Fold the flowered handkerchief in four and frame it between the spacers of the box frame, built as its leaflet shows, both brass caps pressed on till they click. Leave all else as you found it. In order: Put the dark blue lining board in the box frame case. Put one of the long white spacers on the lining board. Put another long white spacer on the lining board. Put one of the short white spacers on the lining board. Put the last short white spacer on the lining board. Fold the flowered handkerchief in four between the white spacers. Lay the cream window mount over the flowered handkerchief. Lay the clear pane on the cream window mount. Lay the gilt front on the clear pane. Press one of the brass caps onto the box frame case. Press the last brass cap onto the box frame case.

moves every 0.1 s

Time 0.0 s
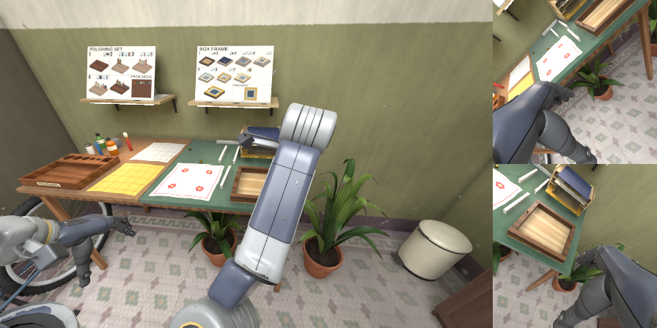C532 R525575341500600500523500597096t515488623i521606624m504606625r487607622l472604602e490574267 L421597308500600500477500403096t515512623i521394624m504394625r487393622l472396602e389607244 E513532

R501499499 L501499499
hold
Li501500500r500511501l500502501
Li502500500m501500500r500542494l502524507
Li502500500m502500500r502563467l506554496
Lr503551448l507561468
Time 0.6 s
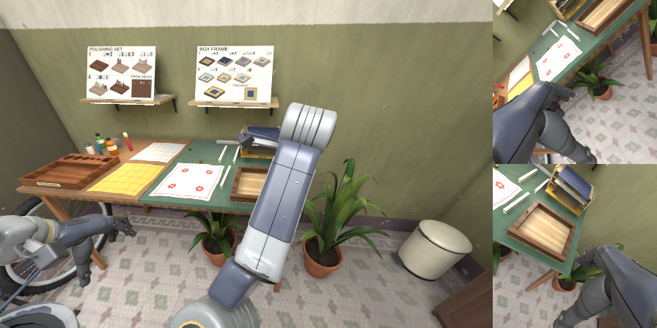C532 R525575341500600500523500597096t515488623i521606624m504606625r487607622l472604602e491574267 L421597308500600500477500403096t515512623i523395624m505394625r488437614l474423609e389607244 E513532

Ll504537454
Ll502511463
Ll500500484
Lr500499495l501500495
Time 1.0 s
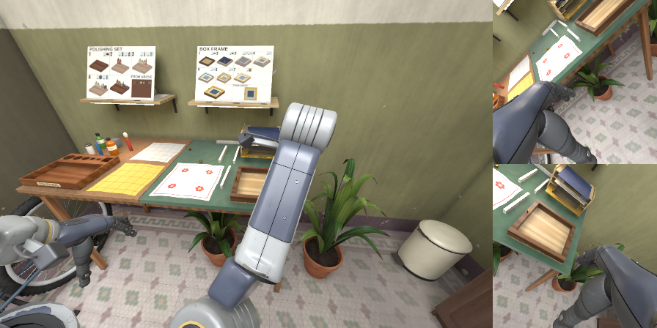C532 R525575341500600500523500597096t515488623i521606624m504606625r487607622l472604602e491574267 L421597308500600500477500403096t515512623i523394624m506394625r490461571l479461562e389607244 E513532

Ll500500498
Ri501500500r500489501l500498501
Ri502500500m501500500r500458494l502476507
Ri502500500m502500500r502437467l506446496
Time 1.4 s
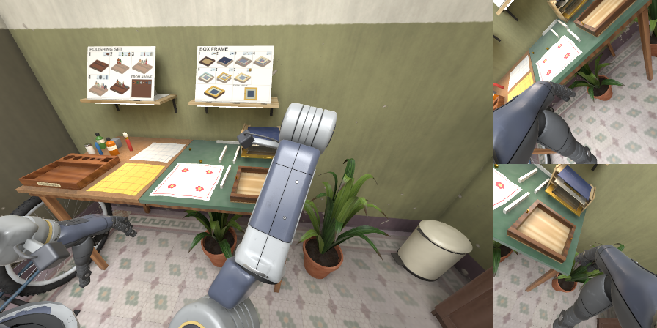C532 R525575341500600500523500597096t515488623i522605624m504606625r487590622l472598605e491574267 L421597308500600500477500403096t515512623i523394624m506394625r490460566l479461560e389607244 E513532

Rm502500500r503449447l507439468
Rr502476457l505461455
Rl501489465
Rl500501484
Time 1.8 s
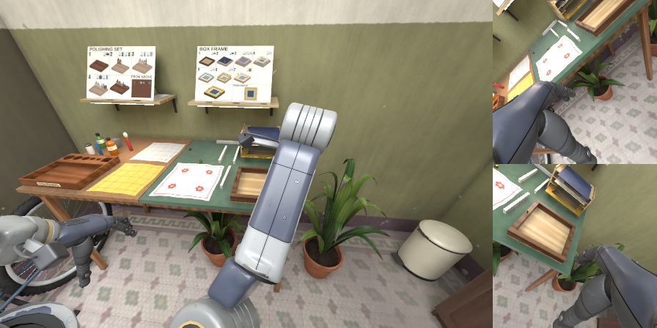C532 R525575341500600500523500597096t515488623i523606624m506606625r490539571l479538566e491574267 L421597308500600500477500403096t515512623i523394624m506394625r490460566l479461560e389607244 E513532

Rr500500498l500501494
R501498498r500501496l501500497 L501498499
R501493498r500501496e500494500 L501493499e501494500
R501486499r500500498e500487499 L500486498e501487499
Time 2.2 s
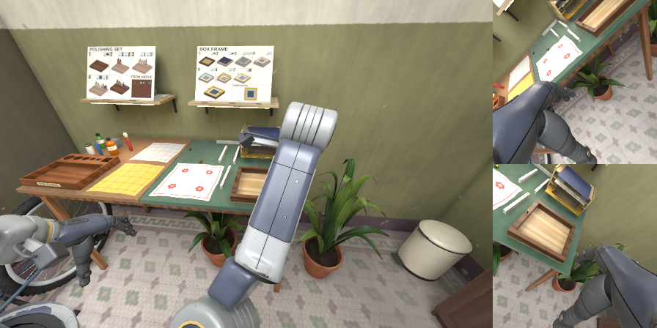C532 R525575341500600500523500597096t515488623i523606624m506606625r490539568l479539560e491573267 L421597308500600500477500403096t515512623i523394624m506394625r490460566l479461560e389606244 E513532

R501480499r500501499e500481500 L500480498e500481500
R500476498e500478501 L501475498e497476501
R501476499e500478501 L501475499e497476501
R501477499r500500499e500479501 L501477499e499478501
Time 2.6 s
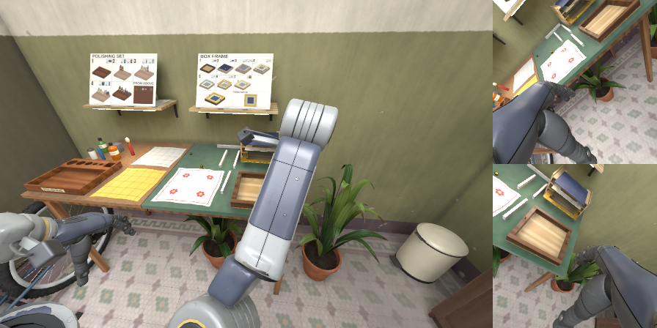C532 R525574341500600500523500597096t515488623i523606624m506606625r490540567l479539560e491573268 L421595308500600500477500403096t515512623i523394624m506394625r490460566l479461560e388605245 E513532

R501479499e500480500 L501479499e500480500
R501480499e500480500 L501480499e501481500
R501480498e500480499 L501480499e501481500
R501480498e500480499 L501480499e501481500
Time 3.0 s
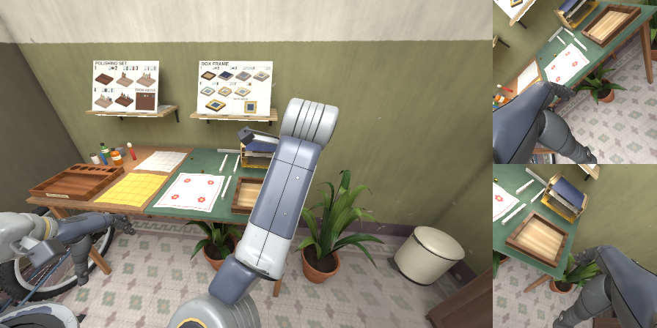C532 R525574341500600500523500597096t515488623i523606624m506606625r490540566l479539560e491573267 L421595308500600500477500403096t515512623i523394624m506394625r490460566l479461560e388605245 E513532

R501479498e500480500 L500479498e500480500
R501480499e500481500 L500480498e500481500
R501482499e500483500 L501482499e501483500
R500482499e500483500 L501481499e501483500
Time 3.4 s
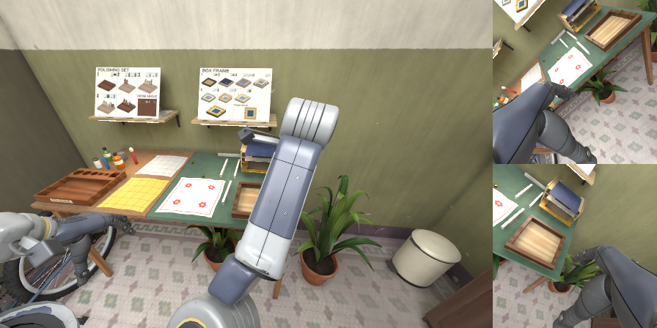C532 R526574341500600500523500597096t515488623i523606624m506606625r490540566l479539560e491573268 L421595308500600500477500403096t515512623i523394624m506394625r490460566l479461560e388605245 E513532

R501480498e500481500 L501480499e501481500
R501482498e499482499 L501483499e503484499
R501489498e499487498 L501488498e505490498
R501496499
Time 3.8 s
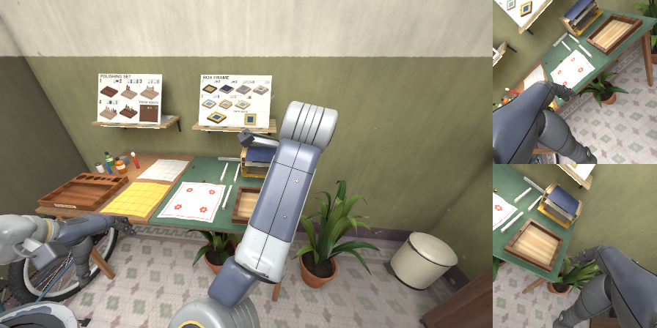C532 R525575341500600500523500597096t515488623i523606624m506606625r490540566l479539560e491574267 L421597308500600500477500403096t515512623i523394624m506394625r490460566l479461560e389606244 E513532

R501499499
hold
hold
hold
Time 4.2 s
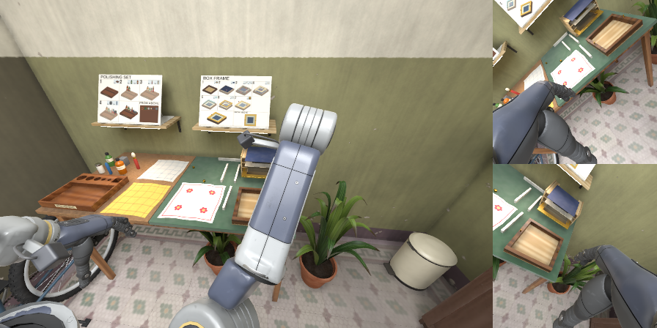C532 R525576341500600500523500597096t515488623i523606624m506606625r490540566l479539560e491574267 L421597308500600500477500403096t515512623i523394624m506394625r490460566l479461560e389607244 E513532

hold
R502498499501500500500
R504495501502500500500 L501499499
R508491504504500499500e505504507
R512486507506500498500e508506511
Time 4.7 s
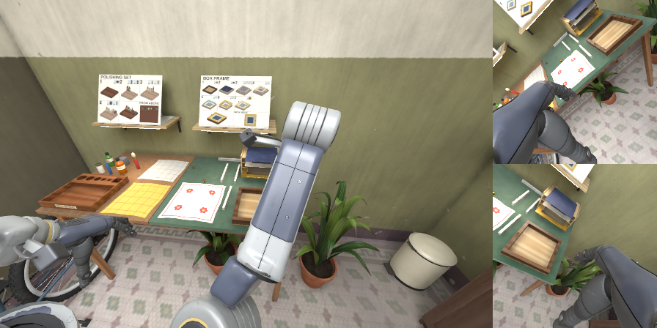C532 R527574342501600503523497597096t515488623i523606624m506606625r490540566l479539560e492575269 L421597308500600500477500403096t515512623i523394624m506394625r490460566l479461560e389607244 E513532

R515482508508500498500e512506516
R518478510511500497500e514508517
R521474510512499495500e517509519
R523470510513498493500e521509522
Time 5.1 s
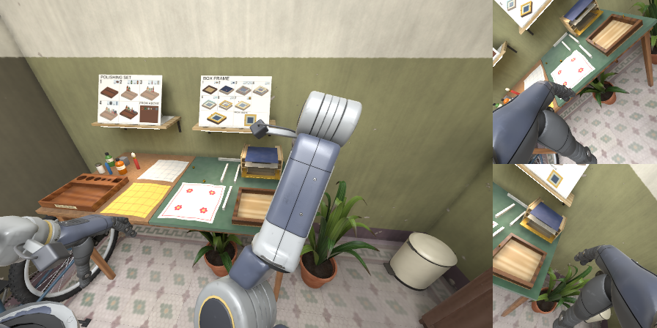C532 R534566347506599516523484596096t515488623i523606624m506606625r490540566l479539560e498578276 L421597308500600500477500403096t515512623i523394624m506394625r490460566l479461560e389607244 E513532

R523468510514498492500e526512524
R523466509515498490500e529511524
R522466508514496487500e533512524
R519467506514495485500e539514524
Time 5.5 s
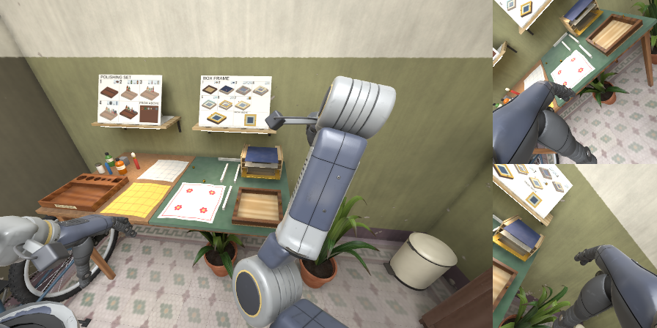C532 R545549353521590539513458590096t515488623i523606624m506606625r490540566l479539560e511583287 L421597308500600500477500403096t515512623i523394624m506394625r490460566l479461560e389607244 E513532

R515470504513494483500e541515521
R511475504511493480500e546515519
R507481504508492478500e549516516
R503489504505491476500e551515512
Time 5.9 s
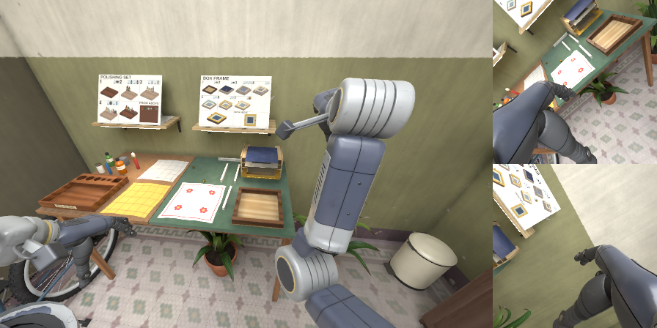C532 R550537356541572555488444582096t515488623i523606624m506606625r490540566l479539560e531589296 L421597308500600500477500403096t515512623i523394624m506394625r490460566l479461560e389607244 E513532

R500498505503490474500e555514508
R498505506499487471500e556512504
R497509507496485466500e557505501
R498513508494483462500e558501497
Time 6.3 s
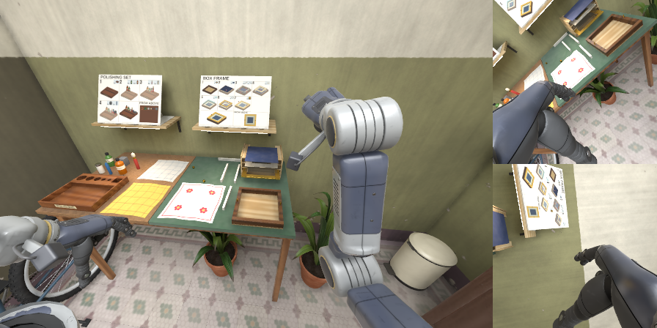C532 R550538360558549565450460576096t515488623i523606624m506606625r490540566l479539560e556593298 L421597308500600500477500403096t515512623i523394624m506394625r490460566l479461560e389607244 E513532

R500520508491482460500e557498493
R502528507488482459500e556496489
R506536506486482460500e554495485
R510543505485481463500e551495481
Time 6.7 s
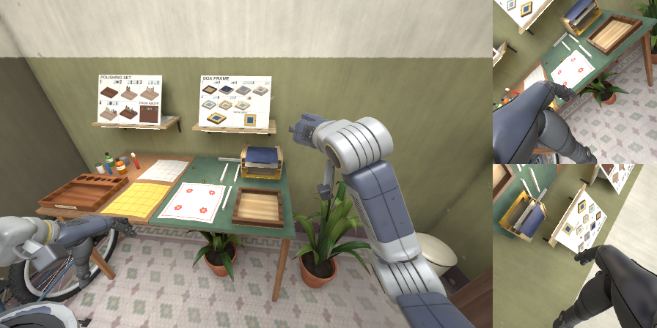C532 R551550364562523575422515560096t515488623i523606624m506606625r490540566l479539560e581592293 L421597308500600500477500403096t515512623i523394624m506394625r490460566l479461560e389607244 E513532

R514549501483481467500e549494477
R518554497481481471500e544494475
R521557492480482475500e539495473
R522558488480483480500e536494471
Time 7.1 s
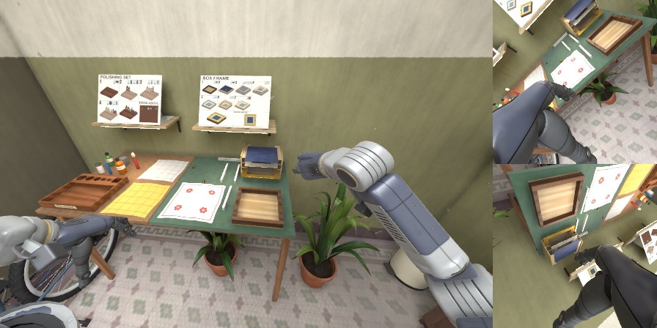C532 R558574364548520585427563527096t515488623i523606624m506606625r490540566l479539560e600590282 L421597308500600500477500403096t515512623i523394624m506394625r490460566l479461560e389607244 E513532

R523556483480483484500e532493471
R523553480481485488500e528494471
R522549477482487491500e523495473
R519544476484488494500e519495475
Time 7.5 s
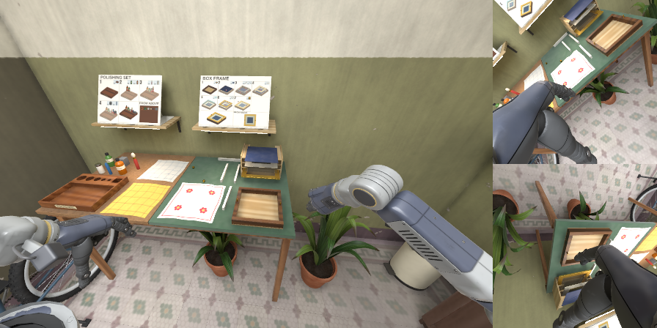C532 R567599356534536587440579490096t515488623i523606624m506606625r490540566l479539560e613587269 L421597308500600500477500403096t515512623i523394624m506394625r490460566l479461560e389607244 E513532

R517539476486489497500e516496476
R515533477487491499500e513497479
R512527479489493500500e510496483
R509521483492495500500e507497487
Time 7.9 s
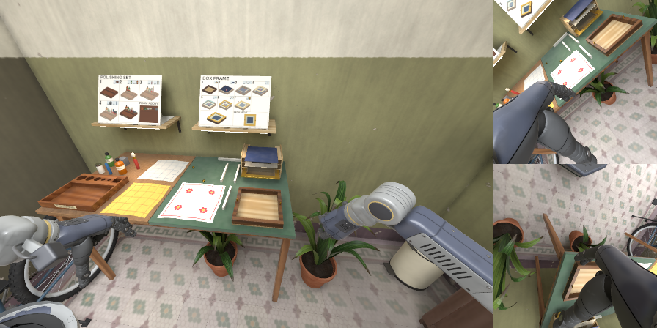C532 R572613347524551583445577468096t515488623i523606624m506606625r490540566l479539560e619586259 L421597308500600500477500403096t515512623i523394624m506394625r490460566l479461560e389607244 E513532

R506515487494497500500e505497491
R504509491496498501500e503499494
R502504495
hold
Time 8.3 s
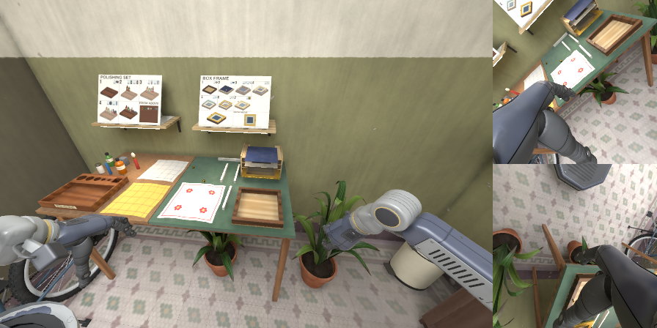C532 R575620342519557580446574460096t515488623i523606624m506606625r490540566l479539560e621585255 L421597308500600500477500403096t515512623i523394624m506394625r490460566l479461560e389607244 E513532

hold
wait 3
R500499498
hold
hold
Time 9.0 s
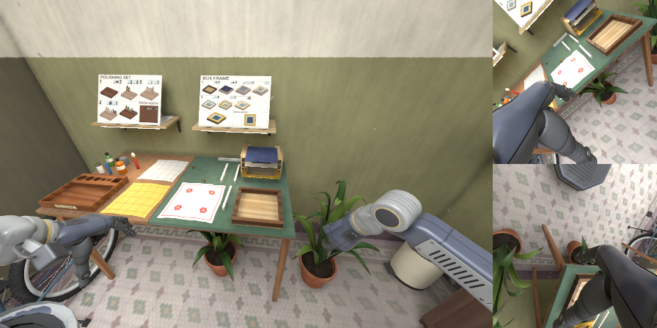C532 R575620342519557580446574460096t515488623i523606624m506606625r490540566l479539560e621585255 L421597308500600500477500403096t515512623i523394624m506394625r490460566l479461560e389607244 E513532

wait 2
L500501498
L500503498499500500500
L500505497498501499500
L500508496498502499500e504503494
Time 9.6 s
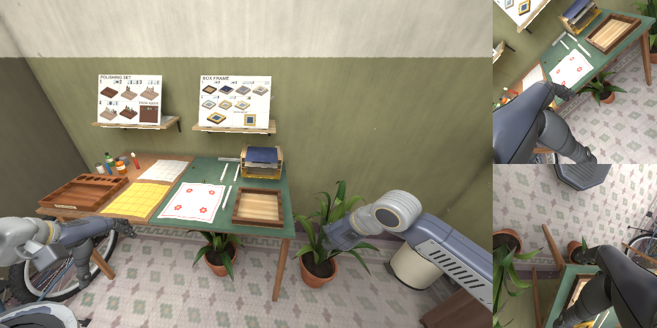C532 R575620342519557580446574460096t515488623i523606624m506606625r490540566l479539560e621585255 L421598308500600499476499403096t515512623i523394624m506394625r490460566l479461560e389608244 E513532

R500499499 L500510495497502499500e504504491
L501512494496502498500e505505491
L502515494496502497500e507508490
L502517493496503497500e509509489
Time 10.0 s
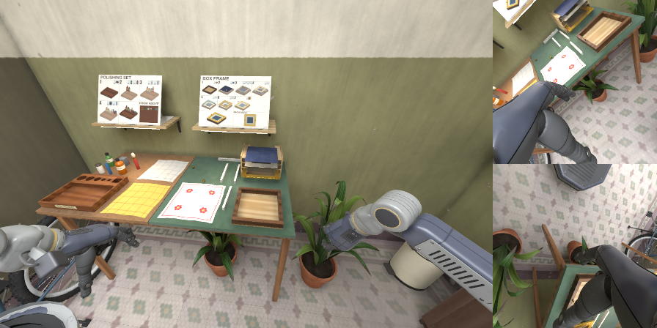C532 R575620342519557580446574460096t515488623i523606624m506606625r490540566l479539560e621586255 L421604305504600493473494404096t515512623i523394624m506394625r490460566l479461560e392611239 E513532

L503519492495504497500e510509489
L505521491495504496500e512510488
L507522491495504495500e513511487
L509522490495505494500e515511487
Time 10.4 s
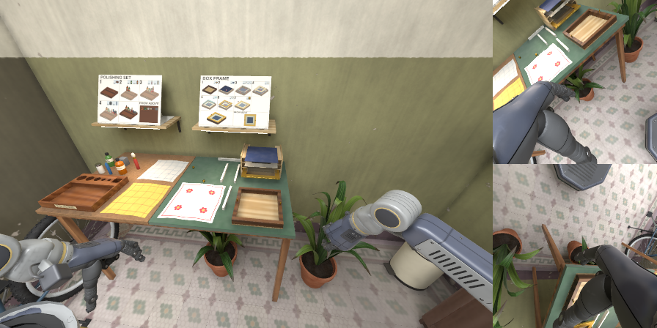C532 R575620342519557580446574460096t515488623i523606624m506606625r490540566l479539560e621586255 L424614302509598484466488407096t515512623i523394624m506394625r490460566l479461560e397615234 E513532

L512523489496506493500e517512487
L515524489497507493500e519512487
L517524490497508492500e520512488
L520523491498509491500e522513490
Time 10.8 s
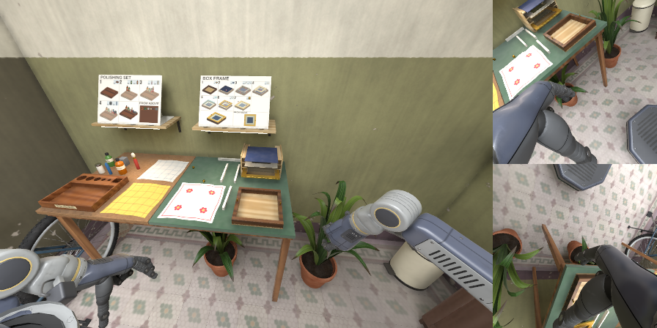C532 R575620342519557580446574460096t515488623i523606624m506606625r490540566l479539560e621586255 L430625297518596477455487412096t515512623i523394624m506394625r490460566l479461560e406621227 E513532

L523522492499509491500e523514491
L526520493501509490500e525513492
L529517494502510489500e526513493
L532515496504511489500
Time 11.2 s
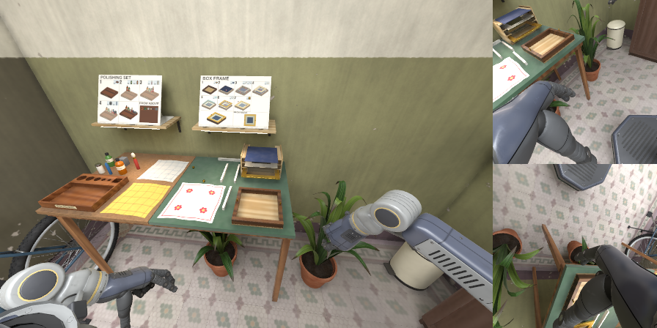C532 R575620342519557580446574460096t515488623i523606624m506606625r490540566l479539560e621586255 L443634294529592474441496419096t515512623i523394624m506394625r490460566l479461560e417627224 E513532

L535512499506511489500
L537509501508511488500e529514502
L538505504510511488500e530514505
R500499499 L538501507512512489500e529512509
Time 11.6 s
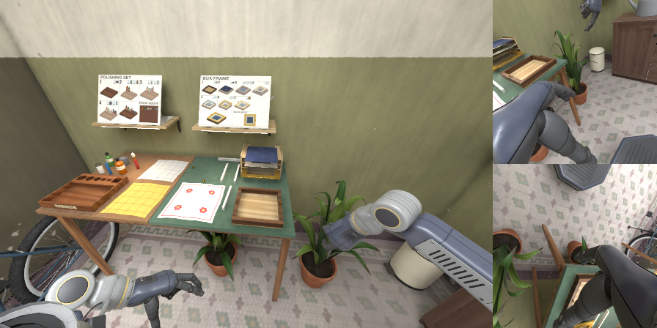C532 R575620342519557580446574460096t515488623i523606624m506606625r490540566l479539560e621585255 L457638295540589477430514430096t515512623i523394624m506394625r490460566l479461560e430633224 E513532

L539497510514512490500e528511512
L539493512516512490500e527511515
L537489514518512490500e526510518
L536485516519511492500e524509520
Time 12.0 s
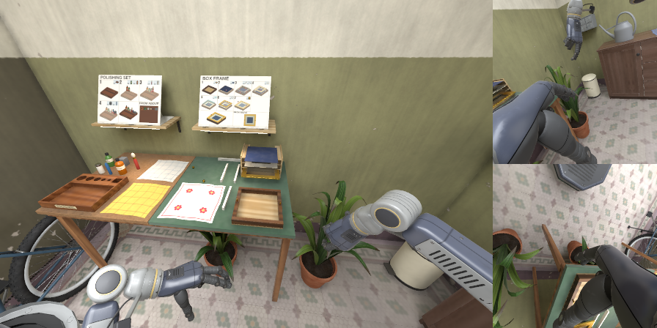C532 R575620342519557580446574460096t515488623i523606624m506606625r490540566l479539560e621585255 L475636300550586489422539450096t515512623i523394624m506394625r490460566l479461560e442638230 E513532

L534482518521511493500e521508523
L532480518523511494500e518507525
L529478519524511495500e514506527
L526477519524510497500e511504529
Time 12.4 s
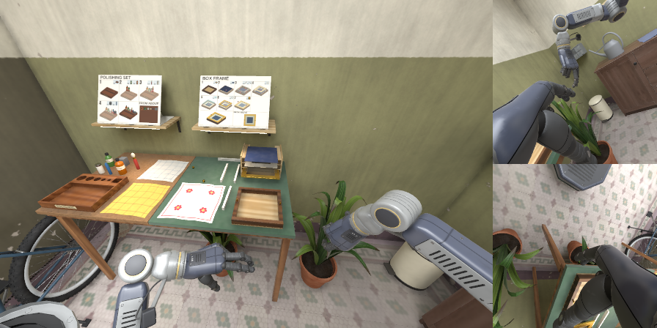C532 R575620342519557580446574460096t515488623i523606624m506606625r490540566l479539560e621586255 L492626311559580510421560485096t515512623i523394624m506394625r490460566l479461560e450641242 E513532

L524476518525510499500
L521476517526510500500
L519477515526510501500e500500531
L516479515526509503500e494499531
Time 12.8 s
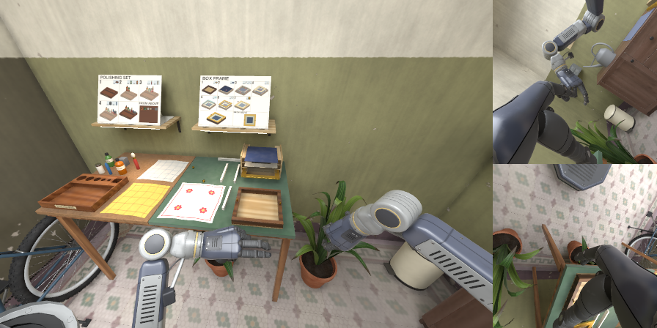C532 R575620342519557580446574460096t515488623i523606624m506606625r490540566l479539560e620585255 L502616320562572530422558521096t515512623i523394624m506394625r490460566l479461560e453642255 E513532

L513481514526509505500e491497532
L512484512525509506500e489495531
L510487510524509508500e487494529
L507491509523509509500e484492527
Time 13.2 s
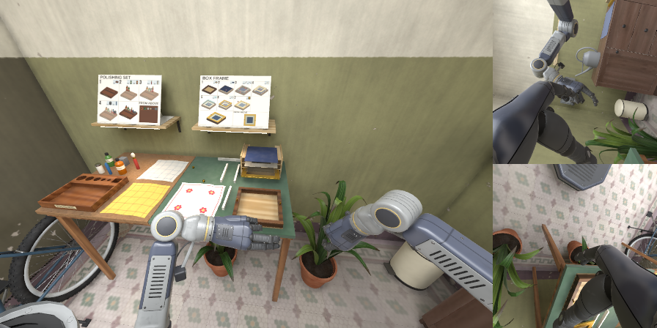C532 R575620342519557580446574460096t515488623i523606624m506606625r490540566l479539560e621585255 L508608327561563548422536551096t515512623i523394624m506394625r490460566l479461560e448640269 E513532

L505495509522509510500e482491525
L502498508520509510500e480490523
L500501507519508511500e478490521
L498505507518508512500e477489519
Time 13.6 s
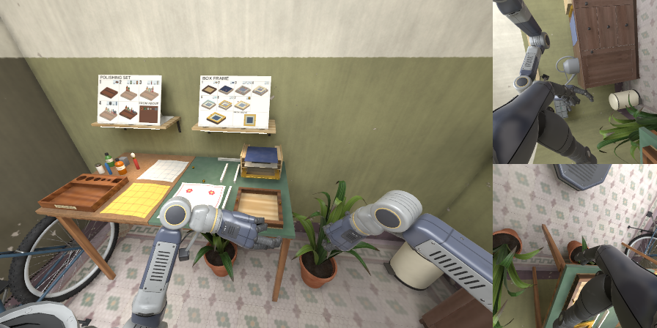C532 R575620342519557580446574460096t515488623i523606624m506606625r490540566l479539560e621585255 L509607331558556559427504568096t515512623i523394624m506394625r490460566l479461560e439635279 E513532

L496508507516508513500e476487516
L494511506514508513500e476486514
L492513505512508513500e476487511
L490515505511507512500e476487509
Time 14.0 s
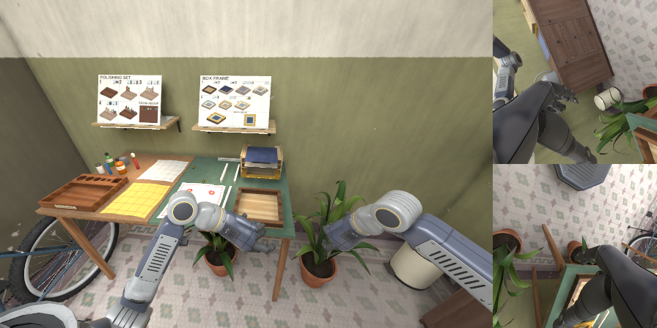C532 R575620342519557580446574460096t515488623i523606624m506606625r490540566l479539560e621585255 L507611334555553564436477574096t515512623i523394624m506394625r490460566l479461560e428630285 E513532

L489516504510507512500e477487507
L488516503509507512500e478486506
L486516503507506512500e480486505
L486517503505505511500e481487503
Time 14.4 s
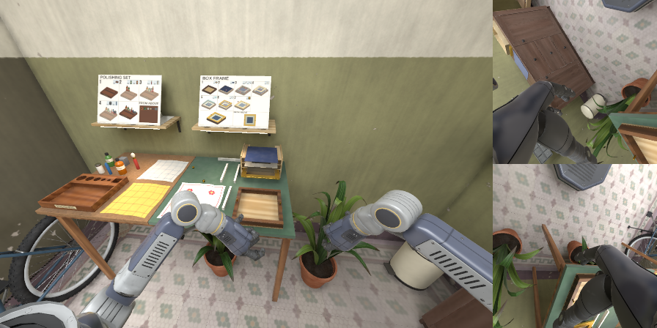C532 R575620342519557580446574460096t515488623i523606624m506606625r490540566l479539560e621585255 L501620337552554567453453575096t515512623i523394624m506394625r490460566l479461560e418624288 E513532

L486516501505505510500e483488502
L486515501504505510500e484489501
L486514500503504509500e486489501
L487513500502503507500e488491500
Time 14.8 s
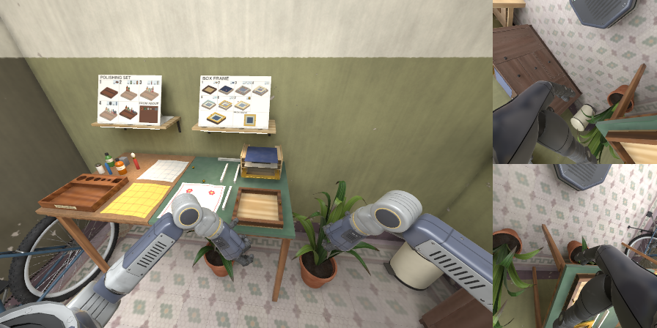C532 R575620342519557580446574460096t515488623i523606624m506606625r490540566l479539560e621586255 L496626338549556567465443574096t515512623i523394624m506394625r490460566l479461560e411619287 E513532

L489511499502503506500e490492500
L490508499501503506500e492493501
L492506499501502505500e494494501
L494505499500501503500e495496500
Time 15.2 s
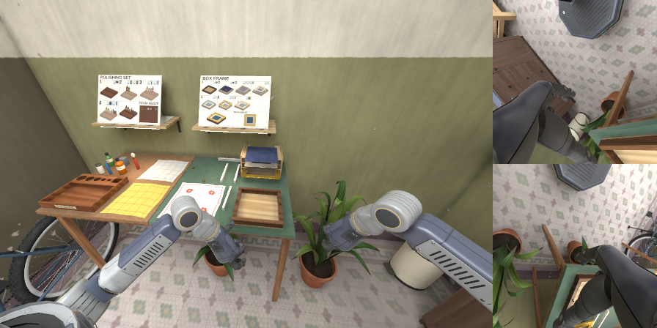C532 R575620342519557580446574460096t515488623i523606624m506606625r490540566l479539560e621586255 L491631338546559566474438574096t515512623i523394624m506394625r490460566l479461560e407616287 E513532

L496503499500501502500e497497501
Le498499501
L499500499
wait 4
L500499498
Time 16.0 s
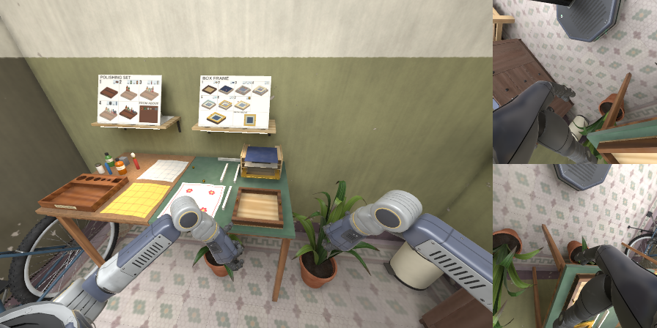C532 R575620342519557580446574460096t515488623i523606624m506606625r490540566l479539560e621585255 L490632338546560565476437574096t515512623i523394624m506394625r490460566l479461560e407616287 E513532

hold
hold
hold
B502500501
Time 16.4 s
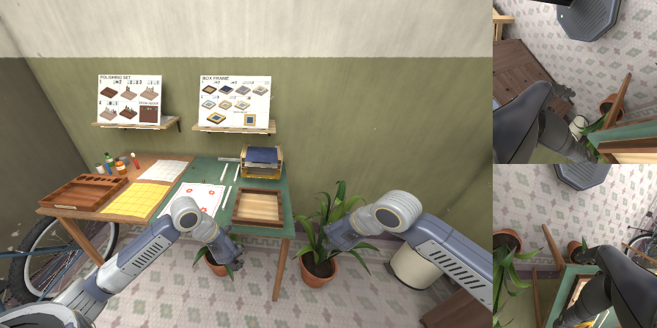C532 R575620342519557580446574460096t515488623i523606624m506606625r490540566l479539560e621585255 L490632338546560565476437574096t515512623i523394624m506394625r490460566l479461560e407616287 E513532

B508501502
B518501504
B527502506
B535503509
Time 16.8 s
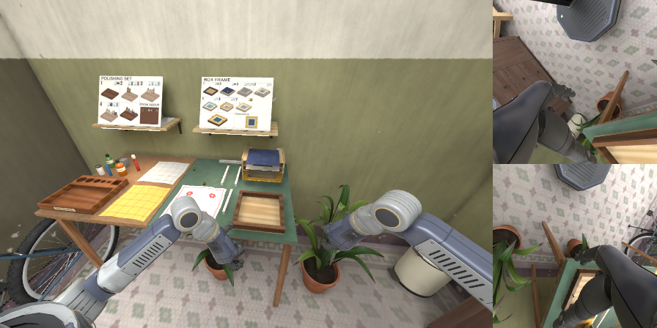C531 R575620342519557580446574460096t515488623i523606624m506606625r490540566l479539560e621586254 L490632338545560566476437574096t515512623i523394624m506394625r490460566l479461560e407616287 E513532

B542503510
B548503511
B551504512
B553505513
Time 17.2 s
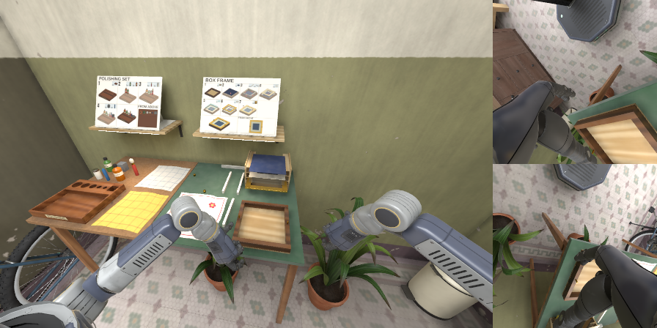C532 R574620342519557580446574460096t515488623i523606624m506606625r490540566l479539560e620586252 L490632338545560565476437574096t515512623i523394624m506394625r490460566l479461560e406616285 E513532

B554504513
B553504513
B550504513
B547504512
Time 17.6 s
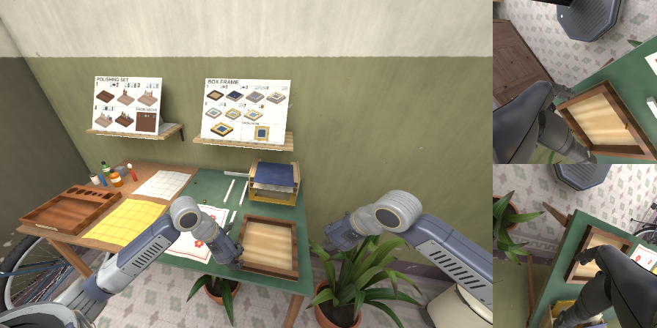C532 R574620341519557580446574460096t515488623i523606624m506606625r490540566l479539560e620585254 L490632337545560565476438574096t515512623i523394624m506394625r490460566l479461560e406616287 E513532

B541503510
B534503508
B527502507
B519501505
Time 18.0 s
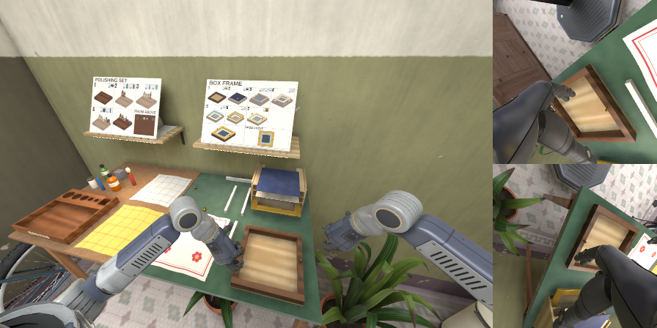C532 R574620341519557580446574460096t515488623i523606624m506606625r490540566l479539560e621585252 L490632337546560565476438574096t515512623i523394624m506394625r490460566l479461560e406616285 E513532

B509500502
hold
hold
hold
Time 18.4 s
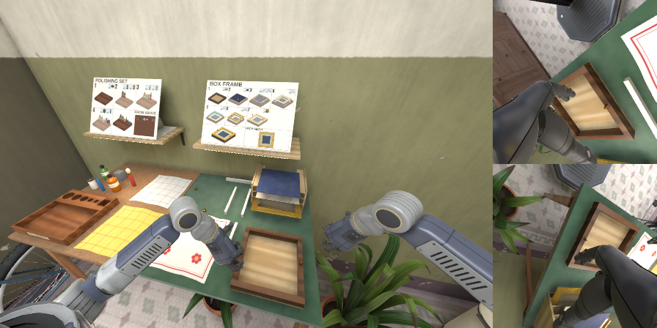C532 R575620341519557580446574460096t515488623i523606624m506606625r490540566l479539560e621585255 L490632337546560566476437574096t515512623i523394624m506394625r490460566l479461560e406616287 E513532

hold
hold
hold
hold
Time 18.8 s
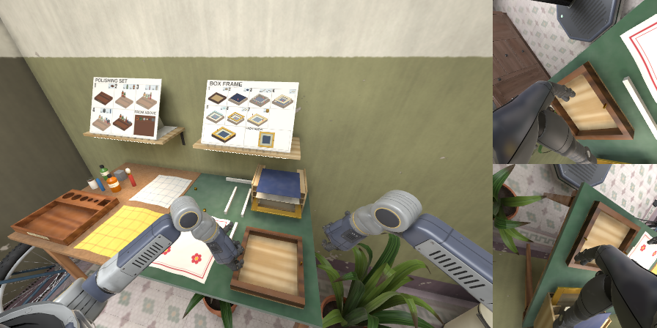C532 R574620341519557580446574460096t515488623i523606624m506606625r490540566l479539560e621585254 L490632337546560565476438574096t515512623i523394624m506394625r490460566l479461560e406616287 E513532

hold
E500503
E498521
E496549
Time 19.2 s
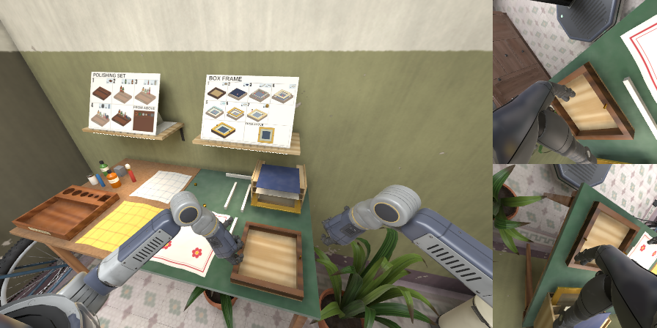C534 R574619342519557580446574460096t515488623i523606624m506606625r490540566l479539560e621584256 L489631338545560566476437574096t515512623i523394624m506394625r490460566l479461560e406615287 E513534

E493573
E493581
E494566
hold
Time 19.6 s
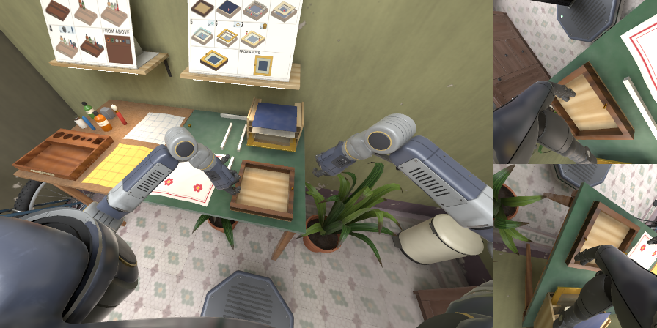C552 R571613347517557580447574458096t515488623i523606624m506606625r490540566l479539560e620578262 L487625341544560567474437574096t515512623i523394624m506394625r490460566l479461560e405608288 E512552

hold
hold
hold
hold
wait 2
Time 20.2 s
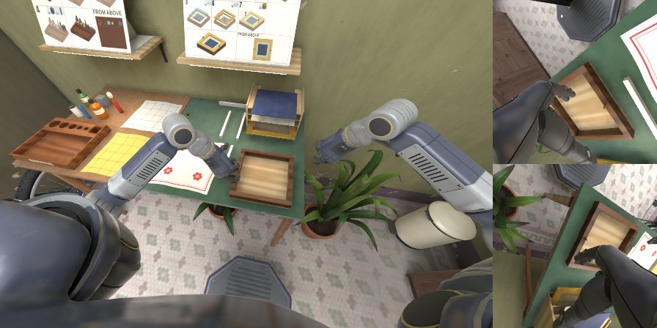C554 R571612348517557580448574458096t515488623i523606624m506606625r490540566l479539560e620578262 L486624341543560567474437574096t515512623i523394624m506394625r490460566l479461560e405608288 E511555

R496509506501499498500t500507501i500489501m500493500 L506500512503500503500t500493501i501511501m500508500
R491519514501497495500t500512501i500485501m500488500 L512500527505500506500t500488501i501515501m500512500
R486526523501495492500t500512501i501487500m500488500 L518501539507500509500t500488501i500513500m500512500
R482526530502494490500t500513500i501489500m500488500 L522501547509499511500t500487500i500511500m500512500
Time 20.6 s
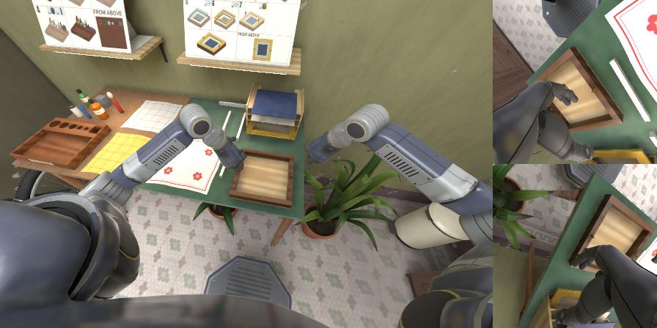C554 R566621356518554582457579457077t515500624i524590625m506594625r490540566l479539560e616579269 L492625355537559572481429568077t515500624i524410625m506406625r490460566l479461560e409603299 E511555

R478518536502494489500t500512500i500488500m500488500 L523500549510499511500t500488500i500512500m500512500
R476509540502494489500t500513500i500487500m500488500 L523499549511500511500t500487500i500513500m500512500
R475503541503494490500t500512500i500488500m500488500 L522499549511500512500t500488500i500512500m500512500
R474500541503494490500t500511500i500488500m500488500e463486538 L522499549511500512500t500489500i500512500m500512500
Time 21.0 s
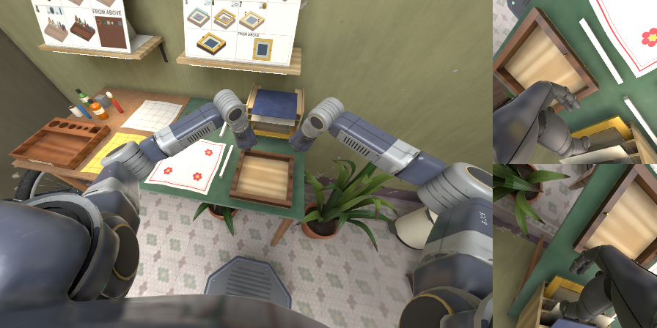C555 R556625374518549585475586456047t515515624i524575625m506579625r490540566l479539560e603577286 L503625378526553581495417556047t515485624i524425625m506421625r490460566l479461560e424592316 E511555

R475499540502494490500t500510500i500488500m500488500e460486535 L523499549510500511500t500490500i500512500m500512500
R477498538502495491500t500509500i500489500m500488500 L521500546510500510500t500491500i500511500m500512500
R482499531502496493500t500510500i500495500m500489500 L517500537508500509500t500490500i500505500m500511500
R487499521502497494500t500510500i500496500m500495500 L512499527506500507500t500490500i500504500m500505500
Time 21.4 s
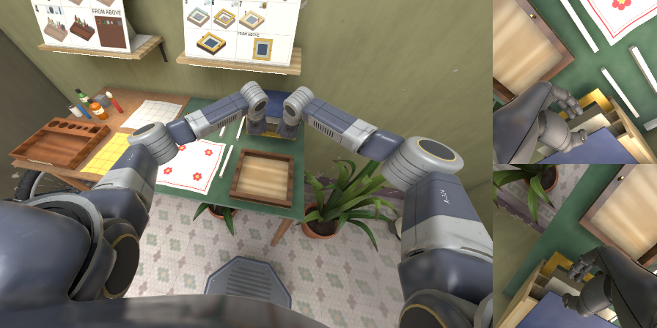C555 R547625390518545588489589457022t515527625i524563626m506564626r490540566l479539560e586572298 L511625396519545587507411545022t515473625i524437626m506436626r490460566l479461560e441584324 E511555

R493498510501498497500t500504500m500496500 L506499514t500496500m500504500
Rt500501500i500499500m500499500 L501500502502500501500t500499500i500501500m500501500
Rt500503499i499497499m500496499r500500499l500500499 Lt500497499i499503499m500504499r500500499l500500499
Rt500502500i500499500m500499500r501500500 Lt500498500i500501500m500501500l501500500
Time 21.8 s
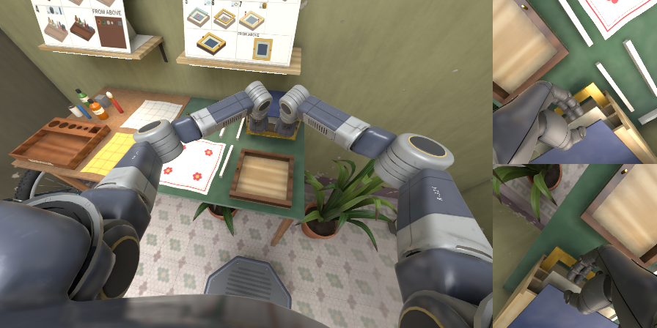C555 R546625392518544588491590457015t515531624i523561625m506561625r490540566l479539559e583572300 L512624399518543588509410542015t515469624i523439625m506439625r490460566l478461559e445582325 E511555

Rt500504499i500498499m500498499r500500499 Lt500496499i500502499m500502499
Rt500500501i500501500m500501500r500500501 Lt500500501i500499500m500499500
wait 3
Rt500500499 Lt500500499
L500499499
hold
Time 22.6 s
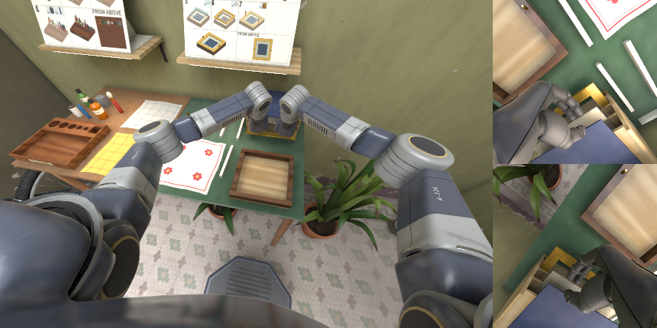C555 R546625392518544588491590457014t515532625i523561625m506562625r490540567l479539559e583572300 L512625399518543588509410542014t515468625i523439625m506439625r490460566l479461560e444582325 E511555

hold
hold
R501500506502500499500 L501500506501500500500e505495502
R503501514503500499500 L502501514502500499500
R503501515 L502501515502500499500
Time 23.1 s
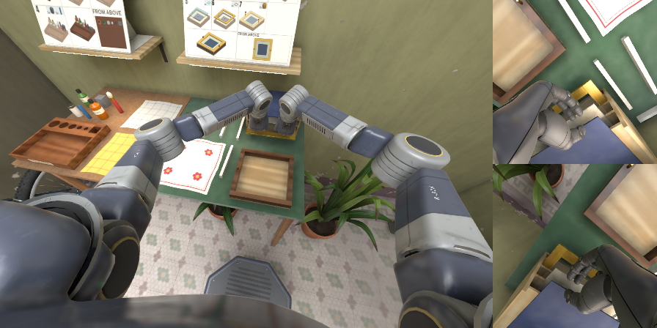C555 R547625394518542589492591459014t515532624i523561625m506562625r490540567l479539559e581572301 L512625401518542589509409542015t515468624i523439625m506439625r490460566l479461560e446581326 E511555

R503501513501500500500 L502501512
R502500510 L503500510501500500500
R502500508501500500500t500503500i500497500m500496500 L502499508t500497500i500503500m500503500
R501499504502500500500t500504500i500496500 L501499504501500500500t500496500i500504500m500504500
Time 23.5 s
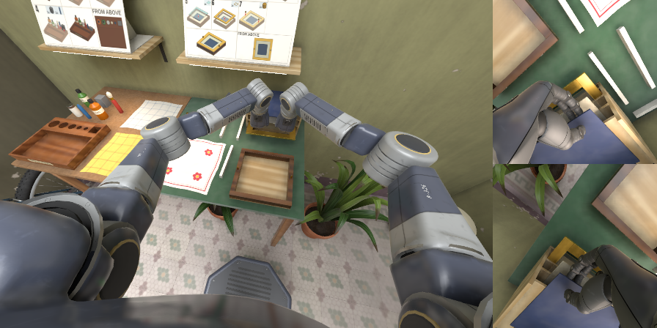C555 R548625401518541589492591460013t515532624i523561625m506561625r490540567l479539559e577572302 L514625408518541589508409540014t515468624i523439625m506439625r490460566l479461560e450580326 E511555

R500500500m500495500 L500500501502500500500m500504500
R500500498502500499500t500504500i500496500m500495500 Lt500496500i500504500m500504500
R500500498i500496500m500496500 L499500498502500499500t500497500i500504500m500504500
R500500498502500500500t500503500i500496500m500495500 L499500498502500499500t500497500i500504500m500504500
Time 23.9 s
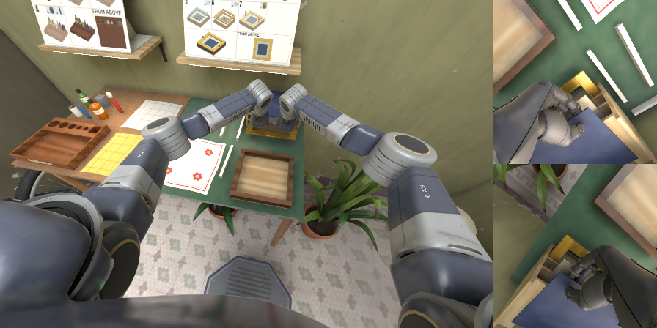C555 R548626401519538590493592462003t515537624i523556625m506555625r490540567l479539559e577573302 L514625408519538590508408538004t515463624i523444625m506444625r490460566l479461560e449581326 E511555

R500500499502500500500t500504500i500496500m501500500 L500500498502500500500t500496500i500504500m500505500
R500500499t500502499i500499499m500498499r500500499 L500500499502500500500t500499500i500501500m501500500
R499500498502500500500t501511496i499496498m500495497r500500498l500501499 Lt501491497i499503499m500503498r500500499l500500499
R499500498t502519492i498492496m499490495r500500497l501500497 Lt502483493i498507497m500507496r500500497l500500497
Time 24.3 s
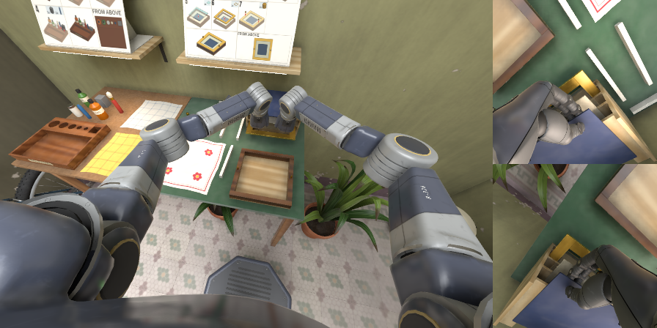C555 R548626401519536591493593465001t515538624i524554625m506554625r490540566l479539559e578573302 L514626408519536591507407536001t515462624i524446625m506446625r490460566l479461559e449581326 E511555

Rt502521491i498491496m499490495r500500497l501500497 L500500498t502478490i498509495m499510494
Ri498490497m499490495r500500497l501501497 Lt502480491r500500497l501500497
Rr500500497l501500498 Lt502479492i498510496m499510495r500500497l501499497
Ri498491496r500500497l500500498 Lt502480492
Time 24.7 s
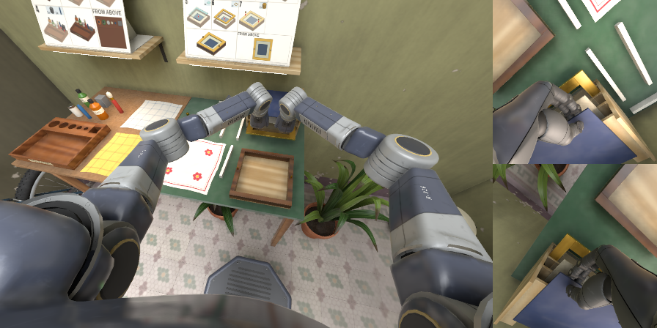C555 R548626401519535592493594465000t515540623i524553625m507553625r490540562l479540555e579573302 L514626408519536591507407535000t515460623i523447624m507447625r490460562l479461556e449582326 E511555

Rr500500497l500500498 Lr500500497l500500498
R499498494501500499500 L499499494502500500500r500500497l500500498
R498495486504500499500r500501497l500501498 L497496486505500499500
R496492476507500499500e521497492 L495493476507500498500
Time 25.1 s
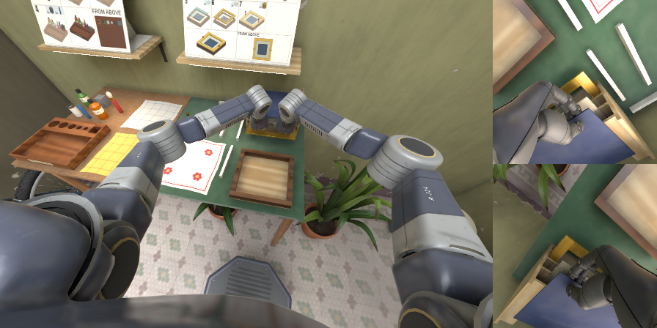C555 R547625398519533592493594468000t515540623i524553625m507553625r490540559l479540553e581574300 L513625406519533593507405532000t515460624i523447625m507447625r491460558l479460553e445583325 E511555

R494491468507500499500 L494491468507500498500r499499498l500499499
R493491463507500498500r499501499l500501499 L493491463506500499500
R492493459506500498500 L492492459506500499500
R492493457506500499500 L491492457506500499500r500499499l500499499
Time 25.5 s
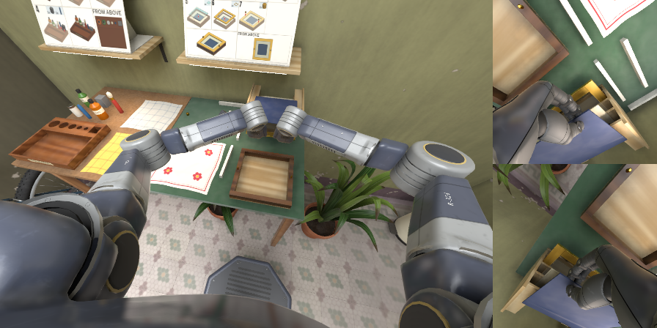C555 R545622386520523595496597477000t515540623i524553624m507553625r490541557l478541552e591573296 L511622393520524595505403524000t515460624i523448625m507448625r490459557l479459552e434588321 E511555

R492493456505500499500t503519492r500501499l500501499 L491493456506500499500e481507491
R492493456504500499500 L491494456505499499500
R491494456504501499500 L491494457503499499500t503479491r500498499
R491497456 L491496457502500500500
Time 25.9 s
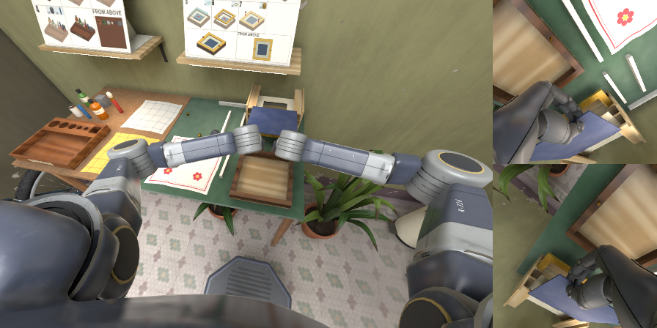C555 R540618364520515597497599485000t516540623i524552624m507552624r490542556l478542551e597575292 L506618371520516597503401516000t515461624i523448625m507448624r490458556l478458551e426592317 E511555

R492500456501500500500 L491500456
R492505457501500500500 L492506457501500500500
R492512458e497509499 L492512459
R493518460 L492517460
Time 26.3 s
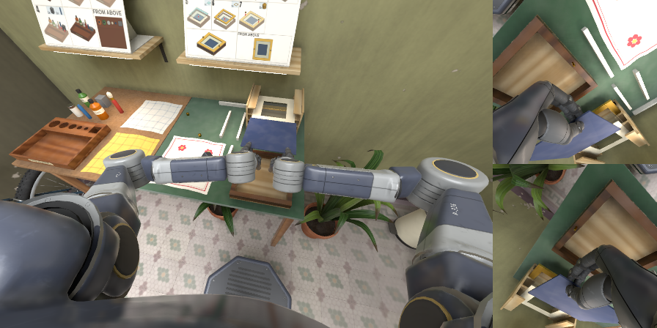C555 R537620347520514597497599486000t516540623i524552624m507552624r490542556l478542551e597578290 L503620355520514597503401514000t515461624i523448625m507448624r490457556l478458551e422596313 E511555

R493522462 L492522462
R493525463499500500500 L492525464
R493525464 L493525464499500500500
R494523467 L493523466
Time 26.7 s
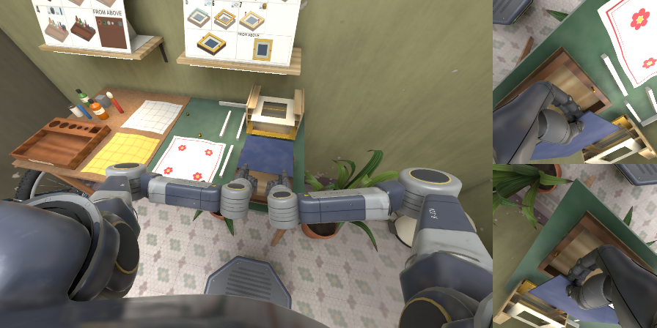C555 R533632329520515597497599485000t516540623i524552624m507552624r490542556l478542551e594586290 L499632336521515597503401515000t515461624i523448625m507448624r490457556l478458551e420603307 E511555

R495519471 L494519471
R497513480 L496513481
R499506491499501500500 L498506492
L500501498
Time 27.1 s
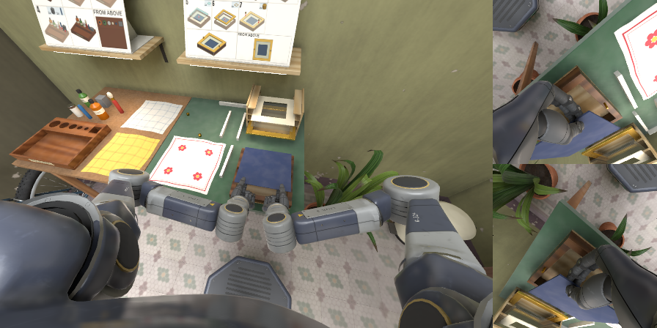C554 R531638320520515597497599485000t515540623i524552624m507552624r490542556l478542551e591592289 L497638328521515597503401515000t515461624i523448625m507448624r490457556l478458551e420605305 E511555

R501499500500500500500
hold
hold
R500506499499500498500 L499508499498499499500
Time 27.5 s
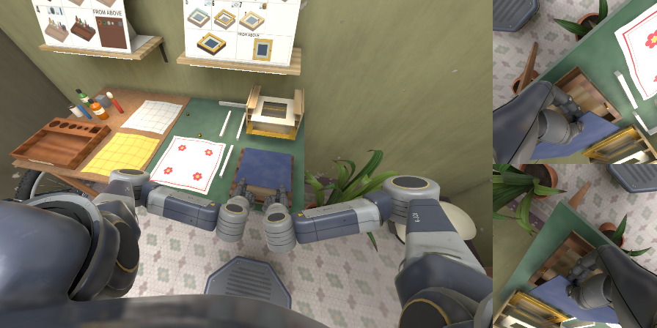C554 R531638320520516597497599485000t515540623i524552624m507552624r490542556l478542551e591592289 L497638327520515597503401515000t515461624i523448625m507448624r490457556l478458551e420605305 E511555

R501512500497500497500 L500516499497499497500
R501511500497499498500 L500515499498499497500
R500508499 L499510499498500499500
R500504500 L499505500
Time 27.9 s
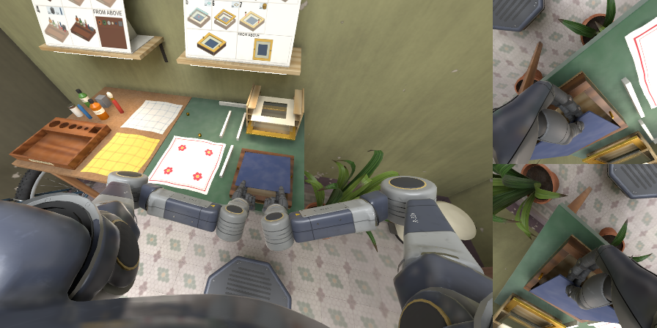C555 R532642321520518596500598481000t515539623i524552624m507552624r490542556l478542551e591592289 L498643327520518596499402518000t515461624i523448625m507448624r490457556l478458551e419606304 E511555

R499502501t503521491i498493497r500501500 L499501501500500500500
L498500502t503478491i498508497
R499500501
R499500501499501501500 L499500502499500502500
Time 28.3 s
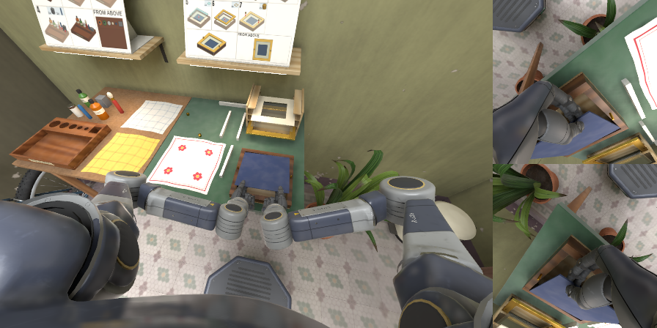C554 R531643321520518596500598481000t516540623i523552624m507552624r490543556l478542551e590593289 L497644328520519596499402519000t515461624i523448625m507448624r490457556l478458551e418605304 E511555

R500500501498501503500 L500498502498501503500
R501500501496500503500 L500498502497501503500
R501499501495500502500 L501499501496500502500
R501499501495500502500 L501499501496500501500
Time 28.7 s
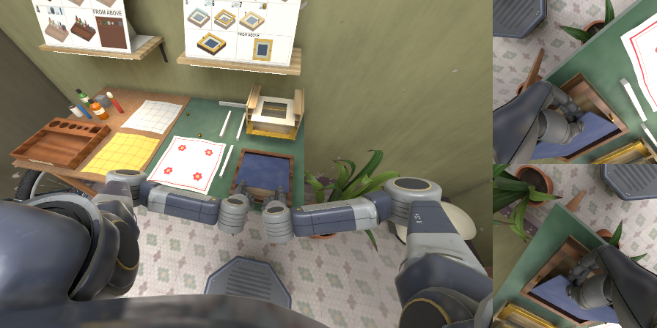C555 R531643322520525595496597475000t515540623i523552624m507552624r490543556l478542551e592592288 L497644329519525595504403524000t515461624i523448625m507448624r490457556l478458551e419605305 E511555

R501499501496500501500 L500499501495500501500
R500500501496500501500 L500499501495500501500
R501500501495501502500t503516494i499494498m499493497 L500499502495500501500t503483493i499506497m499507496
R501498501493500502500t501505498i500498499m499498499 L501497502494500502500t501494498i500502499m499502499e501501501
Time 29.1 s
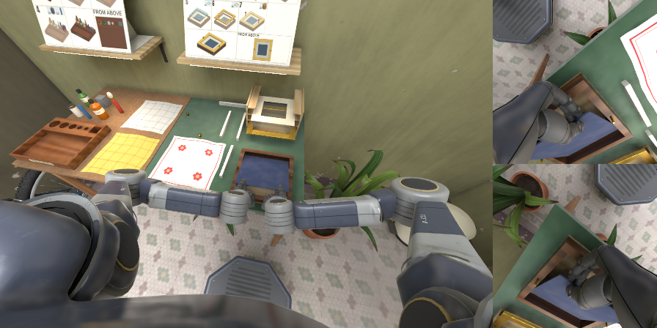C554 R531644323519532593494595468000t515539624i524552624m507552624r490543556l478542551e594591287 L497644330519532593505405532000t515461624i523448625m507448624r490457556l478458551e419605305 E511555

R501497501492500502500t500499500i500501500m500501500 L500496501492500503500t500501500i500499500m500499500
R501497501491500502500t500498500i500502500m500502500 L500497501491500503500t500502500i500498500m500498500
R501498502489500502500t500497500i500504500m501503500 L500498502489500502500t500503500i500497500m501497500
R501499503485500503500t500497500i500504500m500504500 L500499502485500503500t500504500i500496500m500496500
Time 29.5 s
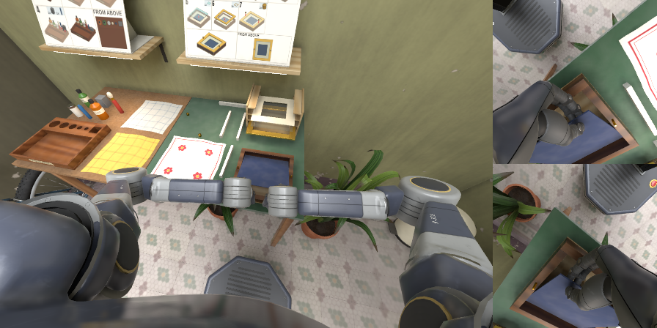C554 R532643324518546587491589455003t515537624i524555624m507555625r490543556l478542551e596589287 L497643331518546587509411545003t515464624i523446625m507446624r490457556l478458551e420604306 E511555

R501501503482500504500t500488500i500513500m500514500r500499502l500498503 L501500503482500504500t500511500i500487500m500487500r500502504l500502504
R501501503481500504500t500487501i500515501m500516501r500498506l500499503 L501501503481500504500t500514500i500485500m499484500l500501503
R500501502481500504500r500499504l501498506 L501501502481500503500t500511500i500487501m499487501r500502507l501502506
R499501497481500504500t500494500m499506500r500499503l501499503 L500501497481500503500r500500504
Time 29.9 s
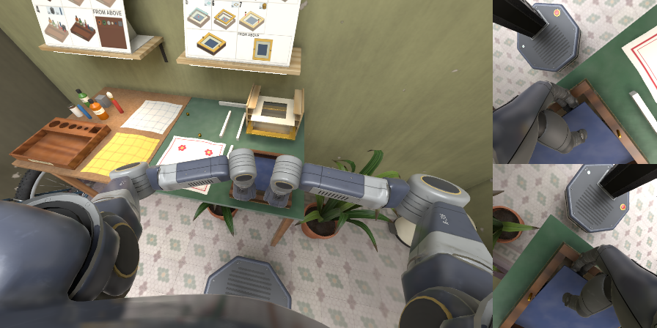C555 R532645324515567573486574434028t515526624i524568625m507569625r490541560l478541553e597588287 L497645331514567573514426566028t515475624i523432625m507432625r490459559l478460554e424603309 E511555

R498500492482500503500i500502500r500500502 L499501492482500504500r500500504l500500503
R499500494484500503500l500500502 L499501494483500503500i500499500l500500502
R499501497485500503500r500500502 L499501497485500503500r500500502l500500502e507493508
R499502496487500502500r500500502 L499501497488500503500e505490510
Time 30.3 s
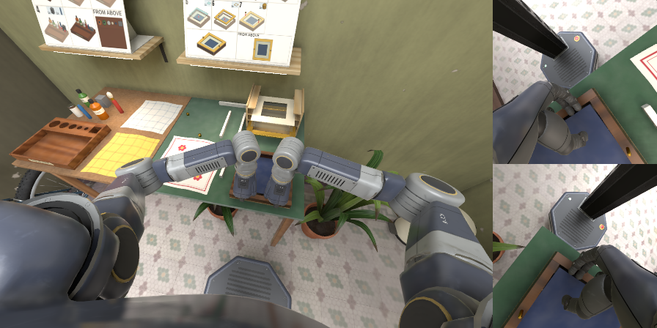C554 R531646322510586550482551416035t515522624i524572625m506572625r490541563l478540557e595589288 L497646329510587549517450585036t515478624i523428626m506428626r490459564l478461559e428602312 E511555

R499501494491500502500r500500502l500500502 L499500495491500502500r500501501e503491508
R499500492495500501500r500500502 L499500492495500501500r500501501e499494504
R499500490499500500500 L498499489499500500500e496494502
R498499489502500500500r500499501l501499501 L498499488502500499500e494495501
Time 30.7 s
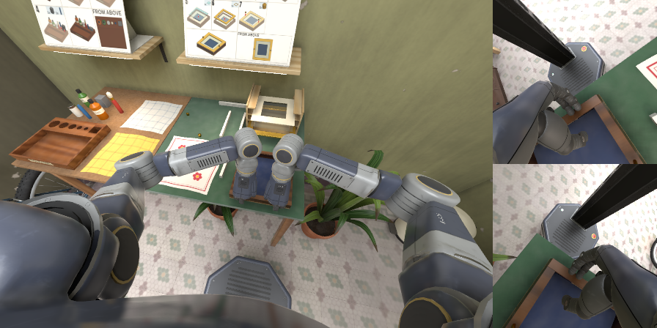C555 R531647318508591541482542411035t515522624i524572625m506572625r490541565l478540559e594589287 L496646325509591541518458589036t515478624i523428626m506428626r490460566l478461559e428598314 E511555

R498499490504500499500 L498499491504500499500e494495501
R499499494 L499500495e497497501
hold
L500499499
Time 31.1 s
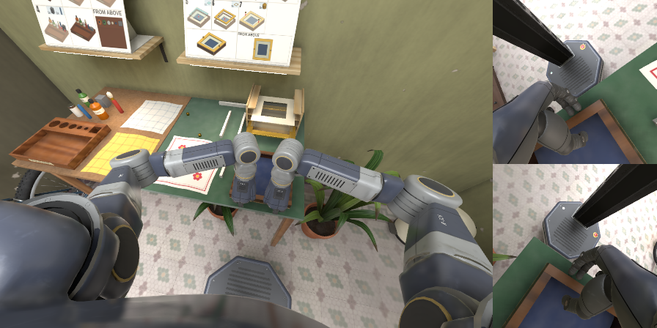C554 R530646316509589545482545413035t515522624i524572625m506572625r490540566l479539560e595590287 L496646323509589545518454587036t515478624i523428626m506428626r490460566l478461559e426597314 E511555

L500499499
R501499499500502501500 L499499499500498500500
R506496498500509502500 L494497500499491498500
R513493497501518504500 L489493502499482496500
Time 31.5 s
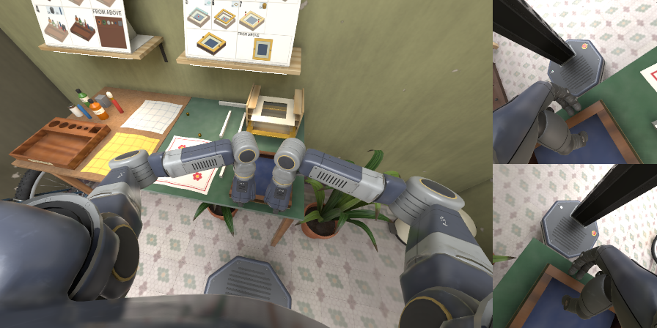C555 R531645316511589544476545414035t515522624i524572625m506572625r490540566l479539560e597590285 L495645323508589544512455589036t515478624i523428626m506428626r490460566l478461559e424598313 E511555

R519490497501526506500e523506475 L485490503499474494500
R522488496501531508500e524507470 L482488504498469493500
R523487496501533508500e523509466 L480487505497467492500
R523487497500533508500 L480487505498467492500
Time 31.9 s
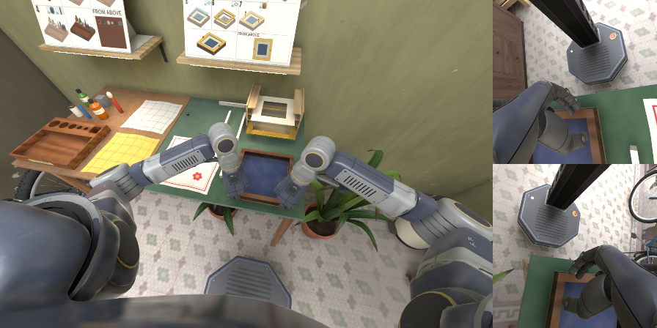C555 R541641314520590538436541435035t515522624i524572625m506572625r490540566l479539560e607594272 L487641326497591542467459585036t515478624i523428626m506428626r490460566l478461559e414602304 E511555

R523488497500532508500 L480487505498467493500
R524488497501532508500 L480487505498468493500
R525487497501533508500 L481487505498468493500
R524487497501533508500 L481487506498467493500e489509475
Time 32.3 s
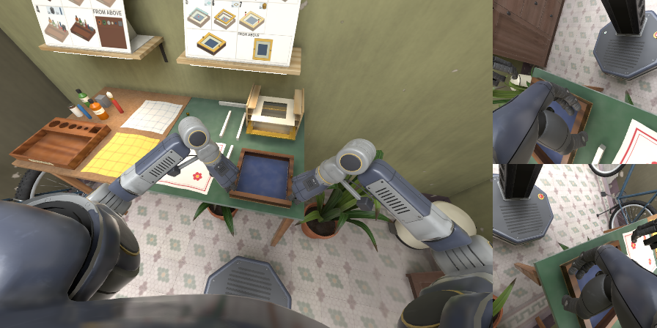C554 R552635313525593528408532476035t515522624i524572625m506572625r490540566l479539560e612599255 L478635328488593535426468559036t515478624i523428626m506428626r490460566l478461559e408608291 E511555

R524487497501533507500 L480488506498467493500
R524487497500532507500e503507468 L479488505497468492500
R524487497500532508500 L479487506498468492500
R525488497501533508500 L479487506498467493500
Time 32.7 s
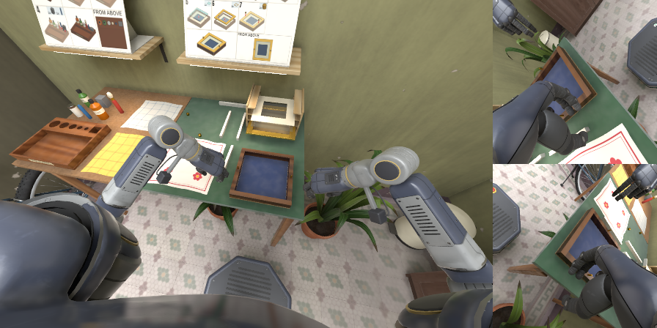C554 R563630311524596516405520524035t515522624i524572625m506572625r490540566l479539560e613604240 L468630331484596524403480515036t515478624i523428626m506428626r490460566l478461559e405613280 E511555

R525488496501533507500 L480487505498467493500
R525487496500532507500 L479487506498467493500
R525487497501532508500 L479488506497467493500
R525488497501533508500e493507480 L479488505497468493500e502505487
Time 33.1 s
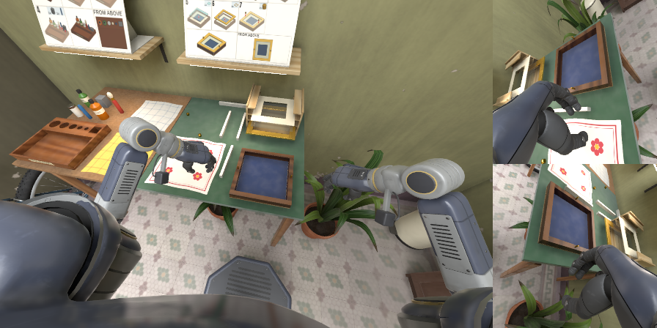C554 R574624310518598506427509568035t515522624i524572625m506572625r490540566l479539560e609609229 L459624333486598512407491465036t515478624i523428626m506428626r490460566l478461559e407617271 E511555

R525487496500533508500 L478487505498468493500e501504489
R525487496500532508500 L478487506498467493500e503504491
R525488496501532507500 L479488505498467493500e503504494
R524488496501532507500 L480488505498469493500
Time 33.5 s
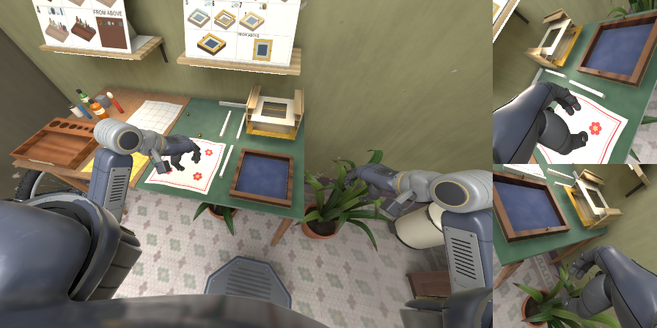C554 R585619308507600501469502595035t515522624i524572625m506572625r490540566l479539560e606611222 L450619336493600503435498424036t515478624i523428626m506428626r490460566l478461559e408619267 E511555

R520490497500526506500 L483490504498474494500
R515492498500519504500 L487492503499481496500
R508496498500511502500 L493496501499490498500
hold
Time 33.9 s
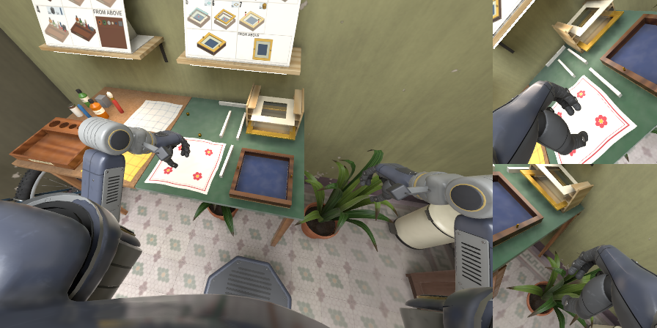C554 R591616307500600500500500600035t515522624i524572625m506572625r490540566l479539560e605612222 L444615337500600500460500409036t515478624i523428626m506428626r490460566l478461559e408619267 E511555

L499500499500499500500
hold
hold
hold
R500502499 L500502499
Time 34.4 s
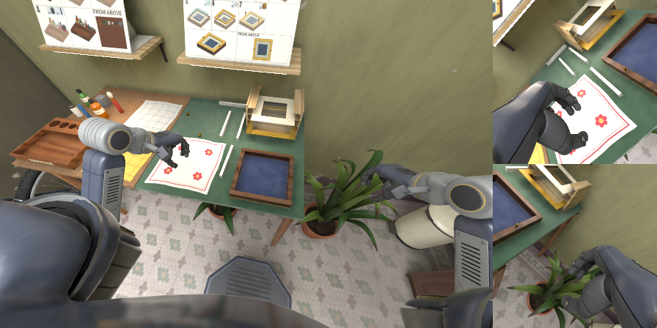C554 R591616307500600500500500600035t515522624i524572625m506572625r490540566l479539560e605612222 L444615338500600500461500408036t515478624i523428626m506428626r490460566l478461559e408620267 E511555

R500509499e500508499 L500508499e499508500
R500516499e501516500 L500516499e498516501
R499518499e502519501 L500519499e498519502
R499515499e501516501 L500515499e499516501
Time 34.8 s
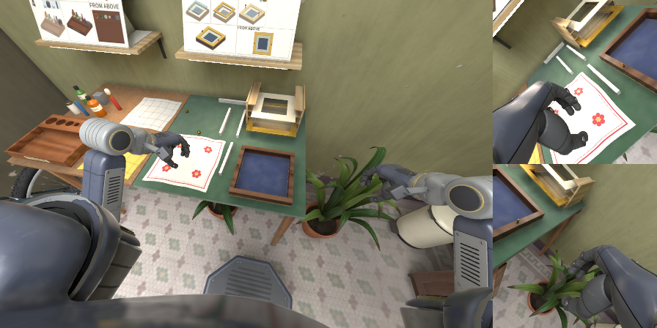C554 R592616307500600500500500600035t515522624i524572625m506572625r490540566l479539560e605613222 L444616338500600500460500408036t515478624i523428626m506428626r490460566l478461559e408621267 E511555

R500508499e501509501 L500508499e499509501
hold
hold
hold
hold
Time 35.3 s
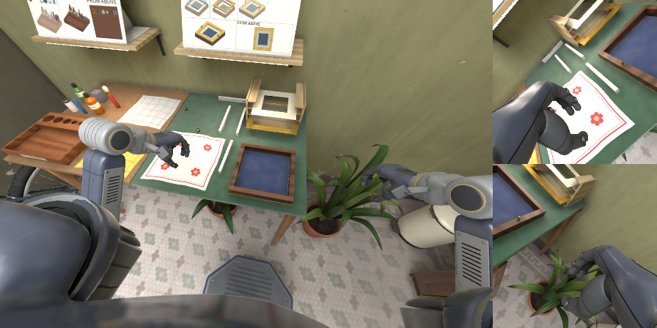C554 R591616307500600500499500600035t515522624i524572625m506572625r490540566l479539560e605612222 L445615338500600500460500408036t515478624i523428626m506428626r490460566l478461559e408619267 E511555

B500500499
B499503493
B498507484
B496512474
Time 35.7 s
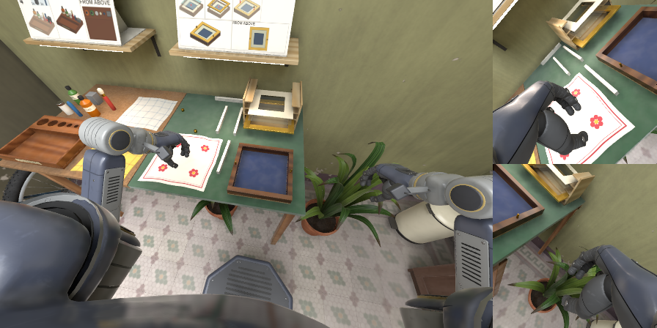C554 R591616307500600500500500600035t515522624i524572625m506572625r490540566l479539560e605612223 L444615337500600500460500408036t515478624i523428626m506428626r490460566l478461559e408619266 E511555

B495517465
B494521456
B493524448
B493528441
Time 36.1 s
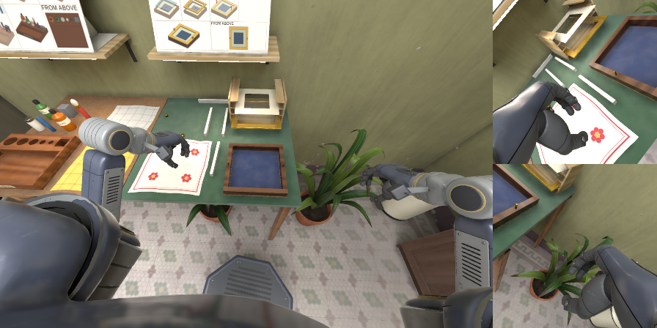C554 R591616307500600500500500600035t515522624i524572625m506572625r490540566l479539560e605612222 L444615337500600500460500408036t515478624i523428626m506428626r490460566l478461559e408619267 E511555

B492531435
B492532430
L498500499 B491534426
B491536423
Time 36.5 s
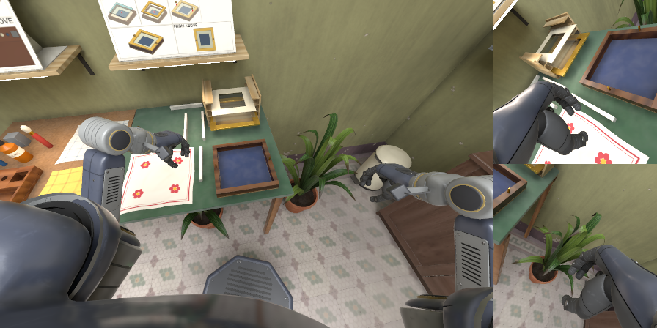C554 R591616307500600500500500600035t515522624i524572625m506572625r490540566l479539560e605612222 L444615338500600500460500408036t515478624i523428626m506428626r490460566l478461559e408619267 E511555

B491536422
B491536422
B491536424
B492534426
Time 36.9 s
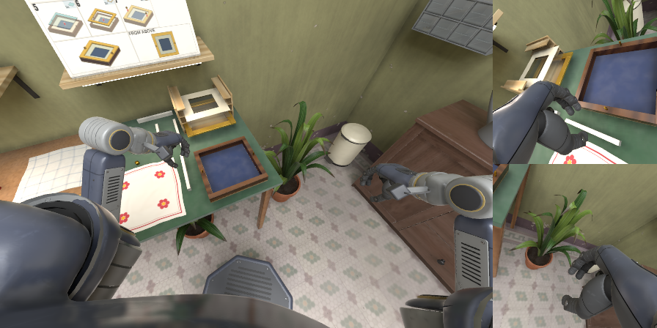C554 R592616307500600500500500600035t515522624i524572625m506572625r490540566l479539560e605612222 L444616338500600500460500408036t515478624i523428626m506428626r490460566l478461559e408619267 E511555

B492532430
B492530435
B493527442
B494524449
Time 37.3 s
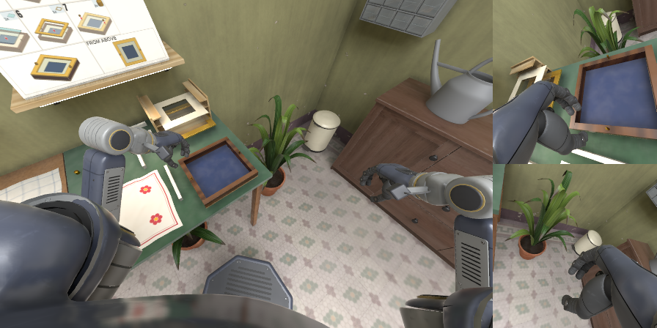C554 R592616307500600500500500600035t515522624i524572625m506572625r490540566l479539560e605612222 L445616338500600500460500408036t515478624i523428626m506428626r490460566l478461559e408619267 E511555

B494520457
B495516465
B497511474
B498507484
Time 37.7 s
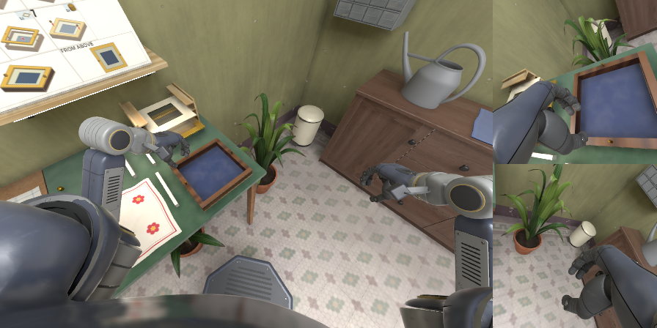C554 R592616307500600500500500600035t515522624i524572625m506572625r490540566l479539560e606612222 L445616338500600500460500408036t515478624i523428626m506428626r490460566l478461559e408619267 E511555

hold
L501499499
hold
hold
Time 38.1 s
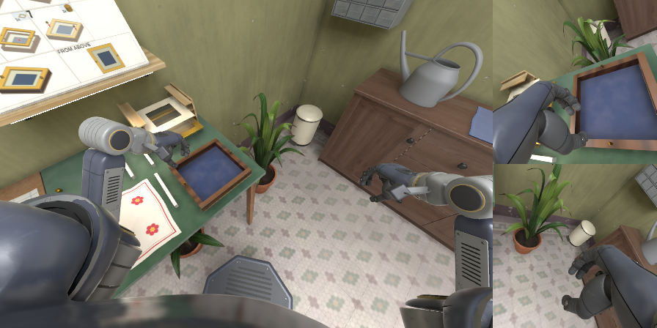C554 R591616307500600500500500600035t515522624i524572625m506572625r490540566l479539560e605612222 L444615338500600500460500408036t515478624i523428626m506428626r490460566l478461559e408619267 E511555

hold
hold
L487503495501502500500t500495500i500506500m500506500
L474507491503505501500
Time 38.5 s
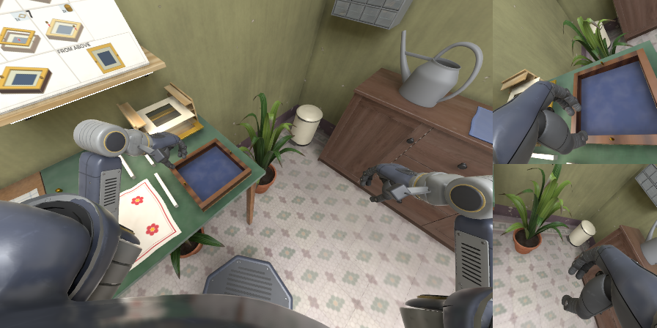C554 R591616307500600500500500600035t515522624i524572625m506572625r490540566l479539560e605612221 L442616337500600500459500409034t515478624i523429626m506429626r490460566l478461559e408620265 E511555

L462511491504507501500t500495500i500506500m500506500
L454515495504508501500t500499500i500502500m500501500
L451517504505508501500t500496499i500504499m500503499
L451518513505509501500t500498500i500501500m500501500e502501498
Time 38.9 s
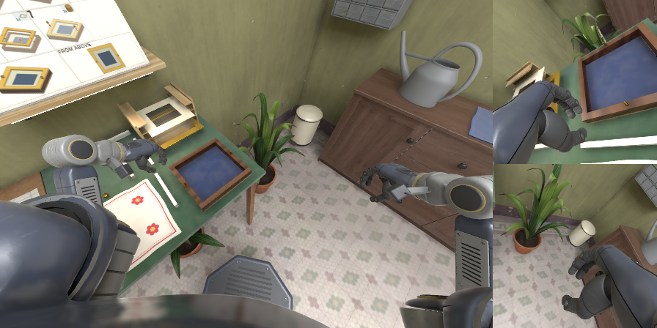C554 R592616307500600500500500600035t515522624i524572625m506572625r490540566l479539560e605612222 L423622336499600507449506414023t515473624i523435626m506434625r490460566l478461559e412623255 E511555

L453519519505509501500t500497499i500503499m500503499e495497505
L456520522505509502500t500494499i500503499m500504499r500500498l500500498e486492506
L457519525506509502500t500500501i500499500m500499500r500500501l501500500
L460518529506509502500r500500501
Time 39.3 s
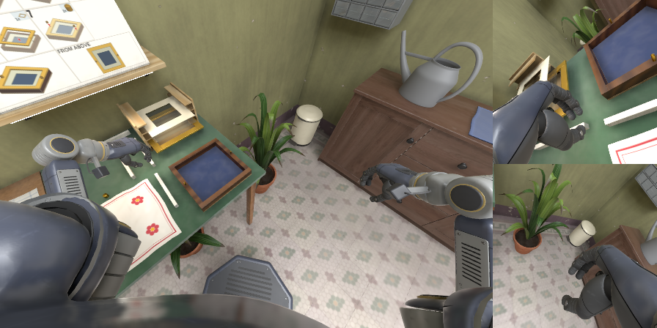C554 R592616307500600500499500600035t515522624i524572625m506572625r490540566l479539560e605612222 L401632348500599516436512424017t515469624i523437625m506437625r490460565l479461559e407620258 E511555

L468517534505508502500t500503501l500500501
L476515538505508502500
L485511534504507502500
L492507526503504501500
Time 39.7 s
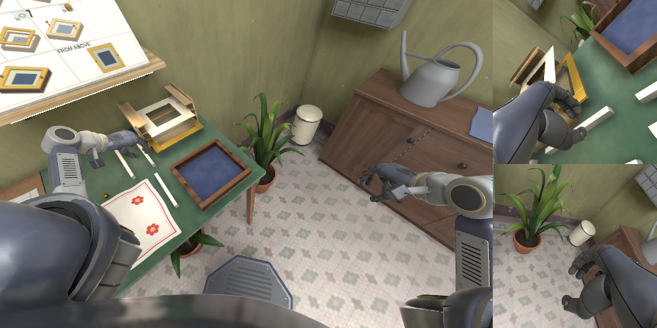C554 R592616307500600500500500600035t515522624i524572625m506572625r490540566l479539560e605612221 L392638364500598522428515432021t515471625i523435625m506435625r490460566l478461559e400612269 E511555

L497503513502502501500
L500499503
L501499499501500500500
hold
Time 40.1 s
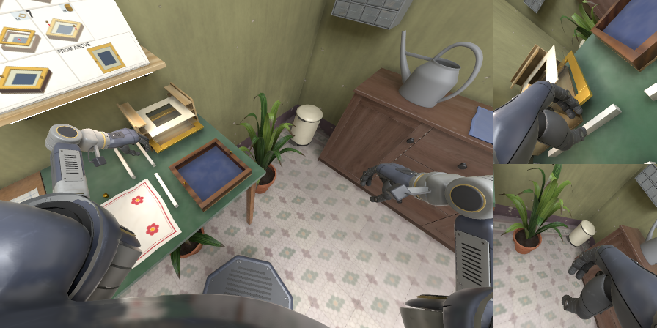C554 R592616307500600500500500600035t515522624i524572625m506572625r490540566l479539560e605612222 L391639366500597523427516434021t515471625i523435625m506435625r490460566l478461559e399611272 E511555

hold
L501509500
L502519500
L502521501e503503499
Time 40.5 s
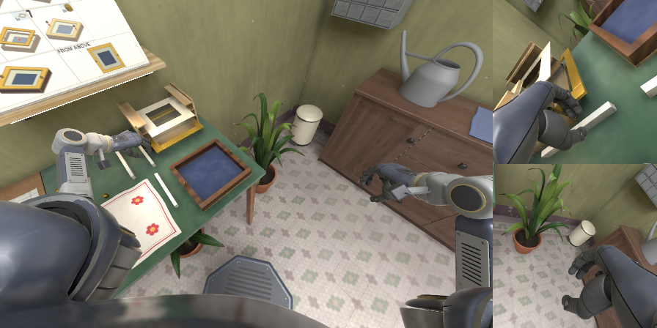C554 R592616307500600500500500600035t515522624i524572625m506572625r490540566l479539560e605612221 L392644367500597523427516434021t515471625i523435625m506435625r490460566l478461559e401612272 E511555

L500518501
L500510500
L501503499
hold
Lt500495500i500504500m500504500
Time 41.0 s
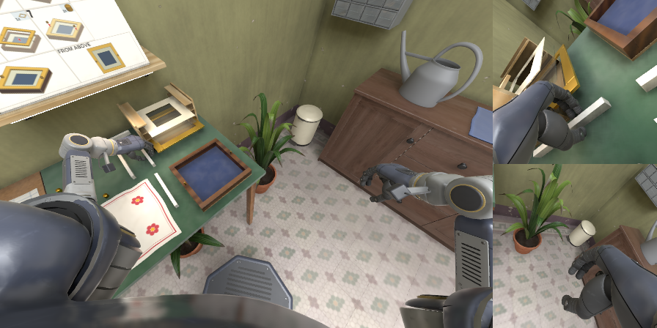C554 R592616307500600500500500600035t515522624i524572625m506572625r490540566l479539560e605612221 L392648367500597523427516434021t515471625i523435625m506435625r490460566l478461559e401613272 E511555

Lt500494500i500505500m500505500
Lt500494500i500505500m500505500
Lt500495500i500505500m500505500
Lt500495500i500505500m500505500
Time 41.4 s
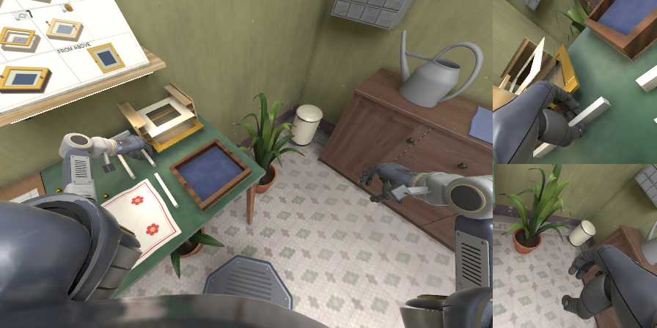C554 R592616307500600500500500600035t515522624i524572625m506572625r490540566l479539560e605612221 L392648367500597523427516434011t515466625i523440626m506440625r490460566l478461559e401613272 E511555

L500500499t500498500i500501500m500501500
Lt501490497i499504499m500503498r500500499l501500499
Lt502482493i499507497m499507496r500500497l501500497
Lt502478491i498511496m499510495
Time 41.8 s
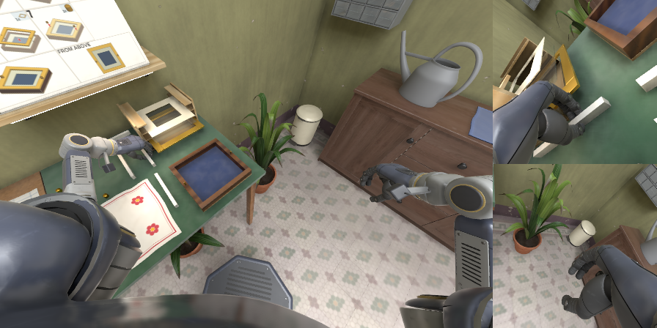C554 R592616307500600500500500600035t515522624i524572625m506572625r490540566l479539560e605612222 L392649367500597523427516434008t515464625i524441626m506441625r490460565l479461558e401613272 E511555

Lr500500497
Lt502479492i498512496m500512495r500500497l500500498
Ll501500498
Lr500500497l501499498
Lr500500497l500499498
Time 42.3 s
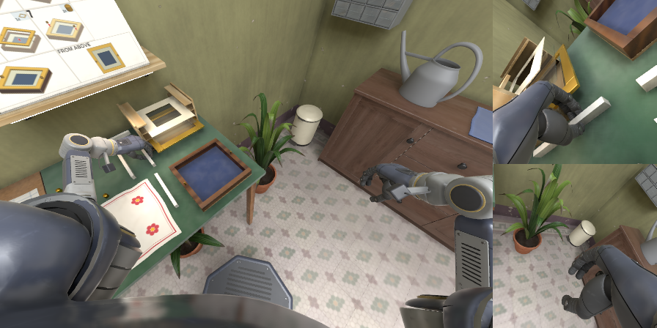C554 R592616307500600500500500600035t515522624i524572625m506572625r490540566l479539560e605612221 L392649367500597523427516433007t515463624i524442626m507442625r491460561l479460555e401613272 E511555

L500500499
Lt502478491m498511495r500499497l500500498
hold
L500498499r499499498l500499498
L501487497500499500500
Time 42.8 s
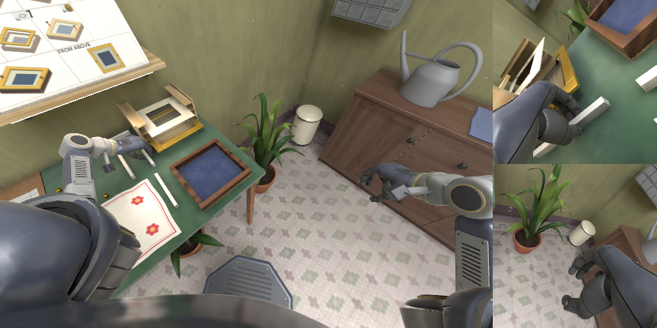C554 R592616307500600500500500600035t515522624i524572625m506572625r490540566l479539560e605612222 L392648367500597523427516433007t515463624i524442626m506442625r490459557l479460552e401613272 E511555

L503475491500497500500
L511476476500490500500r500498499l500499499
L520482461500482499500
L528484454500477498500e549537463
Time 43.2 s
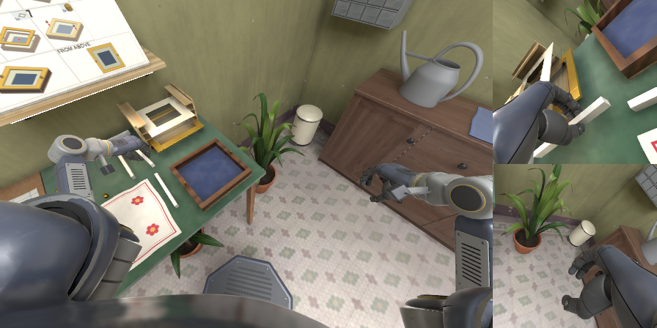C555 R592616307500600500500500600035t515522624i524572625m506572625r490540566l479539560e605612221 L395640360497597523435516426007t515463624i524442626m506442625r490458556l478458551e407619261 E511555

L534485454500474498500e571539476
L542490461499471498500e583532485
L550494471499470498500
L556495484499472499500
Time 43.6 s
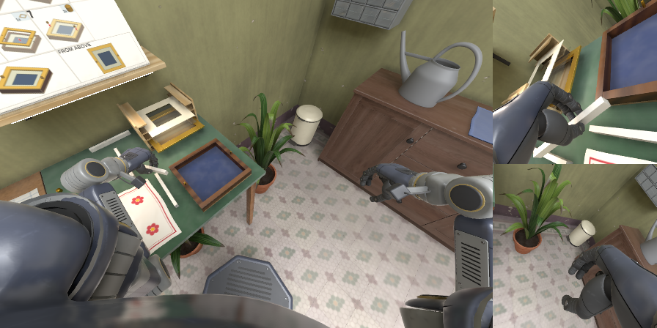C554 R592616307500600500500500600035t515522624i524572625m506572625r490540566l479539560e605612222 L414635340490597520477518404007t515463624i524442626m506442625r490457556l478458550e442633253 E511555

L559498494499473499500
L557500501499474499500
L553499505499476499500
L542499511500479499500
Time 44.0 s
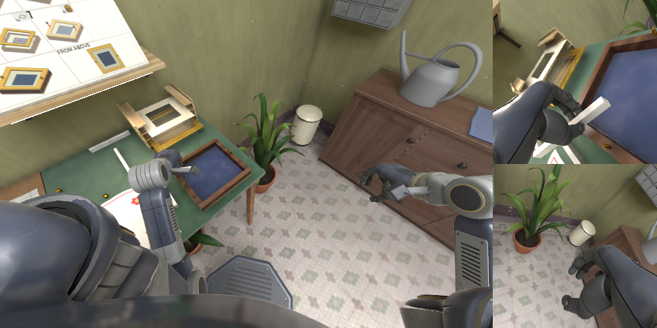C554 R591616307500600500500500600035t515522624i524572625m506572625r490540566l479539560e605612222 L436634340486598515512516402007t515463624i524442626m506442625r490457556l478458550e461632246 E511555

L528500515500483499500
L520501517500485499500e426500543
L518501518500485499500e439492556
L520499525500483498500
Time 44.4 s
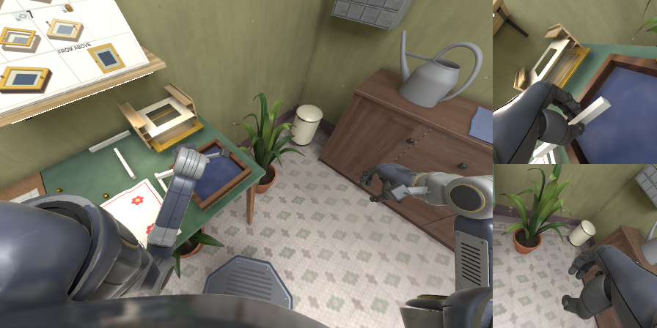C554 R591616307500600500500500600035t515522624i524572625m506572625r490540566l479539560e605612222 L449635346483598511536516408007t515463624i524442626m506442625r490457556l478458550e436632262 E511555

L521498533500481498500
L521498537501481498500
L519498533501484498500i497512495
L514498525501488499500
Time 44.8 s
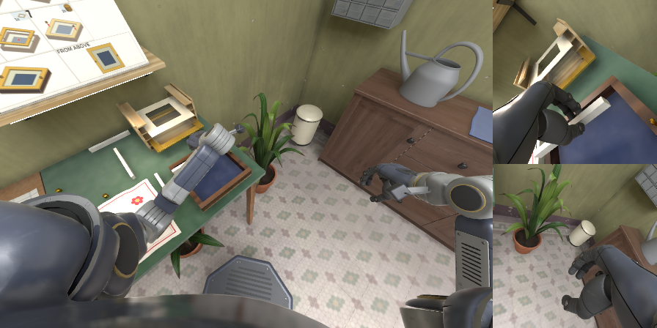C555 R591616307500600500500500600035t515522624i524572625m506572625r490540566l479539560e605612221 L459634362482598505563515424007t515463624i524442626m506442625r490457556l478458550e433623290 E511555

L507498512500494499500
L502499502
L499500499501500500500
hold
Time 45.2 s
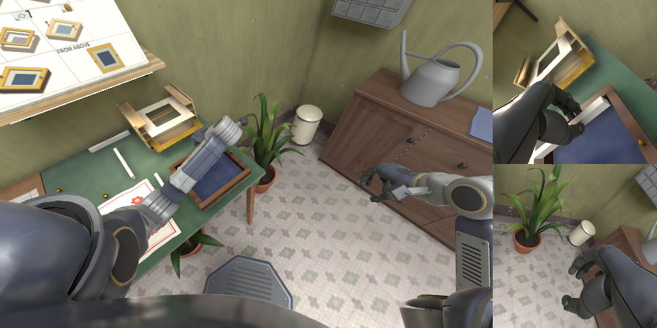C554 R591616307500600500500500600035t515522624i524572625m506572625r490540566l479539560e605612221 L461634365483598505567515428007t515464624i523442625m506442625r490457556l478458550e436620295 E511555

hold
L499503500498502499500
L499506499497503497500
L499509499498502498500
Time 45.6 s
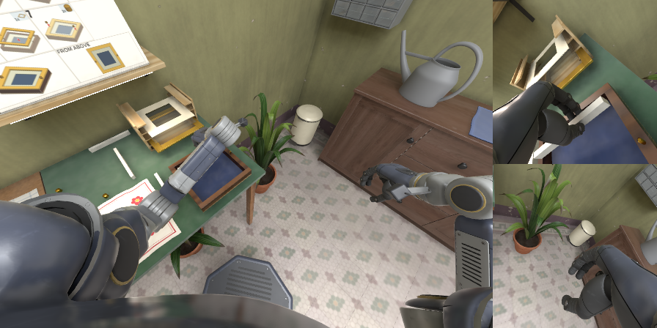C554 R591616307500600500500500600035t515522624i524572625m506572625r490540566l479539560e605612221 L461635366484599503566513426007t515464624i523442625m506442625r490457556l478458550e435621294 E511555

L499509499499501499500
L498507498
L498503498499500500500
L499505499498500503500
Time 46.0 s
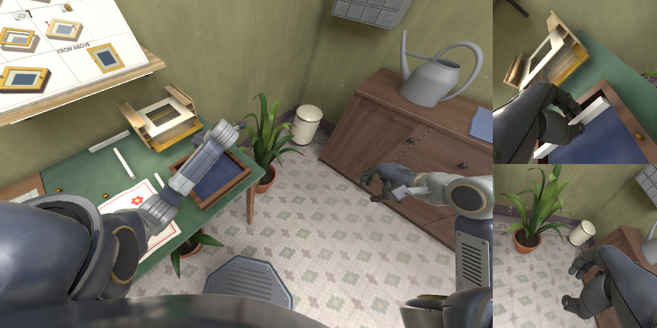C554 R591616307500600500500500600035t515522624i524572625m506572625r490540566l479539560e605612221 L461639365485599501565511425007t515464624i523442625m506442625r490457556l478458550e435622292 E511555

L500508500497500504500e500496506
L500510500497500503500
L500511500498500502500
L501512499
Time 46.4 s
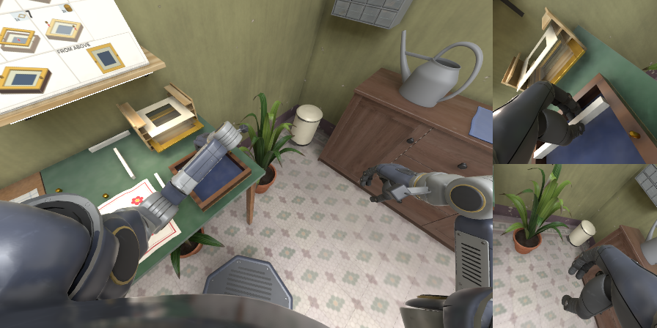C554 R591616307500600500500500600035t515522624i524572625m506572625r490540566l479539560e605612221 L460642365481598498565511425007t515464624i523442625m506442625r490457556l478458550e435621293 E511555

L500511499
L500506499500500500500
hold
hold
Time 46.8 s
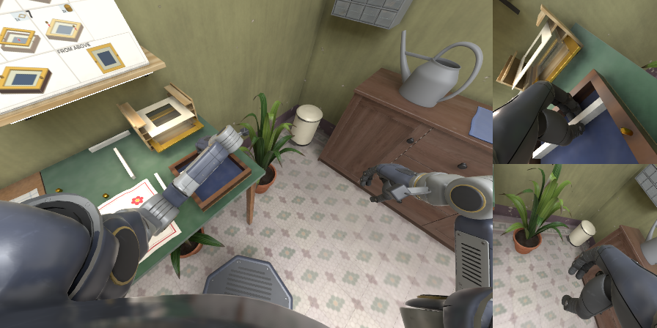C554 R591616307500600500500500600035t515522624i524572625m506572625r490540566l479539560e605612221 L461646365480598497565511425007t515464624i523442625m506442625r490457556l478458550e436622292 E511555

hold
L499500499t501489497i499506498m500505498
Lt501500500i500501500m500501500
Lt500501500i500498500m500498500
Lt500502500i500497500m500497500
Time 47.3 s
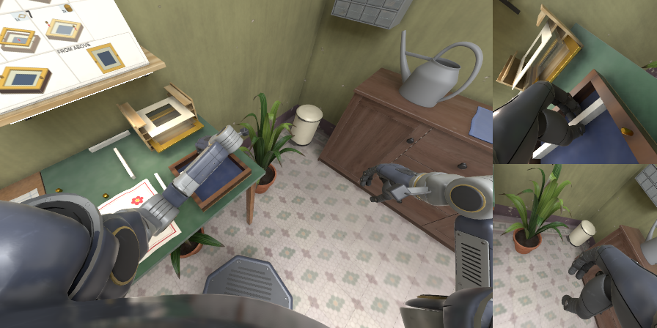C554 R591616307500600500500500600035t515522624i524572625m506572625r490540566l479539560e605612221 L461646365480598497565511425009t515465625i523442626m506441626r490457556l478458550e436622292 E511555

Lt500503500i500496500m500496500
Lt500503500i500496500m500496500
Lt500503500i500498500m500498500r500501502l500501501
Lr500502506l501502505
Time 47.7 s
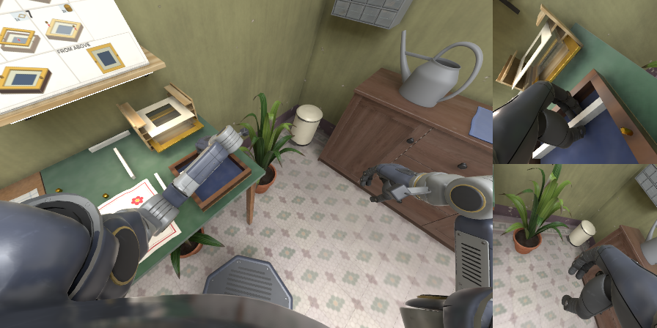C554 R591616307500600500500500600035t515522624i524572625m506572625r490540566l479539560e605612221 L461646365480598497565511425017t515469625i523437626m506437625r490458556l478458551e436622292 E511555

Lr500501504l500502504
Lm501500500r500501503l501502504
L497498498t500507500i501493500m501493500r500501505l500501504
L493497495503500498500t500514500i501486500m500486500
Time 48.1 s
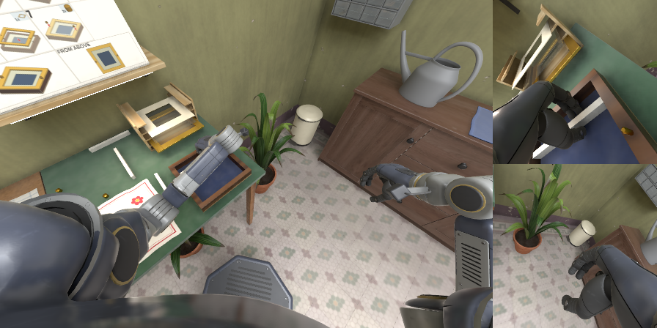C554 R591616307500600500500500600035t515522624i524572625m506572625r490540566l479539560e605612221 L460646365480598497565511425021t515471625i523436626m506435625r490460562l479461556e436622292 E511555

L491496492504500497500r500500504l500499503
L490496491504500496500m500491500l501500502
L489496491505500496500m500494500
L490496491505500496500m500498500
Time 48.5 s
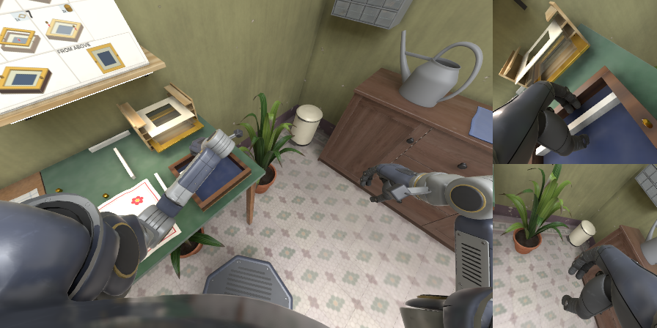C554 R591616307500600500500500600035t515522624i524572625m506572625r490540566l479539560e605612221 L457645362486599504565512425045t515483625i524423626m506423625r490460566l479461559e434626284 E511555

L490496491504499497500
L490497491504499497500m500501500
L493497493506500499500
L497497496508500504500e501505485
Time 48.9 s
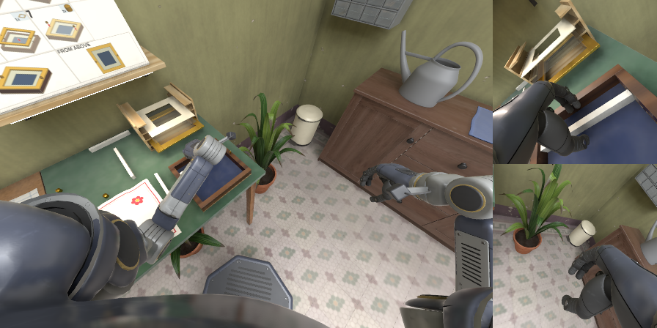C554 R591616307500600500499500600035t515522624i524572625m506572625r490540566l479539560e605612221 L453643359489599511566515427046t515484625i524423626m506422625r490460566l479461560e434629275 E511555

L499499498511500509500e503504485
L500501499513500512500
L500502499513500512500
L499503500511500510500
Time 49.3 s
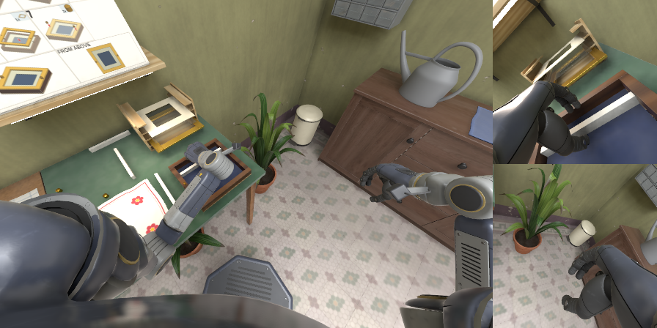C554 R591616307500600500500500600035t515522624i524572625m506572625r490540566l479539560e605612221 L452643359474592529562539432046t515484625i524423626m506422625r490460566l479461560e436632267 E511555

L496502503507500507500
L492501507503500503500
L489500510
L488500511
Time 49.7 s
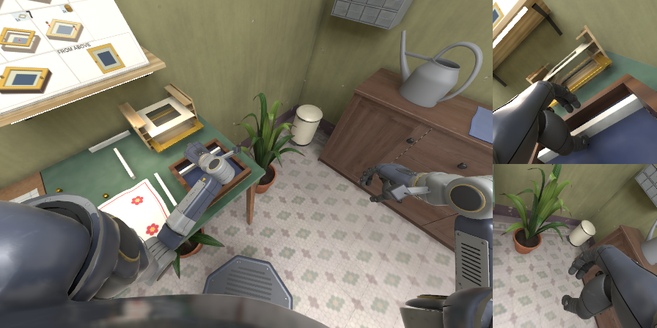C554 R591616307500600500500500600035t515522624i524572625m506572625r490540566l479539560e605612222 L449644363468588534559547434046t515484625i524423626m506422625r490460566l479461560e437632265 E511555

L489499511
L489499510
L491499508
hold
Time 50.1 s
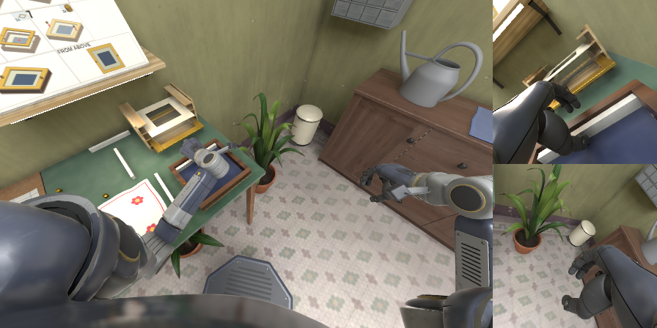C554 R591616307500600500500500600035t515522624i524572625m506572625r490540566l479539560e605612221 L445644367468588534559547434046t515484625i524423626m506422625r490460566l479461560e434631268 E511555

L500498499
L502496496
L503496495
hold
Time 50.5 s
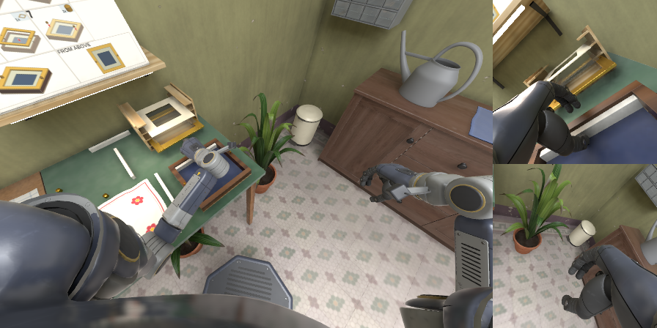C554 R591616307500600500500500600035t515522624i524572625m506572625r490540566l479539560e605612221 L446642366469588535559547434046t515484625i524423626m506422625r490460566l479461560e435631268 E511555

hold
hold
hold
R499484500 L500487497497501497500t500495500i500505500m500504500
R500468500 L500473494493503494500m500505500
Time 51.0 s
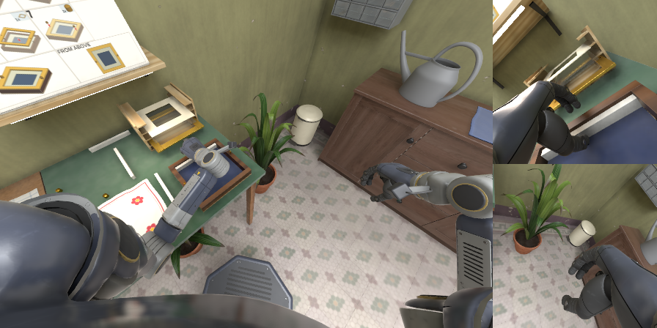C554 R591613307500600500500500600035t515522624i524572625m506572625r490540566l479539560e607610223 L446640366470590533560544433044t515483625i524424626m506423625r490460566l479461560e434631269 E511555

R500465500 L499466487489513494500t500498500i500501500m500501500e489496507
R499469500 L498464479488524496500t500493498i499503499m500503499l500500499e489498494
R498481499 L496463474488530497500t500499500i500501500m500502500l499500500e488498491
L496464472488532498500l500500501e482494500
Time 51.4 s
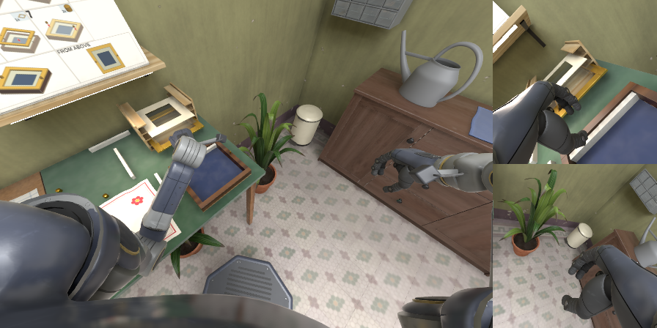C554 R591601308500600500500500600035t515522624i524572625m506572625r490540566l479539560e615601229 L446625358485596523538527411034t515477624i524428625m506427625r490460566l479461559e430630268 E511555

R500499499 L496465473489532498500t500502500l500500501e473489510
R500500500 L497466474489533498500e465482518
L497467474488533498500
L497467475488532498500
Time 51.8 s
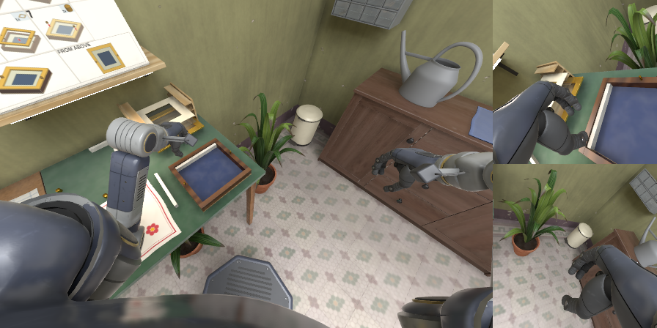C554 R592600308500600500500500600035t515522624i524572625m506572625r490540566l479539560e615601229 L445610346496599511490511401035t515478624i524428626m506428625r490460566l478461560e416622275 E511555

L497471478490527498500e463469519
L498478483492520499500e465469510
L499488490495511499500e479481505
L499496497e493494502
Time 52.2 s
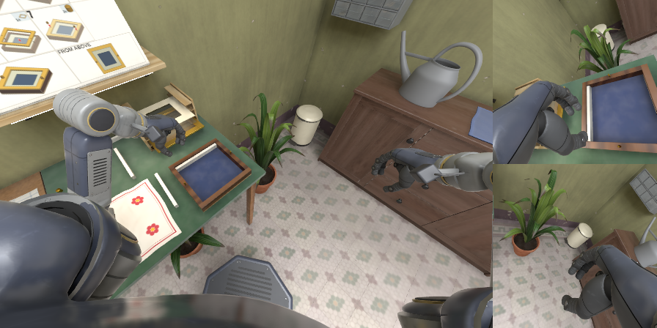C554 R592601308500600500500500600035t515522624i524572625m506572625r490540566l479539560e615601229 L445601338499600501461501408036t515479624i524428626m506428625r490460566l478461560e403611280 E511555

hold
hold
hold
hold
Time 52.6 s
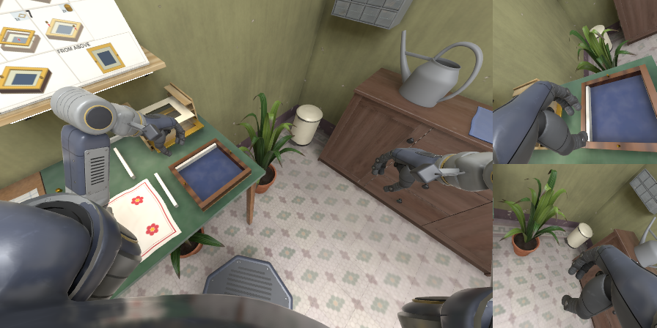C554 R592600308500600500500500600035t515522624i524572625m506572625r490540566l479539560e615601229 L445600338500600500460500408036t515479624i524428626m506428625r490460566l478461560e403611280 E511555

B502498505
B507494518
B514490536
B519486551
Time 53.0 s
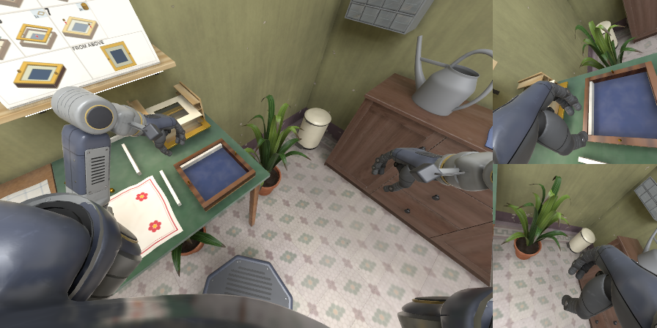C554 R592600308500600500500500600035t515522624i524572625m506572625r490540566l479539560e615601227 L445600339500600500460500408036t515479624i524428626m506428625r490460566l478461560e404611283 E511555

B522483557
L501500500 B522483555
B518487546
B512491532
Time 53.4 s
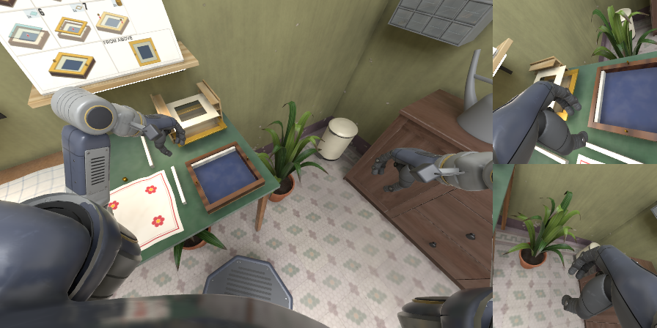C555 R591601308500600500499500600035t515522624i524572625m506572625r490540566l479539560e613601226 L445600338500600500460500408036t515479624i524428626m506428625r490460566l478461560e402611280 E511555

B505497514
hold
hold
hold
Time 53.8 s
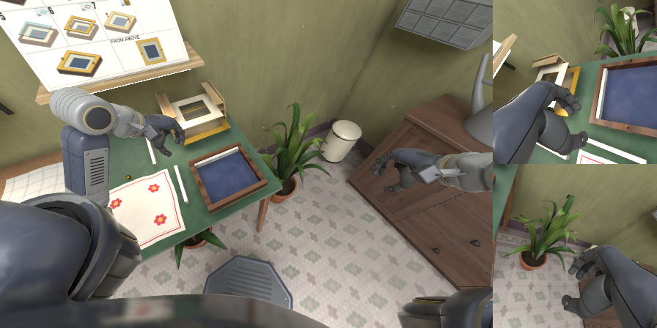C554 R592600308500600500500500600035t515522624i524572625m506572625r490540566l479539560e616601229 L445600338500600500460500408036t515479624i524428626m506428625r490460566l478461560e403611281 E511555

hold
hold
hold
hold
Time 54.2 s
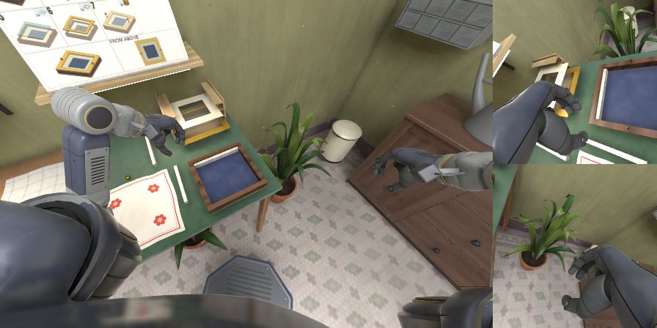C554 R592601308500600500500500600035t515522624i524572625m506572625r490540566l479539560e615601229 L445600338500600500460500408036t515479624i524428626m506428625r490460566l478461560e403611280 E511555

hold
R500502499 L500502499
R500509499e500509501 L500509499e500509501
R500517499e501517501 L500517499e499517501
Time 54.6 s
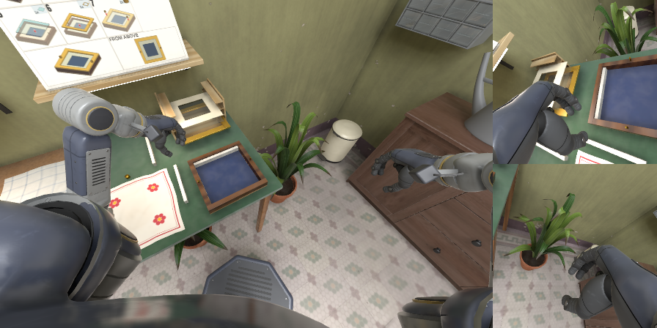C554 R592601308500600500500500600035t515522624i524572625m506572625r490540566l479539560e615600229 L445601338500600500460500408036t515479624i524428626m506428625r490460566l478461560e403610280 E511555

R500522499e500522501 L500522499e500522500
R500523500e498523500 L499523500e502523498
R499522499e498522499 L499522499e502522498
R500517499e501518501 L500517499e499518502
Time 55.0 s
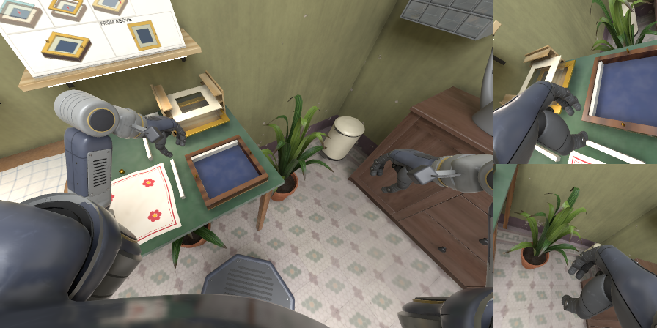C554 R592602308500600500500500600035t515522624i524572625m506572625r490540566l479539560e614601229 L445602338500600500460500408036t515479624i524428626m506428625r490460566l478461560e404611279 E511555

R500509499e504511503 L500509499e497511505
R500502499
hold
hold
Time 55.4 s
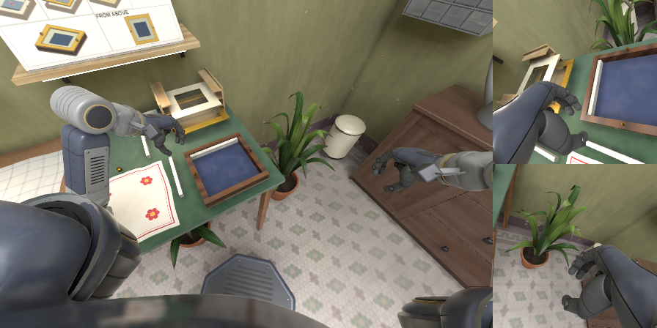C554 R592600308500600500500500600035t515522624i524572625m506572625r490540566l479539560e615601229 L445600338500600500460500408036t515479624i524428626m506428625r490460566l478461560e403611281 E511555

hold
hold
Le493495496
Le482486491
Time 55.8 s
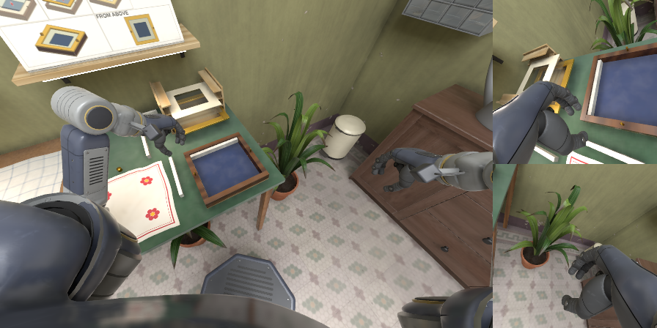C554 R592601308500600500500500600035t515522624i524572625m506572625r490540566l479539560e615601229 L445600338500600500460500408036t515479624i524428626m506428625r490460566l478461560e401610280 E511555

Le475479488
Le473475487
Le474472486
Le476470486
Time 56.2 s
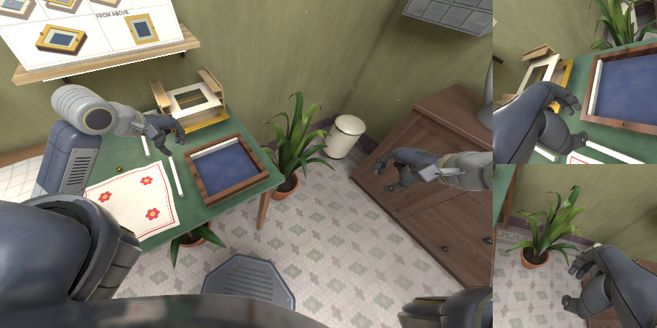C554 R592600308500600500500500600035t515522624i524572625m506572625r490540566l479539560e615601229 L445600338500600500460500408036t515479624i524428626m506428625r490460566l478461560e390599274 E511555

Le479469486
L500500499e486478490
hold
hold
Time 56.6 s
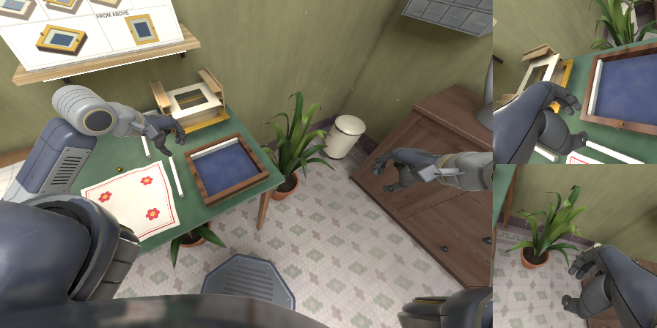C554 R592600308500600500500500600035t515522624i524572625m506572625r490540566l479539560e615601229 L445601338500600500460500408036t515479624i524428626m506428625r490460566l478461560e384590270 E511555

hold
L489505506501504502500t500496500i500506500m500505500
L476511515503509503500
L466515522505513504500i500506500m500505500
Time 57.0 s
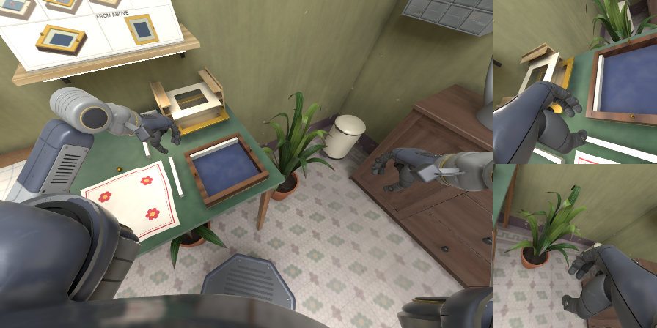C554 R592600308500600500500500600035t515522624i524572625m506572625r490540566l479539560e615601229 L438604343497600503452501413028t515475624i524433626m506433625r490460566l478461560e384592268 E511555

L459518526506516506500t500497501m500503500e502507488
L457520527505517506500t500497501m500502500e501504493
L456521528506517506500t500501500i500501500e501503500
L456521528506517506500t500495498i499503499m500503499r500500499l500500499e501502505
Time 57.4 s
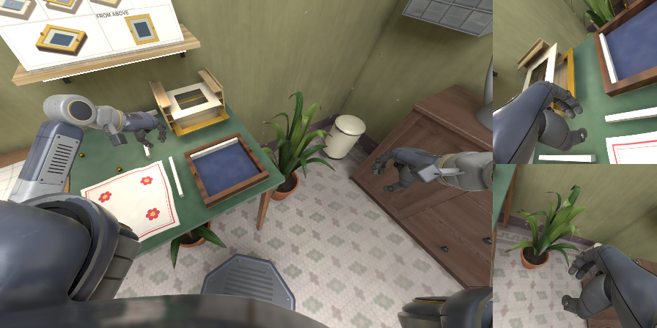C554 R592600308500600500500500600035t515522624i524572625m506572625r490540566l479539560e615601229 L419613356491599513431503428024t515474625i524435626m506435625r490460566l478461560e385594265 E511555

L457520528506517507500t500498500i499500500m500501500r500500501e501499511
L457519528506517507500t500498500e501496515
L459519526506516506500i500499500r500500501e502495518
L466515521505513505500m500499500l501500500e502495517
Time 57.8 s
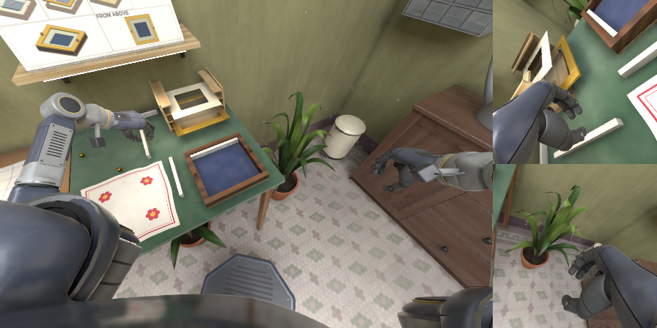C554 R592600308500600500500500600035t515522624i524572625m506572625r490540566l479539560e615601229 L400622369487596524415501447020t515471624i523436625m506436625r490460566l478461559e386593271 E511555

L475511515504509504500e501495514
L487505507503505503500
L496500502
L500499499
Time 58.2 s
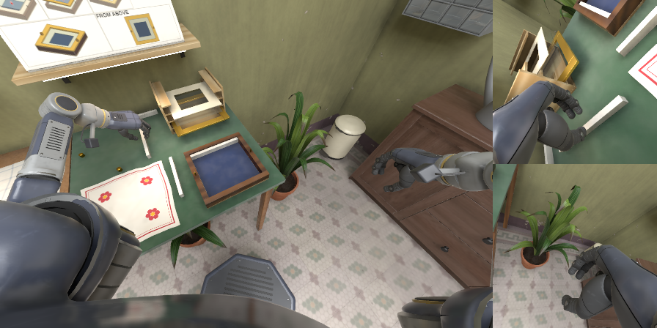C554 R592600308500600500500500600035t515522624i524572625m506572625r490540566l479539560e615601229 L395624372485595528412500453021t515471624i523436625m506435625r490460566l479461559e386591275 E511555

hold
hold
hold
L499509500
L498519501
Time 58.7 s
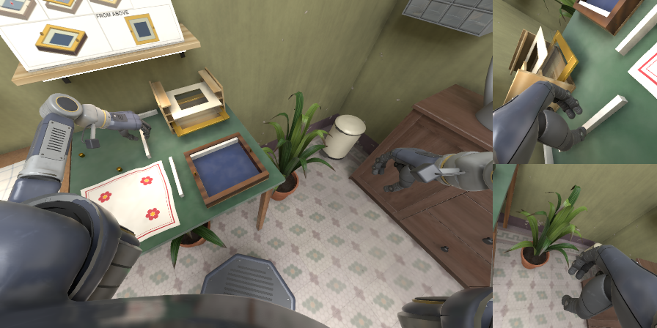C554 R592600308500600500500500600035t515522624i524572625m506572625r490540566l479539560e615601229 L395626373485595528412500453021t515471624i523436625m506435625r490460566l479461559e386592275 E511555

L499522501
L499518501
L500510500
L501503499
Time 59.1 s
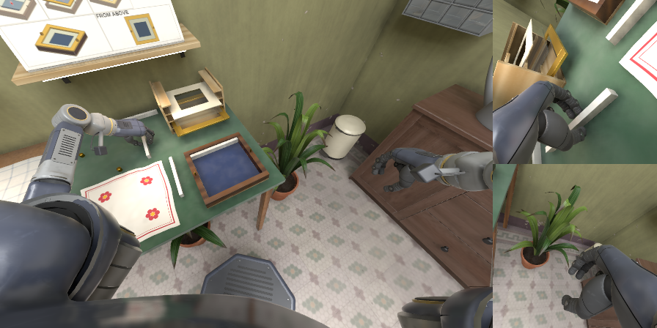C554 R592600308500600500500500600035t515522624i524572625m506572625r490540566l479539560e615601229 L394634373485595527412500453021t515471624i523436625m506435625r490460566l479461559e389595275 E511555

hold
Lt500496500i500504500m500504500
Lm500505500
Lt500496500i500505500
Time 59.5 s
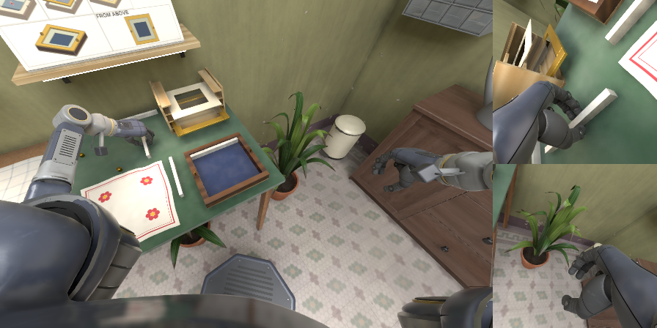C554 R592600308500600500500500600035t515522624i524572625m506572625r490540566l479539560e615601229 L394634373485595528412500453015t515468624i523438625m506438625r490460566l479461559e389596275 E511555

Lt500496500i500505500m500505500
Lt500496500i500505500m500505500
Lt500501500i500505500m500505500
Lt500496499i500502499m500501499r500500499
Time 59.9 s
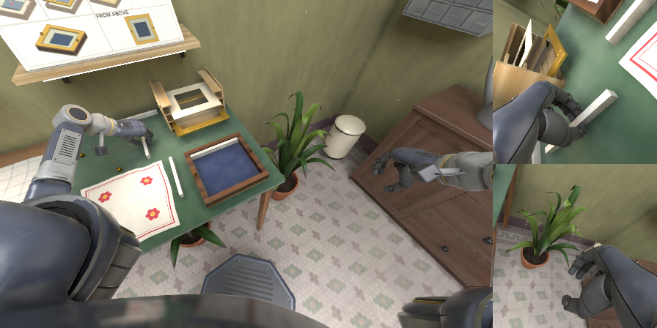C554 R592600308500600500500500600035t515522624i524572625m506572625r490540566l479539560e615601229 L395634373485595528412500453010t515467625i524443626m506443626r490460566l479461559e388596275 E511555

Lt501487495i499505497m500504497r500500497l500500498
Lt502478492i498507497m500507496
Lt502478492i498509497m499509496r500500497l501500497
Lt502480493r500500497
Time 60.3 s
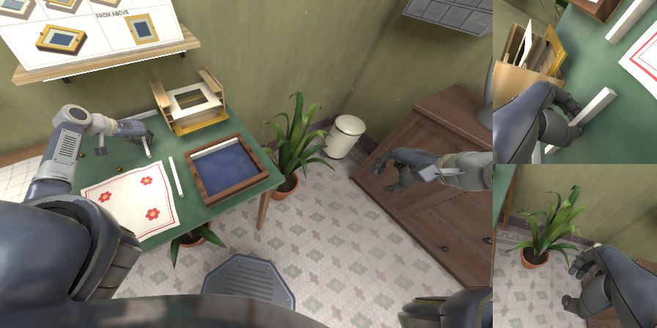C554 R592600308500600500500500600035t515522624i524572625m506572625r490540566l479539560e615601229 L394634373485595528412500453007t515464624i523442625m506442625r490460564l479461557e389596275 E511555

Lt502481493i498511496m499510495l501499497
L500500499r500500497
Lr500500497l500500498
Ll500500498
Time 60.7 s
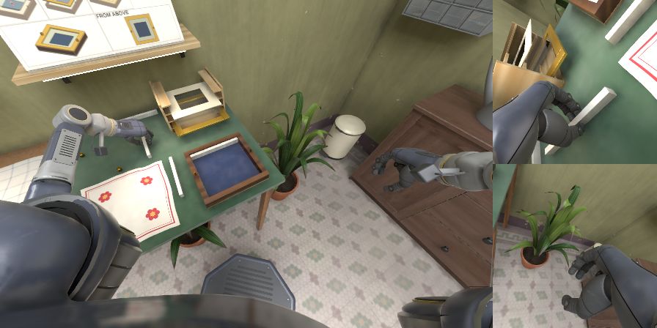C554 R592600308500600500500500600035t515522624i524572625m506572625r490540566l479539560e615601229 L394634373485595528412500453007t515464624i523442626m506442625r491460559l479460553e389596275 E511555

Lr499499497l500500498
hold
hold
L501487497500501500500r500499499l500499499
L504473492499503500500
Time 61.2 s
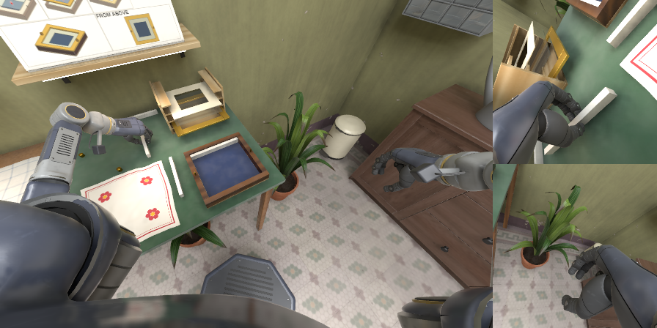C554 R592600308500600500500500600035t515522624i524572625m506572625r490540566l479539560e615601229 L395630372486595527411500454007t515464624i523442626m506442625r490459557l479460552e388595275 E511555

L510467481499509500500e491487493
L517468470499516500500r500499499l500499499e491489488
L523469462499521500500e493492487
L529470459499524500500e494493488
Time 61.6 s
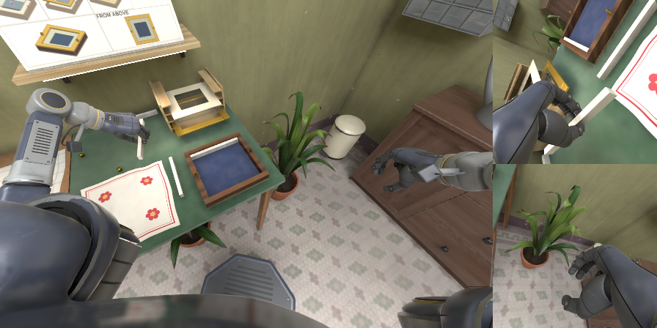C554 R592600308500600500500500600035t515522624i524572625m506572625r490540566l479539560e615601229 L403616359492595529402499478007t515464624i523442626m506442625r490458556l478458551e385591271 E511555

L536477461499525500500e497496493
L542485464498525500500e499499498
L548492467498525500500e501502503
L551496470498525500500e503504508
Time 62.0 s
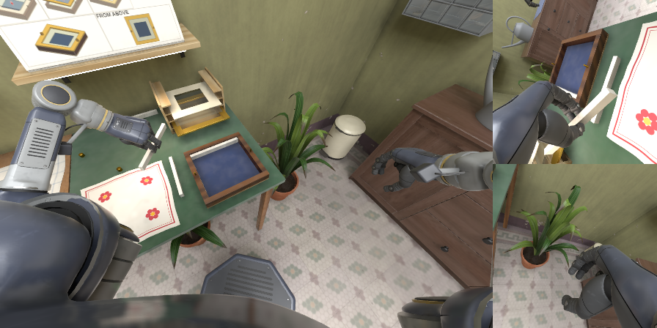C554 R592600308500600500500500600035t515522624i524572625m506572625r490540566l479539560e615601229 L423610344502596528401498516007t515464624i523442626m506442625r490458556l478458551e384590269 E511555

L553499472498525500500e505504513
L553500473498525500500e506503516
L553500473498524499500e507502520
L553501474498524499500e503491523
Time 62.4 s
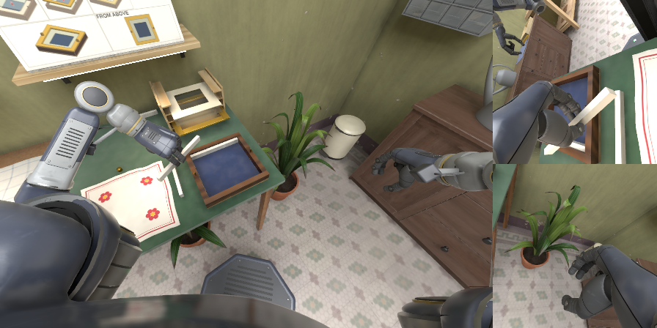C554 R592600308500600500500500600035t515522624i524572625m506572625r490540566l479539560e615601229 L447611332512597523414499551007t515464624i523442626m506442625r490458556l478458551e386591275 E511555

L553504479499524500500e506488531
L554508485499525500500e515493541
L555512494498524500500e525499548
L552515500499522500500e531500548
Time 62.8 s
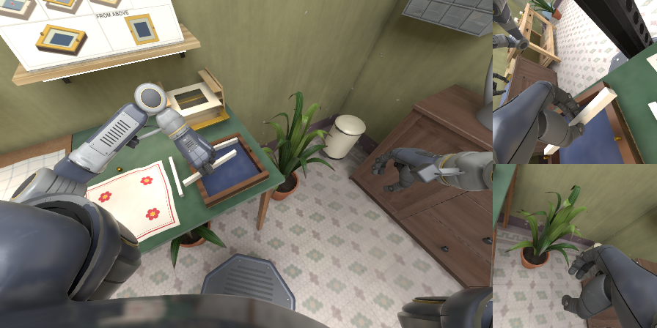C554 R592600308500600500500500600035t515522624i524572625m506572625r490540566l479539560e615601229 L471615326518597515439499579007t515464624i523442626m506442625r490458556l478458551e392588292 E511555

L542515502499518499500e529500538
L529511502499513499500
L515505500500507500500
hold
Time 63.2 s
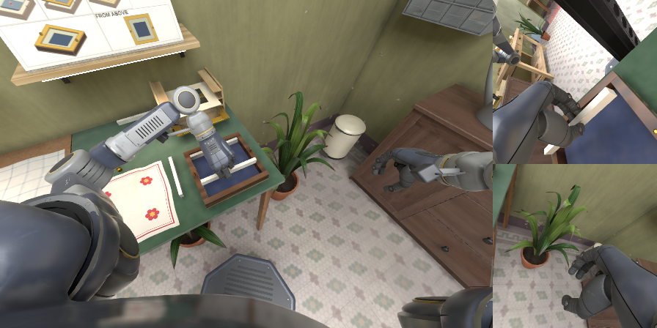C555 R592600308500600500500500600035t515522624i524572625m506572625r490540566l479539560e615601229 L482619327520597510453500588007t515464624i523442626m506442625r490458556l478458551e402588305 E511555

hold
hold
hold
hold
L499503500498501499500
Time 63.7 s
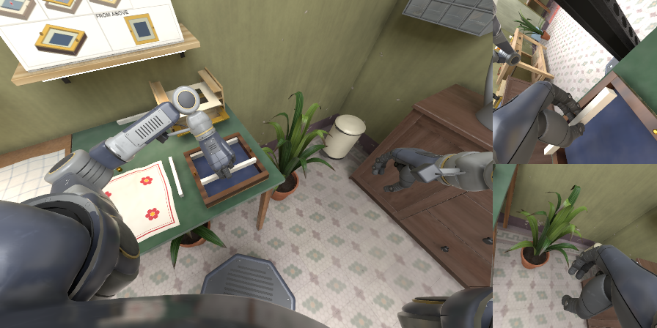C554 R592600308500600500500500600035t515522624i524572625m506572625r490540566l479539560e615601229 L482619327520597511453500588007t515464624i523442626m506442625r490458556l478458551e402588305 E511555

L499507501497502498500
L500509501497502499500
L500509500
L501506500t501482493r499499499
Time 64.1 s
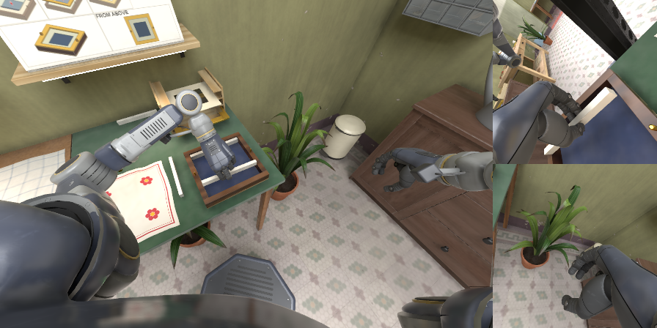C554 R592600308500600500500500600035t515522624i524572625m506572625r490540566l479539560e615601229 L482623327522597506455504589007t515464624i523442626m506442625r490458556l478458551e404590305 E511555

L501504500501500499500
L500505499502500497500
L498508499503500495500
L498510499502500496500
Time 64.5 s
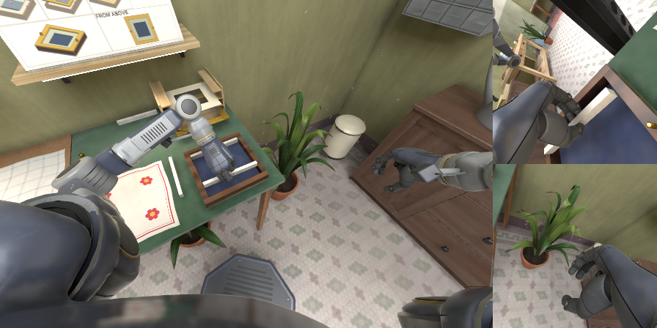C554 R592600308500600500500500600035t515522624i524572625m506572625r490540566l479539560e615601229 L482625328525597508455504589007t515464624i523442625m506442625r489457556l478458550e403593302 E511555

L499510498501500498500
L500511498501500499500
L499511499501500499500
L499506499
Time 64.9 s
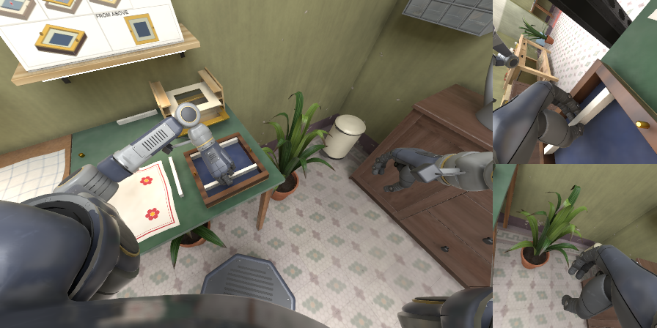C554 R592600308500600500500500600035t515522624i524572625m506572625r490540566l479539560e615601229 L482630327528595510455504589007t515464624i523442625m506442625r489457556l478458550e403596299 E511555

hold
hold
Lt501491497i499506498m500505498
Lt499500500i500501500m500501500
Lt500501500i500498500m500498500
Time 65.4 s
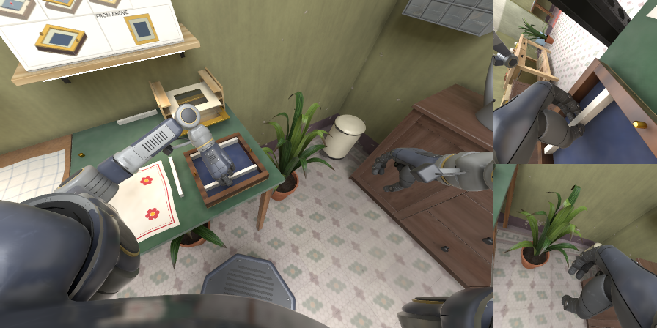C554 R592600308500600500500500600035t515522624i524572625m506572625r490540566l479539560e615601229 L482631327528595510455504589008t515465624i523442626m506442625r489457556l478458550e403596299 E511555

Lt500502500i500497500m500497500
Lt500503500i500496500m500496500
hold
Lt500501500i500497500m500498500r500502502l500501502
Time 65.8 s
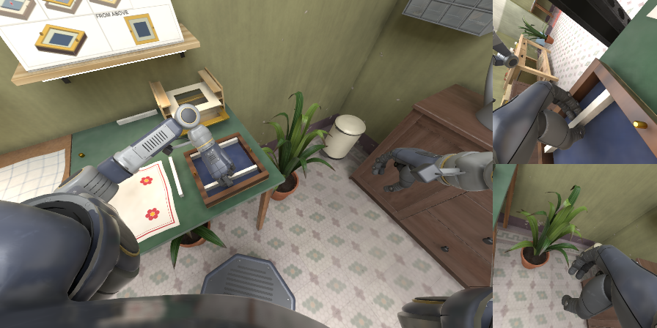C554 R592600308500600500500500600035t515522624i524572625m506572625r490540566l479539560e615601229 L482631327528595510455504589014t515468624i523439626m506438625r489457556l478458550e403596299 E511555

Lt500501500r500501503l500501503
L502499501498500502500t500508500i500492500m500492500r500502507l501502506
L505497503494500506500t500515500i500486500m500485500l500500504e510488519
L508495504491500509500m500487500l500500502e515484525
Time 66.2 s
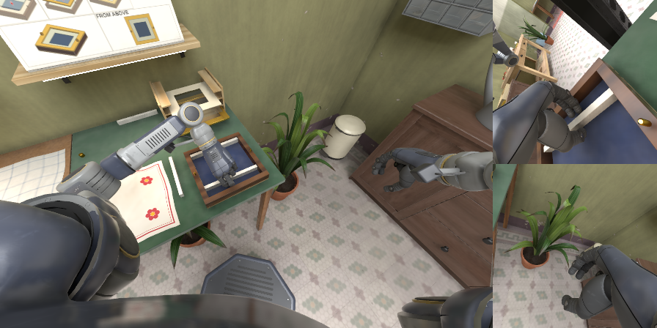C554 R592600308500600500500500600035t515522624i524572625m506572625r490540566l479539560e615601229 L483631328524597506455506589030t515475624i523430626m506431625r490460562l478460556e405594303 E511555

L509495504490500509500m500491500r500500502l500500502e519486525
L510495503490500509500m500493500r500500502
L509495504490500510500m500498500
L506495503490500506500r500500502l501500502
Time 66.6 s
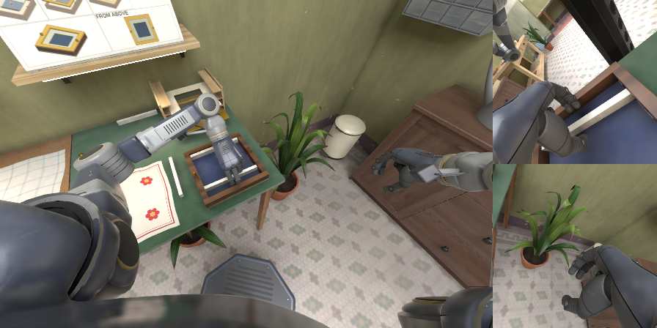C554 R592601308500600500500500600035t515522624i524572625m506572625r490540566l479539560e615601229 L486629330510599490454513588046t515483624i523423626m506421625r490460564l478460558e414588313 E511555

L502497502490500499500m500501500
L499499501488500494500
L499501499484500491500l500501501e507502503
L500502499484500491500
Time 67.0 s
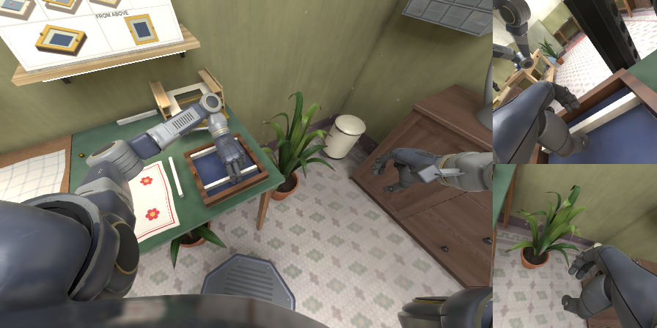C554 R592600308500600500500500600035t515522624i524572625m506572625r490540566l479539560e615601229 L488628329516594470456534583046t515484624i523423626m506422625r490460566l478460559e418589315 E511555

L500503499488500493500e508503503
L502502495492500496500
L504501489l501500500
L506500486
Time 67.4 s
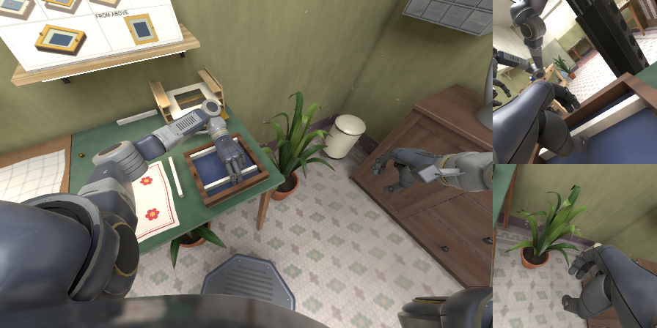C555 R592600308500600500500500600035t515522624i524572625m506572625r490540566l479539560e615601229 L488629328522588458458547578046t515484624i523423626m506422625r490460566l478461560e420591315 E511555

L507500485
L507499485
L507499486500500499500
L505500489
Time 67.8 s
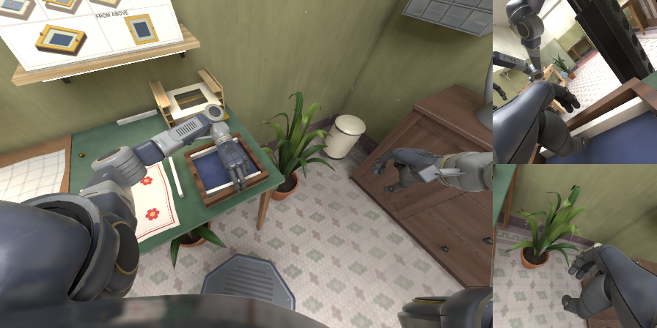C554 R592600308500600500500500600035t515522624i524572625m506572625r490540566l479539560e615601229 L492629322522588459458547578046t515484624i523423626m506422625r490460566l479461560e418594313 E511555

L502500494
L499498499
L497496503
L497496504
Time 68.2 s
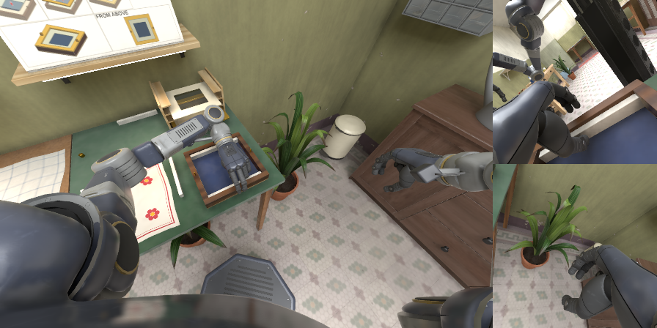C554 R592600308500600500500500600035t515522624i524572625m506572625r490540566l479539560e615601229 L492628320523588459459547578046t515484624i523423626m506422625r490460566l479461560e418594312 E511555

hold
hold
hold
L497486499505499503500t500495500i500505500m500505500e493489503
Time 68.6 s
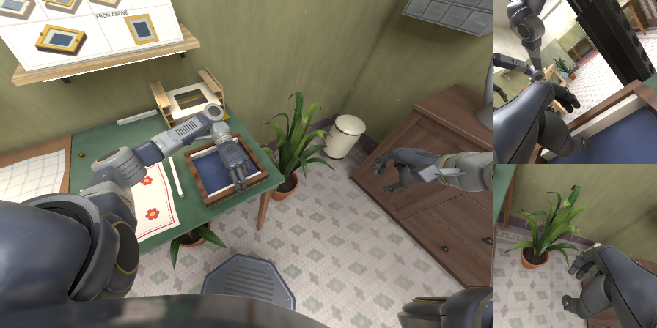C554 R592600308500600500500500600035t515522624i524572625m506572625r490540566l479539560e615601229 L492627321522589459458546578046t515484624i523423626m506422625r490460566l479461560e418594313 E511555

L492475498509496506500t500491500i500510500m500509500e483482500
L477481488507484508500t500488500i500511500m500512500e461492477
L462492477505472509500t501497500i500502500m500501500e443503450
L453497479504467510500t501491498i500505498m500504498r500500498l500500498e442504436
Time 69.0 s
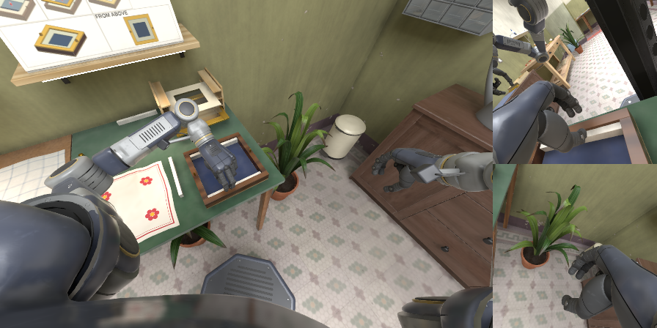C555 R592601308500600500500500600035t515522624i524572625m506572625r490540566l479539560e615601229 L480621316519595476431531566028t515474624i523432626m506431625r490460566l479461560e401590302 E511555

L450499488503466509500t500497500i500502500m500503500r500500501l500499500e453501432
L449500498502465509500t500495499i500505499m500505499r500500499l500500499e464498433
L448500506502465509500t501490498i499507499m500506499r500499498l500499498e474495437
L449500511503466509500t500500501i500501500m500500501r500500501l500500501e482493443
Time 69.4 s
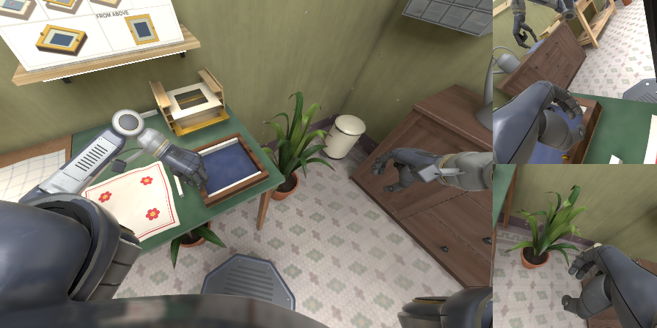C554 R592600308500600500500500600035t515522624i524572625m506572625r490540566l479539560e615601229 L457621317515598489404517521012t516465622i523439624m506437624r490459564l478460558e384590273 E511555

L451501514503466510500t500496499i500502500m500502500r500500499l501500500e489493452
L457504522503466510500t499506502i501496501m500498501r500500502l500500501e493493465
L464506529503467509500r500500501l500500501e496493480
L474506530502472508500e498495493
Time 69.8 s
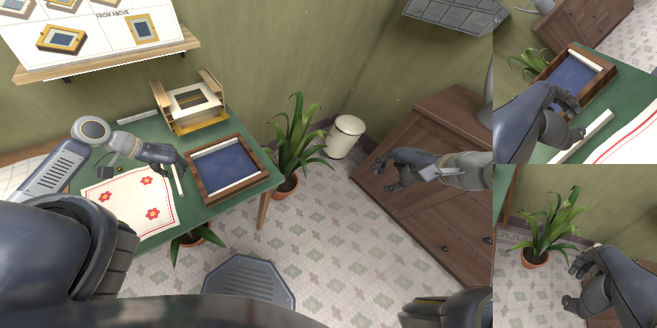C554 R592600308500600500500500600035t515522624i524572625m506572625r490540566l479539560e615601230 L441622327506600498403505476018t515469624i524436625m506436625r490460566l478460559e381587256 E511555

L483505526502479506500e499496500
L492502515502489503500
L498500504501497501500
hold
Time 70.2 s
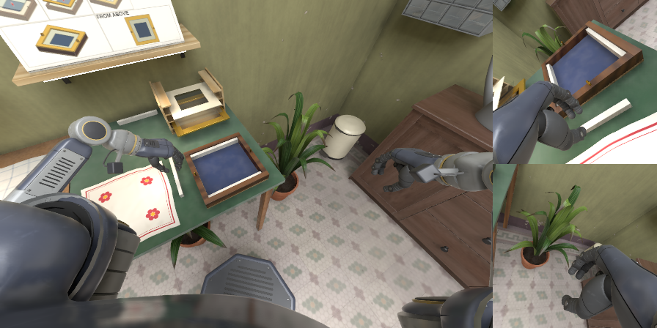C554 R592601308500600500500500600035t515522624i524572625m506572625r490540566l479539560e615601229 L436624334501600500410500457020t515471625i524436625m506436625r490460566l478461560e381586256 E511555

hold
L500510498
L500520498
L500522498
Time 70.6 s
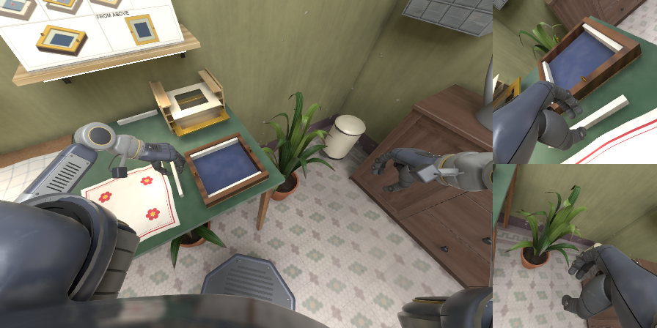C554 R592601308500600500500500600035t515522624i524572625m506572625r490540566l479539560e615601229 L436630334500600500410500457020t515471625i524436625m506436625r490460566l478461560e382588255 E511555

L500519499
L500511499
L500503499
hold
Lt500495500i500504500m500504500
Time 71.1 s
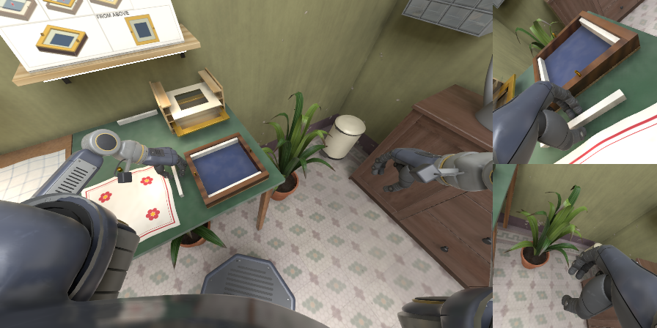C554 R592601308500600500500500600035t515522624i524572625m506572625r490540566l479539560e615601229 L436634334500600500410500457020t515471625i524436625m506436625r490460566l478461560e383591254 E511555

Lt500494500i500505500
Lt500494500i500505500m500504500
Lt500495500i500505500m500504500
Lt500495500i500505500m500504500
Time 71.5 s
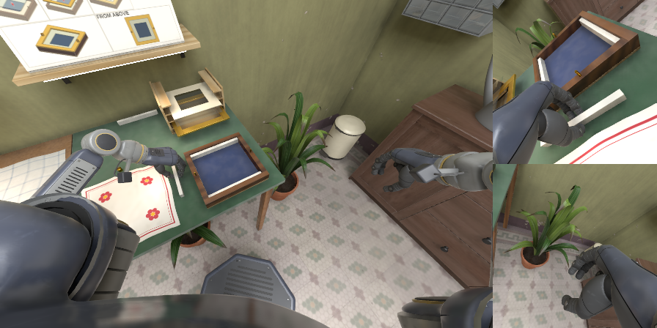C554 R592601308500600500500500600035t515522624i524572625m506572625r490540566l479539560e615601229 L436634334500600500410500457011t515466625i524440625m506440625r490460566l478461560e383591254 E511555

Lt500498499i500501500m499500500
Lt501490496i499504498m500503498r500500499l501500499
Lt502482493i498508496m500506496r500500497l501500497
Lt503478491i498511495m500510495
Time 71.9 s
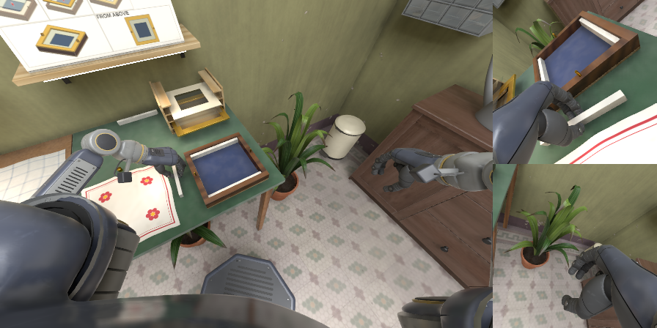C554 R592601308500600500500500600035t515522624i524572625m506572625r490540566l479539560e615601229 L436634334500600500410500457008t515464624i524441626m506440625r490460566l479461559e383591254 E511555

Li498511496r500500497l501500497
L500500499r500500497l501500498
Lt502480492l501500498
Lr500500497l500500498
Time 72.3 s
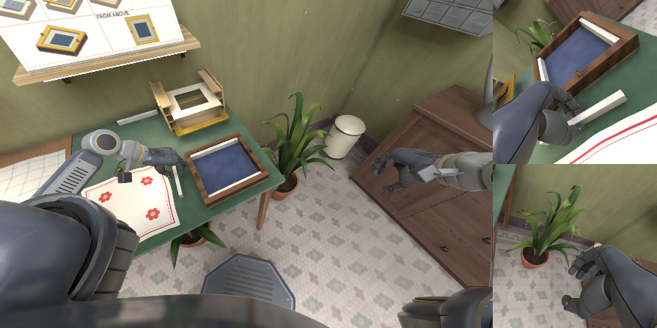C554 R592601308500600500500500600035t515522624i524572625m506572625r490540566l479539560e615601229 L436634334500600500410500457007t515463624i524442625m507441625r490460562l479460556e383591254 E511555

hold
Lr500499497l500500498
hold
Lr500499498l500499498
L500498499e497495501
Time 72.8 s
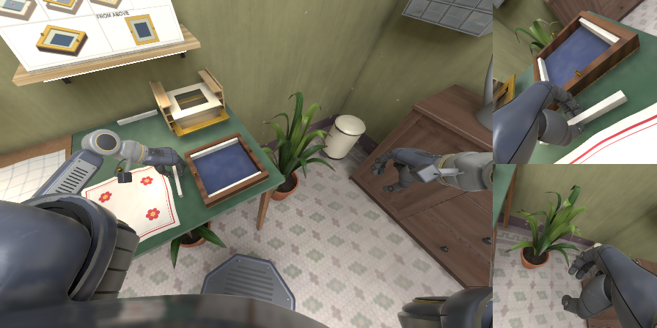C554 R592601308500600500500500600035t515522624i524572625m506572625r490540566l479539560e615601229 L435634334500600500410500457007t515463624i524442625m507441625r490459558l479460552e383591254 E511555

L501487499
L504474500t503480492r500499499l500499499
L512465503499499500500
L522461506
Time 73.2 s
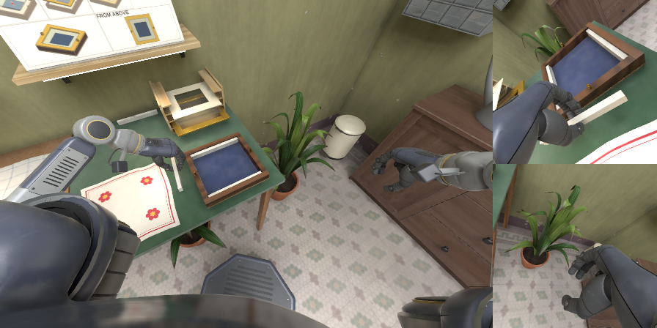C554 R592600308500600500500500600035t515522624i524572625m506572625r490540566l479539560e615601229 L438624335500600500410500457007t515463624i524442625m507441625r490458557l478459551e381586258 E511555

L534464509499499500500r499499499e496479534
L544471511498499499500e500479542
L550482514498499499500e506484548
L553491515499499499500e512489550
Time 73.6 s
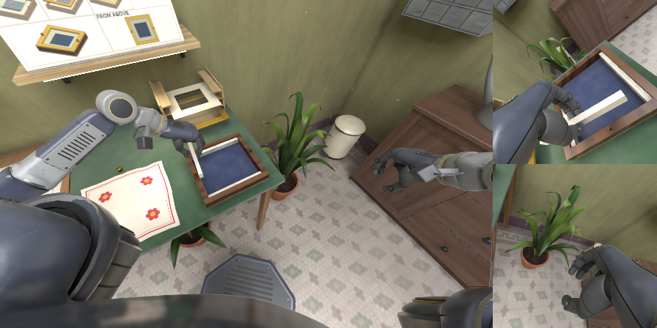C554 R592601308500600500500500600035t515522624i524572625m506572625r490540566l479539560e615601229 L459611341501600497411499455007t515463624i524442625m507441625r490458556l478459551e381577276 E511555

L554498515499499498500e519493550
L554503515499498498500e523494548
L552510514499498499500
L548516513499499499500
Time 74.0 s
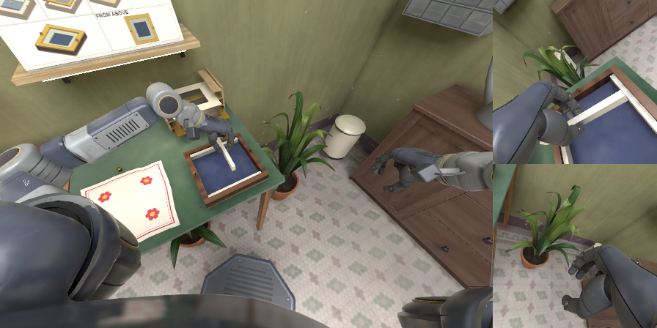C554 R592600308500600500500500600035t515522624i524572625m506572625r490540566l479539560e615601229 L483614347503600494411500454007t515463624i524442625m507441625r490458556l478459551e391574298 E511555

L537519510499499499500
L524518506
L511511502
hold
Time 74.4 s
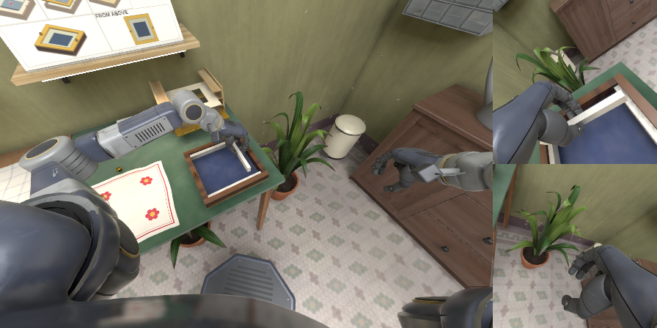C555 R592600308500600500500500600035t515522624i524572625m506572625r490540566l479539560e615601229 L493620349503600493412499453007t515463624i524442625m507441625r490458556l478459551e399578306 E511555

hold
hold
L499506500500498498500
L498513499499497497500e497509493
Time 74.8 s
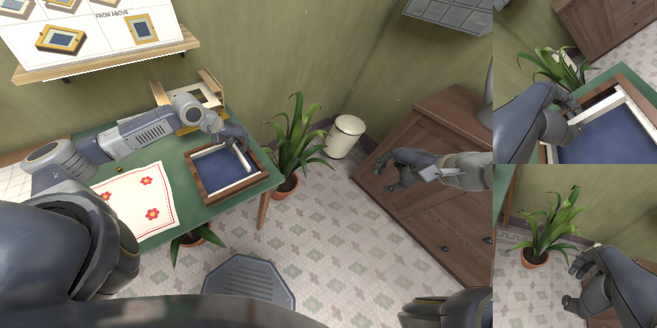C554 R592600308500600500500500600035t515522624i524572625m506572625r490540566l479539560e615601229 L492622350505600493413501451007t515463624i524442625m507441625r490458556l478459551e398579305 E511555

L498514499499498497500
L499511499
L499507500
L499503501501500501500
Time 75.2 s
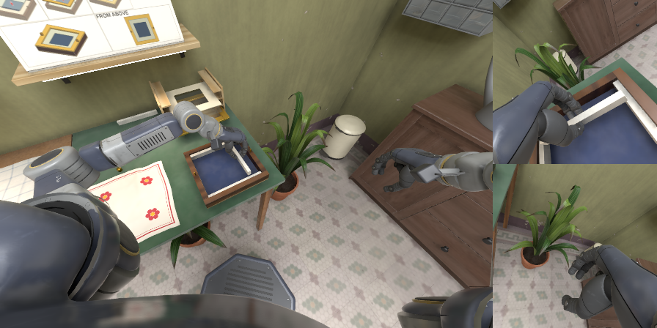C554 R592600308500600500500500600035t515522624i524572625m506572625r490540566l479539560e615601229 L492626350507599492413502450007t515463624i524442625m507441625r490458556l478459551e398582303 E511555

L499504500503500502500
L500507498505500503500
L500510498505500502500
L500512498503500501500
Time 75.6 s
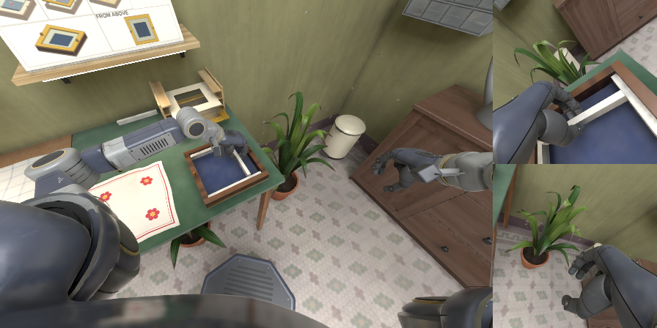C554 R592600308500600500500500600035t515522624i524572625m506572625r490540566l479539560e615601229 L492630350504600499413503450007t515463624i524442625m507441625r490458556l478459551e398583303 E511555

L500508498
hold
Lt504481493
hold
L500500499t503485495i498508497m499508497
Lt501495498i499503499m500503499
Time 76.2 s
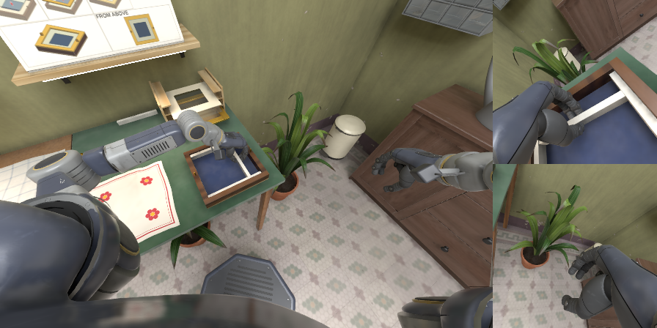C554 R592600308500600500500500600035t515522624i524572625m506572625r490540566l479539560e615601229 L492632350504600499413503450007t515463624i524442625m507441625r490458556l478459551e398584302 E511555

Lt500501500i500499500m500499500
Lt500502500i500498500m500498500
Lt500502500i500496500m500496500
Lt500502500
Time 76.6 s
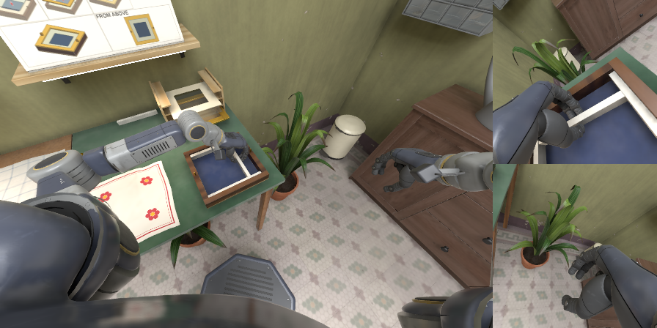C554 R592600308500600500500500600035t515522624i524572625m506572625r490540566l479539560e615601229 L492632350503600499413503450013t515466624i524439625m507438625r490458556l478459551e398584302 E511555

Lm500499500
Lt500502500r500502503l500501503
L499499499501500500500t500505500i500497500m500497500r500502506
L499496499503501498500t500514500i500488500m500488500r500502506l501503504
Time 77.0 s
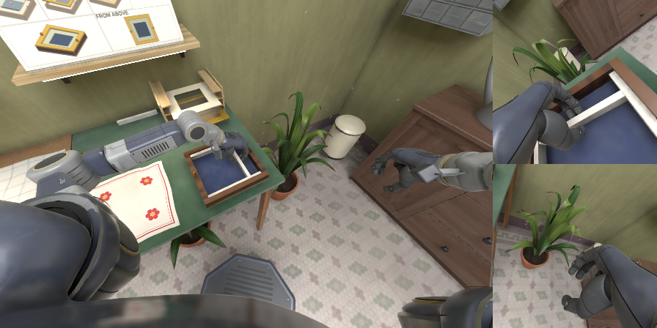C554 R592600308500600500500500600035t515522624i524572625m506572625r490540566l479539560e615601229 L492632350504600500413503451019t514470624i524436625m507436625r490460560l478460554e398584302 E511555

L500493500504501495500t500515500i500486500m500486500r500500503l501501504
L500492500505501494500r500500502e494503491
L499493499505503494500r500500502l500499503
L500495498504507493500l500500502
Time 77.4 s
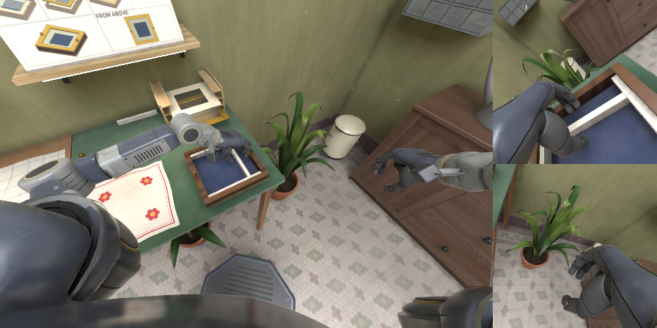C554 R592600308500600500500500600035t515522624i524572625m506572625r490540566l479539560e615601229 L492629350511599506412513453045t514483624i524423625m507423625r490460563l478461557e395586298 E511555

L500497497503512491500r500500502
L499499496504516489500r500500502l501500501
L499500496505519487500l501500501
L500501497504521486500
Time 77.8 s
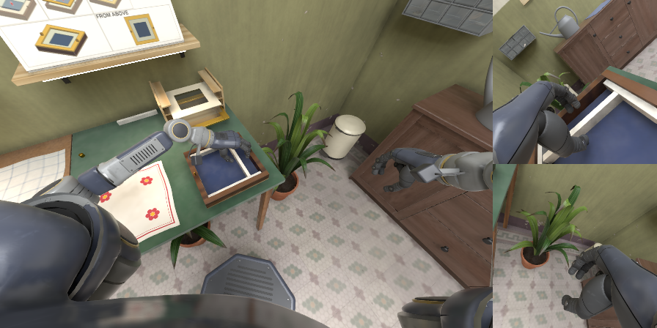C554 R592600308500600500500500600035t515522624i524572625m506572625r490540566l479539560e615601229 L493628349532594507408533479046t514484624i524423625m507423625r490460566l479461559e395595291 E511555

L501502497502521487500
L502502497502518489500
L502501498502513492500
L505500501501507496500
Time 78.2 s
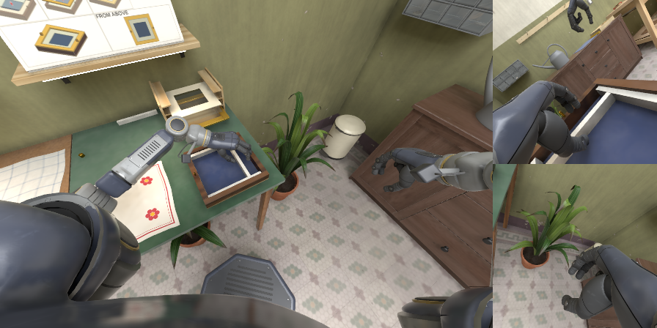C554 R592600308500600500500500600035t515522624i524572625m506572625r490540566l479539560e615601229 L495629348547588499412547502046t514484624i524423625m507423625r490460566l479461559e402603291 E511555

L509500504500503499500
L511500505e506496512
L511500505e505496511
L511500506e506497510
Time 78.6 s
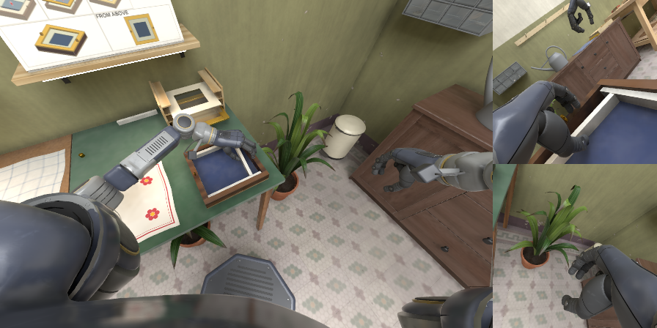C554 R592600308500600500500500600035t515522624i524572625m506572625r490540566l479539560e615601229 L500629350547588498412547503046t514484624i524423625m507423625r490460566l479461559e404602295 E511555

L511499506
L511499505
L510500505
L506500503
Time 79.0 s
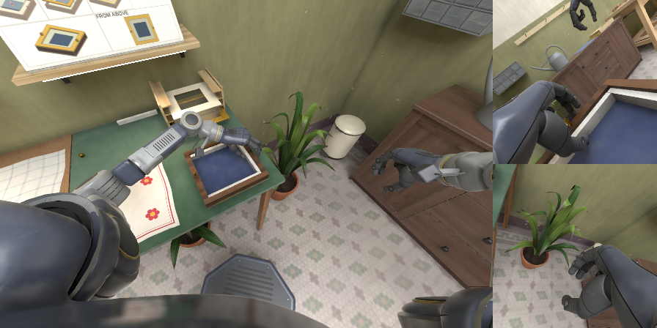C554 R592600308500600500500500600035t515522624i524572625m506572625r490540566l479539560e615601229 L504629353547588498412547503046t514484624i524423625m507423625r490460566l479461559e408601299 E511555

L501499500
L497497497
L495496496t500499500
L496497497
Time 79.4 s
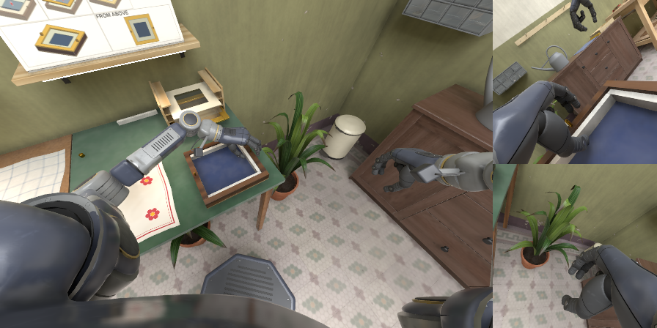C554 R592600308500600500500500600035t515522624i524572625m506572625r490540566l479539560e615601229 L503628352547588499412547503046t515484624i524423625m507423625r490460566l479461559e407601299 E511555

hold
hold
hold
L497486498500499505500t500495500i500505500m500504500
L492473497500497509500t500491500i500509500m500508500e486473510
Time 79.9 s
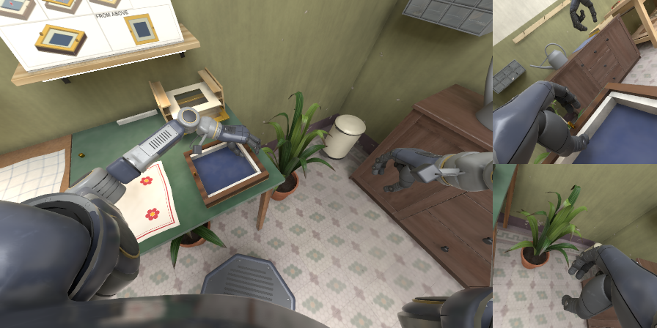C555 R592600308500600500500500600035t515522624i524572625m506572625r490540566l479539560e615601229 L502626352544590499410544503044t515483624i524424625m507424625r490460566l479461559e406599300 E511555

L478468497500492507500t500488500i500512500m500511500e476473497
L464469497499486504500t500498500i500501500m500501500e470480480
L454470498499481502500t501491498i499504499m499504499r500500498l500500498e468486468
L450472499499479501500t500499500i500501500m500501500r500500501l500501500e469487463
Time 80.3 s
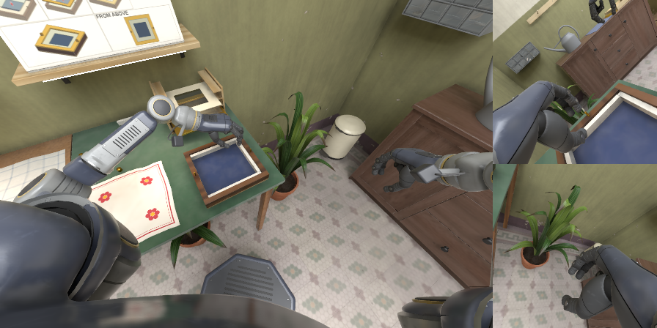C554 R592600308500600500500500600035t515522624i524572625m506572625r490540566l479539560e615601229 L485611352536593507409537480025t515472624i523432625m506432624r490460565l479461559e393589292 E511555

L448475503499478500500t500493498i500506499m500505499r500500499l500500499e473486462
L447479506499478500500t499501501i500501501m500501501r500500501l500500501e478487463
L447485511499478500500t500498500i500501500m500501500e483489466
L446491516499478501500t501491498i499504499m500504499r500499498l500499498e488491472
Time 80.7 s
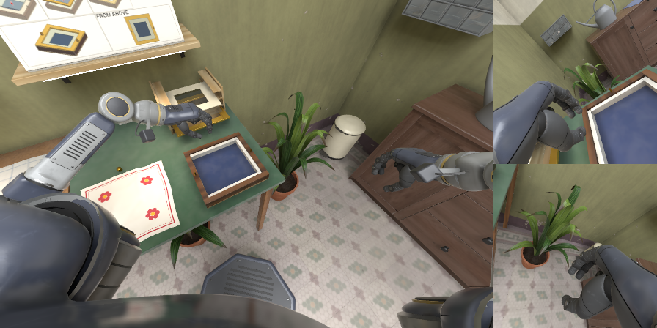C554 R592600308500600500500500600035t515522624i524572625m506572625r490540566l479539560e615601229 L461602357532593518422536450020t515470624i524435625m506434625r490460566l478461559e383584276 E511555

L446495520499478501500t500499500i500502500m500501500r500500501l501500500e492492478
L447499522499479501500t500495499i500504500m500503500r500500499l501500499e494492483
L448500523500479501500t499506502i501498501m500499501r500500502l500500501e495492487
L448500523500478501500r500500501l500500501e495491489
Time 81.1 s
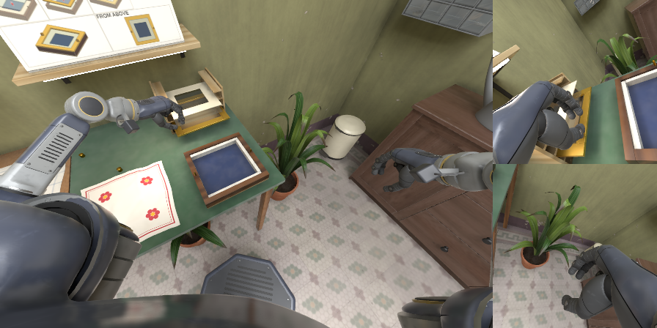C554 R592601308500600500500500600035t515522624i524572625m506572625r490540566l479539560e615601229 L437602367523594526442535426016t515467624i524438625m506436625r490460565l479461559e380581267 E511555

L448499523499478501500i500497500e496490494
L448499522499478501500e497490498
L448499522500478501500e497488500
L448500523500479501500e497487502
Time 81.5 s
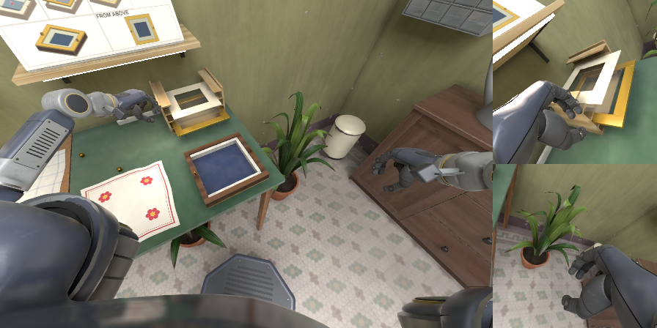C554 R592600308500600500500500600035t515522624i524572625m506572625r490540566l479539560e615601229 L413602378513594531470533411020t515470624i524435625m506436625r490460566l479461559e378576265 E511555

L448500524500478501500e498486507
L449502525500478501500e500489512
L453508527500478501500e502491518
L456515529499477501500e505495526
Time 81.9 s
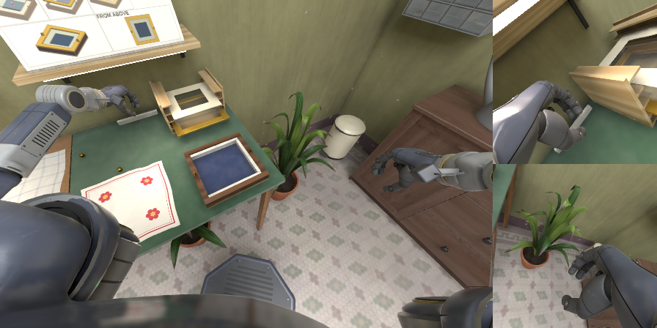C554 R592601308500600500500500600035t515522624i524572625m506572625r490540566l479539560e615601229 L391605390501595532501532405020t515471624i524435625m506436625r490460566l479461559e378571271 E511555

L461523532499477501500e508499531
L466529535500478501500
L469531535500478501500
L472531533499479501500
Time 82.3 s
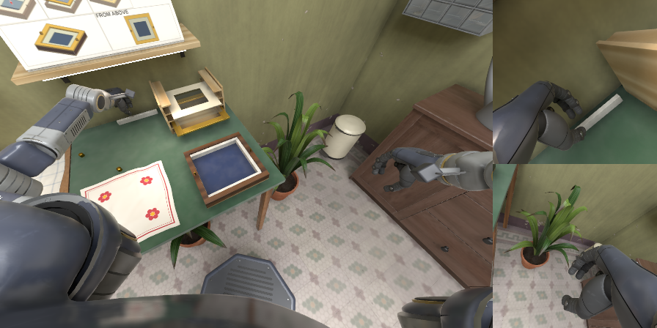C554 R592600308500600500500500600035t515522624i524572625m506572625r490540566l479539560e615601229 L376615404492595530529531410020t515471624i524435625m506436625r490460566l479461559e384572286 E511555

L478525526500484501500
L485518518500489501500
L493509508500493501500
hold
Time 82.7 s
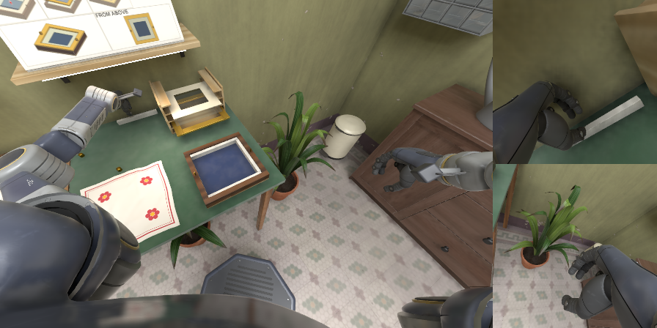C555 R592600308500600500500500600035t515522624i524572625m506572625r490540566l479539560e615601229 L368624412486595527546531416020t515471624i524435625m506436625r490460566l479461559e391575297 E511555

L501500499
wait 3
L501499499
hold
L502498499
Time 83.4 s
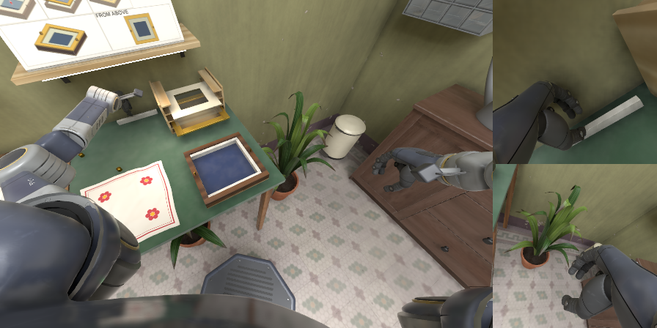C554 R592600308500600500500500600035t515522624i524572625m506572625r490540566l479539560e615601229 L369624412485595527546531416020t515471624i524435625m506436625r490460566l479461559e392575298 E511555

hold
hold
hold
L499509500
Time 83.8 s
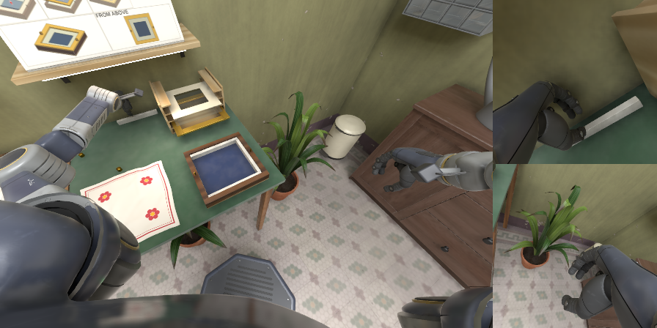C554 R592600308500600500500500600035t515522624i524572625m506572625r490540566l479539560e615601229 L369624413485595527546531416020t515471624i524435625m506436625r490460566l479461559e392575298 E511555

L497519501500501500500e507507506
L498522502e508507507
L498518501e507507506
L500510500
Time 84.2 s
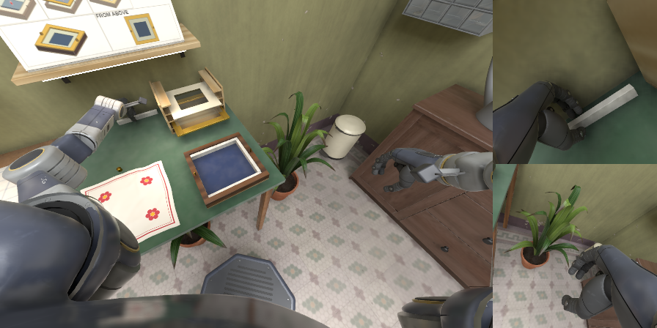C555 R592600308500600500500500600035t515522624i524572625m506572625r490540566l479539560e615601229 L368633414486595527545531416020t515470624i524435625m506436625r490460566l479461559e394579300 E511555

L500501499
hold
Lt500495500i500503500m500503500
Li500504500m500504500
L500500499t500495500i500504500m500504500
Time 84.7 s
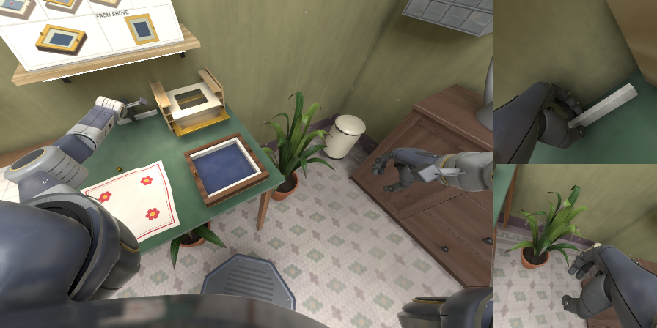C554 R592600308500600500500500600035t515522624i524572625m506572625r490540566l479539560e615601229 L368634414486595527545531416014t515467624i524438625m506438625r490460566l479461559e395579300 E511555

L500500499t500495500i500504500m500504500
Lt500499500i500504500m500505500
Li500501500m500501500
Lt501491497i499503499m500503498r500500499l500500499
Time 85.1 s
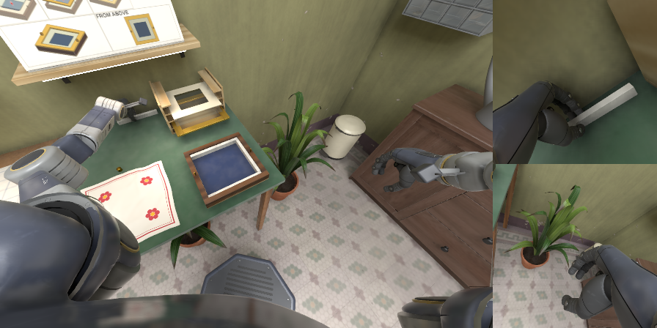C554 R592600308500600500500500600035t515522624i524572625m506572625r490540566l479539560e615601229 L368634414486595527545531416010t515466625i524441626m507441626r490460566l479461559e395579300 E511555

Lt502482493i499506497m499506496r500500497l500500497
Lt503478491i498509496m499509495l501500497
Lt502480492m499509496r500500497
Li498510497r500500497l501499498
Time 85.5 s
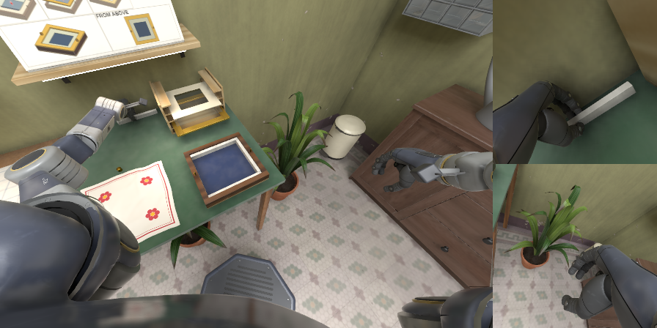C555 R592600308500600500500500600035t515522624i524572625m506572625r490540566l479539560e615601229 L368634414486595527545531416007t515463624i523441625m506441624r490460563l479461556e395579300 E511555

Ll501499498
Lr500500497l500500498
Lr500500497l500500498
hold
Lr500499497l500499498
hold
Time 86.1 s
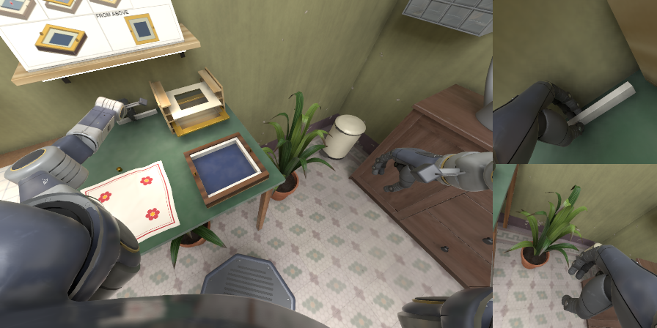C555 R592600308500600500500500600035t515522624i524572625m506572625r490540566l479539560e615601229 L368634414486595527545531416007t515463624i523441625m506441625r490460558l479460553e395579300 E511555

L501497499
L502487497r500499499l500499499
L503475492500502500500
L508470480500507501500
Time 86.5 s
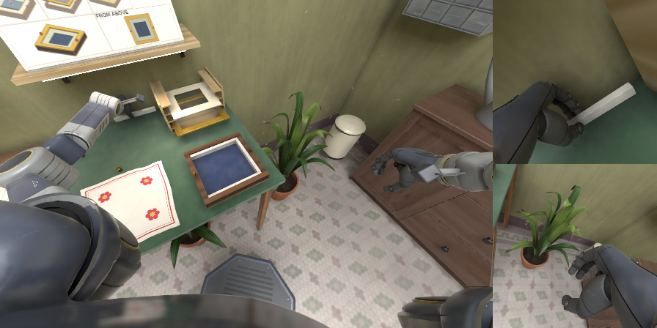C555 R592600308500600500500500600035t515522624i524572625m506572625r490540566l479539560e615601229 L368629412486595527544531415007t515463624i523441625m506441624r490459557l478459551e392577298 E511555

L515470468501513501500r500499499e473490461
L519471460501517501500e473489453
L523473456500519500500e478490453
L529478455500520500500e483490454
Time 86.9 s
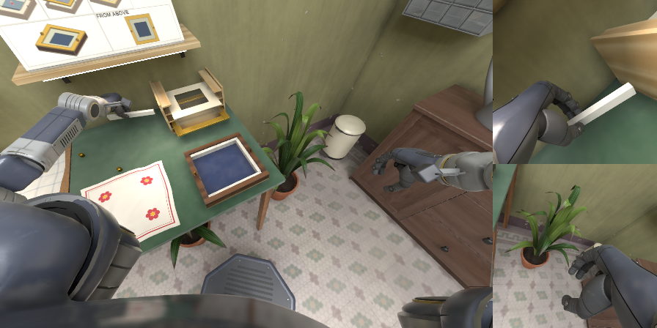C554 R592600308500600500500500600035t515522624i524572625m506572625r490540566l479539560e615601229 L376616397491595531523532408007t515463624i523441625m506441624r490458556l478458551e381573278 E511555

L534482457500521501500e488493457
L540489460500521501500e493498463
L543493462500521500500
L545497464500521500500
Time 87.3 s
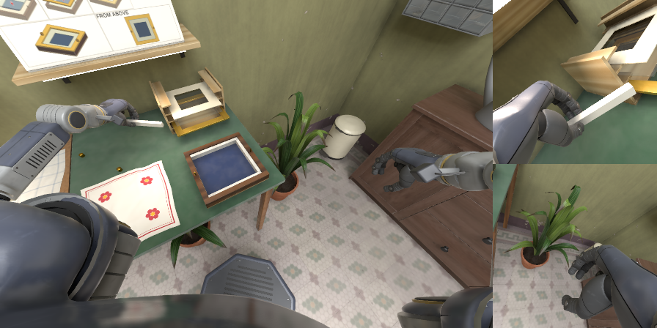C554 R592600308500600500500500600035t515522624i524572625m506572625r490540566l479539560e615601229 L396611377500594533489533406007t515463624i523441625m506441624r490458556l478458551e377572261 E511555

L546499465500520501500
L547499465500520501500e502508479
L547499466500520500500e502506482
L546500466500520500500e503508485
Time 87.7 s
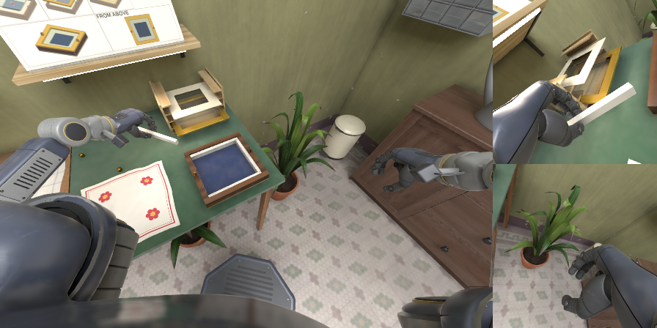C554 R592600308500600500500500600035t515522624i524572625m506572625r490540566l479539560e615601229 L414610364507594532464533412007t515463624i523441625m506441624r490458556l478458551e378575250 E511555

L546500466500520500500e504510488
L547501467500520501500t501481493i499510496r499499500e504511492
L549503470500521501500e503509499
L550507475500521500500e502508508
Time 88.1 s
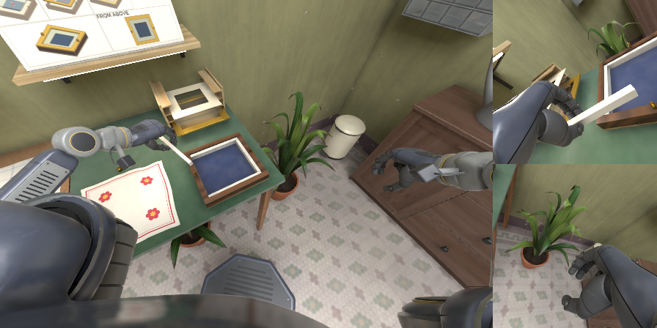C554 R592600308500600500500500600035t515522624i524572625m506572625r490540566l479539560e615601229 L437612348516594529436532430007t514463624i523442625m506441624r490457556l478458551e379580246 E511555

L552510480499520500500
L551513485500519501500
L549515490500519501500e502510530
L540512493500515500500e503507529
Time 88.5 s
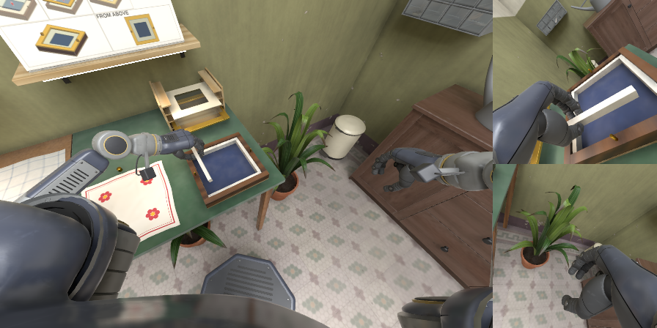C554 R592600308500600500500500600035t515522624i524572625m506572625r490540566l479539560e615601229 L460618342522595522418531451007t514463624i523442625m506441624r490457556l478458551e380584256 E511555

L528508495500510500500e503505521
L514504496500505500500e502503511
L504501498
hold
hold
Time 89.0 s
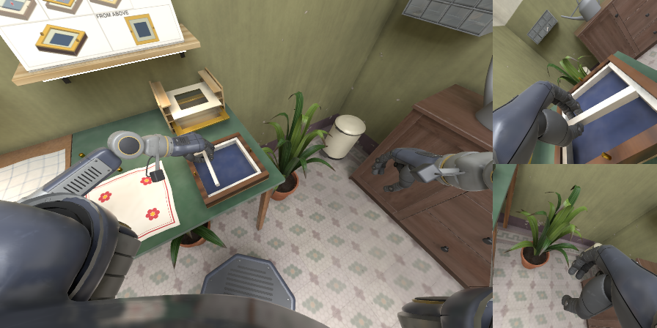C554 R592600308500600500500500600035t515522624i524572625m506572625r490540566l479539560e615601229 L465620341524595521415531457007t514463624i523442625m506441624r490457556l478458551e381585262 E511555

hold
hold
L499500500t503480492i498508497
hold
L499500499
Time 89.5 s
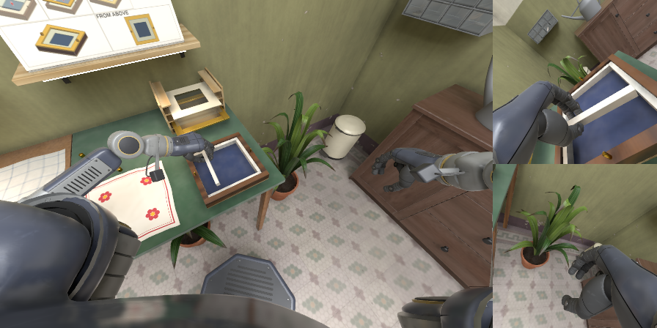C554 R592600308500600500500500600035t515522624i524572625m506572625r490540566l479539560e615601229 L465620341524595521415531457007t514463624i523442625m506441624r490457556l478458551e381585262 E511555

hold
hold
L500499499
L500501499499500502500
L501504499497499505500
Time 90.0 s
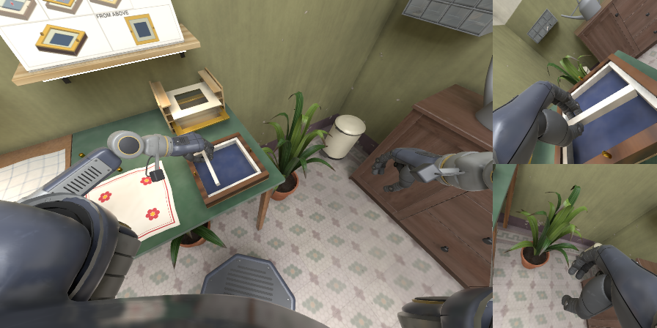C554 R592600308500600500500500600035t515522624i524572625m506572625r490540566l479539560e615601229 L465620341522595521415529457007t514463624i523442625m506441624r490457556l478458551e380585263 E511555

L501505499496498507500
L502506500495497507500
L501508500496497506500
L500510499498499504500
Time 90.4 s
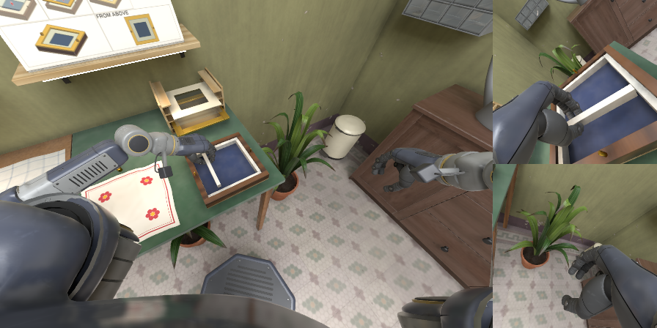C554 R592600308500600500500500600035t515522624i524572625m506572625r490540566l479539560e615601229 L465623341512598515414518452007t514463624i523442625m506441624r490457556l478458551e380579269 E511555

L501508498499500502500e500497505
L501504497
L500504497498500499500
L500506499496500497500
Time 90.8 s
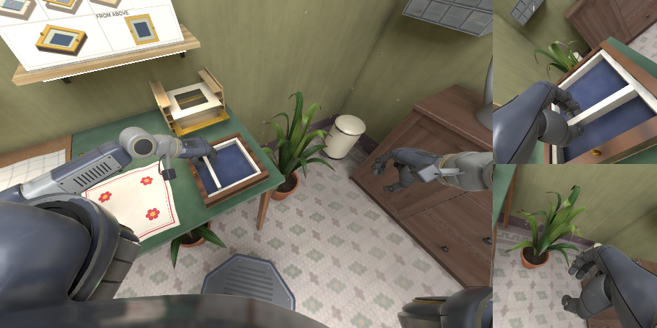C554 R592600308500600500500500600035t515522624i524572625m506572625r490540566l479539560e615601229 L465626340510599513414515452007t514463624i523442625m506441624r490457556l478458551e380578270 E511555

L500507501496500497500
L499508500497500499500
L499508500498500500500
L500507500499500499500
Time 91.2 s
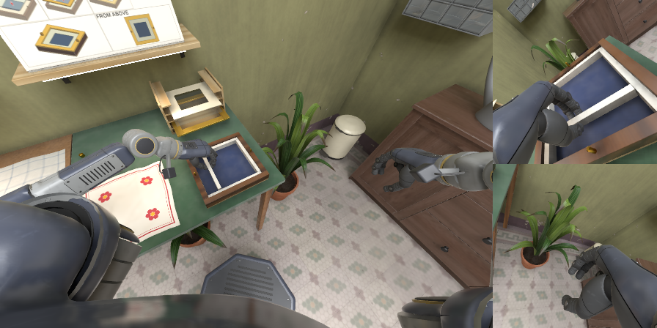C554 R592600308500600500500500600035t515522624i524572625m506572625r490540566l479539560e615601229 L465630340513599507414515451007t514463624i523442625m506441624r490457556l478458551e381581271 E511555

L500506499
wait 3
Lt502490497i500505499m500505498
Lt499500500i500501500m500501500
Lt500502500i500499500m500499500
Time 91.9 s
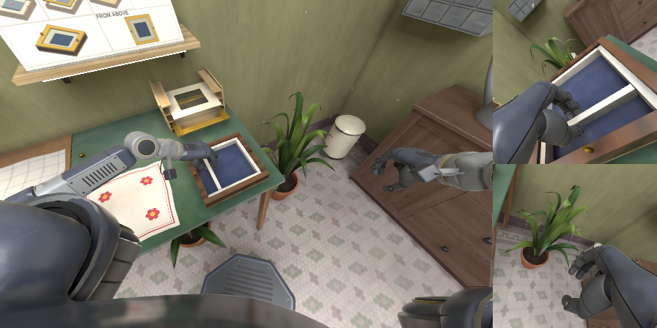C554 R592600308500600500500500600035t515522624i524572625m506572625r490540566l479539560e615601229 L465632340514599507414516451009t514465624i523441625m506440625r490457556l478458551e381582270 E511555

Lt500502500i499497500m500497500
Lt500502500
Li500498500m500498500
Lt500503500i501500500r500501502l500501501
Lt501502500i501500500r500500504l500502504
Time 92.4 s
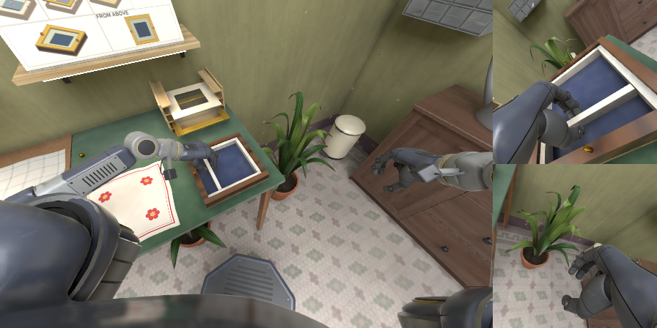C554 R592600308500600500500500600035t515522624i524572625m506572625r490540566l479539560e615601229 L465632340514599507414515451014t513467624i523438625m506438625r490457556l478458551e381582270 E511555

L501498499498500503500t501509500i501492500m500493500r500501504l500501503
L503495497496501507500t501515500i500485500m500486500r501503504l501501505
L505494495495501510500r500502504l501501504
L505494494495501511500i500492500r500502504l501501504e504474529
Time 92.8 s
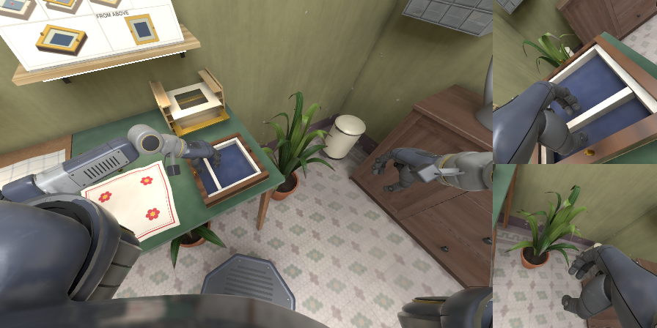C554 R592600308500600500500500600035t515522624i524572625m506572625r490540566l479539560e615601229 L466630339505600502413505451040t515480624i523426625m506426625r490460562l478461557e381576277 E511555

L505494495494502511500r500500502e505475529
L505494495494502511500r500500502e508477529
L503496496495504511500l500500501
L502498499496509510500
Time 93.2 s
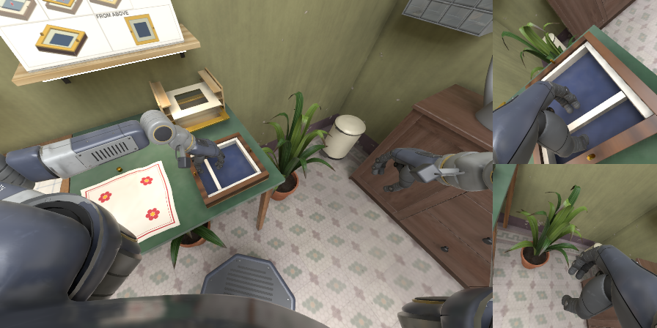C554 R592601308500600500500500600035t515522624i524572625m506572625r490540566l479539560e615601229 L467628337487599494412486455045t515483624i524423625m506423625r490460565l479461559e384566290 E511555

L502498501496514511500r500500501
L502498503496518512500
L501500503496520513500
L500502502497521513500e522487528
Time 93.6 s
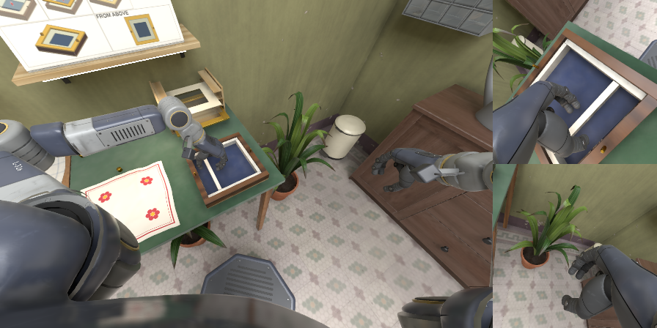C554 R592601308500600500500500600035t515522624i524572625m506572625r490540566l479539560e615601229 L467628338468594494408467480045t515483624i524423625m506423625r490460566l478461560e392561302 E511555

L500502502498519512500
L500502501499515509500
L497501499500510506500
L492500495
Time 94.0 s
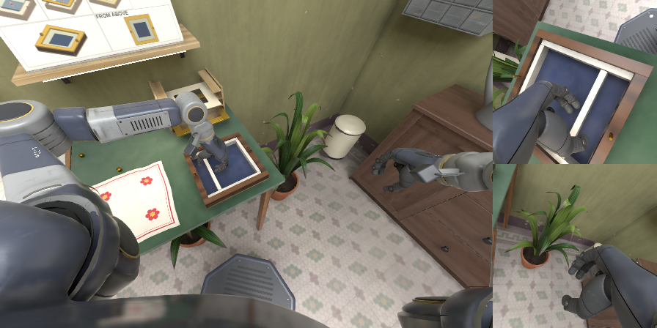C555 R592601308500600500500500600035t515522624i524572625m506572625r490540566l479539560e615601229 L466629339453589501412453502045t515483624i524423625m506423625r490460566l478461560e399557309 E511555

L489500493
L487500493500500500500
L488500493
L489500493
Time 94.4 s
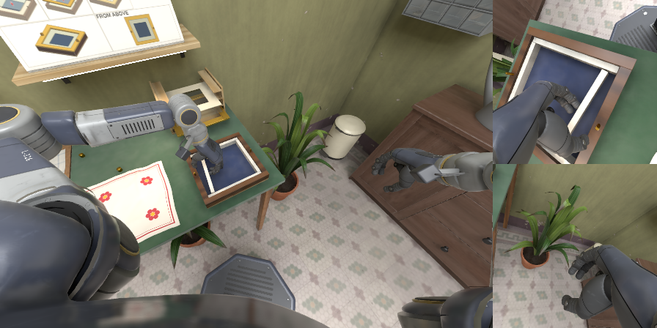C554 R592601308500600500500500600035t515522624i524572625m506572625r490540566l479539560e615601229 L461629337453588502412453503045t515483624i524423625m506423625r490460566l478461560e395557305 E511555

L489500493
L488499493e492497490
L491499494e493496492
L496499497
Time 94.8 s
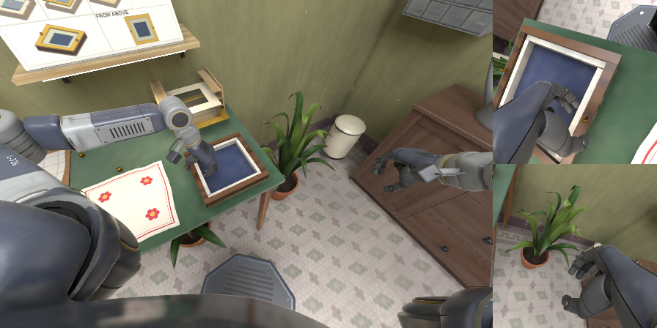C554 R592601308500600500500500600035t515522624i524572625m506572625r490540566l479539560e615601229 L457629334453588502412453503045t515483624i524423625m506423625r490460566l478461560e391556301 E511555

L501499500
L504497502
L504496502
hold
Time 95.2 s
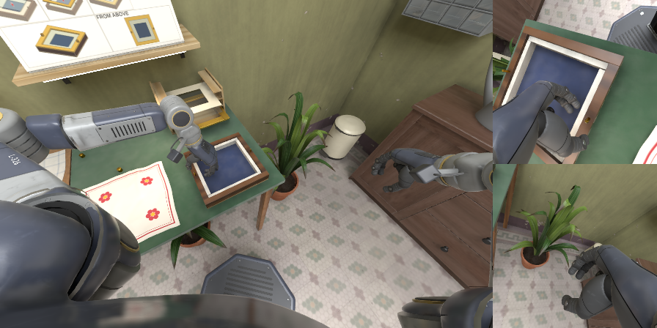C554 R592601308500600500500500600035t515522624i524572625m506572625r490540566l479539560e615602229 L458628335453588502412453503045t515483624i524423625m506423625r490460566l478461560e392556302 E511555

L500499499
hold
hold
L500486500500499495500t500495500i500504500m500504500
L500473498501496490500
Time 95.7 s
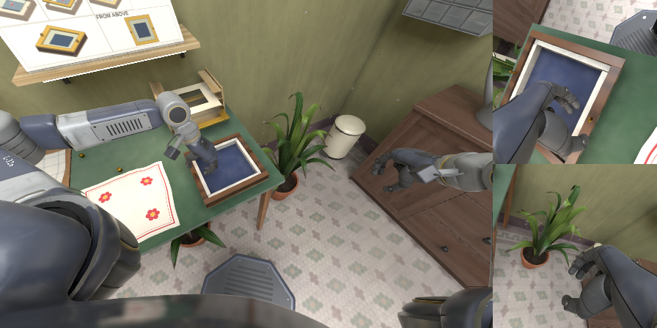C555 R592601308500600500500500600035t515522624i524572625m506572625r490540566l479539560e615602229 L458624335458591501409458501041t515481624i524425625m506425625r490460566l478461560e391556301 E511555

L494474486503486488500i500504500e476497464
L487479475505475488500t501495499l501500499e471495448
L482480475506468489500t500499500l501500500
L479478483506467490500t501496500i500502500m500502500r500499499l500500499
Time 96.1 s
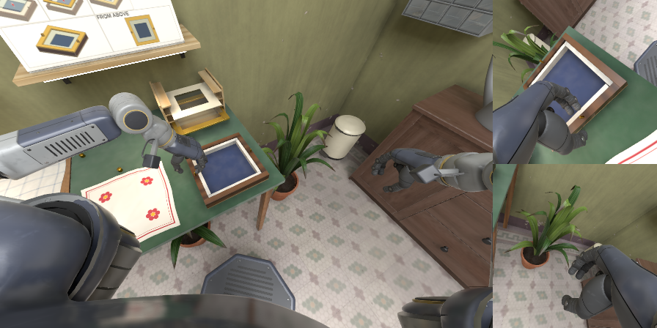C554 R592601308500600500500500600035t515522624i524572625m506572625r490540566l479539560e615602229 L453614326475597496411475462035t515477624i524428625m506427625r490460566l479461559e380555280 E511555

L478475494506467491500t500502500i500499500m500499500r500499500l500500501
L479474505506467491500i500500501m500500501e493493454
L483477517506467490500t500502500r500500501e499491472
L488482525505468490500i500501500m500501500
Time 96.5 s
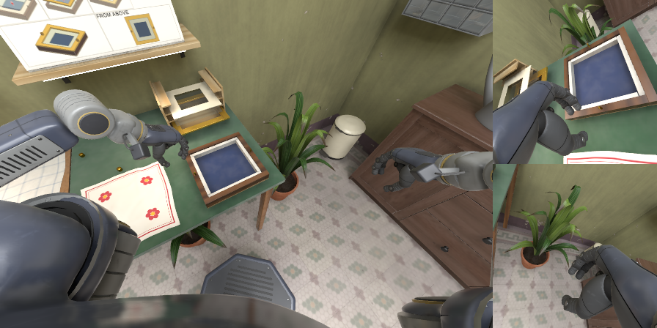C554 R592600308500600500500500600035t515522624i524572625m506572625r490540566l479539560e615601230 L446604329490599496434491426036t515478624i524428626m506427626r490459566l479461560e376552260 E511555

L493487526505473492500l500500499
L496492522504479494500
L499496511502489497500
L500499502
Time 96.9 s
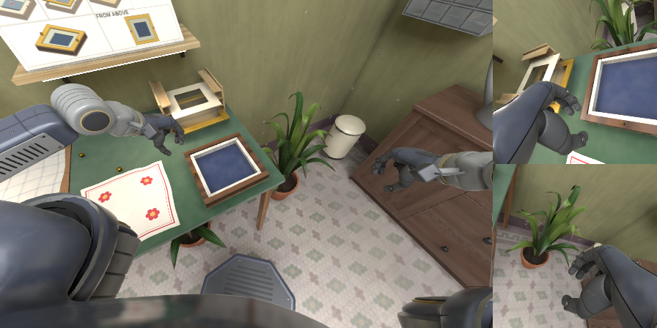C554 R592600308500600500500500600035t515522624i524572625m506572625r490540566l479539560e615601229 L444600339500600500460500408035t515478624i524429625m506428625r490460566l478461559e376550260 E511555

hold
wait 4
L500500498
hold
L500499499500499500500
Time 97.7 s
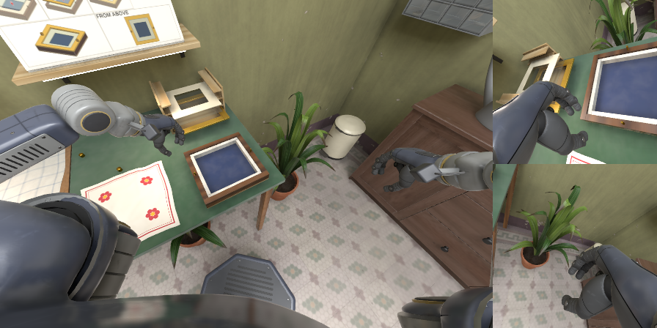C554 R592600308500600500500500600035t515522624i524572625m506572625r490540566l479539560e615601229 L444601338500600500460500409035t515478624i524429625m506428625r490460566l478461559e376551260 E511555

hold
R500499499
R500495499e500495500 L500495499e500493500
R500488499e500488500 L500488499e500486500
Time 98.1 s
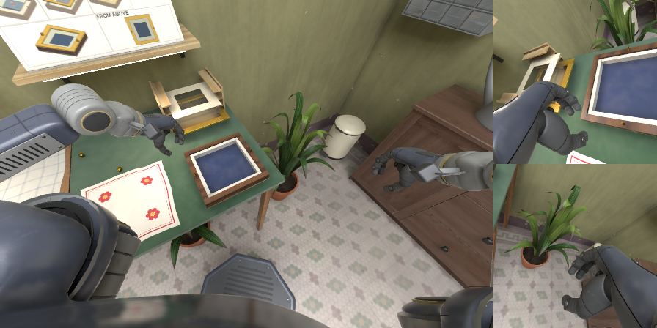C554 R592600308500600500500500600035t515522624i524572625m506572625r490540566l479539560e615601229 L444600338500600500460500408035t515478624i524429625m506428625r490460566l478461559e376550261 E511555

R500481499e501481500 L500481498e500481500
R500475499e502477502 L500476498e500479500
R500474499e502476503 L500474499e500478500
R500477499e501478502 L500477500e500478501
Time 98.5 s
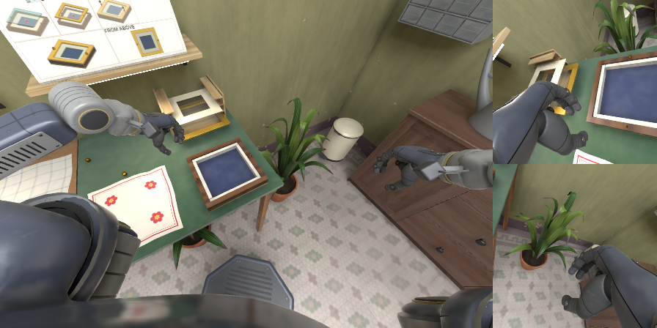C554 R592599308500600500500500600035t515522624i524572625m506572625r490540566l479539560e616600230 L444599338500600500460500408035t515478624i524429625m506428625r490460566l478461559e376549260 E511555

R500480499e500480501 L500479499e500479501
R500481499e500480500 L500480499e500481500
R500482499e499481499 L500482499e500482500
R500482499e499482499 L500482499e500481500
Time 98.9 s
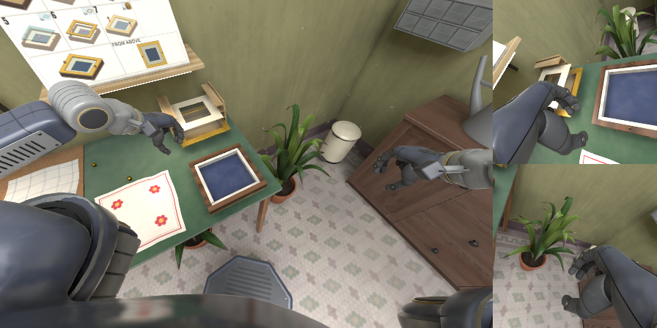C554 R592599308500600500500500600035t515522624i524572625m506572625r490540566l479539560e616600230 L444599338500600500460500408035t515478624i524429625m506428625r490460566l478461559e376549260 E511555

R499485499e497484498 L500485499e500482500
R500491499e497491498 L500492499e500489500
R500497499
L500499499
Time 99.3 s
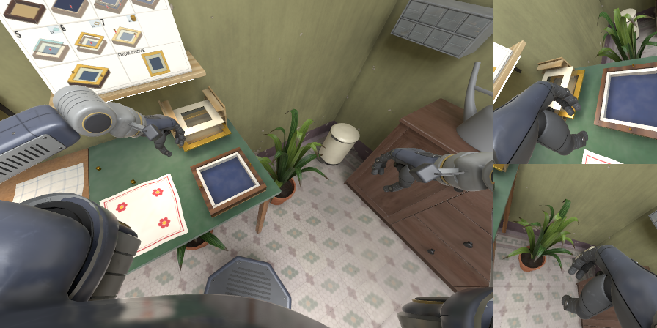C554 R592601308500600500500500600035t515522624i524572625m506572625r490540566l479539560e615601229 L444601338500600500460500408035t515478624i524429625m506428625r490460566l478461559e376550261 E511555

hold
hold
hold
B499501504
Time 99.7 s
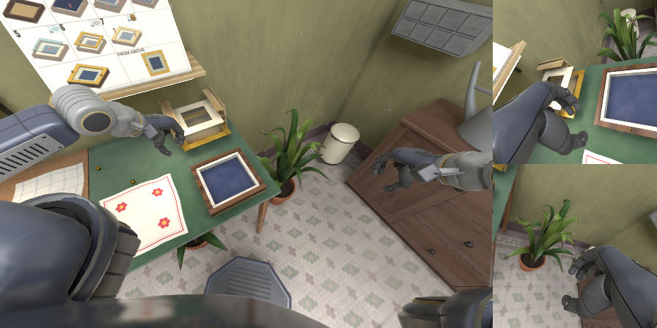C554 R592600308500600500500500600035t515522624i524572625m506572625r490540566l479539560e615601229 L444601338500600500460500408035t515478624i524429625m506428625r490460566l478461559e376550261 E511555

B496504514
B493508526
B490512538
B487515549
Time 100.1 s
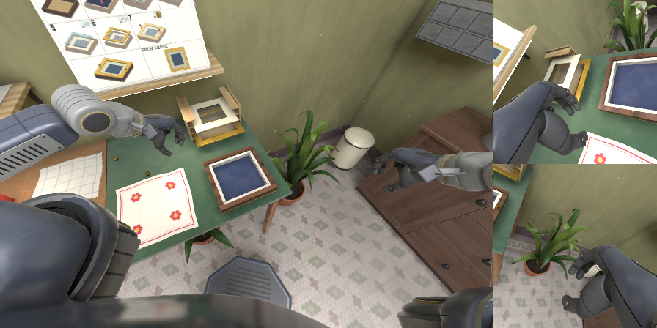C555 R591601308500600500500500600035t515522624i524572625m506572625r490540566l479539560e614601229 L444600338500600500460500408035t515478624i524428625m506428625r490460566l478461559e375549260 E511555

B484517558
B482518565
B481519570
B480521573
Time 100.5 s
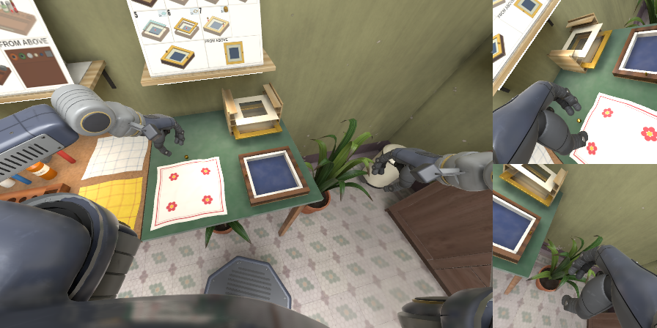C554 R592600308500600500500500600035t515522624i524572625m506572625r490540566l479539560e615601229 L444601338500600500460500408035t515478624i524428625m506428625r490460566l478461559e376550260 E511555

B479521574
B480521573
B481520570
B482518565
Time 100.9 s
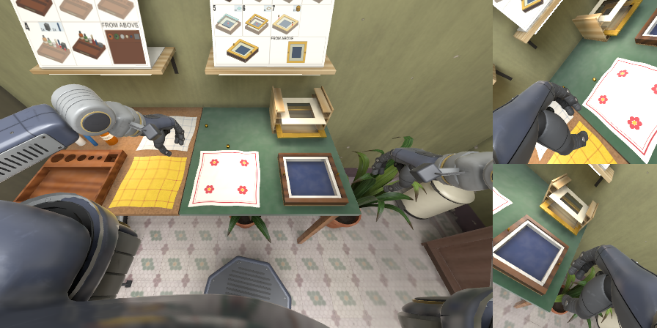C554 R592600308500600500500500600035t515522624i524572625m506572625r490540566l479539560e617601227 L444601338500600500460500408035t515478624i524428625m506428625r490460566l478461559e379550264 E511555

B484516557
R502500498 B487514548
B490511537
B493507526
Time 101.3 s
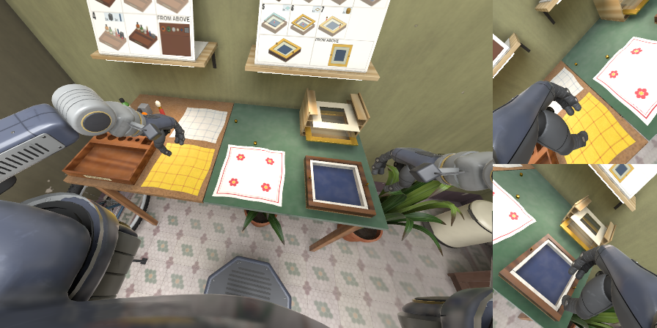C554 R592600308500600500500500600035t515522624i524572625m506572625r490540566l479539560e617601229 L445601339500600500460500408035t515478624i524428625m506428625r490460566l478461559e378550262 E511555

B497504514
hold
hold
hold
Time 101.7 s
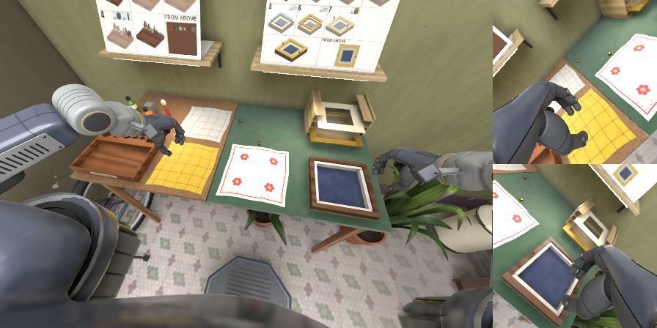C554 R592600308500600500500500600035t515522624i524572625m506572625r490540566l479539560e615601229 L444601338500600500460500408035t515478624i524428625m506428625r490460566l478461559e376550260 E511555

hold
hold
hold
hold
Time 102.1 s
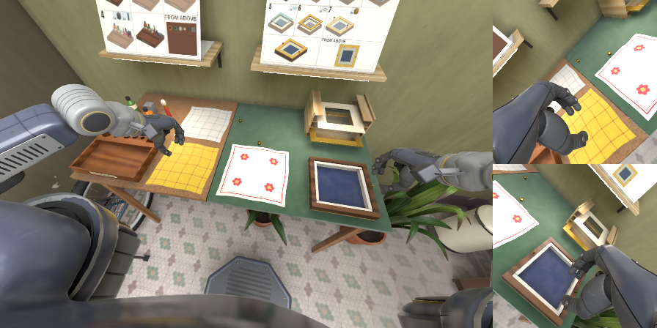C554 R592600308500600500500500600035t515522624i524572625m506572625r490540566l479539560e615601229 L444601338500600500460500408035t515478624i524428625m506428625r490460566l478461559e376550261 E511555

hold
R492508506500501500500t500495500i500505500m500505500 L509511504500499500500t500505500i500495500m500495500
R482517512500502500500t500487500i500513500m500513500 L519524510500497500500t500513500i500487500m500487500
R473524519500503500500t500484500i500516500m500516500 L527535515500496500500t500516500i500484500m500484500
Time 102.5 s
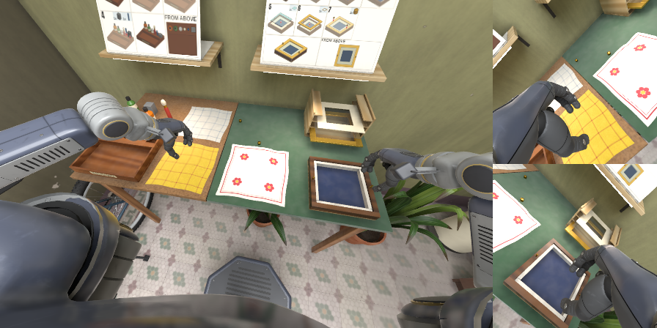C554 R587605312500600500502500600051t515514624i524580625m506581625r490540566l479539560e614603232 L450608342500600500463500407051t515486624i524420626m506420625r490460566l478461559e377551268 E511555

R468529524500504500500m500511500 L531541518500495500500
R466532525500504500500t500494500 L534544519500495500500
R466532524501504500500e487512521 L535544518501495500500
R465532523501504500500 L534544517501495500500
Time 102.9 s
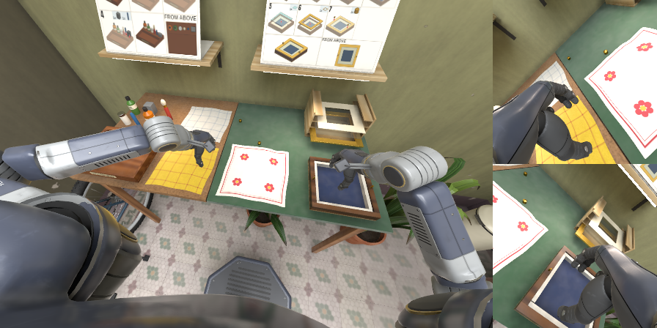C555 R573618322500600499507501600068t515505624i524588625m506588625r490540566l479539560e609609241 L463625349500600499469499405068t515495624i524412625m506412625r490460566l478461559e384564289 E511555

R465532524500503500500 L534543517501495500500e532536540
R465532524500503500500 L534543518500495500500e535534536
R466532525501504500500 L533542518500495500500e535533529
R466532525501504500500 L526535514501496500500e530528520
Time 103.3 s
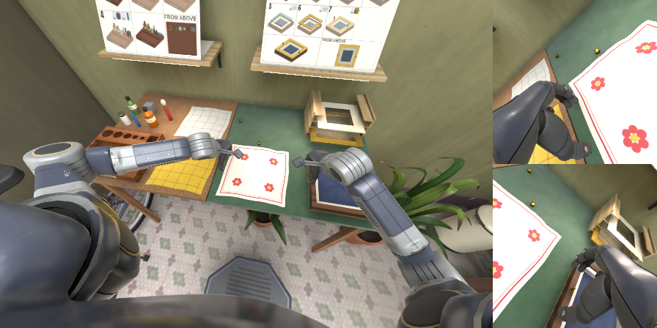C555 R556635335500600499513501599068t515505624i524588625m506588625r490540566l479539560e601613252 L480647358500600499477499403068t515495624i524412625m506411625r490460566l478461559e399580305 E511555

R466532524500504500500 L519525509501497500500e523520513
R466531523500504501500 L510512504
R468529523501504501500
R474523518501503500500
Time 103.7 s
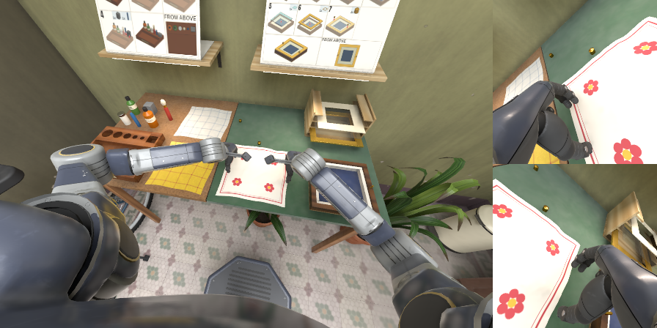C555 R543647344500600499519501598068t515505624i524588625m506588625r490540566l479539560e591616264 L484652360500600499479499402068t515495624i524412625m506411625r490460566l478461559e405585308 E511555

R482516513501502500500
R491508507
hold
R501499499
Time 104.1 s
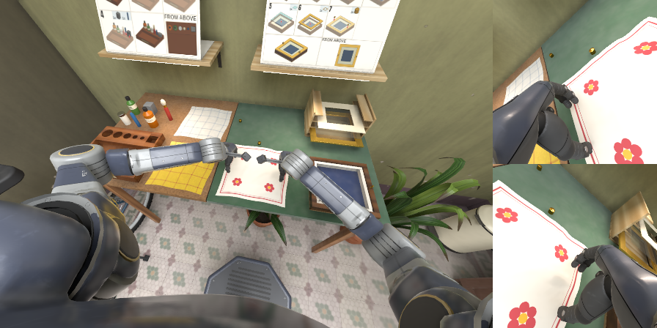C555 R538652348500600499520501598068t515505624i524588625m506588625r490540566l479539560e588616268 L484652360500600499479499402068t515495624i524412625m506411625r490460566l478461559e405585308 E511555

hold
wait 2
L500499500
hold
hold
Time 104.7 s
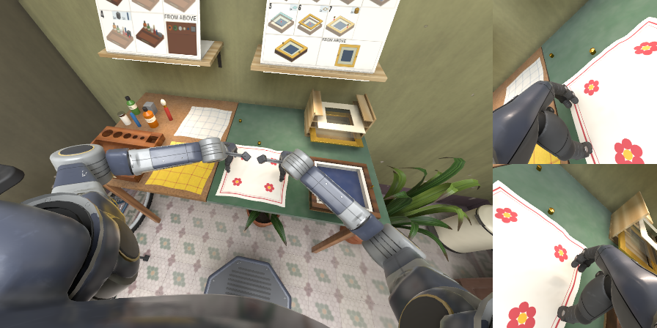C555 R538652348500600500520500598068t515505624i524588625m506588625r490540566l479539560e588616267 L484652360500600499479499402068t515495624i524412625m506411625r490460566l478461559e405585308 E511555

hold
Le502507498
Le502519491
Le504528486
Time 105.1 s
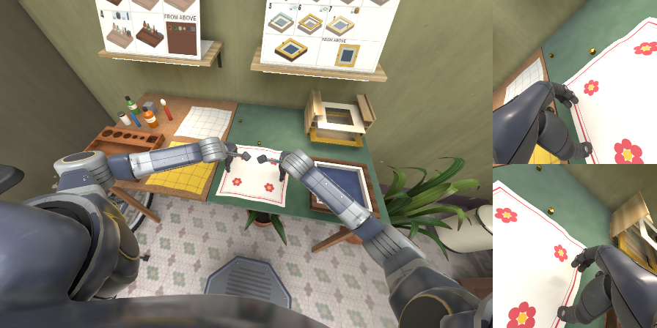C555 R538652348500600500520500598068t515505624i524588625m506588625r490540566l479539560e588616267 L484652360500600499479499402068t515495624i524412625m506411625r490460566l478461559e405588306 E511555

Le506530485
R500500499 Le508529484
L500499500e510535481
Le507519490
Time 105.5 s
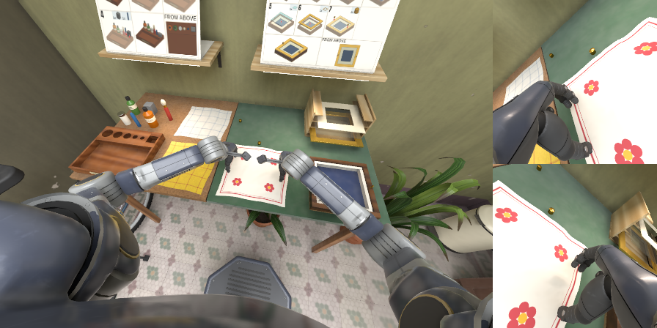C555 R538652348500600500520500598068t515505624i524588625m506588625r490540566l479539560e588616267 L484652360500600499479499402068t515495624i524412625m506411625r490460566l478461559e407601299 E511555

hold
hold
hold
Re508490507
R500499499e518478515
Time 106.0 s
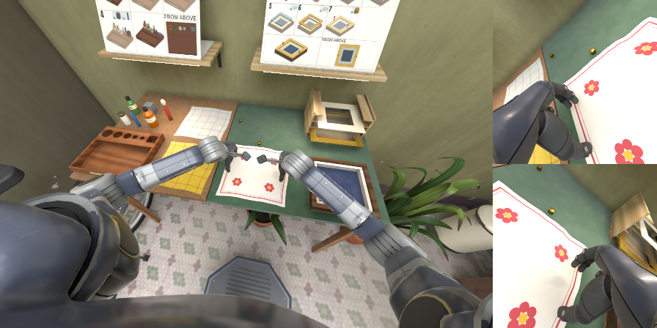C555 R538652348500600500520500598068t515505624i524588625m506588625r490540566l479539560e589614269 L484652360500600499479499402068t515495624i524412625m506411625r490460566l478461559e407602298 E511555

Re521470520
Re520466521
Re517463522
Re513461522
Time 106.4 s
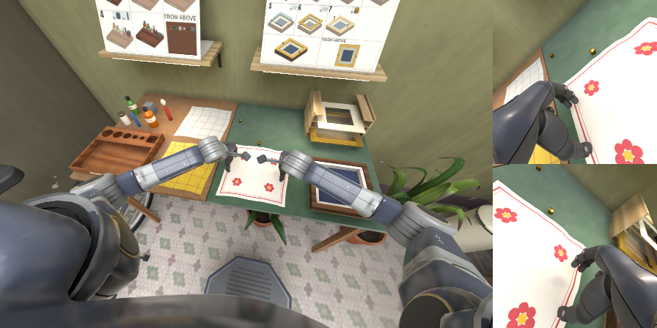C555 R538652348500600500520500598068t515505624i524588625m506588625r490540566l479539560e598600277 L484652360500600499479499402068t515495624i524412625m506411625r490460566l478461559e407602298 E511555

R499500498e509459522
Re505459521
Re501458521
Re497457520
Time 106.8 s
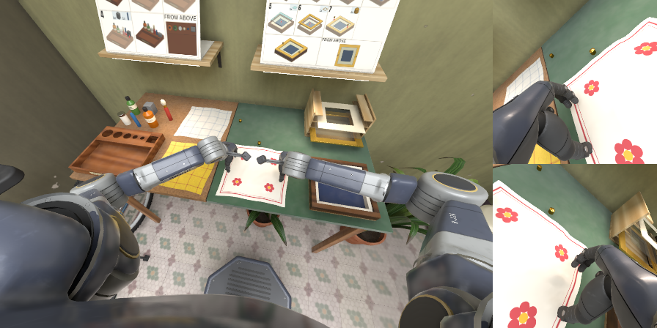C555 R538652348500600500520500598068t515505624i524588625m506588625r490540566l479539560e601581287 L484652360500600499479499402068t515495624i524412625m506411625r490460566l478461559e407602298 E511555

R500499499499500500500e492459519
Re489457518
Re485457517
Re481461515
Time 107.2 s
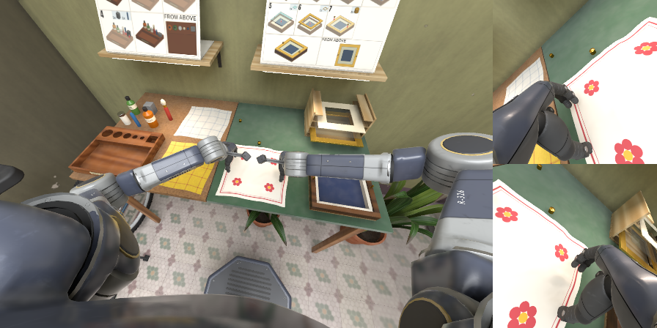C555 R538652348500600499521501598068t515505624i524588625m506588625r490540566l479539560e596562295 L484651360500600499479499402068t515495624i524412625m506411625r490460566l478461559e407602298 E511555

Re480468512
hold
Re496495502
hold
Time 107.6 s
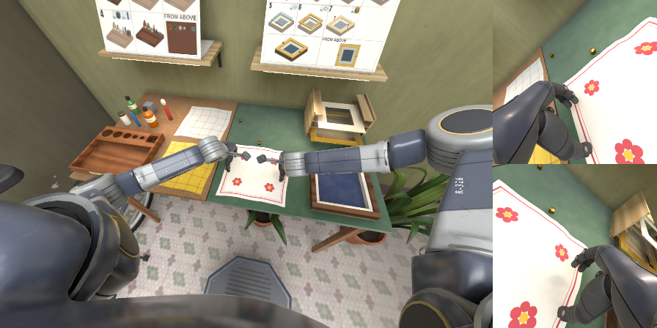C555 R538652348500600499521501598068t515505624i524588625m506588625r490540566l479539560e591553298 L484652360500600499479500402068t515495624i524412625m506411625r490460566l478461559e407602298 E511555

hold
hold
R500509499e503514499 L500509498500499501500
R499518499500499500500e505527498 L499518497e503506500
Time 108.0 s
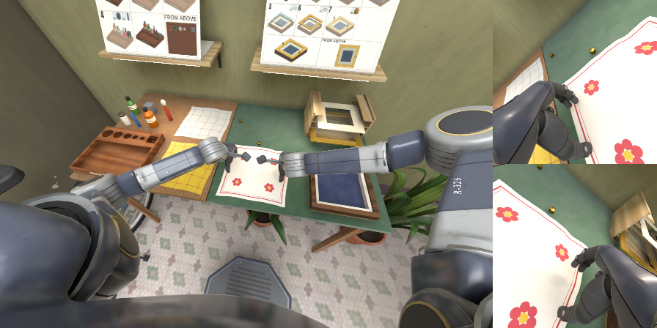C554 R538653348500600499520501598068t515505624i524588625m506588625r490540566l479539560e591555298 L484653360500600499480499402068t515495624i524412625m506411625r490460566l478461559e408603298 E511555

R500518499 L499518497500499500500e503508494
R501513499 L499513498
R500507498 L500507498
hold
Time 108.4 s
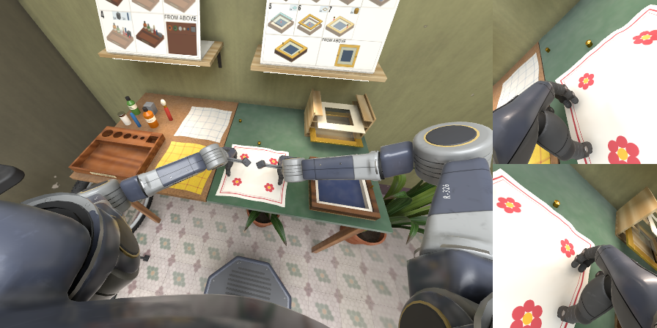C554 R538659349500600500520500598069t515505624i524589625m506589625r490540566l479539560e592562298 L483659360500600500481500402069t515495624i524411625m506411625r490460566l478461559e408605296 E511555

Rt500510500i500490500m500491501 Lt500489500i500509500m500509500
Rt500513500i500487500m500488501 Lt500486500i500512500m500512500
Rt500513500i500487500 Lt500487500i500512500m500512500
Rt500511500i500495500m500502500 Lt500489500i500512500m500512500
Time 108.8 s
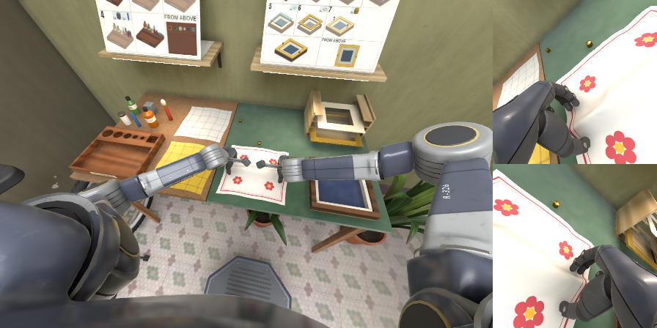C554 R538659349500600500520500598051t515514624i524578625m506582625r490540566l479539560e592562298 L483659360500600500481500402051t515486624i524419625m506420625r490460566l478461559e408605296 E511555

Rt500503500i500495500 Lt500496500i500502500m500501500r500500499
Rt500503500i500495500 Lt501490498i500505499m500504499r500500497l501499498
Rt500503500i500495500 Lt501484497i499508499m500506499
Rt500504500i500498500 Lr500500497l501499497
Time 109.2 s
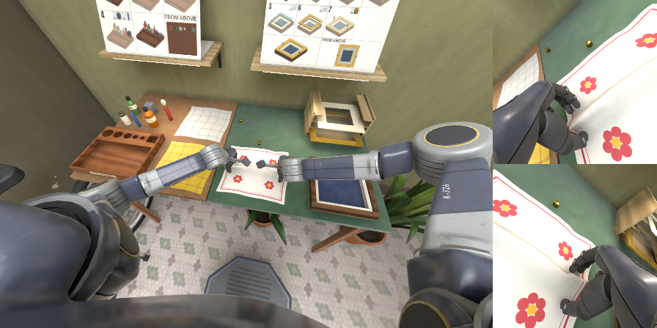C554 R538659349500600500520500598050t515516625i524576626m506586625r490540566l479539560e592562298 L483659360500600500481500402040t515479624i524423625m506425624r490460564l479461558e409605296 E511555

Rt500505500i499500500 Lt501489498i499509499m500506499r500500497
Lt500494499i500509499m500505499r500500497l500500498
Rt500501500i500499500m500500501 Lt500498501m500503500r500500497l500500498
Rt501506499i500496499m500496500l500500499 Lt499502501i500504500m500501501r500500497l500500498
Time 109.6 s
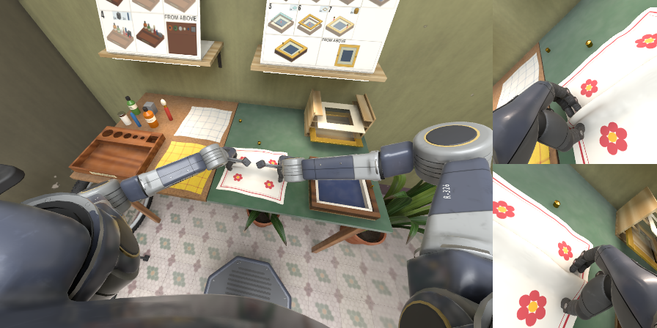C554 R538659349500600500520500598049t515518625i523577626m506587625r490540566l479539560e592562298 L483659360500600500481500402019t516466621i523430624m506433623r490460561l479460555e408605296 E511555

Rt501512498i500493499m500493500r500500497l500500497 Lt499504501l500499498
Rt501516497i499491499m500492499l501500497 Lt499504501r500499498
Rt501514497i499492499m500492499r500500497 Lt500498500i500504500m500502500
R500502497t501510498i499492499m500493499r500500497l501501497 L500501498t501492498i499506499m500504499r500498499
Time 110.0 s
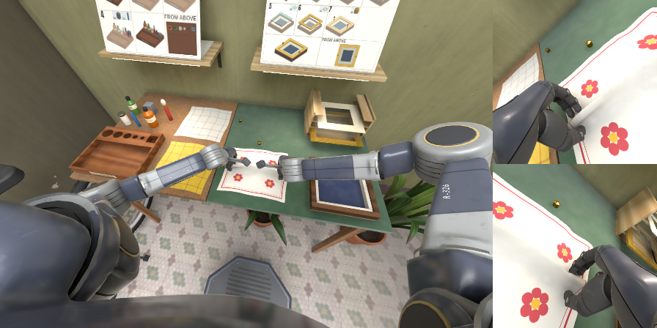C554 R538659349500600500520500598029t516531622i523571625m506579624r490540563l479539557e592562298 L483659360500600500481500402021t515469623i524432624m506434624r490459558l479459553e408605296 E511555

R500501497t501506499i500492499m500494500 Lt501490497i499507499m500505498l500500499
Rt500505499i500492499m500495500r500500497l500500498 L500501498t501491498i499507499m500505499r499499499l500499498
Rt500505499i500493499m500496500r500500497l500500498 Lt500495499r499499498
Ri499494499m500496499l500500498 Lt500497500i500504500m500503500
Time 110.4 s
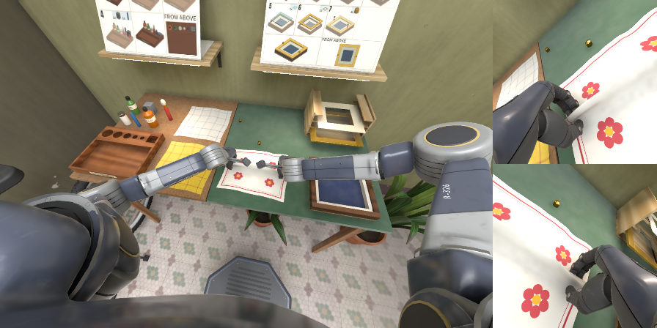C555 R538659349500600500520500598015t516538621i523564624m506572624r490540559l479539554e592562298 L483659359500600500481500402005t516459621i523439624m506439623r490457557l478458551e408605296 E511555

Rt500504500i499495500m500497500r500501498l500501498 Lt500497500i500504500m500503500
Rt500504500i500496500m500497500 Lt500497499i500504499
Ri500496500m500497500r499501499l500501499 Lt500496499i500504499m500503499
Rt500504499i500495499m500497500r499501499l500501499 Lt500496499i500504499m500503499
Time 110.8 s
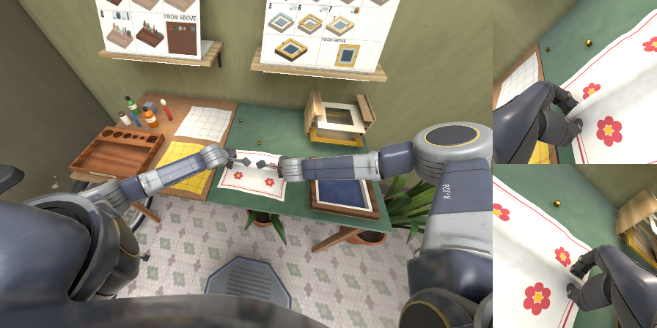C555 R538659349500600499520501598007t516542621i523559624m506568624r490541558l479540552e592562298 L483659359500600499481499402000t516457621i523442624m506442623r490457556l478458551e408605296 E511555

Rt500504499i500495499m500497500
Rt500504499m500497500r500501499l500501499 Lt500496499m500503500
Rt500504499i499496499r500502499 Li499504499
Rt500504499i499495499m500498499 Lt500495498m500503499
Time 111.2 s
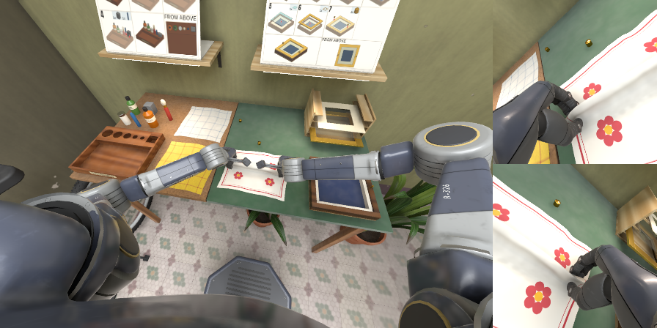C555 R538659348500600499520501598002t516544621i523557624m506565623r490542556l478542551e592562298 L483659359500600499481499402000t516457621i523442624m506443623r490457556l478458551e408605296 E511555

R500493499 L500493499t500496499
R500480499t500503499i500496499m500499500 L500480499
R501468499t500503499e505477497 L500467499t500497499i500503499e499495504
R501462498e505472496 L501462498e497484512
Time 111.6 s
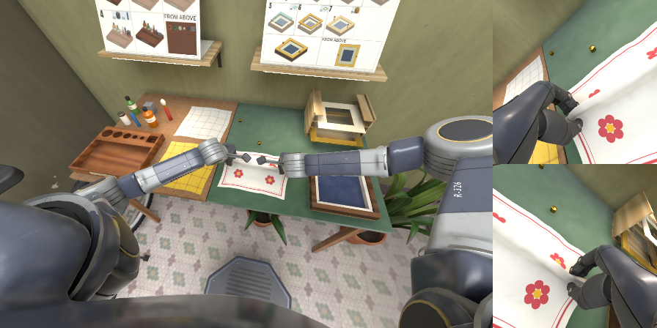C555 R538651348500600499520501598001t516544621i524556624m506564623r490543556l478542551e593556296 L483651359500600499481499402000t516457621i523442624m506443623r490457556l478458551e408604296 E511555

R500460499i499496499e505472494 L501461498t500497499e496478516
R500460499e505473493 L500460499m500502500e497481515
R500466499505500499500e503478494 L500465499505500499500i499503500e497489506
R501475499513500498500e502489496 L500474499513500498500
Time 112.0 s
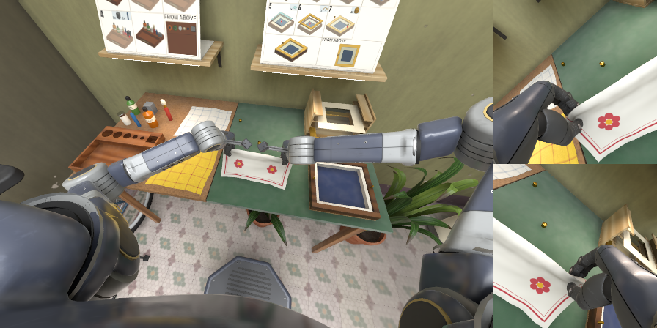C555 R538636348500600500520499598001t516543621i523556624m506563623r490543556l478542551e595544294 L483636359500600501481501402000t516457621i523443624m507443624r490457556l478458551e406596301 E511555

R501483498518500497500t500503499e501500499 L499482498518500497500
R500488498521500496500e499508503 L500488497521500496500i500504499m499502499
R500490498522500496500e495512506 L500491498522499496500
R500492498521500496500 L500492498522499496500t500496499
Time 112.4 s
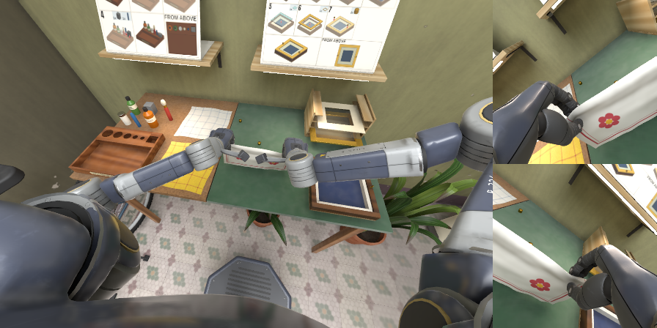C554 R538628349506594532518467593001t516543621i523556624m506563623r490543556l478542551e595547295 L484628360506594532482533407000t516457622i524443625m506444624r490457556l478458551e402602292 E511555

R500493499521500496500 L500492498522500496500
R500492499522499496500 L500491498522500496500m500503499
R500492499522499496500e496530504 L500491499522500496500e501517470
R500492499522500496500e501538500 L500492499521500496500e503515472
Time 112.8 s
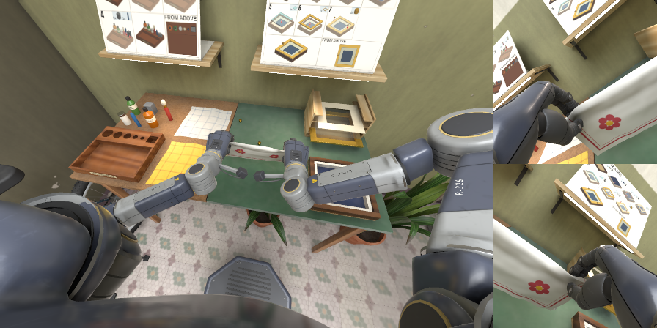C554 R538624350511578561515438577001t516543621i523556624m506563623r490543556l478542551e593557297 L484624361512578562486563423000t516457622i524443625m506444624r490457556l478458551e402611278 E511555

R500494500519500497500e503537497 L500493499519500497500e504513476
R500495500514500497500e503530495 L501494499515500498500
R501497499509500498500e503520495 L501497499509500499500
L500498499
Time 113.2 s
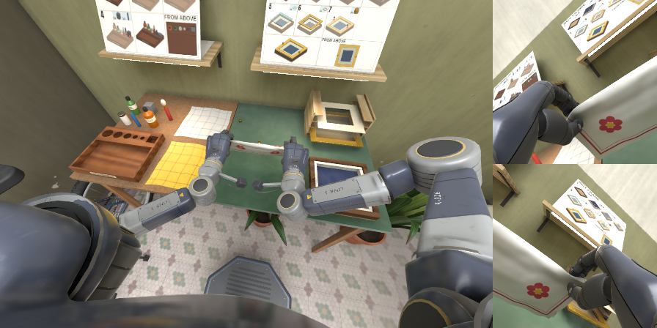C554 R538621351514562577512422561001t516543621i523556624m506563623r490543556l478542551e594570296 L484621361514562577488578439000t516457622i524443625m506445624r490457556l478458551e403615270 E511555

L499499499501500500500
hold
hold
hold
R500499499 B500499500
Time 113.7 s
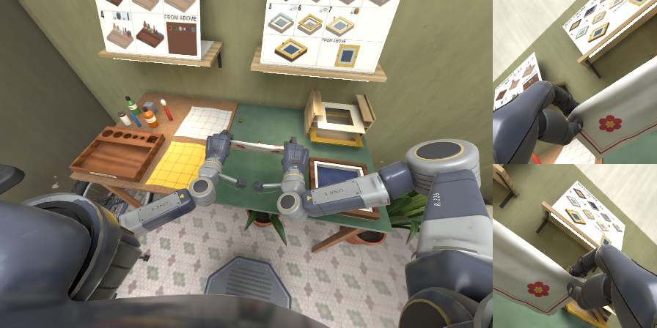C554 R538621351514562577512421561001t516543621i523556624m506563623r490543556l478542551e594570295 L484621361514562577488579439000t516457622i524443625m506445624r490457556l478458551e403615270 E511555

B500492500
B501482501
B501470502
B501460502
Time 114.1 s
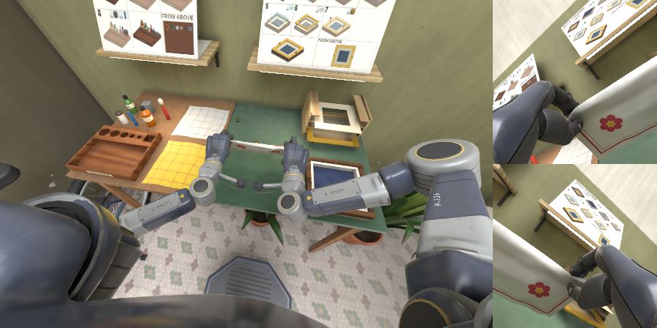C555 R539621351515562577511422561001t516543621i523556624m506563623r490543556l478542551e596570295 L485621361515562577489579439000t516457622i524443625m506445624r490457556l478458551e405615270 E511555

B501451501
B502444502
B502440503
B502437503
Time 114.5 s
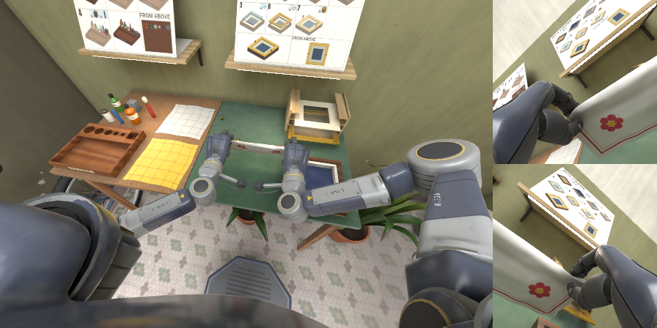C554 R538621351514562577512422561001t516543621i523556624m506563623r490543556l478542551e594570295 L484621361514562577488579439000t516457622i524443625m506445624r490457556l478458551e403615270 E511555

B501436502
B502437502
B502441502
B502446503
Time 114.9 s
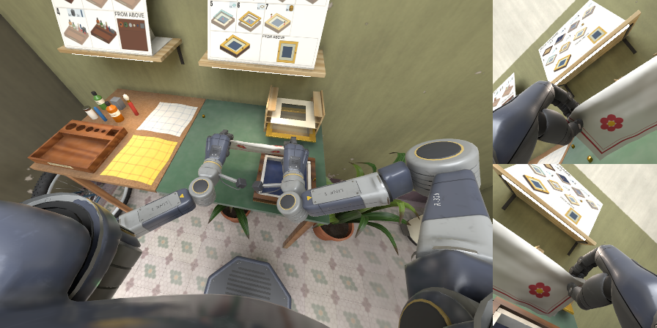C554 R538621351514562577512421561001t516543621i523556624m506563623r490543556l478542551e596570295 L484621361514562577488579439000t516457622i524443625m506445624r490457556l478458551e405615269 E511555

B501453502
B501461502
B501471501
B500482501
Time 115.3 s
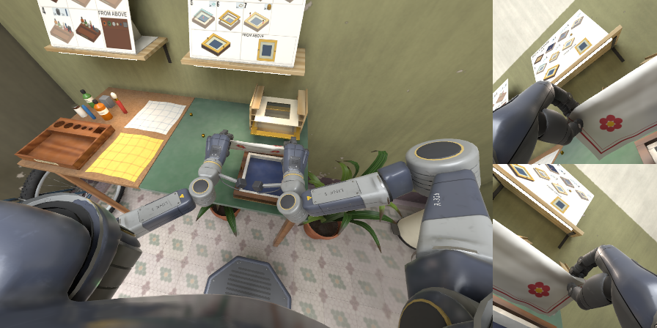C554 R538621351514562577512422561001t516543621i523556624m506563623r490543556l478542551e594570295 L483621361514562577488579439000t516457622i524443625m506445624r490457556l478458551e403615270 E511555

hold
hold
hold
hold
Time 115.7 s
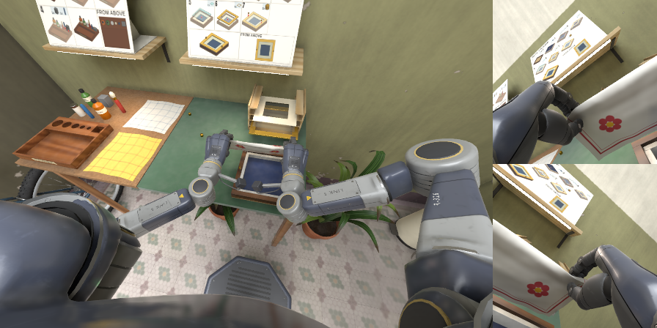C554 R538621351514562577511422561001t516543621i523556624m506563623r490543556l478542551e594570295 L484621361514562577489579439000t516457622i524443625m506445624r490457556l478458551e403614270 E511555

hold
hold
hold
hold
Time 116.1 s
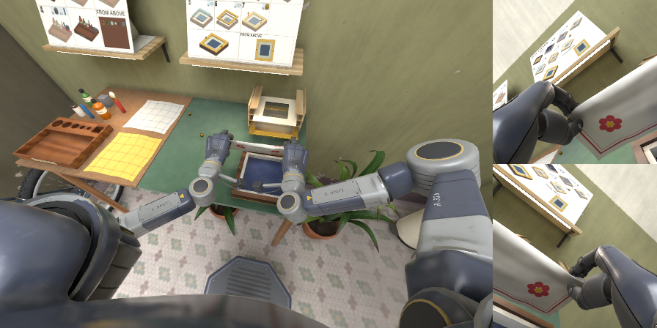C554 R538621351514562577512422561001t516543621i523556624m506563623r490543556l478542551e593570295 L484621361514562577488579439000t516457622i524443625m506445624r490457556l478458551e402615270 E511555

R496500497501501500500 L499492505503508508500
R494501494502503500500e495516500 L499484511506516516500
R493501494e496518498 L501482510506517519500
R494502496502501499500e498516497 L503483507506516519500
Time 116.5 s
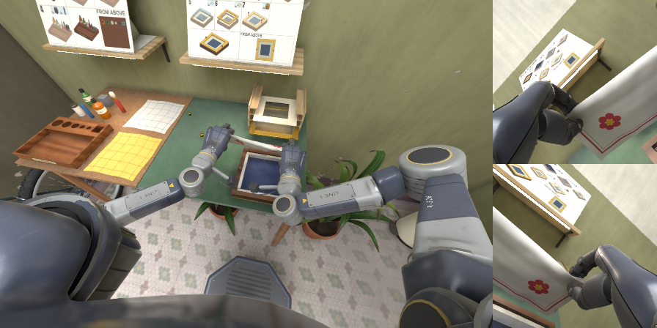C555 R536621349517561578513421559001t516543621i523556624m506563623r490543556l478542551e593575295 L484616365516560579463577449000t516457622i524444625m506445624r490457556l478458551e395603277 E511555

R495502496e498514497 L505484505507514518500
R495503495501500500500e498513497 L506486503507513517500
R494503495e498512497 L507487502507513517500
R494503495501500500500e497513497 L508488501507513518500
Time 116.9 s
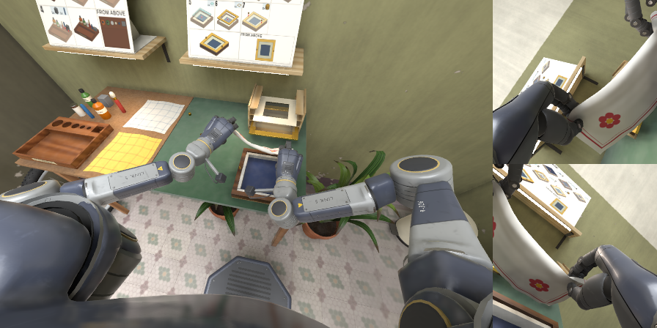C555 R533623348517559579513420558001t516543621i523556624m506563623r490543556l478542551e591581294 L486609367518556581434568468000t516457622i524444625m506445624r490457556l478458551e388586286 E511555

R493504495e497514497 L509490499507513518500
R493505494e496514496 L510491497507513519500
R493505494e496514496 L511492496508513520500
R493506493e495514496 L511495494508513519500
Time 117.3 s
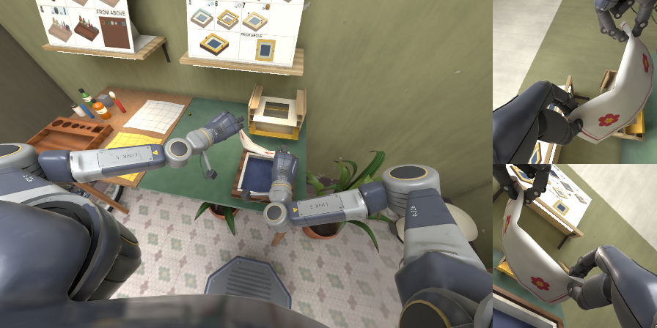C555 R531625346517559579513419557001t516543621i523556624m506563623r490543556l478542551e590587292 L490606367518552583414550487000t516457622i524444625m506445624r490457556l478458551e388567295 E511555

R493508493e495515495 L511498492507511518500
R494509493499501501500e496516493 L510501490507510517500
R496510492e498519490 L508504489506508514500
R498510491499501500500e500520487 L506507488506506510500
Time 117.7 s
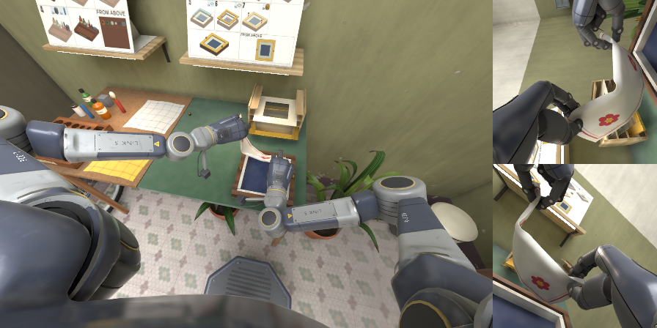C555 R527629343518560578514420558001t516543621i523556624m506563623r490543556l478542551e588595289 L495606363519547586403523508000t516457622i524444625m506445624r490457556l478458551e393552302 E511555

R500513490498501500500e502521484 L505511485506504506500
R501517489497501501500e503521482 L503514484506502504500
R501520488495501501500e503520481 L503518483507502502500
R501522487494501502500e501516484 L502521482508502501500
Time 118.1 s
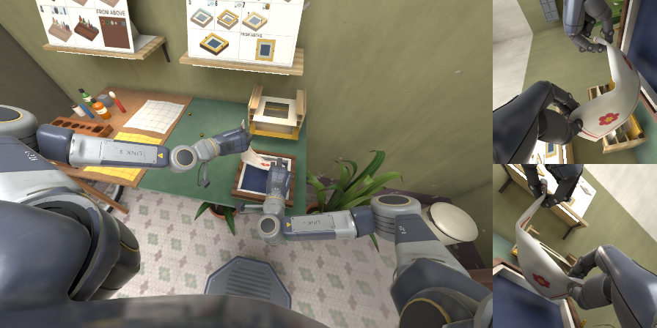C555 R527637339519564575515423562001t516543621i523556624m506563623r490543556l478542551e589604281 L496612357520540590402515515000t516457622i524444625m506445624r490457556l478458551e393557303 E511555

R501521488495501502500 L500521482508501501500
R501520490495501501500 L500519484507500500500
R500517492495501501500 L499516485507500499500e499527492
R500514493495500501500 L498513486507500499500
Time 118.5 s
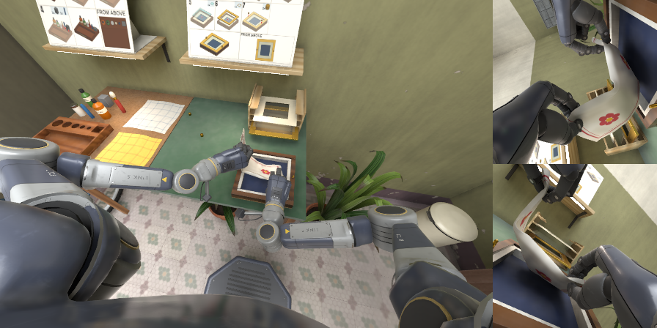C554 R527646334518570569518429568001t516543621i523556624m506563623r490543556l478542551e588608278 L496620350520529594402513517000t516457622i524444625m506445624r490457556l478458551e391571299 E511555

R500512493496500501500 L498511487508500499500
R500511494496501501500 L498511487508500498500
R500509495496501501500 L497510487508500498500
R500507496497500501500 L498508489508500499500
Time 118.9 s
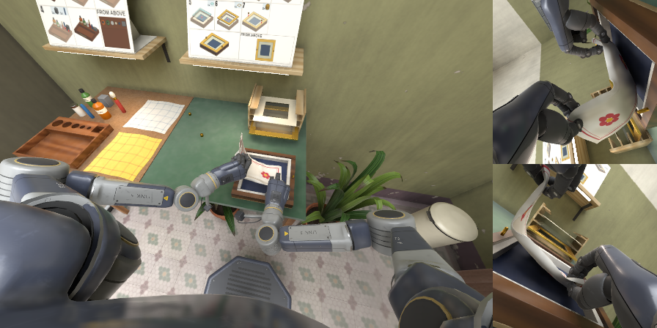C554 R527652332518575564520433572001t516543621i523556624m506563623r490543556l478542551e588610276 L495625345521517596403514519000t516457622i524444625m506445624r490457556l478458551e391580294 E511555

R500503499t500498501i499500500m500500501r500499502l500499501 L500504493505500499500
R501499501t499491502i500506500m500501501r500499504l500499503 L500501497
R503498501t499486503i501509501m501502502r500497507l501497506
R505497500t500487502i501509501r500498507l501498507
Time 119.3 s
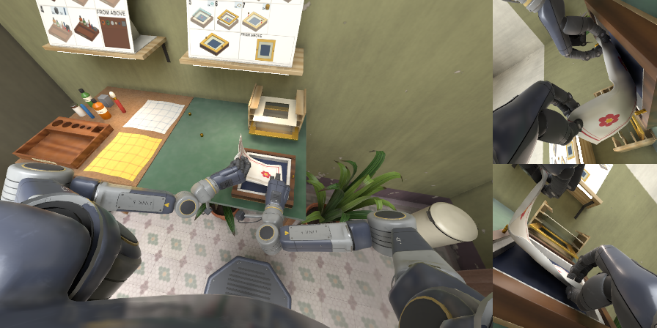C554 R528652332517575563520434573012t515536623i523561624m506564625r490541560l478540554e588610276 L494626344521512597403514519000t516457622i524444625m506445624r490457556l478458551e391582293 E511555

R511496498498500501500t500492501r500499505
R517495497496500501500e518487499
R523491496492500502500r500500502l500500501e525481497
R527486494488500503500e532477492 L501500499501500502500
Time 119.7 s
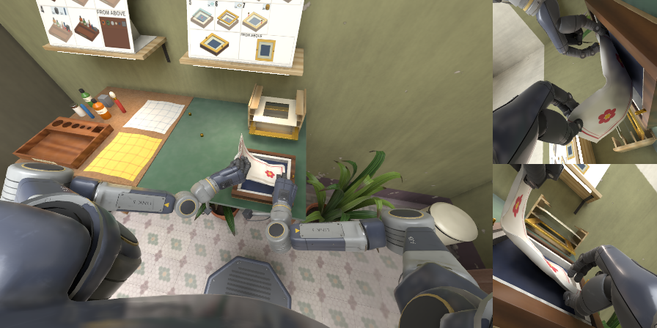C554 R534650331516580558521440577023t515528624i524566625m507565626r490540565l479539559e596605275 L495626344521512597403514520000t516457622i524444625m506445624r490457556l478458551e391582293 E511555

R531478491485500504500r500500501e537472487 L503504497502501509500
R531474489485499504500t500504500i500496500m500495500e538467484 L504507496502502517500
R521481494490496502500t500505500i500495500 L505509496502503521500
R511491502495492499500i500495500m500494500 L507509495503503521500
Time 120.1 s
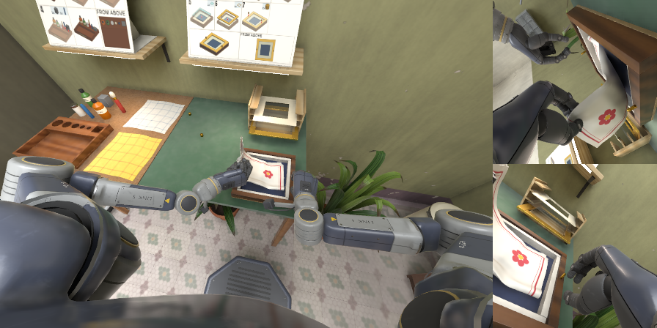C554 R546641327510591541521458588017t515531624i524563625m507562626r490540566l478539559e611591269 L496629343521514597403492522000t516457622i524444625m506445624r490457556l478458551e392579297 E511555

R508495508498487498500t500504500i500495500m500496500 L507509496503503520500
R509494510498484498500t500504500i500496500 L507509496502503520500
R511494511497482497500t500503499i500498499m499498499r500500499 L508508496502503521500e531475537
R512494511497481497500t500502500i500499500m500499500r500501500 L509508495503504521500e536474537
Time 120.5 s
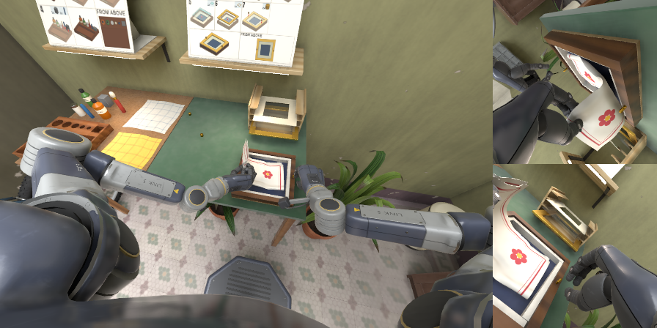C554 R550639332504592539499461592008t515535624i524558625m507558625r490540566l478539559e619576265 L499633341521516596412461526000t516457622i524444625m506445624r490457556l478458551e402571310 E511555

R512493511498481498500t500502499i500498500m500498499 L510508495502503520500e540478533
R511493511498481498500t500506498i499496499m500496498r500500498l500501498 L510508496502502519500
R510493510497481497500t500499500i500501500m499500500r500499500l501500500 L511507496502503519500e537487522
R509493510497481497500t500498501i500501500m500502501 L512508495501503520500e540492518
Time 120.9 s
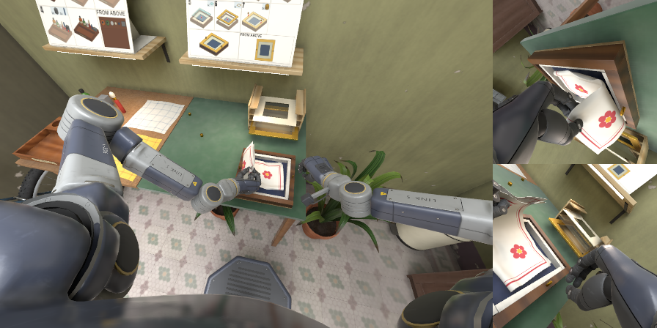C554 R555637337498594535471466589001t515539623i523555624m506555624r490540565l479539558e623558262 L504637339521519596429436528000t516457622i524444625m506445624r490457556l478458551e419563323 E511555

R506492511497481498500r500500501l500500501 L513508494501502519500
R503492511497481498500 L514507495501502519500
R499492510497481498500 L515506495501502518500e543492511
R495491509497481498500 L515506495501502517500e536501506
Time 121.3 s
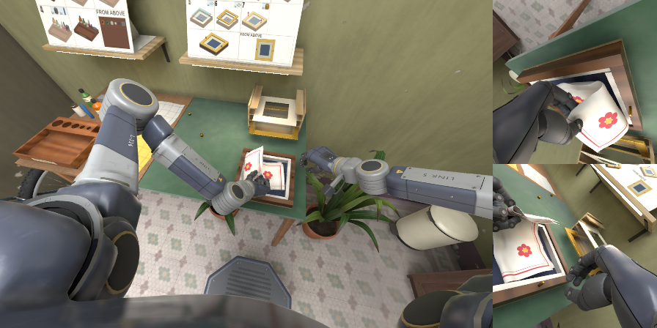C555 R557634341492595530448471580007t515536624i523557625m506558625r490540566l478539559e621546263 L510640338519522596449419529000t516457622i524444625m506445624r490457556l478458551e439560329 E511555

R491491508497481497500 L515506495500502517500e537499504
R487492507497481497500 L516505495500502516500
R486494506497481497500 L517504494500503516500
R485497506498481498500 L519503494500503515500
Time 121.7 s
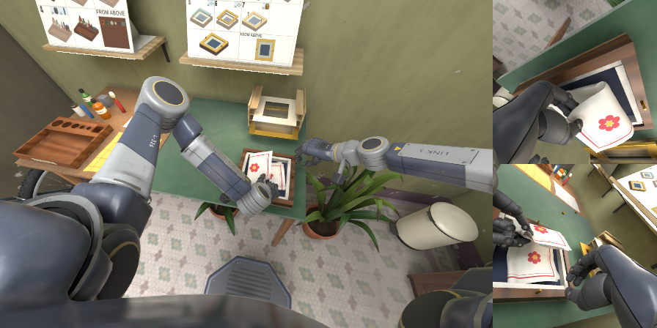C555 R552630345489597521423478560007t515536624i523557625m506558625r490540566l478539559e616541270 L518643335516526595476408529000t516457622i524444625m506445624r490457556l478458551e456558329 E511555

R480500505498482498500 L520503494500502514500
R475503504497484498500 L520504494499502514500
R472505505498490498500 L521503494499502514500
R472506505500496499500 L519502494500502512500
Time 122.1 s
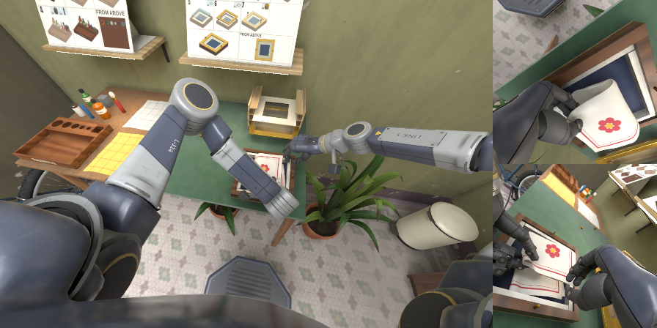C555 R543631348487598515411482542007t515536624i523557625m506558625r490540566l478539559e609542280 L526644333514529595495405530000t516457622i524444625m506445624r490457556l478458551e472558326 E511555

R477505503 L512501496500501507500
R483503502500500500500
R490500501 L499499499
R496499500
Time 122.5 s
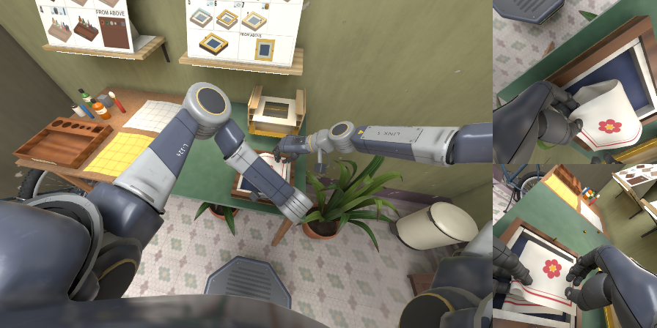C555 R534633349487598515410482540007t515536624i523557625m506558625r490540566l478539559e605543285 L531645332512531594504405530000t516457622i524444625m506445624r490457556l478458551e477559324 E511555

L499499499500500500500
hold
hold
hold
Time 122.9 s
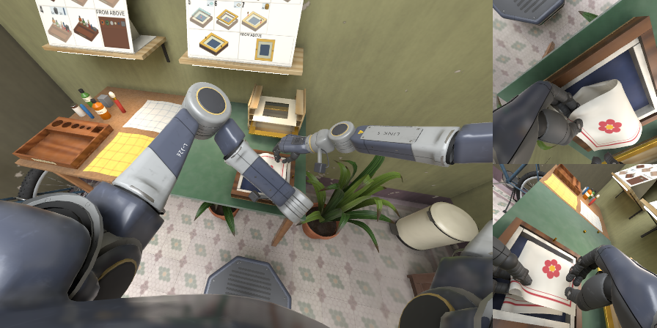C555 R534633349487598515410482540007t515536624i523557625m506558625r490540566l478539559e605543285 L531645332512531594504405530000t516457622i524444625m506445624r490457556l478458551e477559324 E511555

R498500499 L498500500
L497500500
R498499499
hold
hold
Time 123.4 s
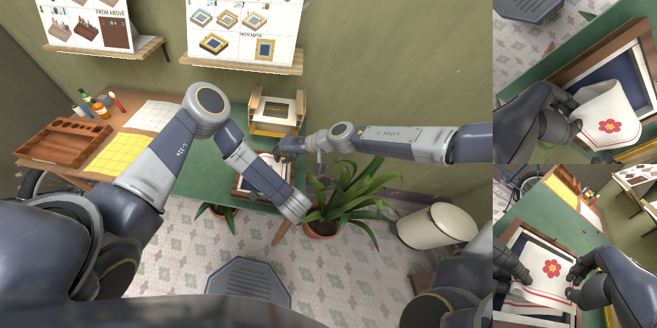C555 R534633349487598515410482540007t515536624i523557625m506558625r490540566l478539559e605543285 L530645332512531594504405530000t516457622i524444625m506445624r490457556l478458551e477559325 E511555

hold
R499507502499496500500 L501499500495500500500e497494501
R498515506498491500500 L503500501489500501500e492495503
R498521508497489501500 L504501501488499501500
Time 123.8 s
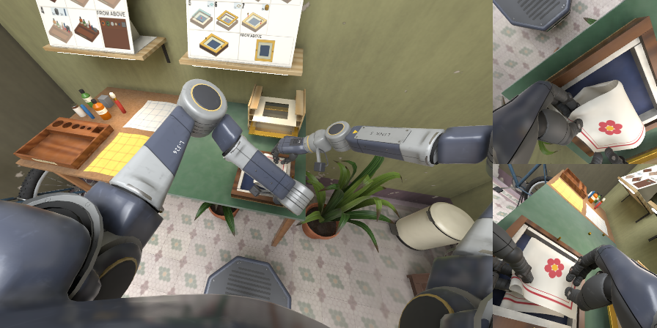C554 R534638351486598512407483533007t515536624i523557625m506558625r490540566l478539559e604548287 L531646333511540591505409540000t516457622i524444625m506445624r490457556l478458551e475558325 E511555

R499523507497488501500 L504502501488499501500
R499523504498491501500 L505501501488499501500
R500522501499495500500 L504500500489499501500
R500521499 L503500499493500501500
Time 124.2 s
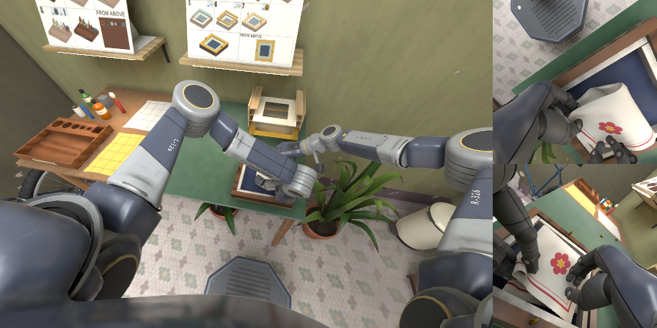C555 R534649353484598507404482522007t515536624i523557625m506558625r490540566l478539559e600559291 L534648332509555583506417555000t516457622i524444625m506445624r490457556l478458551e472559326 E511555

R499520499 Li499503499
R499520499 L499499500499500500500t500501500i499499500m500499500r500501502l500501501
R499518500 L499498501499500500500t499510502i500493501m501492501r500502506l501501502
R499511500 L499497502499500500500t499516502i500488500m501488501r500502505l501502507
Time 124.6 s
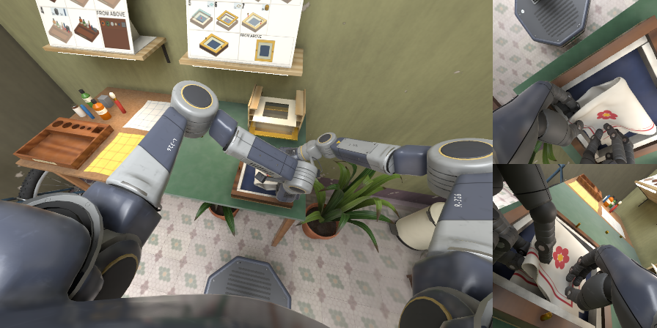C555 R534657353483598507404482522006t516537624i523557625m506558625r490540566l478539559e598566292 L534647333509557582507418557003t516460623i523442625m506442624r490458558l478459552e471559327 E511555

L499497502t499515502i501490501m500489502r500501507l500502505
Rt499498501i500500501 L499497502499500500500m500494501l500501503
L499497502t500504500i500498500r500501503l500500502
L499497502499500500500r500500502
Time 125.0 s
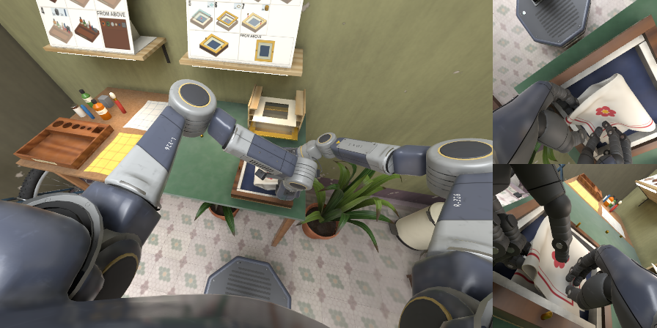C554 R534657354484598507404483522004t515539623i523557626m506558625r490540566l478539559e598566293 L534646334509558581507419558027t515474624i524432626m506432626r490460565l478461557e470559327 E511555

Rt499496502 L499497500
Rt499495502i501501500 L498497495499500500500l501500501
L497497490498500500500
Rt499494501e498504502 L495496484497500500500e500496500
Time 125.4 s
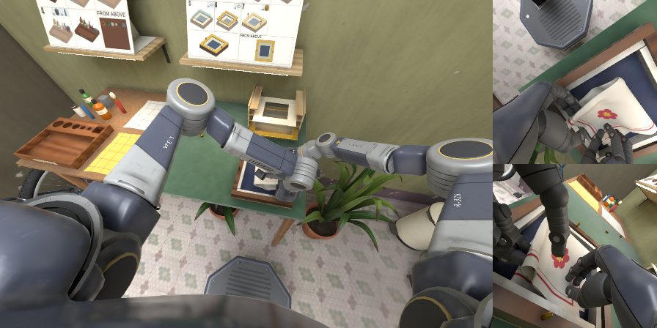C554 R534656354484598507404483522004t515539624i524557626m506558625r490540566l478539559e598566293 L533645331509560579507420560028t515475624i523432625m506432626r490460566l479461559e469558327 E511555

L493495480495500501500t500496500i500503500m500505499l500500501e499495500
Rt499493501i500501499 L486491486493505501500t500489500i500511500m500512499
L477486497491509501500t500489500i500511500m500511500
Rt499492502 L468487509487510503500t501498500i500501500m500501500r500500499
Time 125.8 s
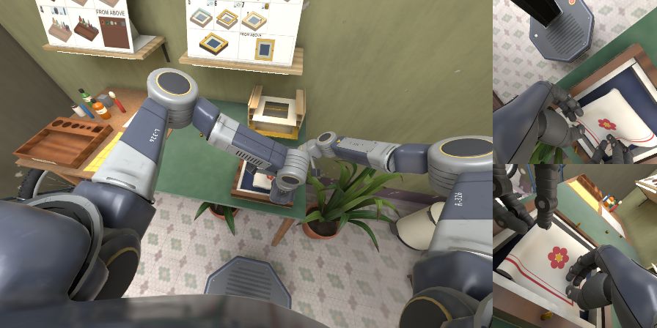C554 R534656354484598507404483522005t515538624i524558625m506558625r490540566l478539559e598565293 L526640327515570570514428568008t515465624i524441625m506442625r490459566l478461560e462554329 E511555

Ri500500501 L463490519485508504500t501493498i499503499m500503499r500500497l500500498
Rt499495502i500502501m500499500 L466497524485505503500t500501500i500501500m500501500r500501500l501500500e459501501
Rt500503500i499499500m500497499r500500499l501500499e501508498 L473504525488502503500t500497499i500504499m500504499r501500500l501500500e473505500
Rt501505499i499498499m500496499r500500497l501500497 L484513517493500502500t500495499i500504499m500504499r500500498l501500498e488512500
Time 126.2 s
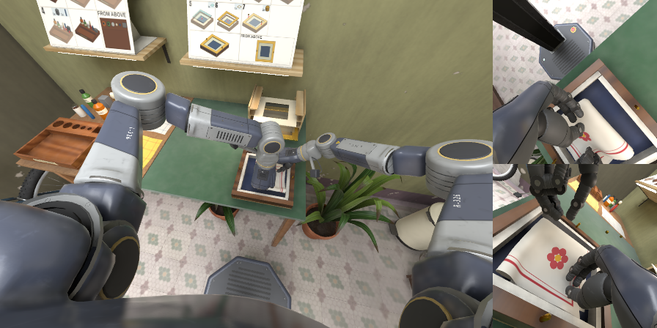C554 R534657354484598507404483523002t515540624i524558625m506556625r490540565l479539559e599567293 L513641336515583554522444580005t515463623i523443625m506444624r490460565l479461559e445555330 E511555

Rt500503499 L493520507496500501500t500499501i500501501m500500501r500500501l500500501e498515501
Rt500499500i500499500m500499500r500500497 L497522502t500501500i500499500m500499500r500500501l500500501e503514500
Rt500497501r500501498l500501499 L499523500t500497499i500502499m500502499r500499500l500500499e504515500
Rt500496501i500501500r500501499 L499522500500500501500t500501500i501500500m500499500r500500501l500500501e505512500
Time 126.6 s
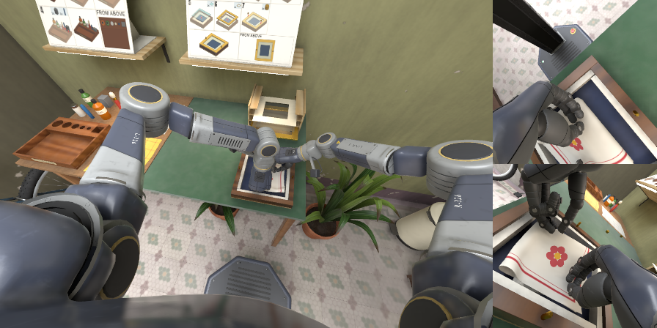C555 R534657353484598507404483522000t515543622i523556625m506554625r490540562l479540556e599567292 L511651337514585551523447581001t515461623i523445624m507445624r490459565l479461558e445561329 E511555

Rm500501500r500501501l500500501 L499519500t500501501i500500501m500499501l500500501e506510500
Rt500496501 L499511500
Rr500500502 L499502499i500499501
Rt500496502l500500501 L497490500502504499500m500496501
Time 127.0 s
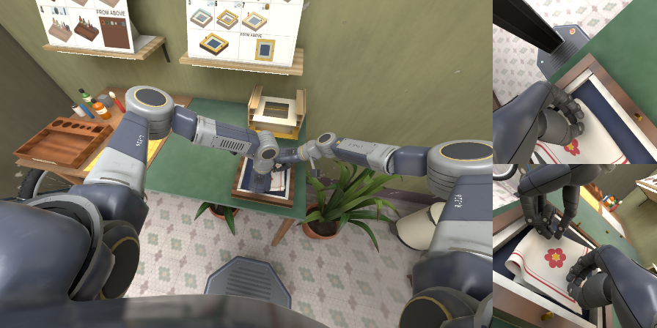C554 R534657353484598507404483522000t515543622i523557625m506555625r490541564l479539557e599567292 L511654338514585551524447581003t515463624i523445625m506446625r490460566l479461560e446563329 E511555

L496478503505508498500
L497478515508509497500i500499500
L498488525508509497500m500500501e493492500
L499503524506507498500m500501500e497498500
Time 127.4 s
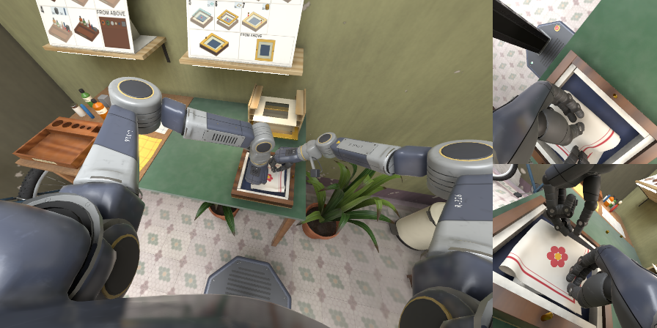C554 R534657353484598507404483522000t514542623i523557625m506555625r490541564l479540558e599567292 L511647346525578557532438572005t515463624i524443626m506443626r490460566l479461560e441559329 E511555

L500515516504504498500
L500520508502502499500
L499520502
Rt500495501 L499513499
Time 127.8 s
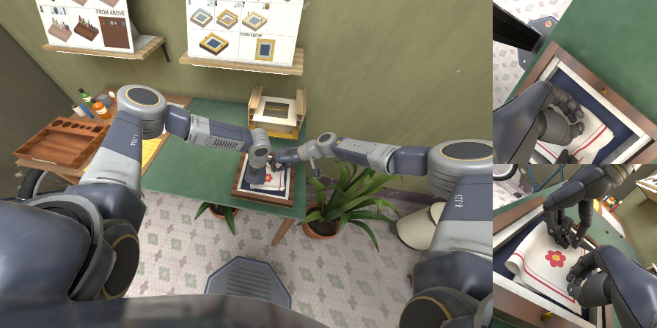C555 R534656353484598507404483522000t515543623i523557625m506555625r490541564l479540558e599567292 L511655349527577558533436569003t515463624i523444625m506445625r490460566l479461560e442563329 E511555

Rl500500501 L500502499
Rr500500501 L501488500497496501500m500498501
L503477504495494502500m500497501
L503478515498498501500e505490501
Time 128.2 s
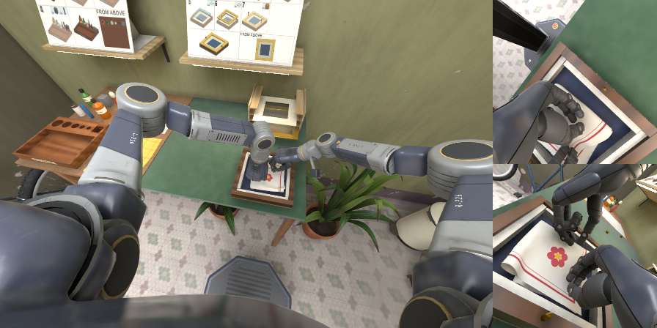C555 R534656353484598507404483522000t515542622i523557625m506555625r490541565l478540559e599567292 L512649350523580556531440574005t515463624i524443626m506443625r490460566l479461560e443561329 E511555

Rt501496501 L502486525502502500500m500499500e502492500
Rt501497501r500500499l501500499 L500500523503503499500m500501500
L499513516503504498500m500501500
Rt501498501i500499500m500499500r500500498 L500520508
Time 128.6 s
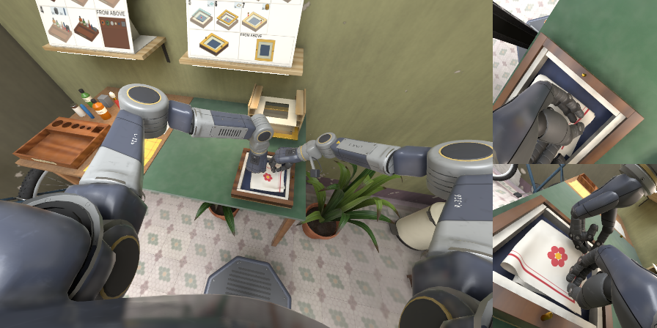C555 R534657353484598507404483522000t515542622i523557625m506555625r490541564l479540558e599567292 L512650359527577557533437570005t515463624i524443626m506443625r490460566l479461560e444562329 E511555

Rl500500499 L500521502
Rr500500498l500500498 L500513499501500500500
R500500498 L499502498t500504500i500495500m500495500
R499489499t500496501i500501500m500501500r499500500l501500500 L499490499t500505500i501492500m500492500e501492501
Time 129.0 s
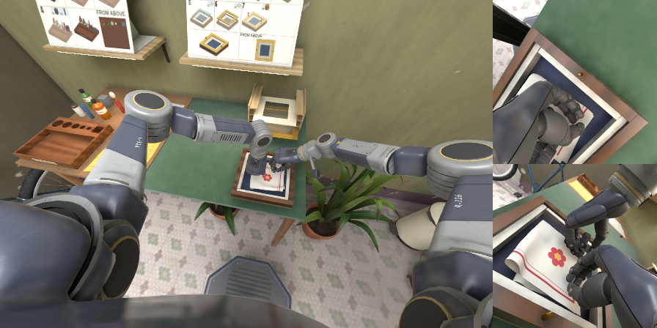C555 R534656353484598507404483522000t515542622i523557625m506554625r490541562l479540556e599567292 L512654360528577558533436569007t515464624i523443625m506443625r490460566l479461560e444566329 E511555

R500476499t500492502i500503501m500505501r500500502l500500502 L499479499i501492500m500491500
R500467498500499499500t500491502i500505501m500507501r500499503l500499502 L497471498501498500500i500495500m500493500
R501465496501496497500t500493501r500500502l500500502 L493469497503495499500i500500501m500499500
R506471493502488491500m500503500r500500502l500500502 L485473495507491497500i500502500m500502500
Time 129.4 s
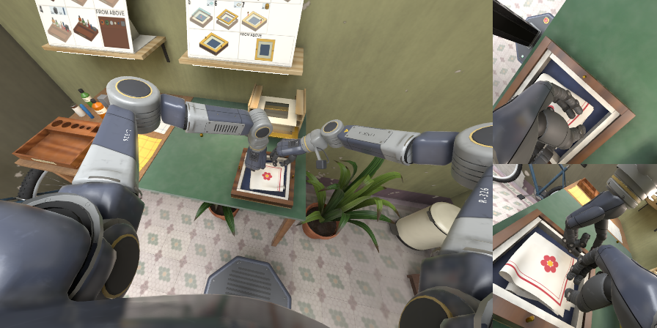C555 R535643352488599507402486517013t515533624i523561626m506561626r490540565l479539559e600556291 L510642359525574562529433568016t515468624i524437626m506436625r490460566l479461560e441558329 E511555

R511478490503481484500 L478479493510487496500i500502500e478477495
R512482488503477480500 L479485494510487497500m500502501e482480495
R513484487503476479500e482471506 L484490496507490498500e489489497
R514485488504476480500e487479503 L492495497504495499500
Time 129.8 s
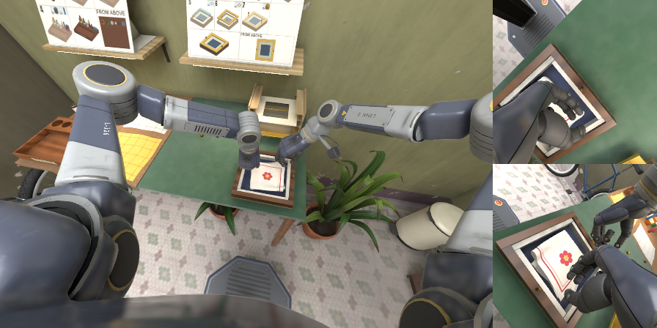C555 R542635347514598513403516482014t515532624i523562626m507562625r490540566l479539560e594541293 L502636358517565574514424563015t515468624i524438625m506438626r490460566l479461560e433550327 E511555

R514485487503476480500e492487501
R515486487503476480500e493489500
R514487487503478481500e494490500
R511489489503482485500e497495500
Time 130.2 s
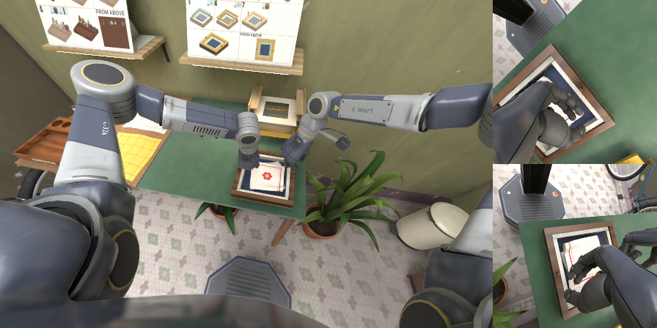C555 R548629343533591525421541455014t515532624i523562626m507562625r490540566l479539560e591534293 L502636358517564575514423563015t515468624i524438625m506439626r490460566l479461560e432550327 E511555

R507492492502487489500e499499500
R504495496501494494500e499501501
hold
R500500499500500500500
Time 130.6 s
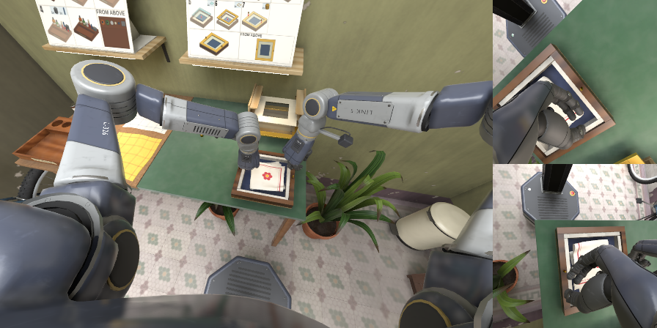C555 R551627342539587531431550447014t515532624i523562626m507562625r490540566l479539560e591533292 L502636358517564575514423563015t515468624i524438625m506439626r490460566l479461560e433550327 E511555

hold
hold
hold
R500500498
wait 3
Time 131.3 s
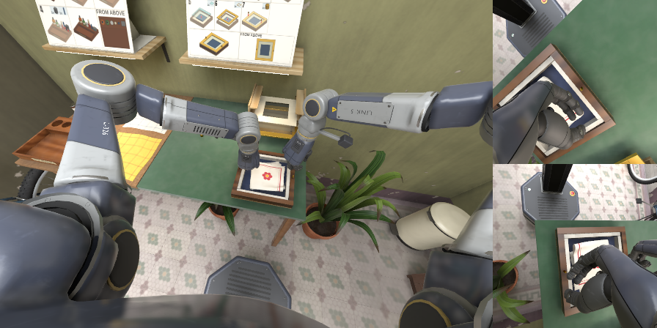C555 R551627342539587531431550447014t515532624i523562626m507562625r490540566l479539560e591533292 L502636358517564575514423563015t515468624i524438625m506439626r490460566l479461560e433550327 E511555

R499505505503496498500 L501498505501499500500
R499510513505493496500 L503497512502499499500
R499513520507491495500 L505497517503500499500
R498513525509488495500 L506497521504500499500
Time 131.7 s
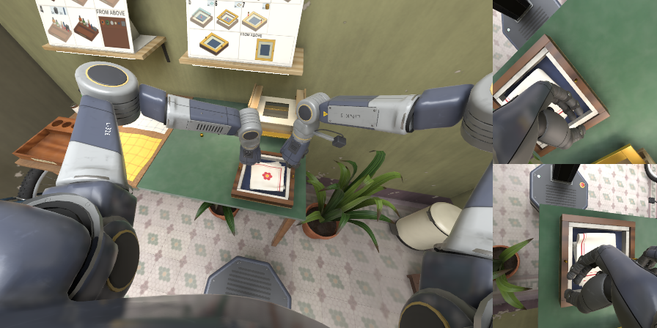C555 R550632349540581542441558444014t515532624i523562626m507562625r490540566l479539560e588536295 L503635364517561577513421560015t515468624i524438625m506439626r490460566l479461560e434550327 E511555

R498510527510487495500 L508497524504500499500e509502502
R499506528510488494500 L509497526505500499500e513503503
R499503528509488494500 L509498527505500499500e512506503
R498501529509488495500 L508500528505500499500e512508503
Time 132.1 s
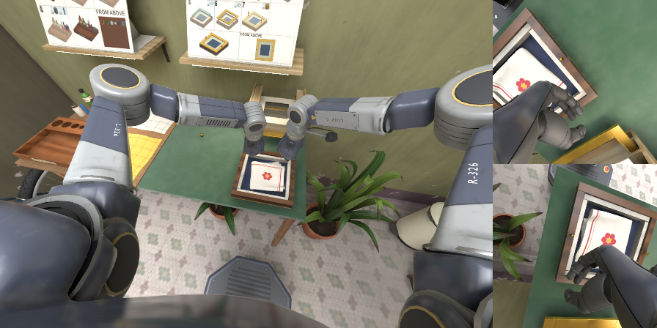C555 R550634361538572558455569443014t515532624i523562626m507562625r490540566l479539560e583539299 L507634375517557581512418555015t515468624i524438625m506439626r490460566l479461560e438552328 E511555

R498501529510488495500 L508500528505500499500e514509503
R499501530510488494500e495516506 L509500528505500499500e515509501
R499501530510487494500e496519506 L509500527505500499500
R500501529509488495500 L508500526505500499500
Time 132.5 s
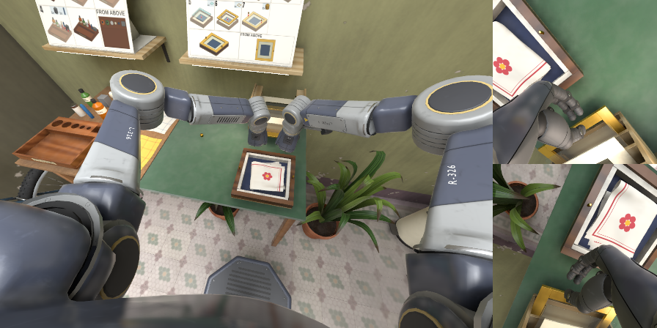C555 R549634376531559575473581447014t515532624i523562626m507562625r490540566l479539560e580545302 L511634388518550585511414549015t515468624i524438625m506439626r490460566l479461560e444555329 E511555

R500500529509488494500 L507499523505500499500
R499500528510488494500e493515505 L506500519504500499500
R499500523508490496500e498517503 L505499515503500499500
R499500517506493497500e497515503 L503499511503500500500
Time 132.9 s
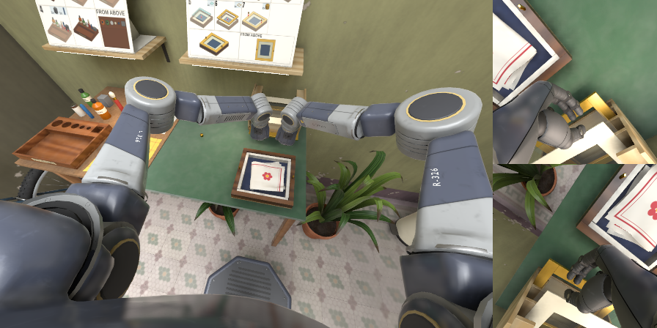C555 R549634390520546587489589456014t515532624i523562626m507562625r490540566l479539560e577550303 L514634398518545588509411544015t515468624i524438625m506439626r490460566l479461560e449559329 E511555

R500500508503496498500 L502499504
R500499501
hold
L499499499
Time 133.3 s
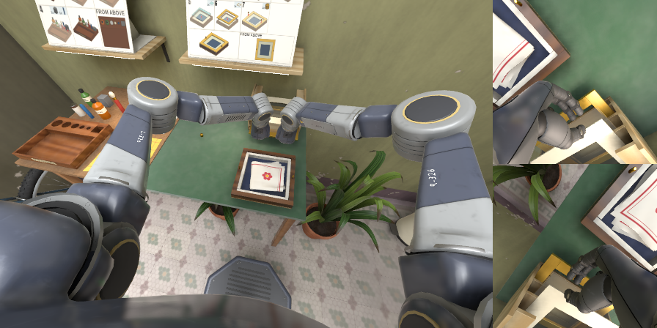C555 R549634392519544588491590457014t515532624i523562626m507562625r490540566l479539560e577551304 L514634399518544588510410543015t515468624i524438625m506439626r490460566l479461560e450559329 E511555

R500500500 L500500501
R501501506502500500500 L501501507501500499500
R502502513503500500500 L502502512502500499500
R502501514 L502501514502500499500
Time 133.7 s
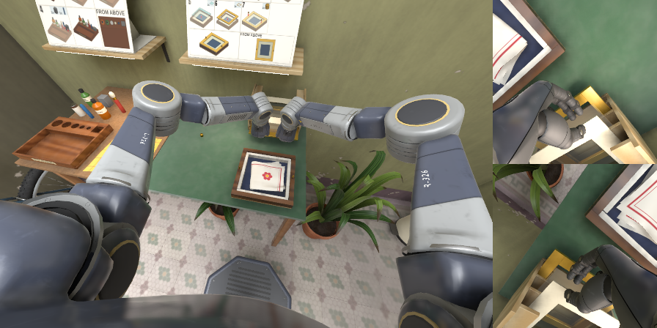C555 R549635396519542589491591459014t515532624i523562626m507562625r490540566l479539560e575554304 L515635403519542589509409541015t515468624i524438625m506439626r490460566l479461560e451561329 E511555

R502501512502500500500 L502501513502500499500
R502500511 L502500511
R502499509t500504500i500495500m500495500 L502499508t500497500i500504500m500505500
R501500504i500494500 L501499504501500500500t500496500i500505500m500506500
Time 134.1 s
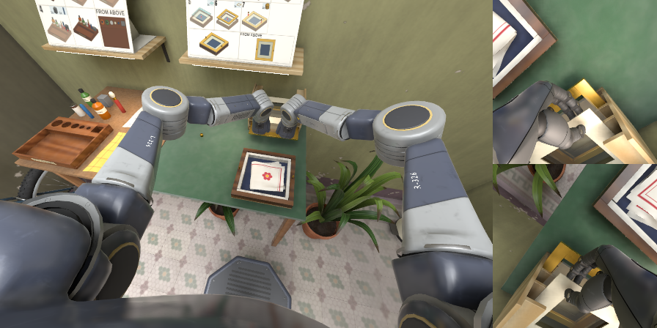C555 R550635401519541589491591460010t515534624i523559626m507559626r490540566l479539560e572557305 L516635408519541589508409540011t515466624i524440625m506441626r490460566l479461560e455563329 E511555

R500500500501500499500t500504500i500494500m500494500 L500500500502500500500t500496500i500505500m500506499
R500500498502500499500t500504500i500493499m500494499 Lt500496500i500505500m500506499
R500499498502500500500t500504500i500494499m500494499 L499500498502500500500t500496500i500505500m500505500
R500500498502500500500t500501500i500497500m500498500 L499500498502500499500t500496500i500505500m500504500
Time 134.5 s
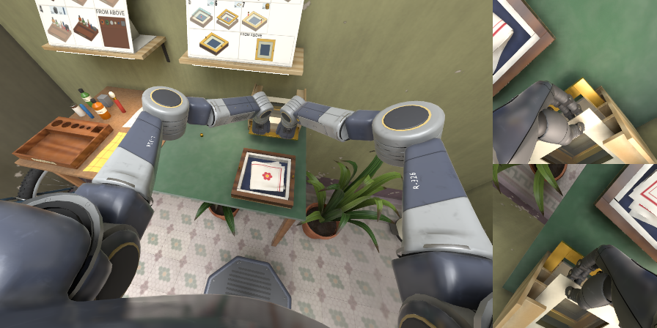C555 R550635401519539590492592462001t515537625i524552626m507553625r490540566l479539560e572557305 L516635408519538590508408537001t515463625i524446626m506447626r490460566l479461560e455564329 E511555

R500500498502500500500t501506498i499498499m499498499r500500499l500500499 Lt500499500i500501500m500501500
R500500499502500500500t502515494i498494497m499495497r500500497l500500497 L500500499502500500500t500491497i499504498m500504497r500500498l500500498e504498500
R500500499502500499500t503522490i498491495m499491494l501500497 L500501499502500500500t502483493i498507496m499508495r500500497
Rr500500497 Lt502478490i497509496m499510494r500500497l501500497
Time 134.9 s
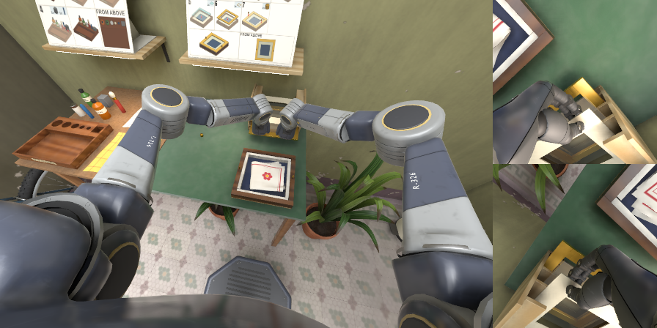C555 R550636401519536591493593465000t515539623i523552625m506552624r490540564l479539557e572557305 L516636409519536591507407535000t515461624i524448625m506448625r490460565l478461558e455563329 E511555

Rt502520492i498490496m499491495r500500497l501501498 Lr500500497
Rl501500498 Li498510496m499511494r500500497l501499497
Rr500500497l500500498 Lr500500497
R500499497t502519492r500500497l500500498 L500499497501500500500r500500497l500500498
R498497490503500500500e506497499 L498496490503500499500i497509496r500500497l500500498
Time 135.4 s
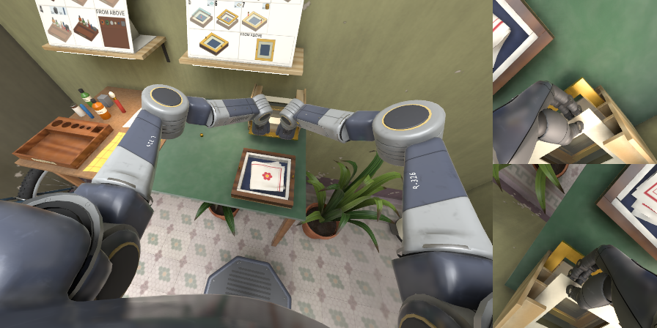C555 R550636401520536591493593465000t515540623i524552625m505552624r490540560l479540555e573557305 L516636408519536591507407535000t515460623i524448625m506448625r490460561l479460555e454563329 E511555

R496494481506500499500r500501497l500501498e514493496 L496494481506500499500
R495493473507500499500e518492494 L495492473507500499500r500499498l500499498
R494492468507500499500e518492493 L494492468506500498500
R492491463506500499500i497490495r499501499l500501499e514490494 L492492463506500498500
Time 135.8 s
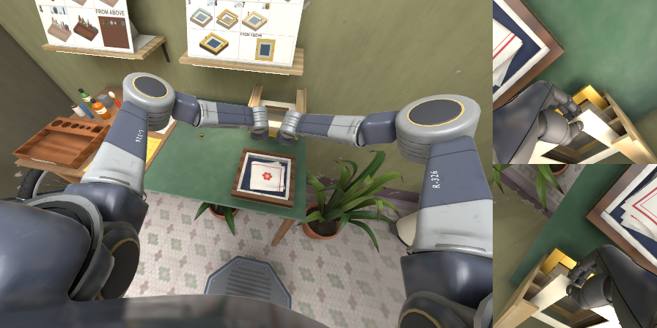C555 R548633390520526594494596474000t515540623i523551625m505552624r491541557l479541552e580552302 L514633398520527594505404526000t515460623i523448625m506448625r491459558l479459552e447556329 E511555

R491491460506500499500e511486494 L492492460506500499500t503480492r499499499l500499499
R491493458506500499500 L492492458506500499500
R492494458505500499500i498490496r500502499 L492493458505500499500
R492494458504500499500 L492494458504500499500r500499499l500500499
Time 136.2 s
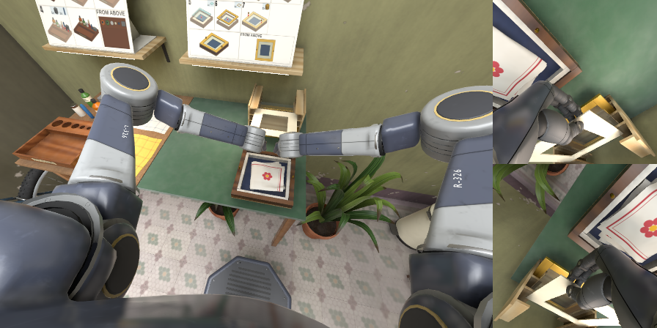C555 R544629372520518596496598482000t515540623i522551624m505552624r490542556l478542552e585547300 L510629380521518596504402518000t515460624i523449624m506449624r490459557l478458552e440552328 E511555

R492495458503501499500 L492495458503499499500
R491497457502501499500e499498500 L492496457502499500500
R491499457e498499501 L491499457501500500500
R491503458501500500500e496504503 L491503458501500500500
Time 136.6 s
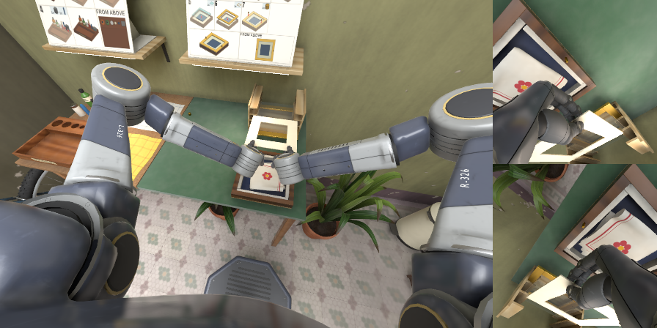C555 R540628354521515597497599485000t515540623i522551625m505551624r490543556l478542551e586546299 L506628361521515597503401515000t515460624i523449624m506449624r490458556l478458551e437552328 E511555

R491508459 L491507459
R492512459 L492512460
R492514460 L493515460
R492516461e486520508 L492516461
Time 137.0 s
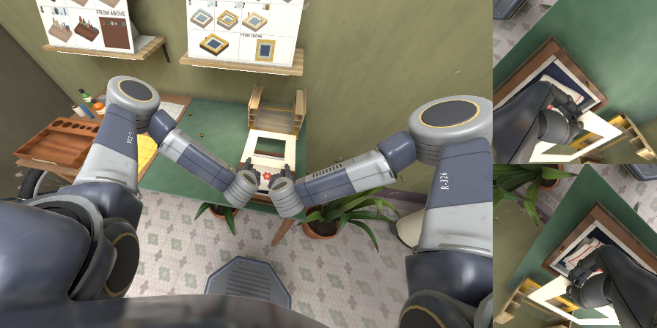C555 R537633336521515597496599486000t515540623i522551625m505551624r490543556l478542551e583553302 L502633344521515597503401514000t515460624i523449624m506449624r490458556l478458551e440559329 E511555

R492516462499500500500 L492516462499500500500
R493514467 L493514466
R495512474 L494511474t502479491i499508497r500499499
R497507485 L497506485
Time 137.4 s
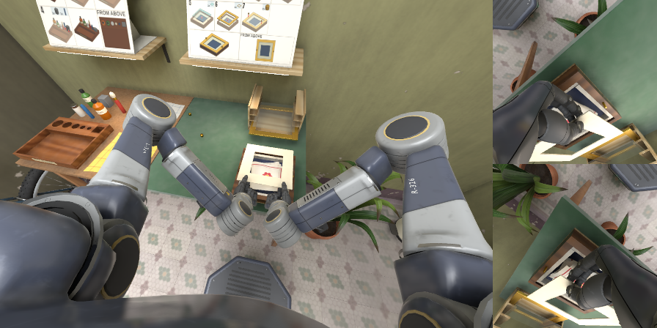C555 R533639322520516597496599485000t514540623i522551625m505551624r490543556l478542551e577563304 L499639329521516597503401515000t515460624i523449624m506449624r490458556l478458551e444569329 E511555

Rt501519492m500492497l500500499
hold
hold
hold
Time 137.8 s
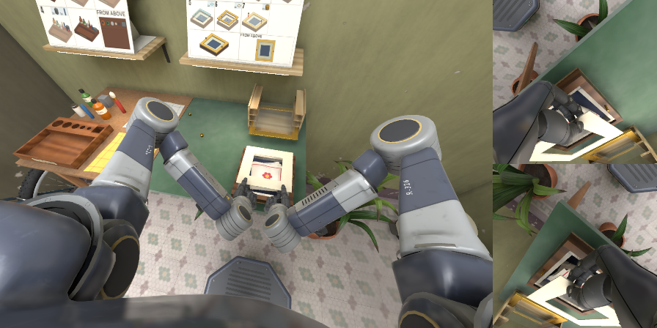C555 R533640321520516597496599485000t514539623i522551625m505551624r490543556l478542551e576564304 L499640328521516597503401515000t515460624i524449625m506449624r490457556l478458551e445570328 E511555

hold
L501500499
R501499500
hold
hold
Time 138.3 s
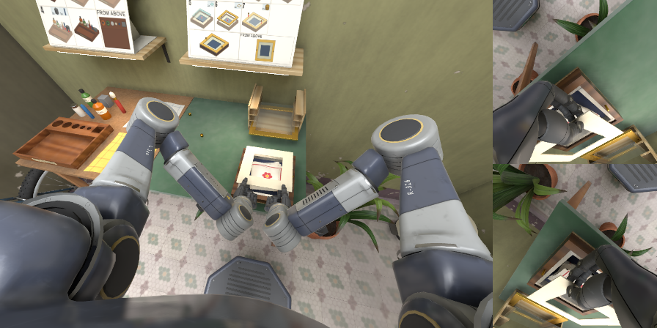C555 R533640321521516597496599485000t514539623i522551625m505551625r490543556l478542551e577563304 L499640328521516597503401515000t515460624i524449625m506449624r490457556l478458551e445570328 E511555

hold
R500502498497500499500 L500503498497500500500e498496501
R501505498494500499500 L501507498494500499500
R501505499494500500500 L501508499494500499500
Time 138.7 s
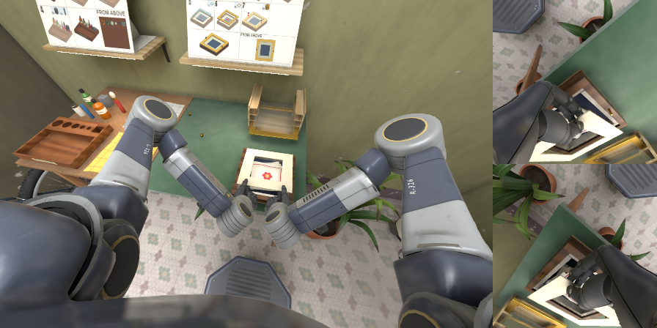C555 R534641321521521596497598479000t514539623i522551625m505551625r490543556l478542551e577563304 L499642328521521596502402521000t515460624i524449625m506449624r490457556l478458551e444569329 E511555

R500505499495500500500 L501507499495500499500
R500506499497500500500 L500506499496500500500
R500505500498500500500 L500506499
R500503500 L500503500
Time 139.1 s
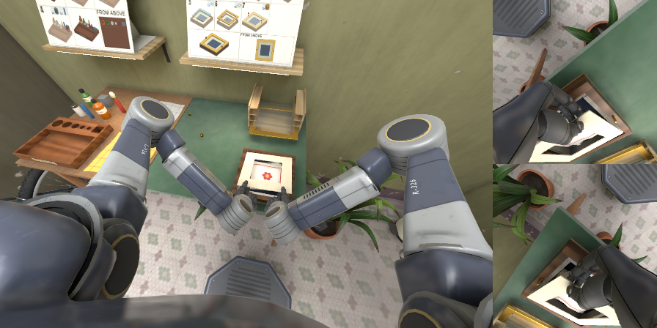C555 R534644321521525594497597474000t514539623i522551625m505551625r490543556l478542551e579563304 L500645328520525595502403526000t515460624i524449625m506449624r490457556l478458551e442569328 E511555

R499501500 L499501500
R498500501 L498500500
R498500501 L498500501
R499501500 L499500501500501501500
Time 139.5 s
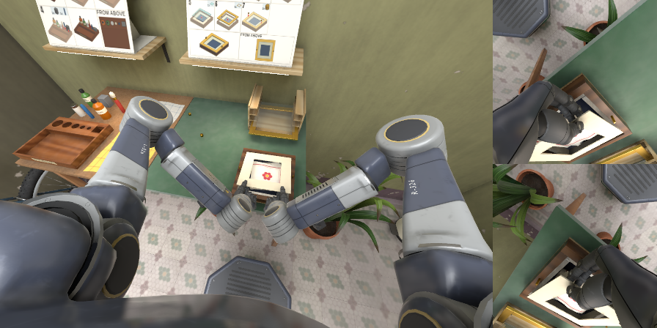C554 R533644321521526594497597474000t514539623i522551625m505551625r490543556l478542551e578563304 L499645329521525594503403526000t515461624i524449625m506449624r490457556l478458551e442569328 E511555

R500501500500500502500 L500500500
R500502500500501503500 L501500500500500502500
R500502500500501502500t500515495i499492497m500494497 L501500500500500502500t502483494i498506498m500507497
R501500501497500502500t500505498i500497499m500498499e503492499 L501498500497500502500t500494498i499502499m500502499
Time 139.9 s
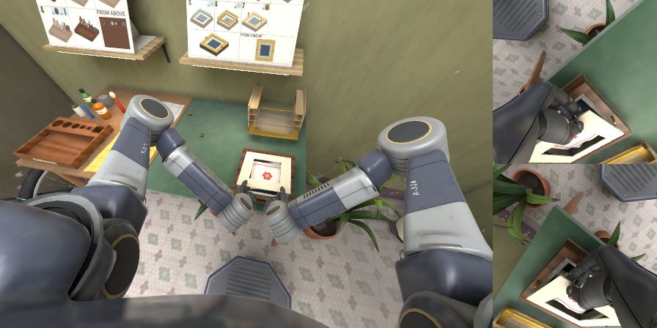C554 R533645322521527594494596474000t514539624i523551625m505551625r490544556l478542551e579564303 L499645329520527594505404527000t515461624i524448625m506449625r490457556l478458551e442568329 E511555

R501497502492499502500t500499500i500501500m500501500e510484497 L501497501492500502500t500501500i500499500m500499500
R501496502486500502500t500498500i500503500m500502500 L500496502487500503500t500502500i500498500m500498500
R501496503482500503500t500498500i499504500m500504500 L500496503483500504500t500503500i500497500m500497500
R501497503481500504500t500497500i500504500m500504500 L500497503481500504500t500504500i500496500m500496500
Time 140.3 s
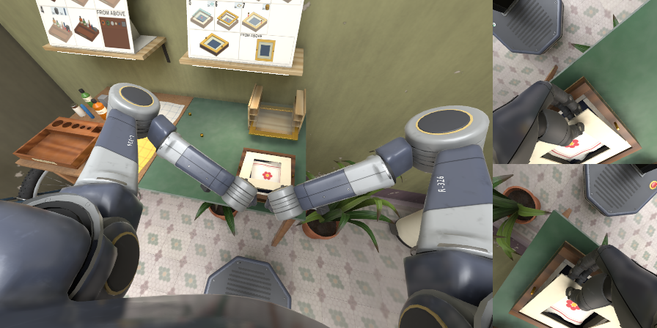C555 R534645323519548586490588453003t514536624i523554625m505554625r490544556l478542551e585556301 L499645330518548586510412547003t515464624i524446625m506446625r490457556l478458551e438562329 E511555

R501498503480500504500t501488500i500513500m500514500r500498504l500499503 L501498503480500504500t500512500i500487500m500487500r500502504l500501504
R500499502480500504500t501486500i500514500m500516500r500499503 L501499503480500504500t500514500i500487500m500484500r500501503l500501503
R500500502480500504500i501514500m501513500r500498506l501498506 L501500502480500504500i500486500m500486500r500502507l501502506
R500500500481500504500r500499503l501499503 L500501499481500504500r500501504l500500503
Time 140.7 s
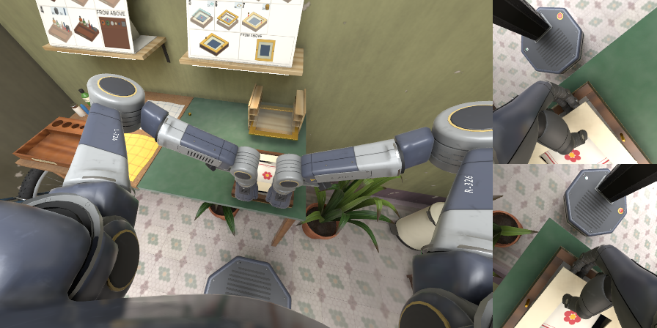C555 R534646323516570570485571432030t515524624i523568625m505569625r490542559l478540554e591552298 L499645331515570570515429568030t515476624i524432625m506431625r490459560l478460554e433556328 E511555

R499501497482500504500 L499501497482500504500l500500503
R500502496483500504500r500500502l500500502 L499501497483500504500r500500502l500500502
R500501498485500503500m500501500 L500501497485500503500r500500502
R499501496487500502500r500500502 L500501496487500502500r500500502e503506501
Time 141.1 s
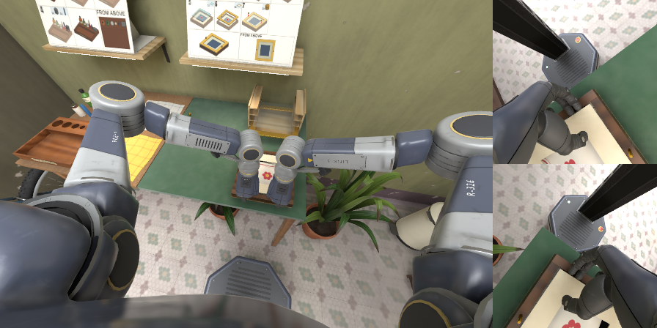C555 R533647322511586550481551416035t515522624i524572625m506571625r490541563l478539557e593556297 L499647329511586549518449584036t515478624i524428625m506428625r490460564l478460558e432559327 E511555

R498501494490500502500r500500502l501500502 L499501494490500502500r500500502l501500501
R498500491r500500502 L498500492r500500502
R499499489 L498500489
R498499489502500499500r500499501 L497500489502500500500l500501501
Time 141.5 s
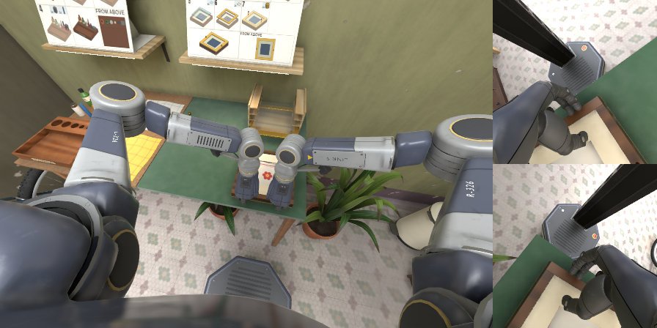C555 R532646318509590542481543412035t515522624i524572625m506572625r490541565l479539559e593557296 L498646325509590542519457588036t515478624i524428625m506428625r490460566l479460559e433559327 E511555

R498500491504500499500r500499501 L498499490504500499500
R499500496505500499500 L499499496505500499500
R501499502506500499500 L501499502506500499500
R501500505 L502500505
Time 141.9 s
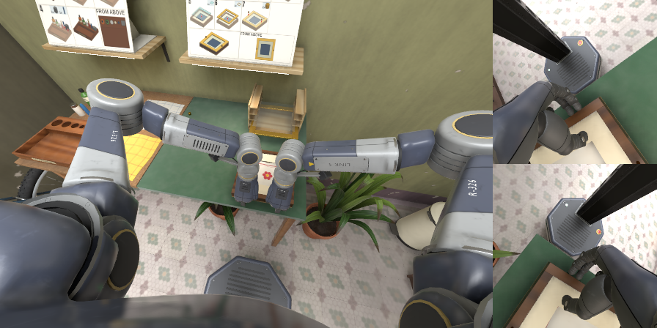C555 R532646318510587549482550415035t515522624i524572625m506572625r490540566l479539559e593555296 L498646325511587548518450585036t515478624i524428625m506428625r490460566l478461560e432558327 E511555

R502501506 L501501506
R502501506 L501501506
R501500506 L501501506
R501500505 L501500505
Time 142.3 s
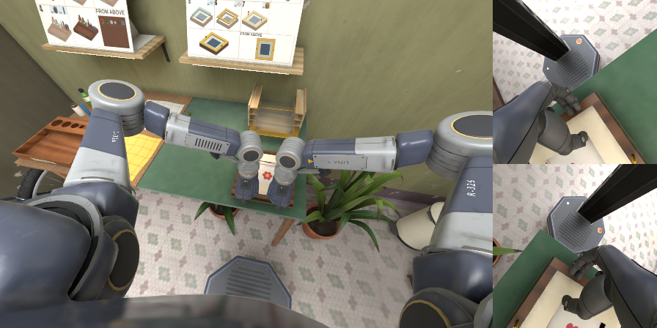C555 R533647321510587549482550415035t515522624i524572625m506572625r490540566l479539559e593555296 L499647328511587548518450585035t515478624i524428625m506428625r490460566l478461560e433559327 E511555

R501500505 L501500505
R501499503 L501500503
hold
R500500500
Li499499501
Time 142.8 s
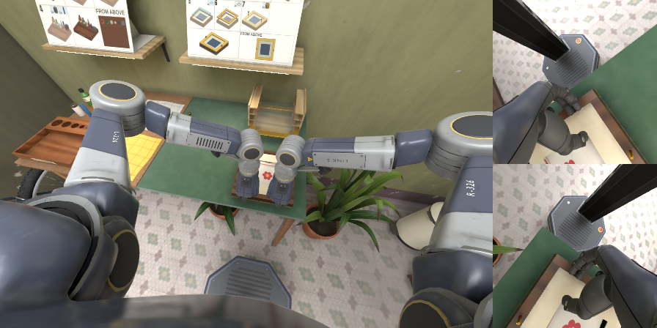C555 R533647322510587549481550415035t515522624i524572625m506572625r490540566l479539559e593556297 L499647329511587548518450585035t515478624i524428625m506428625r490460566l478461560e433559327 E511555

L500500500
hold
R500498501501500500500t500503500i500497500m500497500 L501499502501500500500t500497500i500504500m500504500
R503494511503500499500t500510500i500490500m500489500 L503494511503500499500t500490500i500505500m500511500e503494501
R505489523506500499500t500505500i500499500m500498500 L505490523506500499500i500506499e504491501
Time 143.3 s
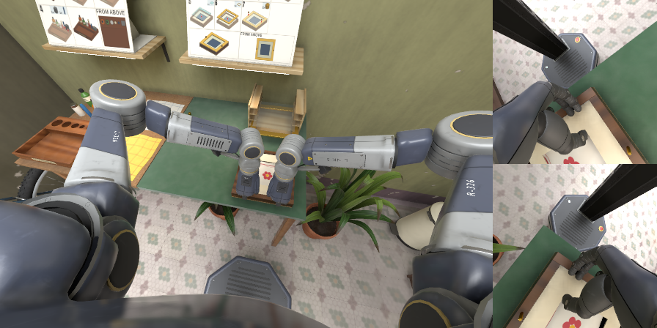C555 R534646323511586550482551416032t515523624i524570625m506571625r490540566l479539559e593555297 L500646330511586549518450584032t515477624i523430626m506430625r490460566l478461560e433558328 E511555

R507488535508500498500t500500501i500499500m500499500 L507488536508500498500t500496500i500506500m500505500e506492501
R509488544510500498500t500502500i500496500m500496500 L509488545510500498500t500497500i500505500m500502500e505493501
R510491549511500498500t500503500i500496500m500496500 L510491549511500498500t500497499i500502499m500502499r500500499l500500499e510497502
R511496551511500498500t500505500i500496500m500496500 L511496550511500498500t500499500i500502500m500501500r499500500l501500500e511501502
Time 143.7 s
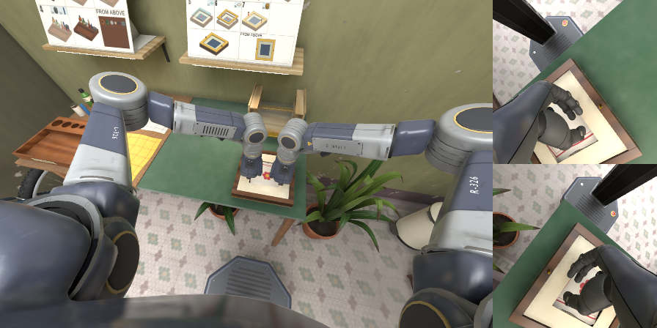C555 R538641344513577562483563425020t515529624i524564625m506564625r490540566l479539559e591553298 L504641351513578562516437576016t515469624i523438625m506438625r490460566l478461560e436555328 E511555

R511500550511499498500t500506499e489505507 L511499551511500497500t500497499i500503499m500502499r500500499e514506502
R510500551511499498500t501513496i499494498m500494498r500500497l500500498 L511499551511500497500t501491498i500506499m500504499r500500497l500499498e515508503
R511500551511500498500t500502500i500499500m500499500r499500500l500499500 L510501551511500498500t500499500i500499500m500501500r501500500l500499500e518508503
R510503549511500498500t501506499i499497500m500497499r500500498l500500499 L510503550511500498500t500496499i500501500m500502500r500500499l500500499
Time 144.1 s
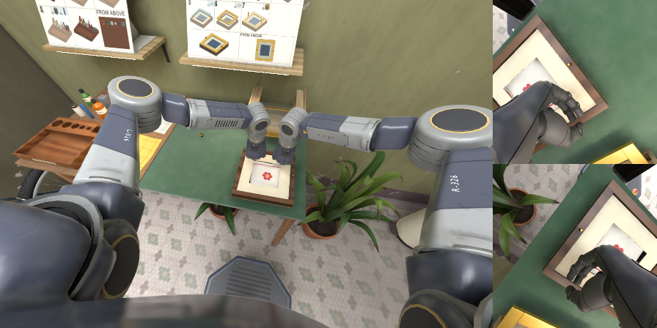C555 R543641368515566574486575435006t516538622i523560624m506560624r490540564l479539558e586556300 L509641375515566573514425565006t516463623i523442624m506442624r490460564l479460558e443558329 E511555

R510503549511500498500t500495502i500503501m500501501r500500502l500500501 L511503549511500498500t499505502i500497501m500497501r500500502l500500501
R510504547510500498500t500495501i500501501m500501501 L510504546511500498500
R508503538509500498500m500502501 L508504537509500498500l500500501e519512499
R505503526507500498500 L506503526506500498500e517509499
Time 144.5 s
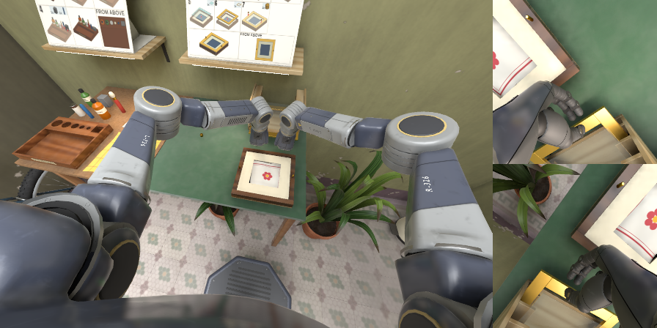C555 R548642388518554582489584447013t515533624i523562626m506561625r490540566l478539559e578562303 L513642396517554582511416553014t515467625i523439625m506439625r490460566l478461559e452564329 E511555

R502501512 L503501512504500499500
R500499502
L500499498
R500500498
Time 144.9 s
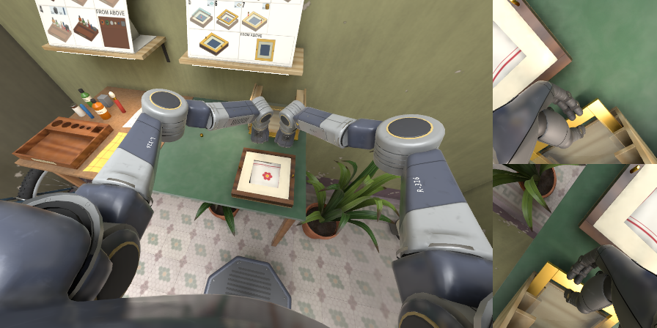C555 R549643392518551584490586450014t515532624i523562626m506562625r490540566l478539559e576563304 L514643399517551584511414550014t515468625i523439625m506439625r490460566l478461559e454565329 E511555

R501500500 L500500500
R502501506502499500500 L502501506501500499500
R502502512503499500500 L503502512502500499500
R502502514 L503502513502500500500
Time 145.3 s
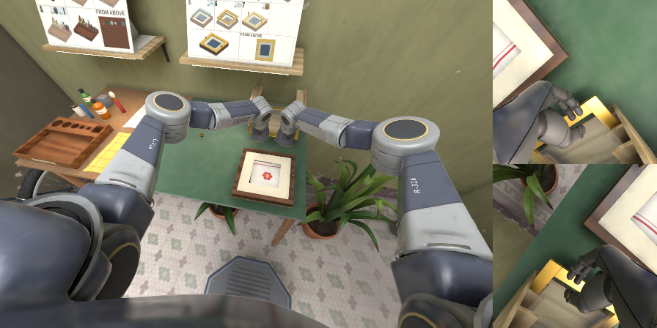C555 R549643395517549585490587452014t515532624i523562626m506562625r490540566l478539559e574565304 L515643403518550585510413549014t515468625i523439625m506439625r490460566l478461559e456567329 E511555

R503501513501500500500 L503501512
R503501511 L503500511501500500500
R502500508501500500500t500503500i500495499m500496500 L502500508t500494500i500503500m500504500
R500499503502500500500t500504500i500494499m500495500 L500499504501500499500i500504500
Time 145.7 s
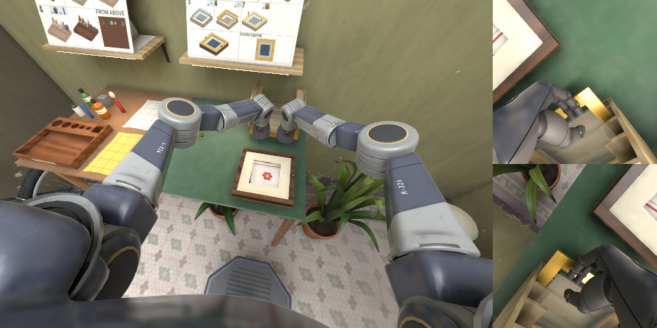C555 R550644401517549586490587452013t515533624i523561626m506561625r490540566l478539559e569568305 L516644408518549585510413548013t515467625i523439625m506439625r490460566l478461559e461570327 E511555

R500500500t500504500i500494500m500495500 L500499500502500499500t500494500i500504500m500504500
R500500499502500499500t500504500i500496500m500495500 L499500498t500498500i500505500m500505500
R500500498t500504500i500496500m500495500 L499500498502500500500t500500499i500505500
R500500498502500500500t500499500i500495500m500495500 L500501498502500500500i500505500m500505500
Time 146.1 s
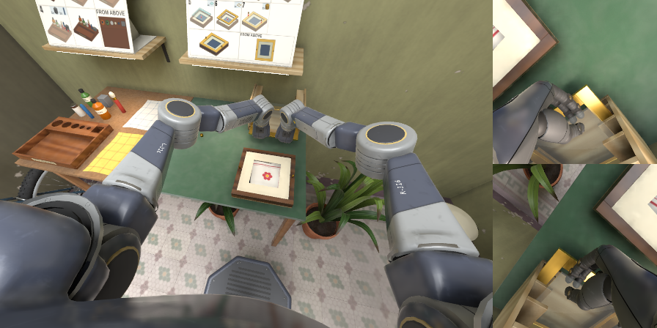C555 R551644402518546587491589455003t515536624i524554625m506554626r490540566l478539559e569568305 L517644409518546587509411545004t514464625i523445625m506445625r490460566l478461559e460570328 E511555

R500500498502500500500t500505498i500498499m500498498r500500499 L500501499502500500500t501497499i500502500m501500500
Rt501509497i499497498m500498498r500500498l500500499 Lt502485496i499504498m500504498r500500499l501500499
R500500498502500500500t501514496i499496498m500497498r500500497l501500498 L499499498501500499500t503475491i498508496m499508495r500500497l501500497
R500500498i499495498m500495498r500500497l501500497 L499500498t504469486i497512494m499512493
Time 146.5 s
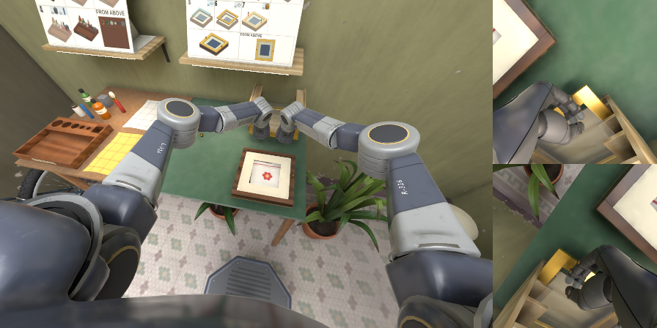C555 R551644402518544588491590457000t515538624i524553625m506553625r490540564l479539558e571568305 L517644409519544588509410543000t515461624i523447625m506447625r490460565l479461558e459570328 E511555

Rt501513496i499494498m499494498r500500497 Li497513494r500500497
Rt501513496r500501498l500501498 Lm498513493r500500497l500500498
Rt501515495i498493498m499493497r500501498 Li497513494l500500498
R500500497t502516494i498493497l500501498 L499500497501500500500r500500497l500499498
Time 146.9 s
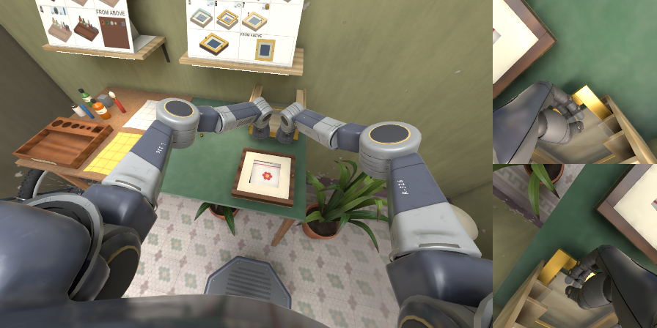C555 R551644402518543588491590458000t515538624i524552625m506552625r490541561l479540555e571568305 L516644409518544588508410543000t514460624i522447625m502447625r490460561l479461555e459570328 E511555

R498497491503500499500t502517494i498492497m500493496r500501498 L499498490503500500500m503513492r500500497l501499498
R496494482506500498500t502518493m500493496 L497495481506500499500e485487504
R495492475508500498500 L496492474507500498500i499514494m504514492r500499498l500499498e480482503
R494492469508500499500t502519492i497490496m499491495r500501499l500500499 L494492468507500498500t505473488l500500498e482481502
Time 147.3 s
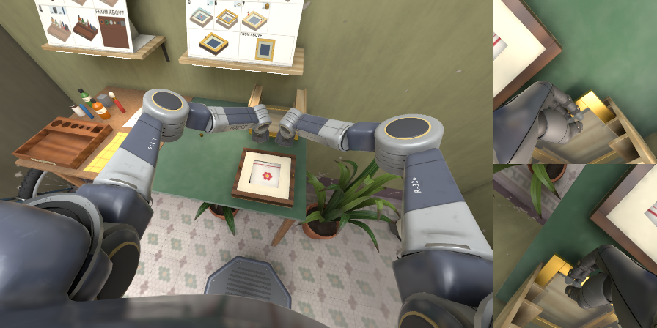C555 R549643395519536591493593465000t516539624i524552625m506552625r490541560l479540554e577562303 L515642402519536591507407536000t513460624i522447625m502447625r491460558l479459553e452564329 E511555

R493493463508500499500t502520492i497489496 L493493463508500498500
R493493459509500498500t502521491i497489495m499490495r499500499e519494493 L491494460509500498500t503473488m500513493r499499499l500499499
R493493458509501498500t503523490r499500499l500501499 L491494459509500498500
R493493459509501498500 L491494459509499498500
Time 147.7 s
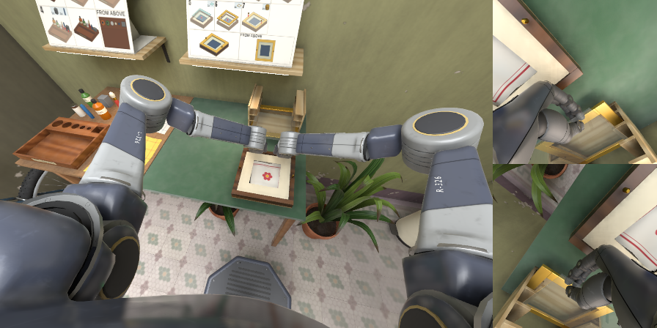C555 R546640378519524595495597477000t515539624i523551625m506552624r490542559l478541553e585557301 L512639385521524595505403523000t515461624i523448625m509448624r490459557l479458551e445558329 E511555

R493494460509500498500t504525489i497489495m499490495r500501499 L491494459508499498500t502471486i497512494m496510494r500499499
R493495459508500499500t504526488i497488495r500501499 L491495459507499499500
R492496459506501499500t504527487m499489494r500501498l500500499e503505499 L491496459507500499500
R492497459505501499500t504528487i498487494e499504502 L491497459506500499500
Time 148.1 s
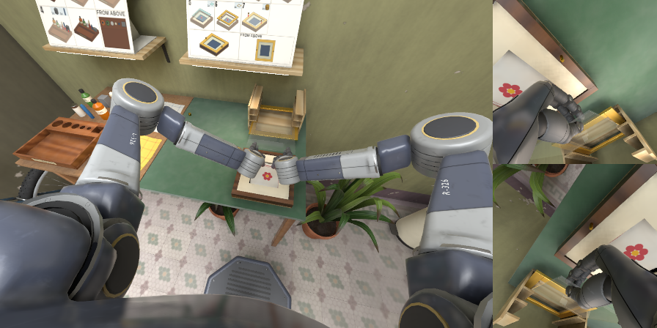C555 R542637360520512597497599488000t515538624i523551625m507551624r490543557l478541552e588558299 L508637367520512597502401512000t514461624i523449624m504449624r490458556l478458551e440560329 E511555

R492499459504500499500t504529486e498507501 L491499459504500499500e502506500
R492500459503500499500e495509502 L491500459i497510495m501511494r500499499e504507500
R492501459i495490495e490505505 L491501459502500500500
R492503458e486507506 L490502459
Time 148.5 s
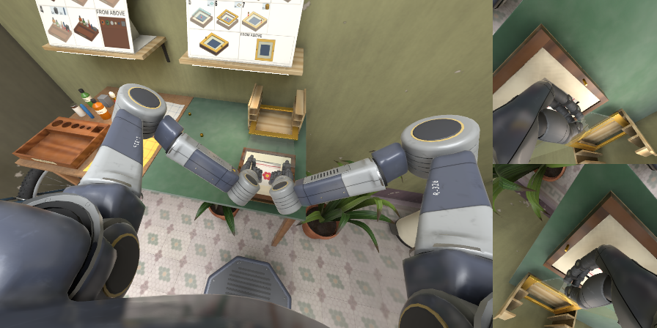C555 R538636342520508598498600492000t516538624i526550624m508550624r490543556l478541552e586560301 L504636349521508597501400508000t513461624i522449624m502449624r490457556l478458551e441563329 E511555

R491504459 L490503459
R491504460 L490503460
R493503465 L492503466499500500500
R495502473t504530485l501500499 L494502473
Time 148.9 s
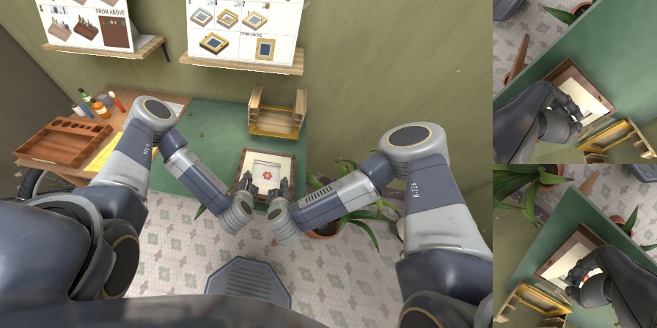C555 R534637325520508598498600492000t516538624i524550624m508551624r490543556l478541551e581567303 L500637333521509597502400509000t512461624i521449624m502448624r490457556l478458551e444570328 E511555

R497501485 L496501484
R499500495
hold
hold
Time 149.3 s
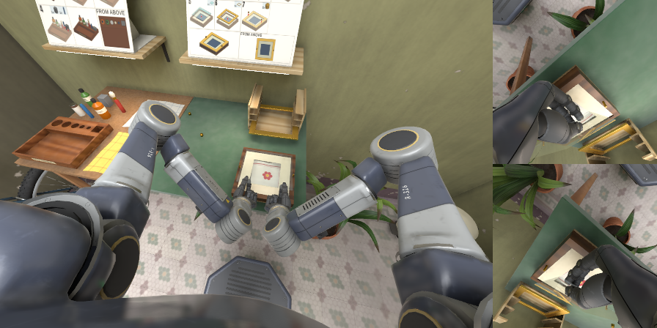C555 R533638321520508598498600492000t516538624i524550624m508551624r490543556l478541551e579569303 L499638329521509597501400509000t512461624i521449624m502448624r490457556l478458551e445572328 E511555

R501501500497500499500 L500503500498499498500
R500503500494500497500 L500507499495499497500
R500503500495500497500 L500508499495500497500t504471486m503512493
R500503500496500497500 L500508500496500497500
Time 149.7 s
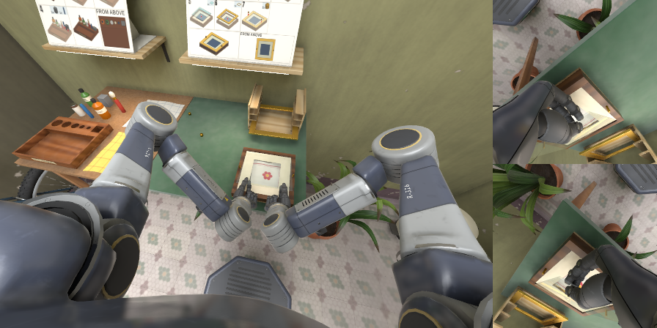C555 R533639321520513597501599486000t516538624i524550625m508551624r490543556l478541551e579569303 L499640329520513597499401514000t512461624i521449624m502448624r490457556l478458551e443572328 E511555

R501504501497500498500 L500507500497500498500
R501505501e499499500 L500506501t503471486m500510494
R500503500e498498501 L499504501499500500500
R499501501 L498502501
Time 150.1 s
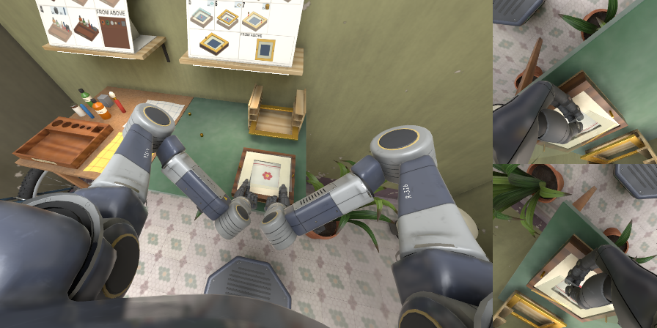C555 R533642322520516597503598483000t516539624i524551625m508551624r490543556l478541551e578569303 L499644329521516597496402517000t513460624i521448624m505448624r490457556l478458551e441573328 E511555

R499500502 L498500502
R499500501499500500500 L498500502
R500501500497500501500 L498501501498501502500
R500502500496501503500 L499502500495501503500
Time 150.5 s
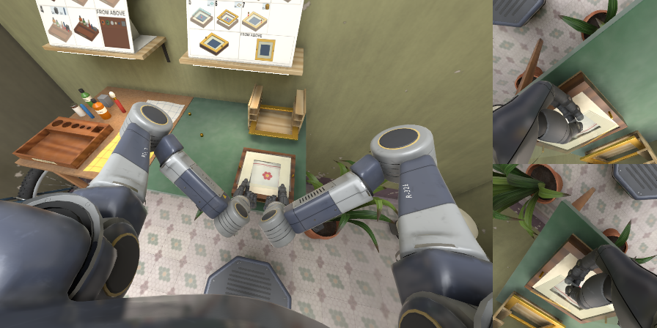C554 R533642323520518596503598482000t516539624i524551625m508551624r490543556l478541551e579568303 L499644330521517596497402518000t513460624i521448624m505448624r490457556l478458551e440572328 E511555

R500503499495501504500 L499502500494501504500
R501504499494501504500t504523490i497491496m497491495 L499502500494501504500t502478491i499508497m500508496
R501502500493500504500t501508498i499497499m499497499 L499499500494500505500t500492498i500503499m500503499
R501499501492500505500t500499500i500501500m501500500 L500496501492500506500t500501500i500499500m500499500
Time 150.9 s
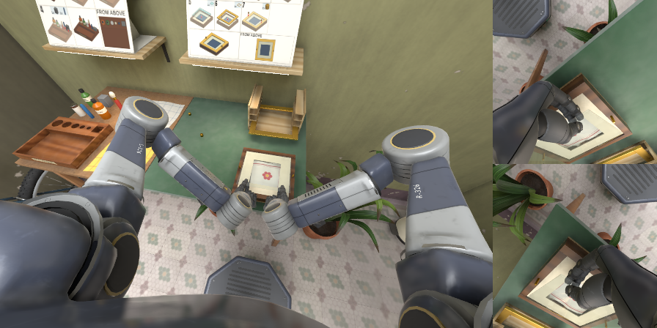C554 R533644322520527594497596473000t516539624i524552625m508552624r490543556l478541551e583567301 L499645330521527594502404527000t513460624i521448624m505448624r490457556l478458551e439568328 E511555

R502497502487500505500t500498500i501502500m501502500 L500495502487500506500t500502500i500498500m500498500
R502497503482500504500t500497499i500503499m501503499 L500496503482500505500t500503500i500497500m500497500
R501498503480500504500t500496500i500504500m500504499 L501498503480500504500t501503500i500496500m500496500
R500500503480500504500t500489500i500514500m500512500r500498503l500500503 L501500503480500503500t502512500i500487501m500488501r500502504l501502502e489483499
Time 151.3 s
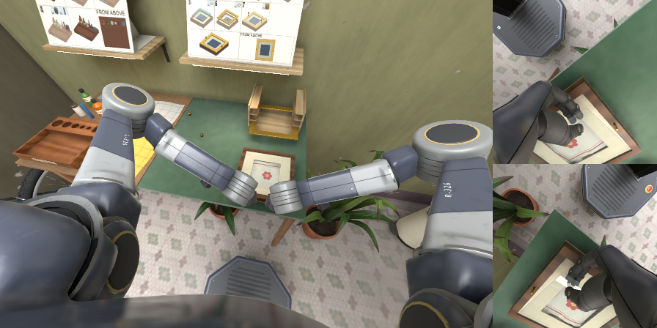C555 R534644323518551584490586449005t516535624i524555625m509555624r490543556l478541551e591561298 L499644331517552584511414551005t512464625i522444624m505444624r490457556l478458551e435560328 E511555

R500501503480500504500t500486500i500513500m499517500r500499503l500499503 L501500503480500503500t502514500i501484501m500485501r500501504l500501503
R500501503480500504500i500513500m499517500r500498507l501498506 L501500503480500504500i502486501m501487501r500502507l501502506
R499500500481500504500m497510500r500500504l500499504 L501501500481500504500t501506500m501492500l500501504
R499500498482500504500i500504501m499503501r500500504l500500503 L500501498482500503500m501497500r500500503l500500503
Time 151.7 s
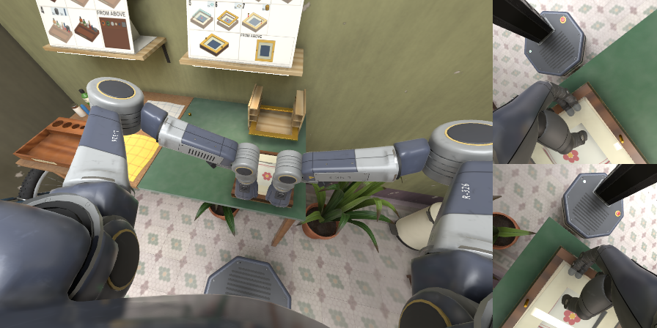C555 R533646324514575565485566426035t516522624i524571625m508574624r490541562l478540556e594560296 L499646331513575565515434574035t514477625i523428626m506428626r490459563l479460557e432558327 E511555

R500501497483500504500i499502501m498499501r500500502l500500502 L500501497483500503500r500500502l500500502
R500501498485500503500t499500501r500500502 L500501498485500503500m500501500r500500502
R499501496488500502500 L499501496488501503500
R498501494491500502500i500499499m500499500r500499501l501500501 L499501494491501502500r500500502l500500501e504504501
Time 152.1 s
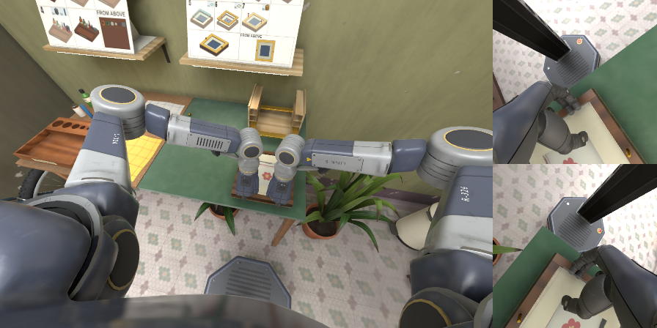C555 R533647323510587547482548414037t515521624i523573626m506573625r490541564l478540558e594563296 L499647330510588547518452586037t515479625i524427626m506427626r490459565l479460558e432562327 E511555

R498500491495500501500r500499501 L498500491495500501500e501502500
R499499489 L498499489i500501500e500500500
R498500489502500500500r500500501l500500501 L498500489502500499500
R499500491504500500500 L498500491504500499500
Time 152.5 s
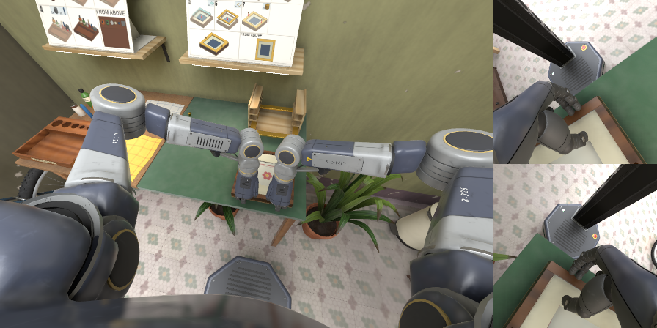C555 R532647318508590542481543412035t515522625i523572625m506572625r490540566l479539559e595563295 L498647326509590542519457588036t515479625i523427626m506428625r490459566l478460559e432560327 E511555

R500498497506500499500 L500498496505499499500
R502499501506500498500 L502499501506500499500
R502500504 L503500505
R502501506501500500500 L502501506501500500500
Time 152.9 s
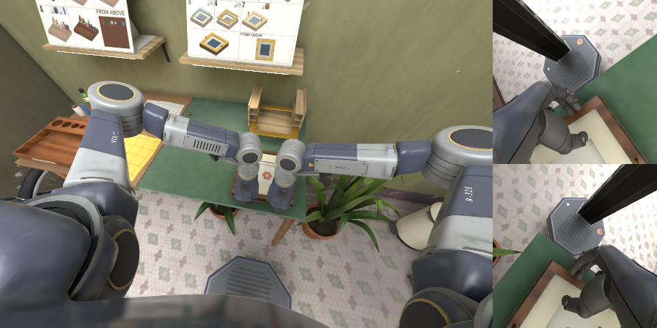C555 R533647319510587549482550415036t515522625i523572625m506572625r490540566l478539560e595561295 L499646326511587549518450585036t515479625i523428626m506428625r490459566l478460559e432559327 E511555

R502501506 L501501506
R501501506 L501500506
R501500506 L501500506
R501500505 L501500505
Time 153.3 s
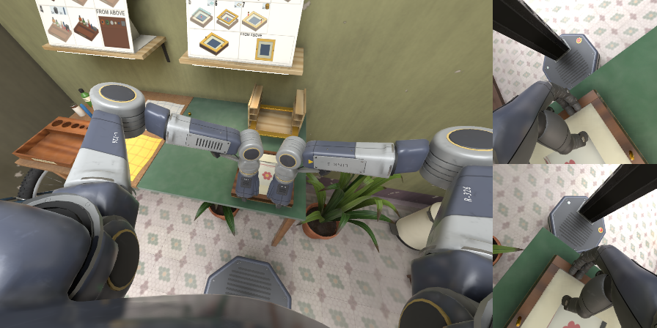C555 R533647322510587549482550415035t515522625i523572625m506572625r490540566l478539560e595562295 L499647329510587549518450585036t515479625i523428626m506428625r490459566l478460559e432560327 E511555

R500500503i500500501 L501500503
L501500501
hold
Ri501501500
hold
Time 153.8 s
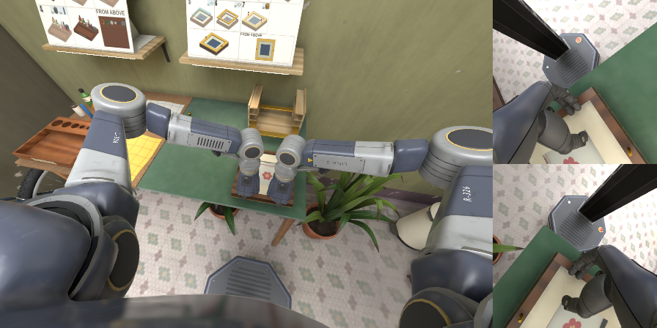C555 R534647323510587549482550415035t515521625i524571625m506572625r490540566l478539560e595562295 L500647330510587549518450585036t515479625i523428626m506428625r490459566l478460559e433560327 E511555

Ri501502500
R501499501t500505500i500496500m500496500 L500498501501500500500t500495500i500505500m500505500
R503494511502500500500m500495500 L502494511502500500500t501495499i500503499m500502499r500500499e502493501
R505489523504500499500t500502500i500499500m500498500 L505490523503500499500t501486497i500507498m500506498r500500498l501500498
R507487535505500499500t501506498i499497499m500498499r500500499l500500499 L507488535505500499500t500498500i500502500m500502500r500501500l500501500
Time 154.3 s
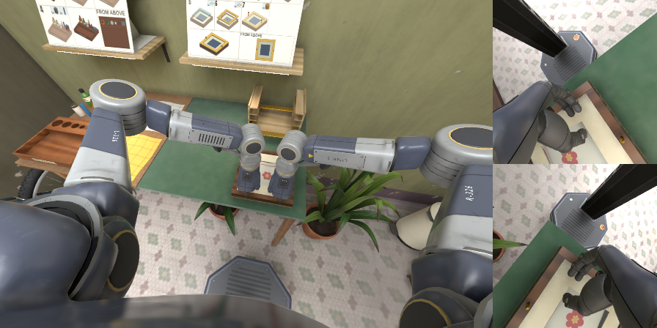C555 R535645327510586551482552416027t515526625i524568625m506568625r490541566l478539560e595561296 L500645334511586550518449584028t515474624i523432625m506431625r490459566l478460559e434558328 E511555

R509487544506500499500t500501500i500499500m500499500r500499500l501500500 L509488543506500499500t500496499i500503500m500503500r500501500e509496502
R510491548507500498500 L510491548507500499500t501492498i499505499m500505499r500500497l500500498e513498503
R511496549507500498500 L510495550507500498500t500503501i500499501m500500501r500500501l500500501e515501503
R511499550507500499500 L510498550507500498500i500498501m500498501r500500501e517504503
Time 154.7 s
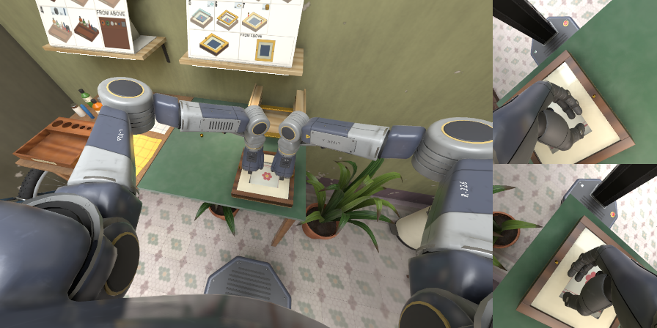C555 R540641350512580559484560422025t515527625i524567625m506567625r490540566l479539559e591559298 L505641357513580559516440578014t516466622i523437624m506436624r490460564l478461558e438558328 E511555

R510500550507500499500r500501500 L511499550508500499500
R510501550507500499500 L511501549508500499500
R510502550507500498500 L510503549507500498500e527511502
R510505548507500498500 L510505548507500498500
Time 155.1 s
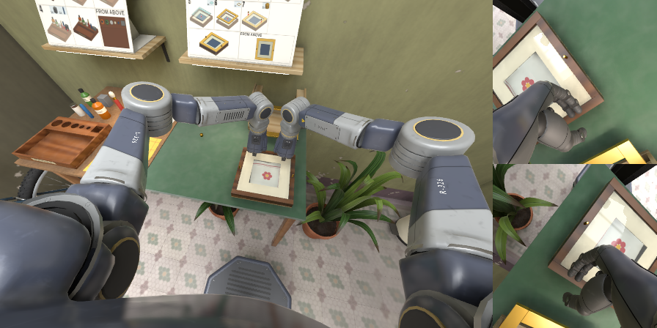C555 R544641370514574565484567427025t515526625i524567625m506567625r490540566l479539560e582562302 L510641377514574566515433573024t515473624i523434626m506433625r490460566l478461560e448561329 E511555

R509507545507499499500 L509507545507500499500
R508508536506499499500 L508508536506500499500
R506505525505500499500 L506506525504500499500
R502502512 L503503511
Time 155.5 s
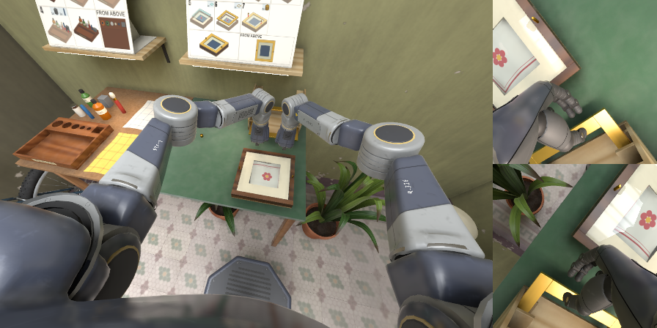C555 R549645390515568572486574434025t515526625i524567625m506567625r490540566l479539560e570569305 L514645397515568572513426566025t515473625i523434626m506433625r490460566l478461560e460569328 E511555

L500500501502500500500
L499499498
R500499498
hold
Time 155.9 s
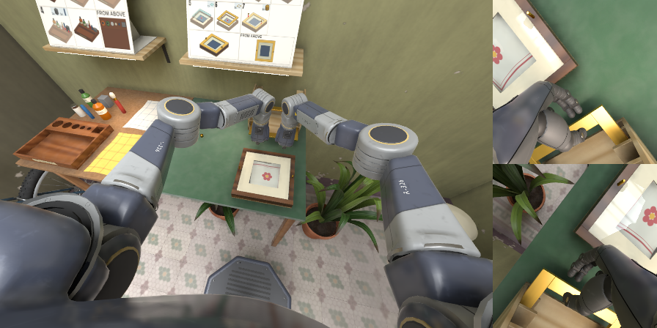C555 R549645391515567573486574434025t515526625i524567625m506567625r490540566l479539560e569569305 L514645398515567573513425565025t515473625i523434626m506433625r490460566l478461560e461569328 E511555

R500501499 L500501499
R500507500502500500500 L501506500501500500500
R501512502503500500500 L502512502502500499500
R502515503503500499500 L502515504503500499500
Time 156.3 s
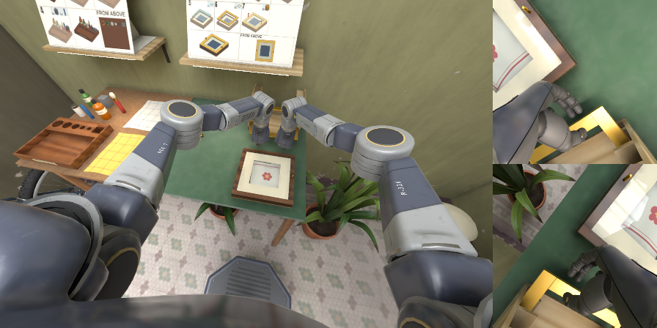C555 R549649392515565574486576436025t515526625i524567625m506567625r490540566l479539560e568571305 L515648399515565574513424564025t515473625i523434626m506433625r490460566l478461560e462571327 E511555

R502514504504500499500 L502515504504500499500
R502509505506500499500 L501509504506500499500
R502504506508500499500 L501504505508500499500
R502501505508500498500 L501501506508500499500
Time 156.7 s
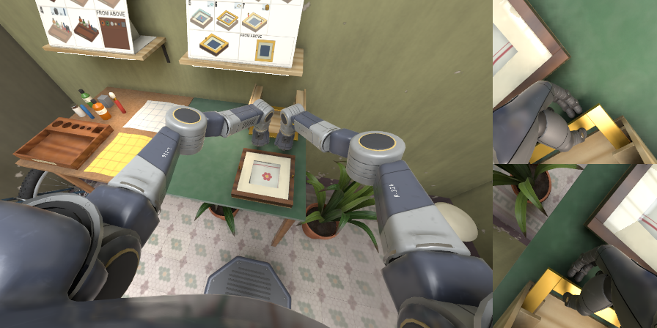C555 R550653395516560579488580442025t515526625i524567625m506567625r490540566l479539560e567574304 L515653402516560579512420559025t515473625i523434626m506433625r490460566l478461560e463574326 E511555

R502500504507500498500t500505500i500496500m500496500 L501500505507500498500t500495500i500505500m500504500e500499501
R501500502505500499500t500506500i500495500m500495500 L500500502505500499500t500494500i500506500m500505500
R500500500t500506500i500495500m500495500 L500499500503500499500t500494500i500506500m500505500
R499499499502500500500t500506500i500494500m500495500 L500499498t500495500i500506500m500505500
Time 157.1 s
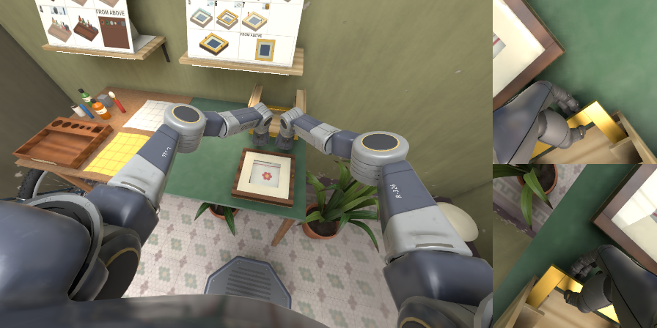C555 R551653397517552584490585449017t515531625i524563626m506563625r490540566l479539560e569574304 L516653404517552584511415551016t515468625i523438626m506437625r490460566l478461560e462573327 E511555

R499500498t500503500i500495500m500495500 L499500498501500500500t500495500i500506500m500505500
R500500498502499500500t500500499i500494500m500495500 L499500498502500500500t500500499i500506500m500505500
Ri500494500m500495500 L500500498t500501500i500501500m500506500
R500500498501500500500i500494500m500495500 L500500499502500500500i500500499m500506500
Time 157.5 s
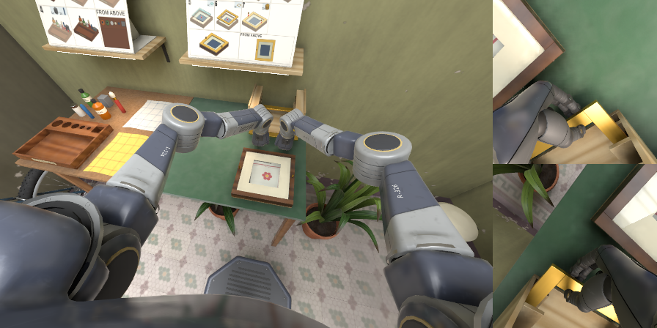C555 R550653398517550585490587451009t515532625i524556626m506557625r490540566l479539560e570574304 L516653404517550585510413549009t515468625i524443626m506443626r490460566l478461560e461573327 E511555

R500500498502500500500i500498500m500495500 L500500498m500506500
R500500498i499497499m500499500 L499500498501500499500t501488496i499508498m500504497r500500499l501500499
Rt501513496i498493497m500496497r500500498l500500499 Lt502476491i498513496m499508494r500500497l501500497
Rt503524491i497488495m499492494r500500497l500500497 Lt503468486i497516494m499512492
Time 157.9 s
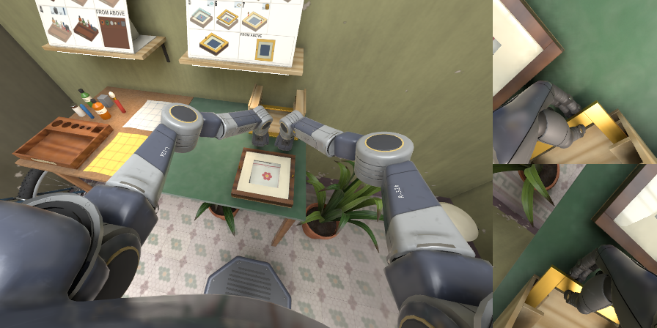C555 R550653397517548586490588453007t515531624i524553626m506554625r490540566l479539559e571574304 L516653404518548586509412547005t515466624i524446626m507446625r490460565l479461559e460573327 E511555

Rt504531488i496485494m499488493 Lt503471487r500500497l501500497
Rt504529488r500500497l501500497 Li496515494m498513493r500500497l501499497
Rr500500497
Ri497485493m499488493l500500498 L499500498r500500497l500500498
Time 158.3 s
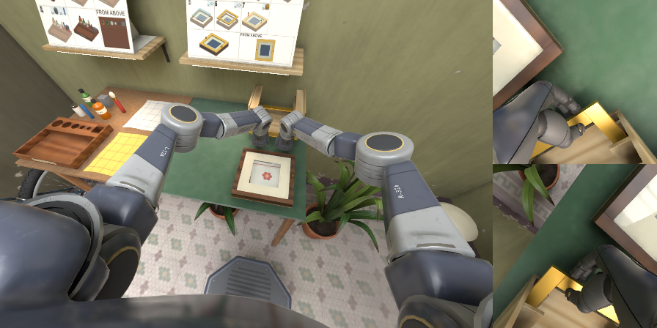C555 R550653398517548586490588453004t515534624i523553626m506554625r490540563l479540556e571574304 L516653405518548586509412547004t515465624i524446626m506446625r491460561l479461555e460573327 E511555

Rt504527489r500500497l500500498 L499500497t504472488i496516493r500500497l500500498
hold
Rr500501497l500501498
Lr499499499l500499499
hold
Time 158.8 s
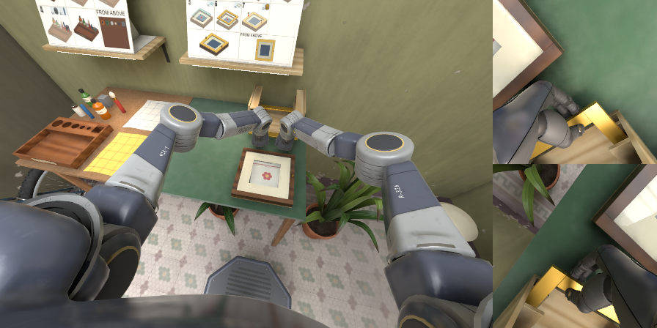C555 R551653398517548586490588453004t514534624i522553625m505554625r490541558l479540553e571574304 L516653404517548586509412547004t514465624i523446626m504446625r491460558l479460553e460573327 E511555

R499495496500501499500r500501498l500501498 L500495496500500500500
R498488491502501499500 L499488491502500500500r500499499l500499499
R496484483505500499500 L497484483505500499500
R495485474507500499500r499501499 L495486474507500499500
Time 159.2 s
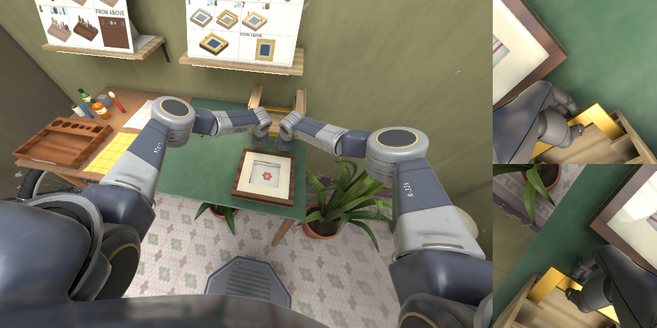C555 R550649394518544588491590457003t515535624i522553625m505553624r490542556l478541551e576569303 L515649400517544588509410544003t514465624i522447625m504447625r490459557l478459552e455568328 E511555

R494489466509500498500 L494489466509500498500t504472488r500499499l500499499
R493491461511500498500 L493491460511500497500e482480501
R492492458512500498500e509491498 L491493457512500498500e486485500
R492494456512500498500t503527488m500490495r500501500 L491494457512500498500e489494500
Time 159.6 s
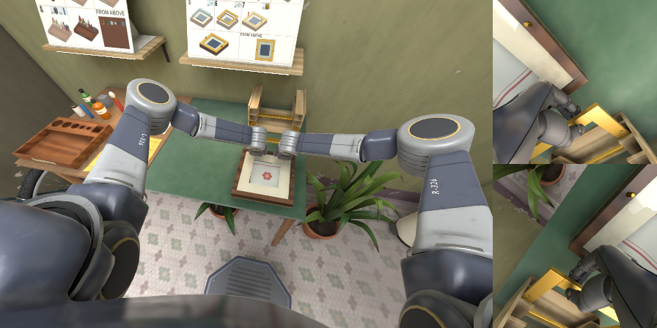C555 R547644378519529594495596471002t515534624i522552625m505552623r490542556l478542551e585560301 L512644385519529594506404529003t514465624i522448625m504448624r490458556l478458551e447559329 E511555

R492493457511500499500 L492492458511500497500t504471487m501510495r499499500
R492491458509501499500 L492491458509499498500
R492492458506501499500i499488495m499491496e503503498 L492492457506499499500
R492493457504500499500e502500499 L492493458504500499500
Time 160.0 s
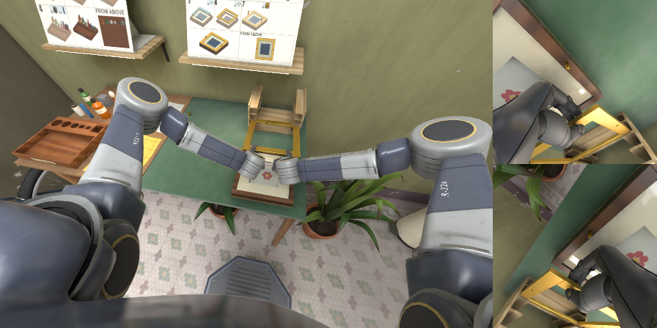C555 R543640359519516597496599484002t515534624i522551625m507552623r490543556l478542551e589560299 L508640366519516597503401516002t514466624i522449625m505448624r489457556l478458551e442559329 E511555

R492494457 L491494458t503470487i498513494m500508496
R491495458t502528487i497490495 L490495457
R491496458 L490497458
R490498458e492511503 L489499458
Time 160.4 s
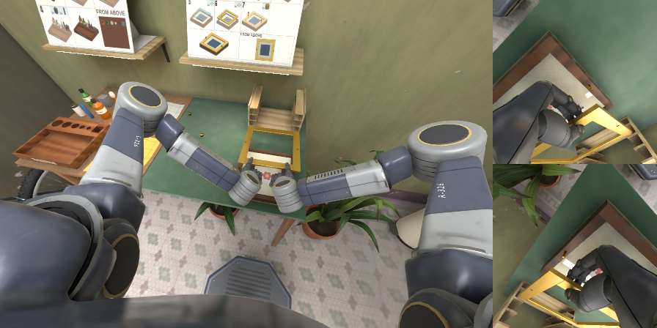C555 R539638341519515597497599486002t515534624i524551625m506551623r490543556l478542551e589563299 L504638347520515597503401515002t514466624i523449625m505448624r489457556l478458551e442562329 E511555

R490500458500501500500e489511505 L489499458
R490501458e485513506 L489500458500500500500
R491501460e485516505 L490501461
R492500467 L491501467500500501500
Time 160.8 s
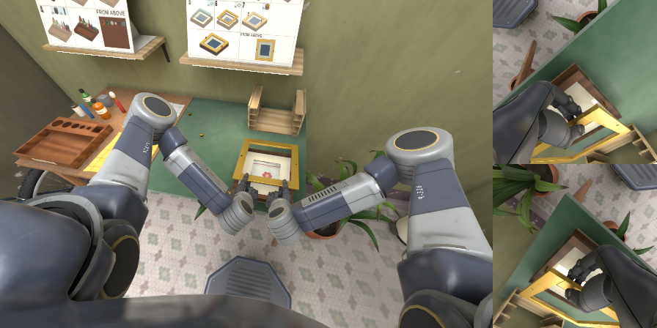C555 R534639323520515597496599485002t515534624i524551625m506552623r490543556l478542551e584569301 L499639329520515597502401515002t514466624i523449625m505448624r489457556l478458551e445568329 E511555

R495500477 L494501478
R498500490 L497500490500500500500
R500500498
hold
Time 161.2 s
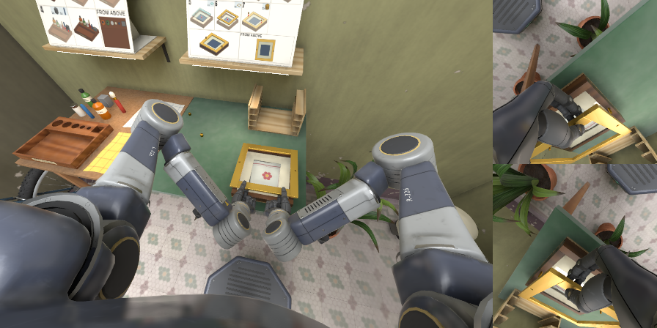C554 R532639317520515597497599485002t515534624i524551625m506552623r490543556l478542551e581572302 L498639324521516597503401515002t514466624i523449625m505448624r489457556l478458551e447571329 E511555

Li497513494m501507497
R500503500 L500503501
R500508501 L500508502501500500500
R501512502501501500500 L499511502502500500500
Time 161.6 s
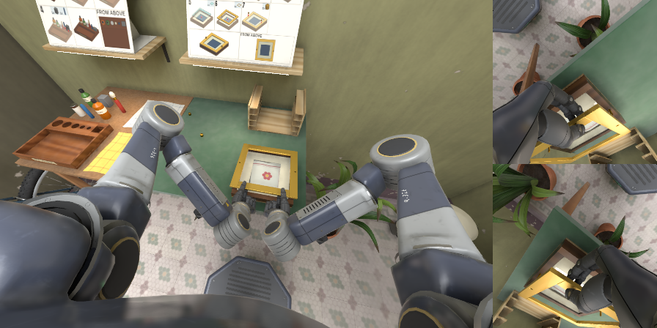C554 R532641317520515597497599485002t515534624i524551625m506552623r490543556l478542551e580573302 L498640324520515597503401515002t515466624i525449625m507448624r489457556l478458551e447572328 E511555

R501513503502501500500 L499512502502500501500
R501511502 L499511503502500501500
R501508501t504528488m499492497 L499509501i495514493m499506497
R501506500 L499506500499500501500
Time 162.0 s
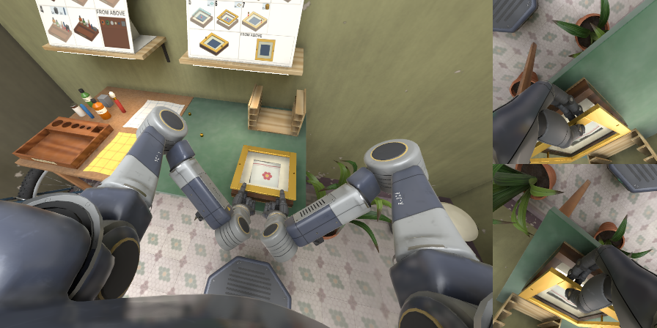C555 R532646318520513597496599487002t515534624i524551625m506552624r490543556l478542551e579577301 L498645325521513597503401513002t515466624i526449625m506448624r489457556l478458551e449575328 E511555

R501504500498500500500 L499503500497500501500
R501502500495500501500 L499502500495500501500
R501501500492500501500 L499501500493500502500
R501501500491500501500 L499501500491500503500
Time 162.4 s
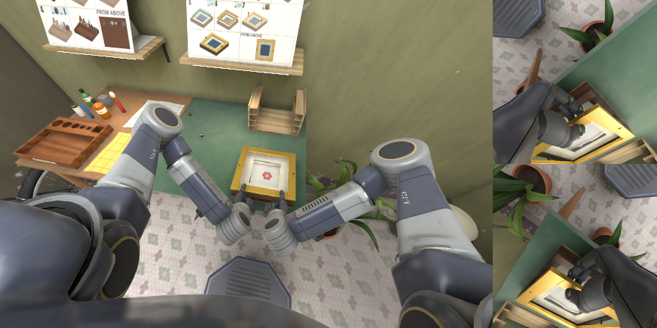C554 R532647318520522595495598479002t515534624i524552625m506552624r490543556l478542551e581575301 L498646325520522595505402521002t515466624i526449625m506448624r489457556l478458551e446573328 E511555

R501501500490500502500 L499501500490500503500
R501501499491500502500 L499500500491500502500i493515493m500505498
hold
hold
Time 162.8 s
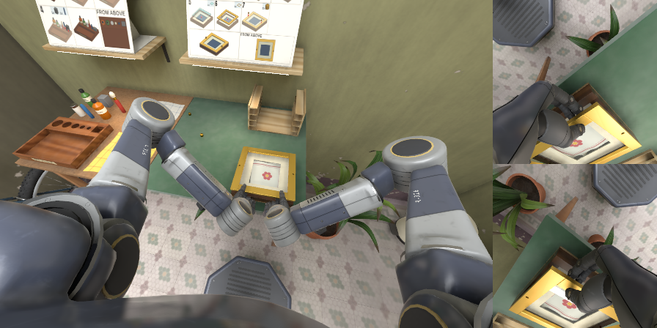C555 R532647318519531593493595470002t515535624i524552625m506552625r490543556l478542551e585572300 L498647324520531593506405531003t515465624i527449625m507448625r489457556l478458551e443570328 E511555

hold
R501499501494500500500t502515495i498494498m500495497 L499499501495499502500t501484494i495509496m499503498
R502498502489500501500t500499500i500499500m500499500e510484498 L499498503490499503500t499500500i500500499m499500500e491483501
R502497504487500502500t500498500i500501500m500501500 L500497504487499503500t500502500i501499500m500499500
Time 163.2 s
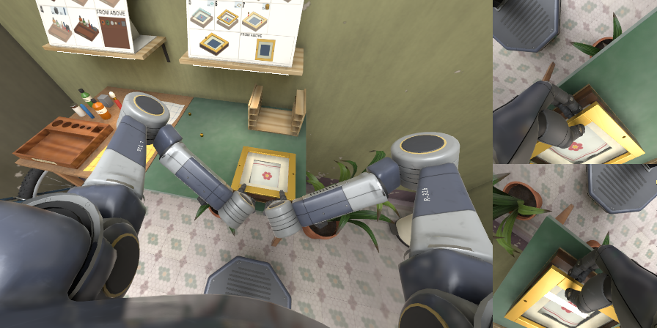C555 R532647318519539590492592462004t515534624i524553625m507553625r490543556l478542551e587569299 L498647325519539590508408538004t515466624i526447625m507446625r489457556l478458551e441567329 E511555

R502497504485500503500t500497500i500502500m500502500 L500496504485500503500t500503500i501498500m501498500
R501496504484500503500t501497500i500505500m500504499 L501496504484500503500t501503500i500497500m501497500
R500495503484500503500t501493500i501512501m500511500r500499502l500499501 L501496503484500503500t501506500i500490500m500491500r500501502l500501501
R499497500487500503500t501487500i500516500m500517500r500500504l501497503 L501496500486500502500t501514500i499478500m499484500r501503503l501503503
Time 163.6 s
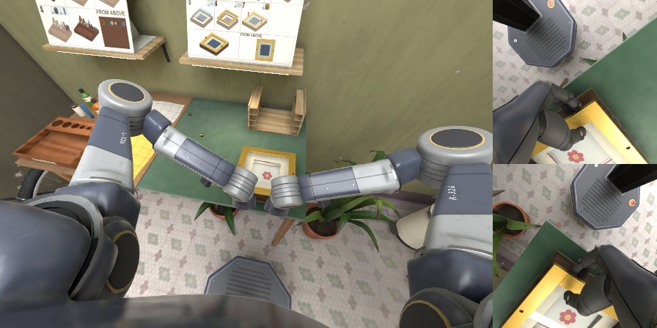C555 R533646319516561577488579440019t515527624i525562626m506561625r490542557l478541552e592563297 L497646326515562577513421560018t515472624i527440625m507440625r490458557l478458551e435559328 E511555

R499498496490500503500t500492500r500499504l501498505 L500497496490500501500t500509500i498482499r500502506l500501503
R499499494493500502500i499507499r500497504l500499503 L499499494493500501500t500504500i497491499m499491500l501501506
R498500495495500501500m500502500r500498504l500500502 L500500494495500501500i498500500m500496500r500500503l501501505
R498503494i499501500r500499505l500501503 L500503494i498501501m500498500r500500502
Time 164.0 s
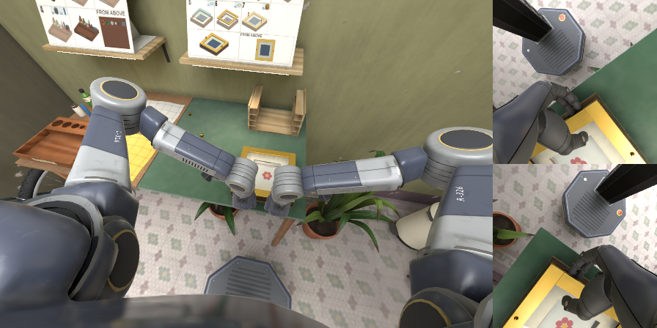C555 R532647317515569570486572432036t515521624i524572625m507572625r490540563l478539556e594563296 L497646323514569571514428568037t515479624i524427625m506427625r490460563l479461558e433558328 E511555

R499506494 L499506494m500501500r500500502l500500502
R499506494l500500503 L498506493m500501500r500500502l500500502
R499504493r500500501 L499504493r500500502e503500501
R498501490502500500500 L498501491502500500500r500500502
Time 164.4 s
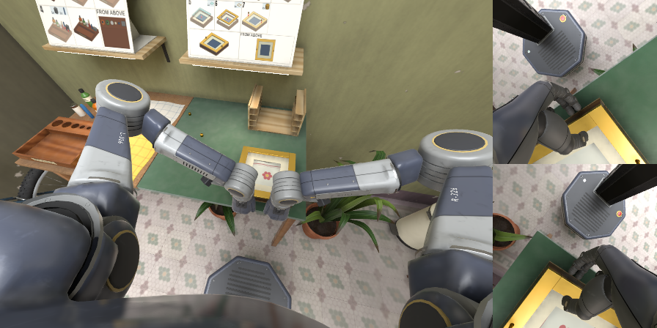C555 R531649314515569571486572432036t515521624i524572625m507572625r490540566l478539559e594564296 L497649321514569571514428568036t515479624i523428626m506428625r490460565l478461560e434559328 E511555

R498498489504500500500l501500501 L498498489503500499500
R499497492 L499497492502500499500
hold
L500500499
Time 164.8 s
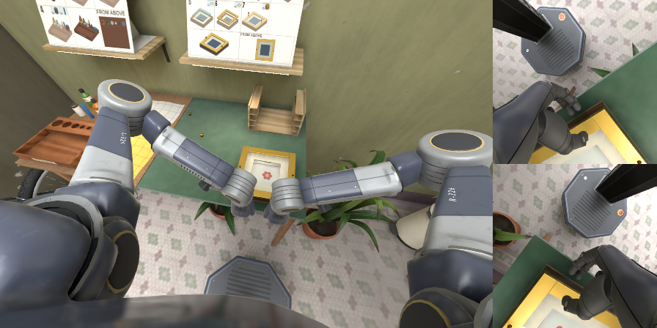C554 R531648311515567573486574435036t515521624i524572625m507572625r490540566l479539560e593565296 L496648318515567573513426566036t515479624i523428626m506428625r490460566l479461560e435559328 E511555

R500500500
R502499499 L498498500
R514494498501498499500 L486493504
R528489497502497499500e526480484 L472487509
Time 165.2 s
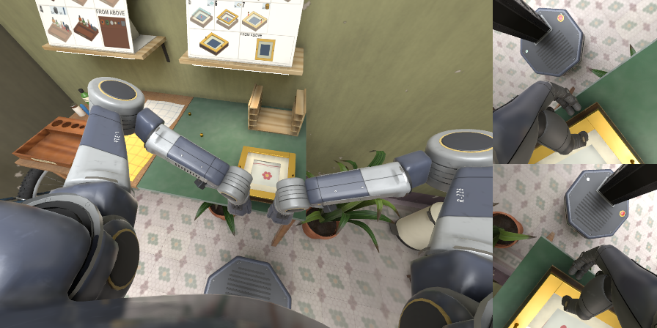C555 R535646311514566574488575435036t515521624i524572625m507572625r490540566l479539560e596563295 L492646320515567573513426566036t515479624i523428626m506428625r490460566l479461560e432558327 E511555

R541484496502496500500 L460482513500499499500
R550481495503495500500 L454479515500495498500
R553480494503495499500 L462482513498484494500
R554480495503495499500 L475486509496473489500e459492471
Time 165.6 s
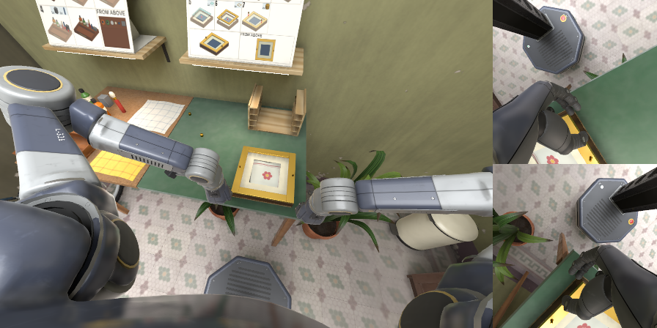C554 R557638310509563577493578437036t515521624i524572625m507572625r490540566l479539560e614550277 L475638326507568573496427568036t515479624i523428626m506428625r490460566l479461560e409547316 E511555

R555480496503495500500e536477427 L483490507496468487500e467500474
R555479496503495500500e531491417 L488493506496467486500e472506476
R554479495503495499500e519494419 L490494506496467486500
R551481495503495499500e509495425 L489493505496467486500
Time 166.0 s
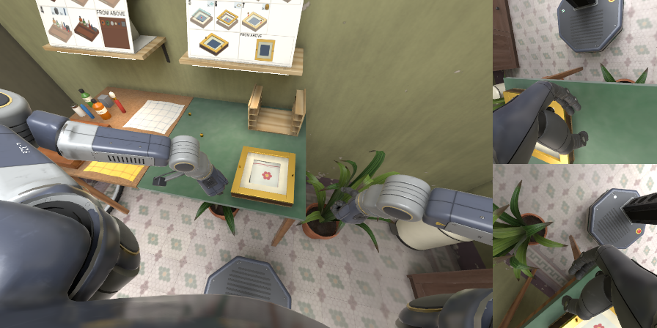C554 R578630308503560580497580440036t515521624i524572625m507572625r490540566l479539560e626542242 L469635329489573568453436561036t515479624i523428626m506428625r490460566l479461560e396549305 E511555

R542484497503496499500e502499441 L488493505496467486500
R531488498502497499500e497497463 L488493506496468486500
R516494499501498499500 L488493507496468486500
R505498499 L487494506496468487500
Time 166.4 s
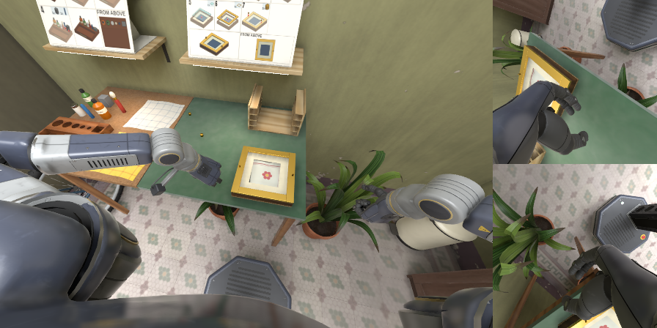C554 R592625307500558582500582442036t515521624i524572625m507572625r490540566l479539560e626540224 L463632332475581553417454531036t515479624i523428626m506428625r490460566l479461560e386554294 E511555

L487493506496468487500
L487493506496468486500
L487493506496467486500e489511474
L487493506496467486500e492511476
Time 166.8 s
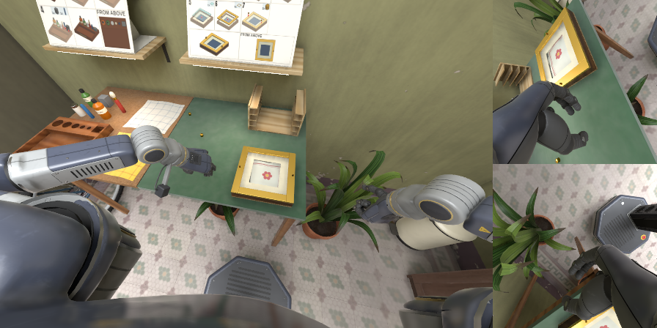C554 R592625307500557582500582443036t515521624i524572625m507572625r490540566l479539560e626540224 L457630334472591530405477481036t515479624i523428626m506428625r490460566l479461560e380560281 E511555

L486493506496468486500e492513474
L485493506496468487500e494513476
L486493506496468487500e496513479
L486493505496467486500
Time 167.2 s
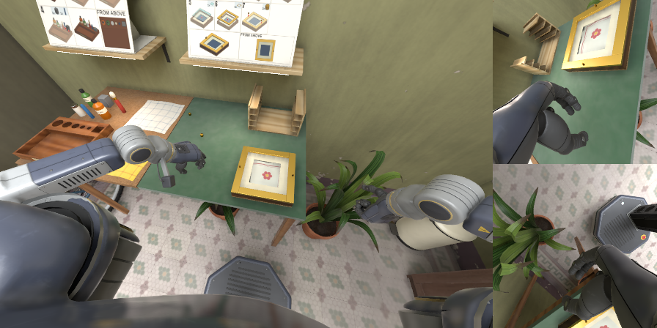C554 R592625307500558582500582442036t515521624i524572625m507572625r490540566l479539560e626540224 L451627336482598512422493438036t515479624i523428626m506428625r490460566l479461560e377565270 E511555

L485494505496467486500
L486494505496469487500
L488495503496475489500
L491496502498481492500
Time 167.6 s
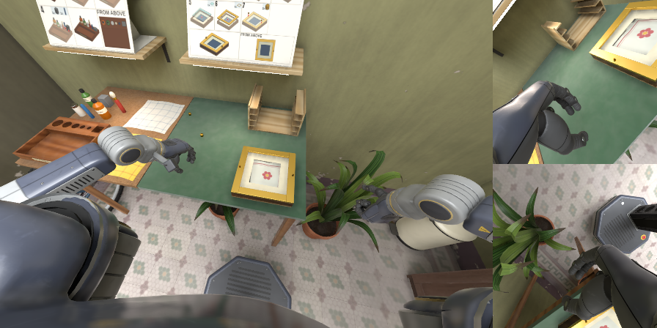C554 R592625307500558582500582442036t515521624i524572625m507572625r490540566l479539560e626540224 L446625338497600501451499413036t515479624i523428626m506428625r490460566l479461560e377573262 E511555

L495498501499490496500
hold
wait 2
L500499499500500500500
R500499499
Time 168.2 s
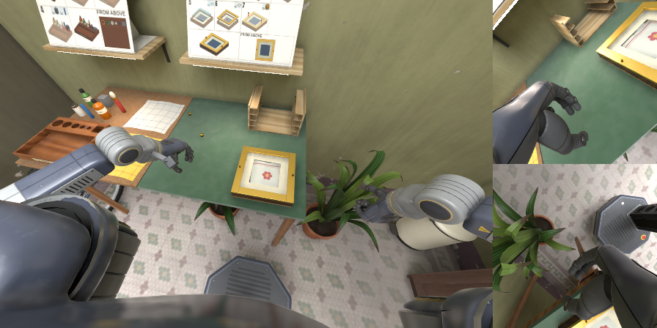C554 R592625307500558582500582442036t515521624i524572625m507572625r490540566l479539560e626540224 L445624339500600500460500409036t515479624i523428626m506428625r490460566l479461560e377574260 E511555

R500494499e500496500 L500494499e500492502
R500486499e500488500 L500486499e500483502
R500480499e500481500 L500480499e500479501
R500477499e500478500 L500477499e500479501
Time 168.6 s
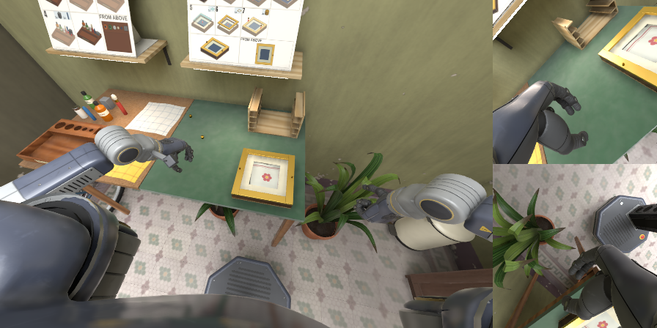C554 R592624307500558582500582442036t515521624i524572625m507572625r490540566l479539560e626539223 L445624339500600500460500409036t515479624i523428626m506428625r490460566l479461560e377572261 E511555

R500479499e500479501 L500478499e500480501
R500484499e501483502 L500484499e500483500
hold
L500499499
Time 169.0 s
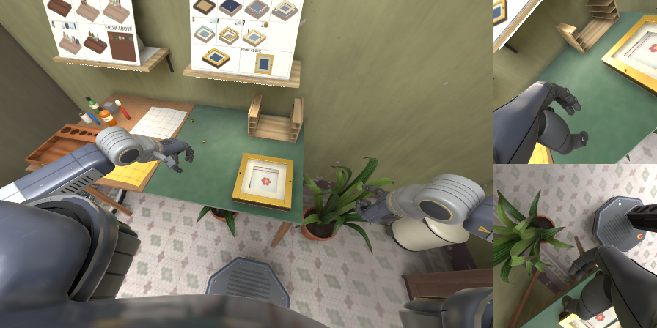C554 R592625307500558582500582442036t515521624i524572625m507572625r490540566l479539560e626541224 L445625339500600500459500409036t515479624i523428626m506428625r490460566l479461560e377574261 E511555

hold
R499498499
hold
R500499499
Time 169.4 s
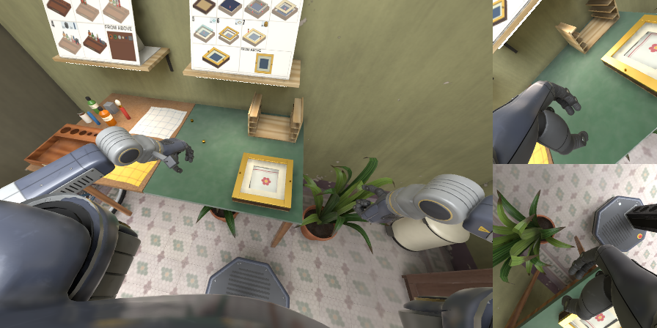C554 R592625307500558582500582442036t515521624i524572625m507572625r490540566l479539560e626540224 L445624339500600500460500409036t515479624i523428626m506428625r490460566l479461560e377573261 E511555

Re502510496
Re504520491
Re503522493
hold
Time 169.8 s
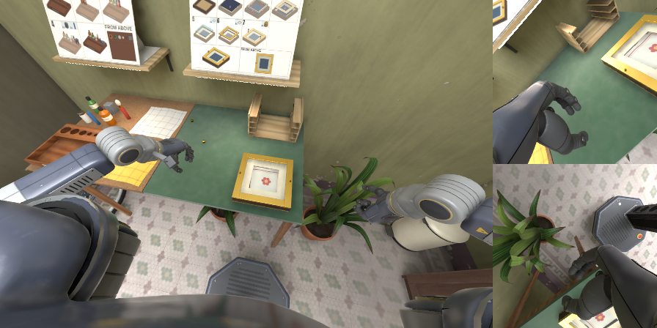C554 R592625307500558582500582442036t515521624i524572625m507572625r490540566l479539560e627547221 L445624339500600500460500409036t515479624i523428626m506428625r490460566l479461560e377573261 E511555

hold
hold
B500501500
B499505495
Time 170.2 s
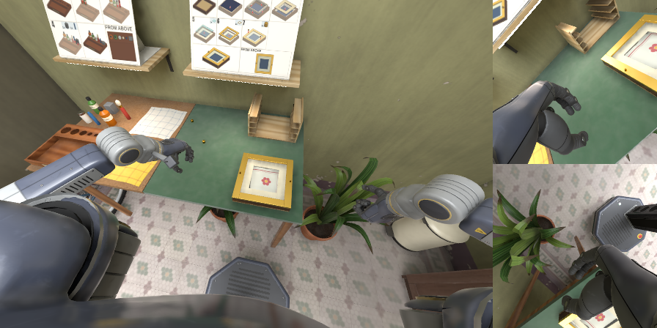C554 R592625307500558582500582442036t515521624i524572625m507572625r490540566l479539560e627548221 L445625339500600500460500409036t515479624i523428626m506428625r490460566l479461560e377573260 E511555

B497514484
B495524471
B494534460
B493542451
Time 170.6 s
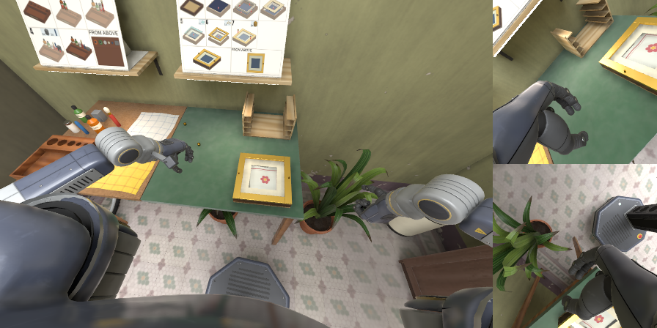C554 R591625307500558582500582442036t515521624i524572625m507572625r490540566l479539560e628548224 L444624339500600500460500409036t515479624i523428626m506428625r490460566l479461560e377573258 E511555

B492550442
B491556435
B491560430
B491562426
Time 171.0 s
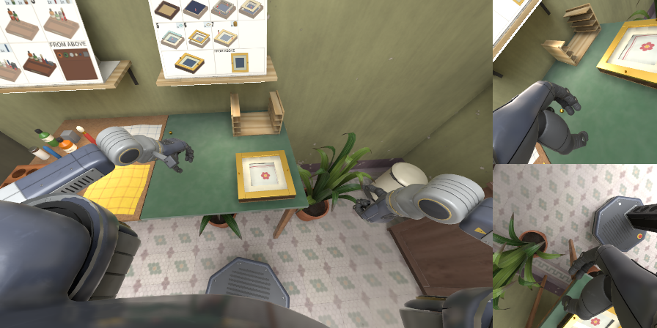C554 R592625308500557582500582443036t515521624i524572625m507572625r490540566l479539560e626548222 L445625339500600500460500409036t515479624i523428626m506428625r490460566l479461560e377573261 E511555

B491563425
B491563426
B491560429
B491556434
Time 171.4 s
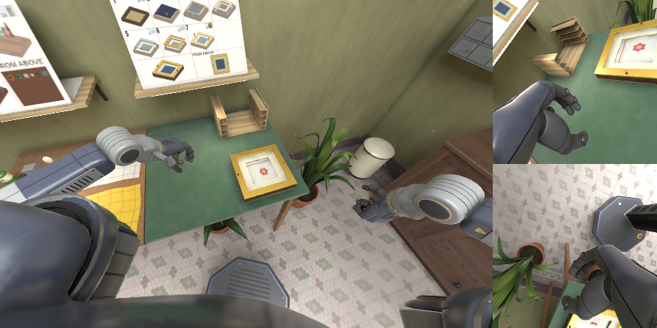C554 R592625308500557582500582443036t515521624i524572625m507572625r490540566l479539560e631548225 L446625339500600500459500409036t515479624i523428626m506428625r490460566l479461560e380574258 E511555

B492550441
B493543450
B494534459
B496525470
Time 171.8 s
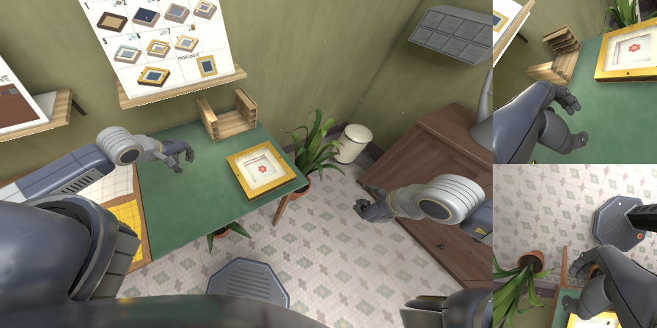C554 R593625307500557582501582443036t515521624i524572625m507572625r490540566l479539560e629548223 L446625339501600500460500409036t515479624i523428626m506428625r490460566l479461560e379573259 E511555

B497515482
hold
hold
hold
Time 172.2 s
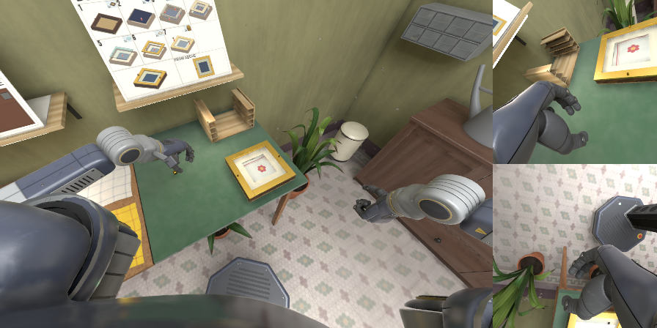C554 R593625307500558582500582442036t515521624i524572625m507572625r490540566l479539560e627548221 L446625339500600500459500409036t515479624i523428626m506428625r490460566l479461560e378573261 E511555

hold
hold
L496502500500501500500t500499500i500501500m500501500
L490510506500505500500t500497500i500502500
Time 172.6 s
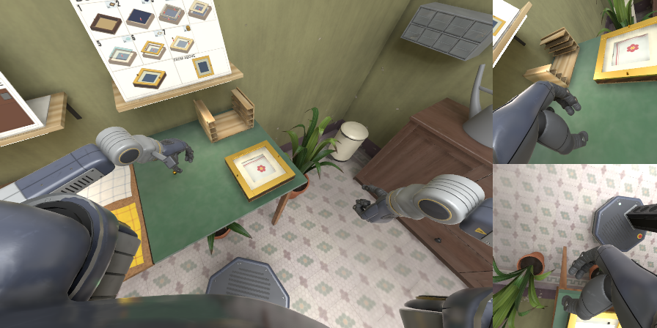C554 R592625307500558582500582442036t515521624i524572625m507572625r490540566l479539560e627548221 L445625339500600500459500409036t515478624i523428626m506428625r490460566l479461560e377573260 E511555

L482520513500511500500t500490498i500505499m500505499r500500498l500500498
L474529519500516500500t500498500i500502500m500501500r501500500l501500500
L468535524500519500500t500492498i500505499m500505499r500500499l500500499
L466538526501521500500t500503500i500499500m500499500r500500501l500500501
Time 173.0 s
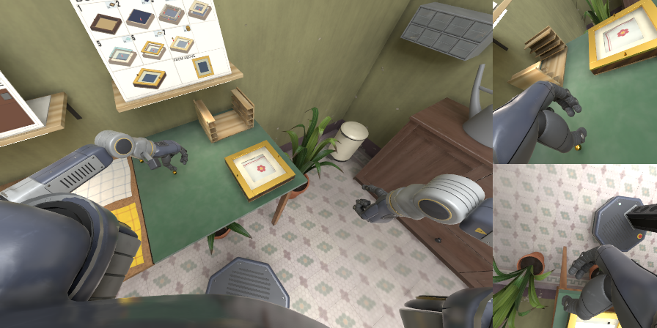C554 R592625307500558582500582442036t515521624i524572625m507572625r490540566l479539560e627548221 L432639349500600499437499423024t515471623i523433625m506432625r490460565l479461559e378576262 E511555

L465539526501521500500t500497500i500502500m500503500r499500500l500500499
L465538525501521500500t500504502i500499501m500499501r500500501l500500501
L467536524501520500500t500503501
L473530519501516501500
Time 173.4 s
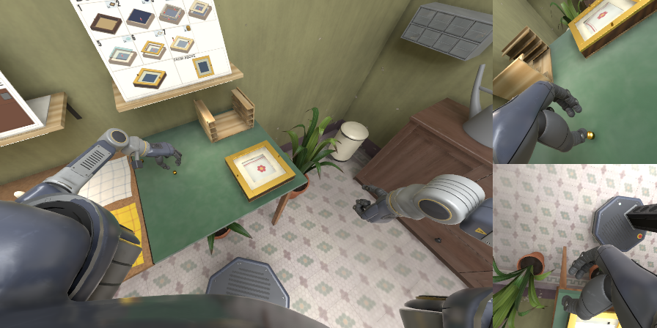C554 R592625307500558582500582442036t515521624i524572625m507572625r490540566l479539560e627548221 L418656360501600500416501445027t515474625i523432626m506432625r490460566l478461560e384588272 E511555

L480522514501512501500t500501500
L488511507501507501500
hold
hold
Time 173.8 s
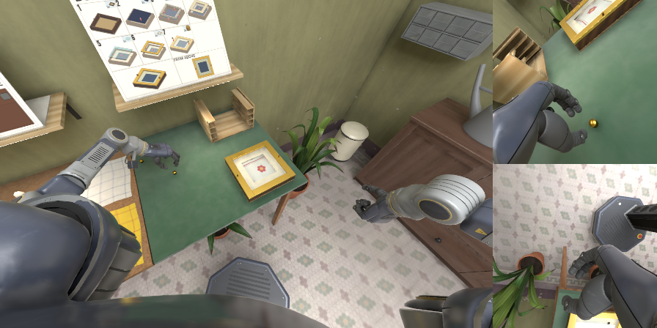C555 R592625307500558582500582442036t515521624i524572625m507572625r490540566l479539560e627548221 L414661363501600500412501453028t515475624i523432626m506431626r490460566l478461560e387591279 E511555

hold
hold
hold
L501500500
L501499501
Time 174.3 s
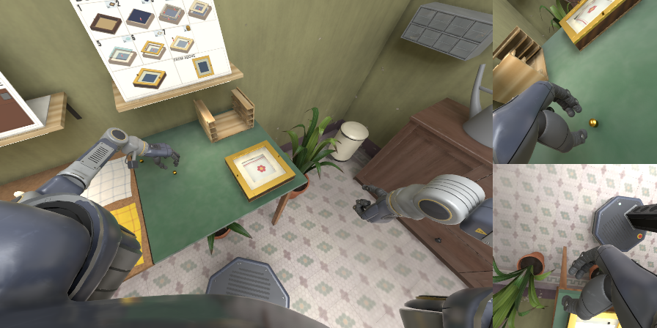C554 R592625307500558582500582442036t515521624i524572625m507572625r490540566l479539560e627548221 L414660363500600500412500453028t515475624i523432626m506431626r490460566l478461560e387591279 E511555

hold
hold
hold
L502511495
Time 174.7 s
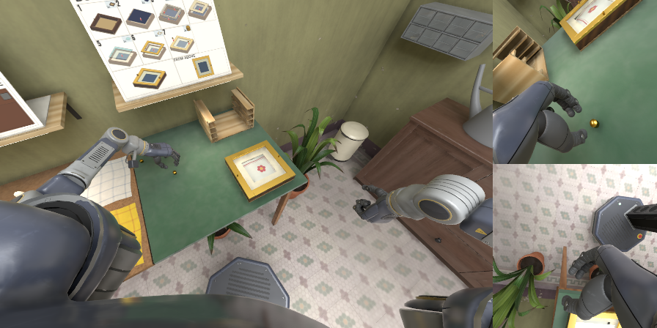C554 R592625307500558582500582442036t515521624i524572625m507572625r490540566l479539560e627548221 L414661363500600501412500453028t515475624i523432626m506431626r490460566l478461560e387591280 E511555

L504521492e503508498
L503523493
L500520497
L500512499
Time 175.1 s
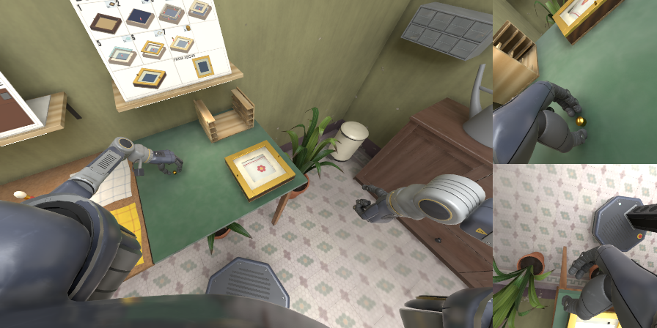C554 R592625307500558582500582442036t515521624i524572625m507572625r490540566l479539560e627548221 L415671361500600500412500452028t515475624i523432626m506431626r490460566l478461560e389595279 E511555

hold
hold
Lt500495500i500505500m500505500
Li500506500
Lt500494500i500507500m500506500
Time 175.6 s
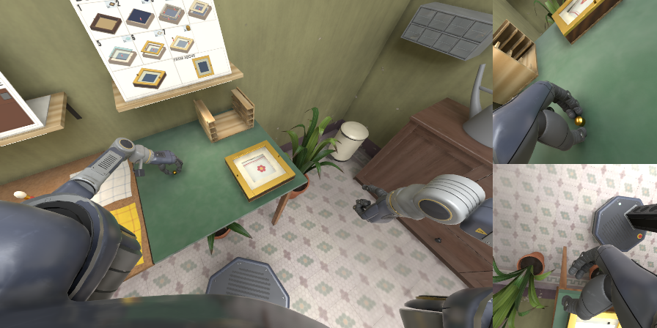C554 R592625307500558582500582442036t515521624i524572625m507572625r490540566l479539560e627548221 L415671361500600500412500453020t515471625i523437626m506436626r490460566l478461560e390595279 E511555

Lt500495500i500507500m500506500
Lt500495500i500507500m500506500
Lt500495500i500507500m500506500
Lt500499499i500502499m500506499
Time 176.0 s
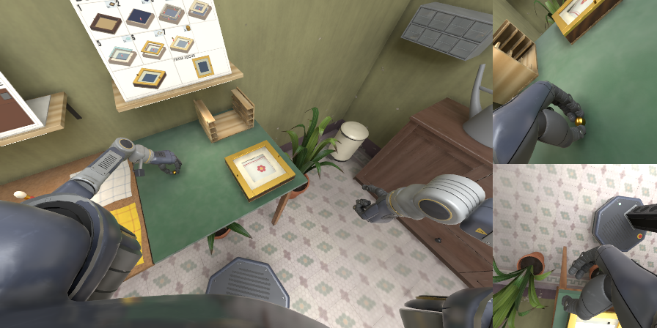C554 R592625307500558582500582442036t515521624i524572625m507572625r490540566l479539560e627548221 L415671361500600500412500453011t515468625i524442627m506442626r490460566l478461560e390595279 E511555

Lm500506500
Lt500499499i500501499m500503500
Lt501492499i500506499m500501499l501500499
Lt501487497i499508498m500501498r500500497l501500497
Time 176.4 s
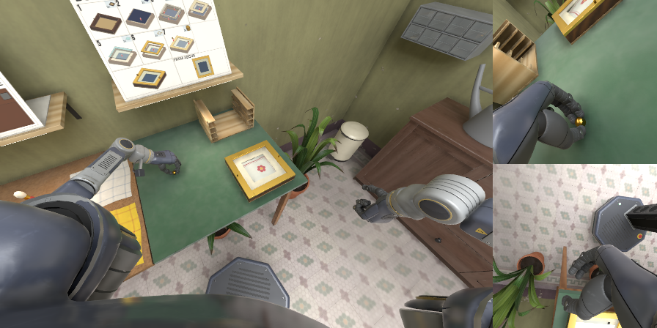C554 R592625307500558582500582442036t515521624i524572625m507572625r490540566l479539560e627548221 L415671361500600500412500453010t515469625i524443626m507445626r490460566l479461560e390595279 E511555

Li499507498m500502498
Lt501489497m499503498r500500497l501500497
Lm499504498r500500497l501500497
Lr500500497
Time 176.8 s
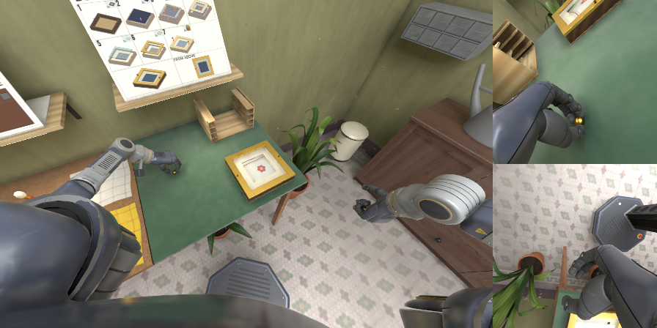C554 R592625307500558582500582442036t515521624i524572625m507572625r490540566l479539560e627548221 L415671361500600500412500453007t514467624i525444626m506445625r490460562l479461555e390595279 E511555

Li498507498r500500497l500500498
Lr500500497l500500498
Lt503489497l500500498
Lr500499498l500499498
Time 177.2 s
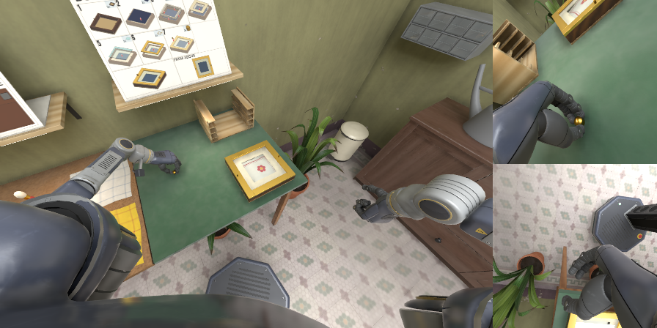C554 R592625307500558582500582442036t515521624i524572625m507572625r490540566l479539560e627548221 L415671361500600500412500453007t514466624i524444626m506445625r490460559l479461553e390595279 E511555

L501492499i498508497
L503480499r500499499l500499499
L514473501500498500500r499499499l500499499
L532474503499495500500e494487502
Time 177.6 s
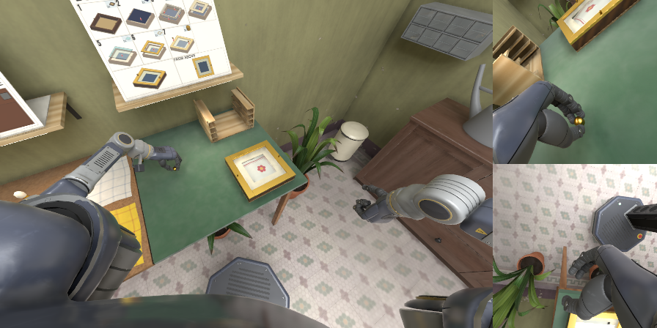C554 R592625307500558582500582442036t515521624i524572625m507572625r490540566l479539560e627548221 L420662362500600500413500451007t514467624i525445626m506445625r490459557l479459552e388593278 E511555

L547478505499494500500e497488508
L555481507500494500500t503491498i498506498m500503499r500499499l500499499e500489513
L558486507501493500500e503490519
L559490507500492499500r500498499e507490525
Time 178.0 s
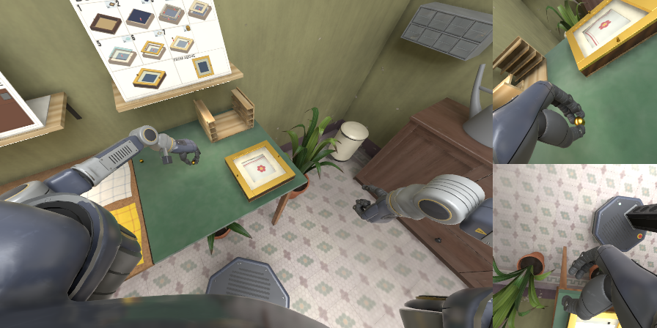C554 R592625307500558582500582442036t515521624i524572625m507572625r490540566l479539560e627548221 L444655365500600500419500442007t515467625i524444626m506445625r490458556l478458551e387587283 E511555

L559494507500492499500t503490497m500502499e512492530
L559497507500493500500e516493533
L560498506500493500500e522495536
L560499506500492499500e527497536
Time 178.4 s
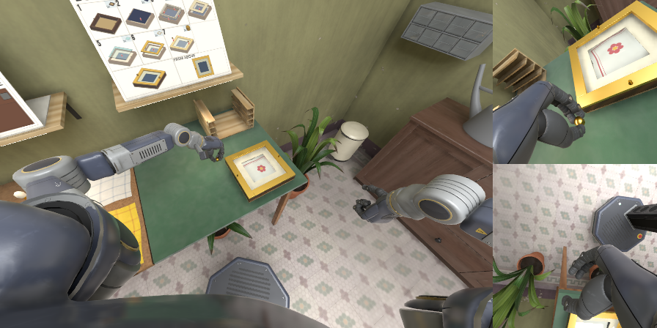C554 R592625307500558582500582442036t515521624i524572625m507572625r490540566l479539560e627548221 L467654368499600499424499435007t515467625i524444626m506445625r490457556l478458551e395584298 E511555

L560499507501492499500t502489497i498508497m500503499
L559499508501492500500t502488497i498509497
L559499507500492500500t503487496m500504498
L559499507500492499500e546507528
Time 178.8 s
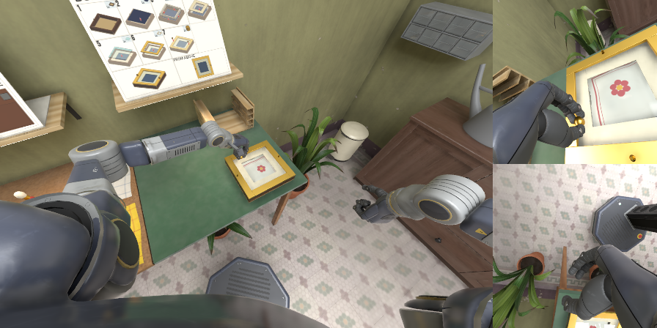C554 R592625307500558582500582442036t515521624i524572625m507572625r490540566l479539560e626548221 L494654371500600499432499426007t515466625i524444626m506445625r490457556l478458551e411586312 E511555

L559499507501492499500i498510496e549505525
L558498507501493500500e553503522
L558498506500493500500e557501519
L557497507500493500500e558498514
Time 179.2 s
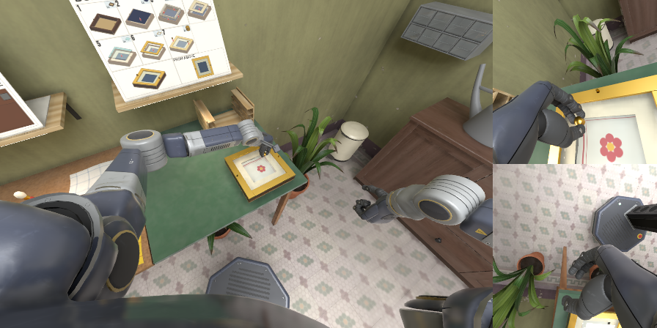C555 R592625307500558582500582442036t515521624i524572625m507572625r490540566l479539560e626548221 L524654375500600499442499418006t515466624i525445626m506445625r490457556l478458551e434587322 E511555

L550497506501494500500e553497509
L539497504501495499500e543496505
L524498502501497499500e528497502
L509498500t503489497i497508497m500503499e512500500
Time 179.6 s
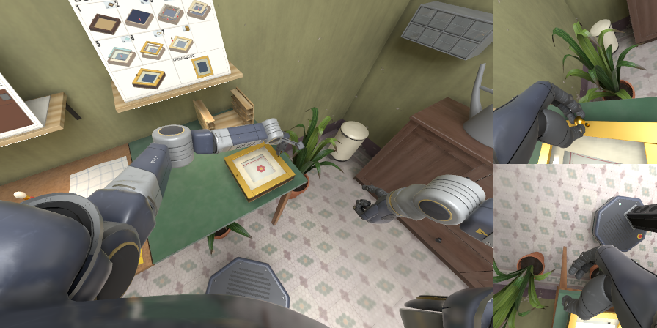C554 R592625307500558582500582442036t515521624i524572625m507572625r490540566l479539560e626548221 L539653377500600500447500415006t515466624i525445626m506445625r490457556l478458551e452585325 E511555

Lt502491497i497507497m500502499
hold
Ll500500501
hold
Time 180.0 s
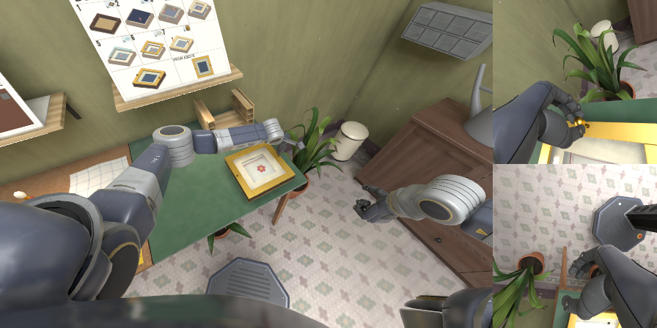C554 R592625307500558582500582442036t515521624i524572625m507572625r490540566l479539560e626548221 L539653377500600500447500415007t515467624i524444626m506445625r490457556l478458551e453586325 E511555

L499500499
L498505499500499500500
L497509500
L497509500
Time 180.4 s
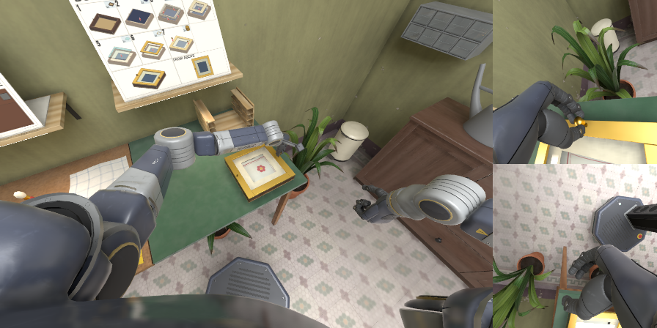C554 R592625307500558582500582442036t515521624i524572625m507572625r490540566l479539560e626548221 L539656377500600500448500415007t515467624i524444626m506445625r490457556l478458551e453587324 E511555

L498507499
L499505499
L499505499
hold
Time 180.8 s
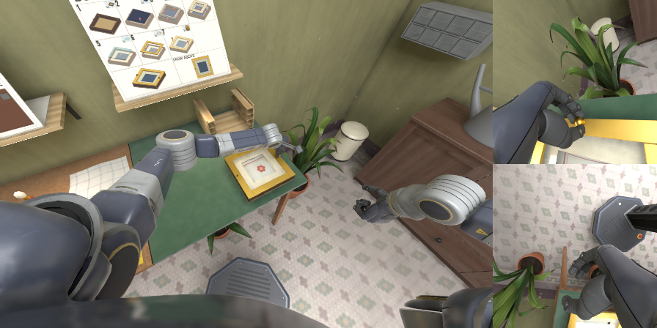C554 R592625307500558582500582442036t515521624i524572625m507572625r490540566l479539560e626548221 L539659377500600500448500415007t515467624i524444626m506445625r490457556l478458551e454588323 E511555

hold
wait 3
L498499499
hold
hold
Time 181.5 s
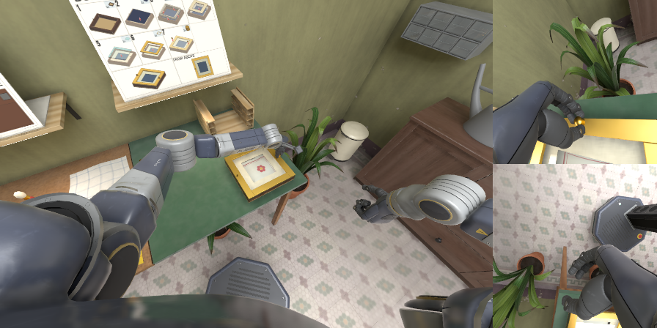C554 R592625307500558582500582442036t515521624i524572625m507572625r490540566l479539560e626548221 L538659377500600500448500415007t515467624i524444626m506445625r490457556l478458551e454588323 E511555

Lt503488497i498509497r500500501
L499500499t502489497i498508498m500503499
L498500498t501496499i499503499m500501499r500501500
Lt500501500i500499500m500499500r500500499
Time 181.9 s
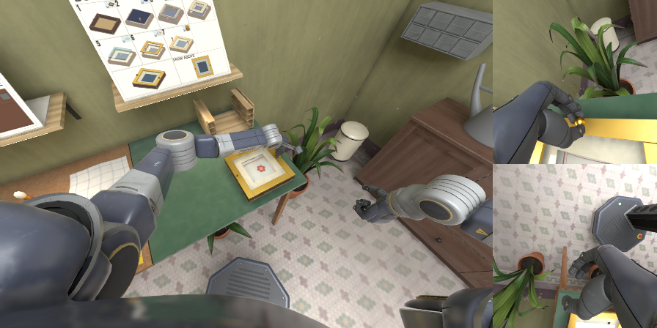C554 R592625307500558582500582442036t515521624i524572625m507572625r490540566l479539560e626548221 L538659377500600500448500415007t515467624i524443626m506445625r490457557l478458552e454589323 E511555

L498497498t500503500i500498499m500498500
L499494499t500504500i500497499m500497500
L499492499t500504500m500496500
L499491499t500494500i500501500m500504500r500503510l501503508
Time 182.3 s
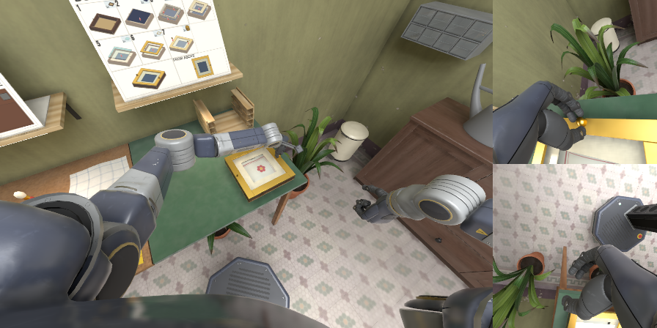C554 R592625307500558582500582442036t515521624i524572625m507572625r490540566l479539560e626548221 L538657376500600500448500415015t515471624i524440625m506442625r490457556l478458551e453588324 E511555

L499493499t500493500i499500500m500504500
hold
Lt500494500i500499500m500505500
L499500499t500495500
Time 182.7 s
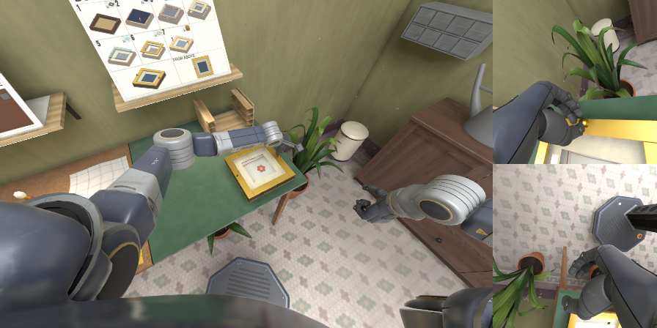C554 R592625307500558582500582442036t515521624i524572625m507572625r490540566l479539560e626548221 L538655376500600500448500415006t515464624i523441625m506446625r490460566l479461559e453587324 E511555

L499502499t500495500
L499505499t500498500i500501500m500501500
L499506499t501489496i499507498m499506497r500500499l500500499
L499507499t502478490i498513496m499510495r500500497l501500497
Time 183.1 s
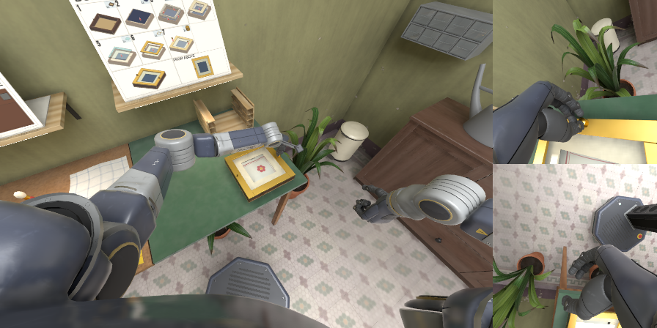C554 R592625307500557582500582443036t515521624i524572625m507572625r490540566l479539560e626548221 L538657377500600500448500415000t515459624i524442625m506450624r490460566l478461559e453588324 E511555

L499509498t503471485i497515494m499513492
L499511499t503475488i498510496m499511494r500500497l501499497
L499513499r500500497l501499497
L499516500t503475488i498511495
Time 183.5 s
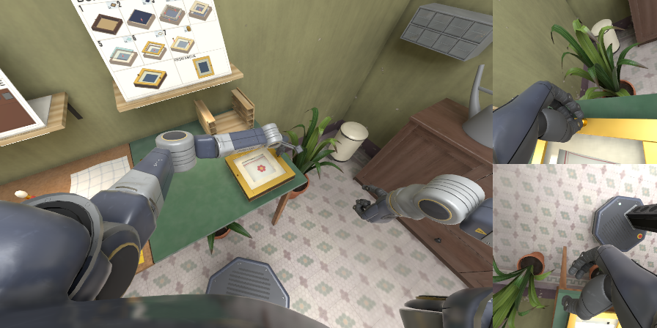C554 R592625308500557582500582443036t515521624i524572625m507572625r490540566l479539560e627548222 L539658378501600501448501415000t515456623i523445625m505454623r490460562l479460555e454589325 E511555

L499516500i498512495m500509495r500500497l500500498
Lt504474487r500499497l500500498
Ll500500498
Lr500499498l500499498
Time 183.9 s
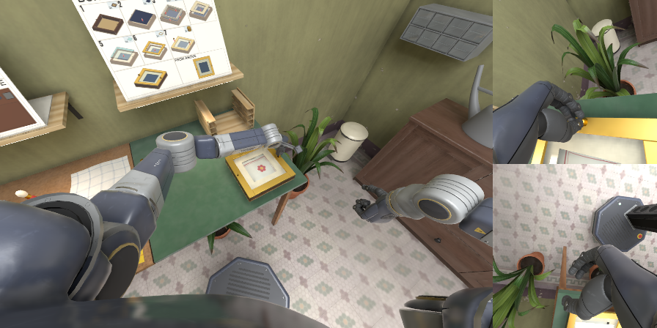C554 R592625308500557582500582443036t515521624i524572625m507572625r490540566l479539560e627548223 L539658378501600501448501415000t516456623i524445625m507455623r490459558l479460553e455589325 E511555

Lr500499498
hold
L500514499t502477489i497510496m498507496r499499499l500499499
L500510499t501484493i498507497m499504497r499499499e503499500
L500506499t500488495i498505498m499502498
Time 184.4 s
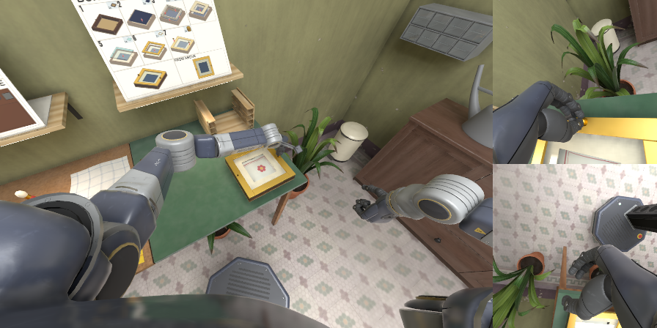C554 R592625308500557582500582443036t515521624i524572625m507572625r490540566l479539560e627548222 L539658378501600501448501415000t516457623i524445625m507454623r490458556l478458551e454589325 E511555

L500501499t500491497i499503499m499501500r500499499
L500497499t500493498i499502499m499501500
L500496499t499497499i499500500m500497501r500500501l500501501
L500496499t499506500i500495500m501490501r500501504l501501503
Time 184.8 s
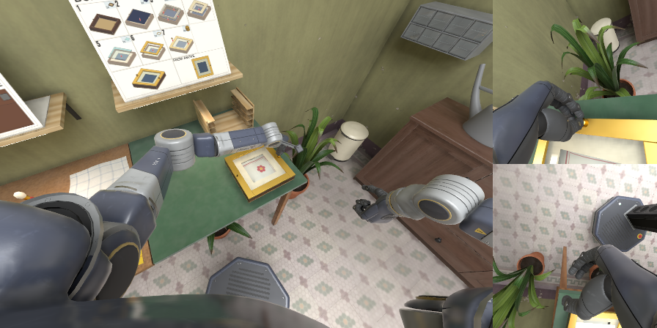C555 R592625307500558582500582442036t515521624i524572625m507572625r490540566l479539560e626548221 L538657377500600500448500415000t517456623i523444625m506451624r490458557l478459551e453588324 E511555

Lt498512501i501493501m500489501r500502508l501502507
L499499498t498513501i501494501m500489501r500501505l500501505
L498502499t499508501m499492501
L498505499r500500502l500500502
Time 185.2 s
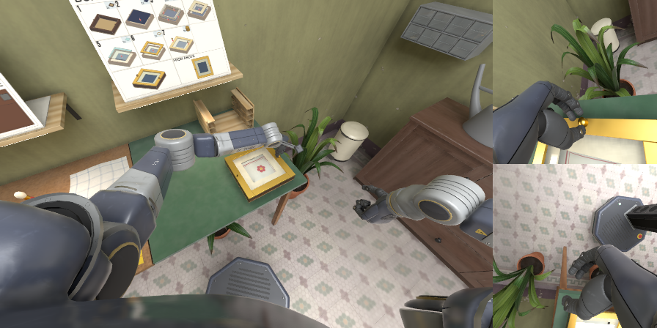C554 R592625307500557582500582443036t515521624i524572625m507572625r490540566l479539560e626548221 L538657377500600500448500415015t515468624i524438626m506439625r490459563l478460557e453588324 E511555

L499506499r500501503
L499506499r500500502
L499503499r500500502l501500501
hold
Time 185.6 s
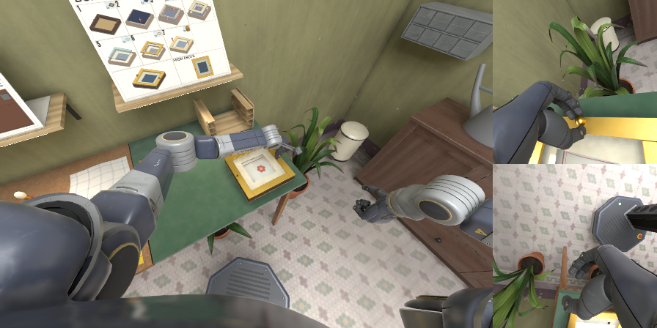C554 R592625307500558582500582442036t515521624i524572625m507572625r490540566l479539560e626548221 L538660376500600500448500415017t515469625i524438626m506437626r490460566l479461559e454589323 E511555

hold
Lt500494500i500506500m500506500
hold
Li500506500m500506500
Lt500497499i499503499m500501499
L499499499r500500498l500500499
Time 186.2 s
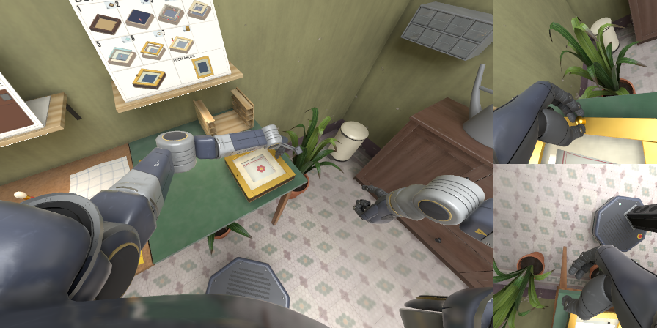C554 R592625307500558582500582442036t515521624i524572625m507572625r490540566l479539560e626548221 L538659377500600500448500415010t515466625i524441626m506442626r490460566l479461559e454589323 E511555

L499497499r500500497l500500498
L499494499
L498492499
L498492499t500496499i500503499m500502500l500500499
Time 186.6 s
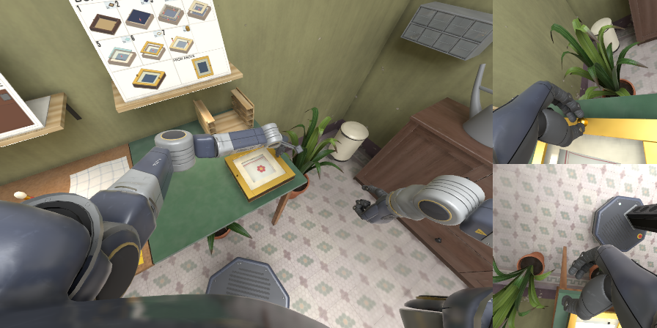C554 R592625307500558582500582442036t515521624i524572625m507572625r490540566l479539560e626548221 L538657377500600500448500415006t515464624i524443625m506442625r490460563l479461557e453588323 E511555

L499492499m500501500r500499499
L499494499t500499500i500501500
Lt500501500r500500503l500500503
Lt500499500m500501500r500501502l500500502
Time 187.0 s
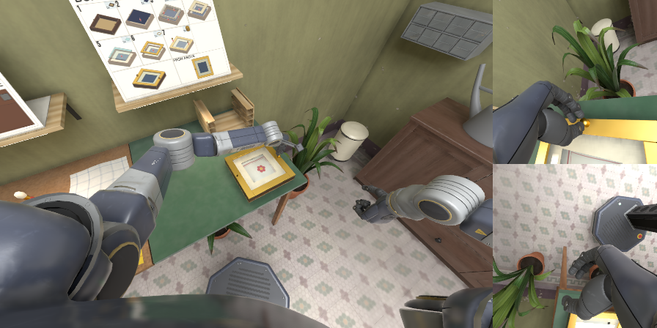C554 R592625307500558582500582442036t515521624i524572625m507572625r490540566l479539560e626548221 L538655377500600500448500415004t515463624i524444625m506443625r490459564l478461558e453588324 E511555

Lr500501503l500500502
Lt500499500i500501500r500500501
L495494499t500501500i500499500m500499500
L489486499500498500500t500506500i500495500m500494500e490492504
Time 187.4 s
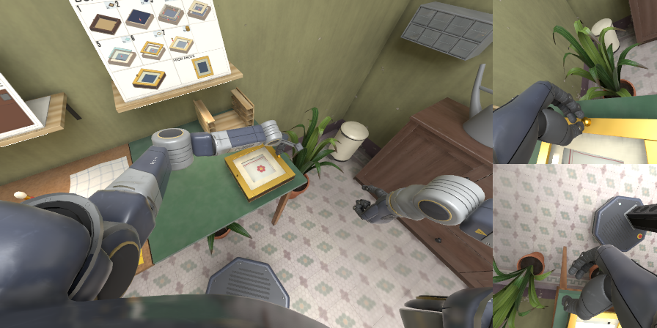C554 R592625307500558582500582442036t515521624i524572625m507572625r490540566l479539560e626548221 L537654376500600500448500414003t515462624i524444625m506443625r490460566l478461559e452587324 E511555

L475485499500494500500t500511500i500489500m500490500
L456494499500489500500t500512500i500489500m500489500
L444501499500487500500i500492500e457505492
L439503498499486500500e456505489
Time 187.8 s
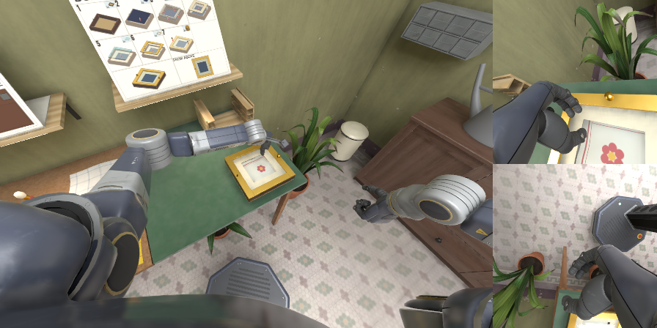C554 R592625307500558582500582442036t515521624i524572625m507572625r490540566l479539560e626548221 L517651377500600500463500407027t515474624i524432625m506432625r490460566l478461559e437587323 E511555

L439503498499485500500e458506486
L440503499500485500500t500500501e460506483
L440503499500486500500e462505480
L440503499500486501500e465504479
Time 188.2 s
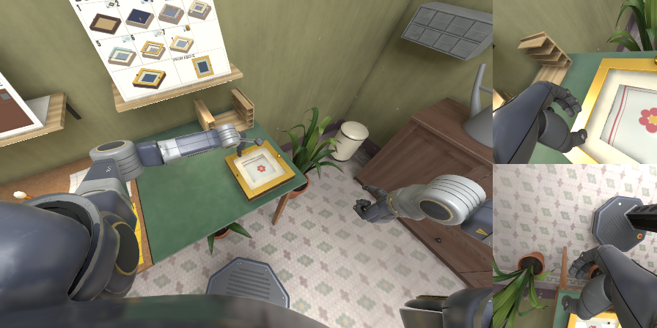C554 R592625307500558582500582442036t515521624i524572625m507572625r490540566l479539560e626548220 L494653376501600500483500402028t515475624i524432625m506431625r490460566l478461559e418589315 E511555

L440502499500486501500e467503478
L439503498499486500500e469502476
L440503499499485500500e472501475
L440502499500485500500e475500476
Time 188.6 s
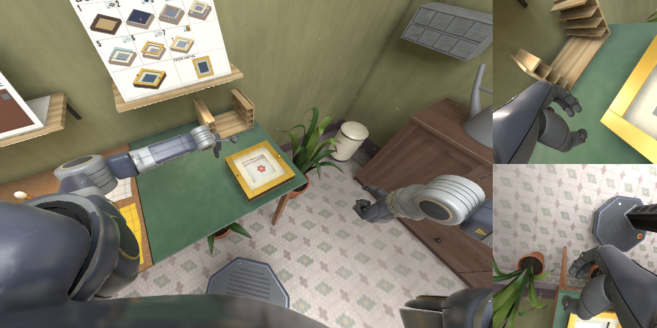C554 R592625307500558582500582442036t515521624i524572625m507572625r490540566l479539560e627548221 L464654377501600500508500400028t515474625i524432625m506431625r490460566l478461559e404591304 E511555

L440502498500486500500e476500475
L439502499500486501500e479499476
L440502499500486501500e483499478
L440502499500485500500e485499479
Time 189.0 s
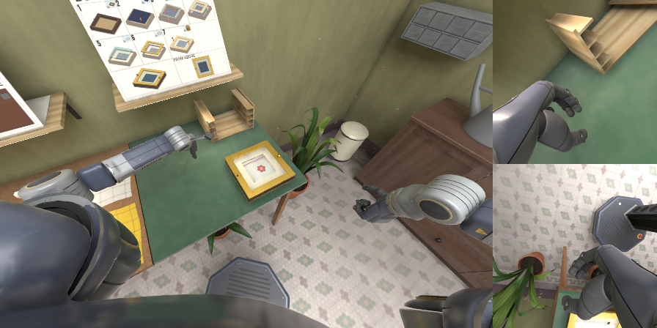C554 R592625307500558582500582442036t515521624i524572625m507572625r490540566l479539560e627548221 L437655376500600500530500405028t515474625i524432625m506431625r490460566l478461559e394590293 E511555

L440502499500485500500e487498480
L440502499500486500500e489498482
L440503498500486500500e491498485
L440503498500485501500e493498488
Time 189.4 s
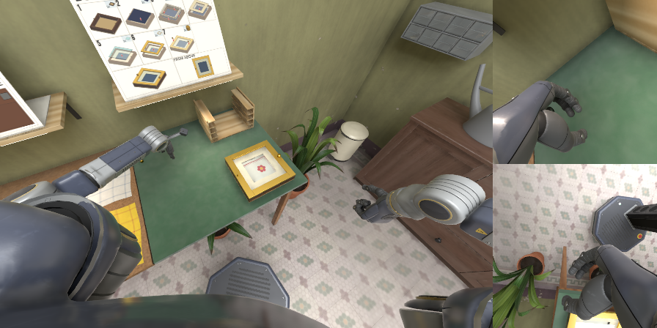C554 R592625307500558582500582442036t515521624i524572625m507572625r490540566l479539560e627548221 L414656376501600500548500412028t515474625i524432625m506431625r490460566l478461559e389589284 E511555

L441503499500485501500e495498491
L441504499500486500500e497498494
L441505499500486500500e498498497
L442505499500486500500e500499501
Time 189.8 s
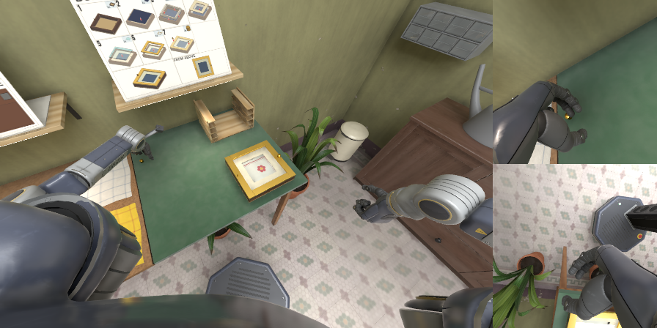C554 R592625307500558582500582442036t515521624i524572625m507572625r490540566l479539560e627548221 L387659376501600500566499425028t515474625i524432625m506431625r490460566l478461559e387589281 E511555

L449504498500488501500e501499504
L461502499500490501500e502499505
L477501499501494501500e501499505
L491500499e500499502
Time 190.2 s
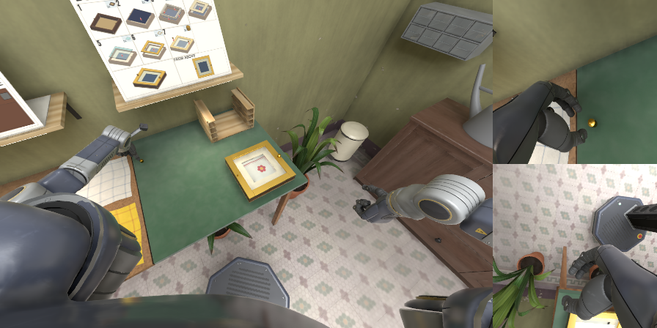C554 R592625307500558582500582442036t515521624i524572625m507572625r490540566l479539560e627548221 L369660376500600500577500436028t515474625i524432625m506431625r490460566l478461559e387588282 E511555

L498499499500499500500e501501501
Le501501501
hold
L502505500
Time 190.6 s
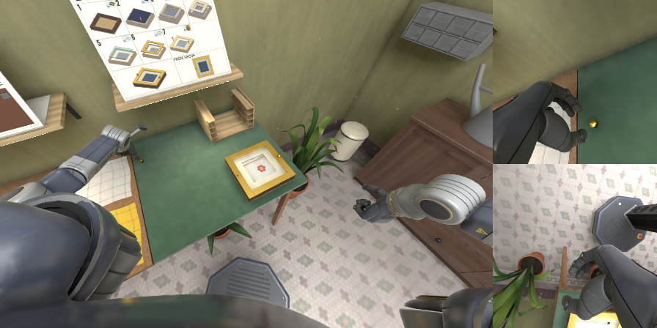C554 R592625307500558582500582442036t515521624i524572625m507572625r490540566l479539560e627548221 L369660376501600500577499437028t515474625i524432625m506431625r490460566l478461559e387588283 E511555

L505516503
L505523504
L503522503
L501515500
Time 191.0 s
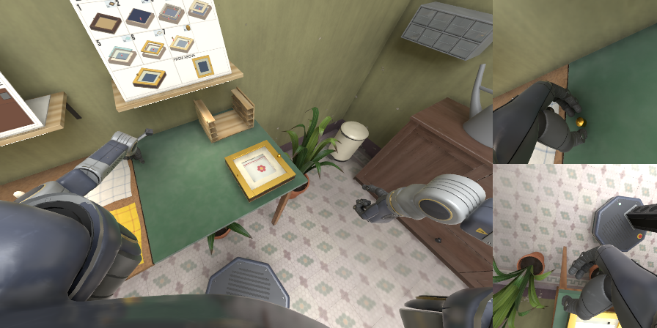C554 R592625307500558582500582442036t515521624i524572625m507572625r490540566l479539560e627548221 L370670378501600500577499436028t515474625i524432625m506431625r490460566l478461559e391592286 E511555

L501506499
hold
L500499499
Lt500494500i500504500m500504500
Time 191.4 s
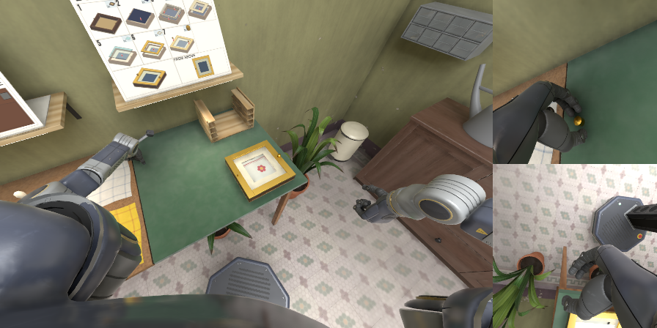C554 R592625307500558582500582442036t515521624i524572625m507572625r490540566l479539560e627548221 L370671378500600500577499437028t515474625i524432625m506431625r490460566l478461559e392593286 E511555

hold
Li500504500m500504500
Lt500494499i500504500m500504500
Li500504500m500504500
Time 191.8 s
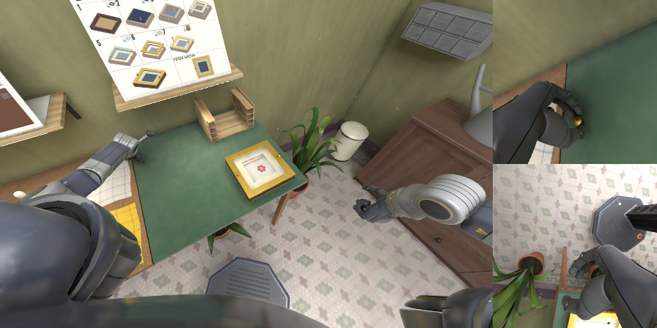C554 R592625307500558582500582442036t515521624i524572625m507572625r490540566l479539560e627548221 L370671378501600500577499436017t515468625i524436625m506436625r490460566l478461559e392593286 E511555

Lt500495500i500505500m500505500
Li500505500m500505500
Lt500502500i500503500m500505500
Lt500498499i500501499m500500499
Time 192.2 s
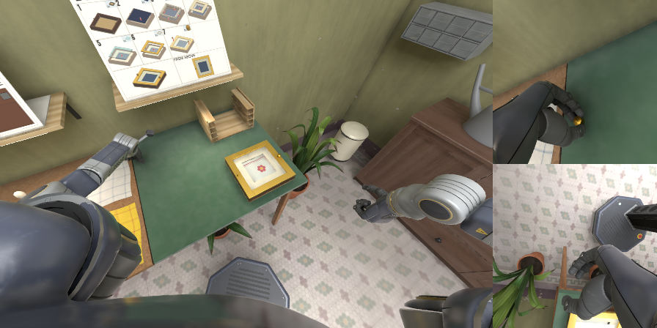C554 R592625307500558582500582442036t515521624i524572625m507572625r490540566l479539560e627548221 L370671378500600500577500437011t515467625i524441626m506442626r490460566l478461559e392593286 E511555

Lt501492498i499502499m500501499r500500499l501500499
Lt501487496i499503498m500502498r500500497l501500497
Lt501488496i499505498m500504498
Li499506498m500505498r500500497
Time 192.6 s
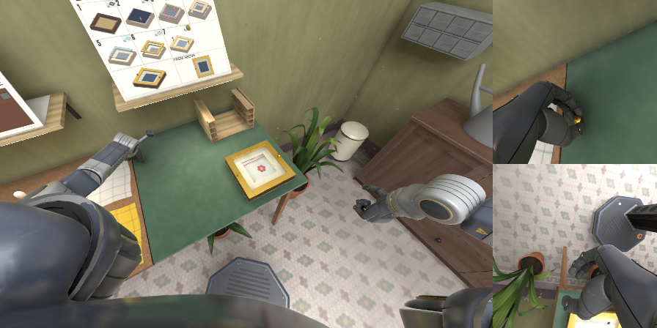C554 R592625307500558582500582442036t515521624i524572625m507572625r490540566l479539560e627548221 L370671378500600500577499437008t516463624i524440625m506440625r490460563l479461557e392593286 E511555

Lt500491497r500500497l500500498
Ll501499498
Lr500500497l501499498
Lr500500497l500499498
hold
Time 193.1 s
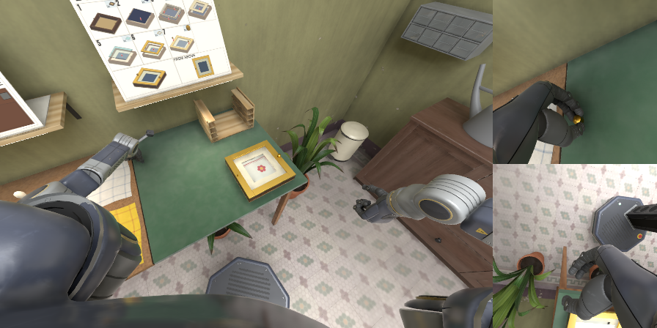C554 R592625307500558582500582442036t515521624i524572625m507572625r490540566l479539560e627548221 L370671378500600500577499437008t516463624i524440625m506441625r490460559l479459554e392593286 E511555

Lr500499498l500500498
L501499499
Lr500499498l500499498
L501499499
hold
Lr499498499
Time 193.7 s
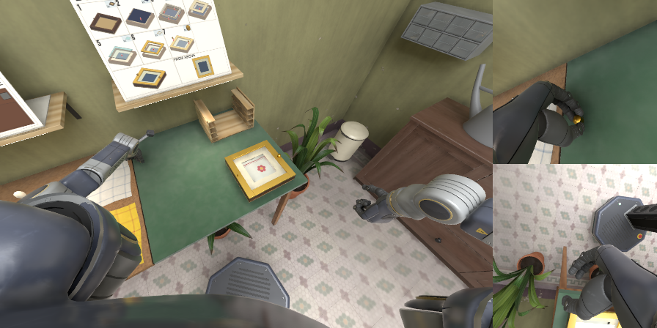C554 R592625307500558582500582442036t515521624i524572625m507572625r490540566l479539560e627548221 L371671378500600500577499437008t516463624i524440625m506441625r490459556l478458551e392593286 E511555

L501497499
L502486499500501501500e495492498
L506474498500503501500e491487494
L522473493500508500500e489490486
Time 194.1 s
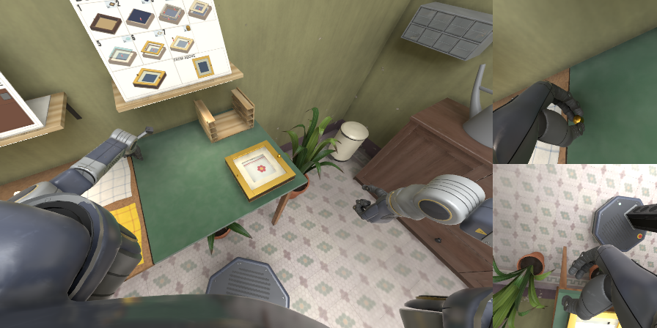C555 R592625307500558582500582442036t515521624i524572625m507572625r490540566l479539560e627548221 L372665378500600500576500435008t516463624i524440625m506441625r490457556l478458551e390590284 E511555

L539477490500514499500e489494482
L550480488500517500500e491495483
L555483487500519500500e493495486
L557488486500520500500e495497490
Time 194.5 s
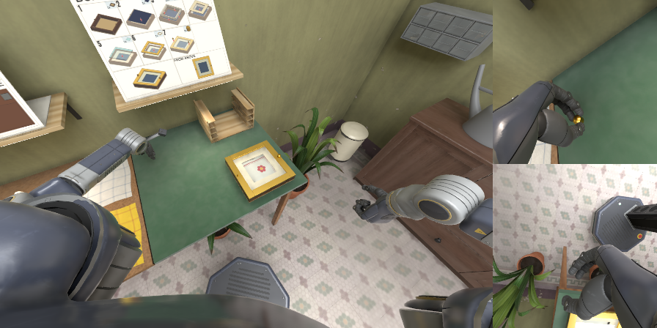C554 R592625307500558582500582442036t515521624i524572625m507572625r490540566l479539560e627548221 L395656373499600500554501416008t516463624i524440625m506441625r490457556l478458551e385588277 E511555

L558493486499520499500e498500495
L559496486499520499500e500501499
L558499486500520499500e501501502
L558500486500520500500e503502506
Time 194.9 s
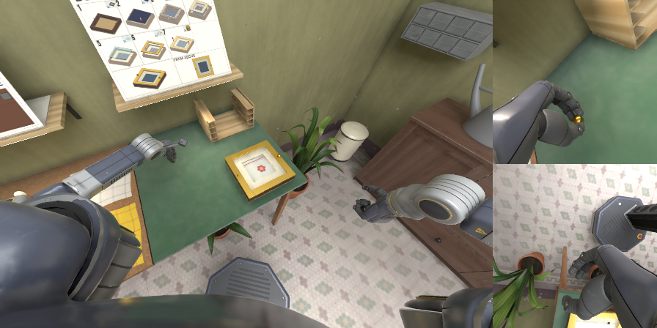C554 R592625307500558582500582442036t515521624i524572625m507572625r490540566l479539560e627548221 L421654366500600500526500404008t516463624i524440625m506441625r490457556l478458551e385588276 E511555

L558499486500519500500e504502510
L559499486500519499500e506503513
L558500486500520499500e507503515
L558500486500520500500e509502520
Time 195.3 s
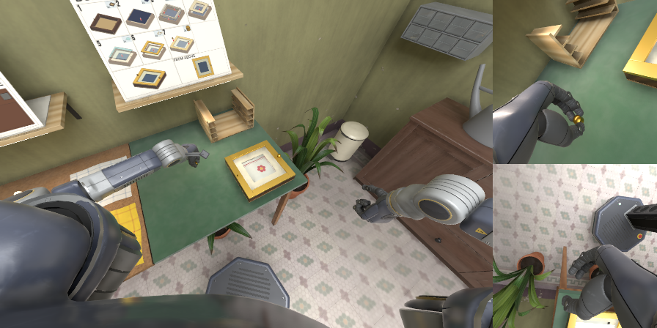C554 R592625307500558582500582442036t515521624i524572625m507572625r490540566l479539560e627548221 L447654360500600500496500400008t516463624i524440625m506441625r490457556l478458551e387589281 E511555

L558499486500519500500e512502524
L558499486500519499500e515502526
L557499486500520499500
L556498487500519500500
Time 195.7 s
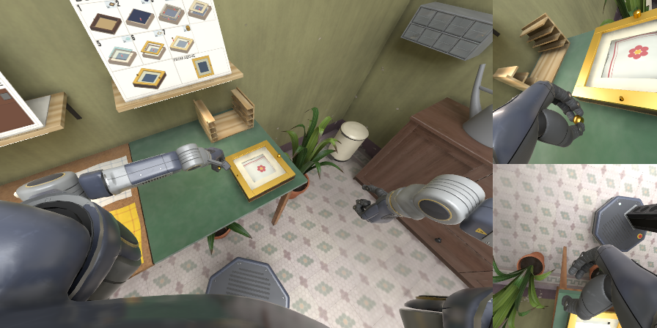C554 R592625307500558582500582442036t515521624i524572625m507572625r490540566l479539560e627548221 L470654355500600500470500405008t516463624i524440625m506441625r490457556l478458551e393590292 E511555

L554497487500518500500e522500530
L544498489500515499500e520498525
L531498492500511499500
L516498495500506500500
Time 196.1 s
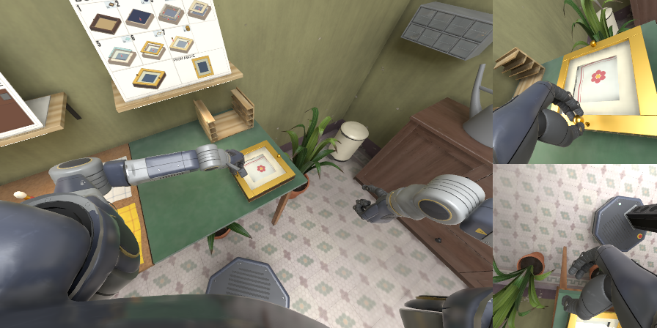C554 R592625307500558582500582442036t515521624i524572625m507572625r490540566l479539560e626548221 L490654350500600500449500414008t516463624i524440625m506441625r490457556l478458551e402590303 E511555

L504499498
hold
hold
Lt499491498m500505498
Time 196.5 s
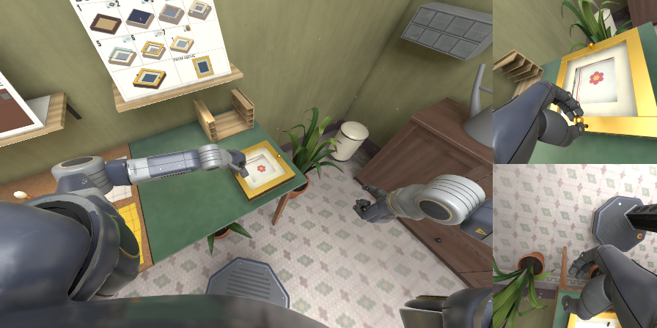C554 R592625307500558582500582442036t515521624i524572625m507572625r490540566l479539560e627548221 L491653350500600500448500415008t516463624i524440625m506441625r490457556l478458551e403590304 E511555

hold
hold
L499500499
hold
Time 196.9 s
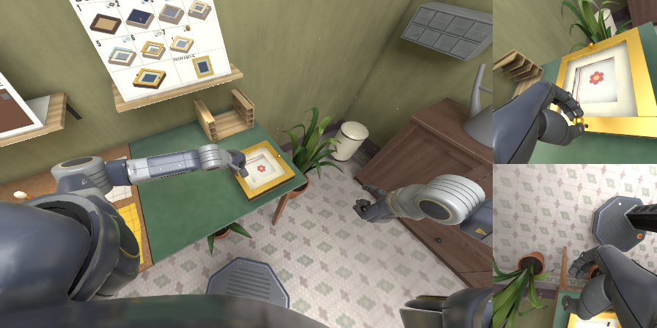C554 R592625307500558582500582442036t515521624i524572625m507572625r490540566l479539560e626548221 L491654350500600500448500415008t514464625i524441625m506441625r490457556l478458551e403590303 E511555

hold
L498504499
L496509499
L497509499
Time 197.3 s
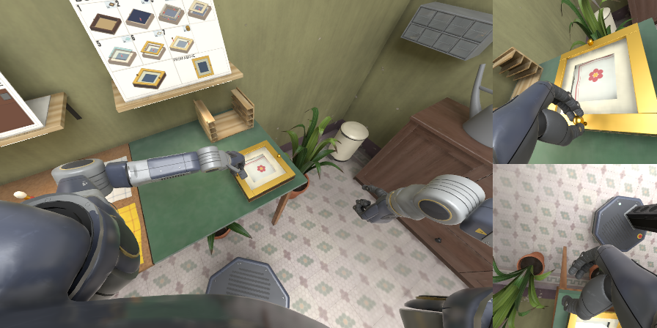C554 R592625307500558582500582442036t515521624i524572625m507572625r490540566l479539560e626548221 L490656350500600500448500415008t514464625i524441625m506441625r490457556l478458551e402591302 E511555

L499507499
L499505500t501490496
L499505500
hold
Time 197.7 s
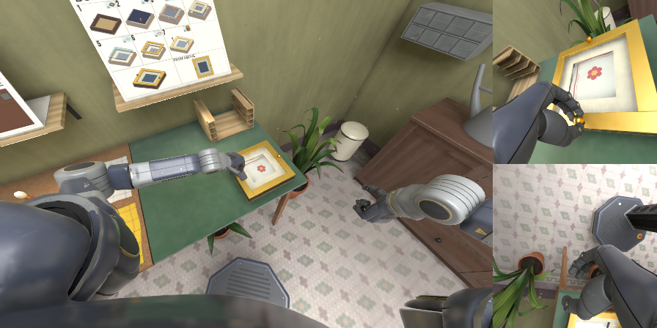C554 R592625307500558582500582442036t515521624i524572625m507572625r490540566l479539560e626548221 L490658350500600500448500415007t514463624i524441625m506441625r490457556l478458551e403593302 E511555

hold
hold
L499500499
L499499500
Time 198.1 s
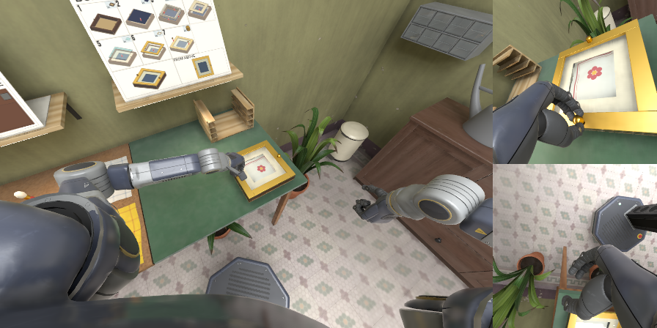C554 R592625307500558582500582442036t515521624i524572625m507572625r490540566l479539560e626548221 L490658350500600500448500415007t514463624i524441625m506441625r490457556l478458551e403593302 E511555

hold
L498499499
L498499498
L499500497
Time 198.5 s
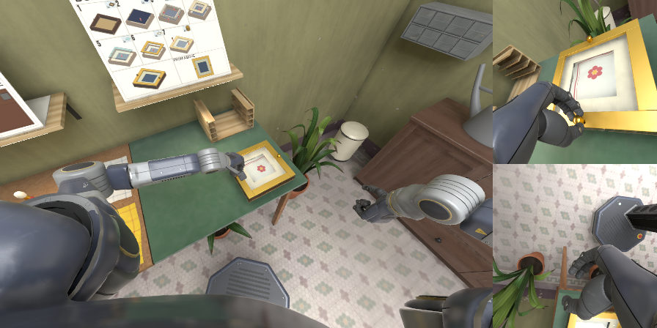C554 R592625307500558582500582442036t515521624i524572625m507572625r490540566l479539560e626548221 L490658350500600500448500415007t515463624i524441625m506441625r490457556l478458551e402593302 E511555

L500500497
hold
L501500498t502491498
L502500498
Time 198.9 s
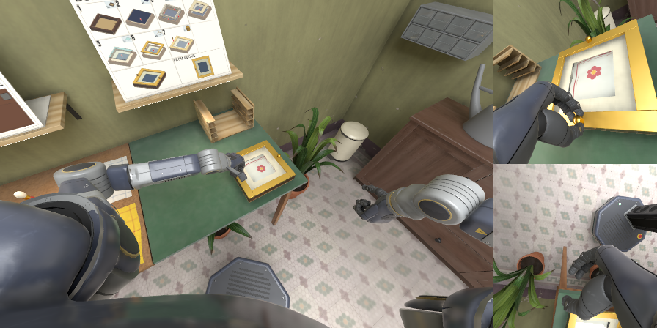C554 R592625307500558582500582442036t515521624i524572625m507572625r490540566l479539560e627548221 L490658350500600500448500415008t515463624i524441625m506441625r490457556l478458551e403593301 E511555

hold
L501499501
hold
L499499501
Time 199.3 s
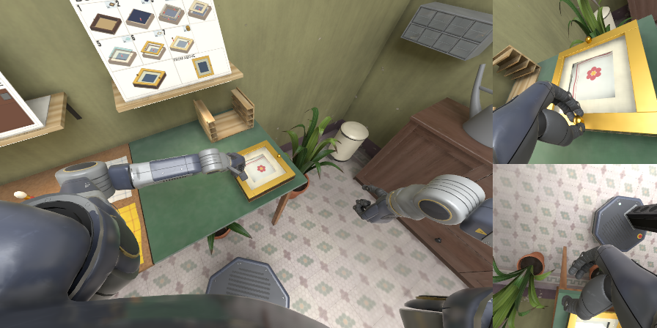C554 R592625307500558582500582442036t515521624i524572625m507572625r490540566l479539560e627548221 L491658350500600500448500415008t516464624i524441625m506442624r490457556l478458551e403593302 E511555

hold
L499500501
L498500500
hold
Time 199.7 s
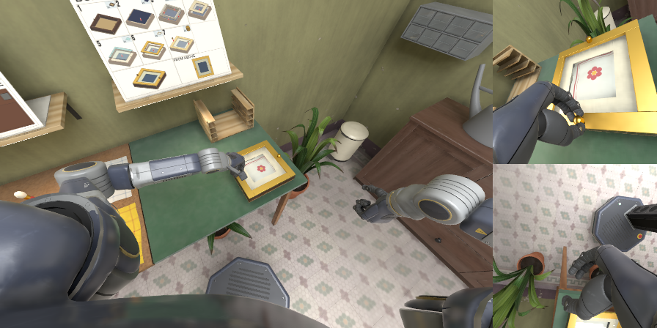C554 R592625307500558582500582442036t515521624i524572625m507572625r490540566l479539560e626548221 L490658350500600500448500415008t516464624i524441625m506442624r490457556l478458551e403593302 E511555

L499501499t499490497
L499502498
hold
L500501499
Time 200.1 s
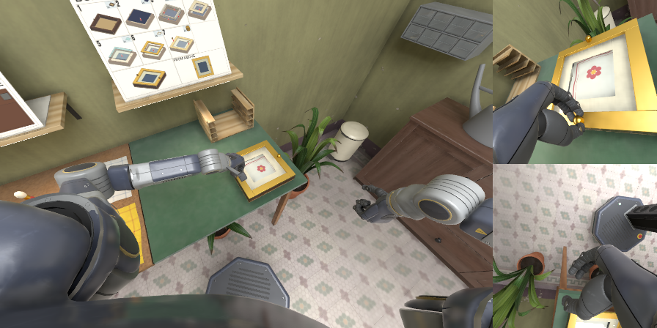C554 R592625307500558582500582442036t515521624i524572625m507572625r490540566l479539560e626548221 L490659350500600500448500415008t515464624i524441625m506442624r490457556l478458551e403593302 E511555

hold
hold
Lt500487495i499506498m500505498
L499501500t501487495r500500501
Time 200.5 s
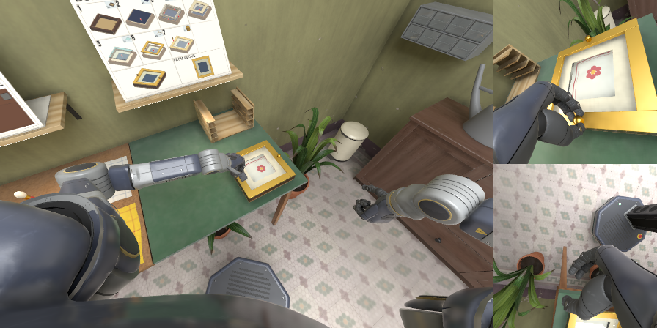C554 R592625307500558582500582442036t515521624i524572625m507572625r490540566l479539560e627548221 L490659350500600500448500415007t515463624i524441625m506442625r490457556l478458551e403593302 E511555

Lt500496498i500502499m500502499r500500501
L500500500t500501500i500499500m500499500r500500499
L500497500t500503500i500498500m500498500r500500499
L500494500t500503500i500497500m500497500
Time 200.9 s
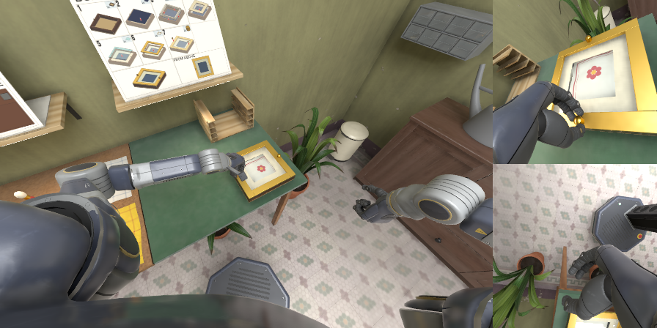C554 R592625307500558582500582442036t515521624i524572625m507572625r490540566l479539560e626548221 L490658350500600500448500415012t515466624i524439625m506440625r490457556l478458551e403593302 E511555

L500492500e498494503
L500492499e498493503
L499494498t500502500i499500500r500502502l500500502e499496502
Lm500499500r500502506l500501503
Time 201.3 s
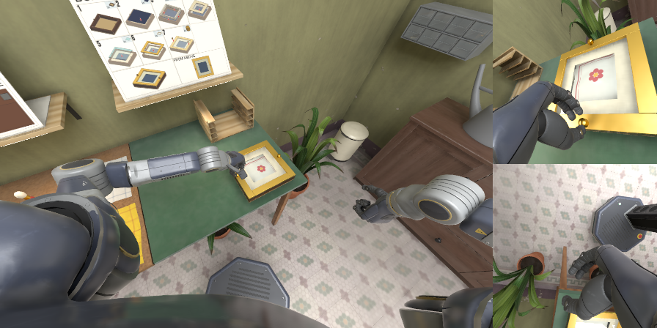C554 R592625307500558582500582442036t515521624i524572625m507572625r490540566l479539560e626548221 L490656350500600500448500415015t515468624i524438625m506439625r490458556l478458551e402591303 E511555

Lr500500505l501502506
Lt500497501i500502501m500503501r500501508l501502507
L500499500i500503501
Lt500495500i500504500m500504500r500501504
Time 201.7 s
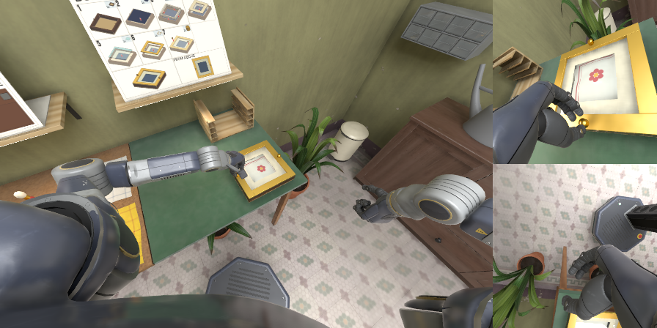C554 R592625307500558582500582442036t515521624i524572625m507572625r490540566l479539560e626548221 L490656350500600500448500415013t515467625i523439626m506440626r490460565l479461559e402591303 E511555

Lt500494500i500506500m500505500
Lt500494500i500506500m500505500
Lt500495500i500506500m500505500
Lt500494500i500506500m500505500
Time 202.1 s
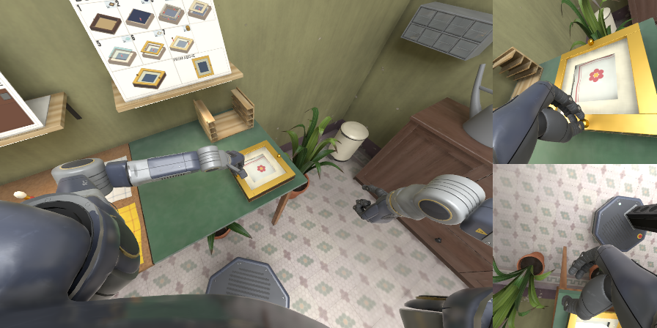C554 R592625307500558582500582442036t515521624i524572625m507572625r490540566l479539560e626548221 L490656350500600500448500415000t515460625i524447626m506447625r490460566l479461559e402591303 E511555

Lt500492497i499505498m500504498r500500499
L499501499t501482493i498509496m499509496r500500497l500500498
L499503499t502480492i498510496m499509495l501500497
L500504499t501490496i499506498m500505498r500500497
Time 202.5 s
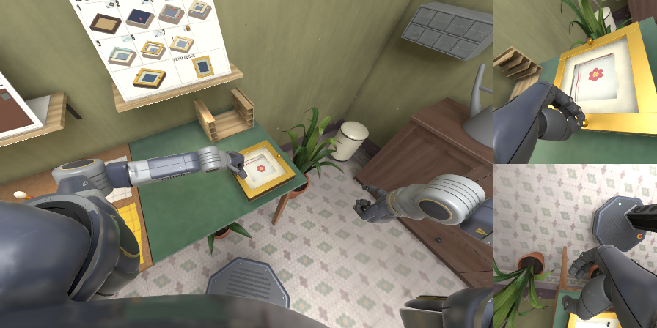C554 R592625307500558582500582442036t515521624i524572625m507572625r490540566l479539560e626548221 L490657350500600500448500415000t515455624i524450625m506450624r490460563l479461557e403591302 E511555

L500505499t500498500i499502500m500501500r500500497l501499497
L499507499t501498499r500500497l500500498
L499510499t501494498i499504498m500502499r500499498l500499498
L499512499i499504498
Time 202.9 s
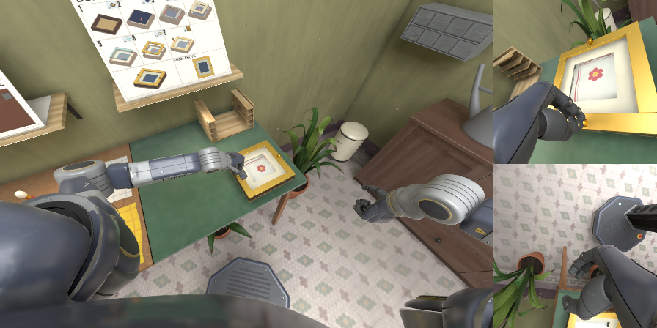C554 R592625308500557582500582443036t515521624i524572625m507572625r490540566l479539560e627548222 L490657351500600501448500415000t515457624i524450625m506450624r490460560l479460554e403592303 E511555

L499515499t501493498r500499501l500500501
L499518499499500500500
L499518499
hold
hold
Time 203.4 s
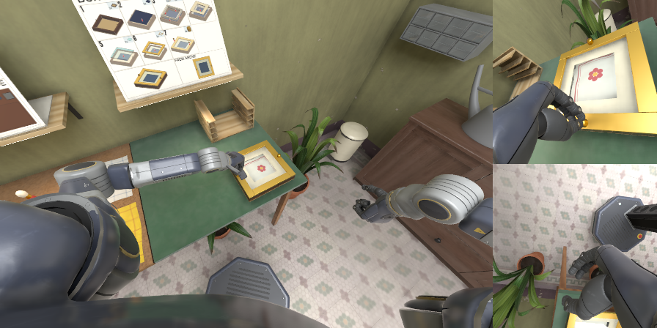C554 R592625308500557582500582443036t515521624i524572625m507572625r490540566l479539560e627548223 L491657352501600501447501415000t515457624i524449625m506450624r490459561l479460556e403593303 E511555

L499513499r500500501
L499509499
L500504499r500500499
L500500499
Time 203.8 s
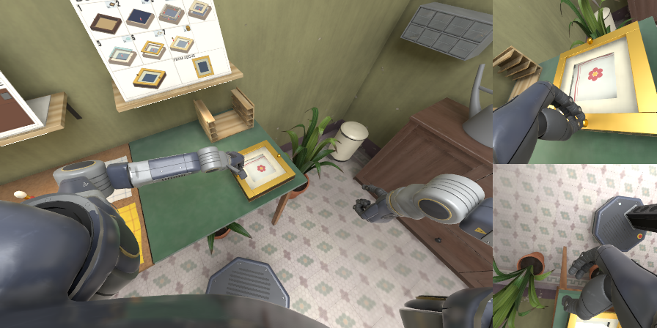C554 R592625308500558582500582442036t515521624i524572625m507572625r490540566l479539560e627548221 L490657351500600500448500415000t515457624i524449625m506450624r490459562l479460556e403592302 E511555

L500498499t500498499i499501499m500499500r499500500
Lt500506500i500492501m500493501r500500502l500500502e499496501
L499498498t500511500i501490501m500489501l500501503
L499499499t500512501i501489501m500490501r500500502
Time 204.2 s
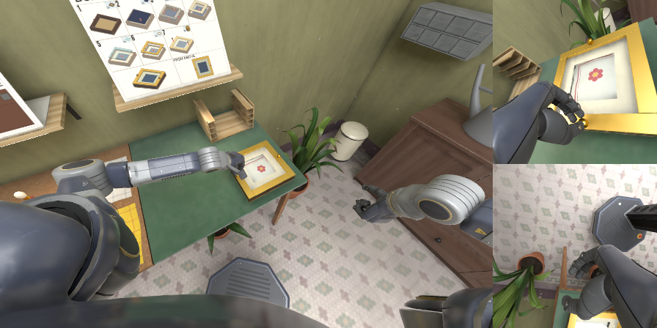C554 R592625307500558582500582442036t515521624i524572625m507572625r490540566l479539560e626548221 L490657350500600500448500415008t515464624i524441626m507441625r490459563l478461558e402591302 E511555

L499503499i500495499m500494500r500500502l500500502
L500506499t500503500i499498499r500500502
L500506499r500500502
L499505499
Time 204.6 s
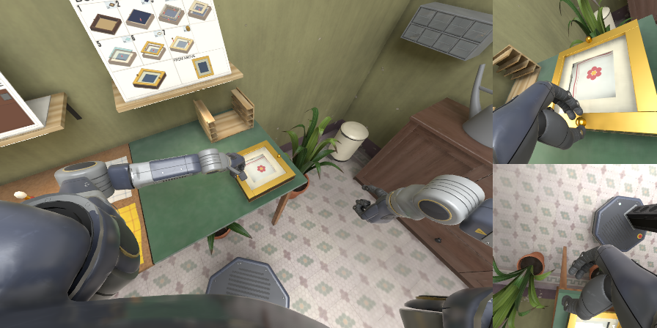C554 R592625307500558582500582442036t515521624i524572625m507572625r490540566l479539560e626548221 L490659350500600500448500415016t515469624i523438625m507438625r490459565l478461559e403593302 E511555

L499503499
hold
hold
Lt500496500i500503500m500504500
Li500504500m500505500
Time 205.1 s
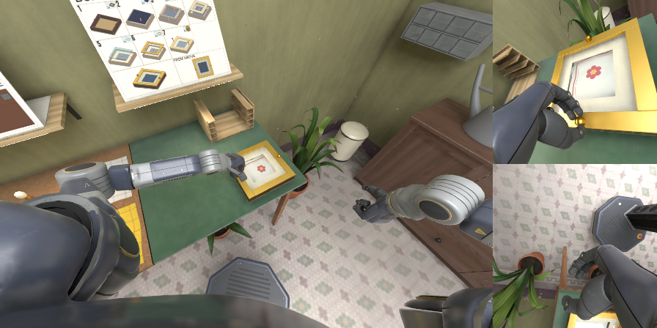C554 R592625307500558582500582442036t515521624i524572625m507572625r490540566l479539560e627548221 L490660350500600500448500415013t515467624i523439625m507439625r490459566l478461559e403593302 E511555

Lt500496500i500504500m500505500
Lt500501500i500505500m500504500
Lt500497499i500501499m500501499
Lt500496499i500500499r500500498l501500499
Ll501500498
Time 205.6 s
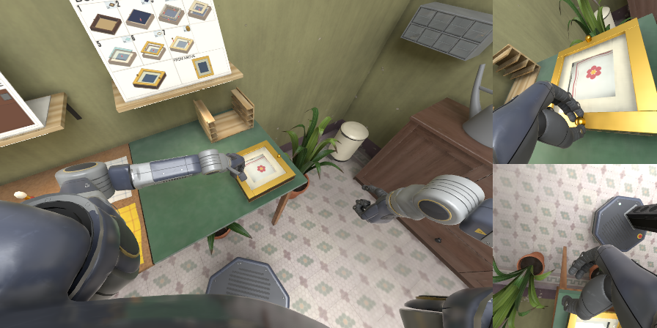C554 R592625307500558582500582442036t515521624i524572625m507572625r490540566l479539560e626548221 L490660350500600500448500415011t515467624i524441625m507442625r490459566l478461559e403593302 E511555

L499498499r500500497
L500495500t500497499l500500498
L500493500
L500493499
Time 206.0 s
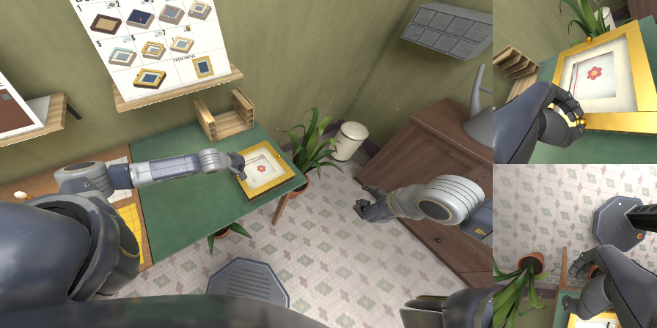C554 R592625307500558582500582442036t515521624i524572625m507572625r490540566l479539560e627548221 L490658350500600500448500415010t515466624i524440625m507442625r490459563l479460557e403592302 E511555

L499493499
L499493500
Lt500499501i500502501m500502501r500500504l500500503
L500498499t500498501i500503501
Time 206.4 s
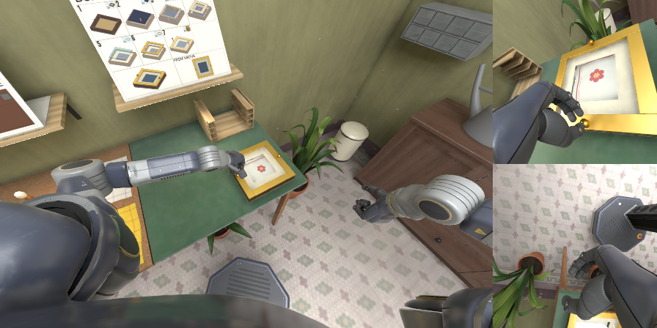C554 R592625307500558582500582442036t515521624i524572625m507572625r490540566l479539560e626548221 L490656351500600500448500415007t515464624i524441625m507443625r490460563l479461557e402591302 E511555

Lt500500501i500502500m500500501r500500503
Lt500497499i500502499m500502499r500500499l501500500
L499499499t500504500i500497500m500496500r500501500l500501500
L499491499t500512500i500488500m500488500
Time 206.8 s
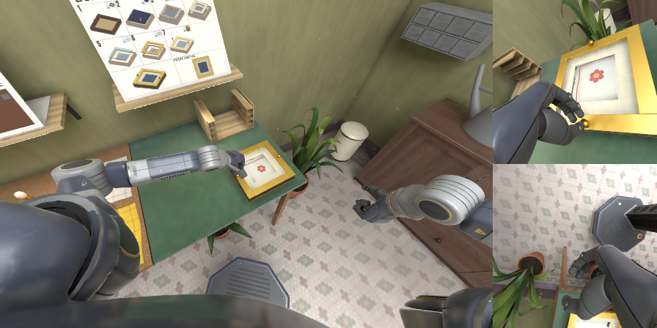C554 R592625307500558582500582442036t515521624i524572625m507572625r490540566l479539560e626548221 L490655350500600500448500415007t515464624i524442625m507442625r490460566l479461559e402591302 E511555

L498482498t500505500i500496500m500495500r500500501
L495479493t500510500i500491500m500491500e492487501
L490479486t500508500i500492500m500492500
L483479477
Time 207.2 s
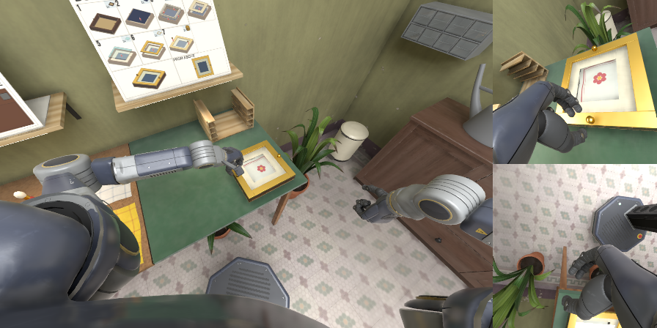C555 R592625307500558582500582442036t515521624i524572625m507572625r490540566l479539560e626548221 L487645346500600500448500415030t515476624i524430625m507430625r490460566l478461559e399586302 E511555

L478479469
L475480466t500502500e474486472
L474480465e475482470
L475480466e476481468
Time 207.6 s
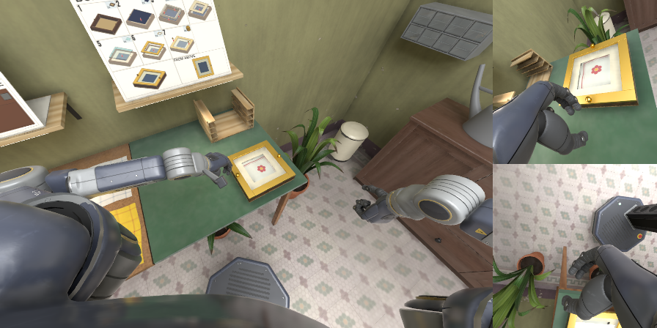C554 R592625307500557582500582443036t515521624i524572625m507572625r490540566l479539560e627548221 L478638334500600500448500415035t515478624i524428625m507428625r490460566l478461559e387581289 E511555

L477481468e479481467
L482485474e484484471
L487490482e489487478
L493495491e495492489
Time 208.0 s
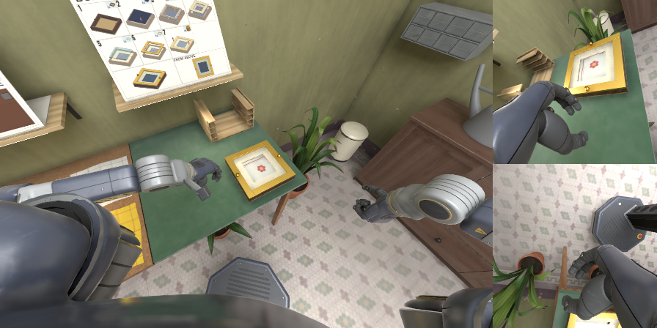C554 R592625307500557582500582443036t515521624i524572625m507572625r490540566l479539560e627548221 L469631323500600500448500415036t515478624i524428625m507428625r490460566l478461559e380574276 E511555

L498498497e499497498
Le499499501
hold
hold
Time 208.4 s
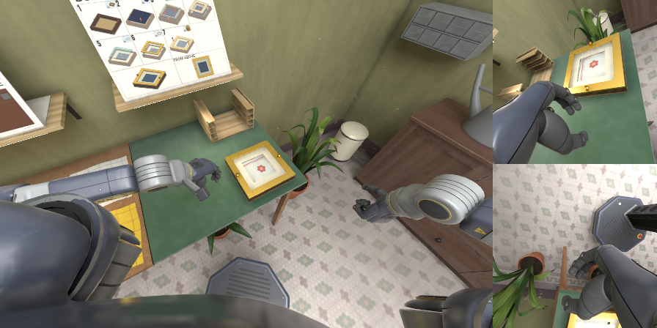C554 R592625307500558582500582442036t515521624i524572625m507572625r490540566l479539560e627548221 L469630322500600500448500415036t515478624i524428625m507428625r490460566l478461559e380573275 E511555

hold
hold
hold
hold
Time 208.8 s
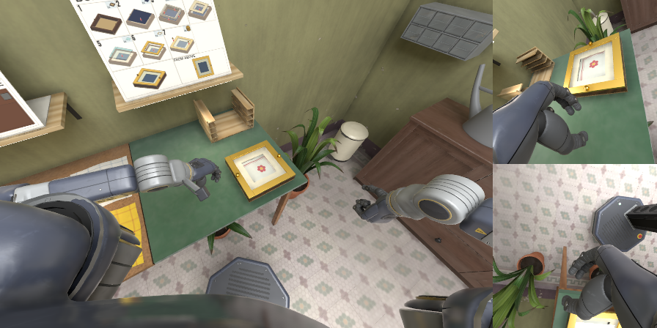C554 R592625307500558582500582442036t515521624i524572625m507572625r490540566l479539560e627548221 L469630322500600500448500415036t515478624i524428625m507428625r490460566l478461559e380573276 E511555

hold
hold
hold
hold
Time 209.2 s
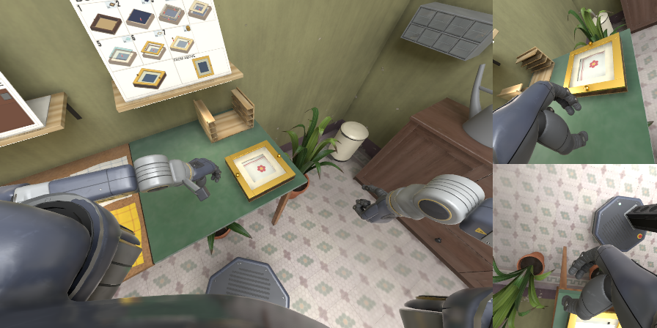C554 R592625307500558582500582442036t515521624i524572625m507572625r490540566l479539560e627548221 L469630322500600500448500415036t515478624i524428625m507428625r490460566l478461559e380573275 E511555

done
